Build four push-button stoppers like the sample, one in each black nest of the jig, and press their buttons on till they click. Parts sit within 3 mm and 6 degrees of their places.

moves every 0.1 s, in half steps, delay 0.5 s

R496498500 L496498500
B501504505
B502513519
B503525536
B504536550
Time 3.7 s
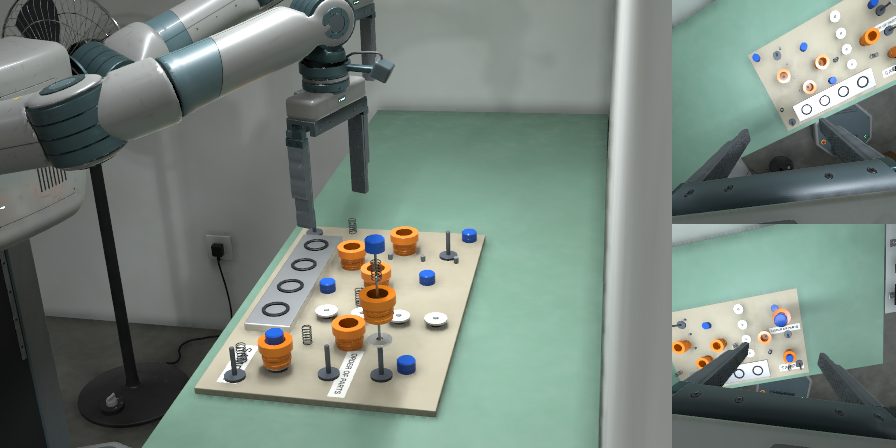C523 R494633574500600500445500417128e417585541 L502626696500600500445500417128e459586764

B505544559
R500498506 B505547564
B504545562
B503538554
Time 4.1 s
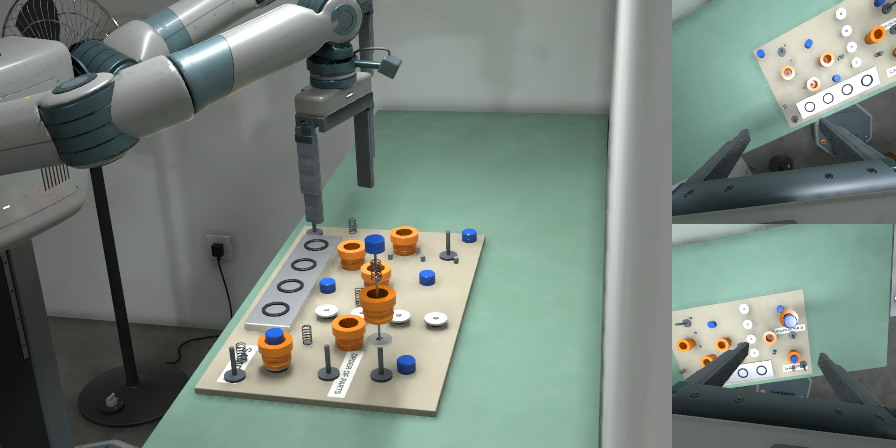C523 R498633581500600500448501415128e421585544 L501625704500600501448501415128e458586769

B503528541
B502517525
hold
hold
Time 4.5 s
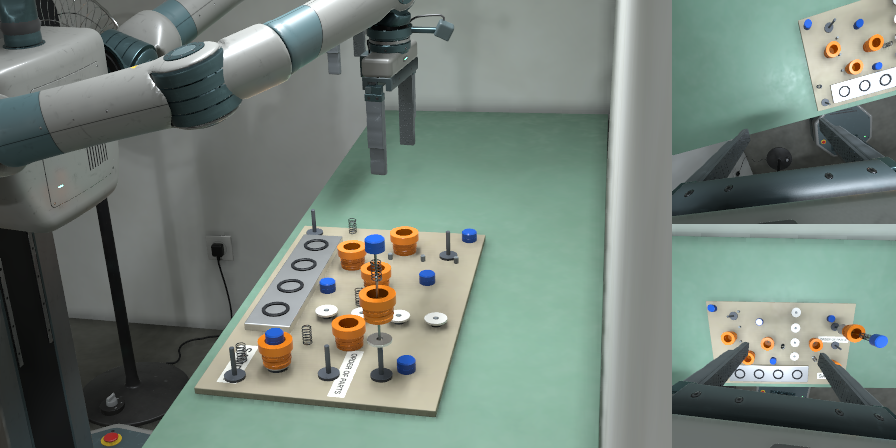C523 R518633622500600500462500408128e449585574 L502627743499600500462500408128e446586801

hold
hold
hold
L499500504
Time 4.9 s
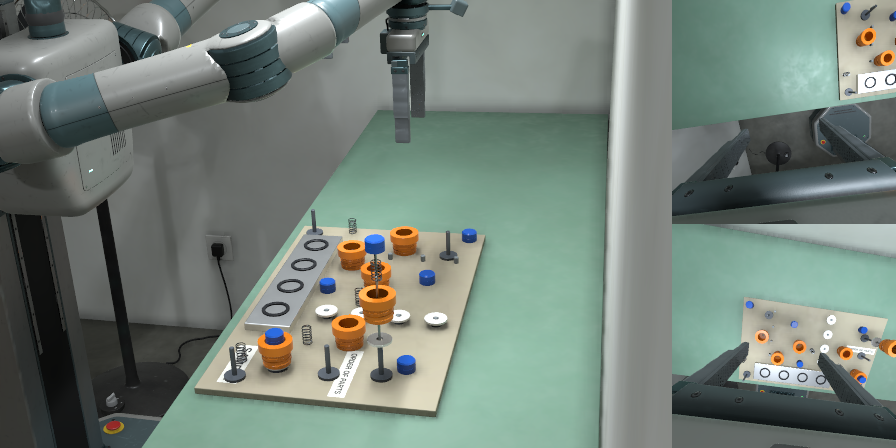C523 R527633656500600499474499403128e465585598 L495626774500600499474499403128e434586824

hold
hold
hold
hold
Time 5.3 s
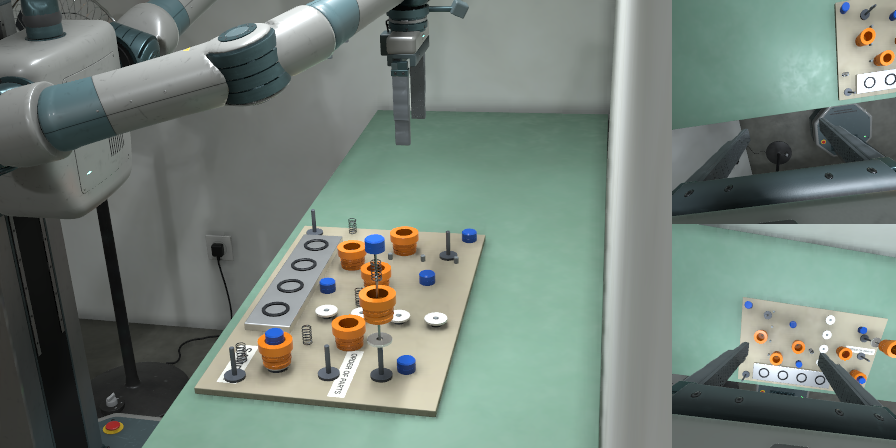C523 R527633654500600500474500403128e465585598 L495626772500600500474500403128e433586824

hold
R489506486500500500460 L504506487500500500460
R482516470500500500460 L512516468500500500460e524496488
R471530443500500500460 L521528442500500500460e542488477
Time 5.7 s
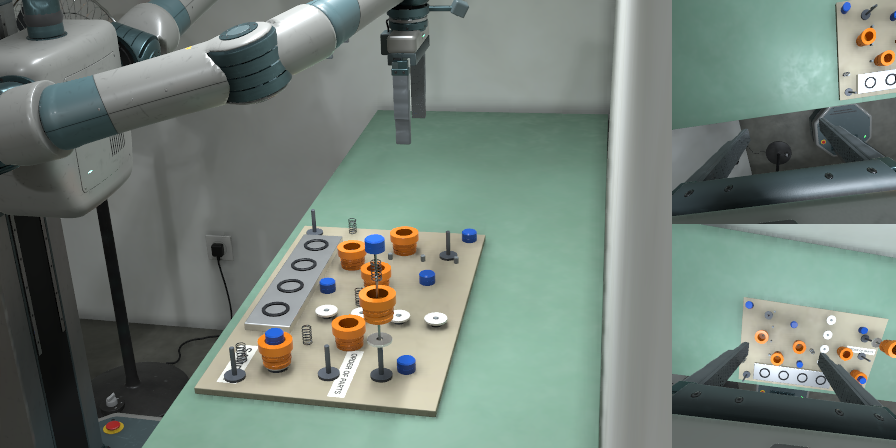C523 R527633654500600500474500403128e465585599 L496626773500600500474500403128e433586824

R463542422500500500460 L532538420500500500460e560488468
R454552403500500500460 L540548401500500500460e569476458
R446556392500500500460 L546554388500500500478
R442558387 L549556383e585468438
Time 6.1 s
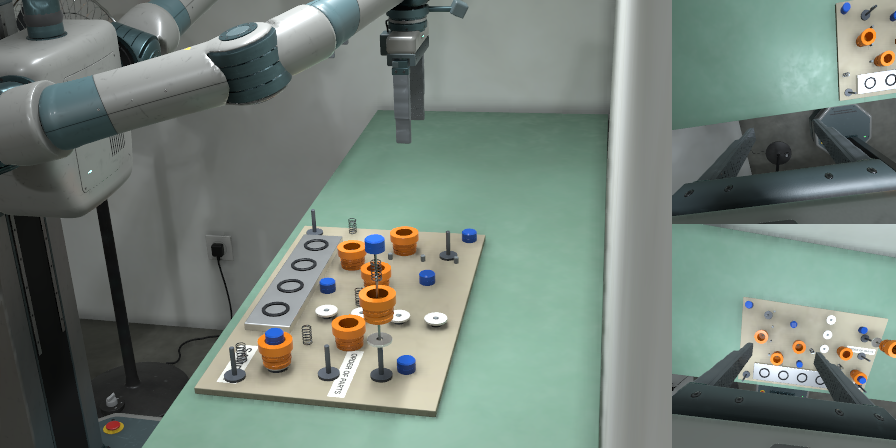C523 R527634654500600499474499403098e465585598 L496627772500600500474500403092e434586824

R440558384501500502460 L550556379e589472431
R440558384501500502478 L550556379
R440558384 L551556377
R441558384 L553554378
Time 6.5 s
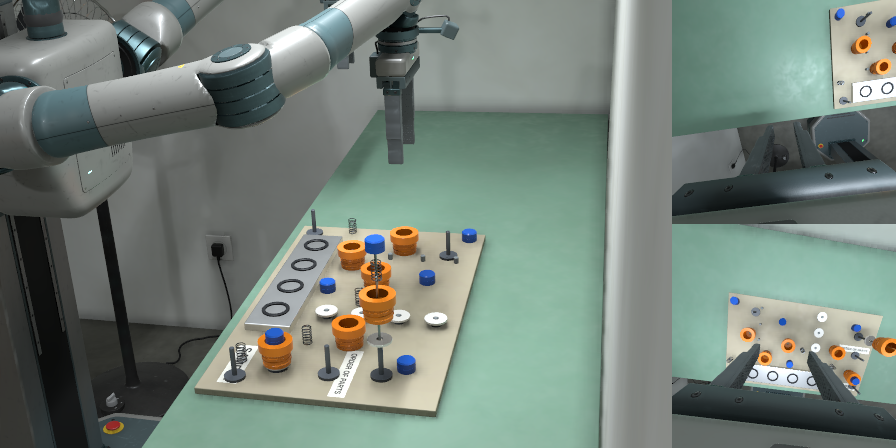C523 R521641642501600499474499403086e463589584 L502633760499600501474500403026e442583819

R439558384 L553554378
R439558384 L553554378
R440560384 L553554378e584492392
R440560384 L553554378e579496388
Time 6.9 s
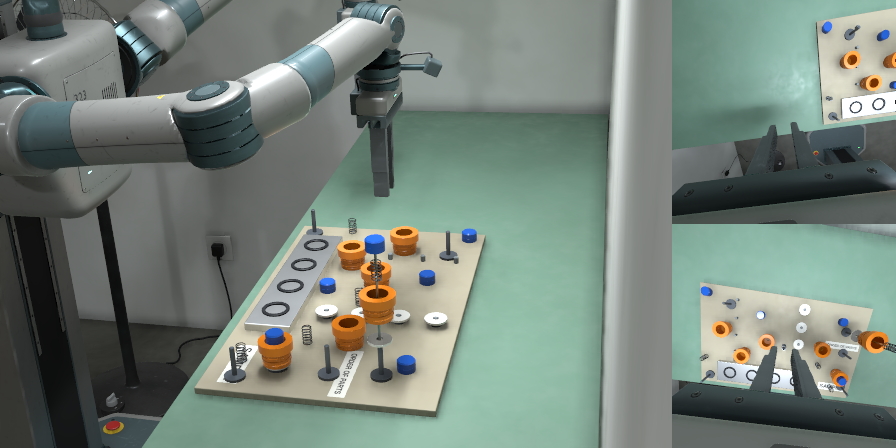C523 R512650623501600500474500403026e457596563 L510642741499600501474501403026e455578808

R442562385 L553554378
R442564387 L552556380
R443566391 L552556380
R448568401 L554558381
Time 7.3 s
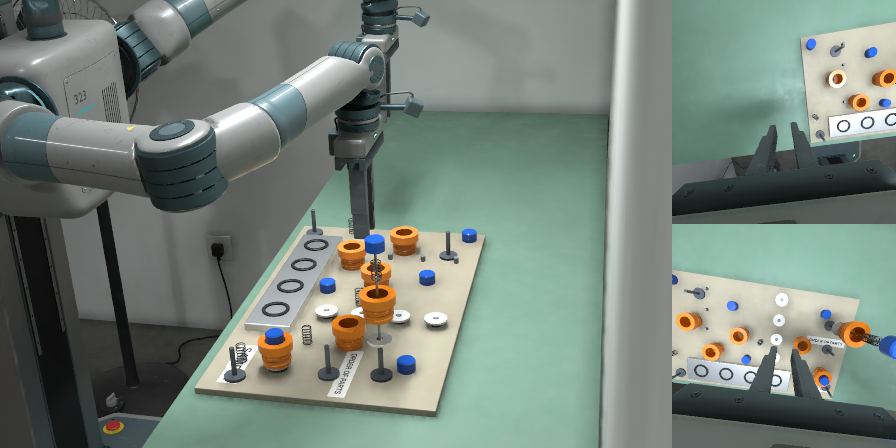C523 R503660605500600500474500403026e446603546 L518651722498600501474500403026e470575793

R455566414 L554560382e558534375
R466556438 L554562382e550536373
R479544458 L552564388
R487528480 L547564397
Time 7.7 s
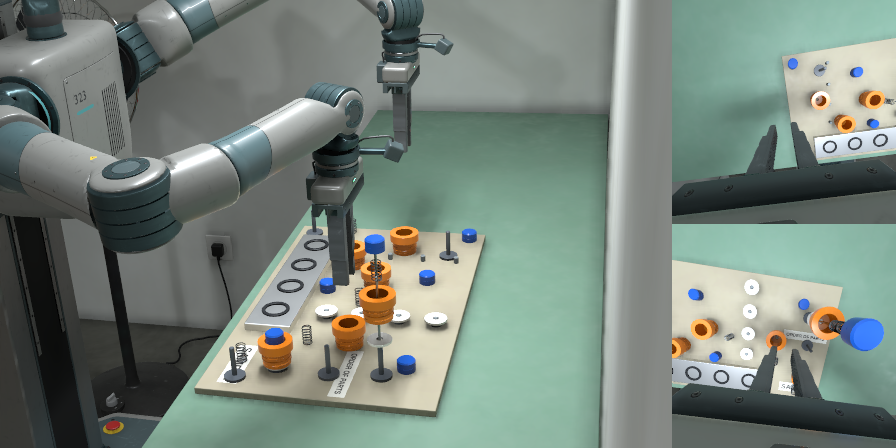C523 R494670587500600500474500403026e433609531 L527661702498600501474500403026e482575775

L541562410
L530552434
L521542458
L511526478
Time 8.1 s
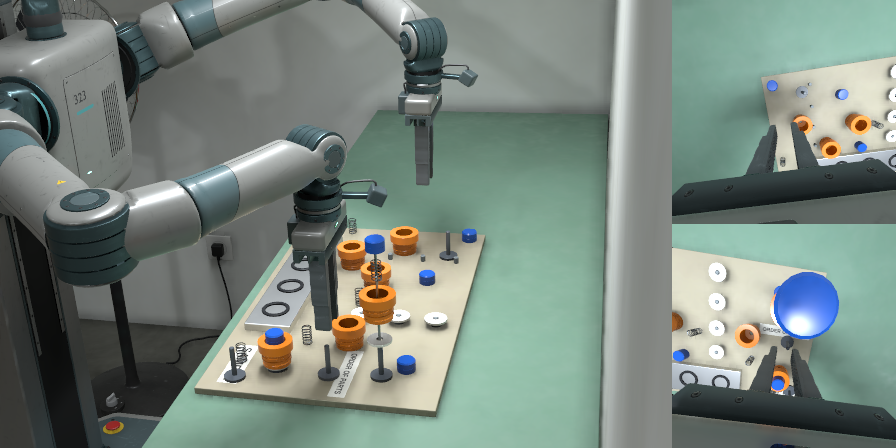C523 R488680574500600500474500403026e421615522 L534669685498600501474500403026e492580755

L505512491499500498500
hold
hold
hold
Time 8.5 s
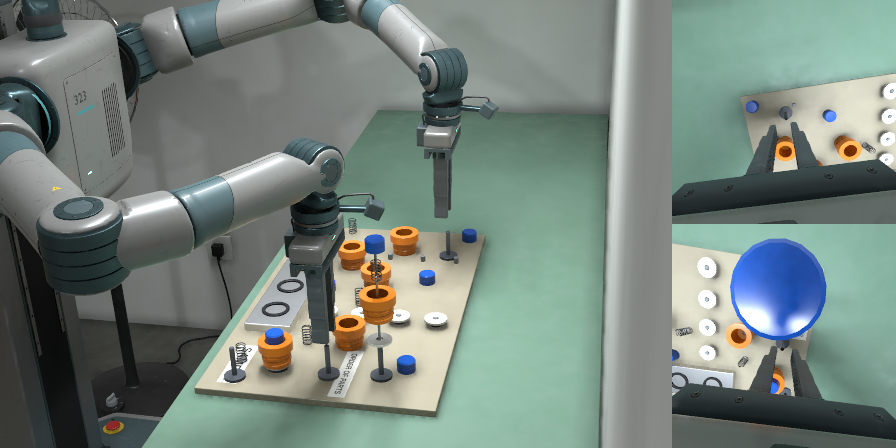C523 R487683571500600500474500403026e418617521 L542681669498600501474500403026e497588738

hold
hold
R497496503 L497498503
L496496505
hold
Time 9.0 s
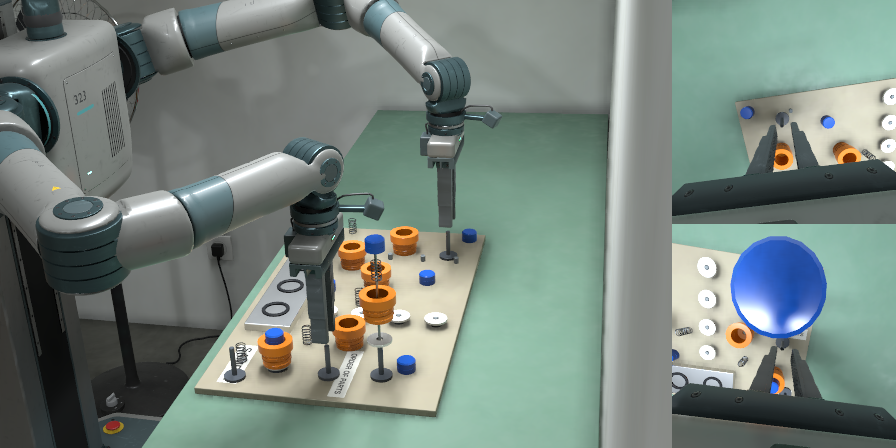C523 R487683571500600500474500403026e418617521 L543683667500600500474500403026e498590735

L497496503
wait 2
R501514504 L499514502
R503530505 L501532504
R503544505e508518507 L501546504e505528489
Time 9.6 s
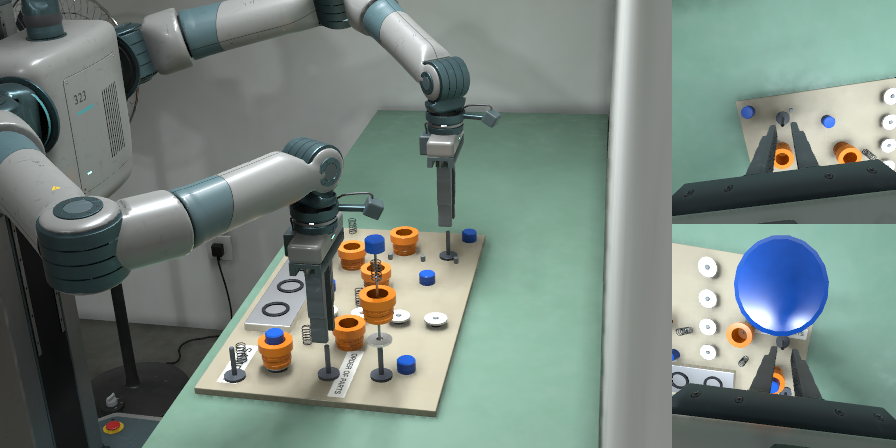C523 R487683572500600500474500403026e418617521 L543683668500600500474500403026e498590736

R501548504 L499550504
R501542504 L498544501
R498532501 L498532501
R499518502 L498518501
R498508501
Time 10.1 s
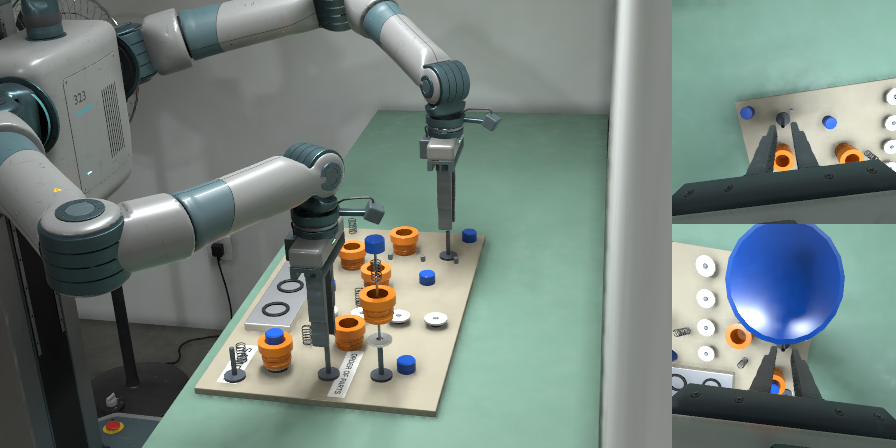C523 R487686572500600500474500403026e419618521 L543686668500600500474500403026e498591736

hold
R498500501498500499474 L499500502500500500474
hold
R499498502
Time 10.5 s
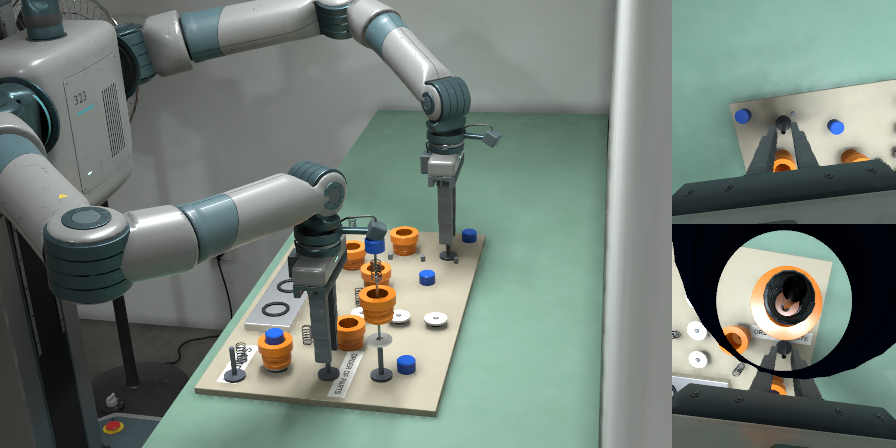C523 R487693572500600500474500403026e419620521 L543693668499600500474500403026e499595735

hold
R499494502 L498494501
R497480503 L498480501
R493464510 L495460503
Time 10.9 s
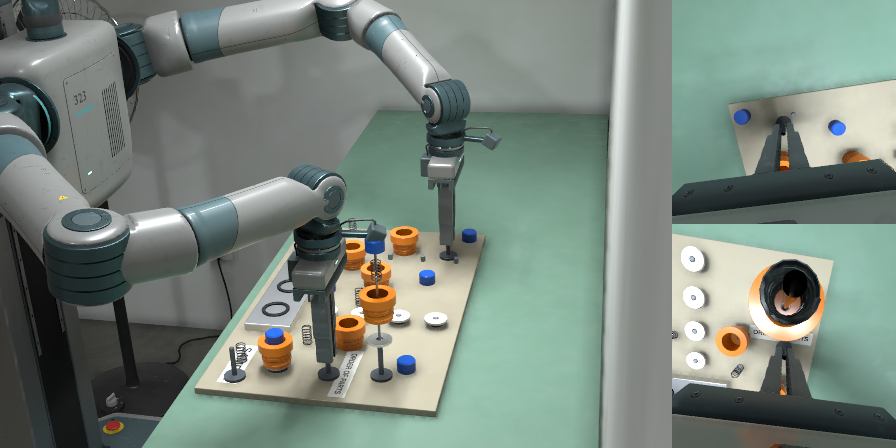C523 R487694572500600500474500403007e419621521 L543694668499600500474500403007e499596735

R482448532 L477438506
R470442558 L453424511e487446530
R457446587 L417430519e482438545
R447456607 L386448525e479440556
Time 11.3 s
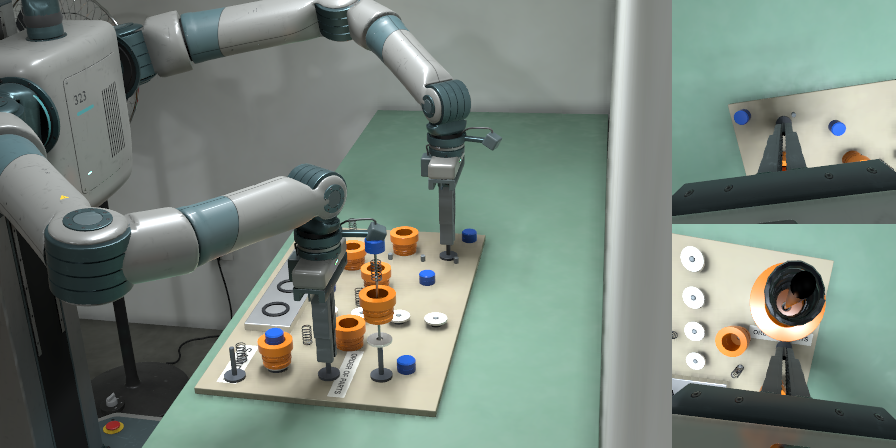C523 R487693572500600499474499403007e419621522 L543693668499600500474500403006e499596735

R441470620 L366468529e478450560
R440480626 L357480531e478460560
R437488627 L352488533e478464554
R437494627 L350492533e479470548
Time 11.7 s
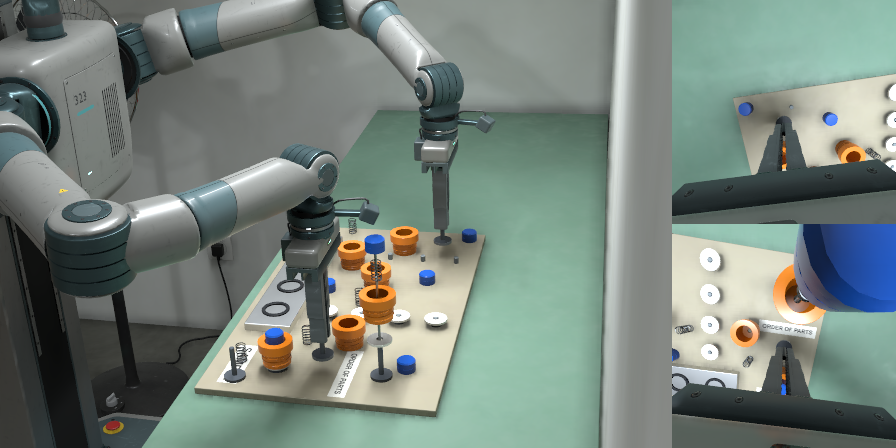C523 R485686578500600499474499403007e420618522 L539684669500600500474500403006e498590738

R440502618 L349496532e480472538
R448510604 L351502531e485480529
R461518576 L360514529e490488518
R473522550 L376524526
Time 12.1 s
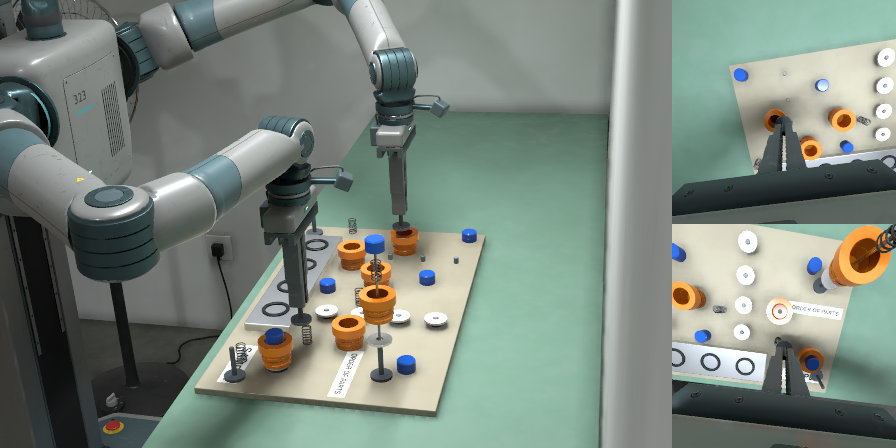C523 R476681597500600499474499403007e427616526 L519679673501600500474500403006e494581747

L409532519
R492510512 L443534510
L471526506
hold
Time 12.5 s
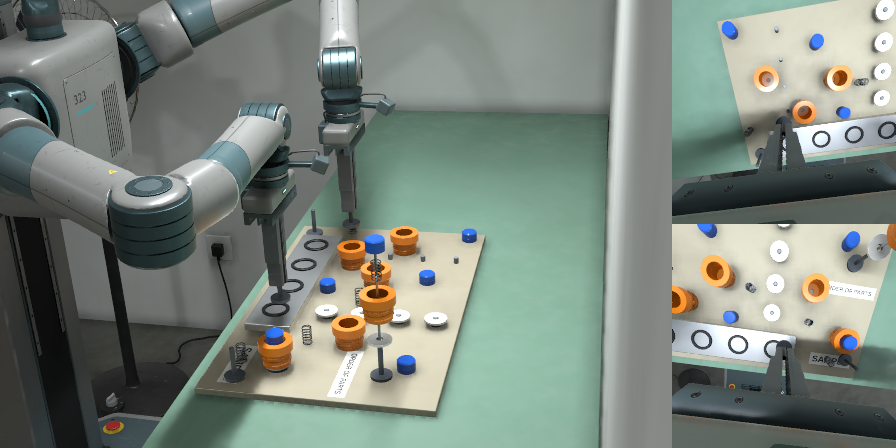C523 R467682615500600499474499403007e437617535 L496678678501600500474500403006e491575754

hold
hold
hold
R498498499
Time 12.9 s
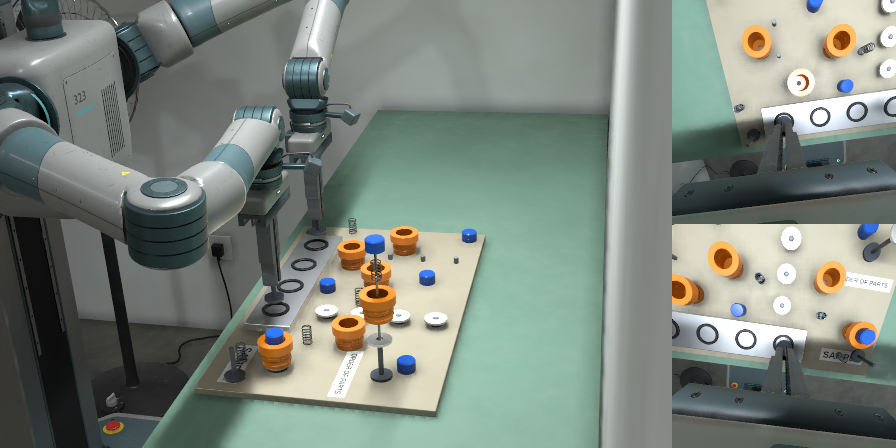C523 R465685620500600499474499403007e440619539 L482683681500600500474500403006e490576755

hold
hold
R498498499
R499498498 L499500498
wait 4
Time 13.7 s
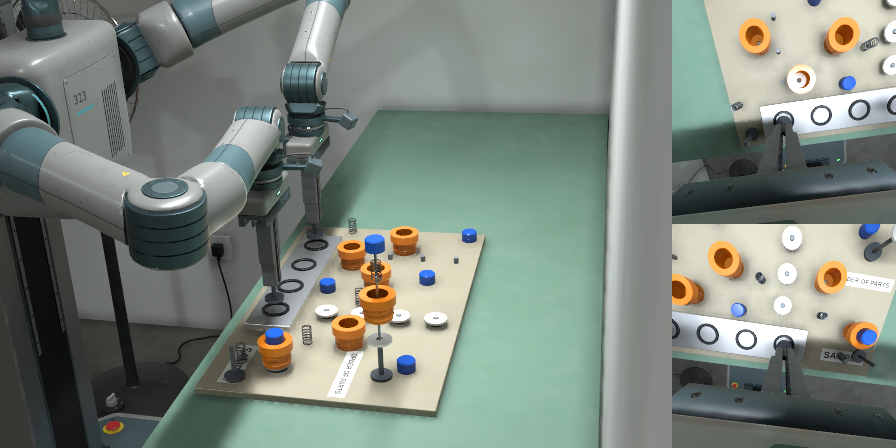C523 R465685620500600499474499403007e440620539 L481685681499600500474500403006e491577755

R498512501 L498512501
R498524501 L498524501
R498532501 L498530501
R498528501 L498528499
R498518501
R498510499
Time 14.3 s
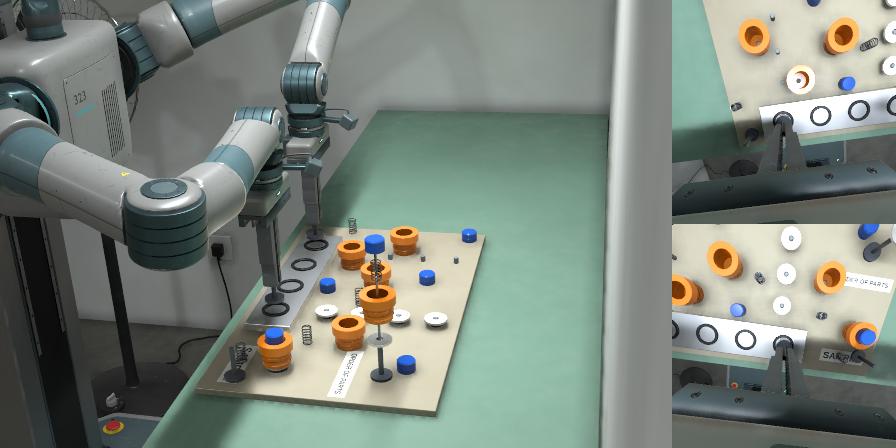C523 R465685619500600499474499403007e440620539 L481685681499600500474500403006e491577755

L498508501
R498506499 L498508501500500500500
hold
hold
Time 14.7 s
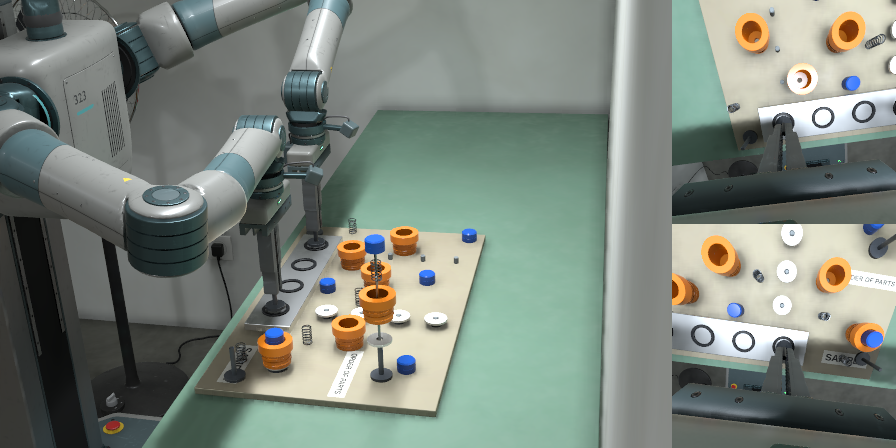C523 R465689619500600499474499403007e440622539 L481689681499600500474500403006e492580754

L498504501
L498500501
L497500503
hold
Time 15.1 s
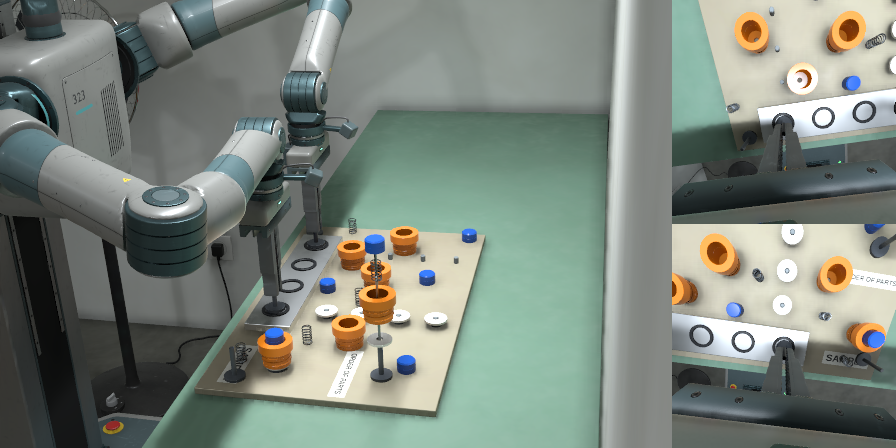C523 R465689620500600499474499403007e440623539 L481689681500600500474500403006e492580754

hold
L499500504
L499504502
L498508499
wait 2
L498500499
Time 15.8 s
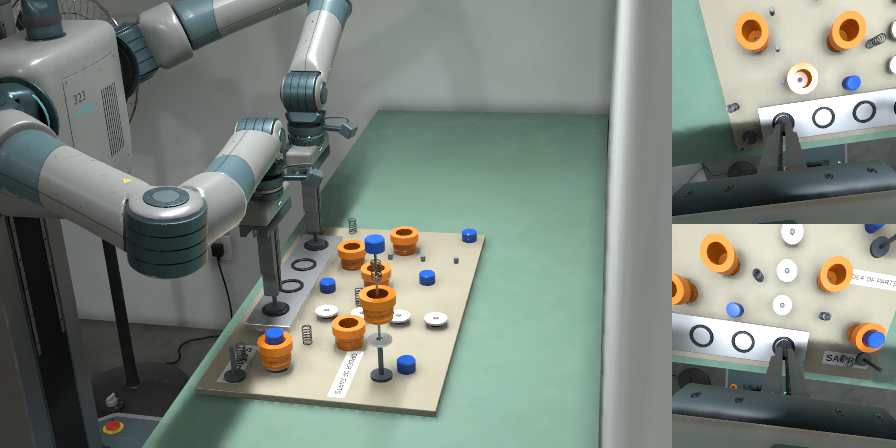C523 R465689619500600499474499403007e440623539 L481689681500600500474500403006e492580755

hold
hold
R498502499
R498500501
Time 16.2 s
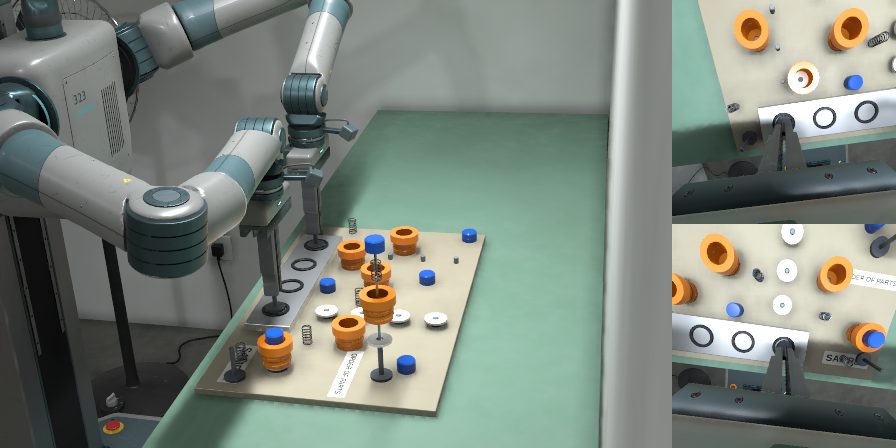C523 R465689620500600499474499403007e440623539 L481690681500600500474500403006e492581754

hold
R497500503
R499500504
hold
R500502500
R498506499
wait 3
R498500499500500500517 L498500499500500500518
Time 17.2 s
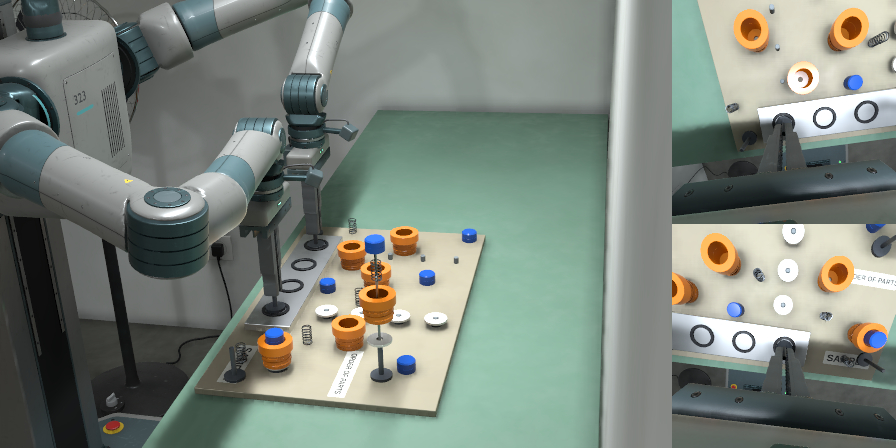C523 R465689620500600499474499403007e440623539 L481690681500600500474500403006e492581754

hold
hold
hold
R498490499 L498488501
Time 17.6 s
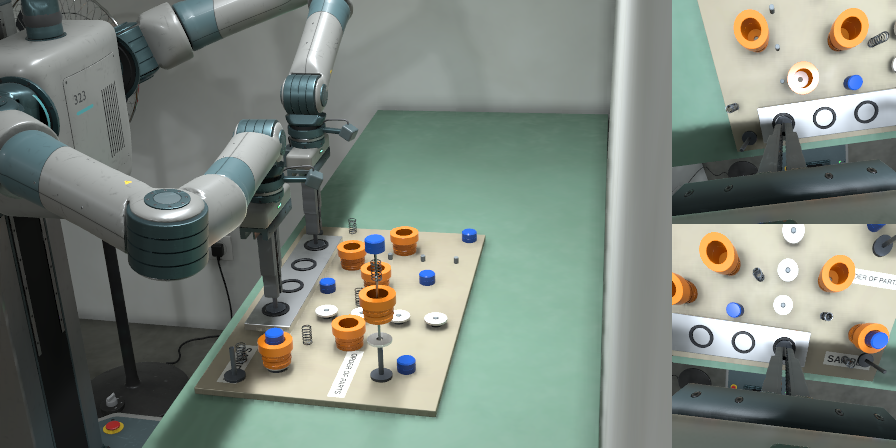C523 R465690620500600500474500403007e440623539 L481690681500600500474500403006e492581754

R498474499 L498472501e493480502
R496454493 L502454492e490468499
R492434479 L511438476e491460489
R483434451 L524438449e498466464
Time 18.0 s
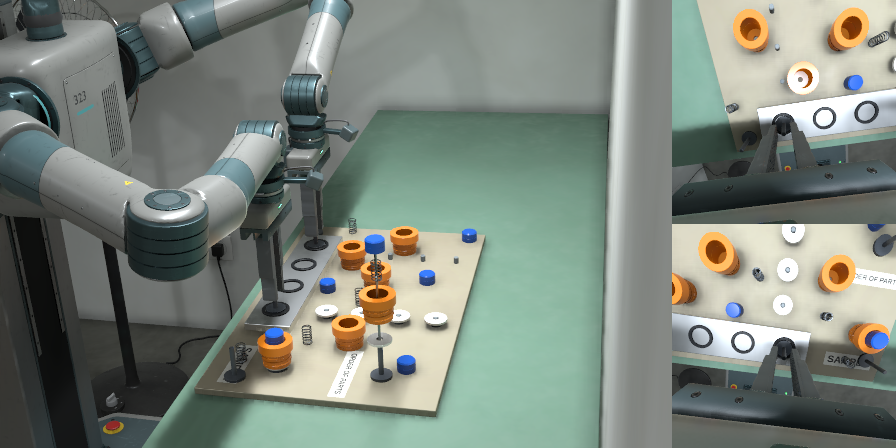C523 R465690620500600500474500403024e440623539 L481690681499600500474500403024e493581754

R473448417 L539454418e508480429
R464470389500500500503 L551472392500500500528
R460484373e382486405 L557486377
R458494367e372492410 L558492373
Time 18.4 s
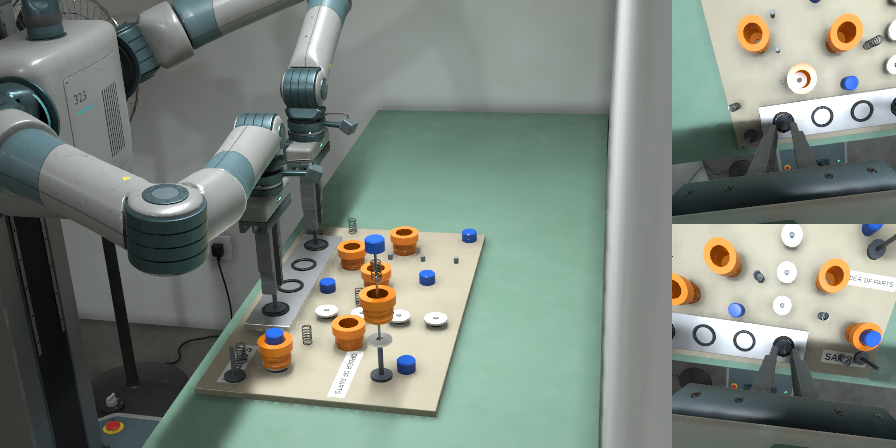C523 R465686619500600499474499403024e440621539 L481686681500600500474500403024e492578754

R456500366e368494419 L558498373
R458508373e369498428 L560502374
R463512385 L560504374
R470520410 L560506374
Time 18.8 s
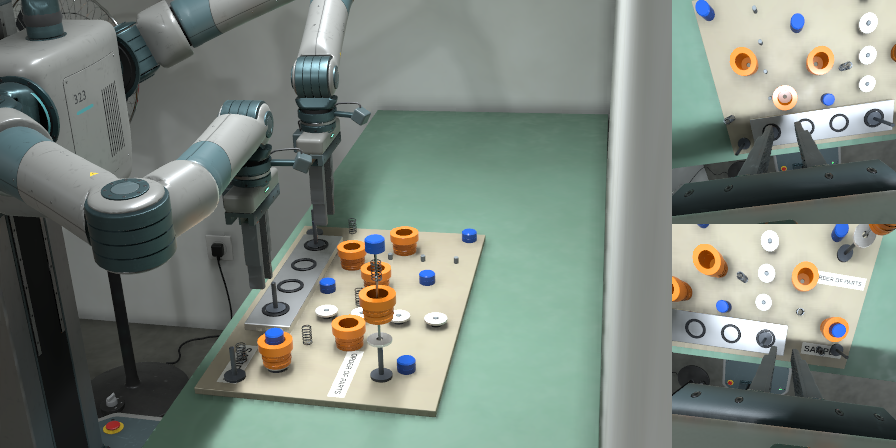C523 R462679609500600500474500403027e431616530 L487679670499600500474500403039e492574746

R480524440 L560508374e499542379
R487522467 L562514376
L562522376
R495506494 L557532385
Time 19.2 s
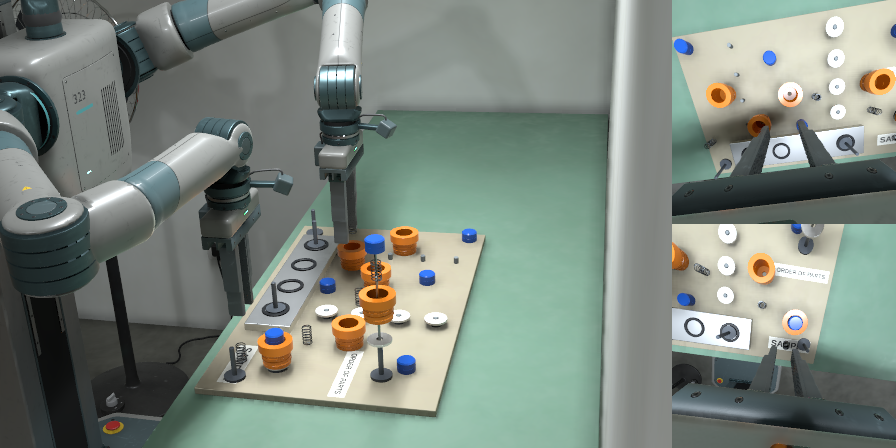C523 R454679585500600500474500403027e410614516 L498679647499600501474501403052e495577727

L548546402
L536552427
L523550457
L513538479
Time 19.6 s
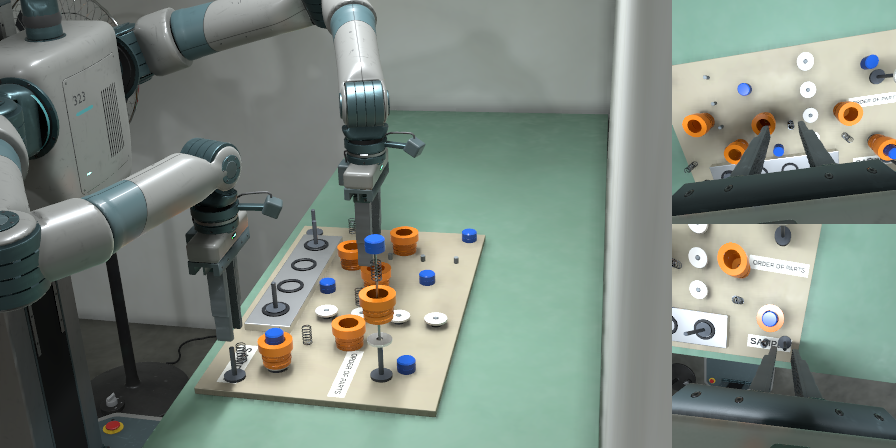C523 R451682575500600500474500403027e397615510 L507680627499600501474500403052e495583708

hold
hold
hold
hold
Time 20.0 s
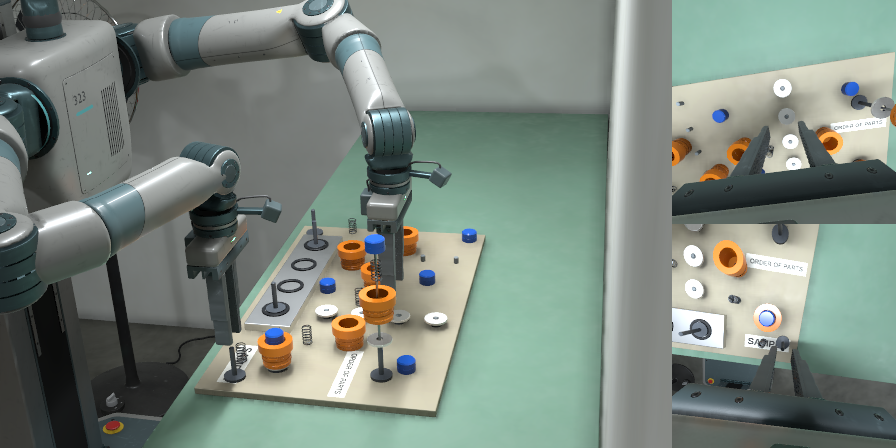C523 R451683574500600500474500403027e396616510 L515688611499600501474500403052e492594691

hold
hold
R501498504 L499498504
R500498506 L498498506
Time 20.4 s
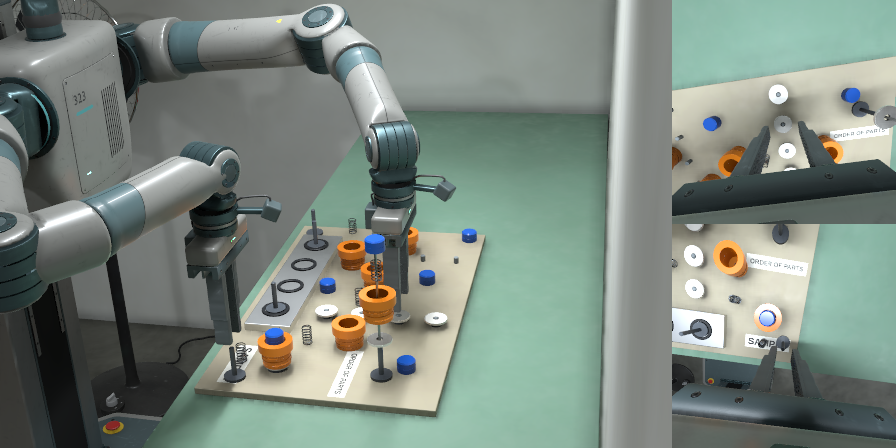C523 R451683574500600500474500403027e396616510 L516691609499600500474500403052e492599687

hold
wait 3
L499516504e498512491
L499534504e498520487
L499544504
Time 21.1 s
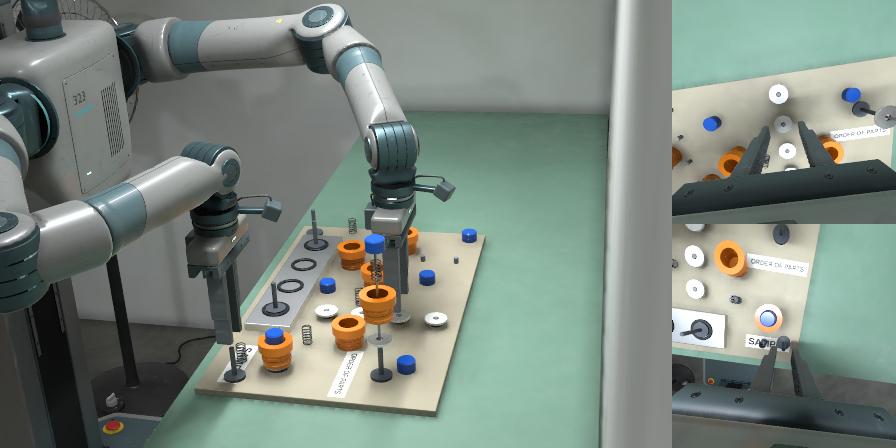C523 R451683575500600500474500403027e396616510 L516692610500600500474500403052e492599688

L499540502
hold
L499512502
hold
L498500501500500500482
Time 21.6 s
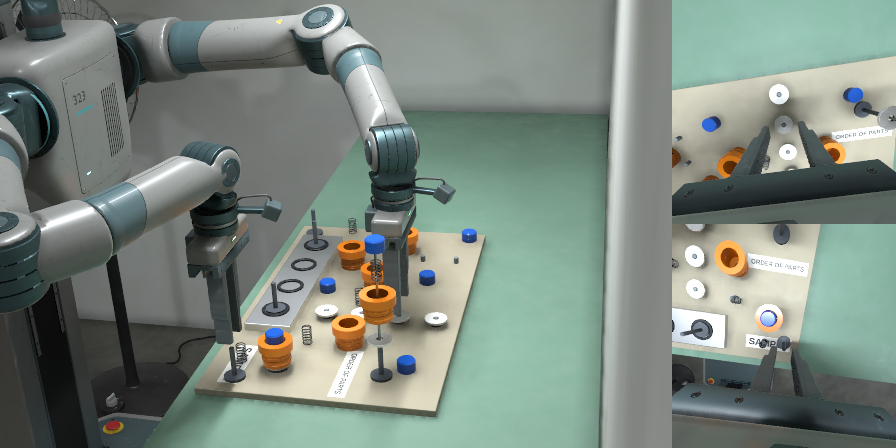C523 R451683575500600500474500403027e397616510 L516694610500600500474500403052e492599687

hold
hold
hold
L499494504500500500496
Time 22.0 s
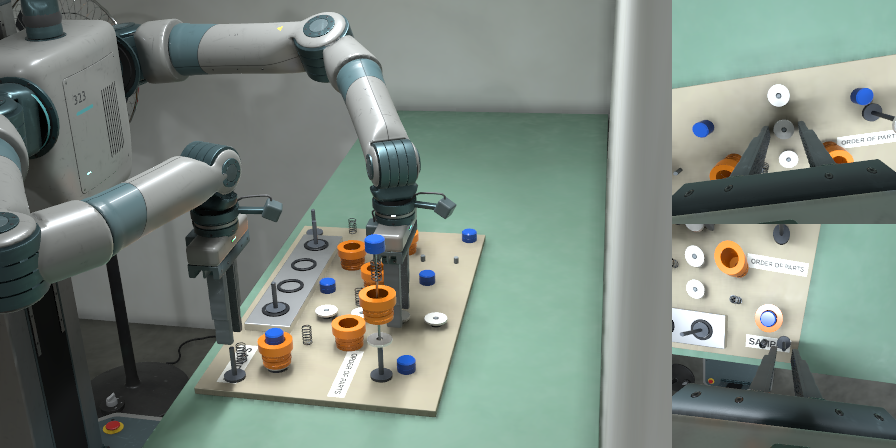C523 R451683575500600500474500403027e397616510 L516699610499600500474500403052e492602686

L499478504
L495458509
L486432525
L475416549
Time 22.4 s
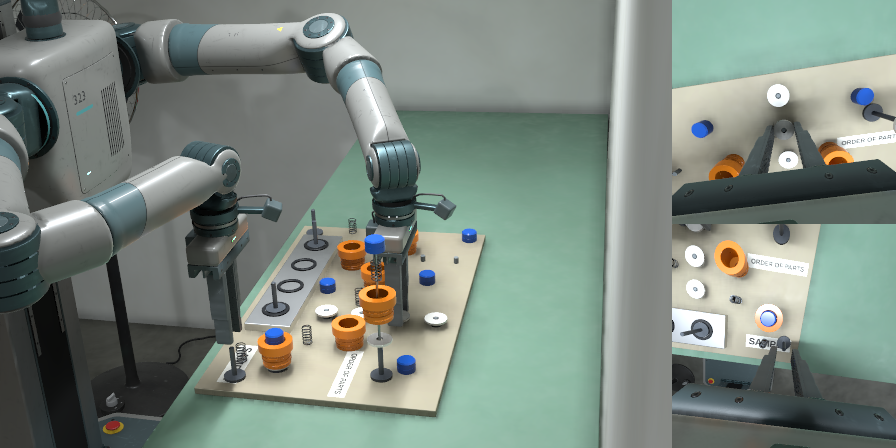C523 R451683575500600500474500403027e397616510 L516699610499600500474500403037e492603686

L459418582e516420588
L447432607e516420609
L438450625e514428623
L433464634e510440628
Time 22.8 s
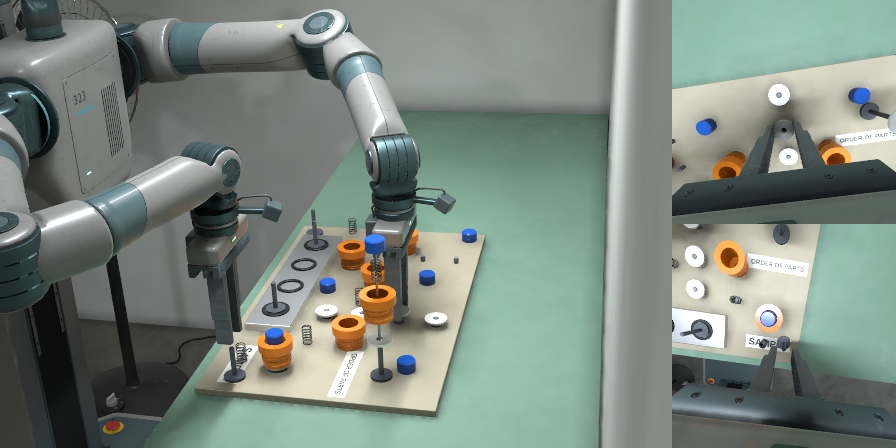C523 R451683575500600500474500403027e397616510 L516696610500600500474500403037e492601687

L429474640e504448626
L429482642
L427488641
L427492641
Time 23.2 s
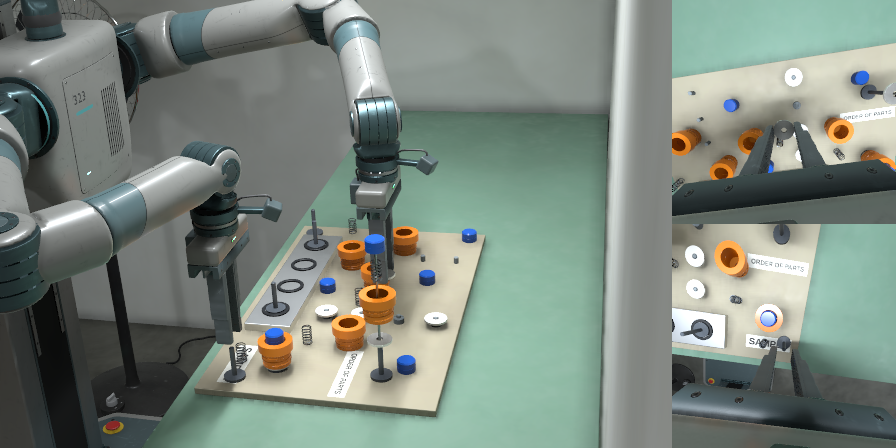C523 R451683575500600500474500403027e397616510 L510684622501600500474500403037e494589699

L427494641e484476623
L429498640e481480622
L433506634e478488615
L439512622
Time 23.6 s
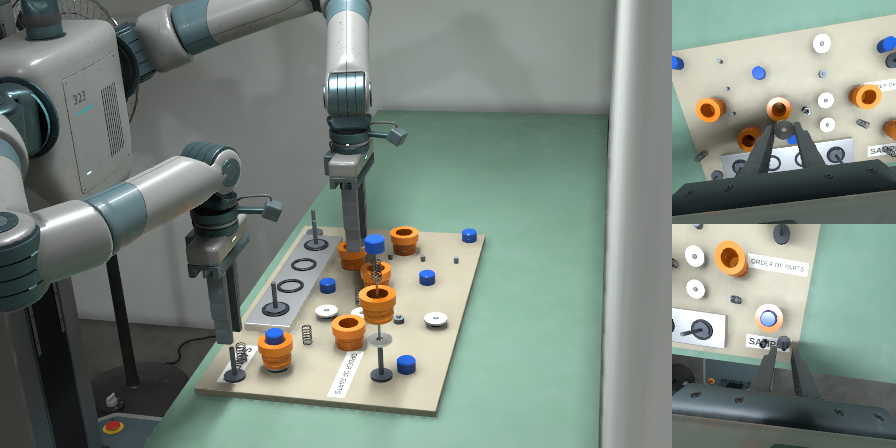C523 R451683575500600500474500403027e396616510 L500680644500600500474500403037e495579720

L451518594
L467522563
L482518534500500500500
hold
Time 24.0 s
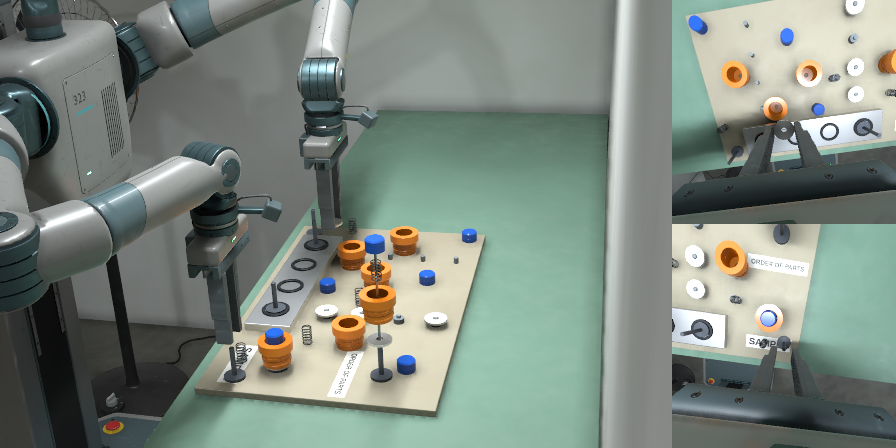C523 R451683575500600500474500403027e396616510 L489679666500600500474500403037e493574740

hold
hold
hold
L498502501
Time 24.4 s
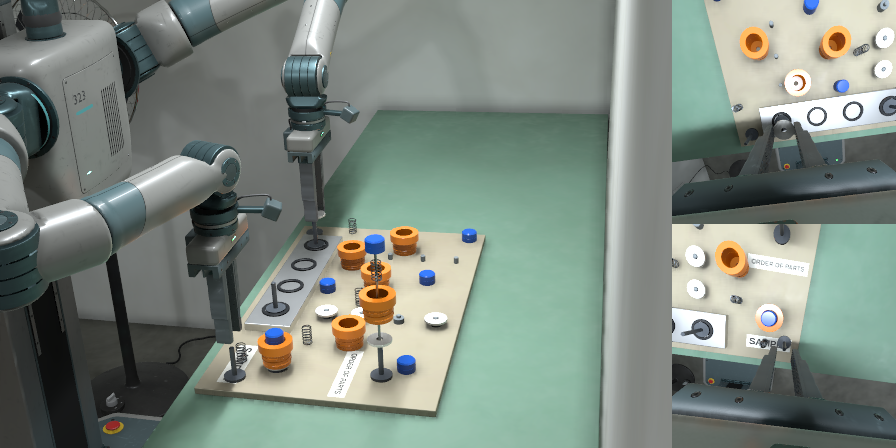C523 R451683575500600500474500403027e396616510 L482682680500600500474500403037e490574754

L498508501
L498518501
R499500502 L498530501
R499514502 L498550501
R499530502 L498566501e520556487
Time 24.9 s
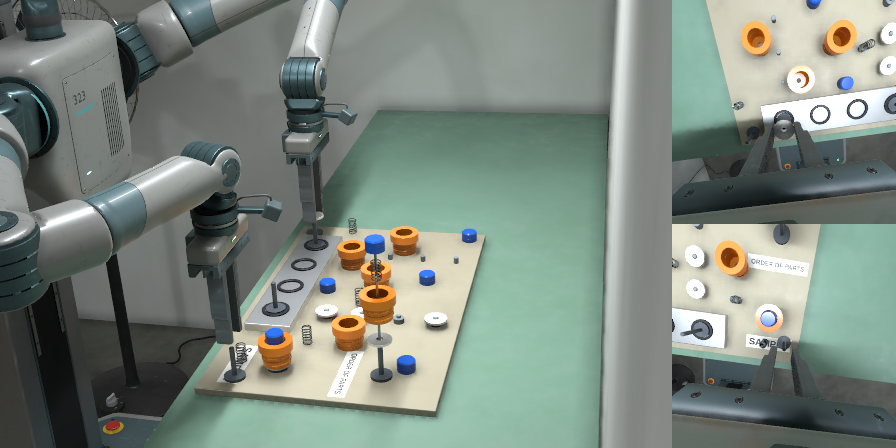C523 R451683575500600500474500403027e396616510 L481683681500600500474500403037e490575756

R498544501 L499560502e519564493
R499548502 L499544502e514558502
R498542501 L499526502e508540507
R498530501 L498512501
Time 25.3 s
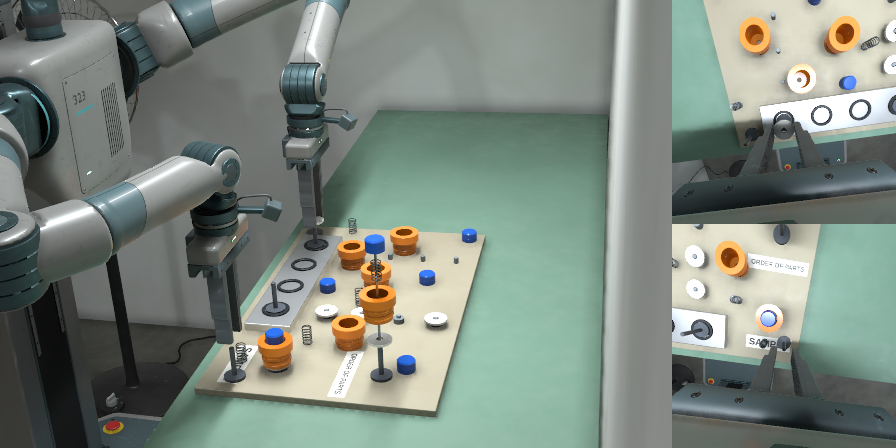C523 R451683575500600500474500403027e396616510 L481686681500600500474500403037e491577755

R498518501
hold
hold
R499500502500500500473 L498500501500500500513
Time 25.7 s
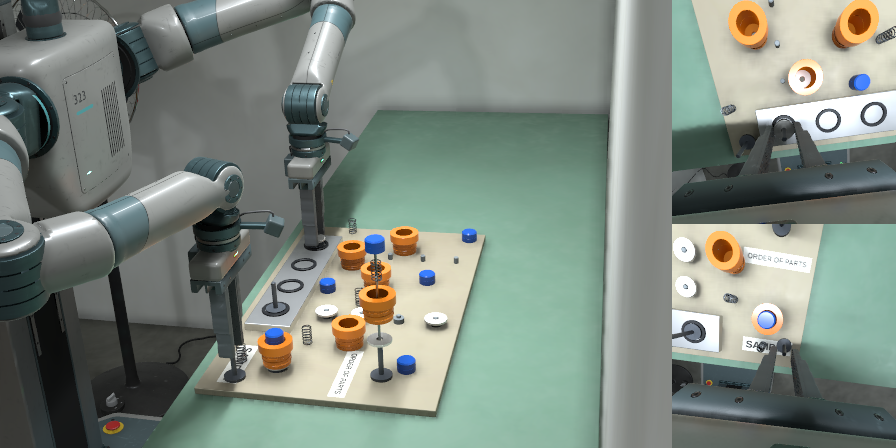C523 R451690575500600500474500403027e396619510 L481695681500600500474500403037e494585754

hold
hold
hold
R498494501 L499496502
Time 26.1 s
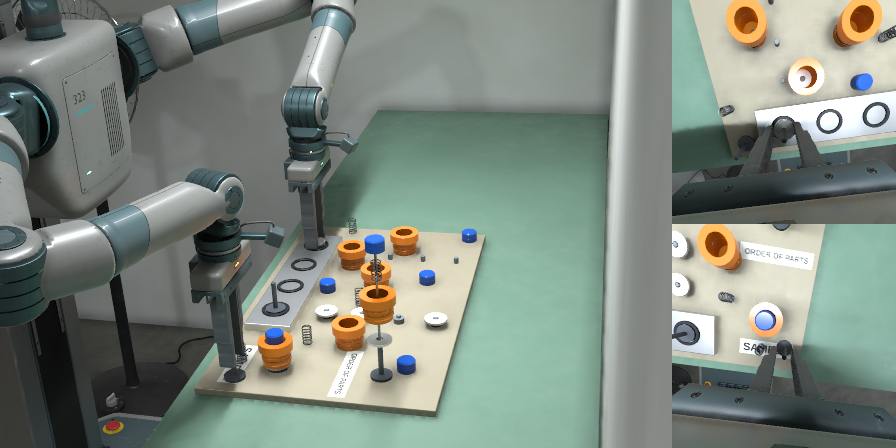C523 R451693575500600500474500403027e396621511 L481696681500600500474500403037e494588755

R499478502 L499480502
R501456504 L506460502
R503426518 L530440498
R508404536 L559430497500500500518
R516398565 L594438492
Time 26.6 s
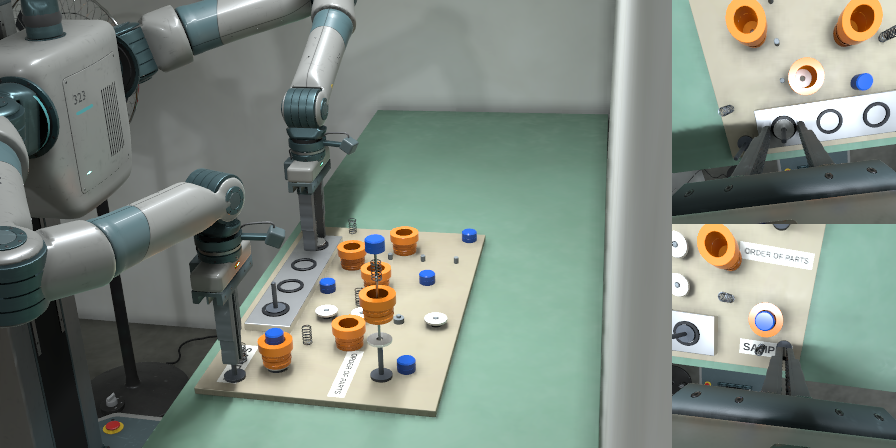C523 R451694575500600500474500403007e396621511 L481696681500600500474500403050e494588755

R524408595 L620452490e496486499
R532426618 L635470488e504500487
R537446634 L642482486e509510476
R539464641e640474592 L635494488e514518467
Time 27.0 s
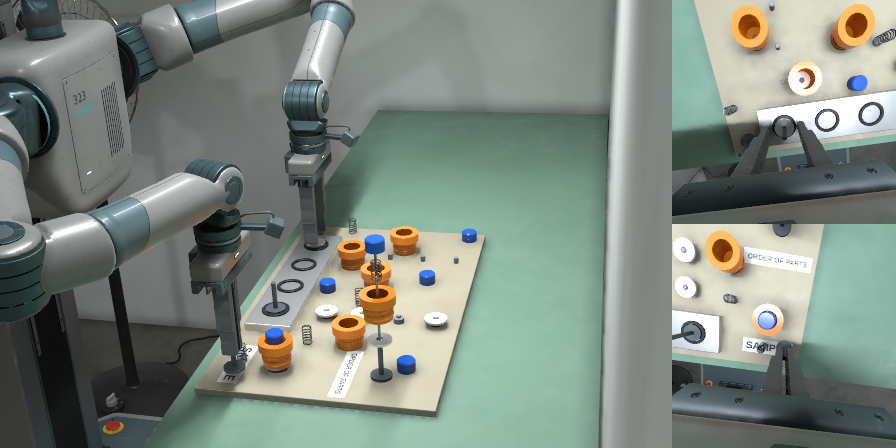C523 R452688575500600500474500403007e397618511 L482692681500600500474500403050e493585756

R538478645e637480601 L622504490e517528465
R538488647e630488612 L590514493
R537500649e622500617 L557522496
R540514647e610510620 L528518498e508520488
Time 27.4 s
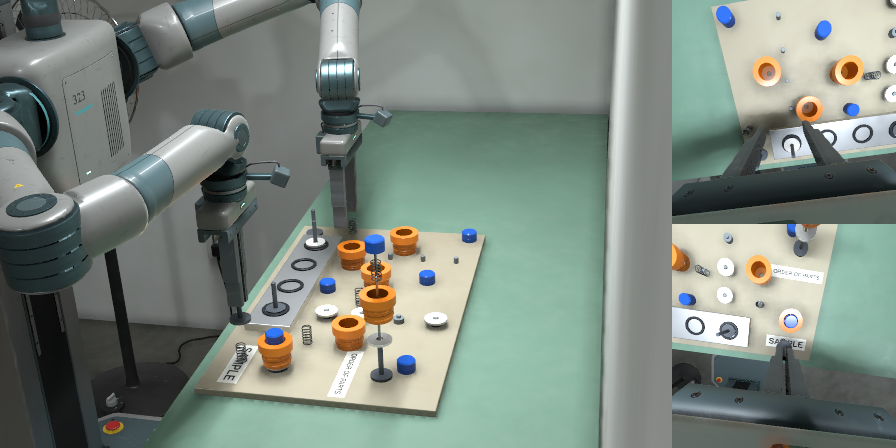C523 R455674588500600499474499403007e411612516 L499683679499600500474500403068e492582757

R538532641e598520619 L513510500
R532556618
R523574592
R514574558
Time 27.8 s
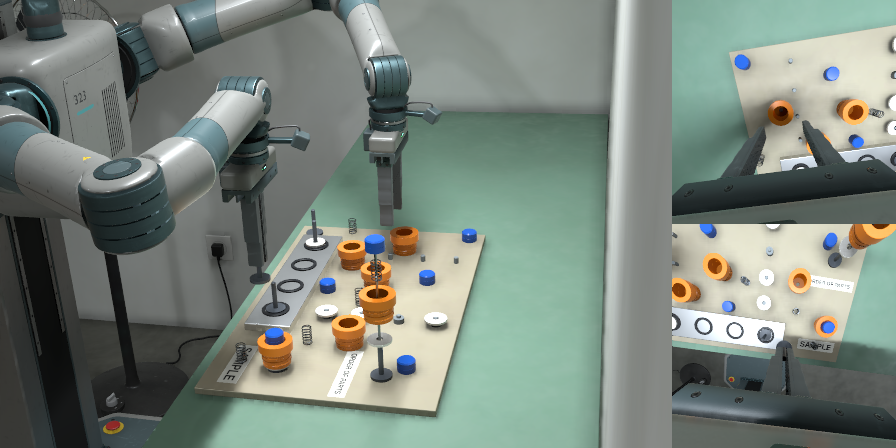C523 R462669610500600499474499403007e433608532 L519684677499600500474500403068e494585753

R506562529
R501538511
hold
hold
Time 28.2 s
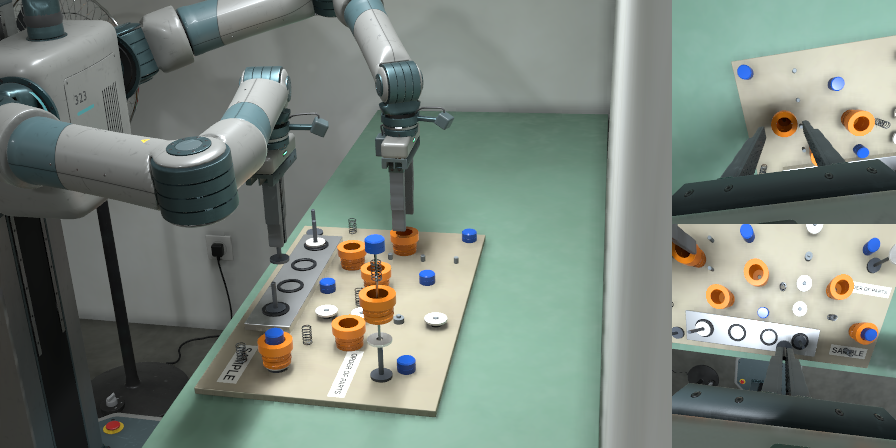C523 R468673633499600499474499403007e450610551 L523686677499600500474500403068e495587751

hold
hold
hold
hold
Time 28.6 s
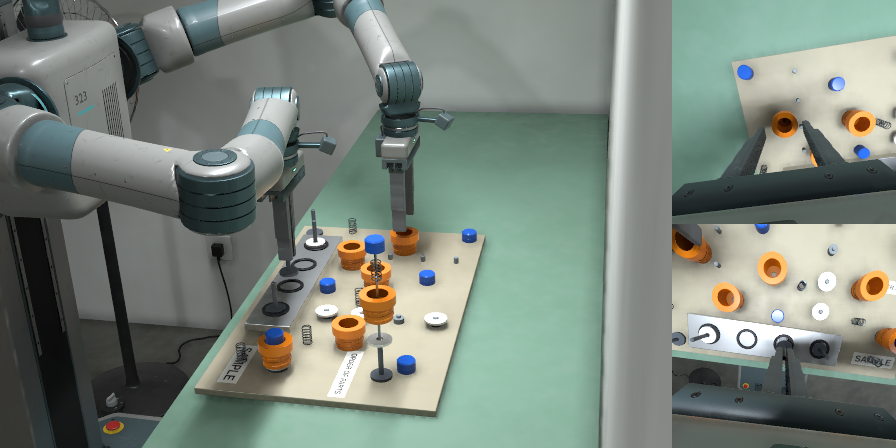C523 R470684640500600499474499403007e454618557 L523686677500600500474500403068e495588751

R497498497 L497498497
L497498495
hold
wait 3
R498512499 L498520499
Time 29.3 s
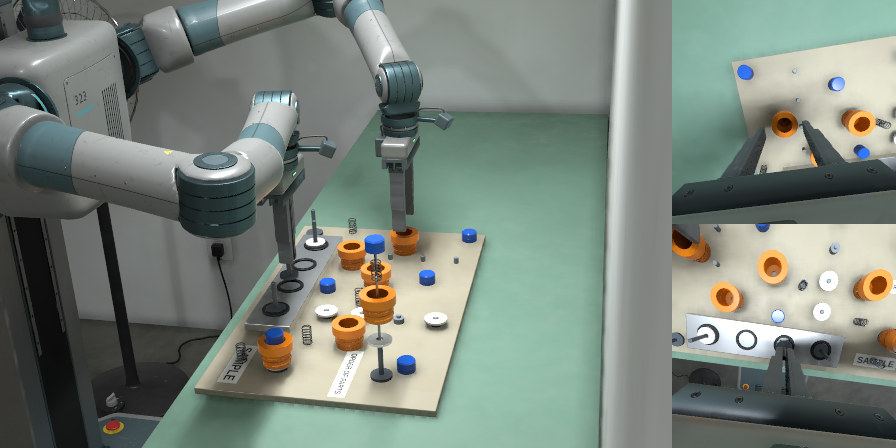C523 R470685640500600500474500403007e454618557 L523686677500600500474500403068e495588751

R498524499 L498540499
R498532499 L498550499
R498528499 L498544499
R498520499 L496528499
hold
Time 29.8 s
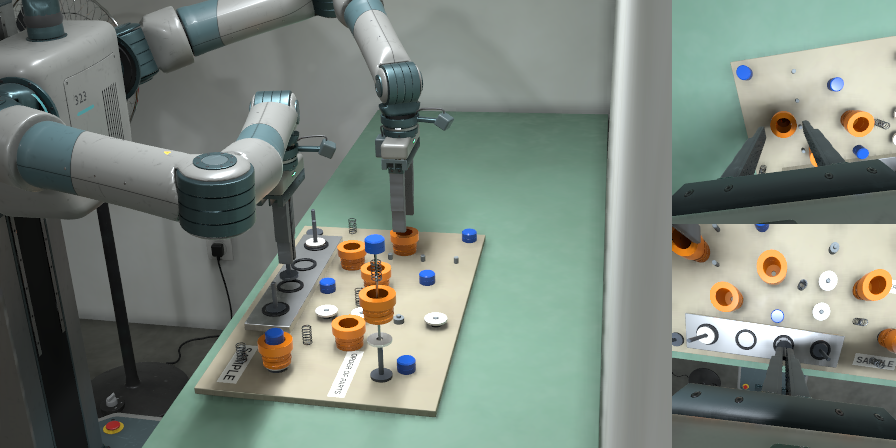C523 R470685640500600500474500403007e454618557 L523686677500600500474500403068e495588751

L498504499
hold
hold
hold
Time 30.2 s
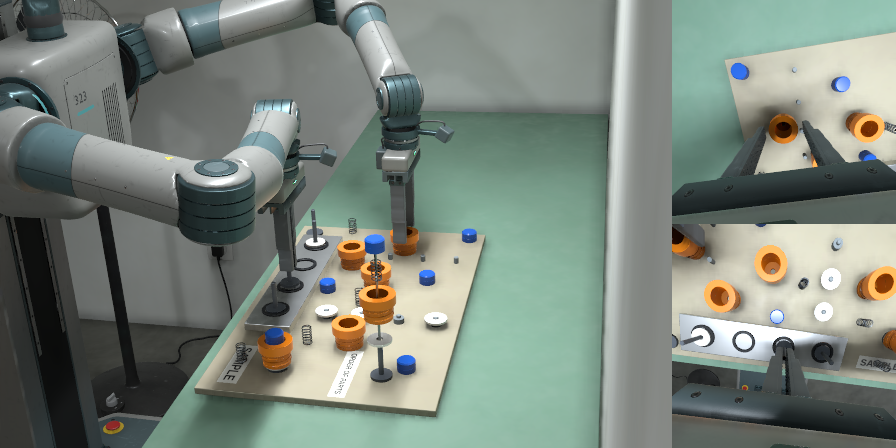C523 R470689640500600500474500403007e454621557 L523693677499600500474500403068e496592750

R498502499
R498500501
hold
R497500503
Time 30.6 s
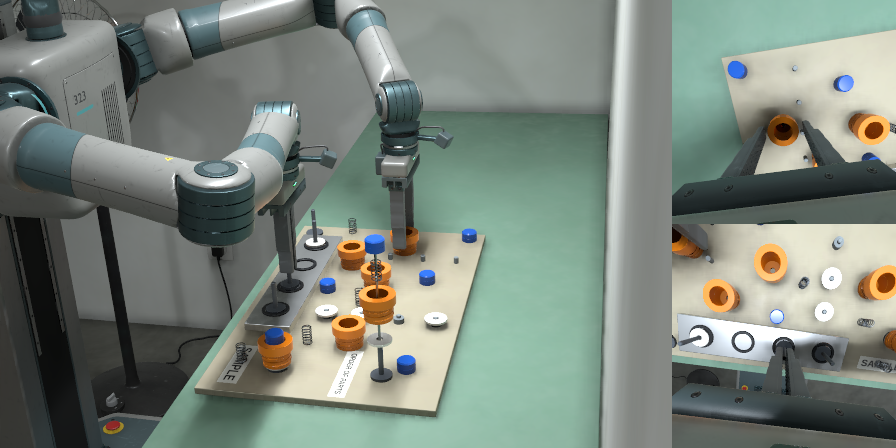C523 R470689640500600499474499403007e454621557 L523695677500600500474500403068e496593750

hold
hold
R498502499
R499504498
hold
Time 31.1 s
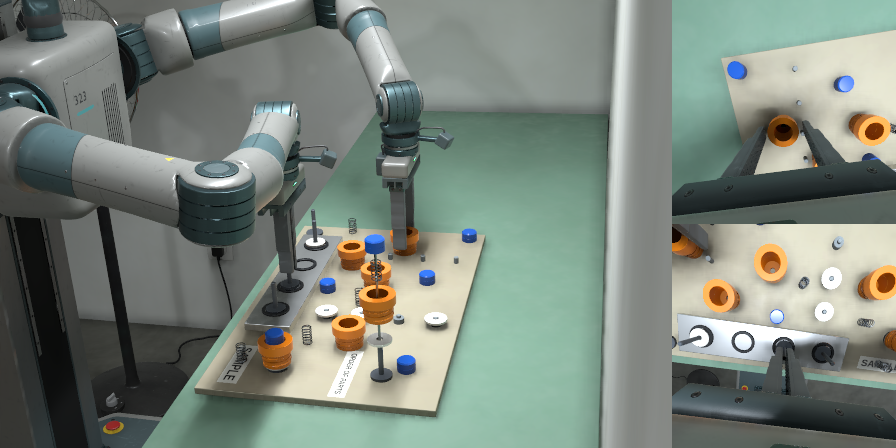C523 R470689640500600499474499403007e454621557 L523695677500600500474500403068e496593750

hold
R498500499
hold
hold
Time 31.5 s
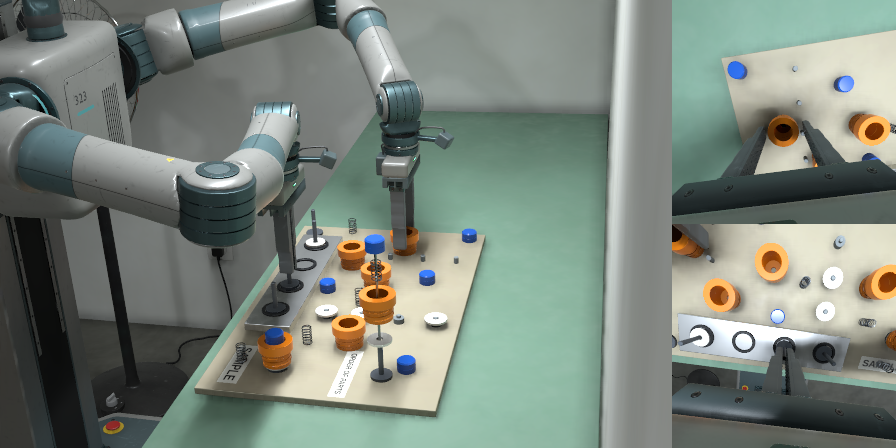C523 R470690640500600500474500403007e454622558 L523695677500600500474500403068e496593750

hold
R498500499500500500518 L498498499500500500482
hold
hold
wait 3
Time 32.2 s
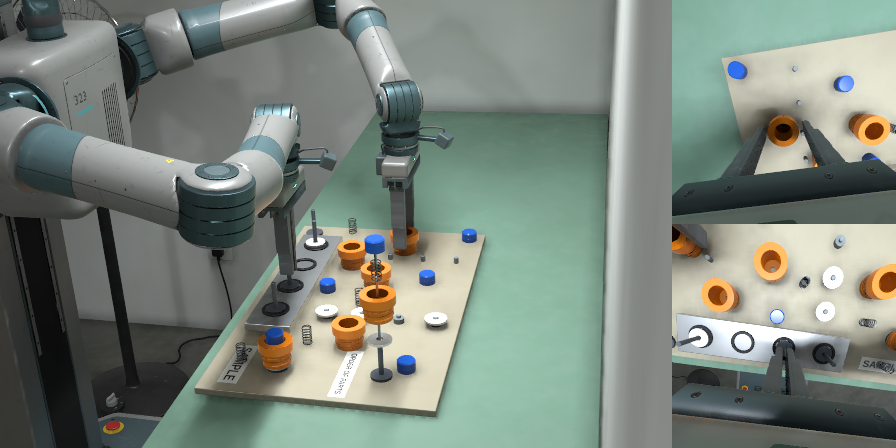C523 R470690640500600500474500403007e454622557 L523695677500600500474500403068e496593750

R500496500 L498496501
R504484501 L498482501500500500496
R515470500 L496462501e496476499
R542466492 L487436500
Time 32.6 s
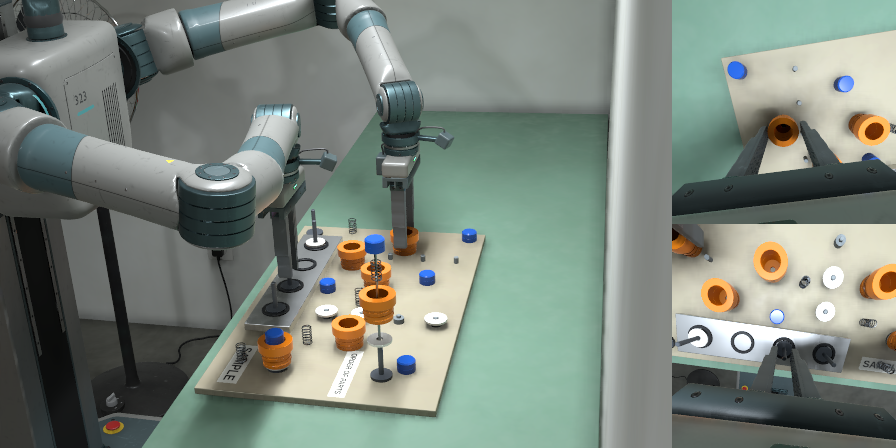C523 R470690640500600500474500403025e454622557 L523695677500600500474500403053e496593750

R573472480 L475414501
R599484461 L446406505
R611492441500500500528 L421410506
R607500419 L395428510e476446532
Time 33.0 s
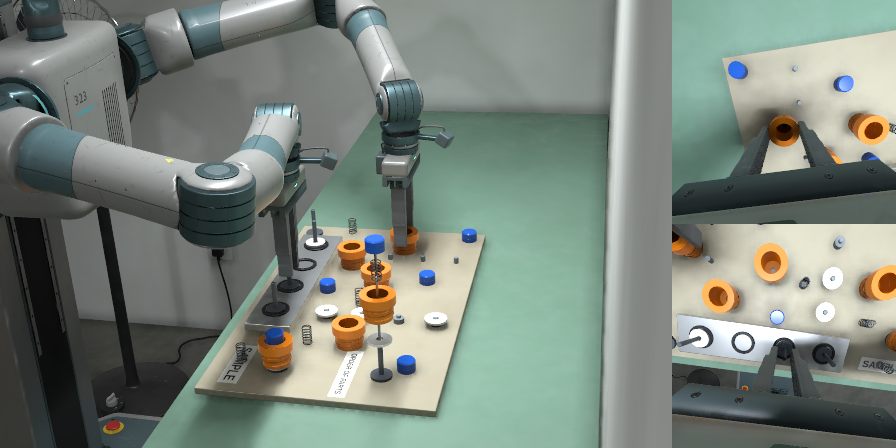C523 R471689640500600500474500403025e454622557 L523694677499600500474500403053e496593750

R597506406 L378448512e477450527
R576516397 L366466515
R557524400 L362482513
R534528420 L371496512
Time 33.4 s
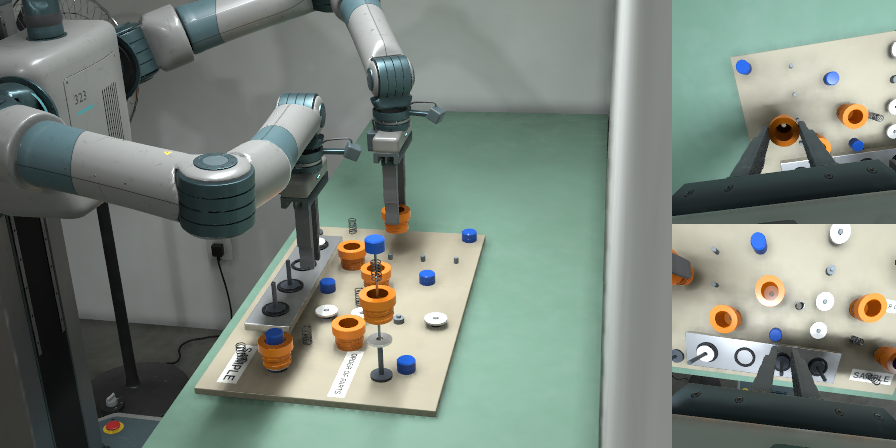C523 R483686637499600500474500403026e454618557 L519681677500600500474500403053e494585753

R518528447 L386506512
R506520473 L416516508e500498494
L446522507
L470518504
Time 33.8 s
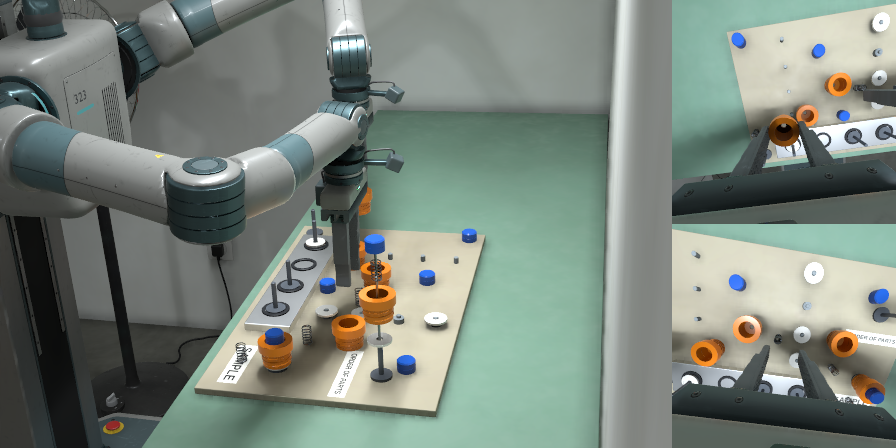C523 R498687622499600500475500403053e451618553 L500673679500600500474500403053e490576758

hold
hold
R498498499
hold
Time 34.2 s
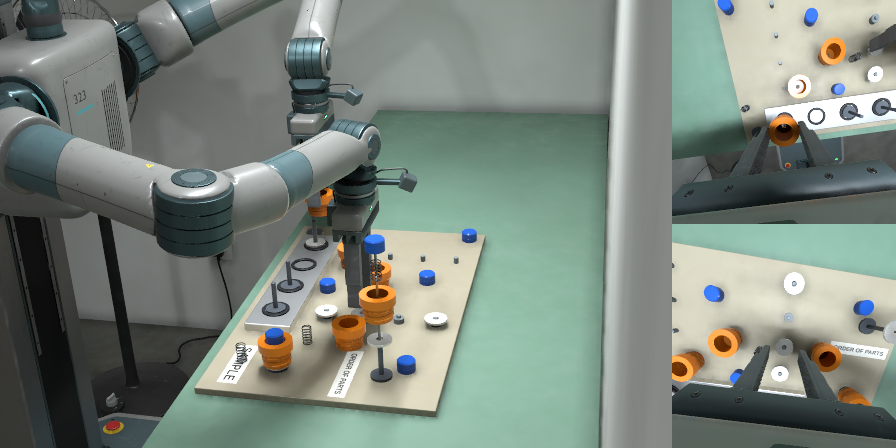C523 R501691614499600500475500403053e448620548 L483674681500600500474500403053e489574759

hold
L500504500
L500510500
L500518500
L498528501
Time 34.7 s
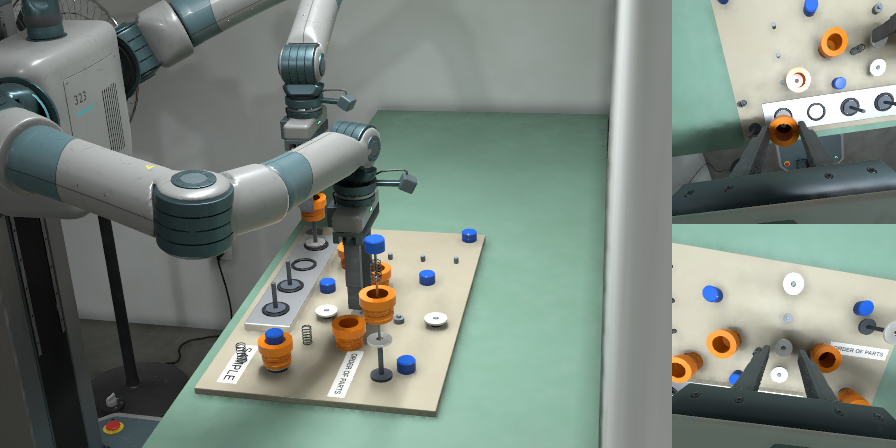C523 R501691613500600500475499403053e448621548 L481676681499600500474500403053e489575758

L498546499
R498502501 L498560499
R498518501 L498556499
R498536501 L500540500
R498542499 L498522501
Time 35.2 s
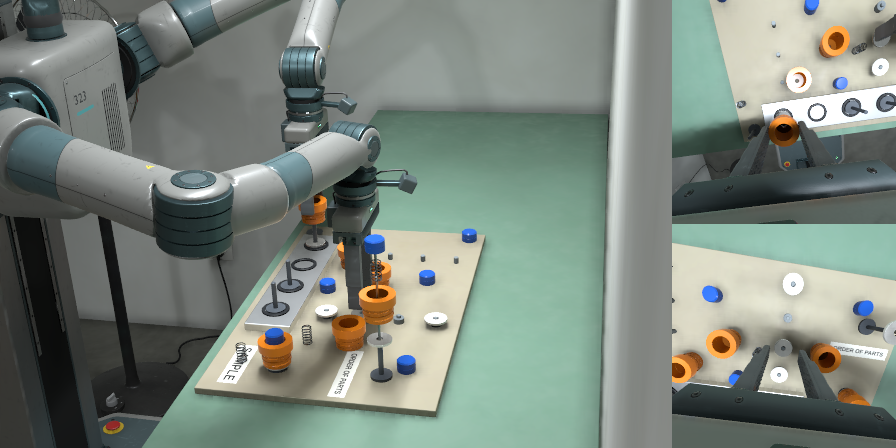C523 R501691613500600500474499403053e448621548 L481678681499600500474500403053e489576758

R498538499 L498510501
R498524499 L498504501
hold
R500504500501500498500 L498500499
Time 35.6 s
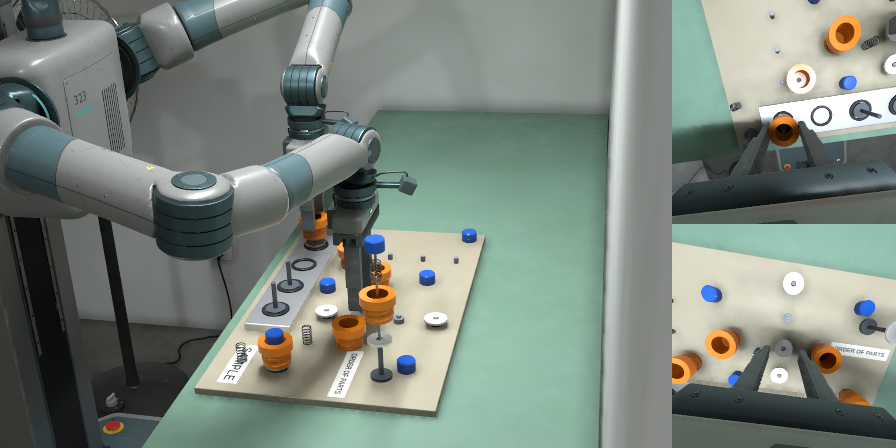C523 R501693614500600500474499403053e448621548 L481687681499600500474500403053e492581756

R498500499501500498482 L498500499500500500513
hold
R498498499 L498498499
hold
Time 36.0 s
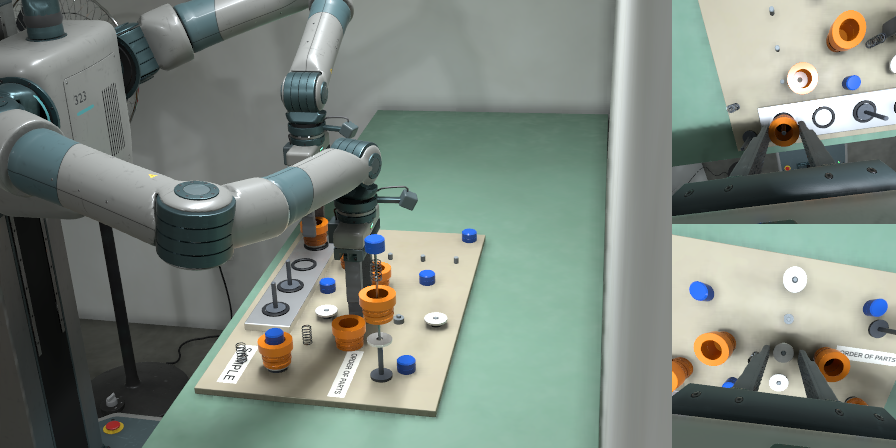C523 R501699614500600500475499403053e447625548 L481689681500600500474500403053e493583756

R498496499 L498494499
R498482499500500500496 L498480499
R498464501 L499460504e490472505
R492440506 L511444518
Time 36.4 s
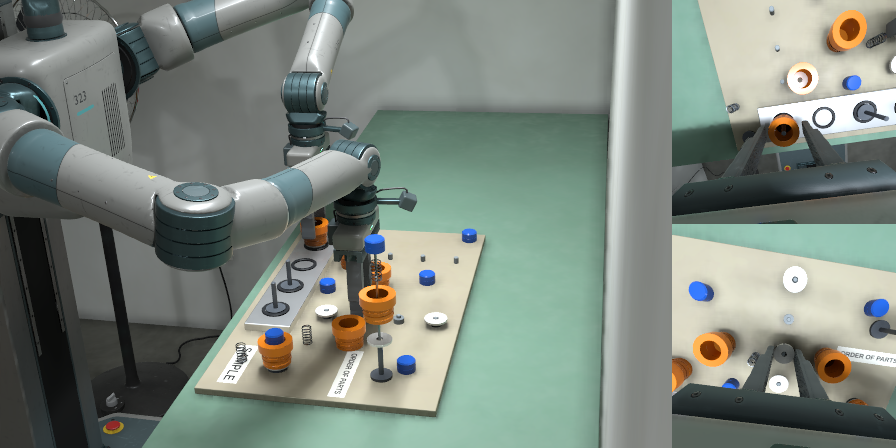C523 R501699614500600500475500403038e447625548 L481689681499600500474500403066e493583756

R481422515 L529440536501500498465
R459416534 L554462564
R439420551 L573492584
R419438568 L579524592
R408454577 L572540586e478542573
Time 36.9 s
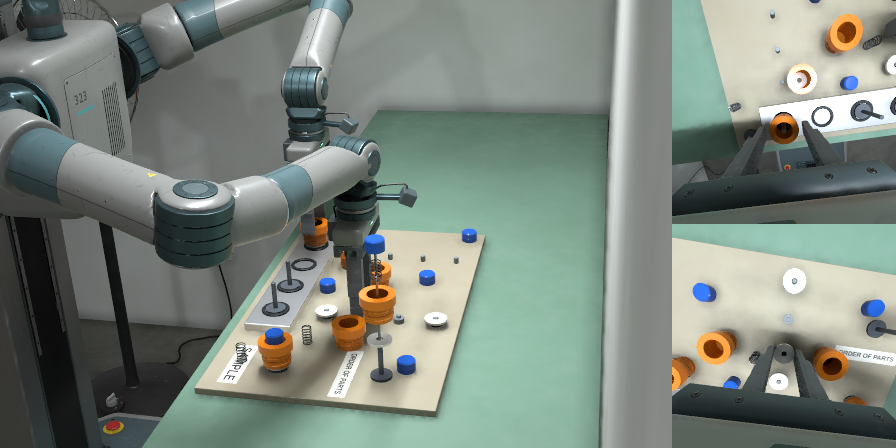C523 R501696614500600500474500403037e447624548 L481686681499600500474500403066e492582757

R401472581e521484529 L552546563e488538547
R399484581 L532540539e496538526
R405498574 L513528519e502528509
R418508565 Le503520503
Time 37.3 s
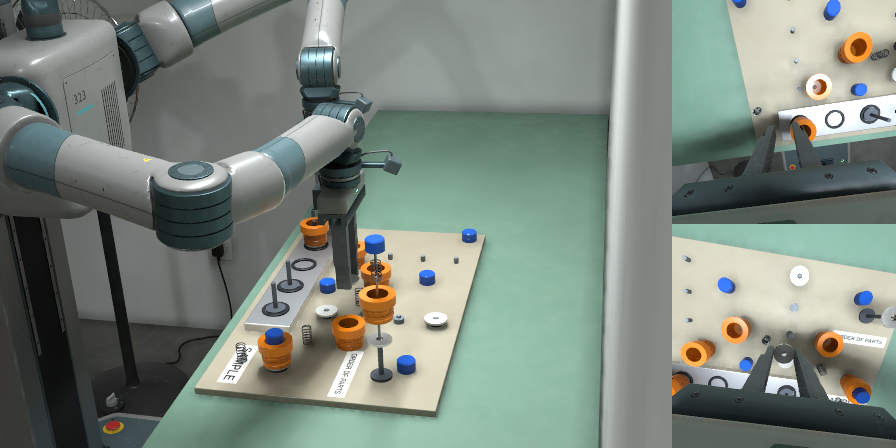C523 R495684619501600500474500403037e448617548 L490681691500600500474500403031e487579767

R440516547
R462520530
R479518515
hold
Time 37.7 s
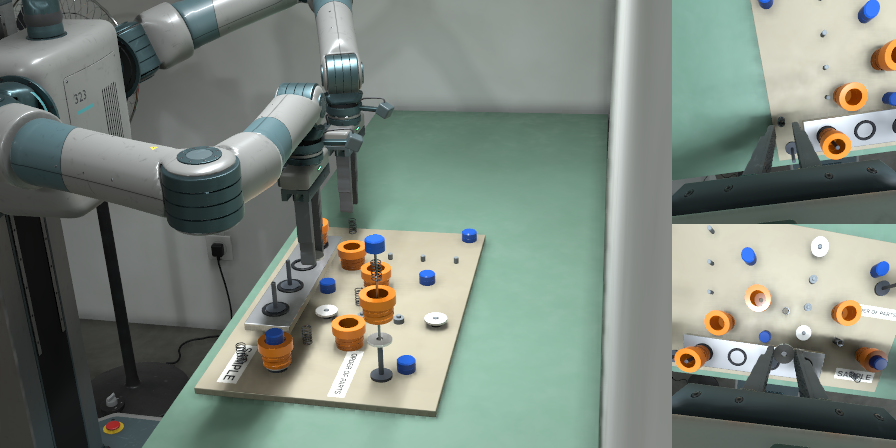C523 R480679632501600499474500403037e451614552 L499688701499600500474500403031e485585777

hold
L498498499
hold
hold
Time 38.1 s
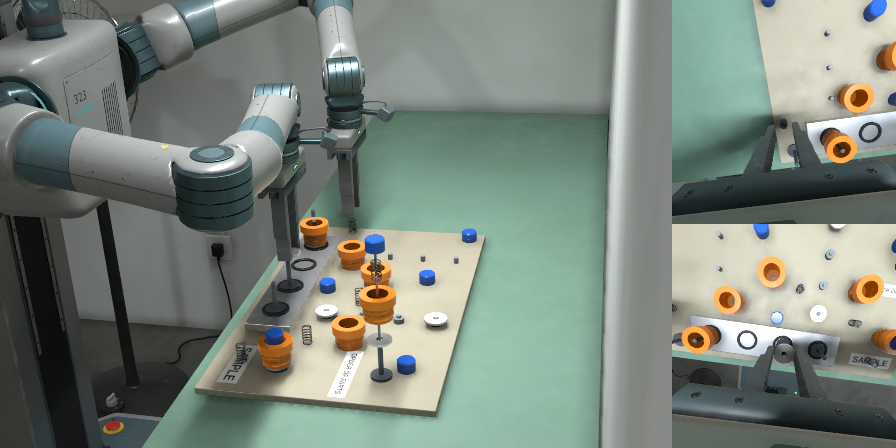C523 R471682640500600500474500403037e454616557 L499689702500600500474500403031e485587778

R499502498
R498508499
R498518499
R496530499
R496550499
R498564499 L498500499
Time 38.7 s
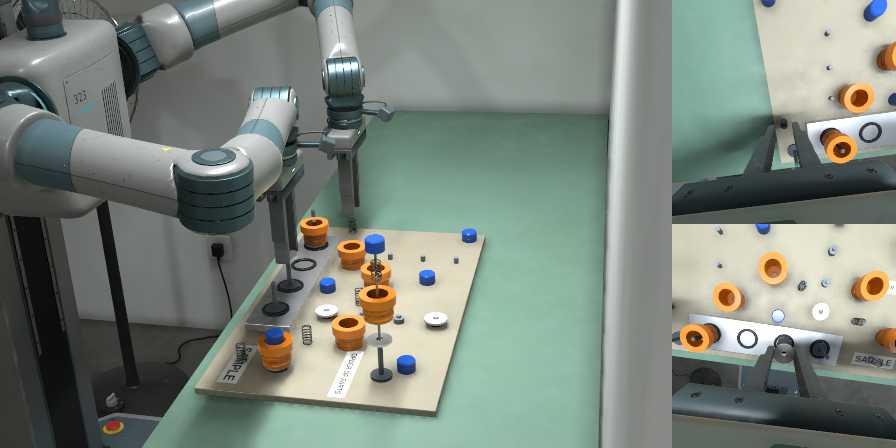C523 R470683640500600500475500403037e454617557 L499689702500600500474500403031e485587778

R498560499 L498514499
R498544499 L498528499
R498526499 L498534499
L498530499
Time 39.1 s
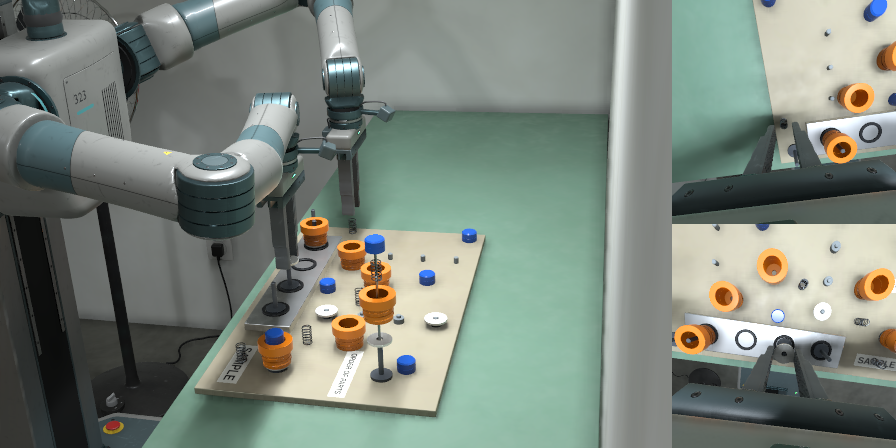C523 R470686640500600500475500403037e454619557 L499689702500600500474500403031e485587778

L498520499
hold
L499502498
R498498499500500500513 L497498497500500500482
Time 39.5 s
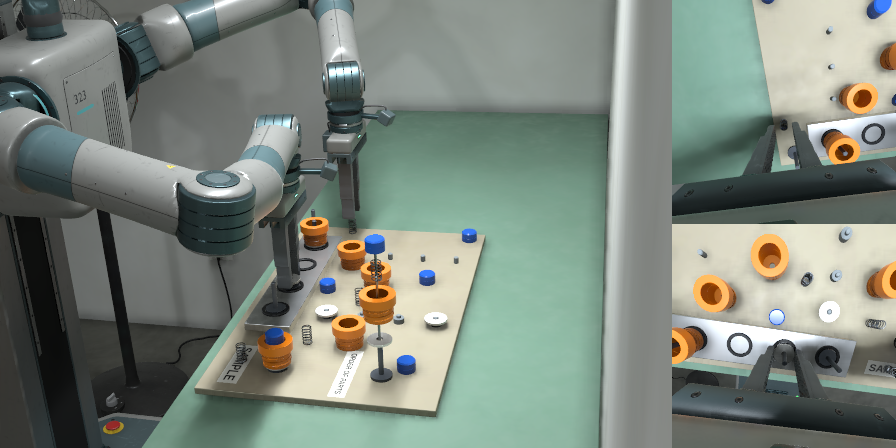C523 R470695640500600500474500403037e453625557 L499692702500600500474500403031e485589778

hold
hold
L498498499
R499496498 L498496499
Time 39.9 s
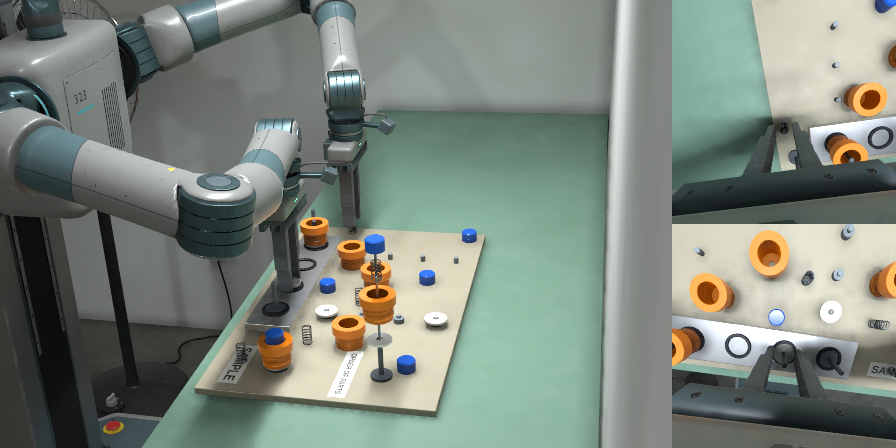C523 R470697640500600500474500403037e453626557 L499695702500600500474500403031e486591777

R499484498 L498482499500500500496
R502468492 L499464498
R517456472 L493438494
R534452448 L487418488e490456499
R552462422 L473406473e492442485
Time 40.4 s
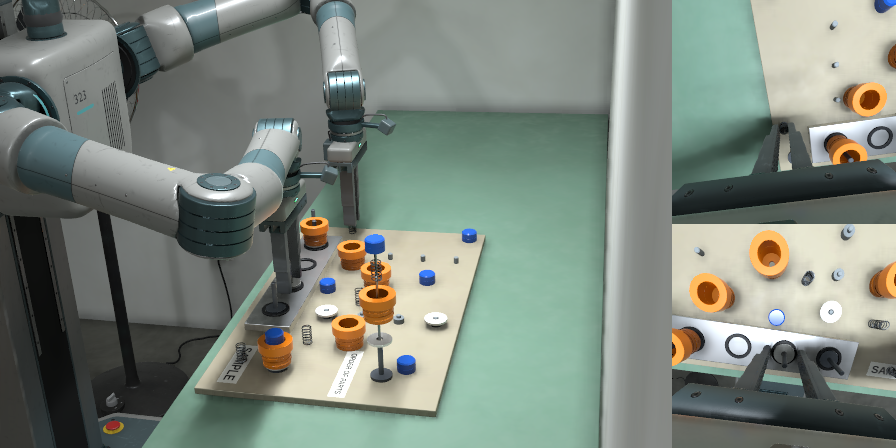C523 R470696640500600500474500403050e453626557 L499695701500600500474500403016e486591777

R563472406500500500503 L458404452
R566490403 L439422432
R559502413 L426446418
R542516437 L424474417
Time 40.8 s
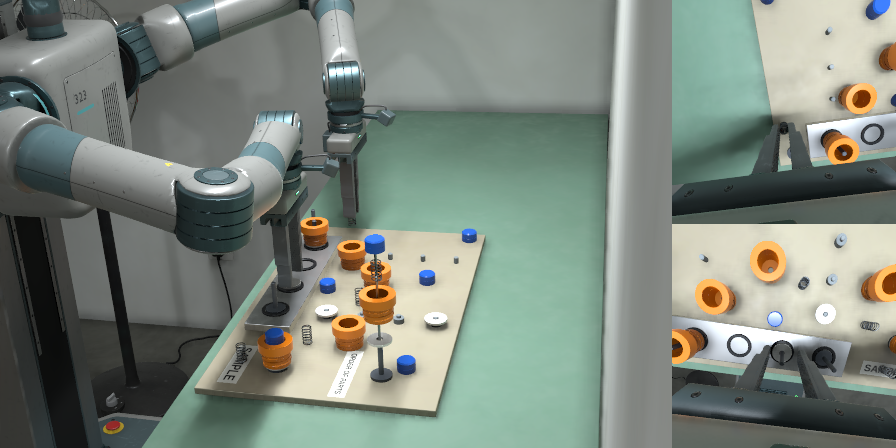C523 R472692638500600500475500403050e453623556 L499690701500600500474500403016e485589778

R524522461 L430496425e528482419
R510518480 L449512447e523496436
L466520467e517504457
L482518484
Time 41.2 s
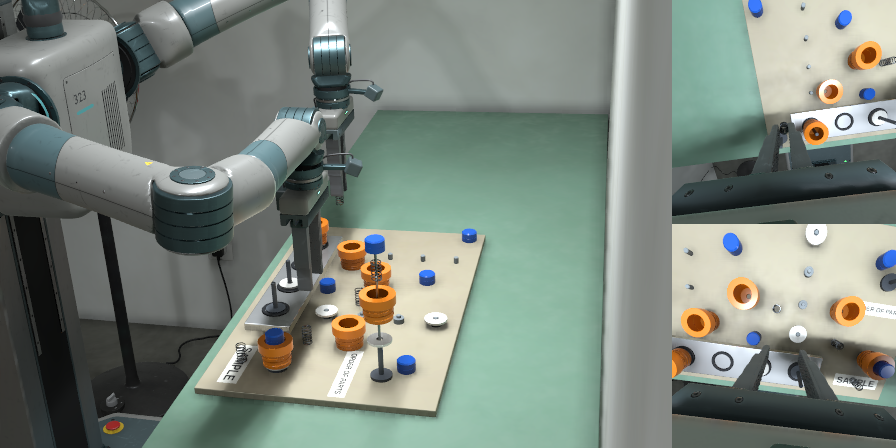C523 R482688624500600500475500403053e448619548 L492676693500600500474500403016e484580774

R499500502
hold
hold
hold
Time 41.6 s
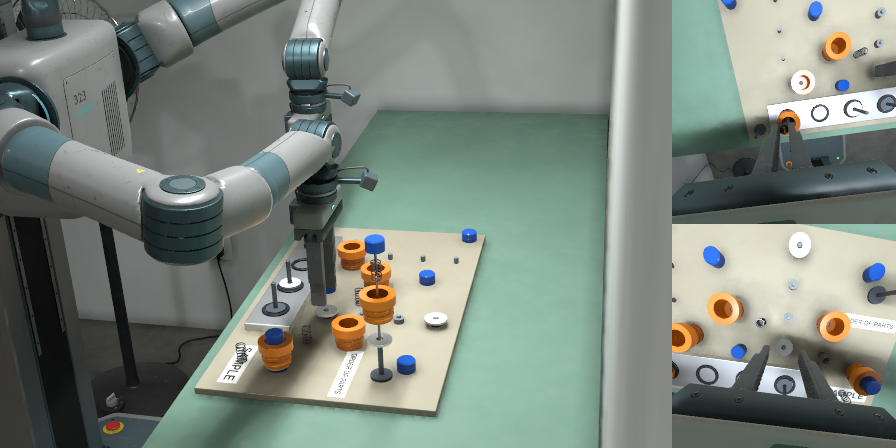C523 R486691617500600500475500403053e444621544 L482675682500600501474501403016e488576761

L500504500
L500514500
L499530502
R498502499 L498542501
R498518499 L498540501
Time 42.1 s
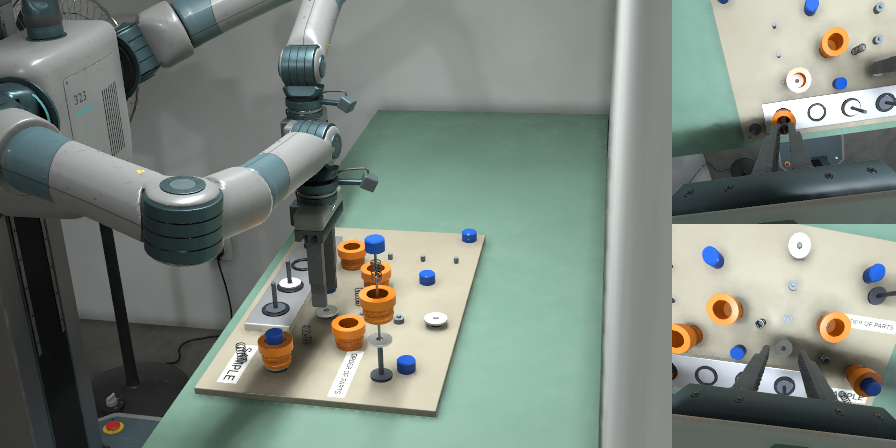C523 R486692618500600500475500403053e444621544 L481677681500600500474500403016e490576759

R498534499 L498528499
R498542501 L498516499
R498538501 L498508499
R498524501
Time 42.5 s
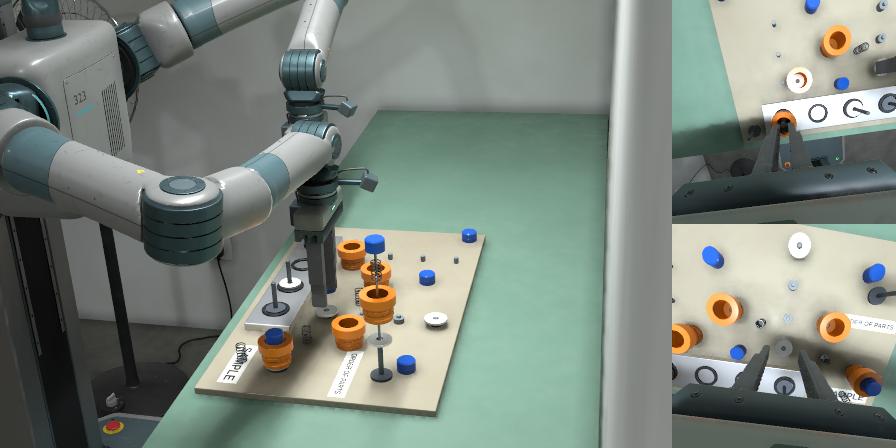C523 R486692618500600500475500403053e444621544 L481680681500600500474500403016e490578758

hold
hold
R498500499500500500481 L498498499500500500513
hold
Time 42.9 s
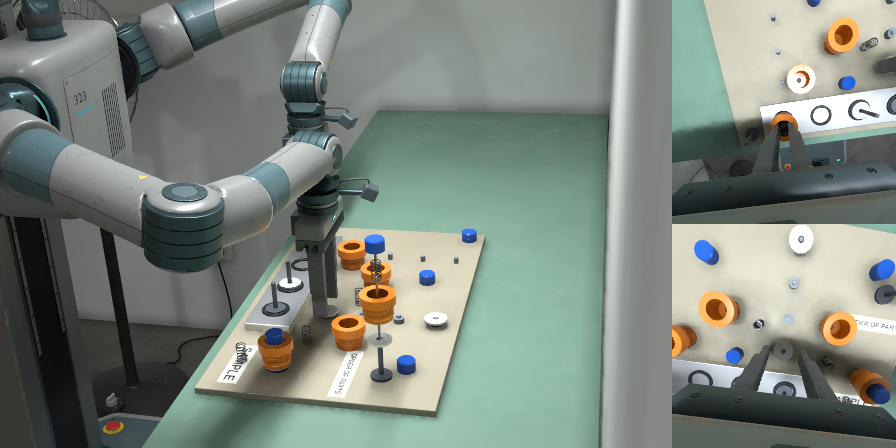C523 R486697618500600500475500403053e444623544 L481685681500600500474500403016e492581757

hold
hold
R498496499 L498496499
R498482499500500500496 L502484494
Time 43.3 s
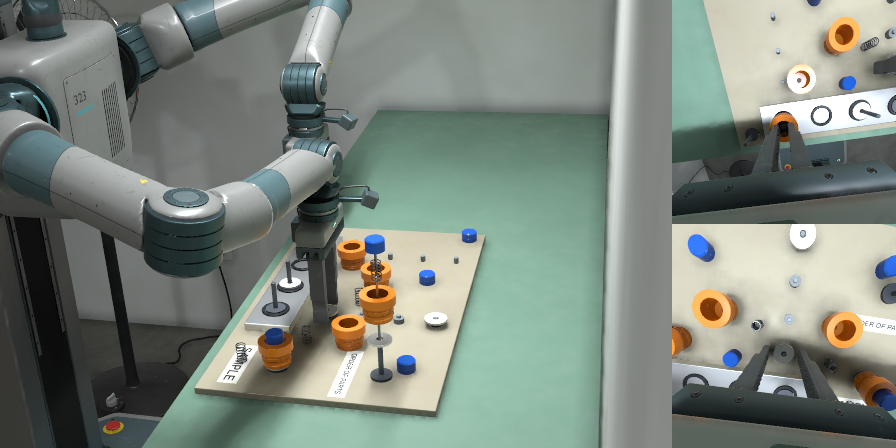C523 R486699618500600500475500403053e444625544 L481685681500600500474500403016e492582757

R498462501 L509470484
R489432501 L528466456500496500500
R477408501e498444491 L549472427500490500500e514486433
R446404505e492440483 L568482399500486500500
R417416507 L576492383500484500539
R398446507 L581500374501484498500
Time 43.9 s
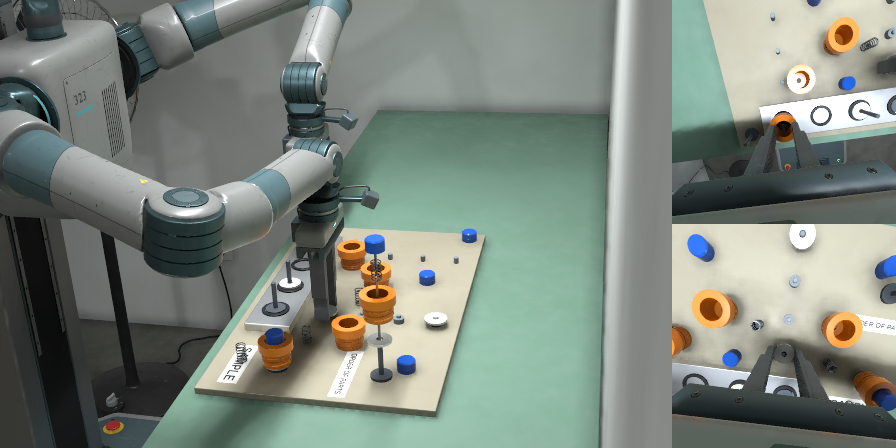C523 R486699618500600500475500403037e444625544 L481685681500600500474500403029e492582757

R395474509 L581506374499484498500
R417502507 L577516381499484498500e516532384
R446518505 L571522394499486498500e511534393
R472518502 L552528422498490499500
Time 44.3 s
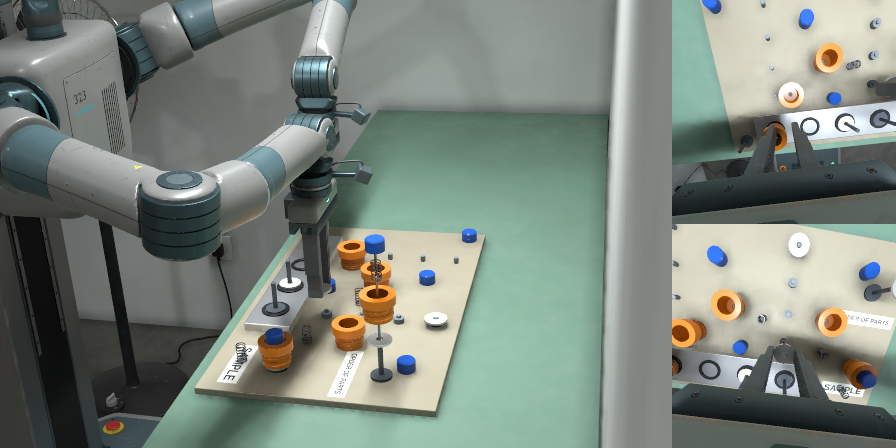C523 R483686618500600500475500403037e444618543 L488680671499600500478500402029e493579749

L534530450
L516522475
R497500503 L507512490
hold
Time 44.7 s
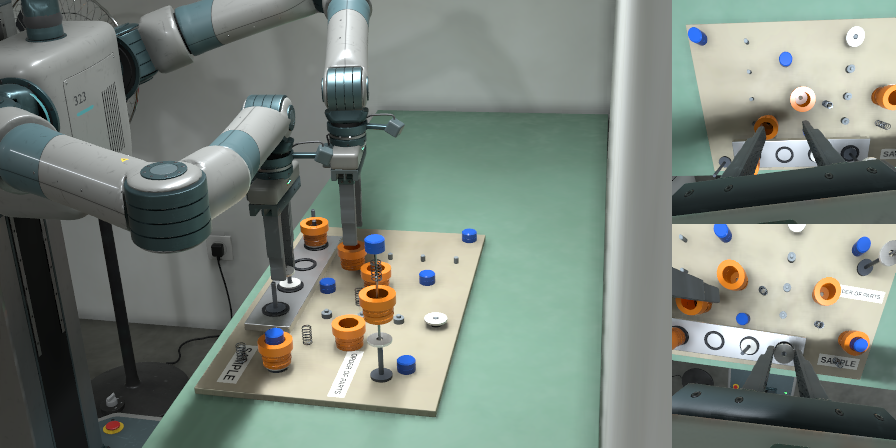C523 R468680619501600500475500403037e441614539 L501681652499600501487501401068e496583730

hold
hold
hold
hold
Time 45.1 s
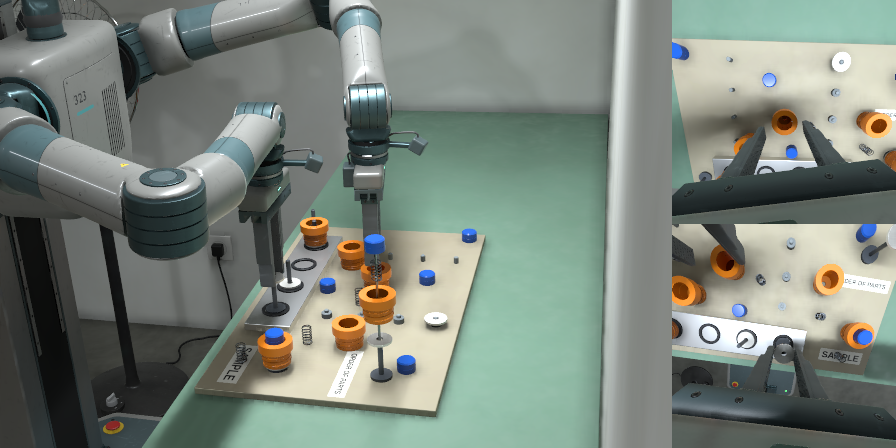C523 R465683619500600500475500403037e440616539 L508686641499600500491500400068e497587720

hold
L499498504
R499498504
L499498504
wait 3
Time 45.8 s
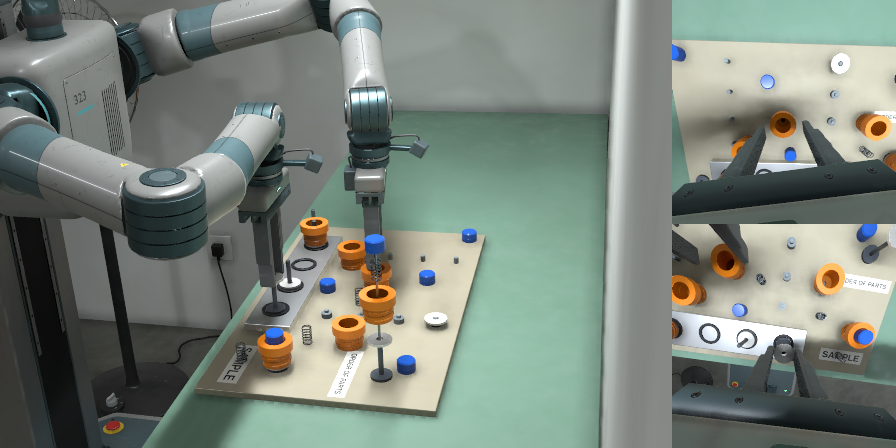C523 R465683619500600500475500403037e440616539 L508686640499600500491500400068e497588719

R498504501
R498508501
R498518501
R498530501
R498550501
R498564501 L498502501
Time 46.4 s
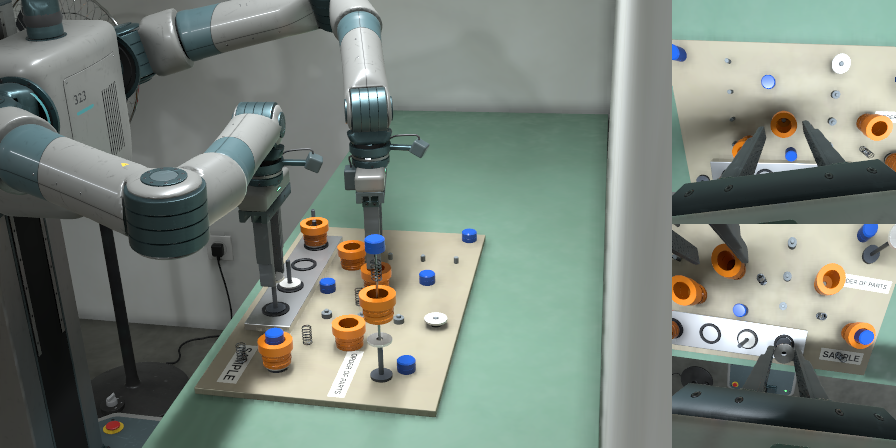C523 R465683620500600500475500403037e441616539 L508686641499600500491500400068e497588720

R498560501 L498520501
R499544502 L498540501
R499526502 L499548502
L498544501
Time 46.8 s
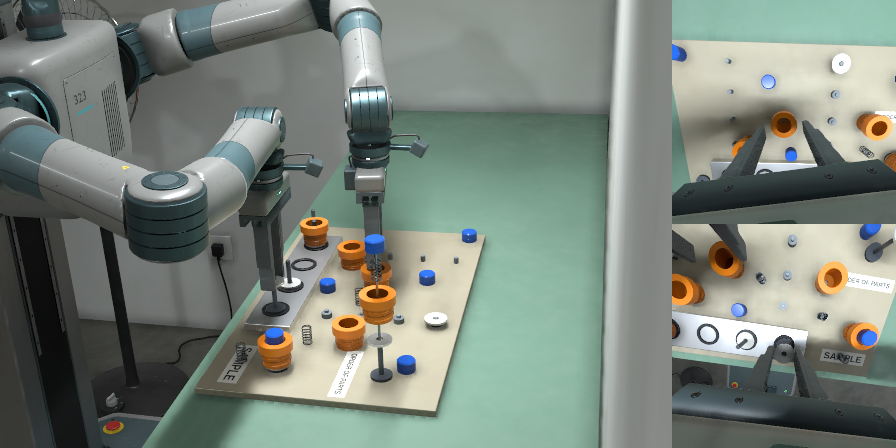C523 R465686620500600500475500403037e440618539 L508686641499600500491500400068e497588720

L498528501
hold
hold
R498500501500500500513 L499500502501500498482
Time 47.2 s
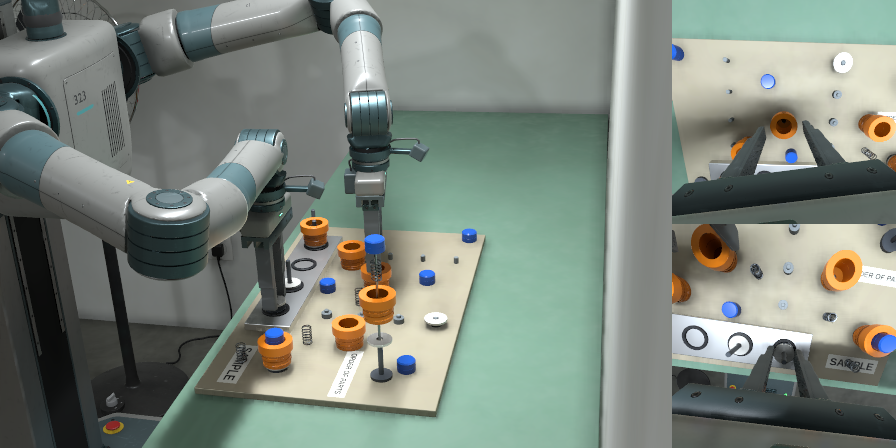C523 R465695620500600500475500403037e440624539 L508689641499600500491500400068e498590719

L499500502
hold
L499500502500500500500
R500494500 L499496502
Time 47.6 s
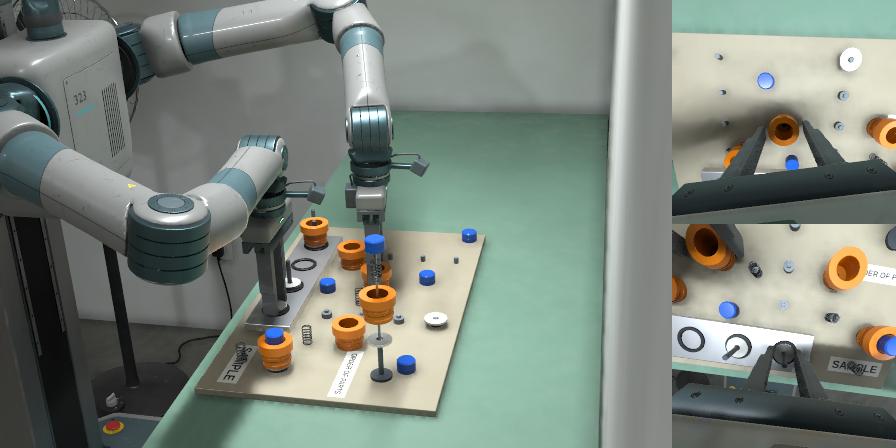C523 R465697620500600500475500403037e440625539 L508695641499600500491500400068e498593719

R500478500 L498480501
R500456500 L496458501e495472503
R496426499 L483426501
R493406489500500500481 L466402500
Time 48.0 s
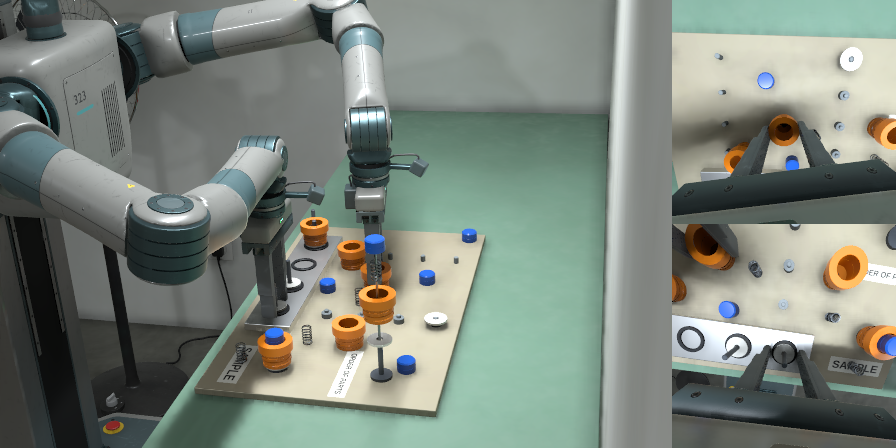C523 R465697620500600500475500403050e440625539 L508695641500600500491500400052e498593718

R479420452 L432398498
R465448413e424464425 L401410498e482432505
R455482378e391482403 L373434498e481438494
R450504366e373496400 L359456496e482446484
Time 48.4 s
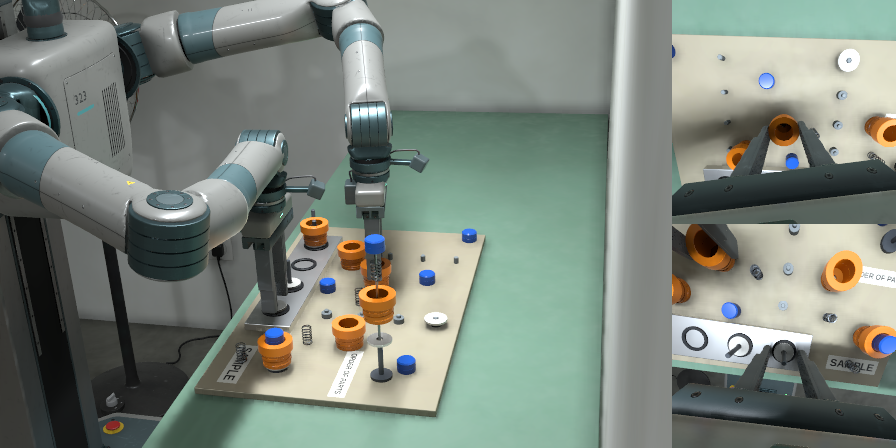C523 R465693620500600500475500403050e440623539 L508692641500600500491500400052e498592719

R451520371e372508412 L359480498e485462473
R456530387e382514427 L370498501e489476467
R468536419 L401514502
R479536450498500499500 L435522502
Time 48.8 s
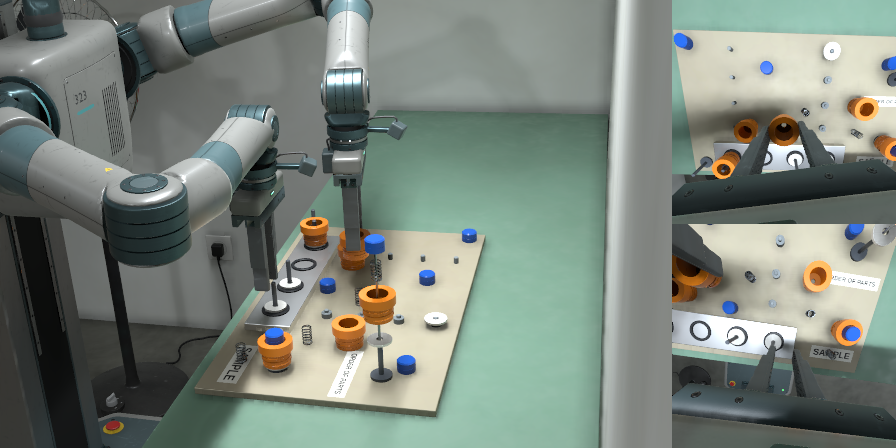C523 R462682611500600500475500403031e435616534 L498677641500600500491500400052e496581721

R490524476 L466520502
hold
hold
hold
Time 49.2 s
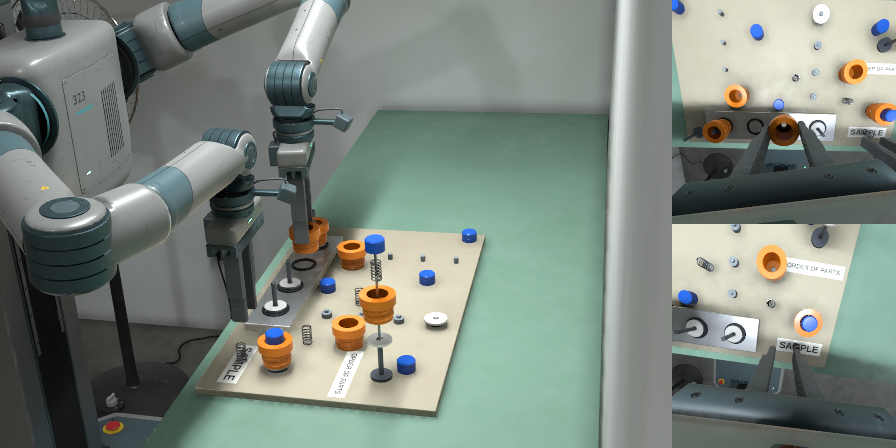C523 R455685591500600500475500403031e415616519 L476673640501600500491500400052e493573717

hold
hold
L499502502
L499508502
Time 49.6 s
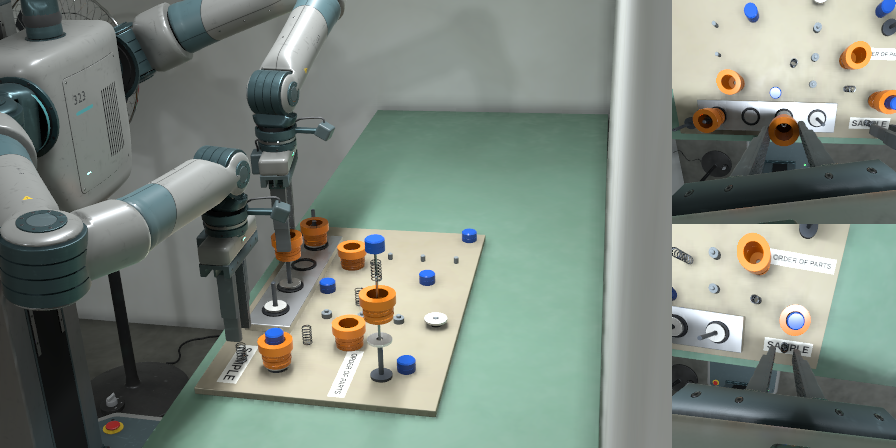C523 R453689586500600500475500403031e408618515 L470676640500600500491500400052e493573714

L499518504
L499530504
L499546504
R499502502 L499558502
R499516502 L499554502
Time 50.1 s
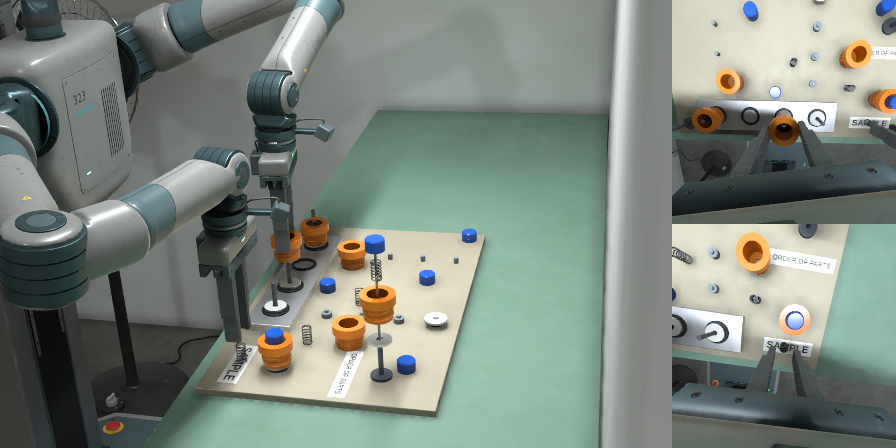C523 R453689586500600500475500403031e408618515 L470677640500600500491500400052e493574714

R499530502 L498540501
R498534501 L499524502
R497530503
R498520501 L499504502
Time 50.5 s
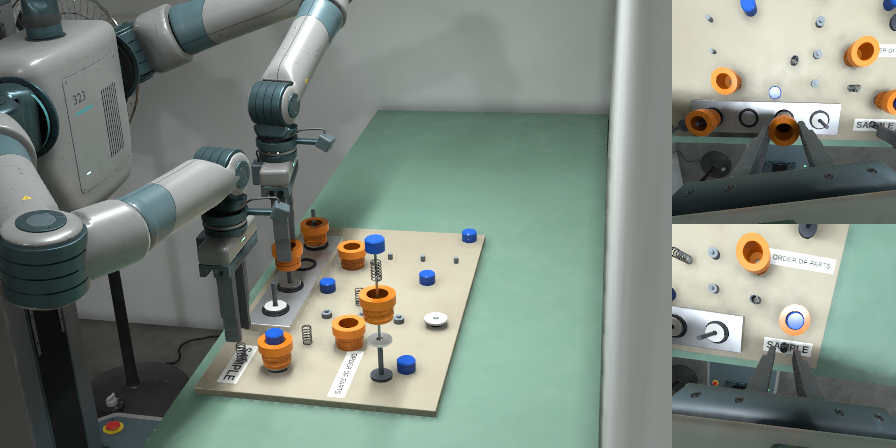C523 R453689586500600500475500403031e408618515 L470682640500600500491500400052e494577713

hold
hold
R499500502500500500482 L498500501500500500514
hold
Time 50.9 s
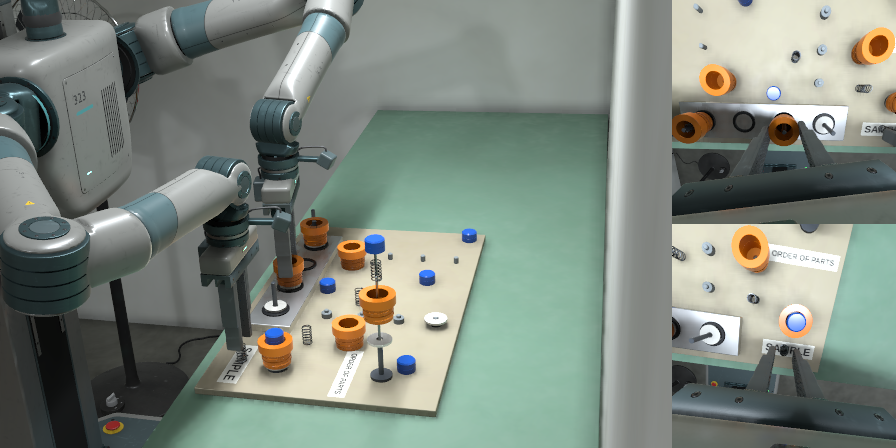C523 R453693586500600500475500403031e408620515 L470689640500600500491500400052e495582711

hold
hold
hold
hold
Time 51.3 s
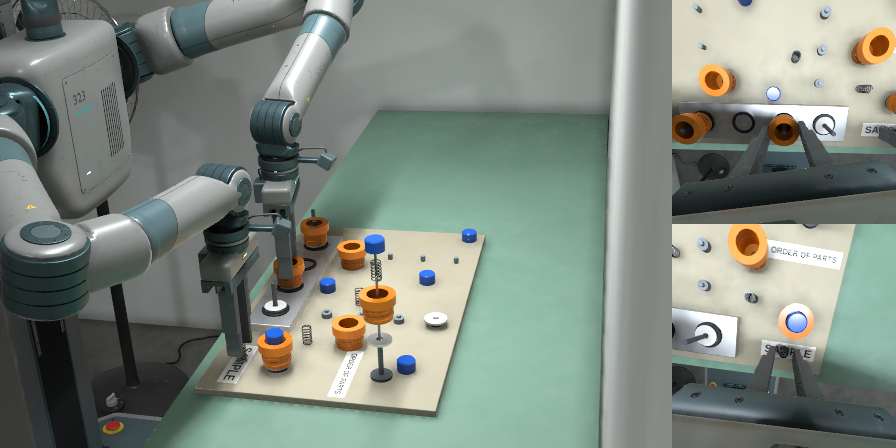C523 R453696586500600500475500403031e408622515 L470689640500600500491500400052e495582711

hold
hold
R499494502500500500496 L499496504e498494499
R499480504 L499480504
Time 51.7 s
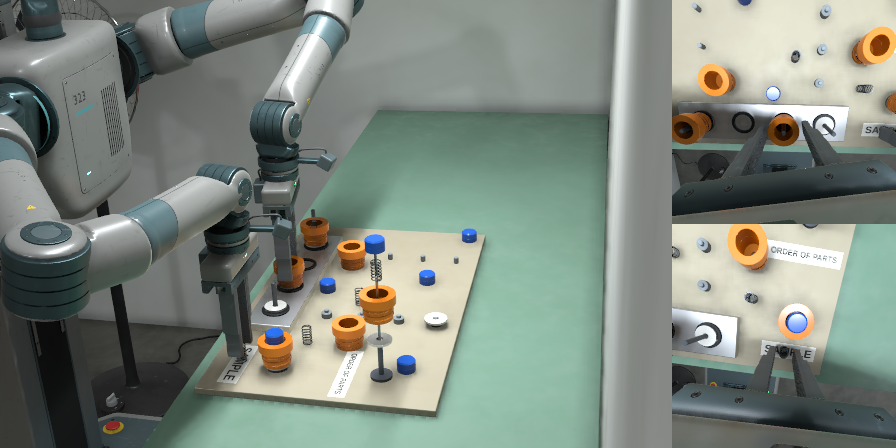C523 R453696586500600500475500403026e408622515 L470689640500600500491500400066e495582711

R498462506 L500458506
R502436515 L503434526500502500500
R507416531e535456515 L506420552500506500460
R518410560e566448532 L513426589500508500500
R527416585 L515444619500510500500
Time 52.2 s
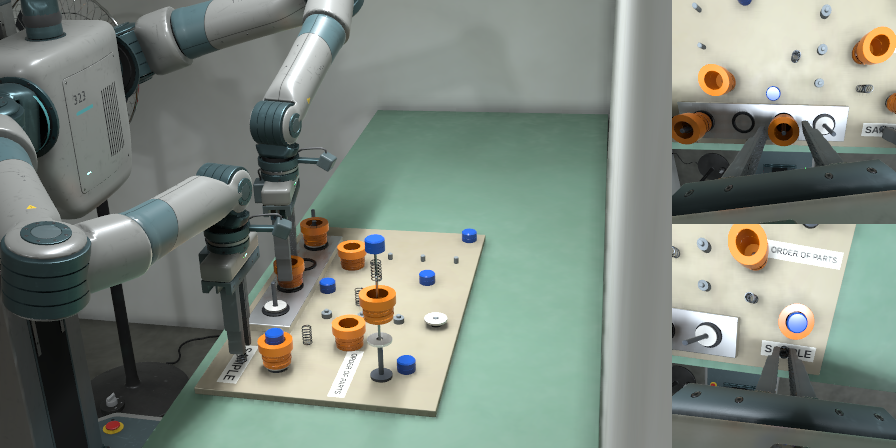C523 R453695586500600500475500403017e408622515 L470689640500600500491500400066e495582711

R533434608 L519462639500510500500e489480651
R537450622 L520476650500510500500e482490658
R537466630 L520486652500510500500e476500664
R540476633 L520492652500510500500e467510666
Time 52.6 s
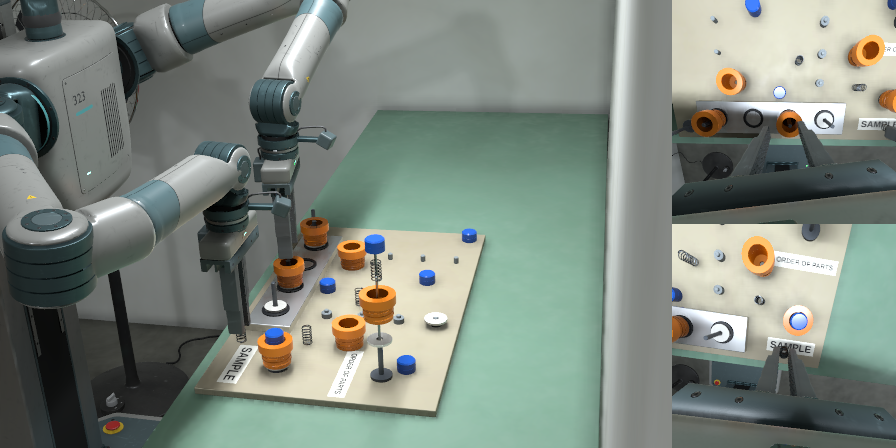C523 R454686589500600500475500403017e410618516 L471679644500600500490500401036e494576716

R539486635 L520500652502512501500e460520663
R539492635 L518512649502512501500e453530659
R536500625 L516528634502510501500
R532508610 L514544615502510501500
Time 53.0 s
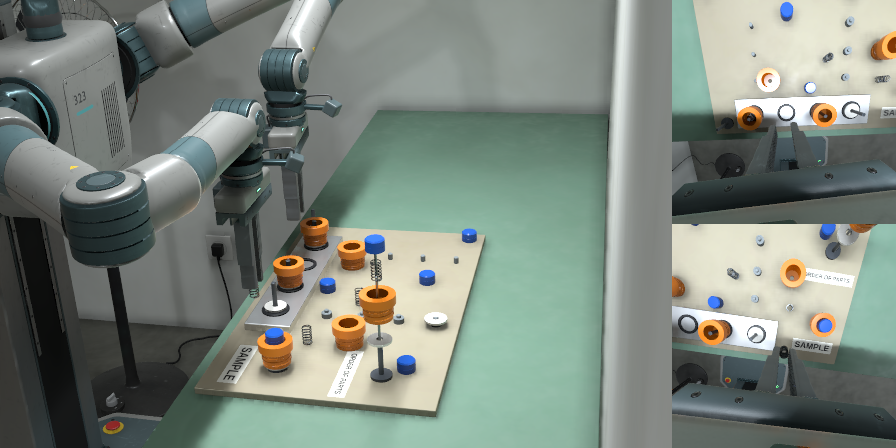C523 R460675605500600500475499403017e426611525 L475673666500600500484500401026e492571739

R524518580 L508552579
R514522550 L503548545
R505518525 L499532518
hold
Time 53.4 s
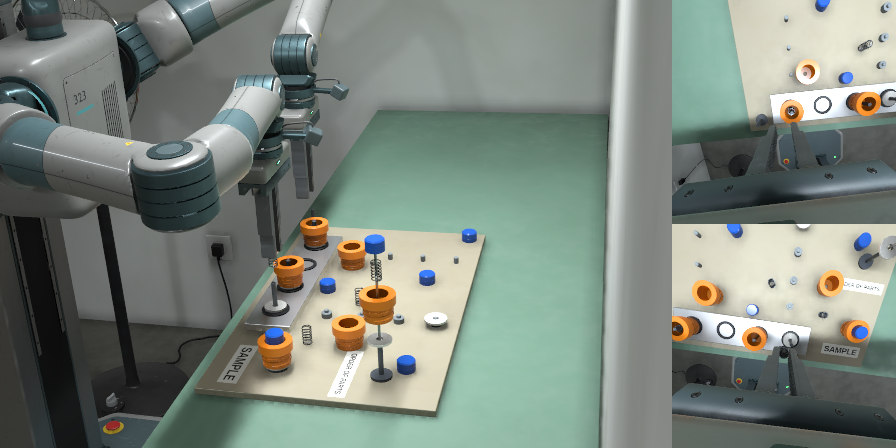C523 R466673627499600499475499403017e444609543 L478674690500600499478499402026e486574766

hold
hold
hold
hold
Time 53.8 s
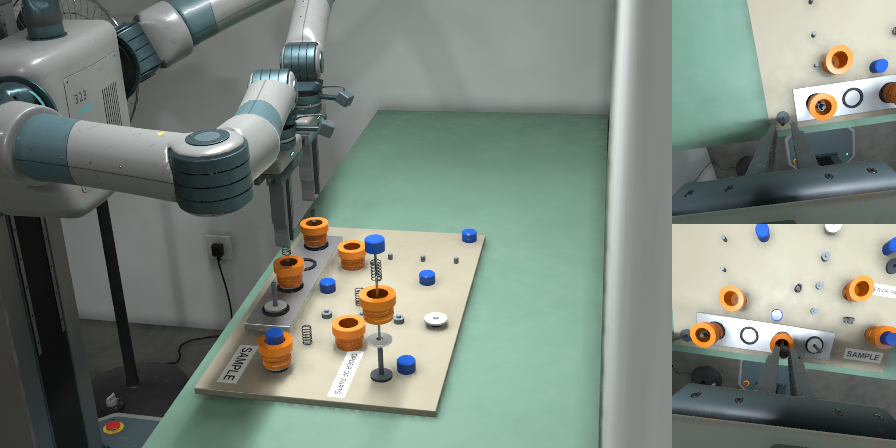C523 R470676640500600499475499403017e454610556 L480682703499600500474500403026e481581781

L499498498
R499498496 L499498496
hold
hold
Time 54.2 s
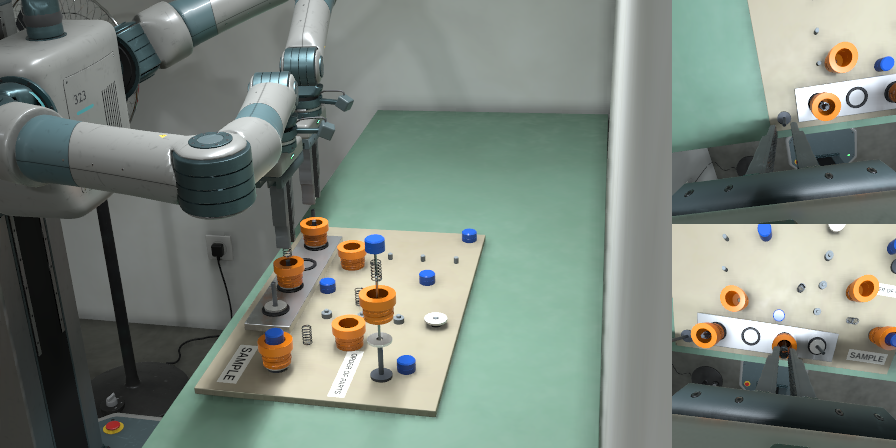C523 R470677640500600500475500403017e454611557 L480683703500600500474500403026e481583781

hold
R496498499
hold
hold
R498506499
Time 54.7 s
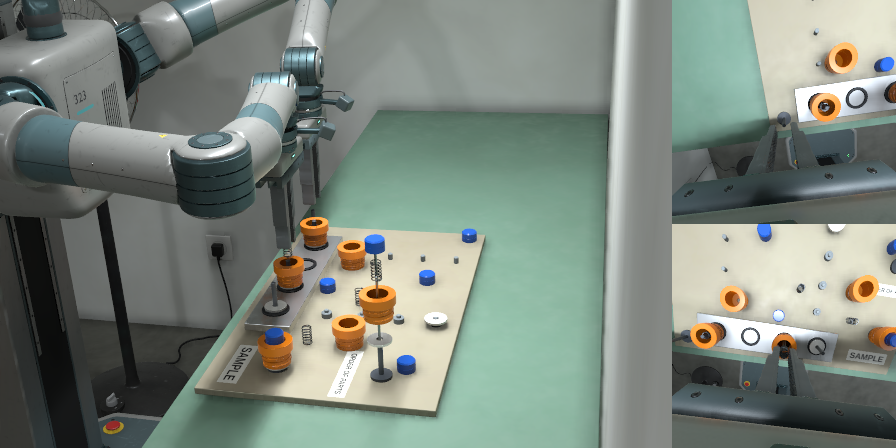C523 R471677640500600500475500403017e454611557 L480683703500600500474500403026e482583781

R498514499 L499500498
R496532499 L499514498
R496542499 L496530499
R498540499 L496544499e514540494
R498530499 L496548499e515554500
R498516499 L498542499
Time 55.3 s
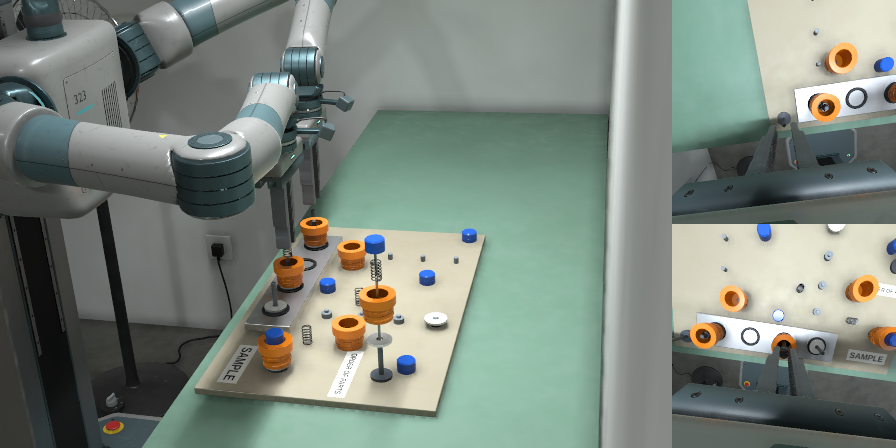C523 R470677640500600500475500403017e454611557 L480683703500600500474500403026e482583781

R498508499 L498532499
L498520499
hold
hold
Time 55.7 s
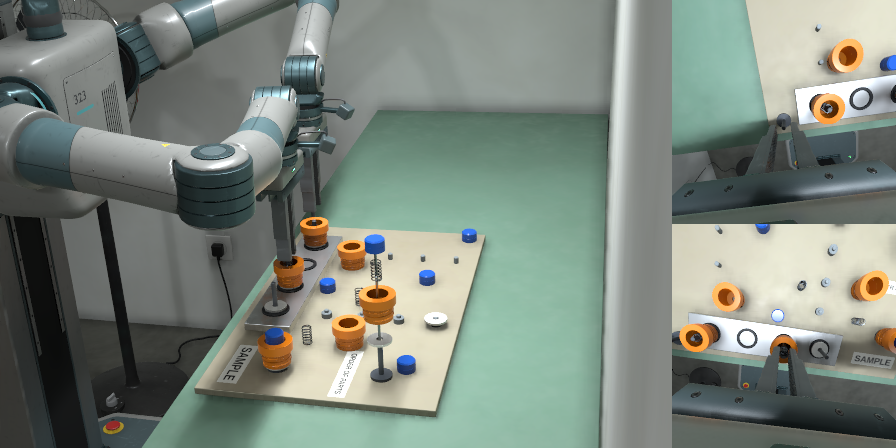C523 R470683640500600500475500403017e454615557 L480688703499600500474500403026e483585780

R498500499500500500513 L498498499500500500474
hold
hold
hold
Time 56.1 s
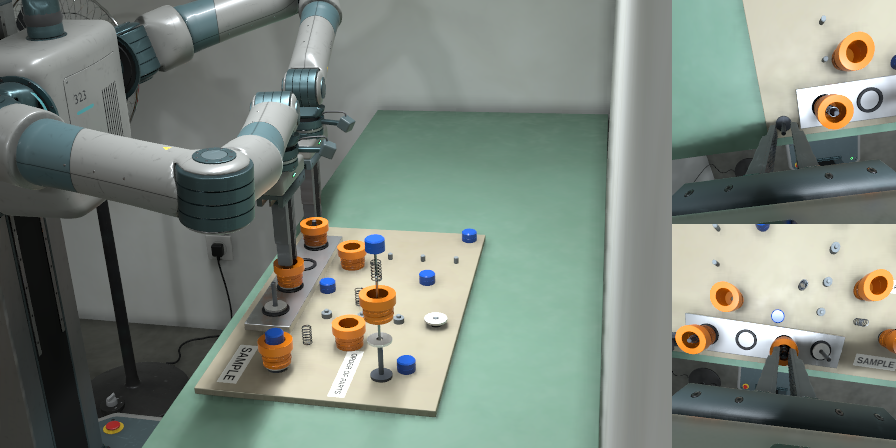C523 R470685640500600500475500403017e454617557 L480693703499600500474500403026e484592780

R498496499 L499496498
R504484495 L499482498
R514472489 L499464498
R543470473 L498436493
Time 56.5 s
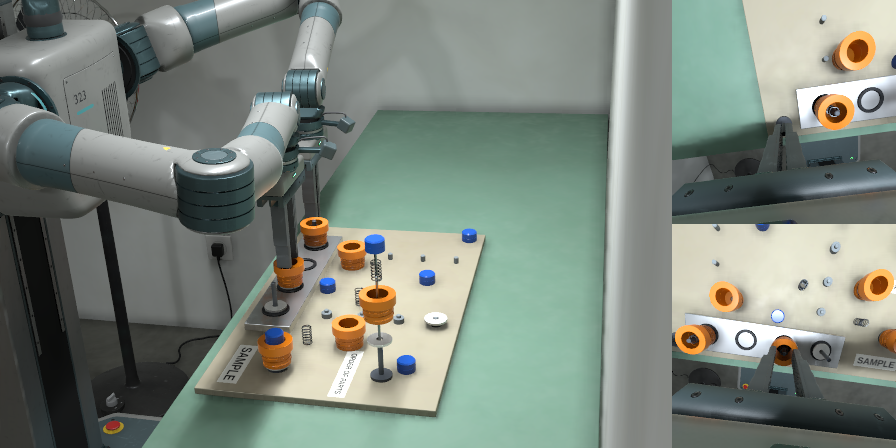C523 R471685640500600500475500403030e454617557 L480694703499600500474500403007e485592780

R573478457 L495414482
R599490442 L493400460
R614500432501500498523 L490398435e510430445
R622506428 L489414409500500500500e524434413
R627510425 L487434388e534442387
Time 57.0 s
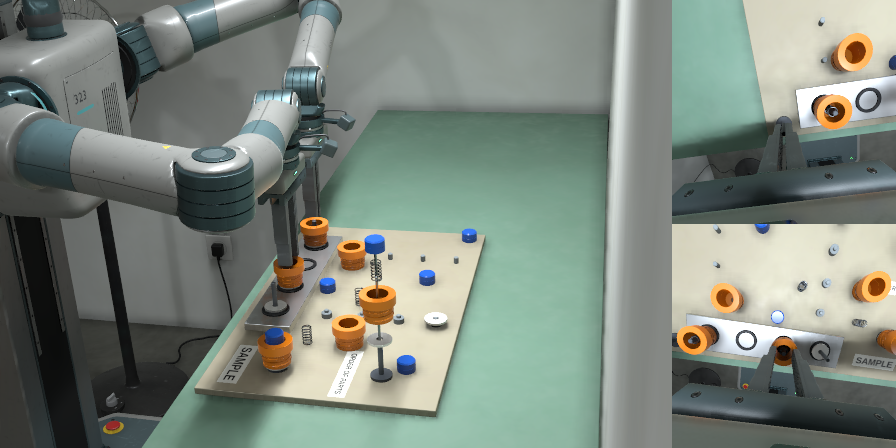C523 R471684640500600500475500403030e454616557 L480692703499600500474500403007e484591780

R627512425 L485460375e539460368
R629514426 L483484368e540478358
R626518427 L482512370e540500358
R625520429 L484536378e537520363
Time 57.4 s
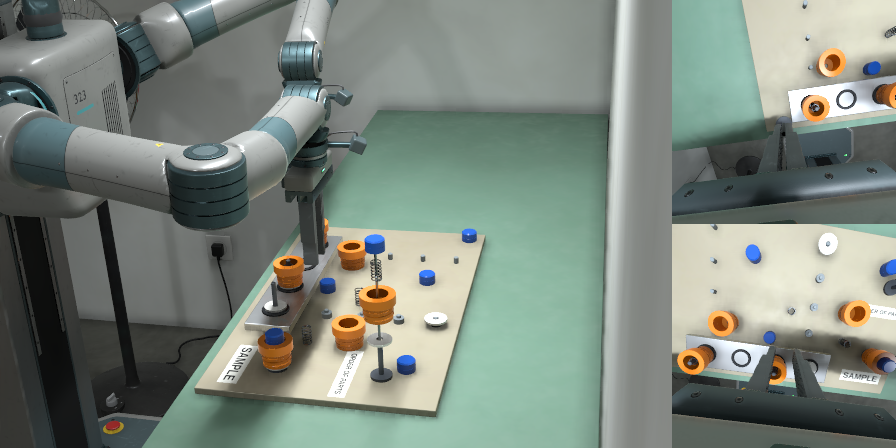C523 R485681632499600500475500403047e452614554 L480677698500600500474500403007e483582778

R616524432 L489562405e533538389
R604528439 L492576435
R578532456 L494570465
R550532471 L496554484
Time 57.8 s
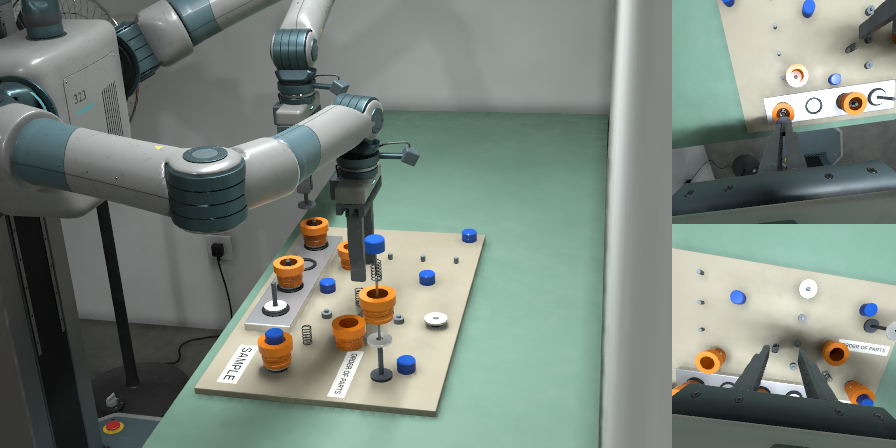C523 R505683620499600500475500403053e452615554 L478669679500600501474501403007e489574758

R525522487 L495532494
hold
R502502499
hold
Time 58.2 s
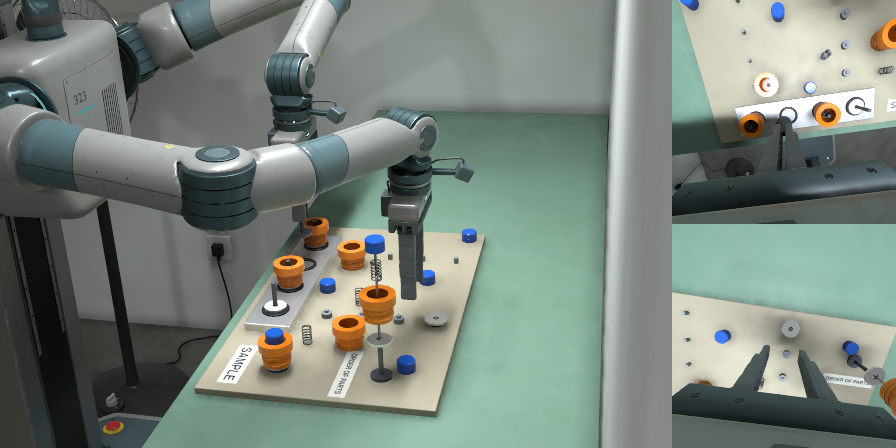C523 R525687609499600500475500403053e456616560 L476677662499600501474501403007e494578738

hold
hold
hold
L499498502
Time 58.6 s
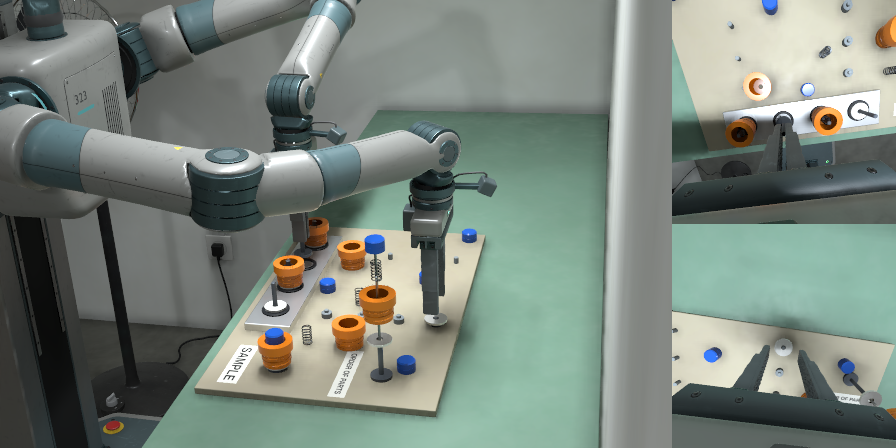C523 R531691605500600500475500403053e457618563 L476684660500600500474500403007e496582735

R499498504
hold
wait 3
R498516501 L498512501
R498534501 L498526501
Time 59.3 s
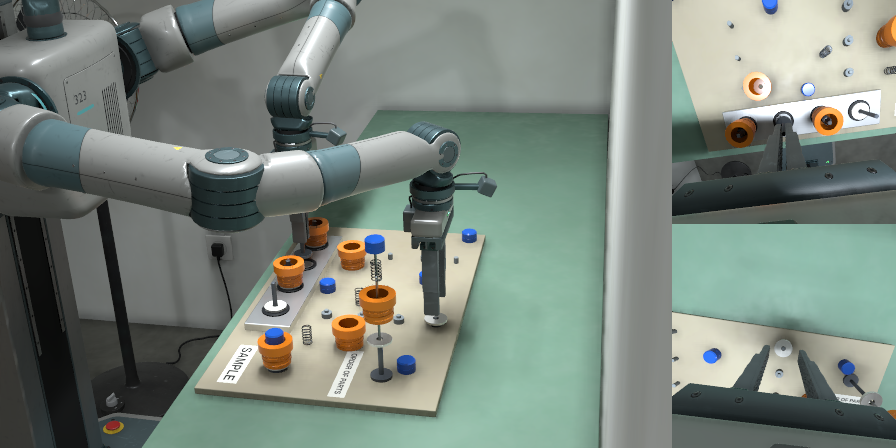C523 R531692606500600500475500403053e457619563 L476685660500600500474500403007e496583735

R498544501 L498532501
R498540499 L498528499
R496524499 L498518499
R498510499
hold
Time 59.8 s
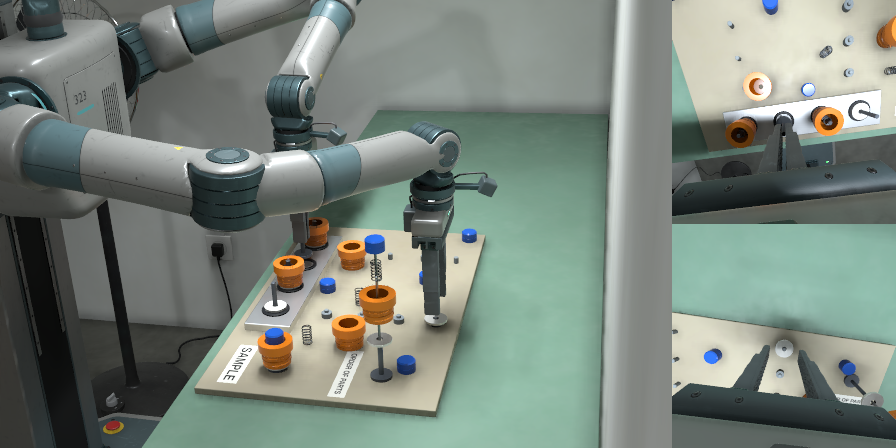C523 R532692606500600500475500403053e457619563 L476685661500600500474500403007e496583735

R498500501
hold
hold
R498498499500500500482 L498500501500500500517
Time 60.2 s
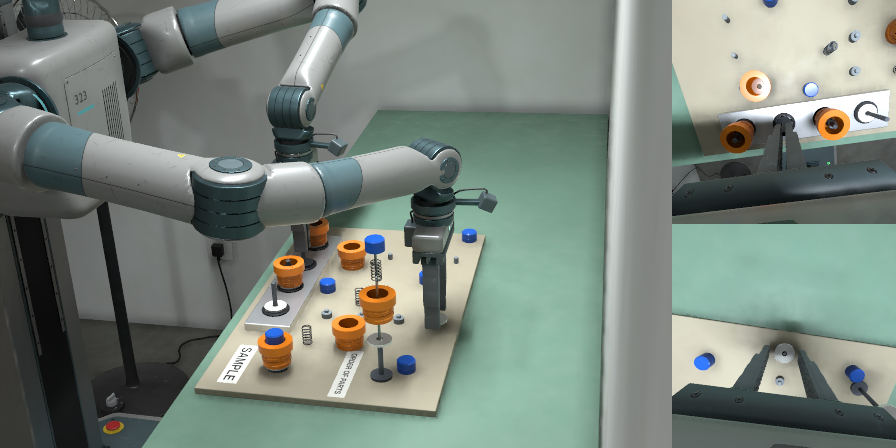C523 R531699606500600500475500403053e457622564 L476690661500600500474500403007e497586734

hold
hold
L498498499
L500496500
R498498501500500500496 L506484500
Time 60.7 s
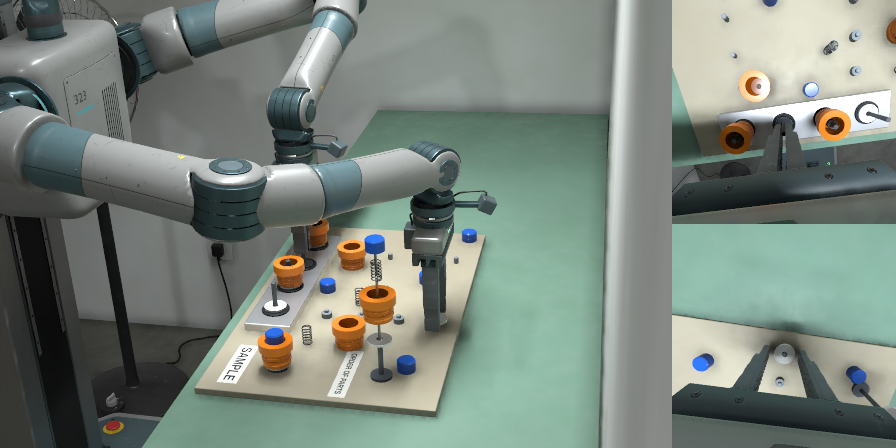C523 R531699606500600500475500403053e457623564 L476690661500600500474500403008e497587734

L519470499
L552468499
R498494501 L585472500e496492522
R498478501 L617482506e498502529
R495458503 L634490513500500500519e500512529
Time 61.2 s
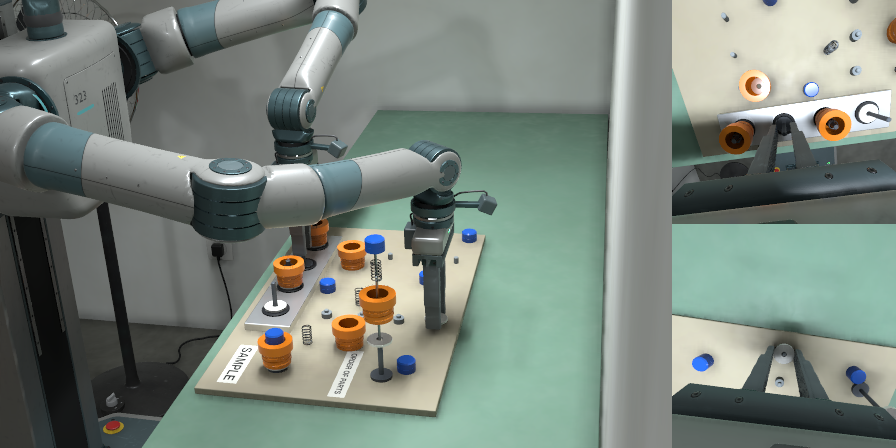C523 R531699606500600500475500403037e457623564 L476690661500600500474500403024e497587734

R480434517 L644494522e502522530
R463418535 L646496529e503528524
R436418560 L646498537e503526518
R416430579 L644500543
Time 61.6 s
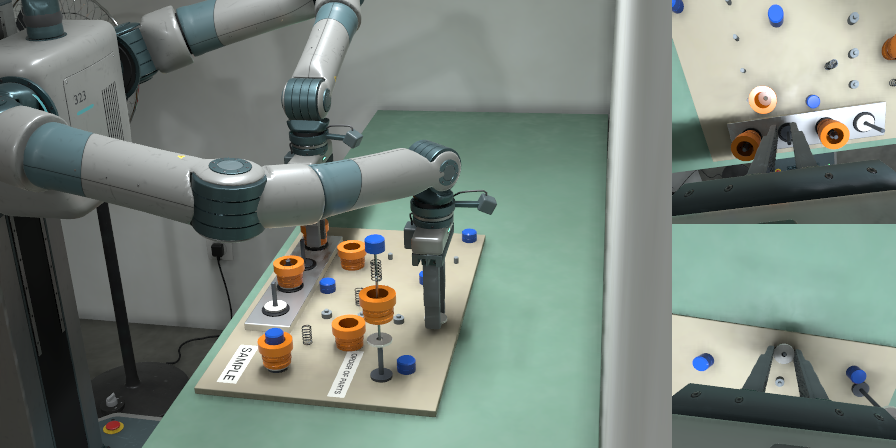C523 R531699606500600500475500403037e457623564 L485686661499600500474500403024e497585737

R401448594 L642504548
R395464600 L638506554
R392474604 L637508559
R390482605 L633510565e508538494
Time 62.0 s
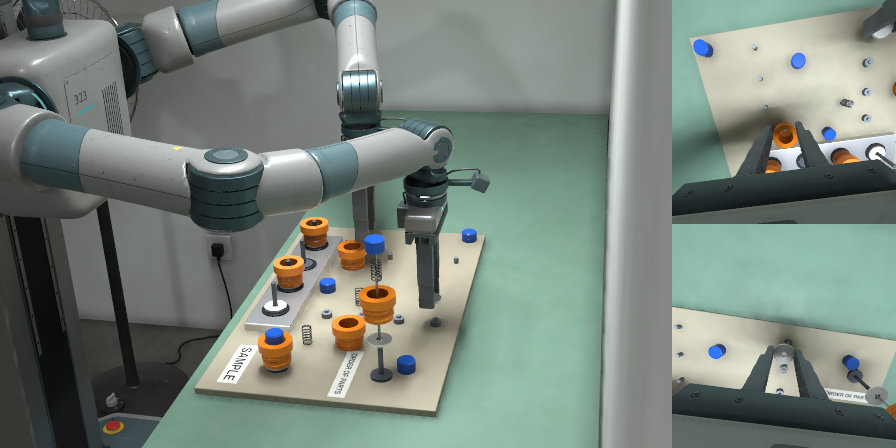C523 R528689609501600500475500403037e457618562 L508685664499600500474500403043e497587742

R387488606 L622514567e506536493
R387492606 L608518565e505534491
R387496606 L578524554
R389498607 L551524538
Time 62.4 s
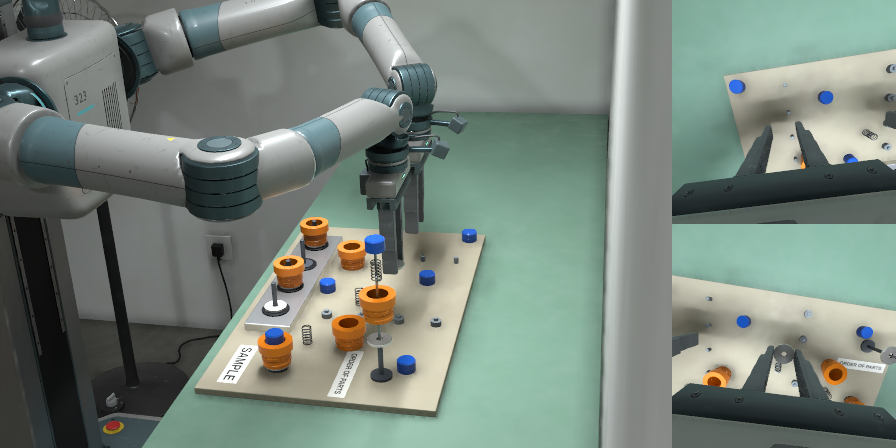C523 R516681622501600499475500403037e456614560 L528686670499600500474499403043e497592745

R395504600 L525518522
R404510590
R426518568 L501502502
R449520545
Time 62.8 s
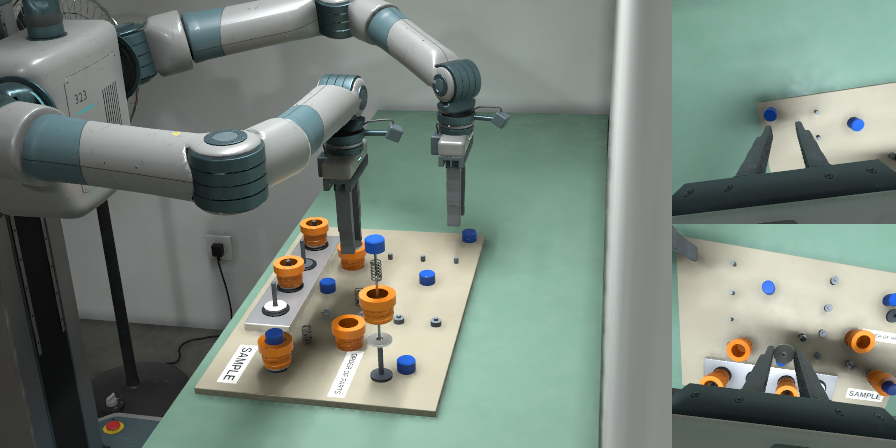C523 R497679641501600499475500403037e458613564 L550688681498600500474499403043e498597745

R472516523
hold
hold
hold
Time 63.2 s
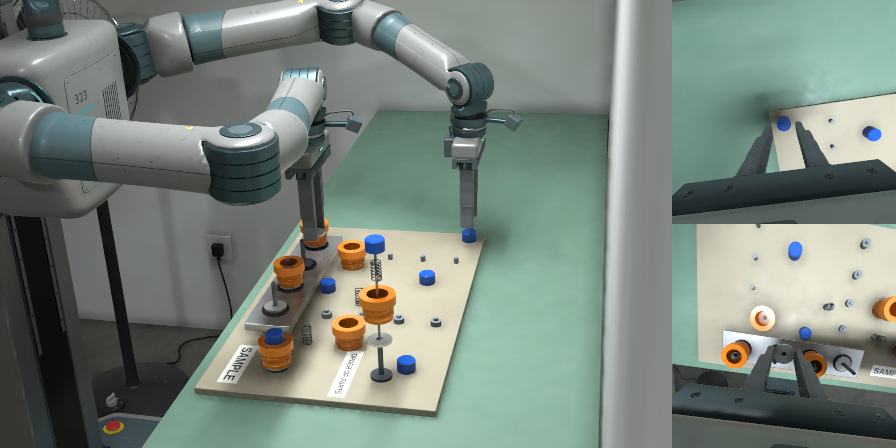C523 R481680657501600499475500403037e462613573 L555691685499600500474499403043e498600744

hold
hold
hold
R497500497 L497496497
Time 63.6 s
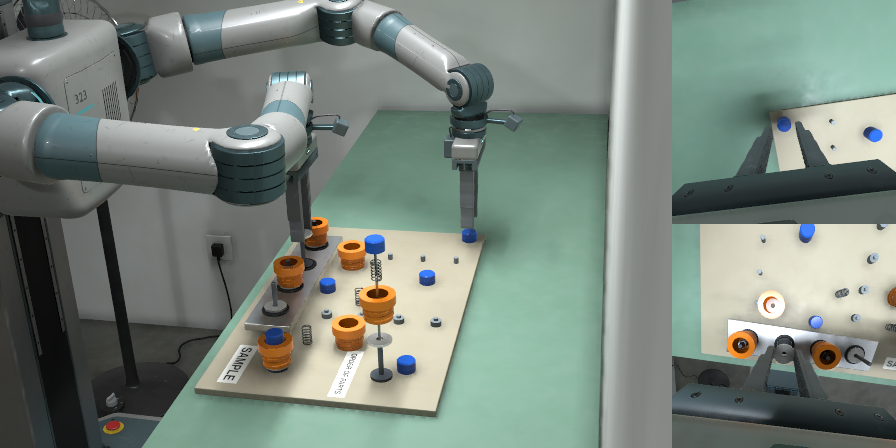C523 R476683661500600500475500403037e463616577 L555692685499600500474500403043e498600744

hold
hold
R499498498
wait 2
R497502497
R497508497e500498500
R496518499e499508502
R496530499
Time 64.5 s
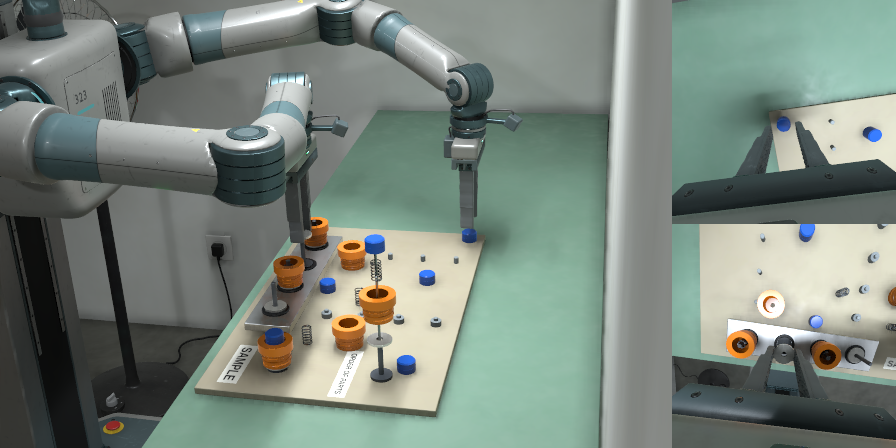C523 R476683661500600500475500403037e463616577 L555692685499600500474500403043e498600744

R498548499
R496566499 L498502499
R499560498 L498518499
R496544499 L498534499
R498524499 L496542499
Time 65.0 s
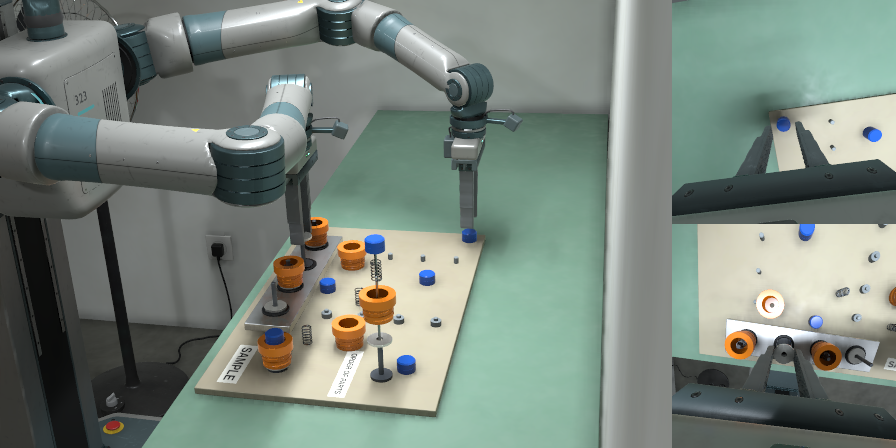C523 R476684661500600500475500403037e463616577 L555692685499600500474500403043e498601744

R498512499 L498536499
L498524499
hold
hold
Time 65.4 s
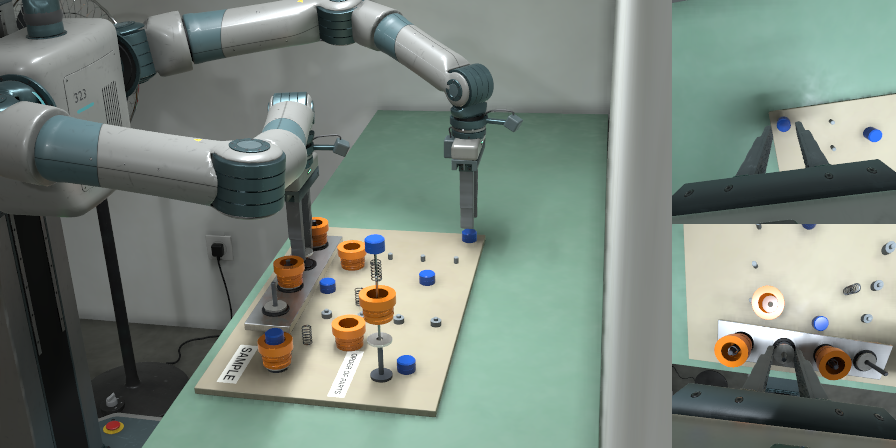C523 R476693661500600500475500403037e463622577 L555692685499600500474500403043e498601744

R496498499500500500513 L497498497501500498460
L497496497501500498460
L498496499500500500460
L498496499500500500500
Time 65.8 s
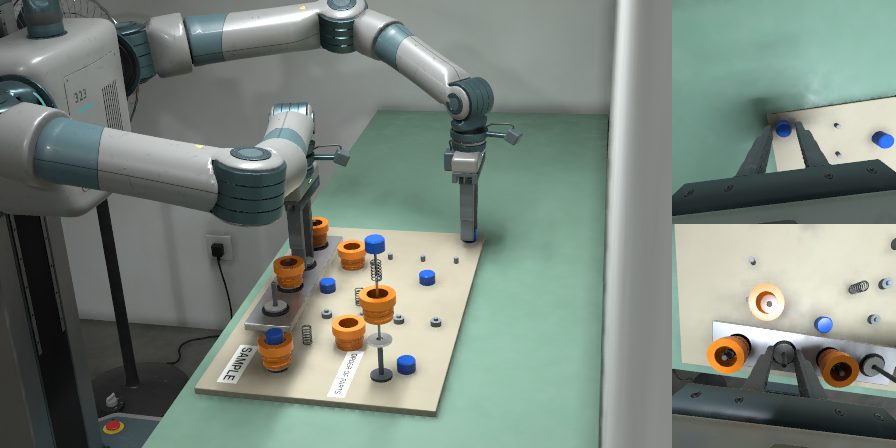C523 R476696661500600500475500403037e463624577 L555699685499600500474500403043e499605744

R498496499 L498494499
R498480499 L496480499
R499460498 L493460496
R499430496 L478436489
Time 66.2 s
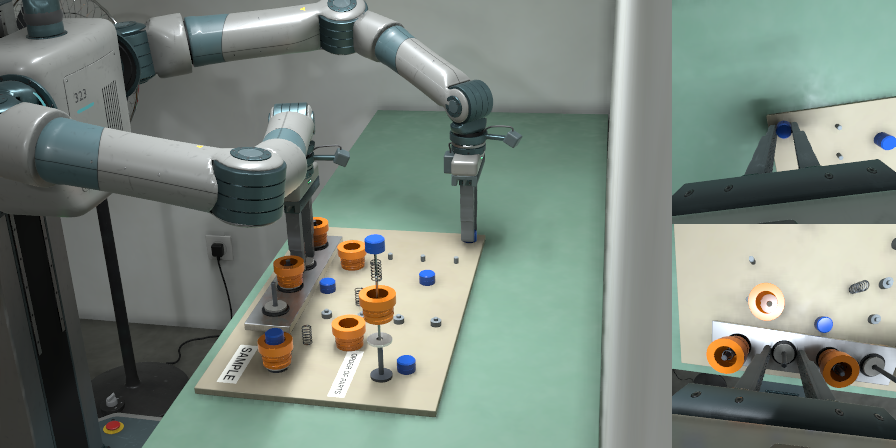C523 R476697661500600500475500403050e462624577 L555699685500600500474500403028e499605743

R502410488500500500518 L458420479e494448507
R511416455 L431418465
R521438415 L406424451
R531464382 L388440442
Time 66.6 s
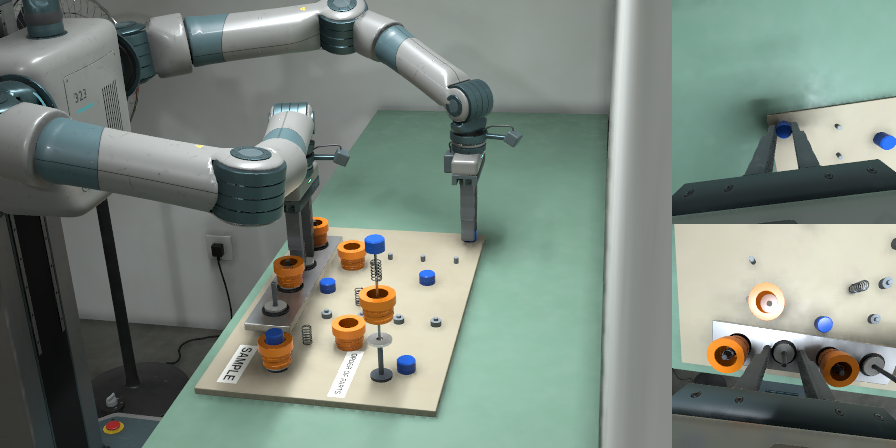C523 R476696661500600500475500403050e463623577 L555699685500600500474500403028e499605744

R538482365 L378454434
R539494361 L374468433e494460484
R540498359 L372476433
R540502359 L370480432
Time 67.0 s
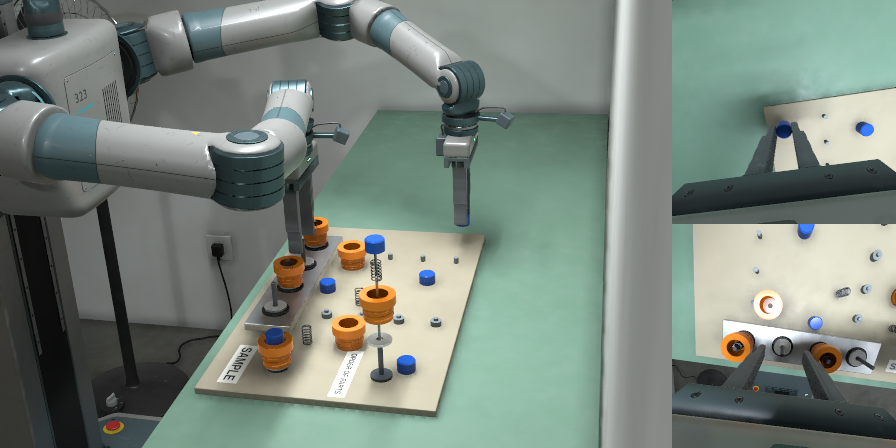C523 R477684659500600500475500403068e463616575 L550688682500600500474500403028e498597746

R540504358 L370484432
R540506359e441498424 L367488433
R539510361e440498428 L367492433
R536514371 L369494434
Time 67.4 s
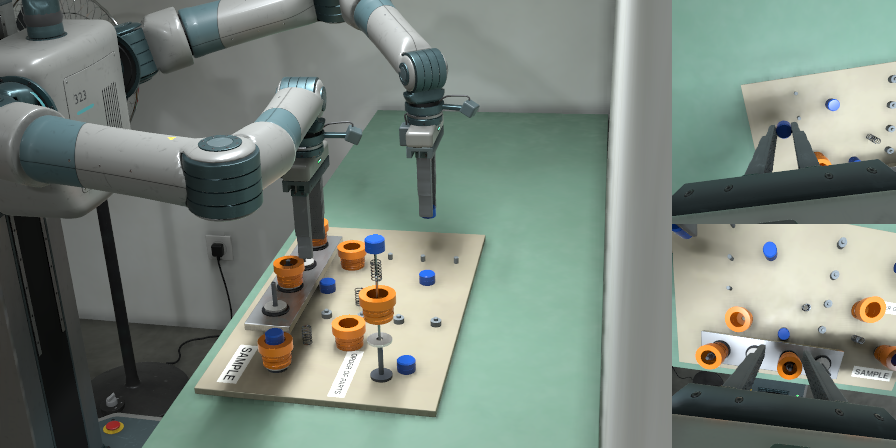C523 R482680639500600500475500403068e455613559 L532680673501600500474500403028e496589747

R532520384 L370496432e500480429
R524524413 L370498432e499482418
R515526444 L371500435e497482413
R509518471 L380506439e496490415
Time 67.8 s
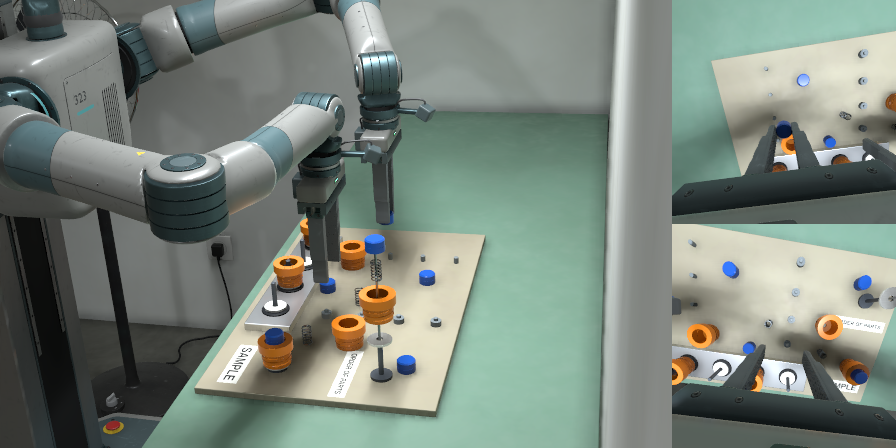C523 R489681617500600500475500403068e445614544 L512677662501600500474500403028e496583741

L393512447e495496419
L418516461
L443520475
L469516486
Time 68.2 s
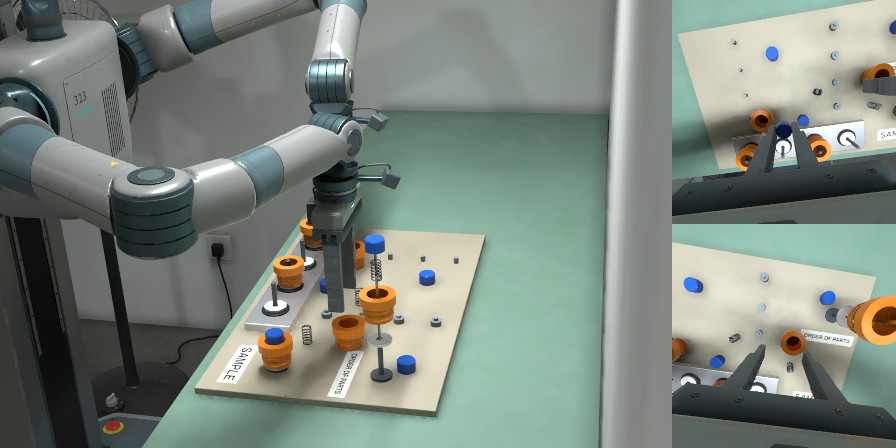C523 R495684598500600500475500403068e437614535 L491677651500600500474500403028e496580730

hold
hold
hold
R498498501 L498498501
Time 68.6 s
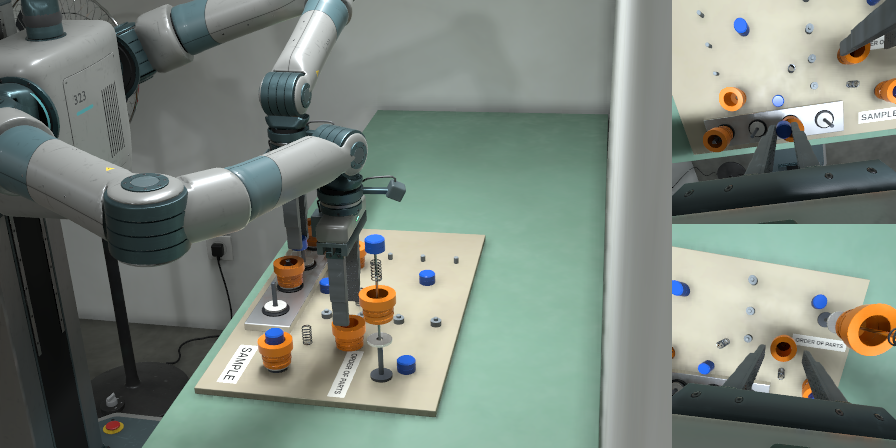C523 R496686594500600500475500403068e436615534 L474678642500600500474501403028e494578717

hold
hold
hold
R499498504 L499498504
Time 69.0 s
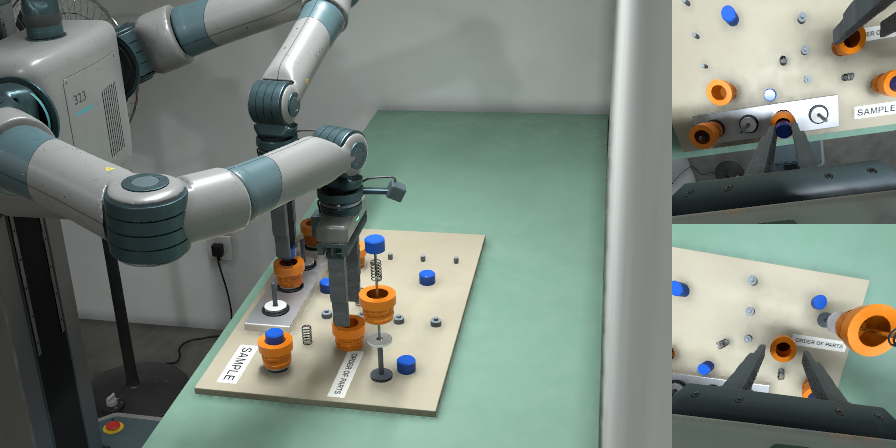C523 R496686594500600500475500403068e436615534 L470681640500600500474500403028e494579714

R498498506 L501500504
hold
L499500504
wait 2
L498502501
L499506502
L499514502
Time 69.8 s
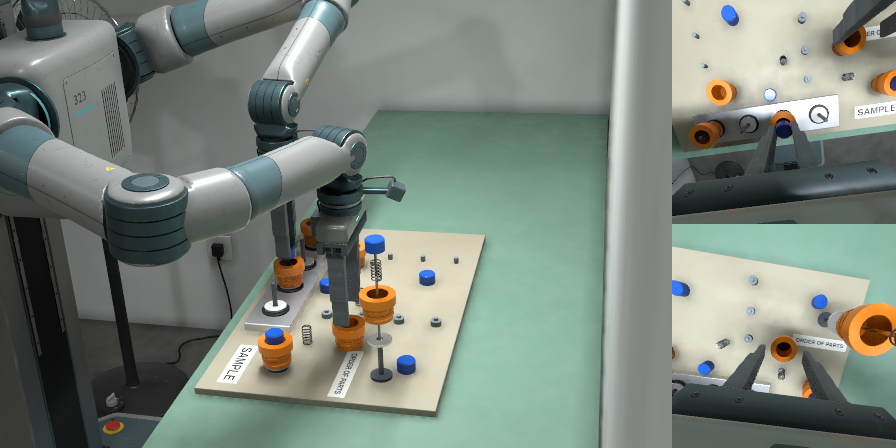C523 R496686594500600500475500403068e436615534 L470681640500600500474500403028e494579714

L499518502
L498526501
L498532501
L498534501
L499532504
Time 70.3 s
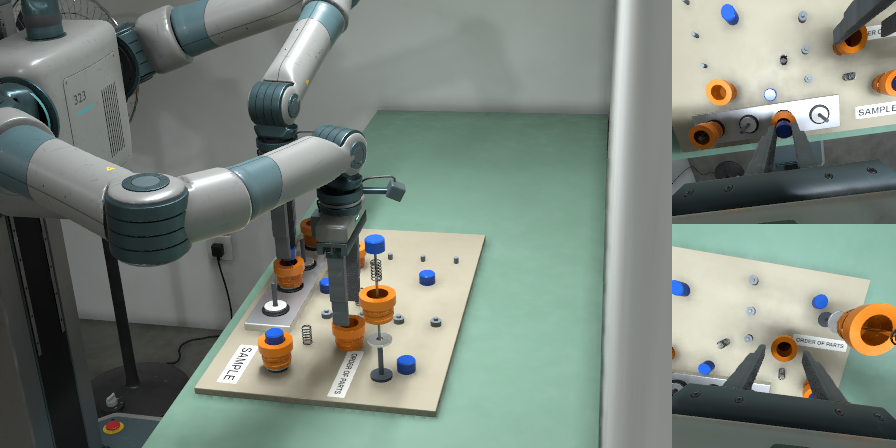C523 R496686594500600500475500403068e436615534 L470681640500600500474500403028e495579714

L499524504
L499512504
L499510504
hold
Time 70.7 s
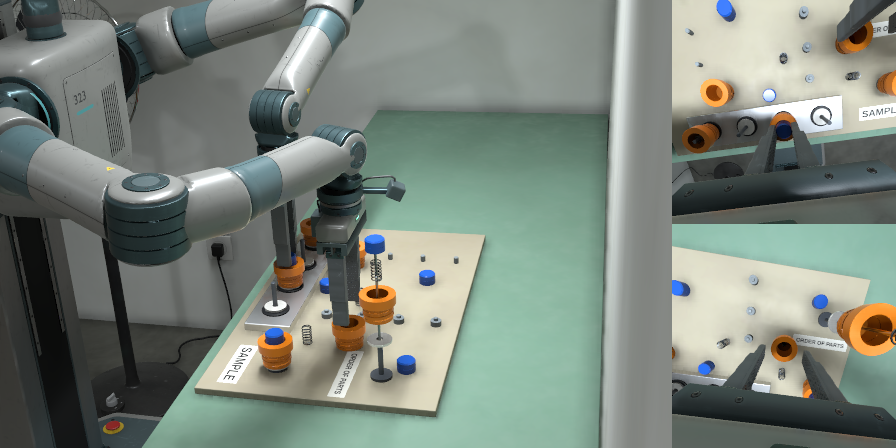C523 R496686594500600500475500403068e436615534 L470685640500600500474500403028e495582713

hold
hold
hold
hold
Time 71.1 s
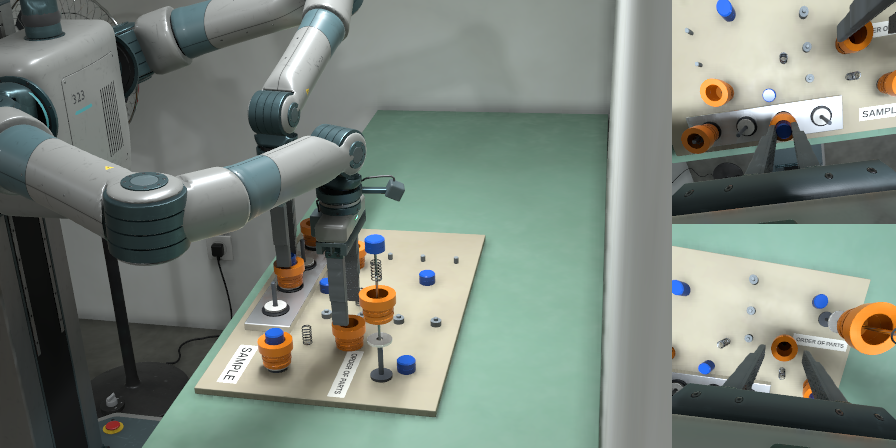C523 R496686594500600500475500403068e436615534 L470685640500600500474500403028e495582713

R499520502 L499504504
R499540502 L499498504
R498552501 L499494504
R498544501 L499492504
R499528502
L498492501
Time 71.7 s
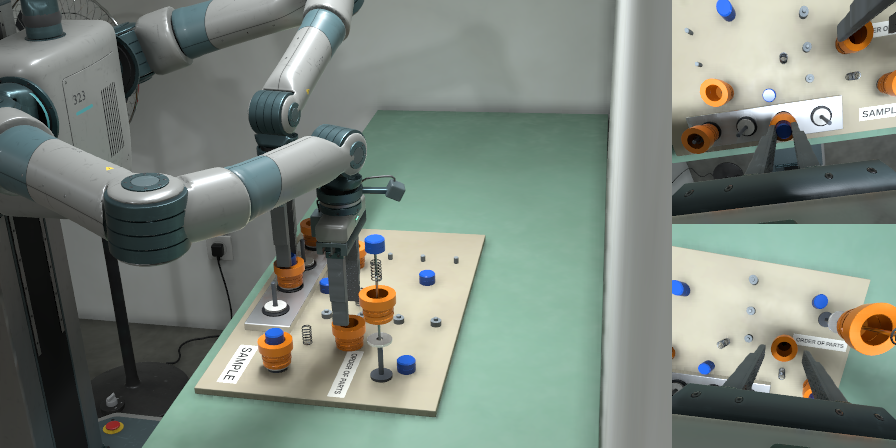C523 R496686594500600500475500403068e436615534 L470685640500600500474500403028e495582713

R498504501
hold
hold
hold
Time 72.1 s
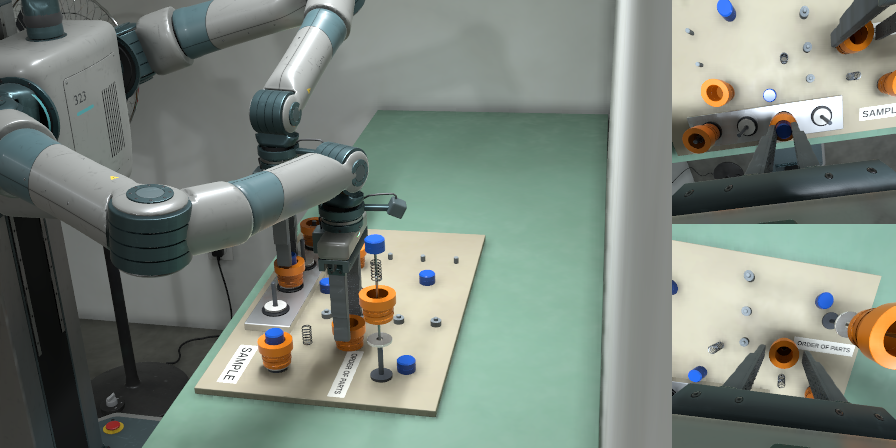C523 R496694594500600500475500403068e436619534 L470685640500600500474500403028e495582713

L498502501
L498504501
L499506502
L499504502
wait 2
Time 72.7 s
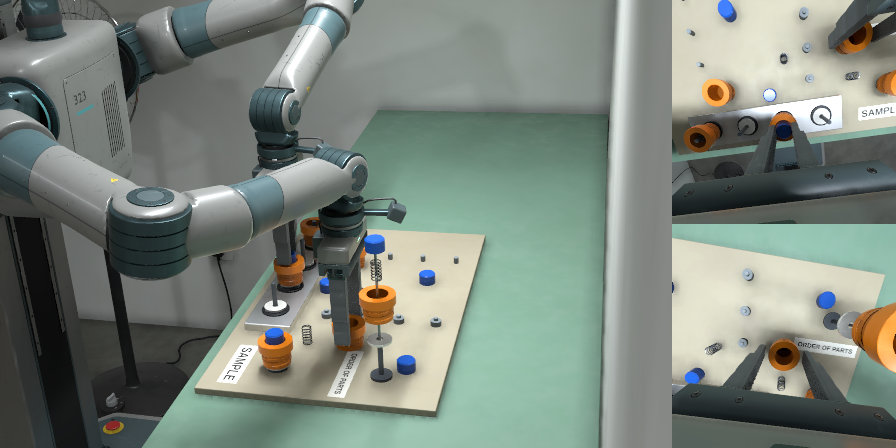C523 R496695594500600500475500403068e436620534 L470684640500600500474500403028e495582713

R499498502500500500482 L498500501500500500513
hold
hold
hold
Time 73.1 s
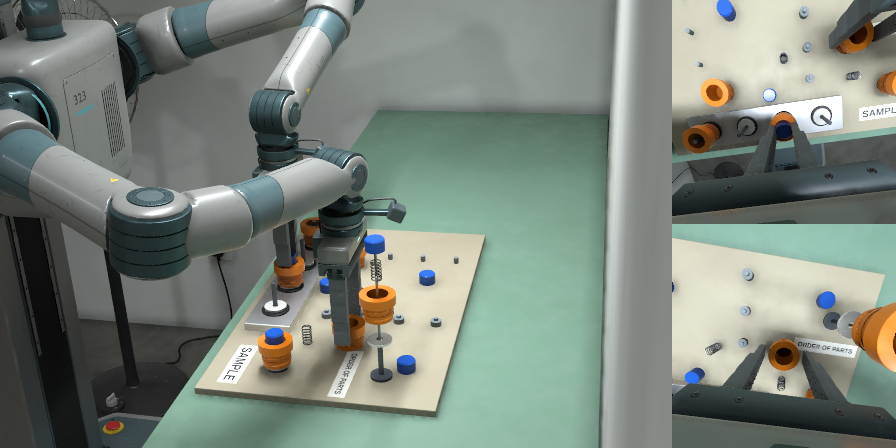C523 R496695594500600500475500403068e436620534 L470685640500600500474500403028e495582713

R498490501500500500496 L499490502
R497474503 L499474502e496482505
R494450505 L511458514e495472524
R488426511 L529450529
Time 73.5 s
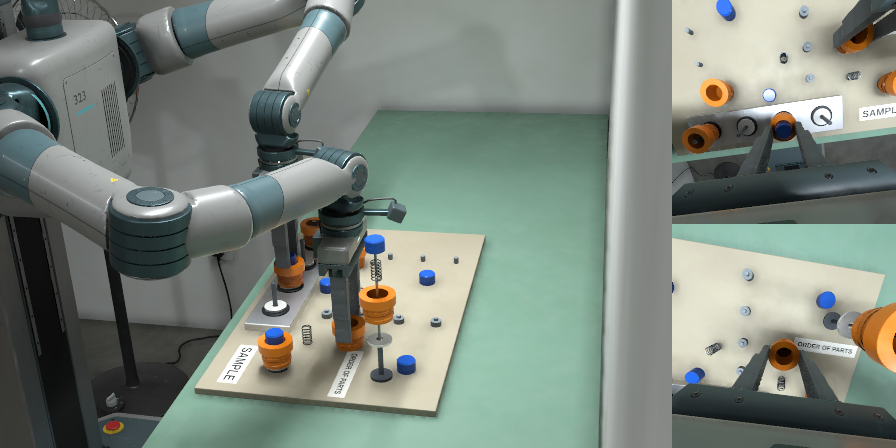C523 R496695594500600500475500403053e436620534 L470685640500600500474500403041e495582713

R474412524 L556458552
R455408539 L578474573
R433418557 L593492586500500500527
R417436569 L600506592e504520607
R404456578 L595520589e502526592
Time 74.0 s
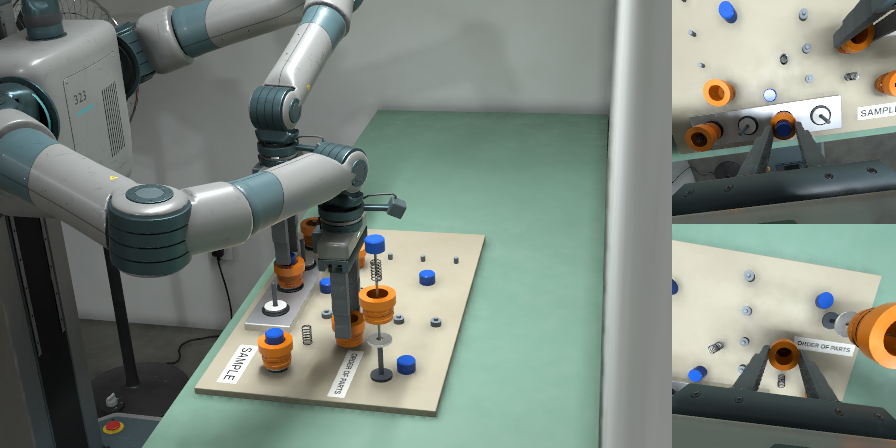C523 R496692594500600500475500403053e436618534 L471682640500600500474500403041e495580714

R398474582 L585534579e502532578
R401488581 L563542561e503536553
R409502573 L539544539e505532526
R426512559 L519534520
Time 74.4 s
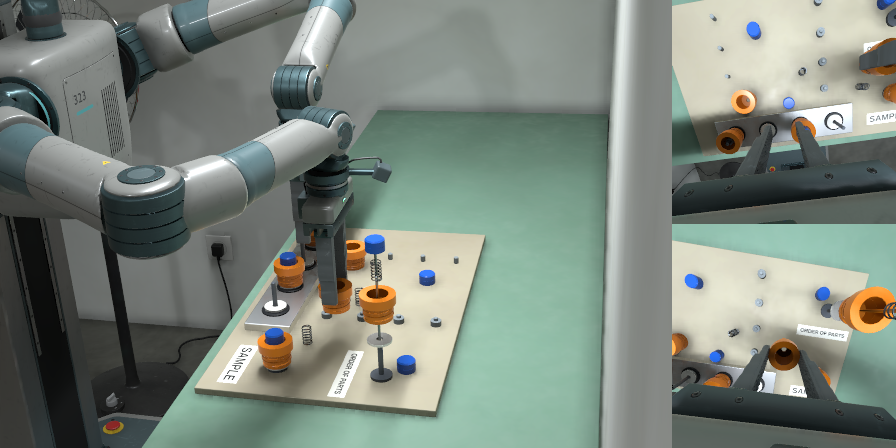C523 R490678599500600500475500403053e435612534 L482677650500600500474500403058e495578728

R449520539
R470520522 L501508502
R485514510
hold
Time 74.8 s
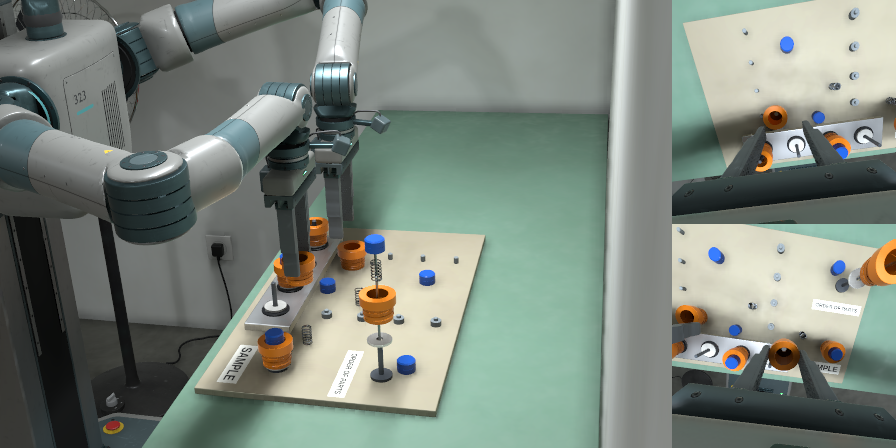C523 R475673612501600499475500403053e438609536 L496682662499600500474500403068e496583742

hold
hold
hold
hold
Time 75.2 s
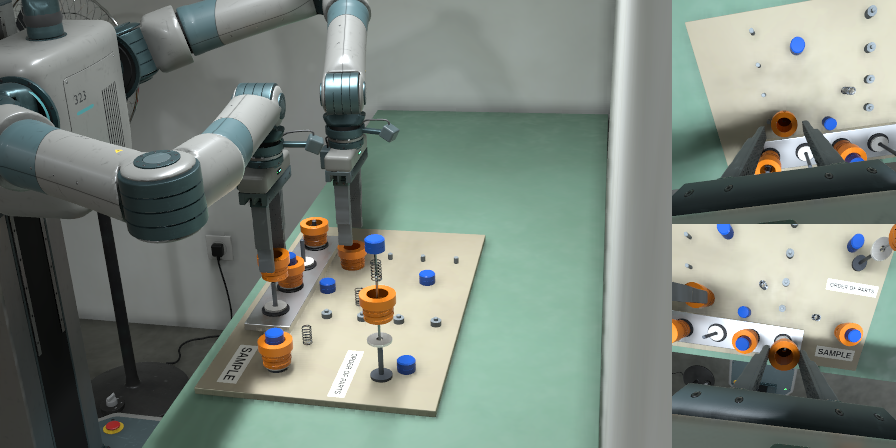C523 R466676619500600500475500403053e440610539 L498686665499600500474500403068e496585743

R498502501
R498508501
R498518501
R498530501
R498546501
R498560501 L498502499
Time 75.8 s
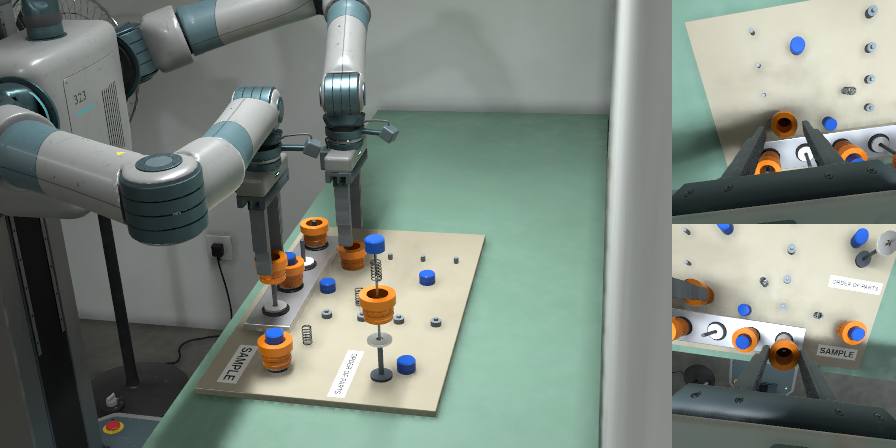C523 R465677620500600500475500403053e441611539 L498686665500600500474500403068e496585743

R499554502 L498520499
R499540502e499524502 L498540499
R498524499e499510502 L498550501
R498512499 L499544502
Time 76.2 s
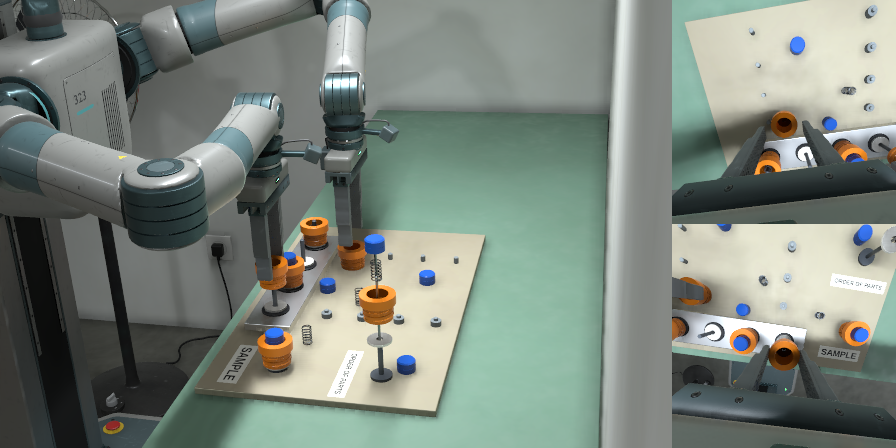C523 R465680620500600500475500403053e441613539 L498686665500600500474500403068e496585743

L499528502
hold
hold
R498500501500500500513 L498500499500500500482
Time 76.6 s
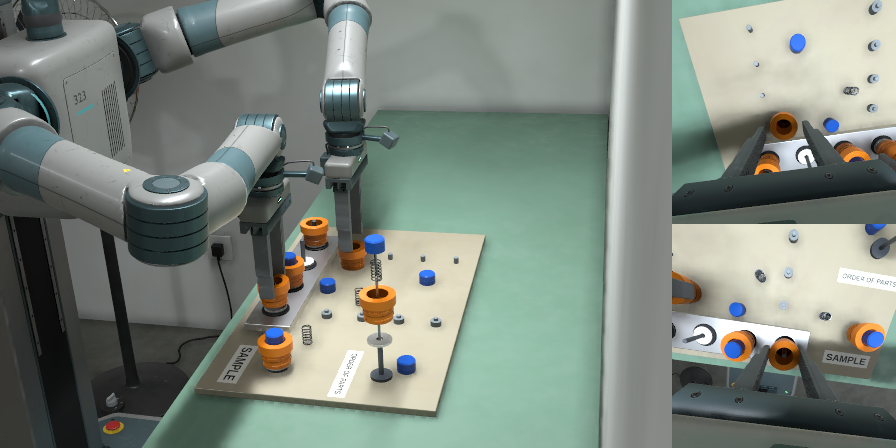C523 R465688620500600500475500403053e440618539 L498690665499600500474500403068e497587742

hold
hold
hold
R500494500 L498496501498500499496
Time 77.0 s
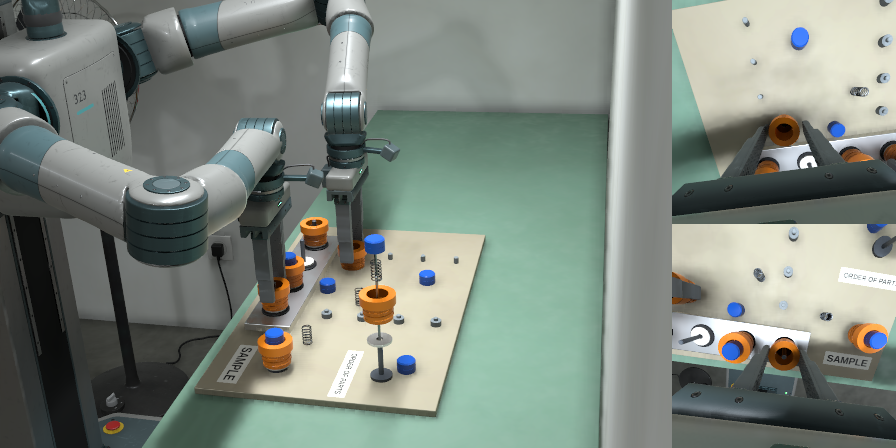C523 R465689620500600500475500403053e440619539 L498695665500600500474500403068e497591741

R498478499 L498480501
R499456498 L496458501
R494428486 L490426499
R489406467 L476400497
R480408434 L447394490e482432497
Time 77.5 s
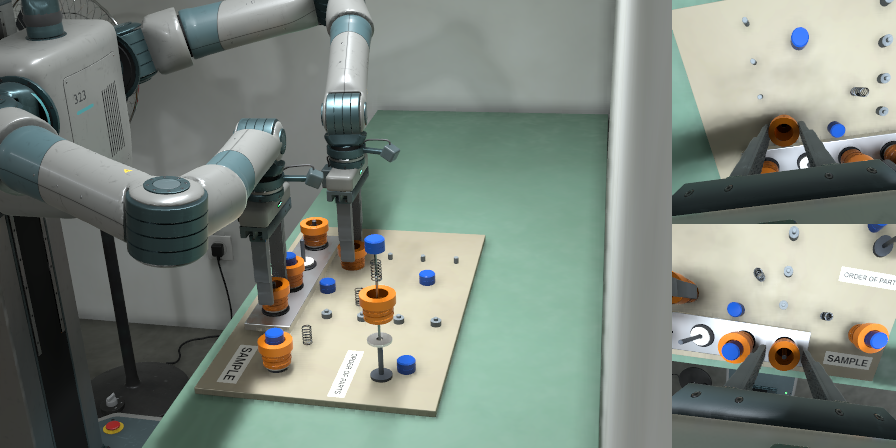C523 R465690620500600500475500403066e440619539 L498695665500600500474500403053e497591741

R472422404 L417404486e481430486
R467444386 L393436481
R466464383 L389468482502500501500
R472478404 L412500486
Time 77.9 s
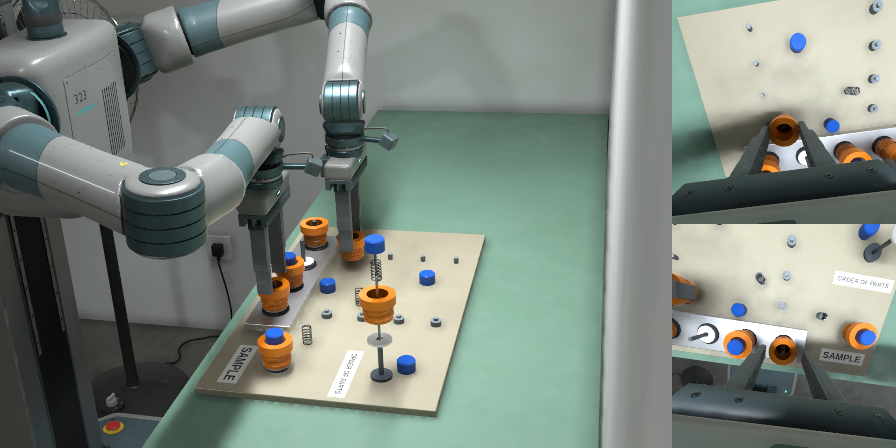C523 R465682619500600500475500403066e440615538 L498688665500600499474499403053e497588743

R481488432 L444518492
R489492461 L471518498
L487512500
hold
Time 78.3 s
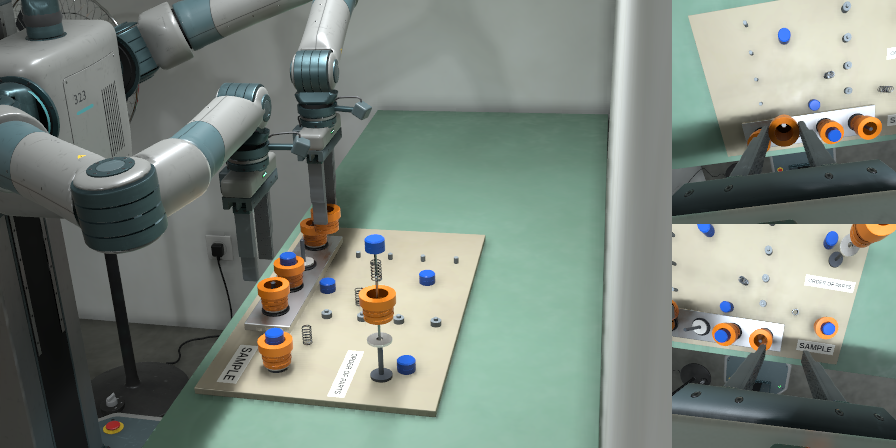C523 R461671604500600500475500403066e429608528 L485674662500600500474500403053e494577742

hold
hold
L498502501
L499508502
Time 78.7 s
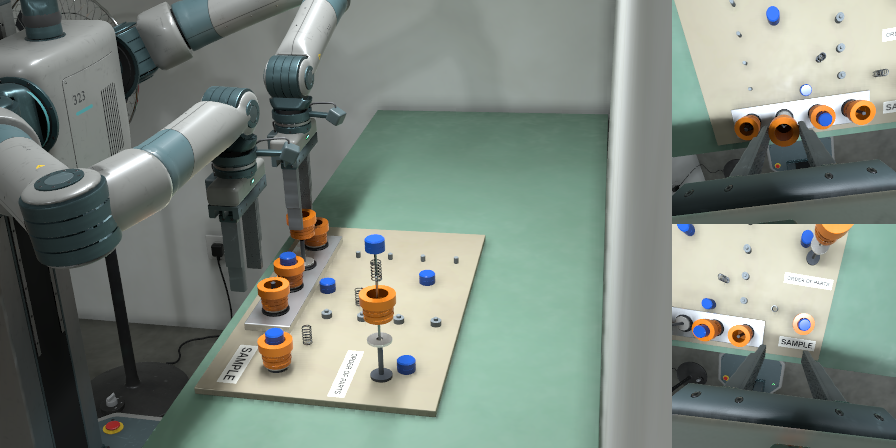C523 R458669593500600500475500403066e417607519 L476676661500600500474500403053e494576737

L499518502
L499530502
L499546502
L498560501e513538485
L499554502
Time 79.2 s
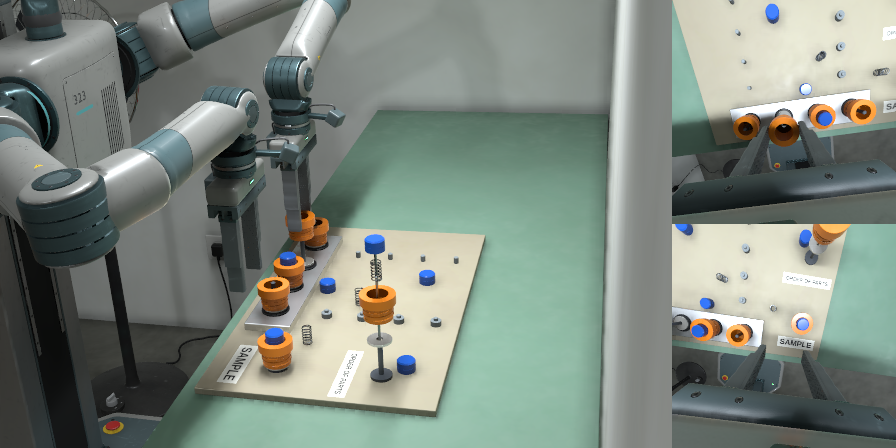C523 R458668592500600500475500403066e416607519 L476677661500600500474500403053e494576737

L499540502
L498524501
L498512501500500500513
hold
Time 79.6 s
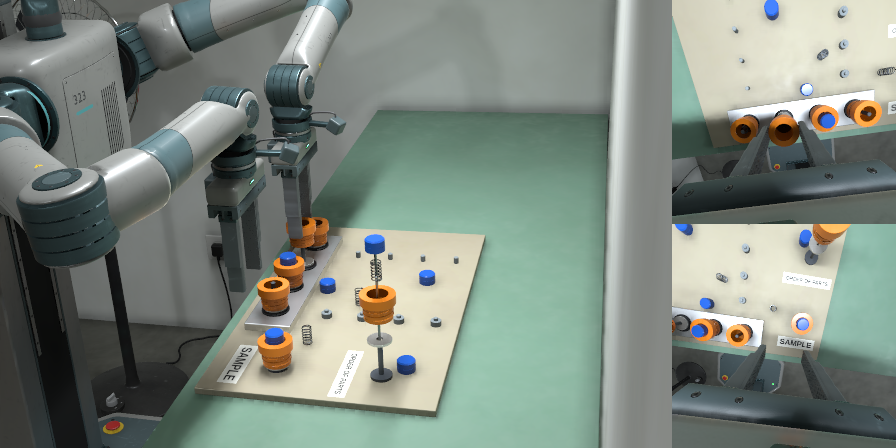C523 R458668592500600500475500403066e416607519 L476681661500600500474500403053e495579736

hold
L499500502
L499496502
L499480502
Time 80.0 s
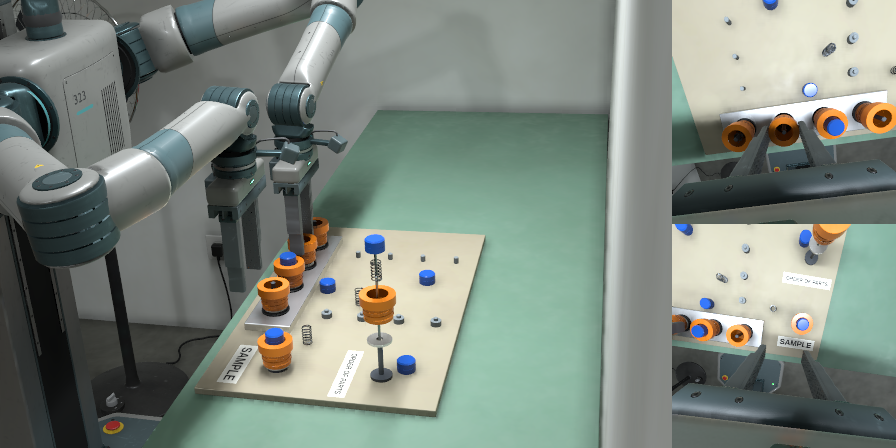C523 R458669592500600500475500403066e416607519 L476689661500600500474500403053e497584734

L501462498
L518452476500506500500
L538452449500510500465
L560464418500514500500
L574480397500514500500e503508420
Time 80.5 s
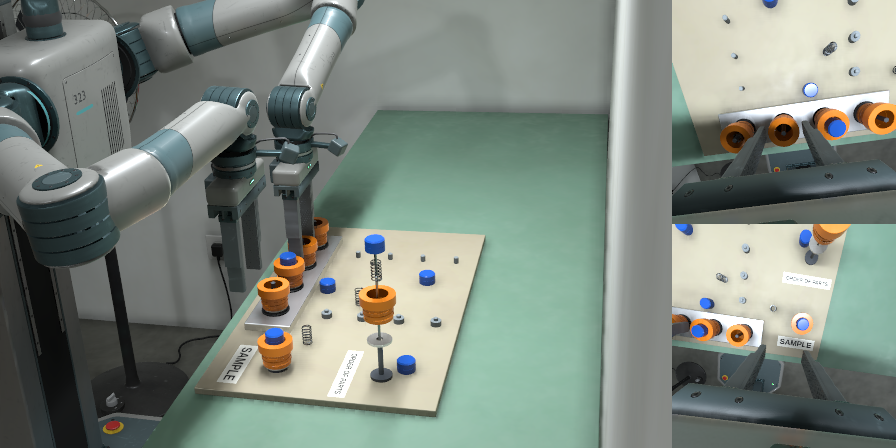C523 R458669592500600500475500403066e416607519 L476689661500600500475500403066e497584734

L582494387498516499500
L584504385498516499500
L577520394499516498500
L567534407499514498500
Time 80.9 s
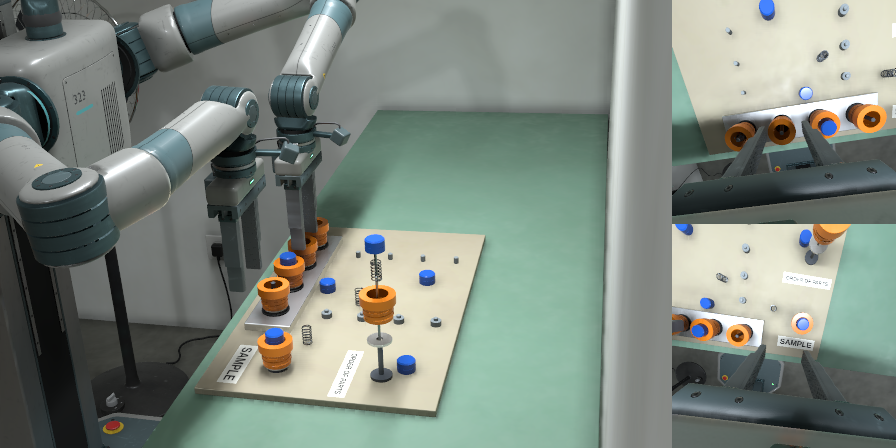C523 R458668593500600500475500403066e416607519 L478683657500600500472500404051e496581733

L548540437499510498500
L528540462
L513528485
hold
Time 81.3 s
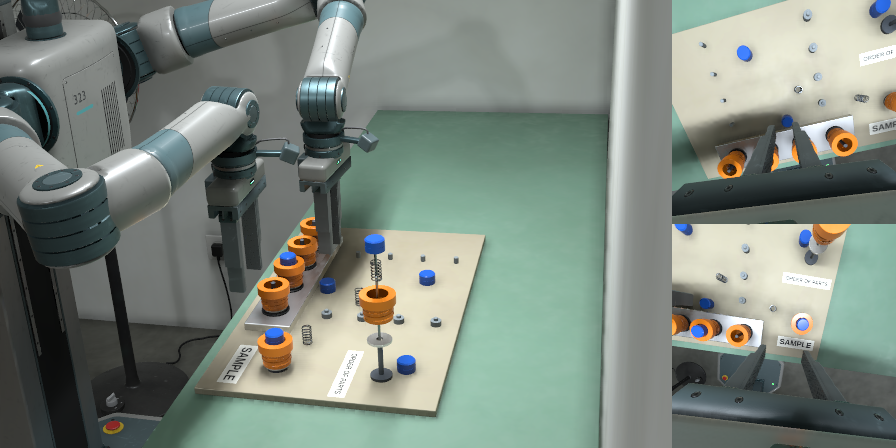C523 R458669592500600500475500403066e416607519 L489681643499600501465500406031e496584720

hold
hold
hold
L499516502e500508494
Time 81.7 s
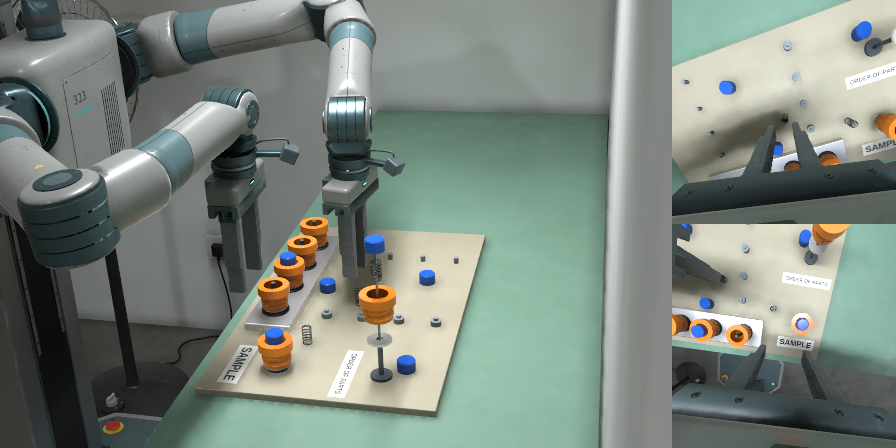C523 R458669592500600500475500403066e416607519 L500687628499600501459500409031e497591708

L499530502
L499536502
L498532501
L498520501
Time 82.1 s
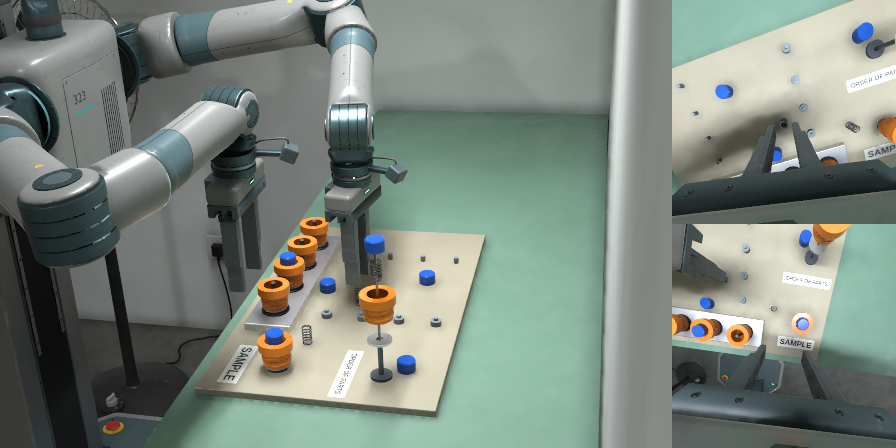C523 R458668592500600500475500403066e416607519 L501689627500600500458500409031e497593707

hold
hold
L499500504500500500482
hold
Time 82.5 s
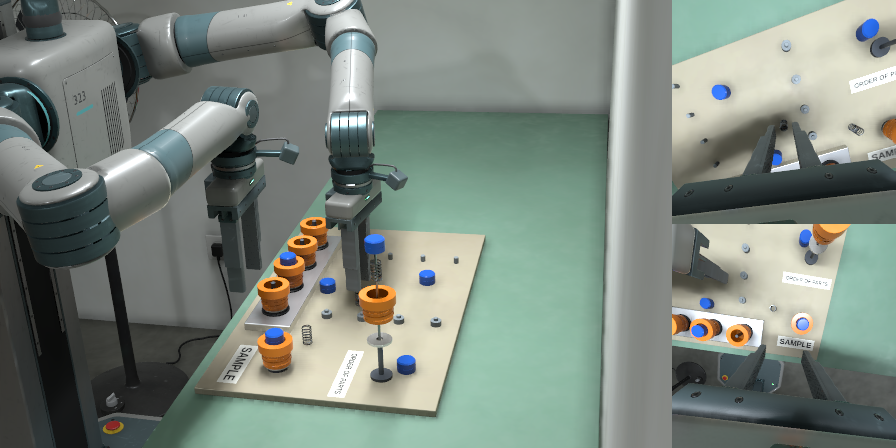C523 R458669592500600500475500403066e416607519 L501693627500600500458500409031e497594706

hold
hold
L499496502
L498482501500500500496
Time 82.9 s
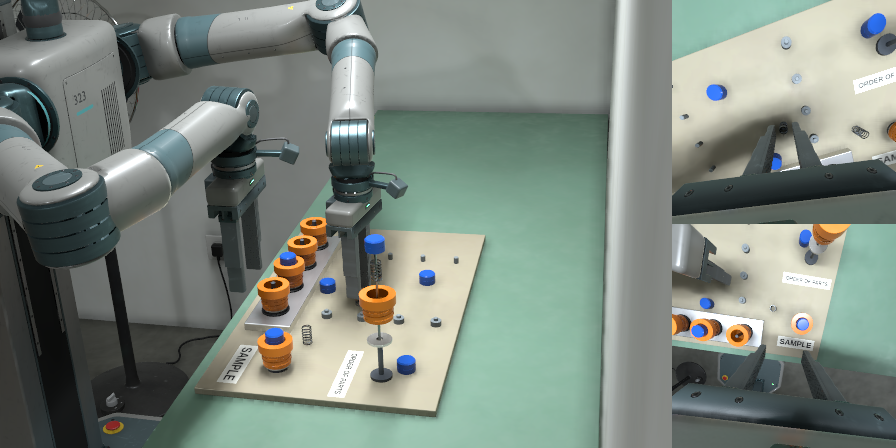C523 R458669592500600500475500403066e416607519 L501695627500600500458500409031e497596706

R499500502498500499465 L497464503
R509506505e509498505 L493436510
R522516509 L485416521
R542530513 L469408541e494434542
R559542518 L454410564
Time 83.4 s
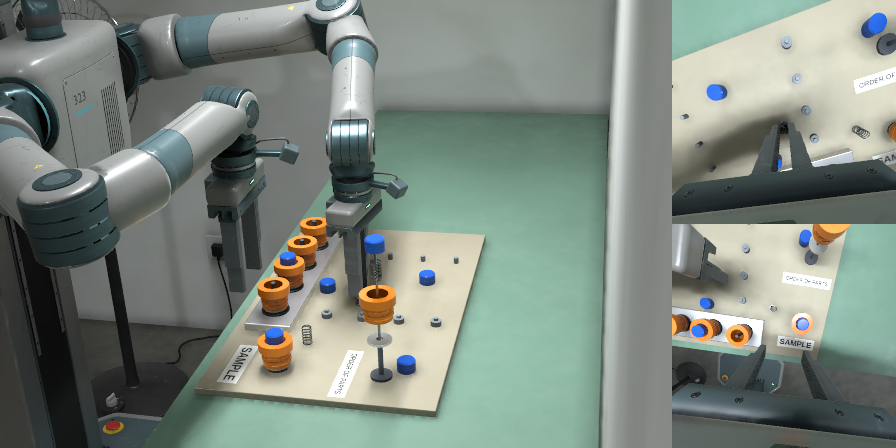C523 R458669592500600500475500403066e416607519 L501695627500600500458500409016e497596706

R575556520 L438428584
R583564523 L427448599
R577568521501500498500 L420468608
R562566516 L419482610e492470589
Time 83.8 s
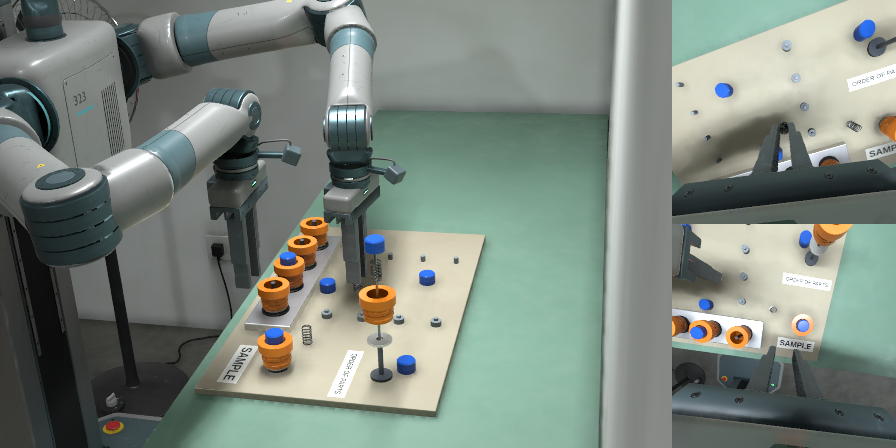C523 R459670593500600500475500403031e417607520 L500688628500600500458500409016e497591708

R541556510 L424494603
R523540507 L431506590
R510524503 L449516566
L467522542
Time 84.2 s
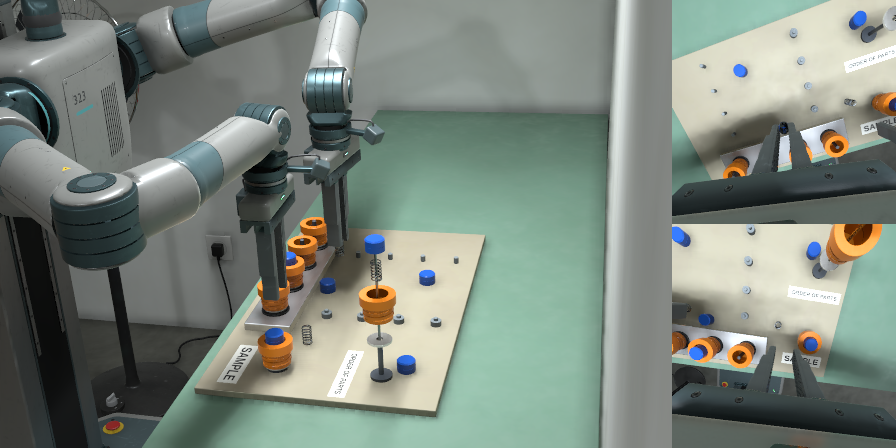C523 R470678595499600500475499403031e425611525 L492675639500600500458500409016e496580720

L484518520
hold
R498500501
L497500503
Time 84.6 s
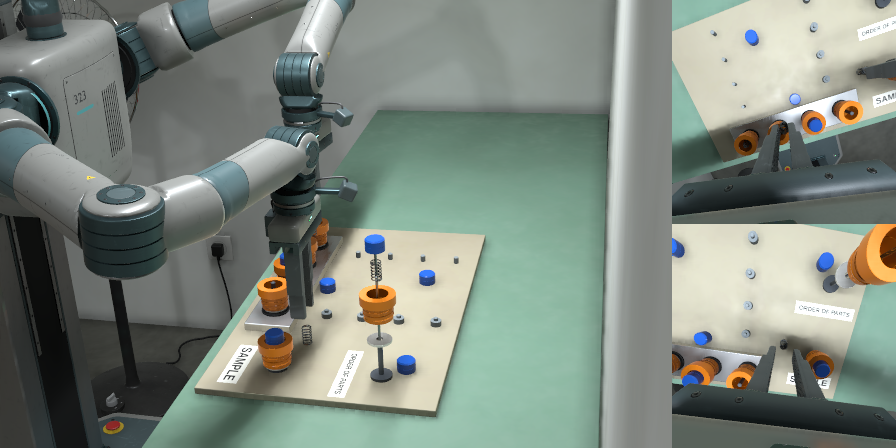C523 R478687597500600500475500403031e429617528 L480674656500600500458500409016e494576734

hold
hold
L498506501
L498514499
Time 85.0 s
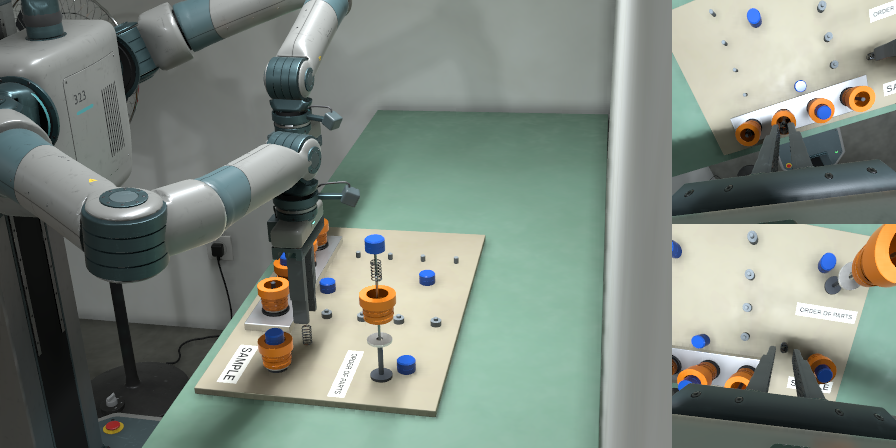C523 R479689597500600500475500403031e429618529 L476677661500600500458500409016e495577737

L498530499
R498500501 L499542502
R498514501 L499540502
R498528501 L499530502
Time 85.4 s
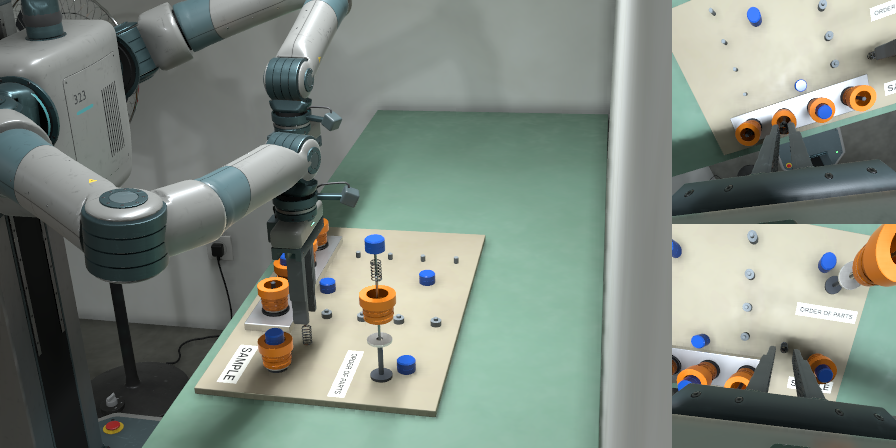C523 R479689597500600500475500403031e429618529 L476677661500600500458500409016e495577737

R498534501 L498516501
R500532500 L498508501
R500520500
hold
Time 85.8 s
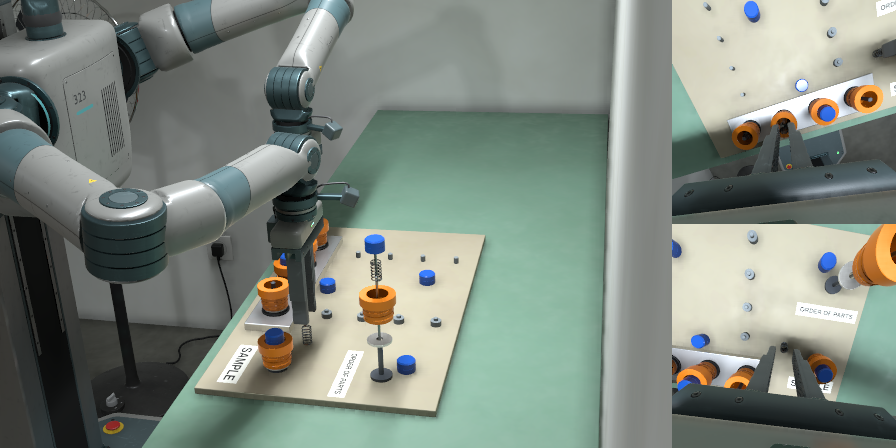C523 R479689597500600500475500403031e429618529 L476682661500600501458500409016e495580736

hold
R498498501500500500482 L499500502500500500513
R498498501
hold
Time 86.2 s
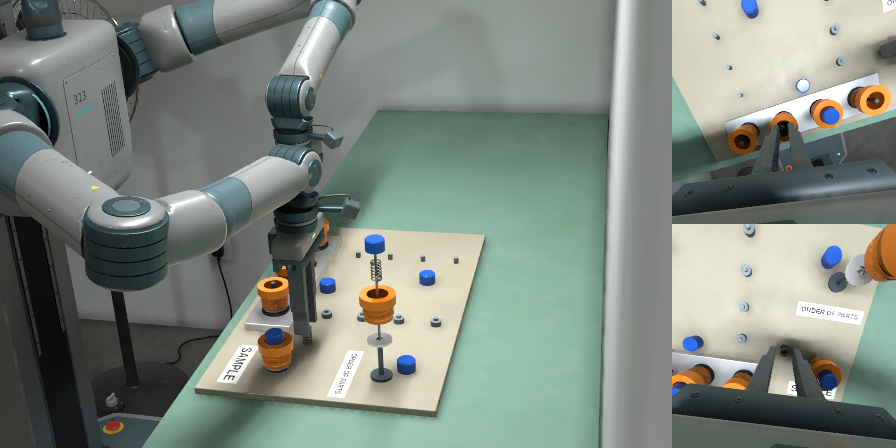C523 R479695597500600500475500403031e429621529 L476685661500600500458500409016e496583736

R499498502
R499496502 L500496500
R499482502500500500496 L504484499
R497466503 L516472494e495482503
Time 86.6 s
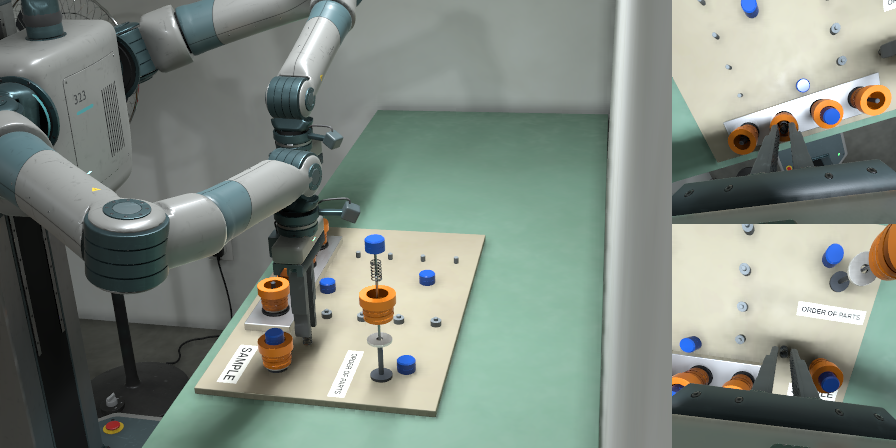C523 R479695597500600500475500403016e429622529 L476685661500600500458500409029e496583735

R496440507 L546470486500496500500e496486501
R490420514 L580480476500494500500e500498494
R481406530 L608494467500490500500
R468404551 L628504463498488499514
R453420574e537454530 L637510461499488498500
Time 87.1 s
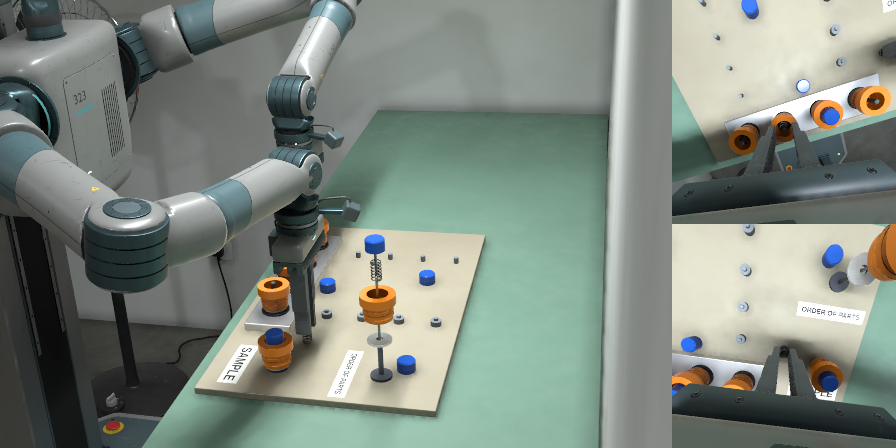C523 R479694597500600500475500403016e429621529 L476684661499600500458500409029e496583736

R444444592e544464540 L639514460499488498500
R441472593 L640518458499488498500
R446496584 L637522459501488498500e509546440
R459512561 L628526461501488498500e508550438
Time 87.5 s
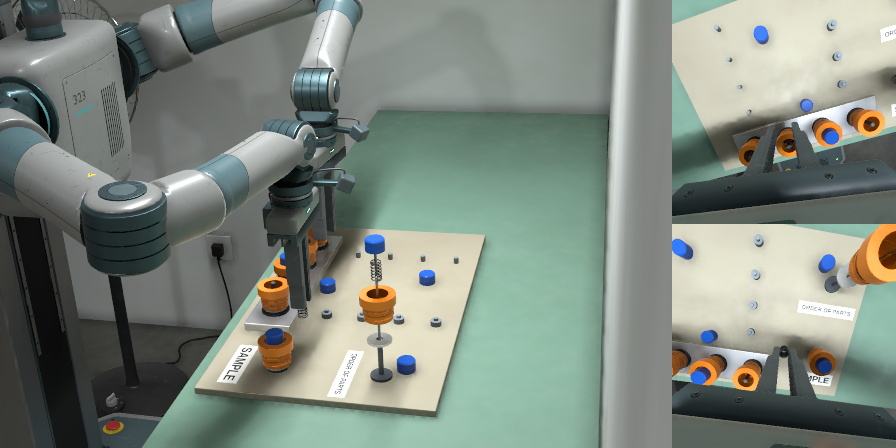C523 R477682600500600500475500403016e430616529 L489681656499600501462500408029e496582735

R475520536 L613532465499488498500e507548435
R487518517 L583534474499490498500
R493510508 L553532484
L527522493
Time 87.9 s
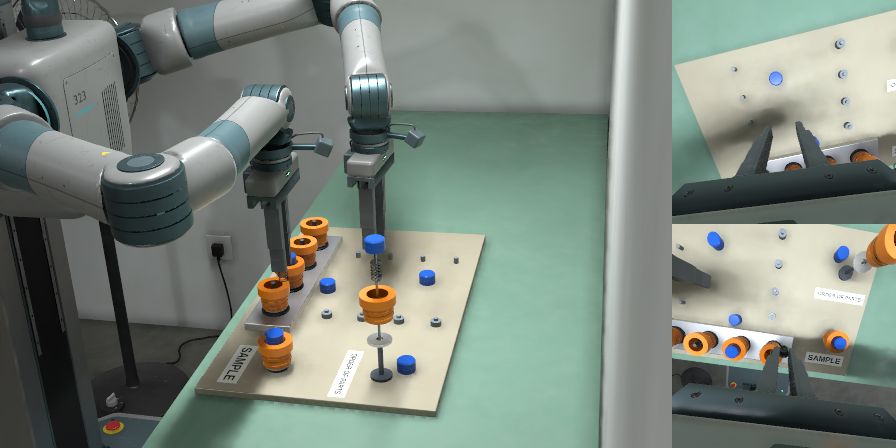C523 R469674614501600499475499403016e436609534 L511684650499600500468500405043e498588730

hold
L502504499
hold
hold
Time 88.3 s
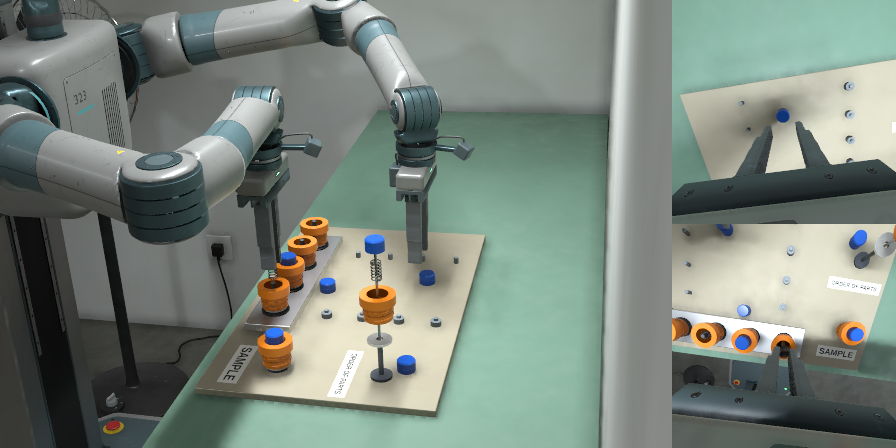C523 R465677620500600500475500403016e441610539 L529689644498600500474500403043e499595721

hold
R498504501
R498514501
R498530501
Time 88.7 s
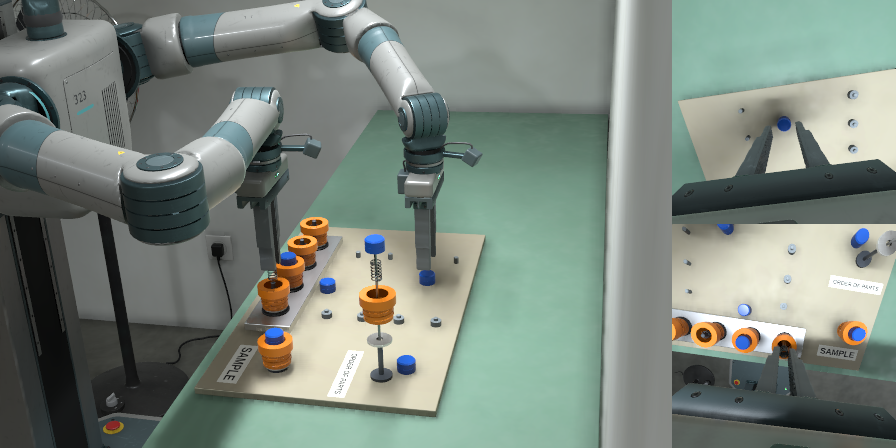C523 R465677620500600500475500403016e441611539 L531691644499600500475500403043e499598719

R498542501 L499502502
R498540501 L499518502
R498530501 L499536502
R499516502 L498542501
L498538501
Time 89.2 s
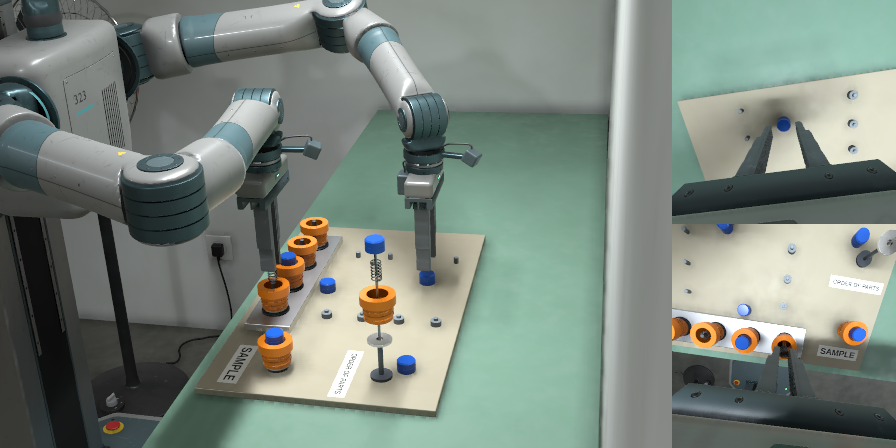C523 R465678620500600500475500403016e441611539 L531692644500600500475500403043e499598718

R498504501 L498524501
hold
hold
R498498499500500500513 L498500501500500500460
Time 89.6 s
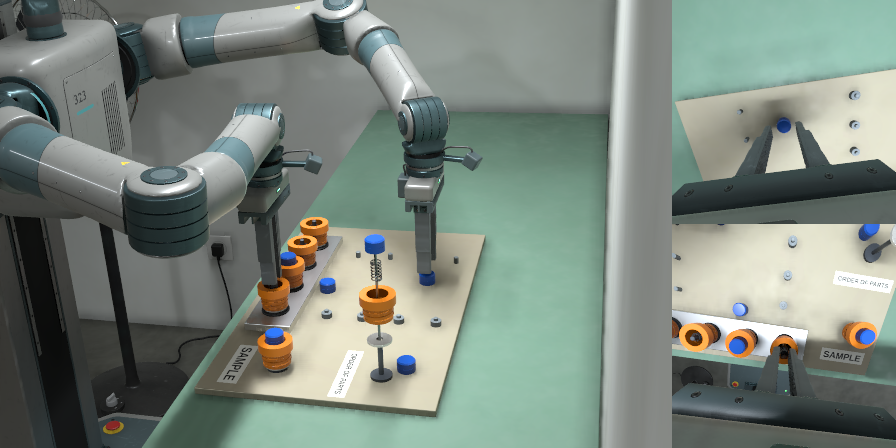C523 R465684620500600500475500403016e441616539 L531694644499600500475500403043e499599718

L498498501500500500460
L498498501500500500465
hold
R499496502 L499496502
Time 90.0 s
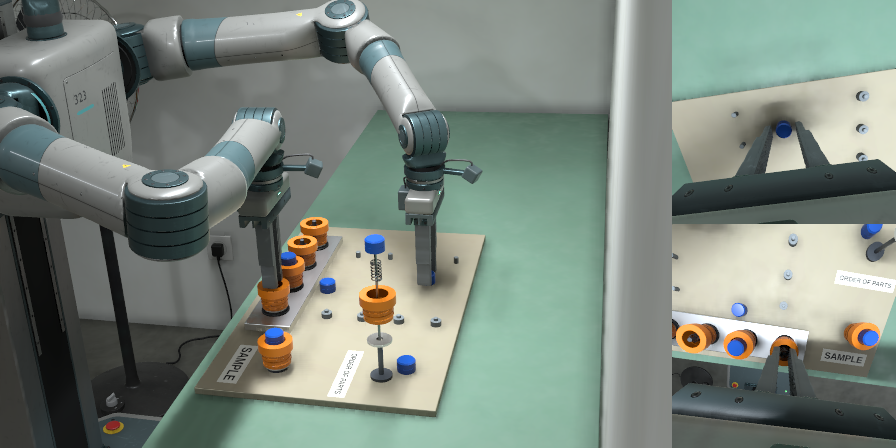C523 R465685620500600500475500403016e441616539 L531699644500600500475500403043e499603718

R499490502 L498480501
R499484502498504499500 L495462503
R506478495499516498500 L484434506e497460510
R514476489497530495500 L467414511e494440519
R525480478498540493500 L438408519
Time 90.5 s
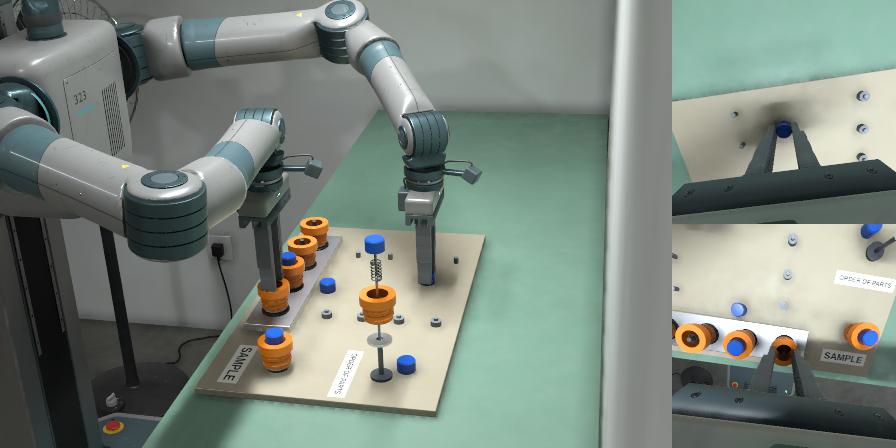C523 R465685620500600500475500403029e440616539 L531699644499600500475500403028e499603718

R536486471498546493500 L411416526
R547492462498548493500 L389434536
R553496455495548494500 L375452540e488446553
R558500453495548494500 L366468544e488452549
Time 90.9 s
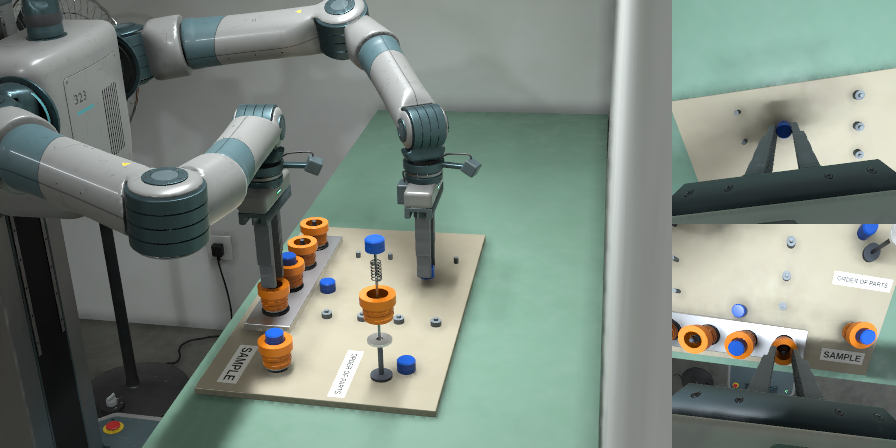C523 R465683620500600500472500404029e441615539 L531695644500600500475500403028e499600719

R558500451495548494514 L362478543e488458540
R558502451495548494500 L360488544e489468536
R559504449493548494500 L362494543e490474526
R559504449493548494500 L371502541
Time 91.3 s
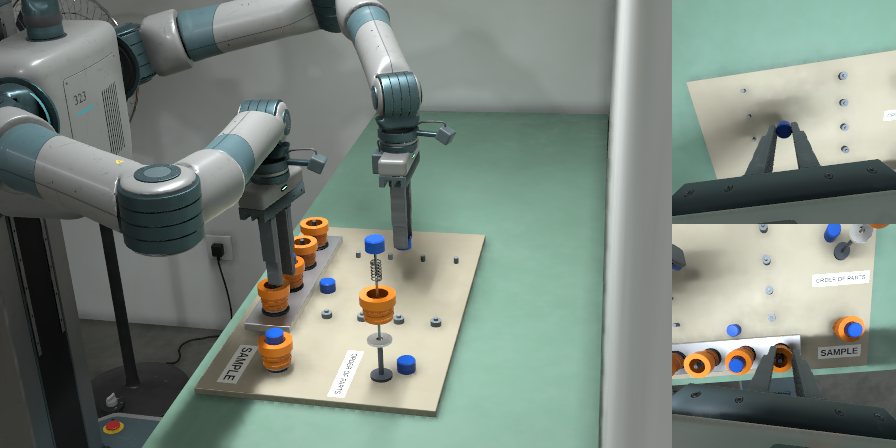C523 R470681615503600498451500413029e439614537 L519681647500600500475500403028e498588726

R559504449493548496500 L385510537
R559504449493548496500 L412518528
R558506451493548496500 L442522518
R558508451493548496500 L468518509
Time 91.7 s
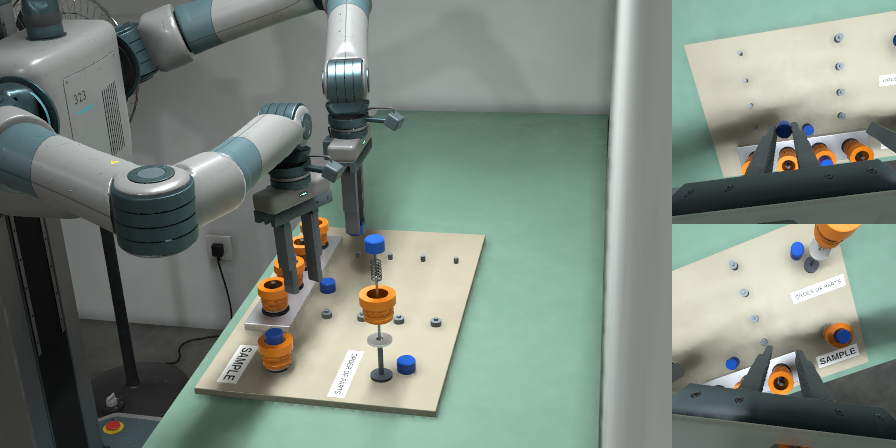C523 R480681607505600495429500429043e438613536 L498677654501600500475500403028e496580734

R558508451493548496500 L484510506
R557508448493548496500
R557508448492548498500
R557508450492548498500
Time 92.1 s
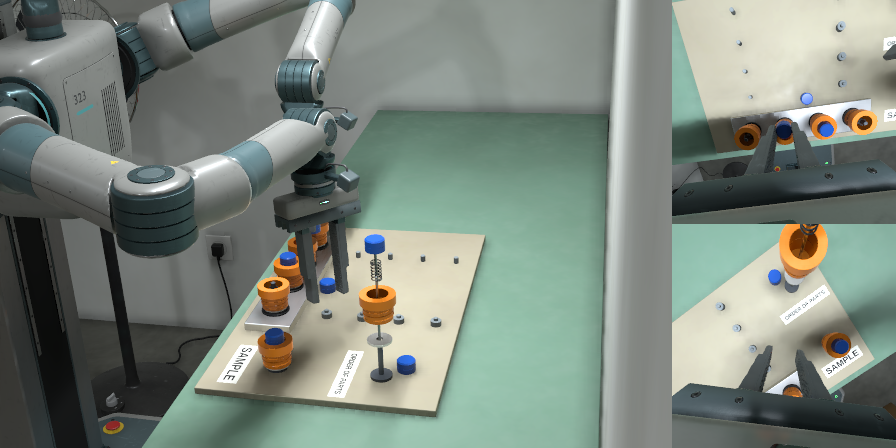C523 R490682599505599490413499451043e438614536 L480678660500600500475500403028e495577736

R556510452492548498500
R554510451492548498500
R552512453492548500500
R546514457492548500500
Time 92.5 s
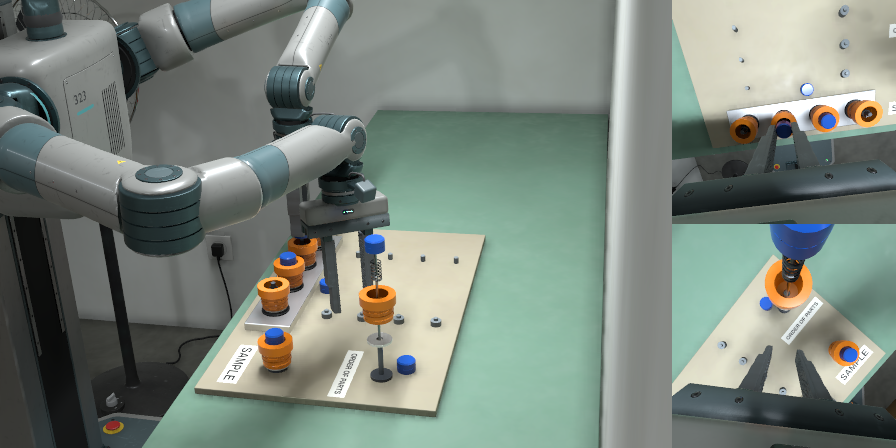C523 R499684591503599486403499475043e440614538 L476681661500600500475500403028e495579736

R540516464492548500500
R529518471492546500500
R521518477494544500500
R512516487496532501500
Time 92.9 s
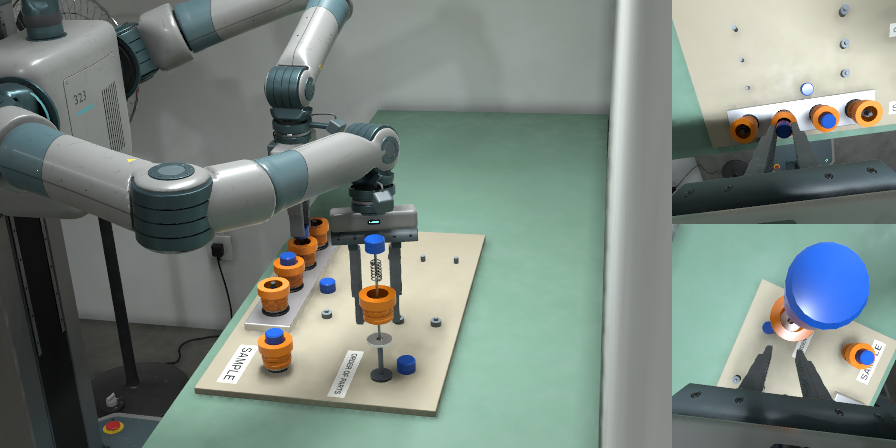C523 R508686583499598482400499502043e443615542 L476681661500600500475500403028e495579736

R507514492
hold
hold
hold
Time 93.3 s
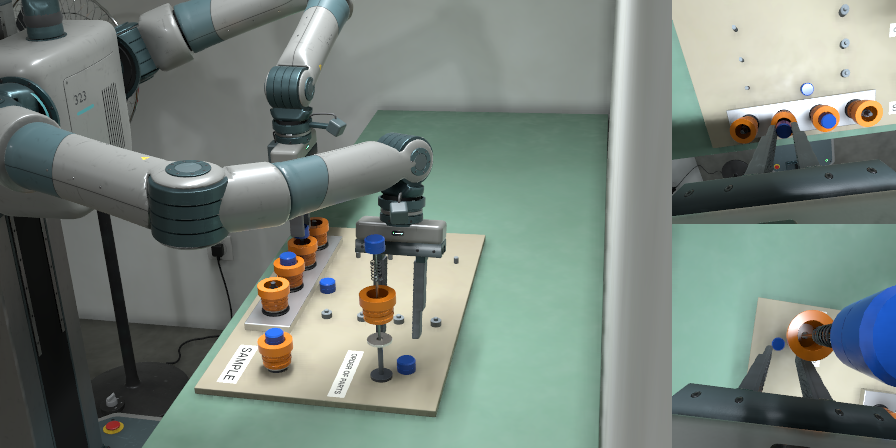C523 R516688576493597479404499529043e447617547 L476681661500600500475500403028e495579736

hold
L499504502
L499508502
L500514500
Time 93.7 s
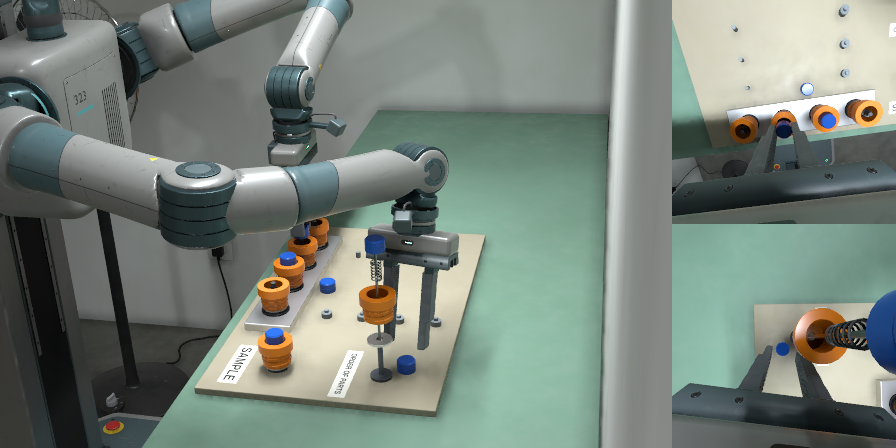C523 R517691574489597478409499542043e449618550 L476681661499600500475500403028e495579736

L498518499
L498526499
L498532501
L498534501
L498534501
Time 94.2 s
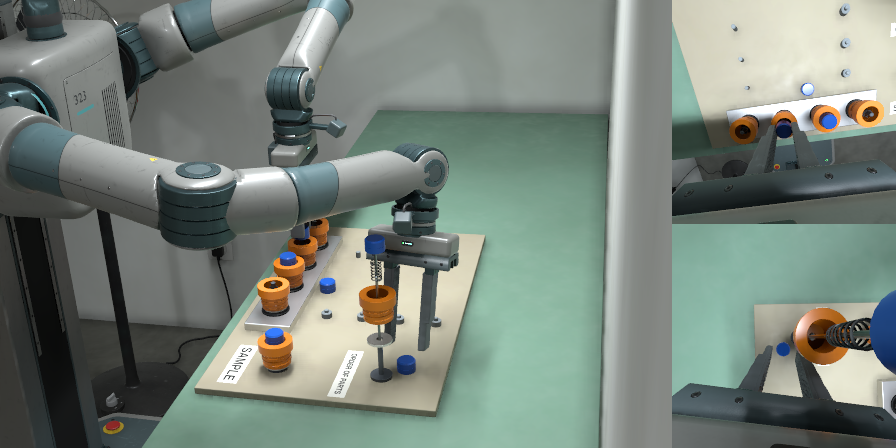C523 R517691574489597478409499542043e449618550 L476681661499600500475500403028e495579736

L498524501e504514493
L498514501
L498510501
hold
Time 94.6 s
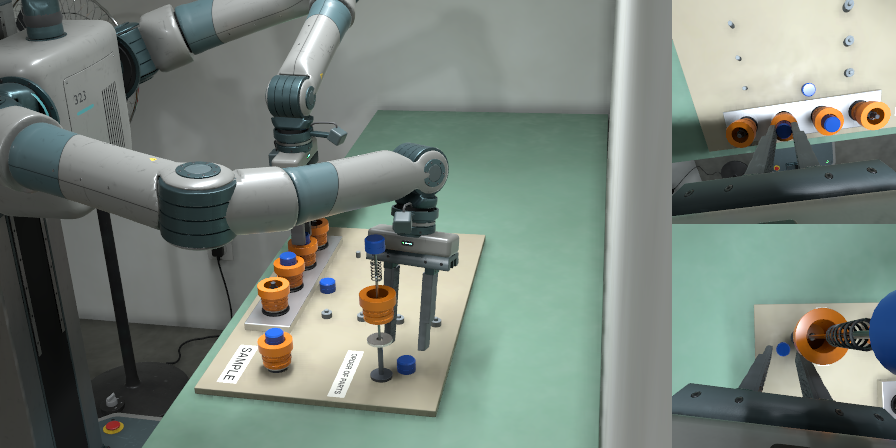C523 R517691574489597478409499542043e449618550 L476685661500600500475500403028e496582735

hold
hold
hold
hold
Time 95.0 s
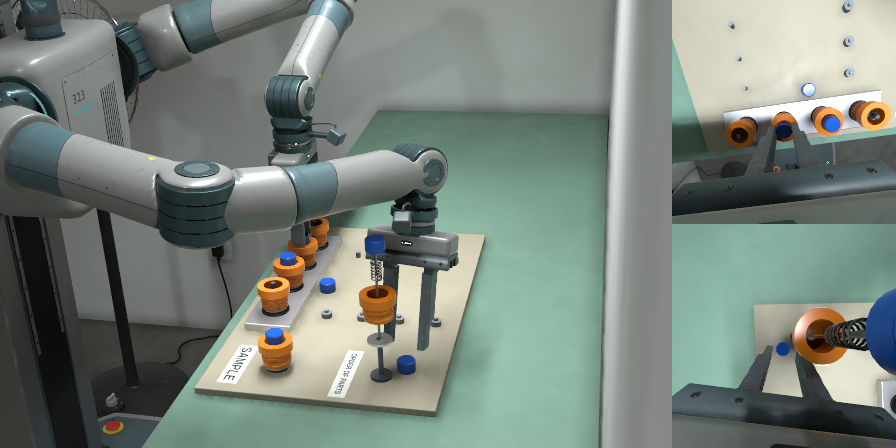C523 R517691574489597478409499542043e449618550 L476685661500600500475500403028e496581735

L498504501
L498498501
L498494501
L497492503
hold
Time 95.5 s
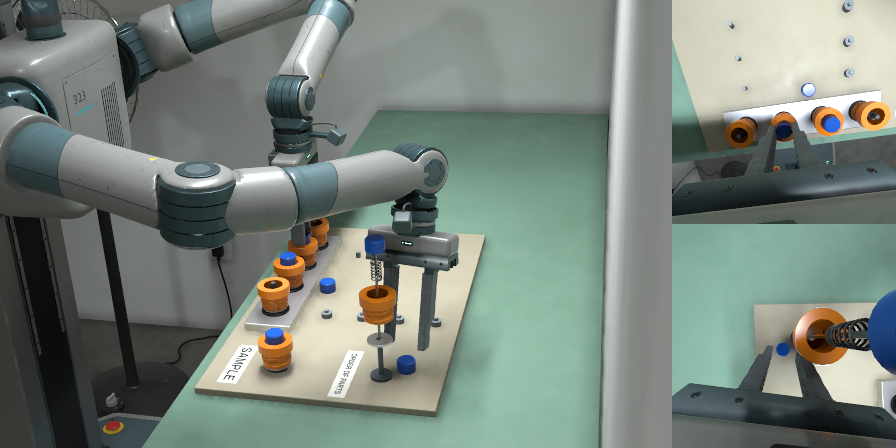C523 R517691574489597478409499542043e449618550 L476685661500600500475500403028e496581735

L498492501
hold
hold
hold
L499502502
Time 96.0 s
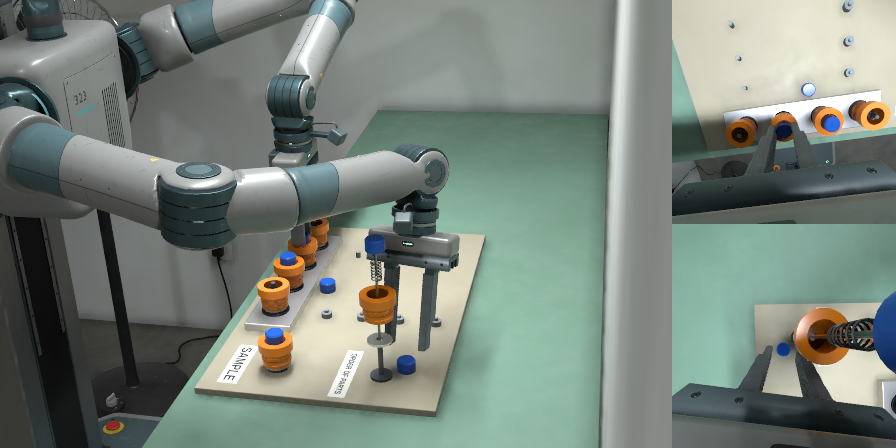C523 R517691574489597478409499542043e449618550 L476684661499600500475500403028e496581735

L499504502
L498506501
L498504501500500500513
hold
hold
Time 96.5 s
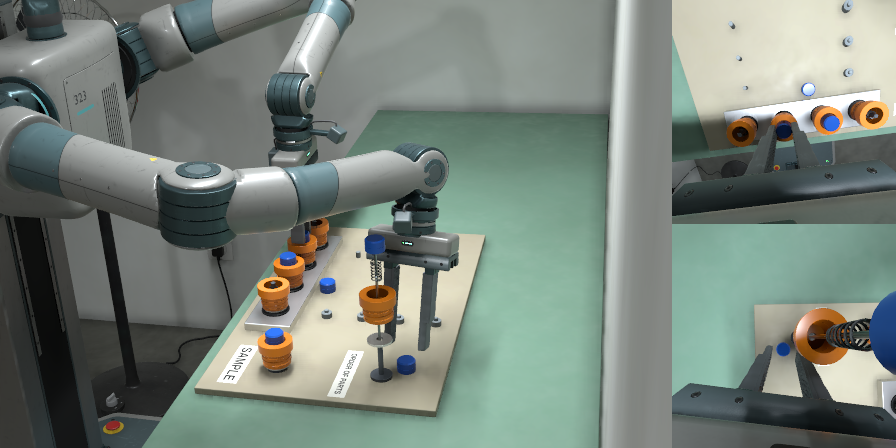C523 R517691574489597478409499542043e449618550 L476684661499600500475500403028e496581735

hold
L498496499
L498484499
L501468496
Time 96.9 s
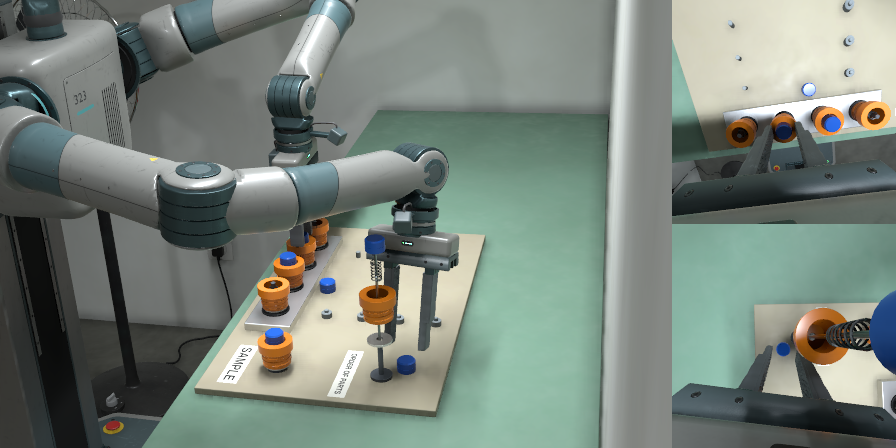C523 R517691574489597478409499542043e449618550 L476685661499600500475500403041e496581735

L513462479
L524466455
L540490428
L548518410500500500503e509526415
L547546414
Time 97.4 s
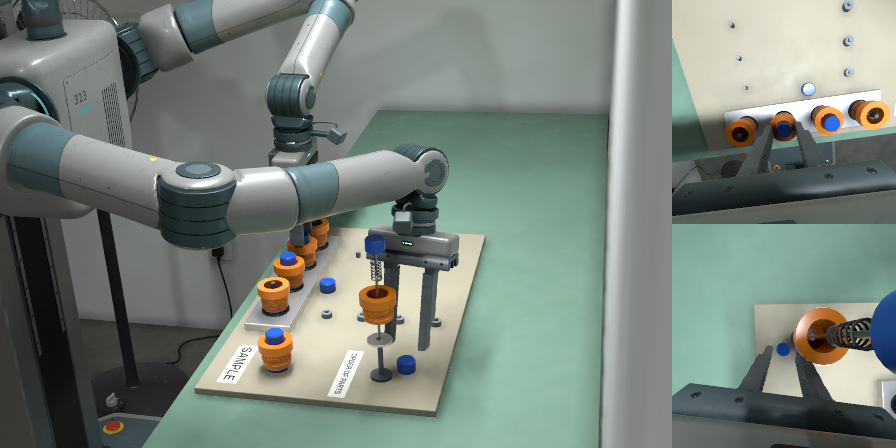C523 R517691574489597478409499542043e449618550 L476684661499600500475500403041e496581735

L538560430
L523558457
L513548477
L505530491
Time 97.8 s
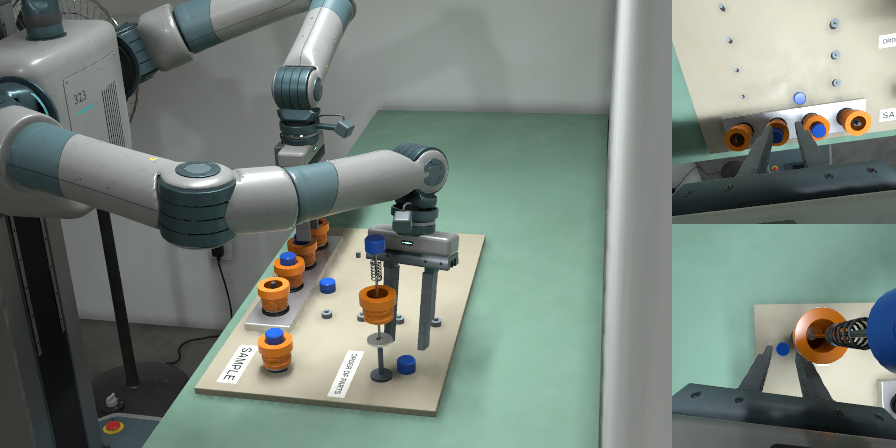C523 R517691574489597478409499542043e449618550 L480680653499600500475500403042e495579732

hold
hold
hold
hold
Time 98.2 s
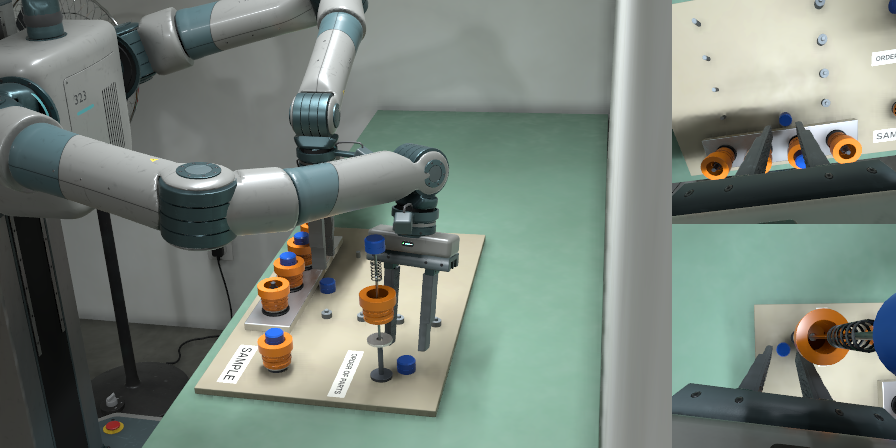C523 R517691574489597478409499542043e449618550 L486689642499600500475500403044e497586720

R499518502 L499518502
R499536502 L499536502
R498544501 L499544502
R498538501 L498538501
R498524501 L498524501
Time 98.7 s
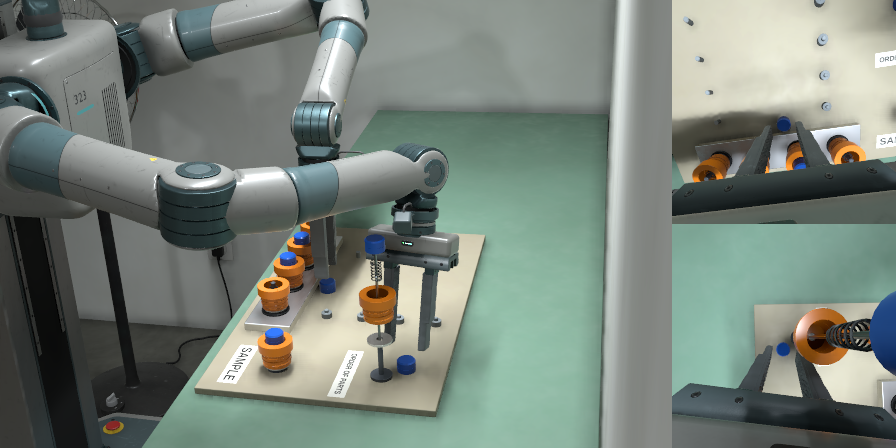C523 R517691574489597478409499542043e449618550 L487692642499600500475500403044e498589718

hold
L498504501
R498500501498500499460 L498500501501500498460
R498500501498500499460 L499500502500500500460
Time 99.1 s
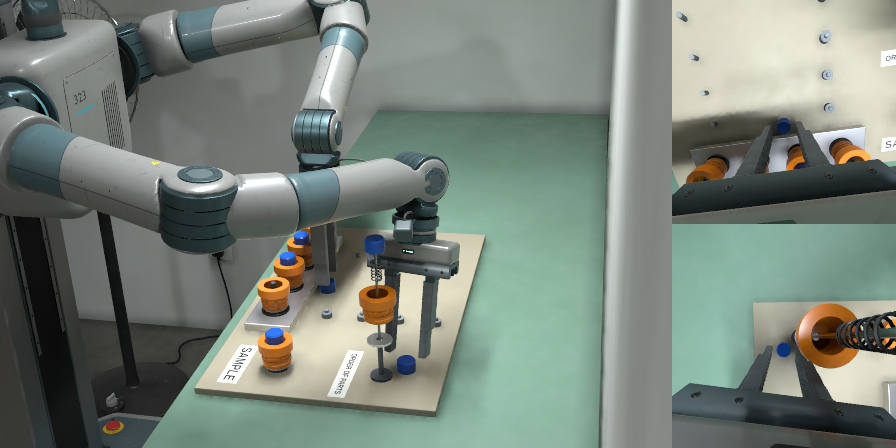C523 R518696574489597478409499542043e449620550 L487696642499600500475500403044e498592718

R498498501500500500469 L499498502500500500460
L499498502500500500490
R498496501 L498496501500500500490
R498480501 L498482501500500500490e497484497
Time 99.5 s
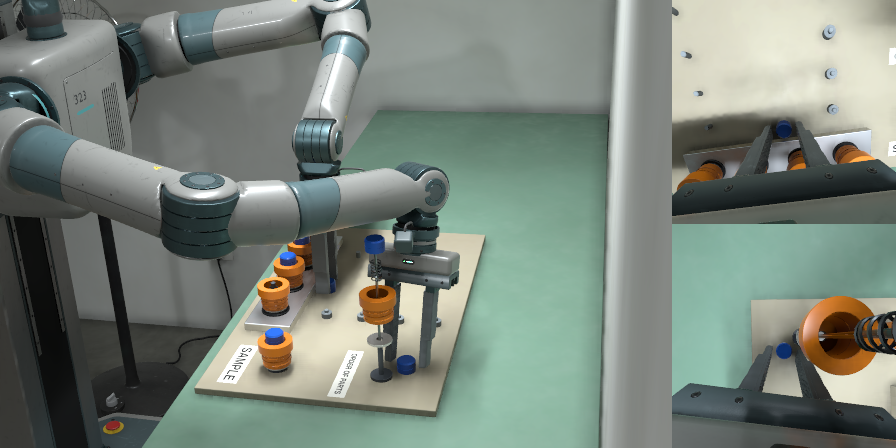C523 R518699574489597478409499542043e449622550 L487699642499600500475500403044e498594717

R497460503500498500500 L498462501e496476501
R491428508500486500500 L498432508e493456517
R480408517500474500500 L496410520e491446531
R455406539500464500500 L493398544e488436555
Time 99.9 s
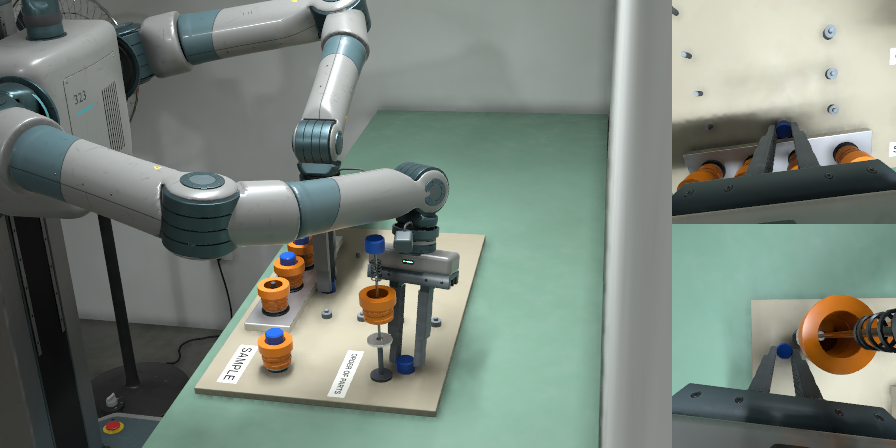C523 R517699574489597478409499542028e449622551 L487699642500600500475500403027e498594717

R430418561500458500500e481452472 L488398569
R408440579500456500500 L484416597
R397458588499456502500 L481438620
R391472593499456502500 L480462632
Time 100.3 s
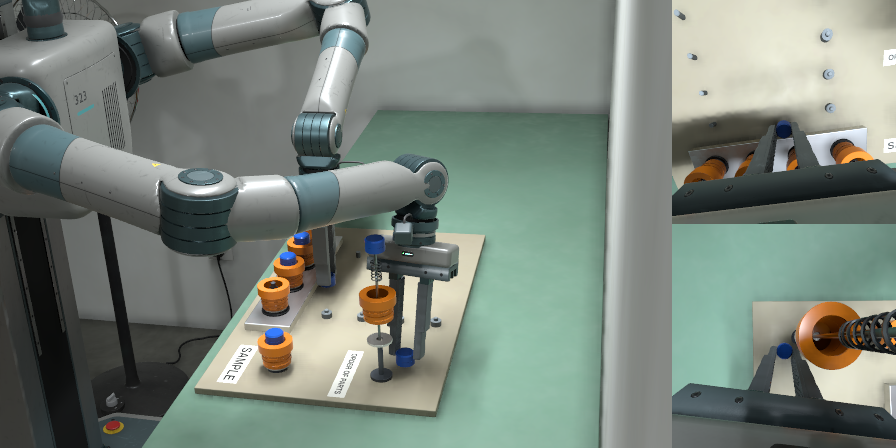C523 R517694575490597478408499540028e449620550 L487695642500600500475500403027e498590718

R390480597499456502500 L479482635
R388486596501456502500e503462505 L479504625e478502617
R386490596501456502500e510460515 L481522607
R384494595501456502500 L486532575
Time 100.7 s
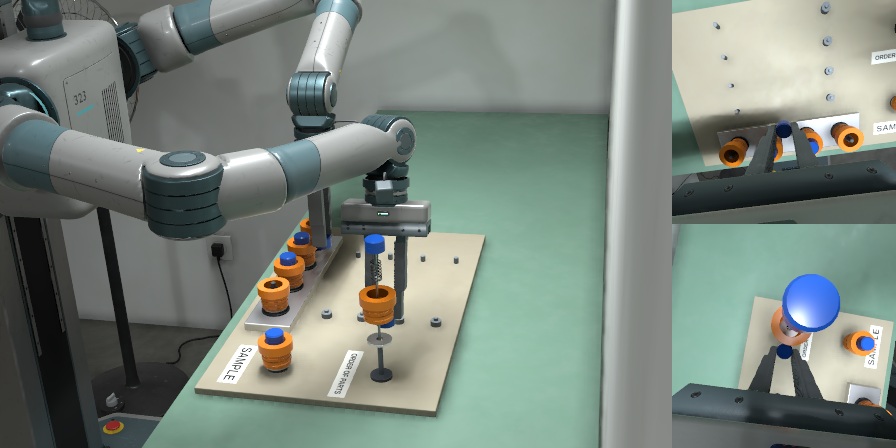C523 R509681582496597476402501519028e446612545 L485679651500600500475500403027e495579729

R386500596501456502500 L491532543
R394506591501454502500 L496524520
R405512580501458502500
R425520561501468502500
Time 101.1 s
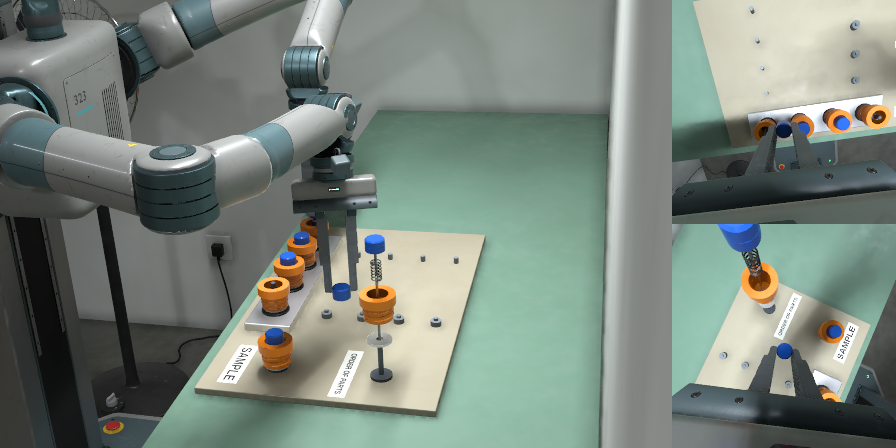C523 R492677597502597475400501495028e444608543 L483675672500600499475499403027e492577751

R448522541
R470518522
R486510511
hold
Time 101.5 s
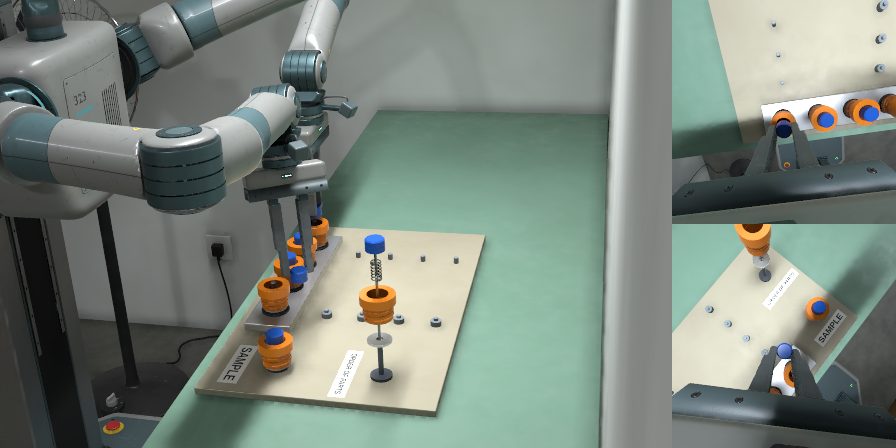C523 R474677612508597476404501470028e447604547 L481680681499600500474500403027e491580759

hold
hold
hold
hold
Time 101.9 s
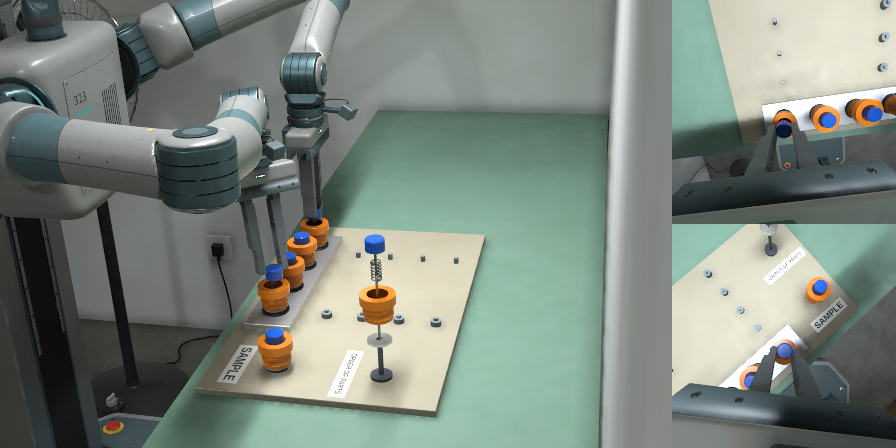C523 R465680620510597478409500458028e450607551 L481681682499600500475500403027e491580759

hold
L497498497
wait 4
R498502499 L498504499
R498508499 L498508499
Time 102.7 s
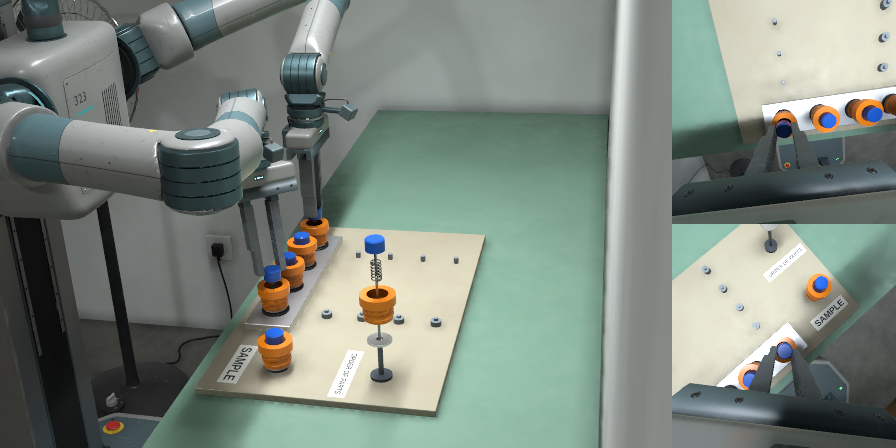C523 R464680621510597478410500457028e451607552 L481681681499600500475500403027e491580759

R498514499 L498514499
R498520499 L498518499
R498526499 L498526501
R498534499 L498532501
R498534499 L498534499
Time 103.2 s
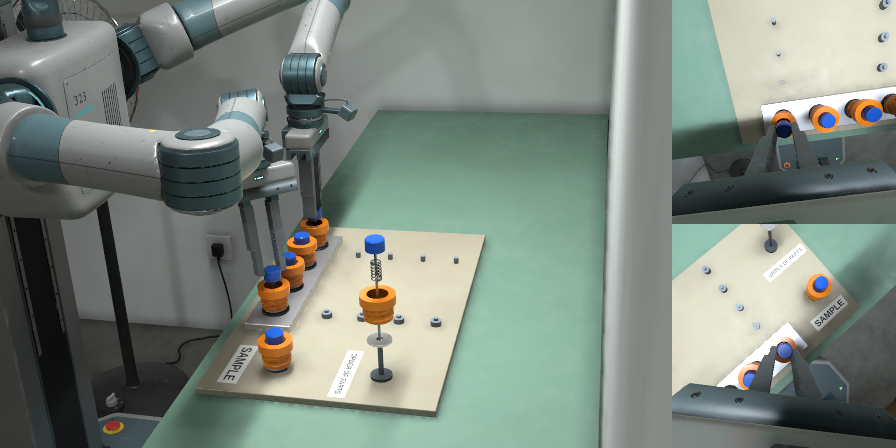C523 R464681621510597478410500457028e451607552 L481681681499600500475500403027e491580759

R498534499500500500500 L498536499
R498526499 L500526500
R498516499 L499514502
R498512499 L499512502
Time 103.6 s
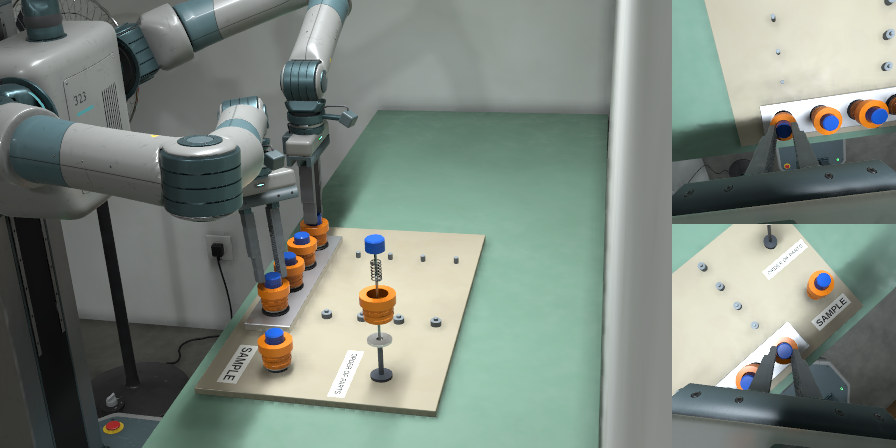C523 R465684621510597478410500457028e451610552 L481684681499600500475500403027e492582758

hold
hold
hold
R498504499 L498504501e502496494
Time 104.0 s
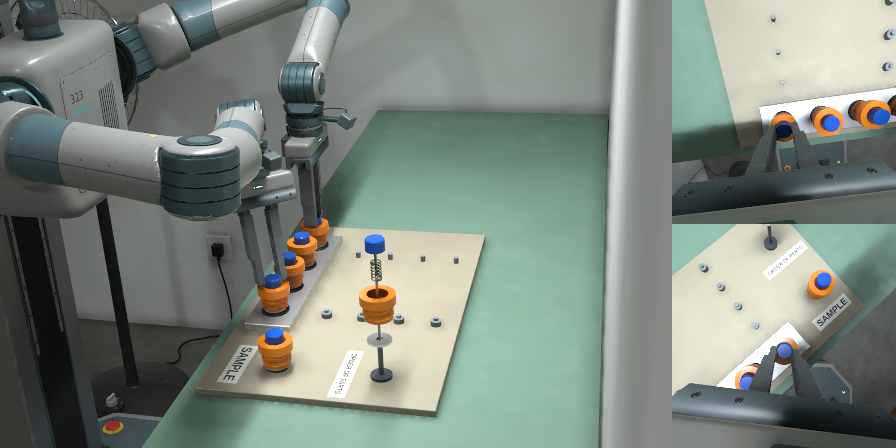C523 R464685621512596476410501457028e452611553 L481685681501600500475500403027e492583758

R498498499 L498498501
R498494499 L498494501
R498492499 L498492501
hold
hold
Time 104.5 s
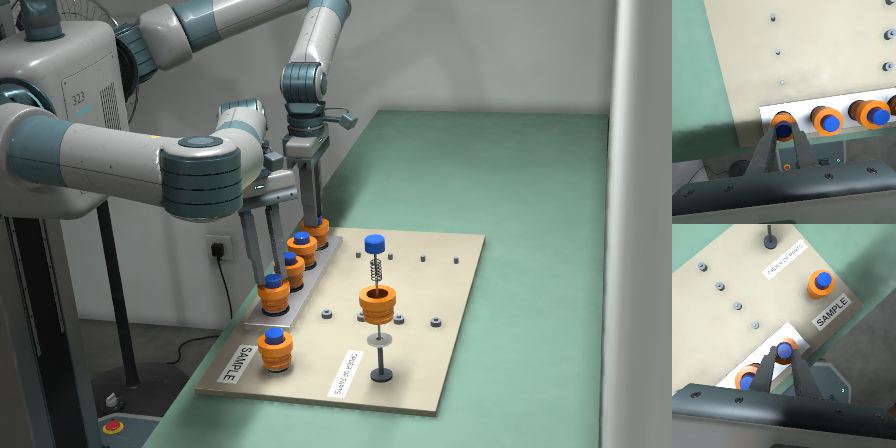C523 R464685621511597477409500457028e451611553 L481685681500600500474500403027e492584758

hold
hold
hold
R498502499 L498502499
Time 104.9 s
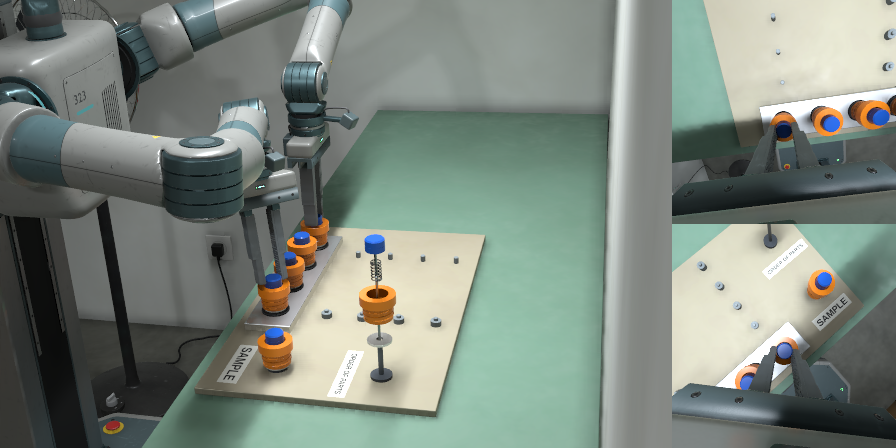C523 R465684621510597478409499457028e451610552 L481685681499600500475500403027e492582758

R498504499 L498504499
L498504499
R498504499500500500514 L498504499500500500514
hold
hold
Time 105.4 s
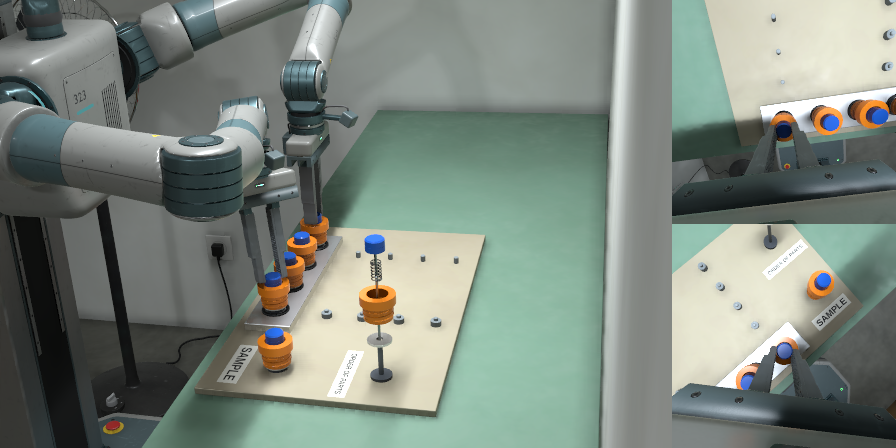C523 R465684621510597478409500457028e451610552 L481684681499600500475500403027e492582758

hold
hold
hold
hold
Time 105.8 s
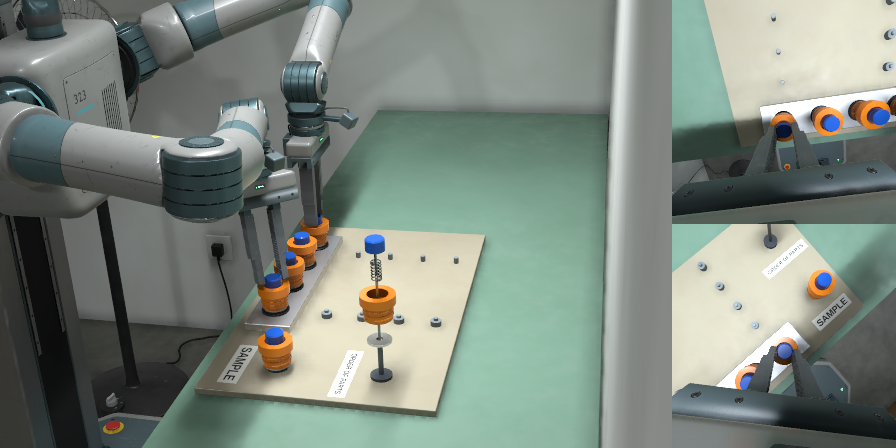C523 R465684621510597478409500457042e451610552 L481685681499600500475500403027e492582758

hold
R498496501 L498496499
R498480501 L498480499
R498460501502500501500 L498460499
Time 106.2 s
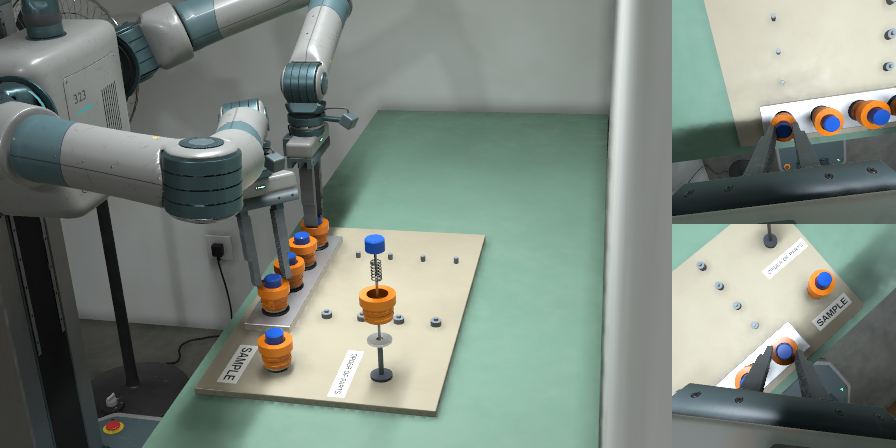C523 R465685621510597478409500457042e451610552 L481685681499600500475500403041e492582758

R497428503513500506500 L498430499
R495404503524500511500 L498404499
R496388501533500514500e448452435 L496390499e470436516
R497388497535500517500e443460431 L496390499
R499410489528500512500e451470446 L497410497
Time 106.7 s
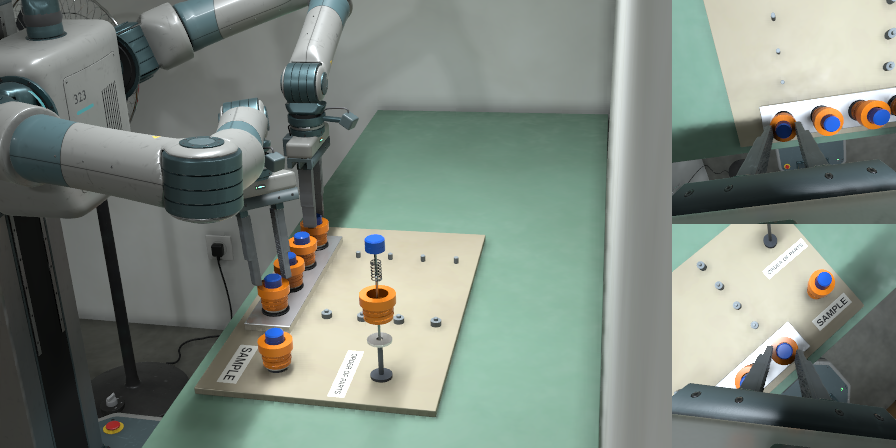C523 R465684621510597478409499457042e451610552 L481684681499600500475500403041e492582758

R500436485e465478463 L497434497
R502464488 L497462497
L498480499
hold
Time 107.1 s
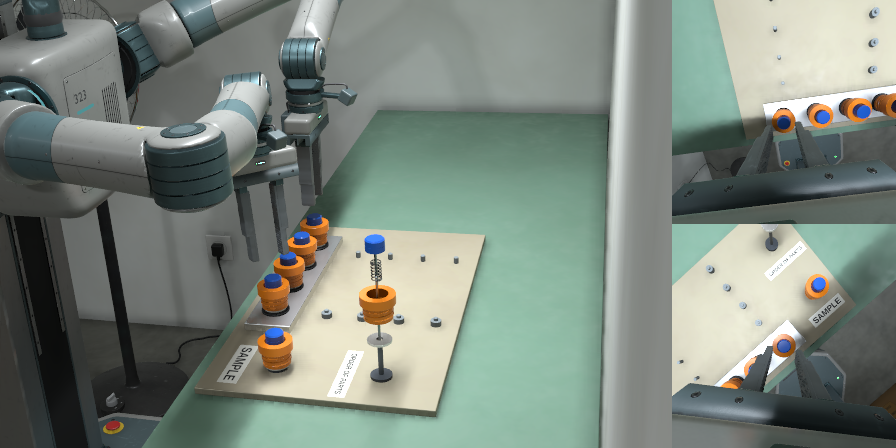C523 R464671622505599488410500457042e447603546 L481671681500600500475500403041e489575761

hold
hold
hold
hold
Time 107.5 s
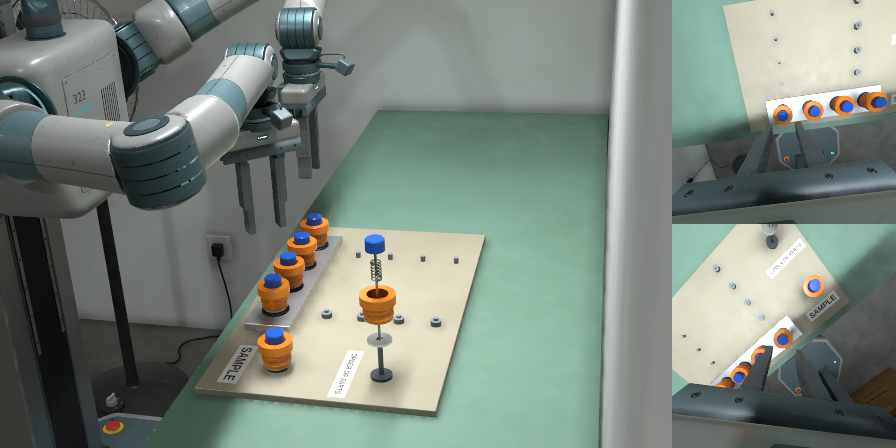C523 R464659620500600500410500457042e440599539 L481659681500600500475500403041e485568762

hold
hold
hold
hold
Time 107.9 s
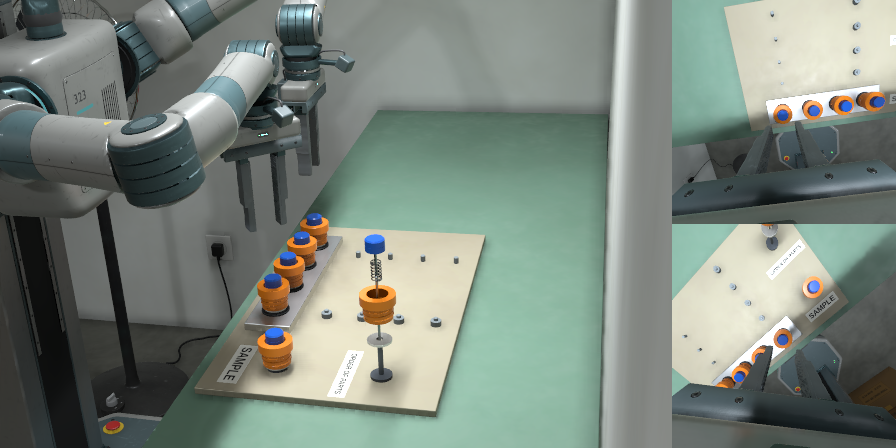C523 R465658619500600500410500457042e440598539 L481658681499600500475500403041e485567762

hold
hold
hold
hold
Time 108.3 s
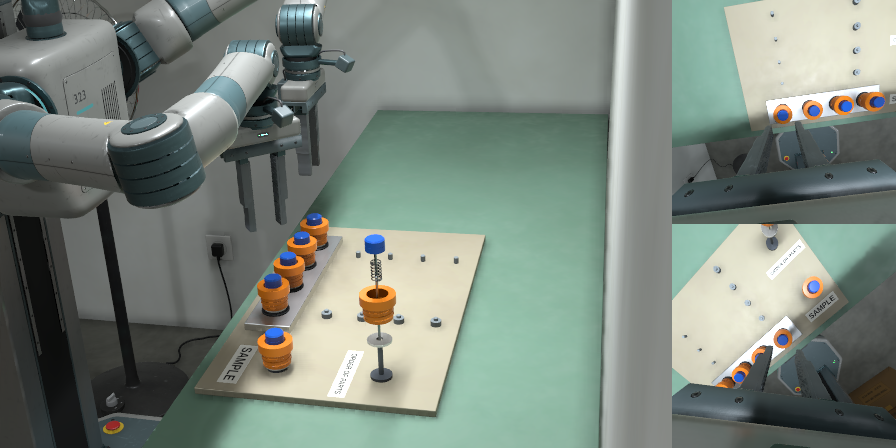C523 R465658619500600500410500457042e440598539 L481658681499600500475500403041e485567762

hold
hold
hold
hold
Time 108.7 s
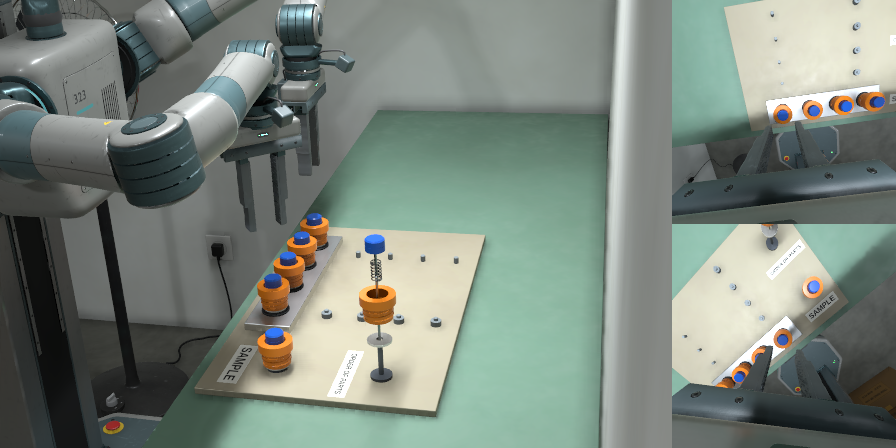C523 R465658619500600500410500457042e440598539 L481658681499600500475500403041e485567762

done
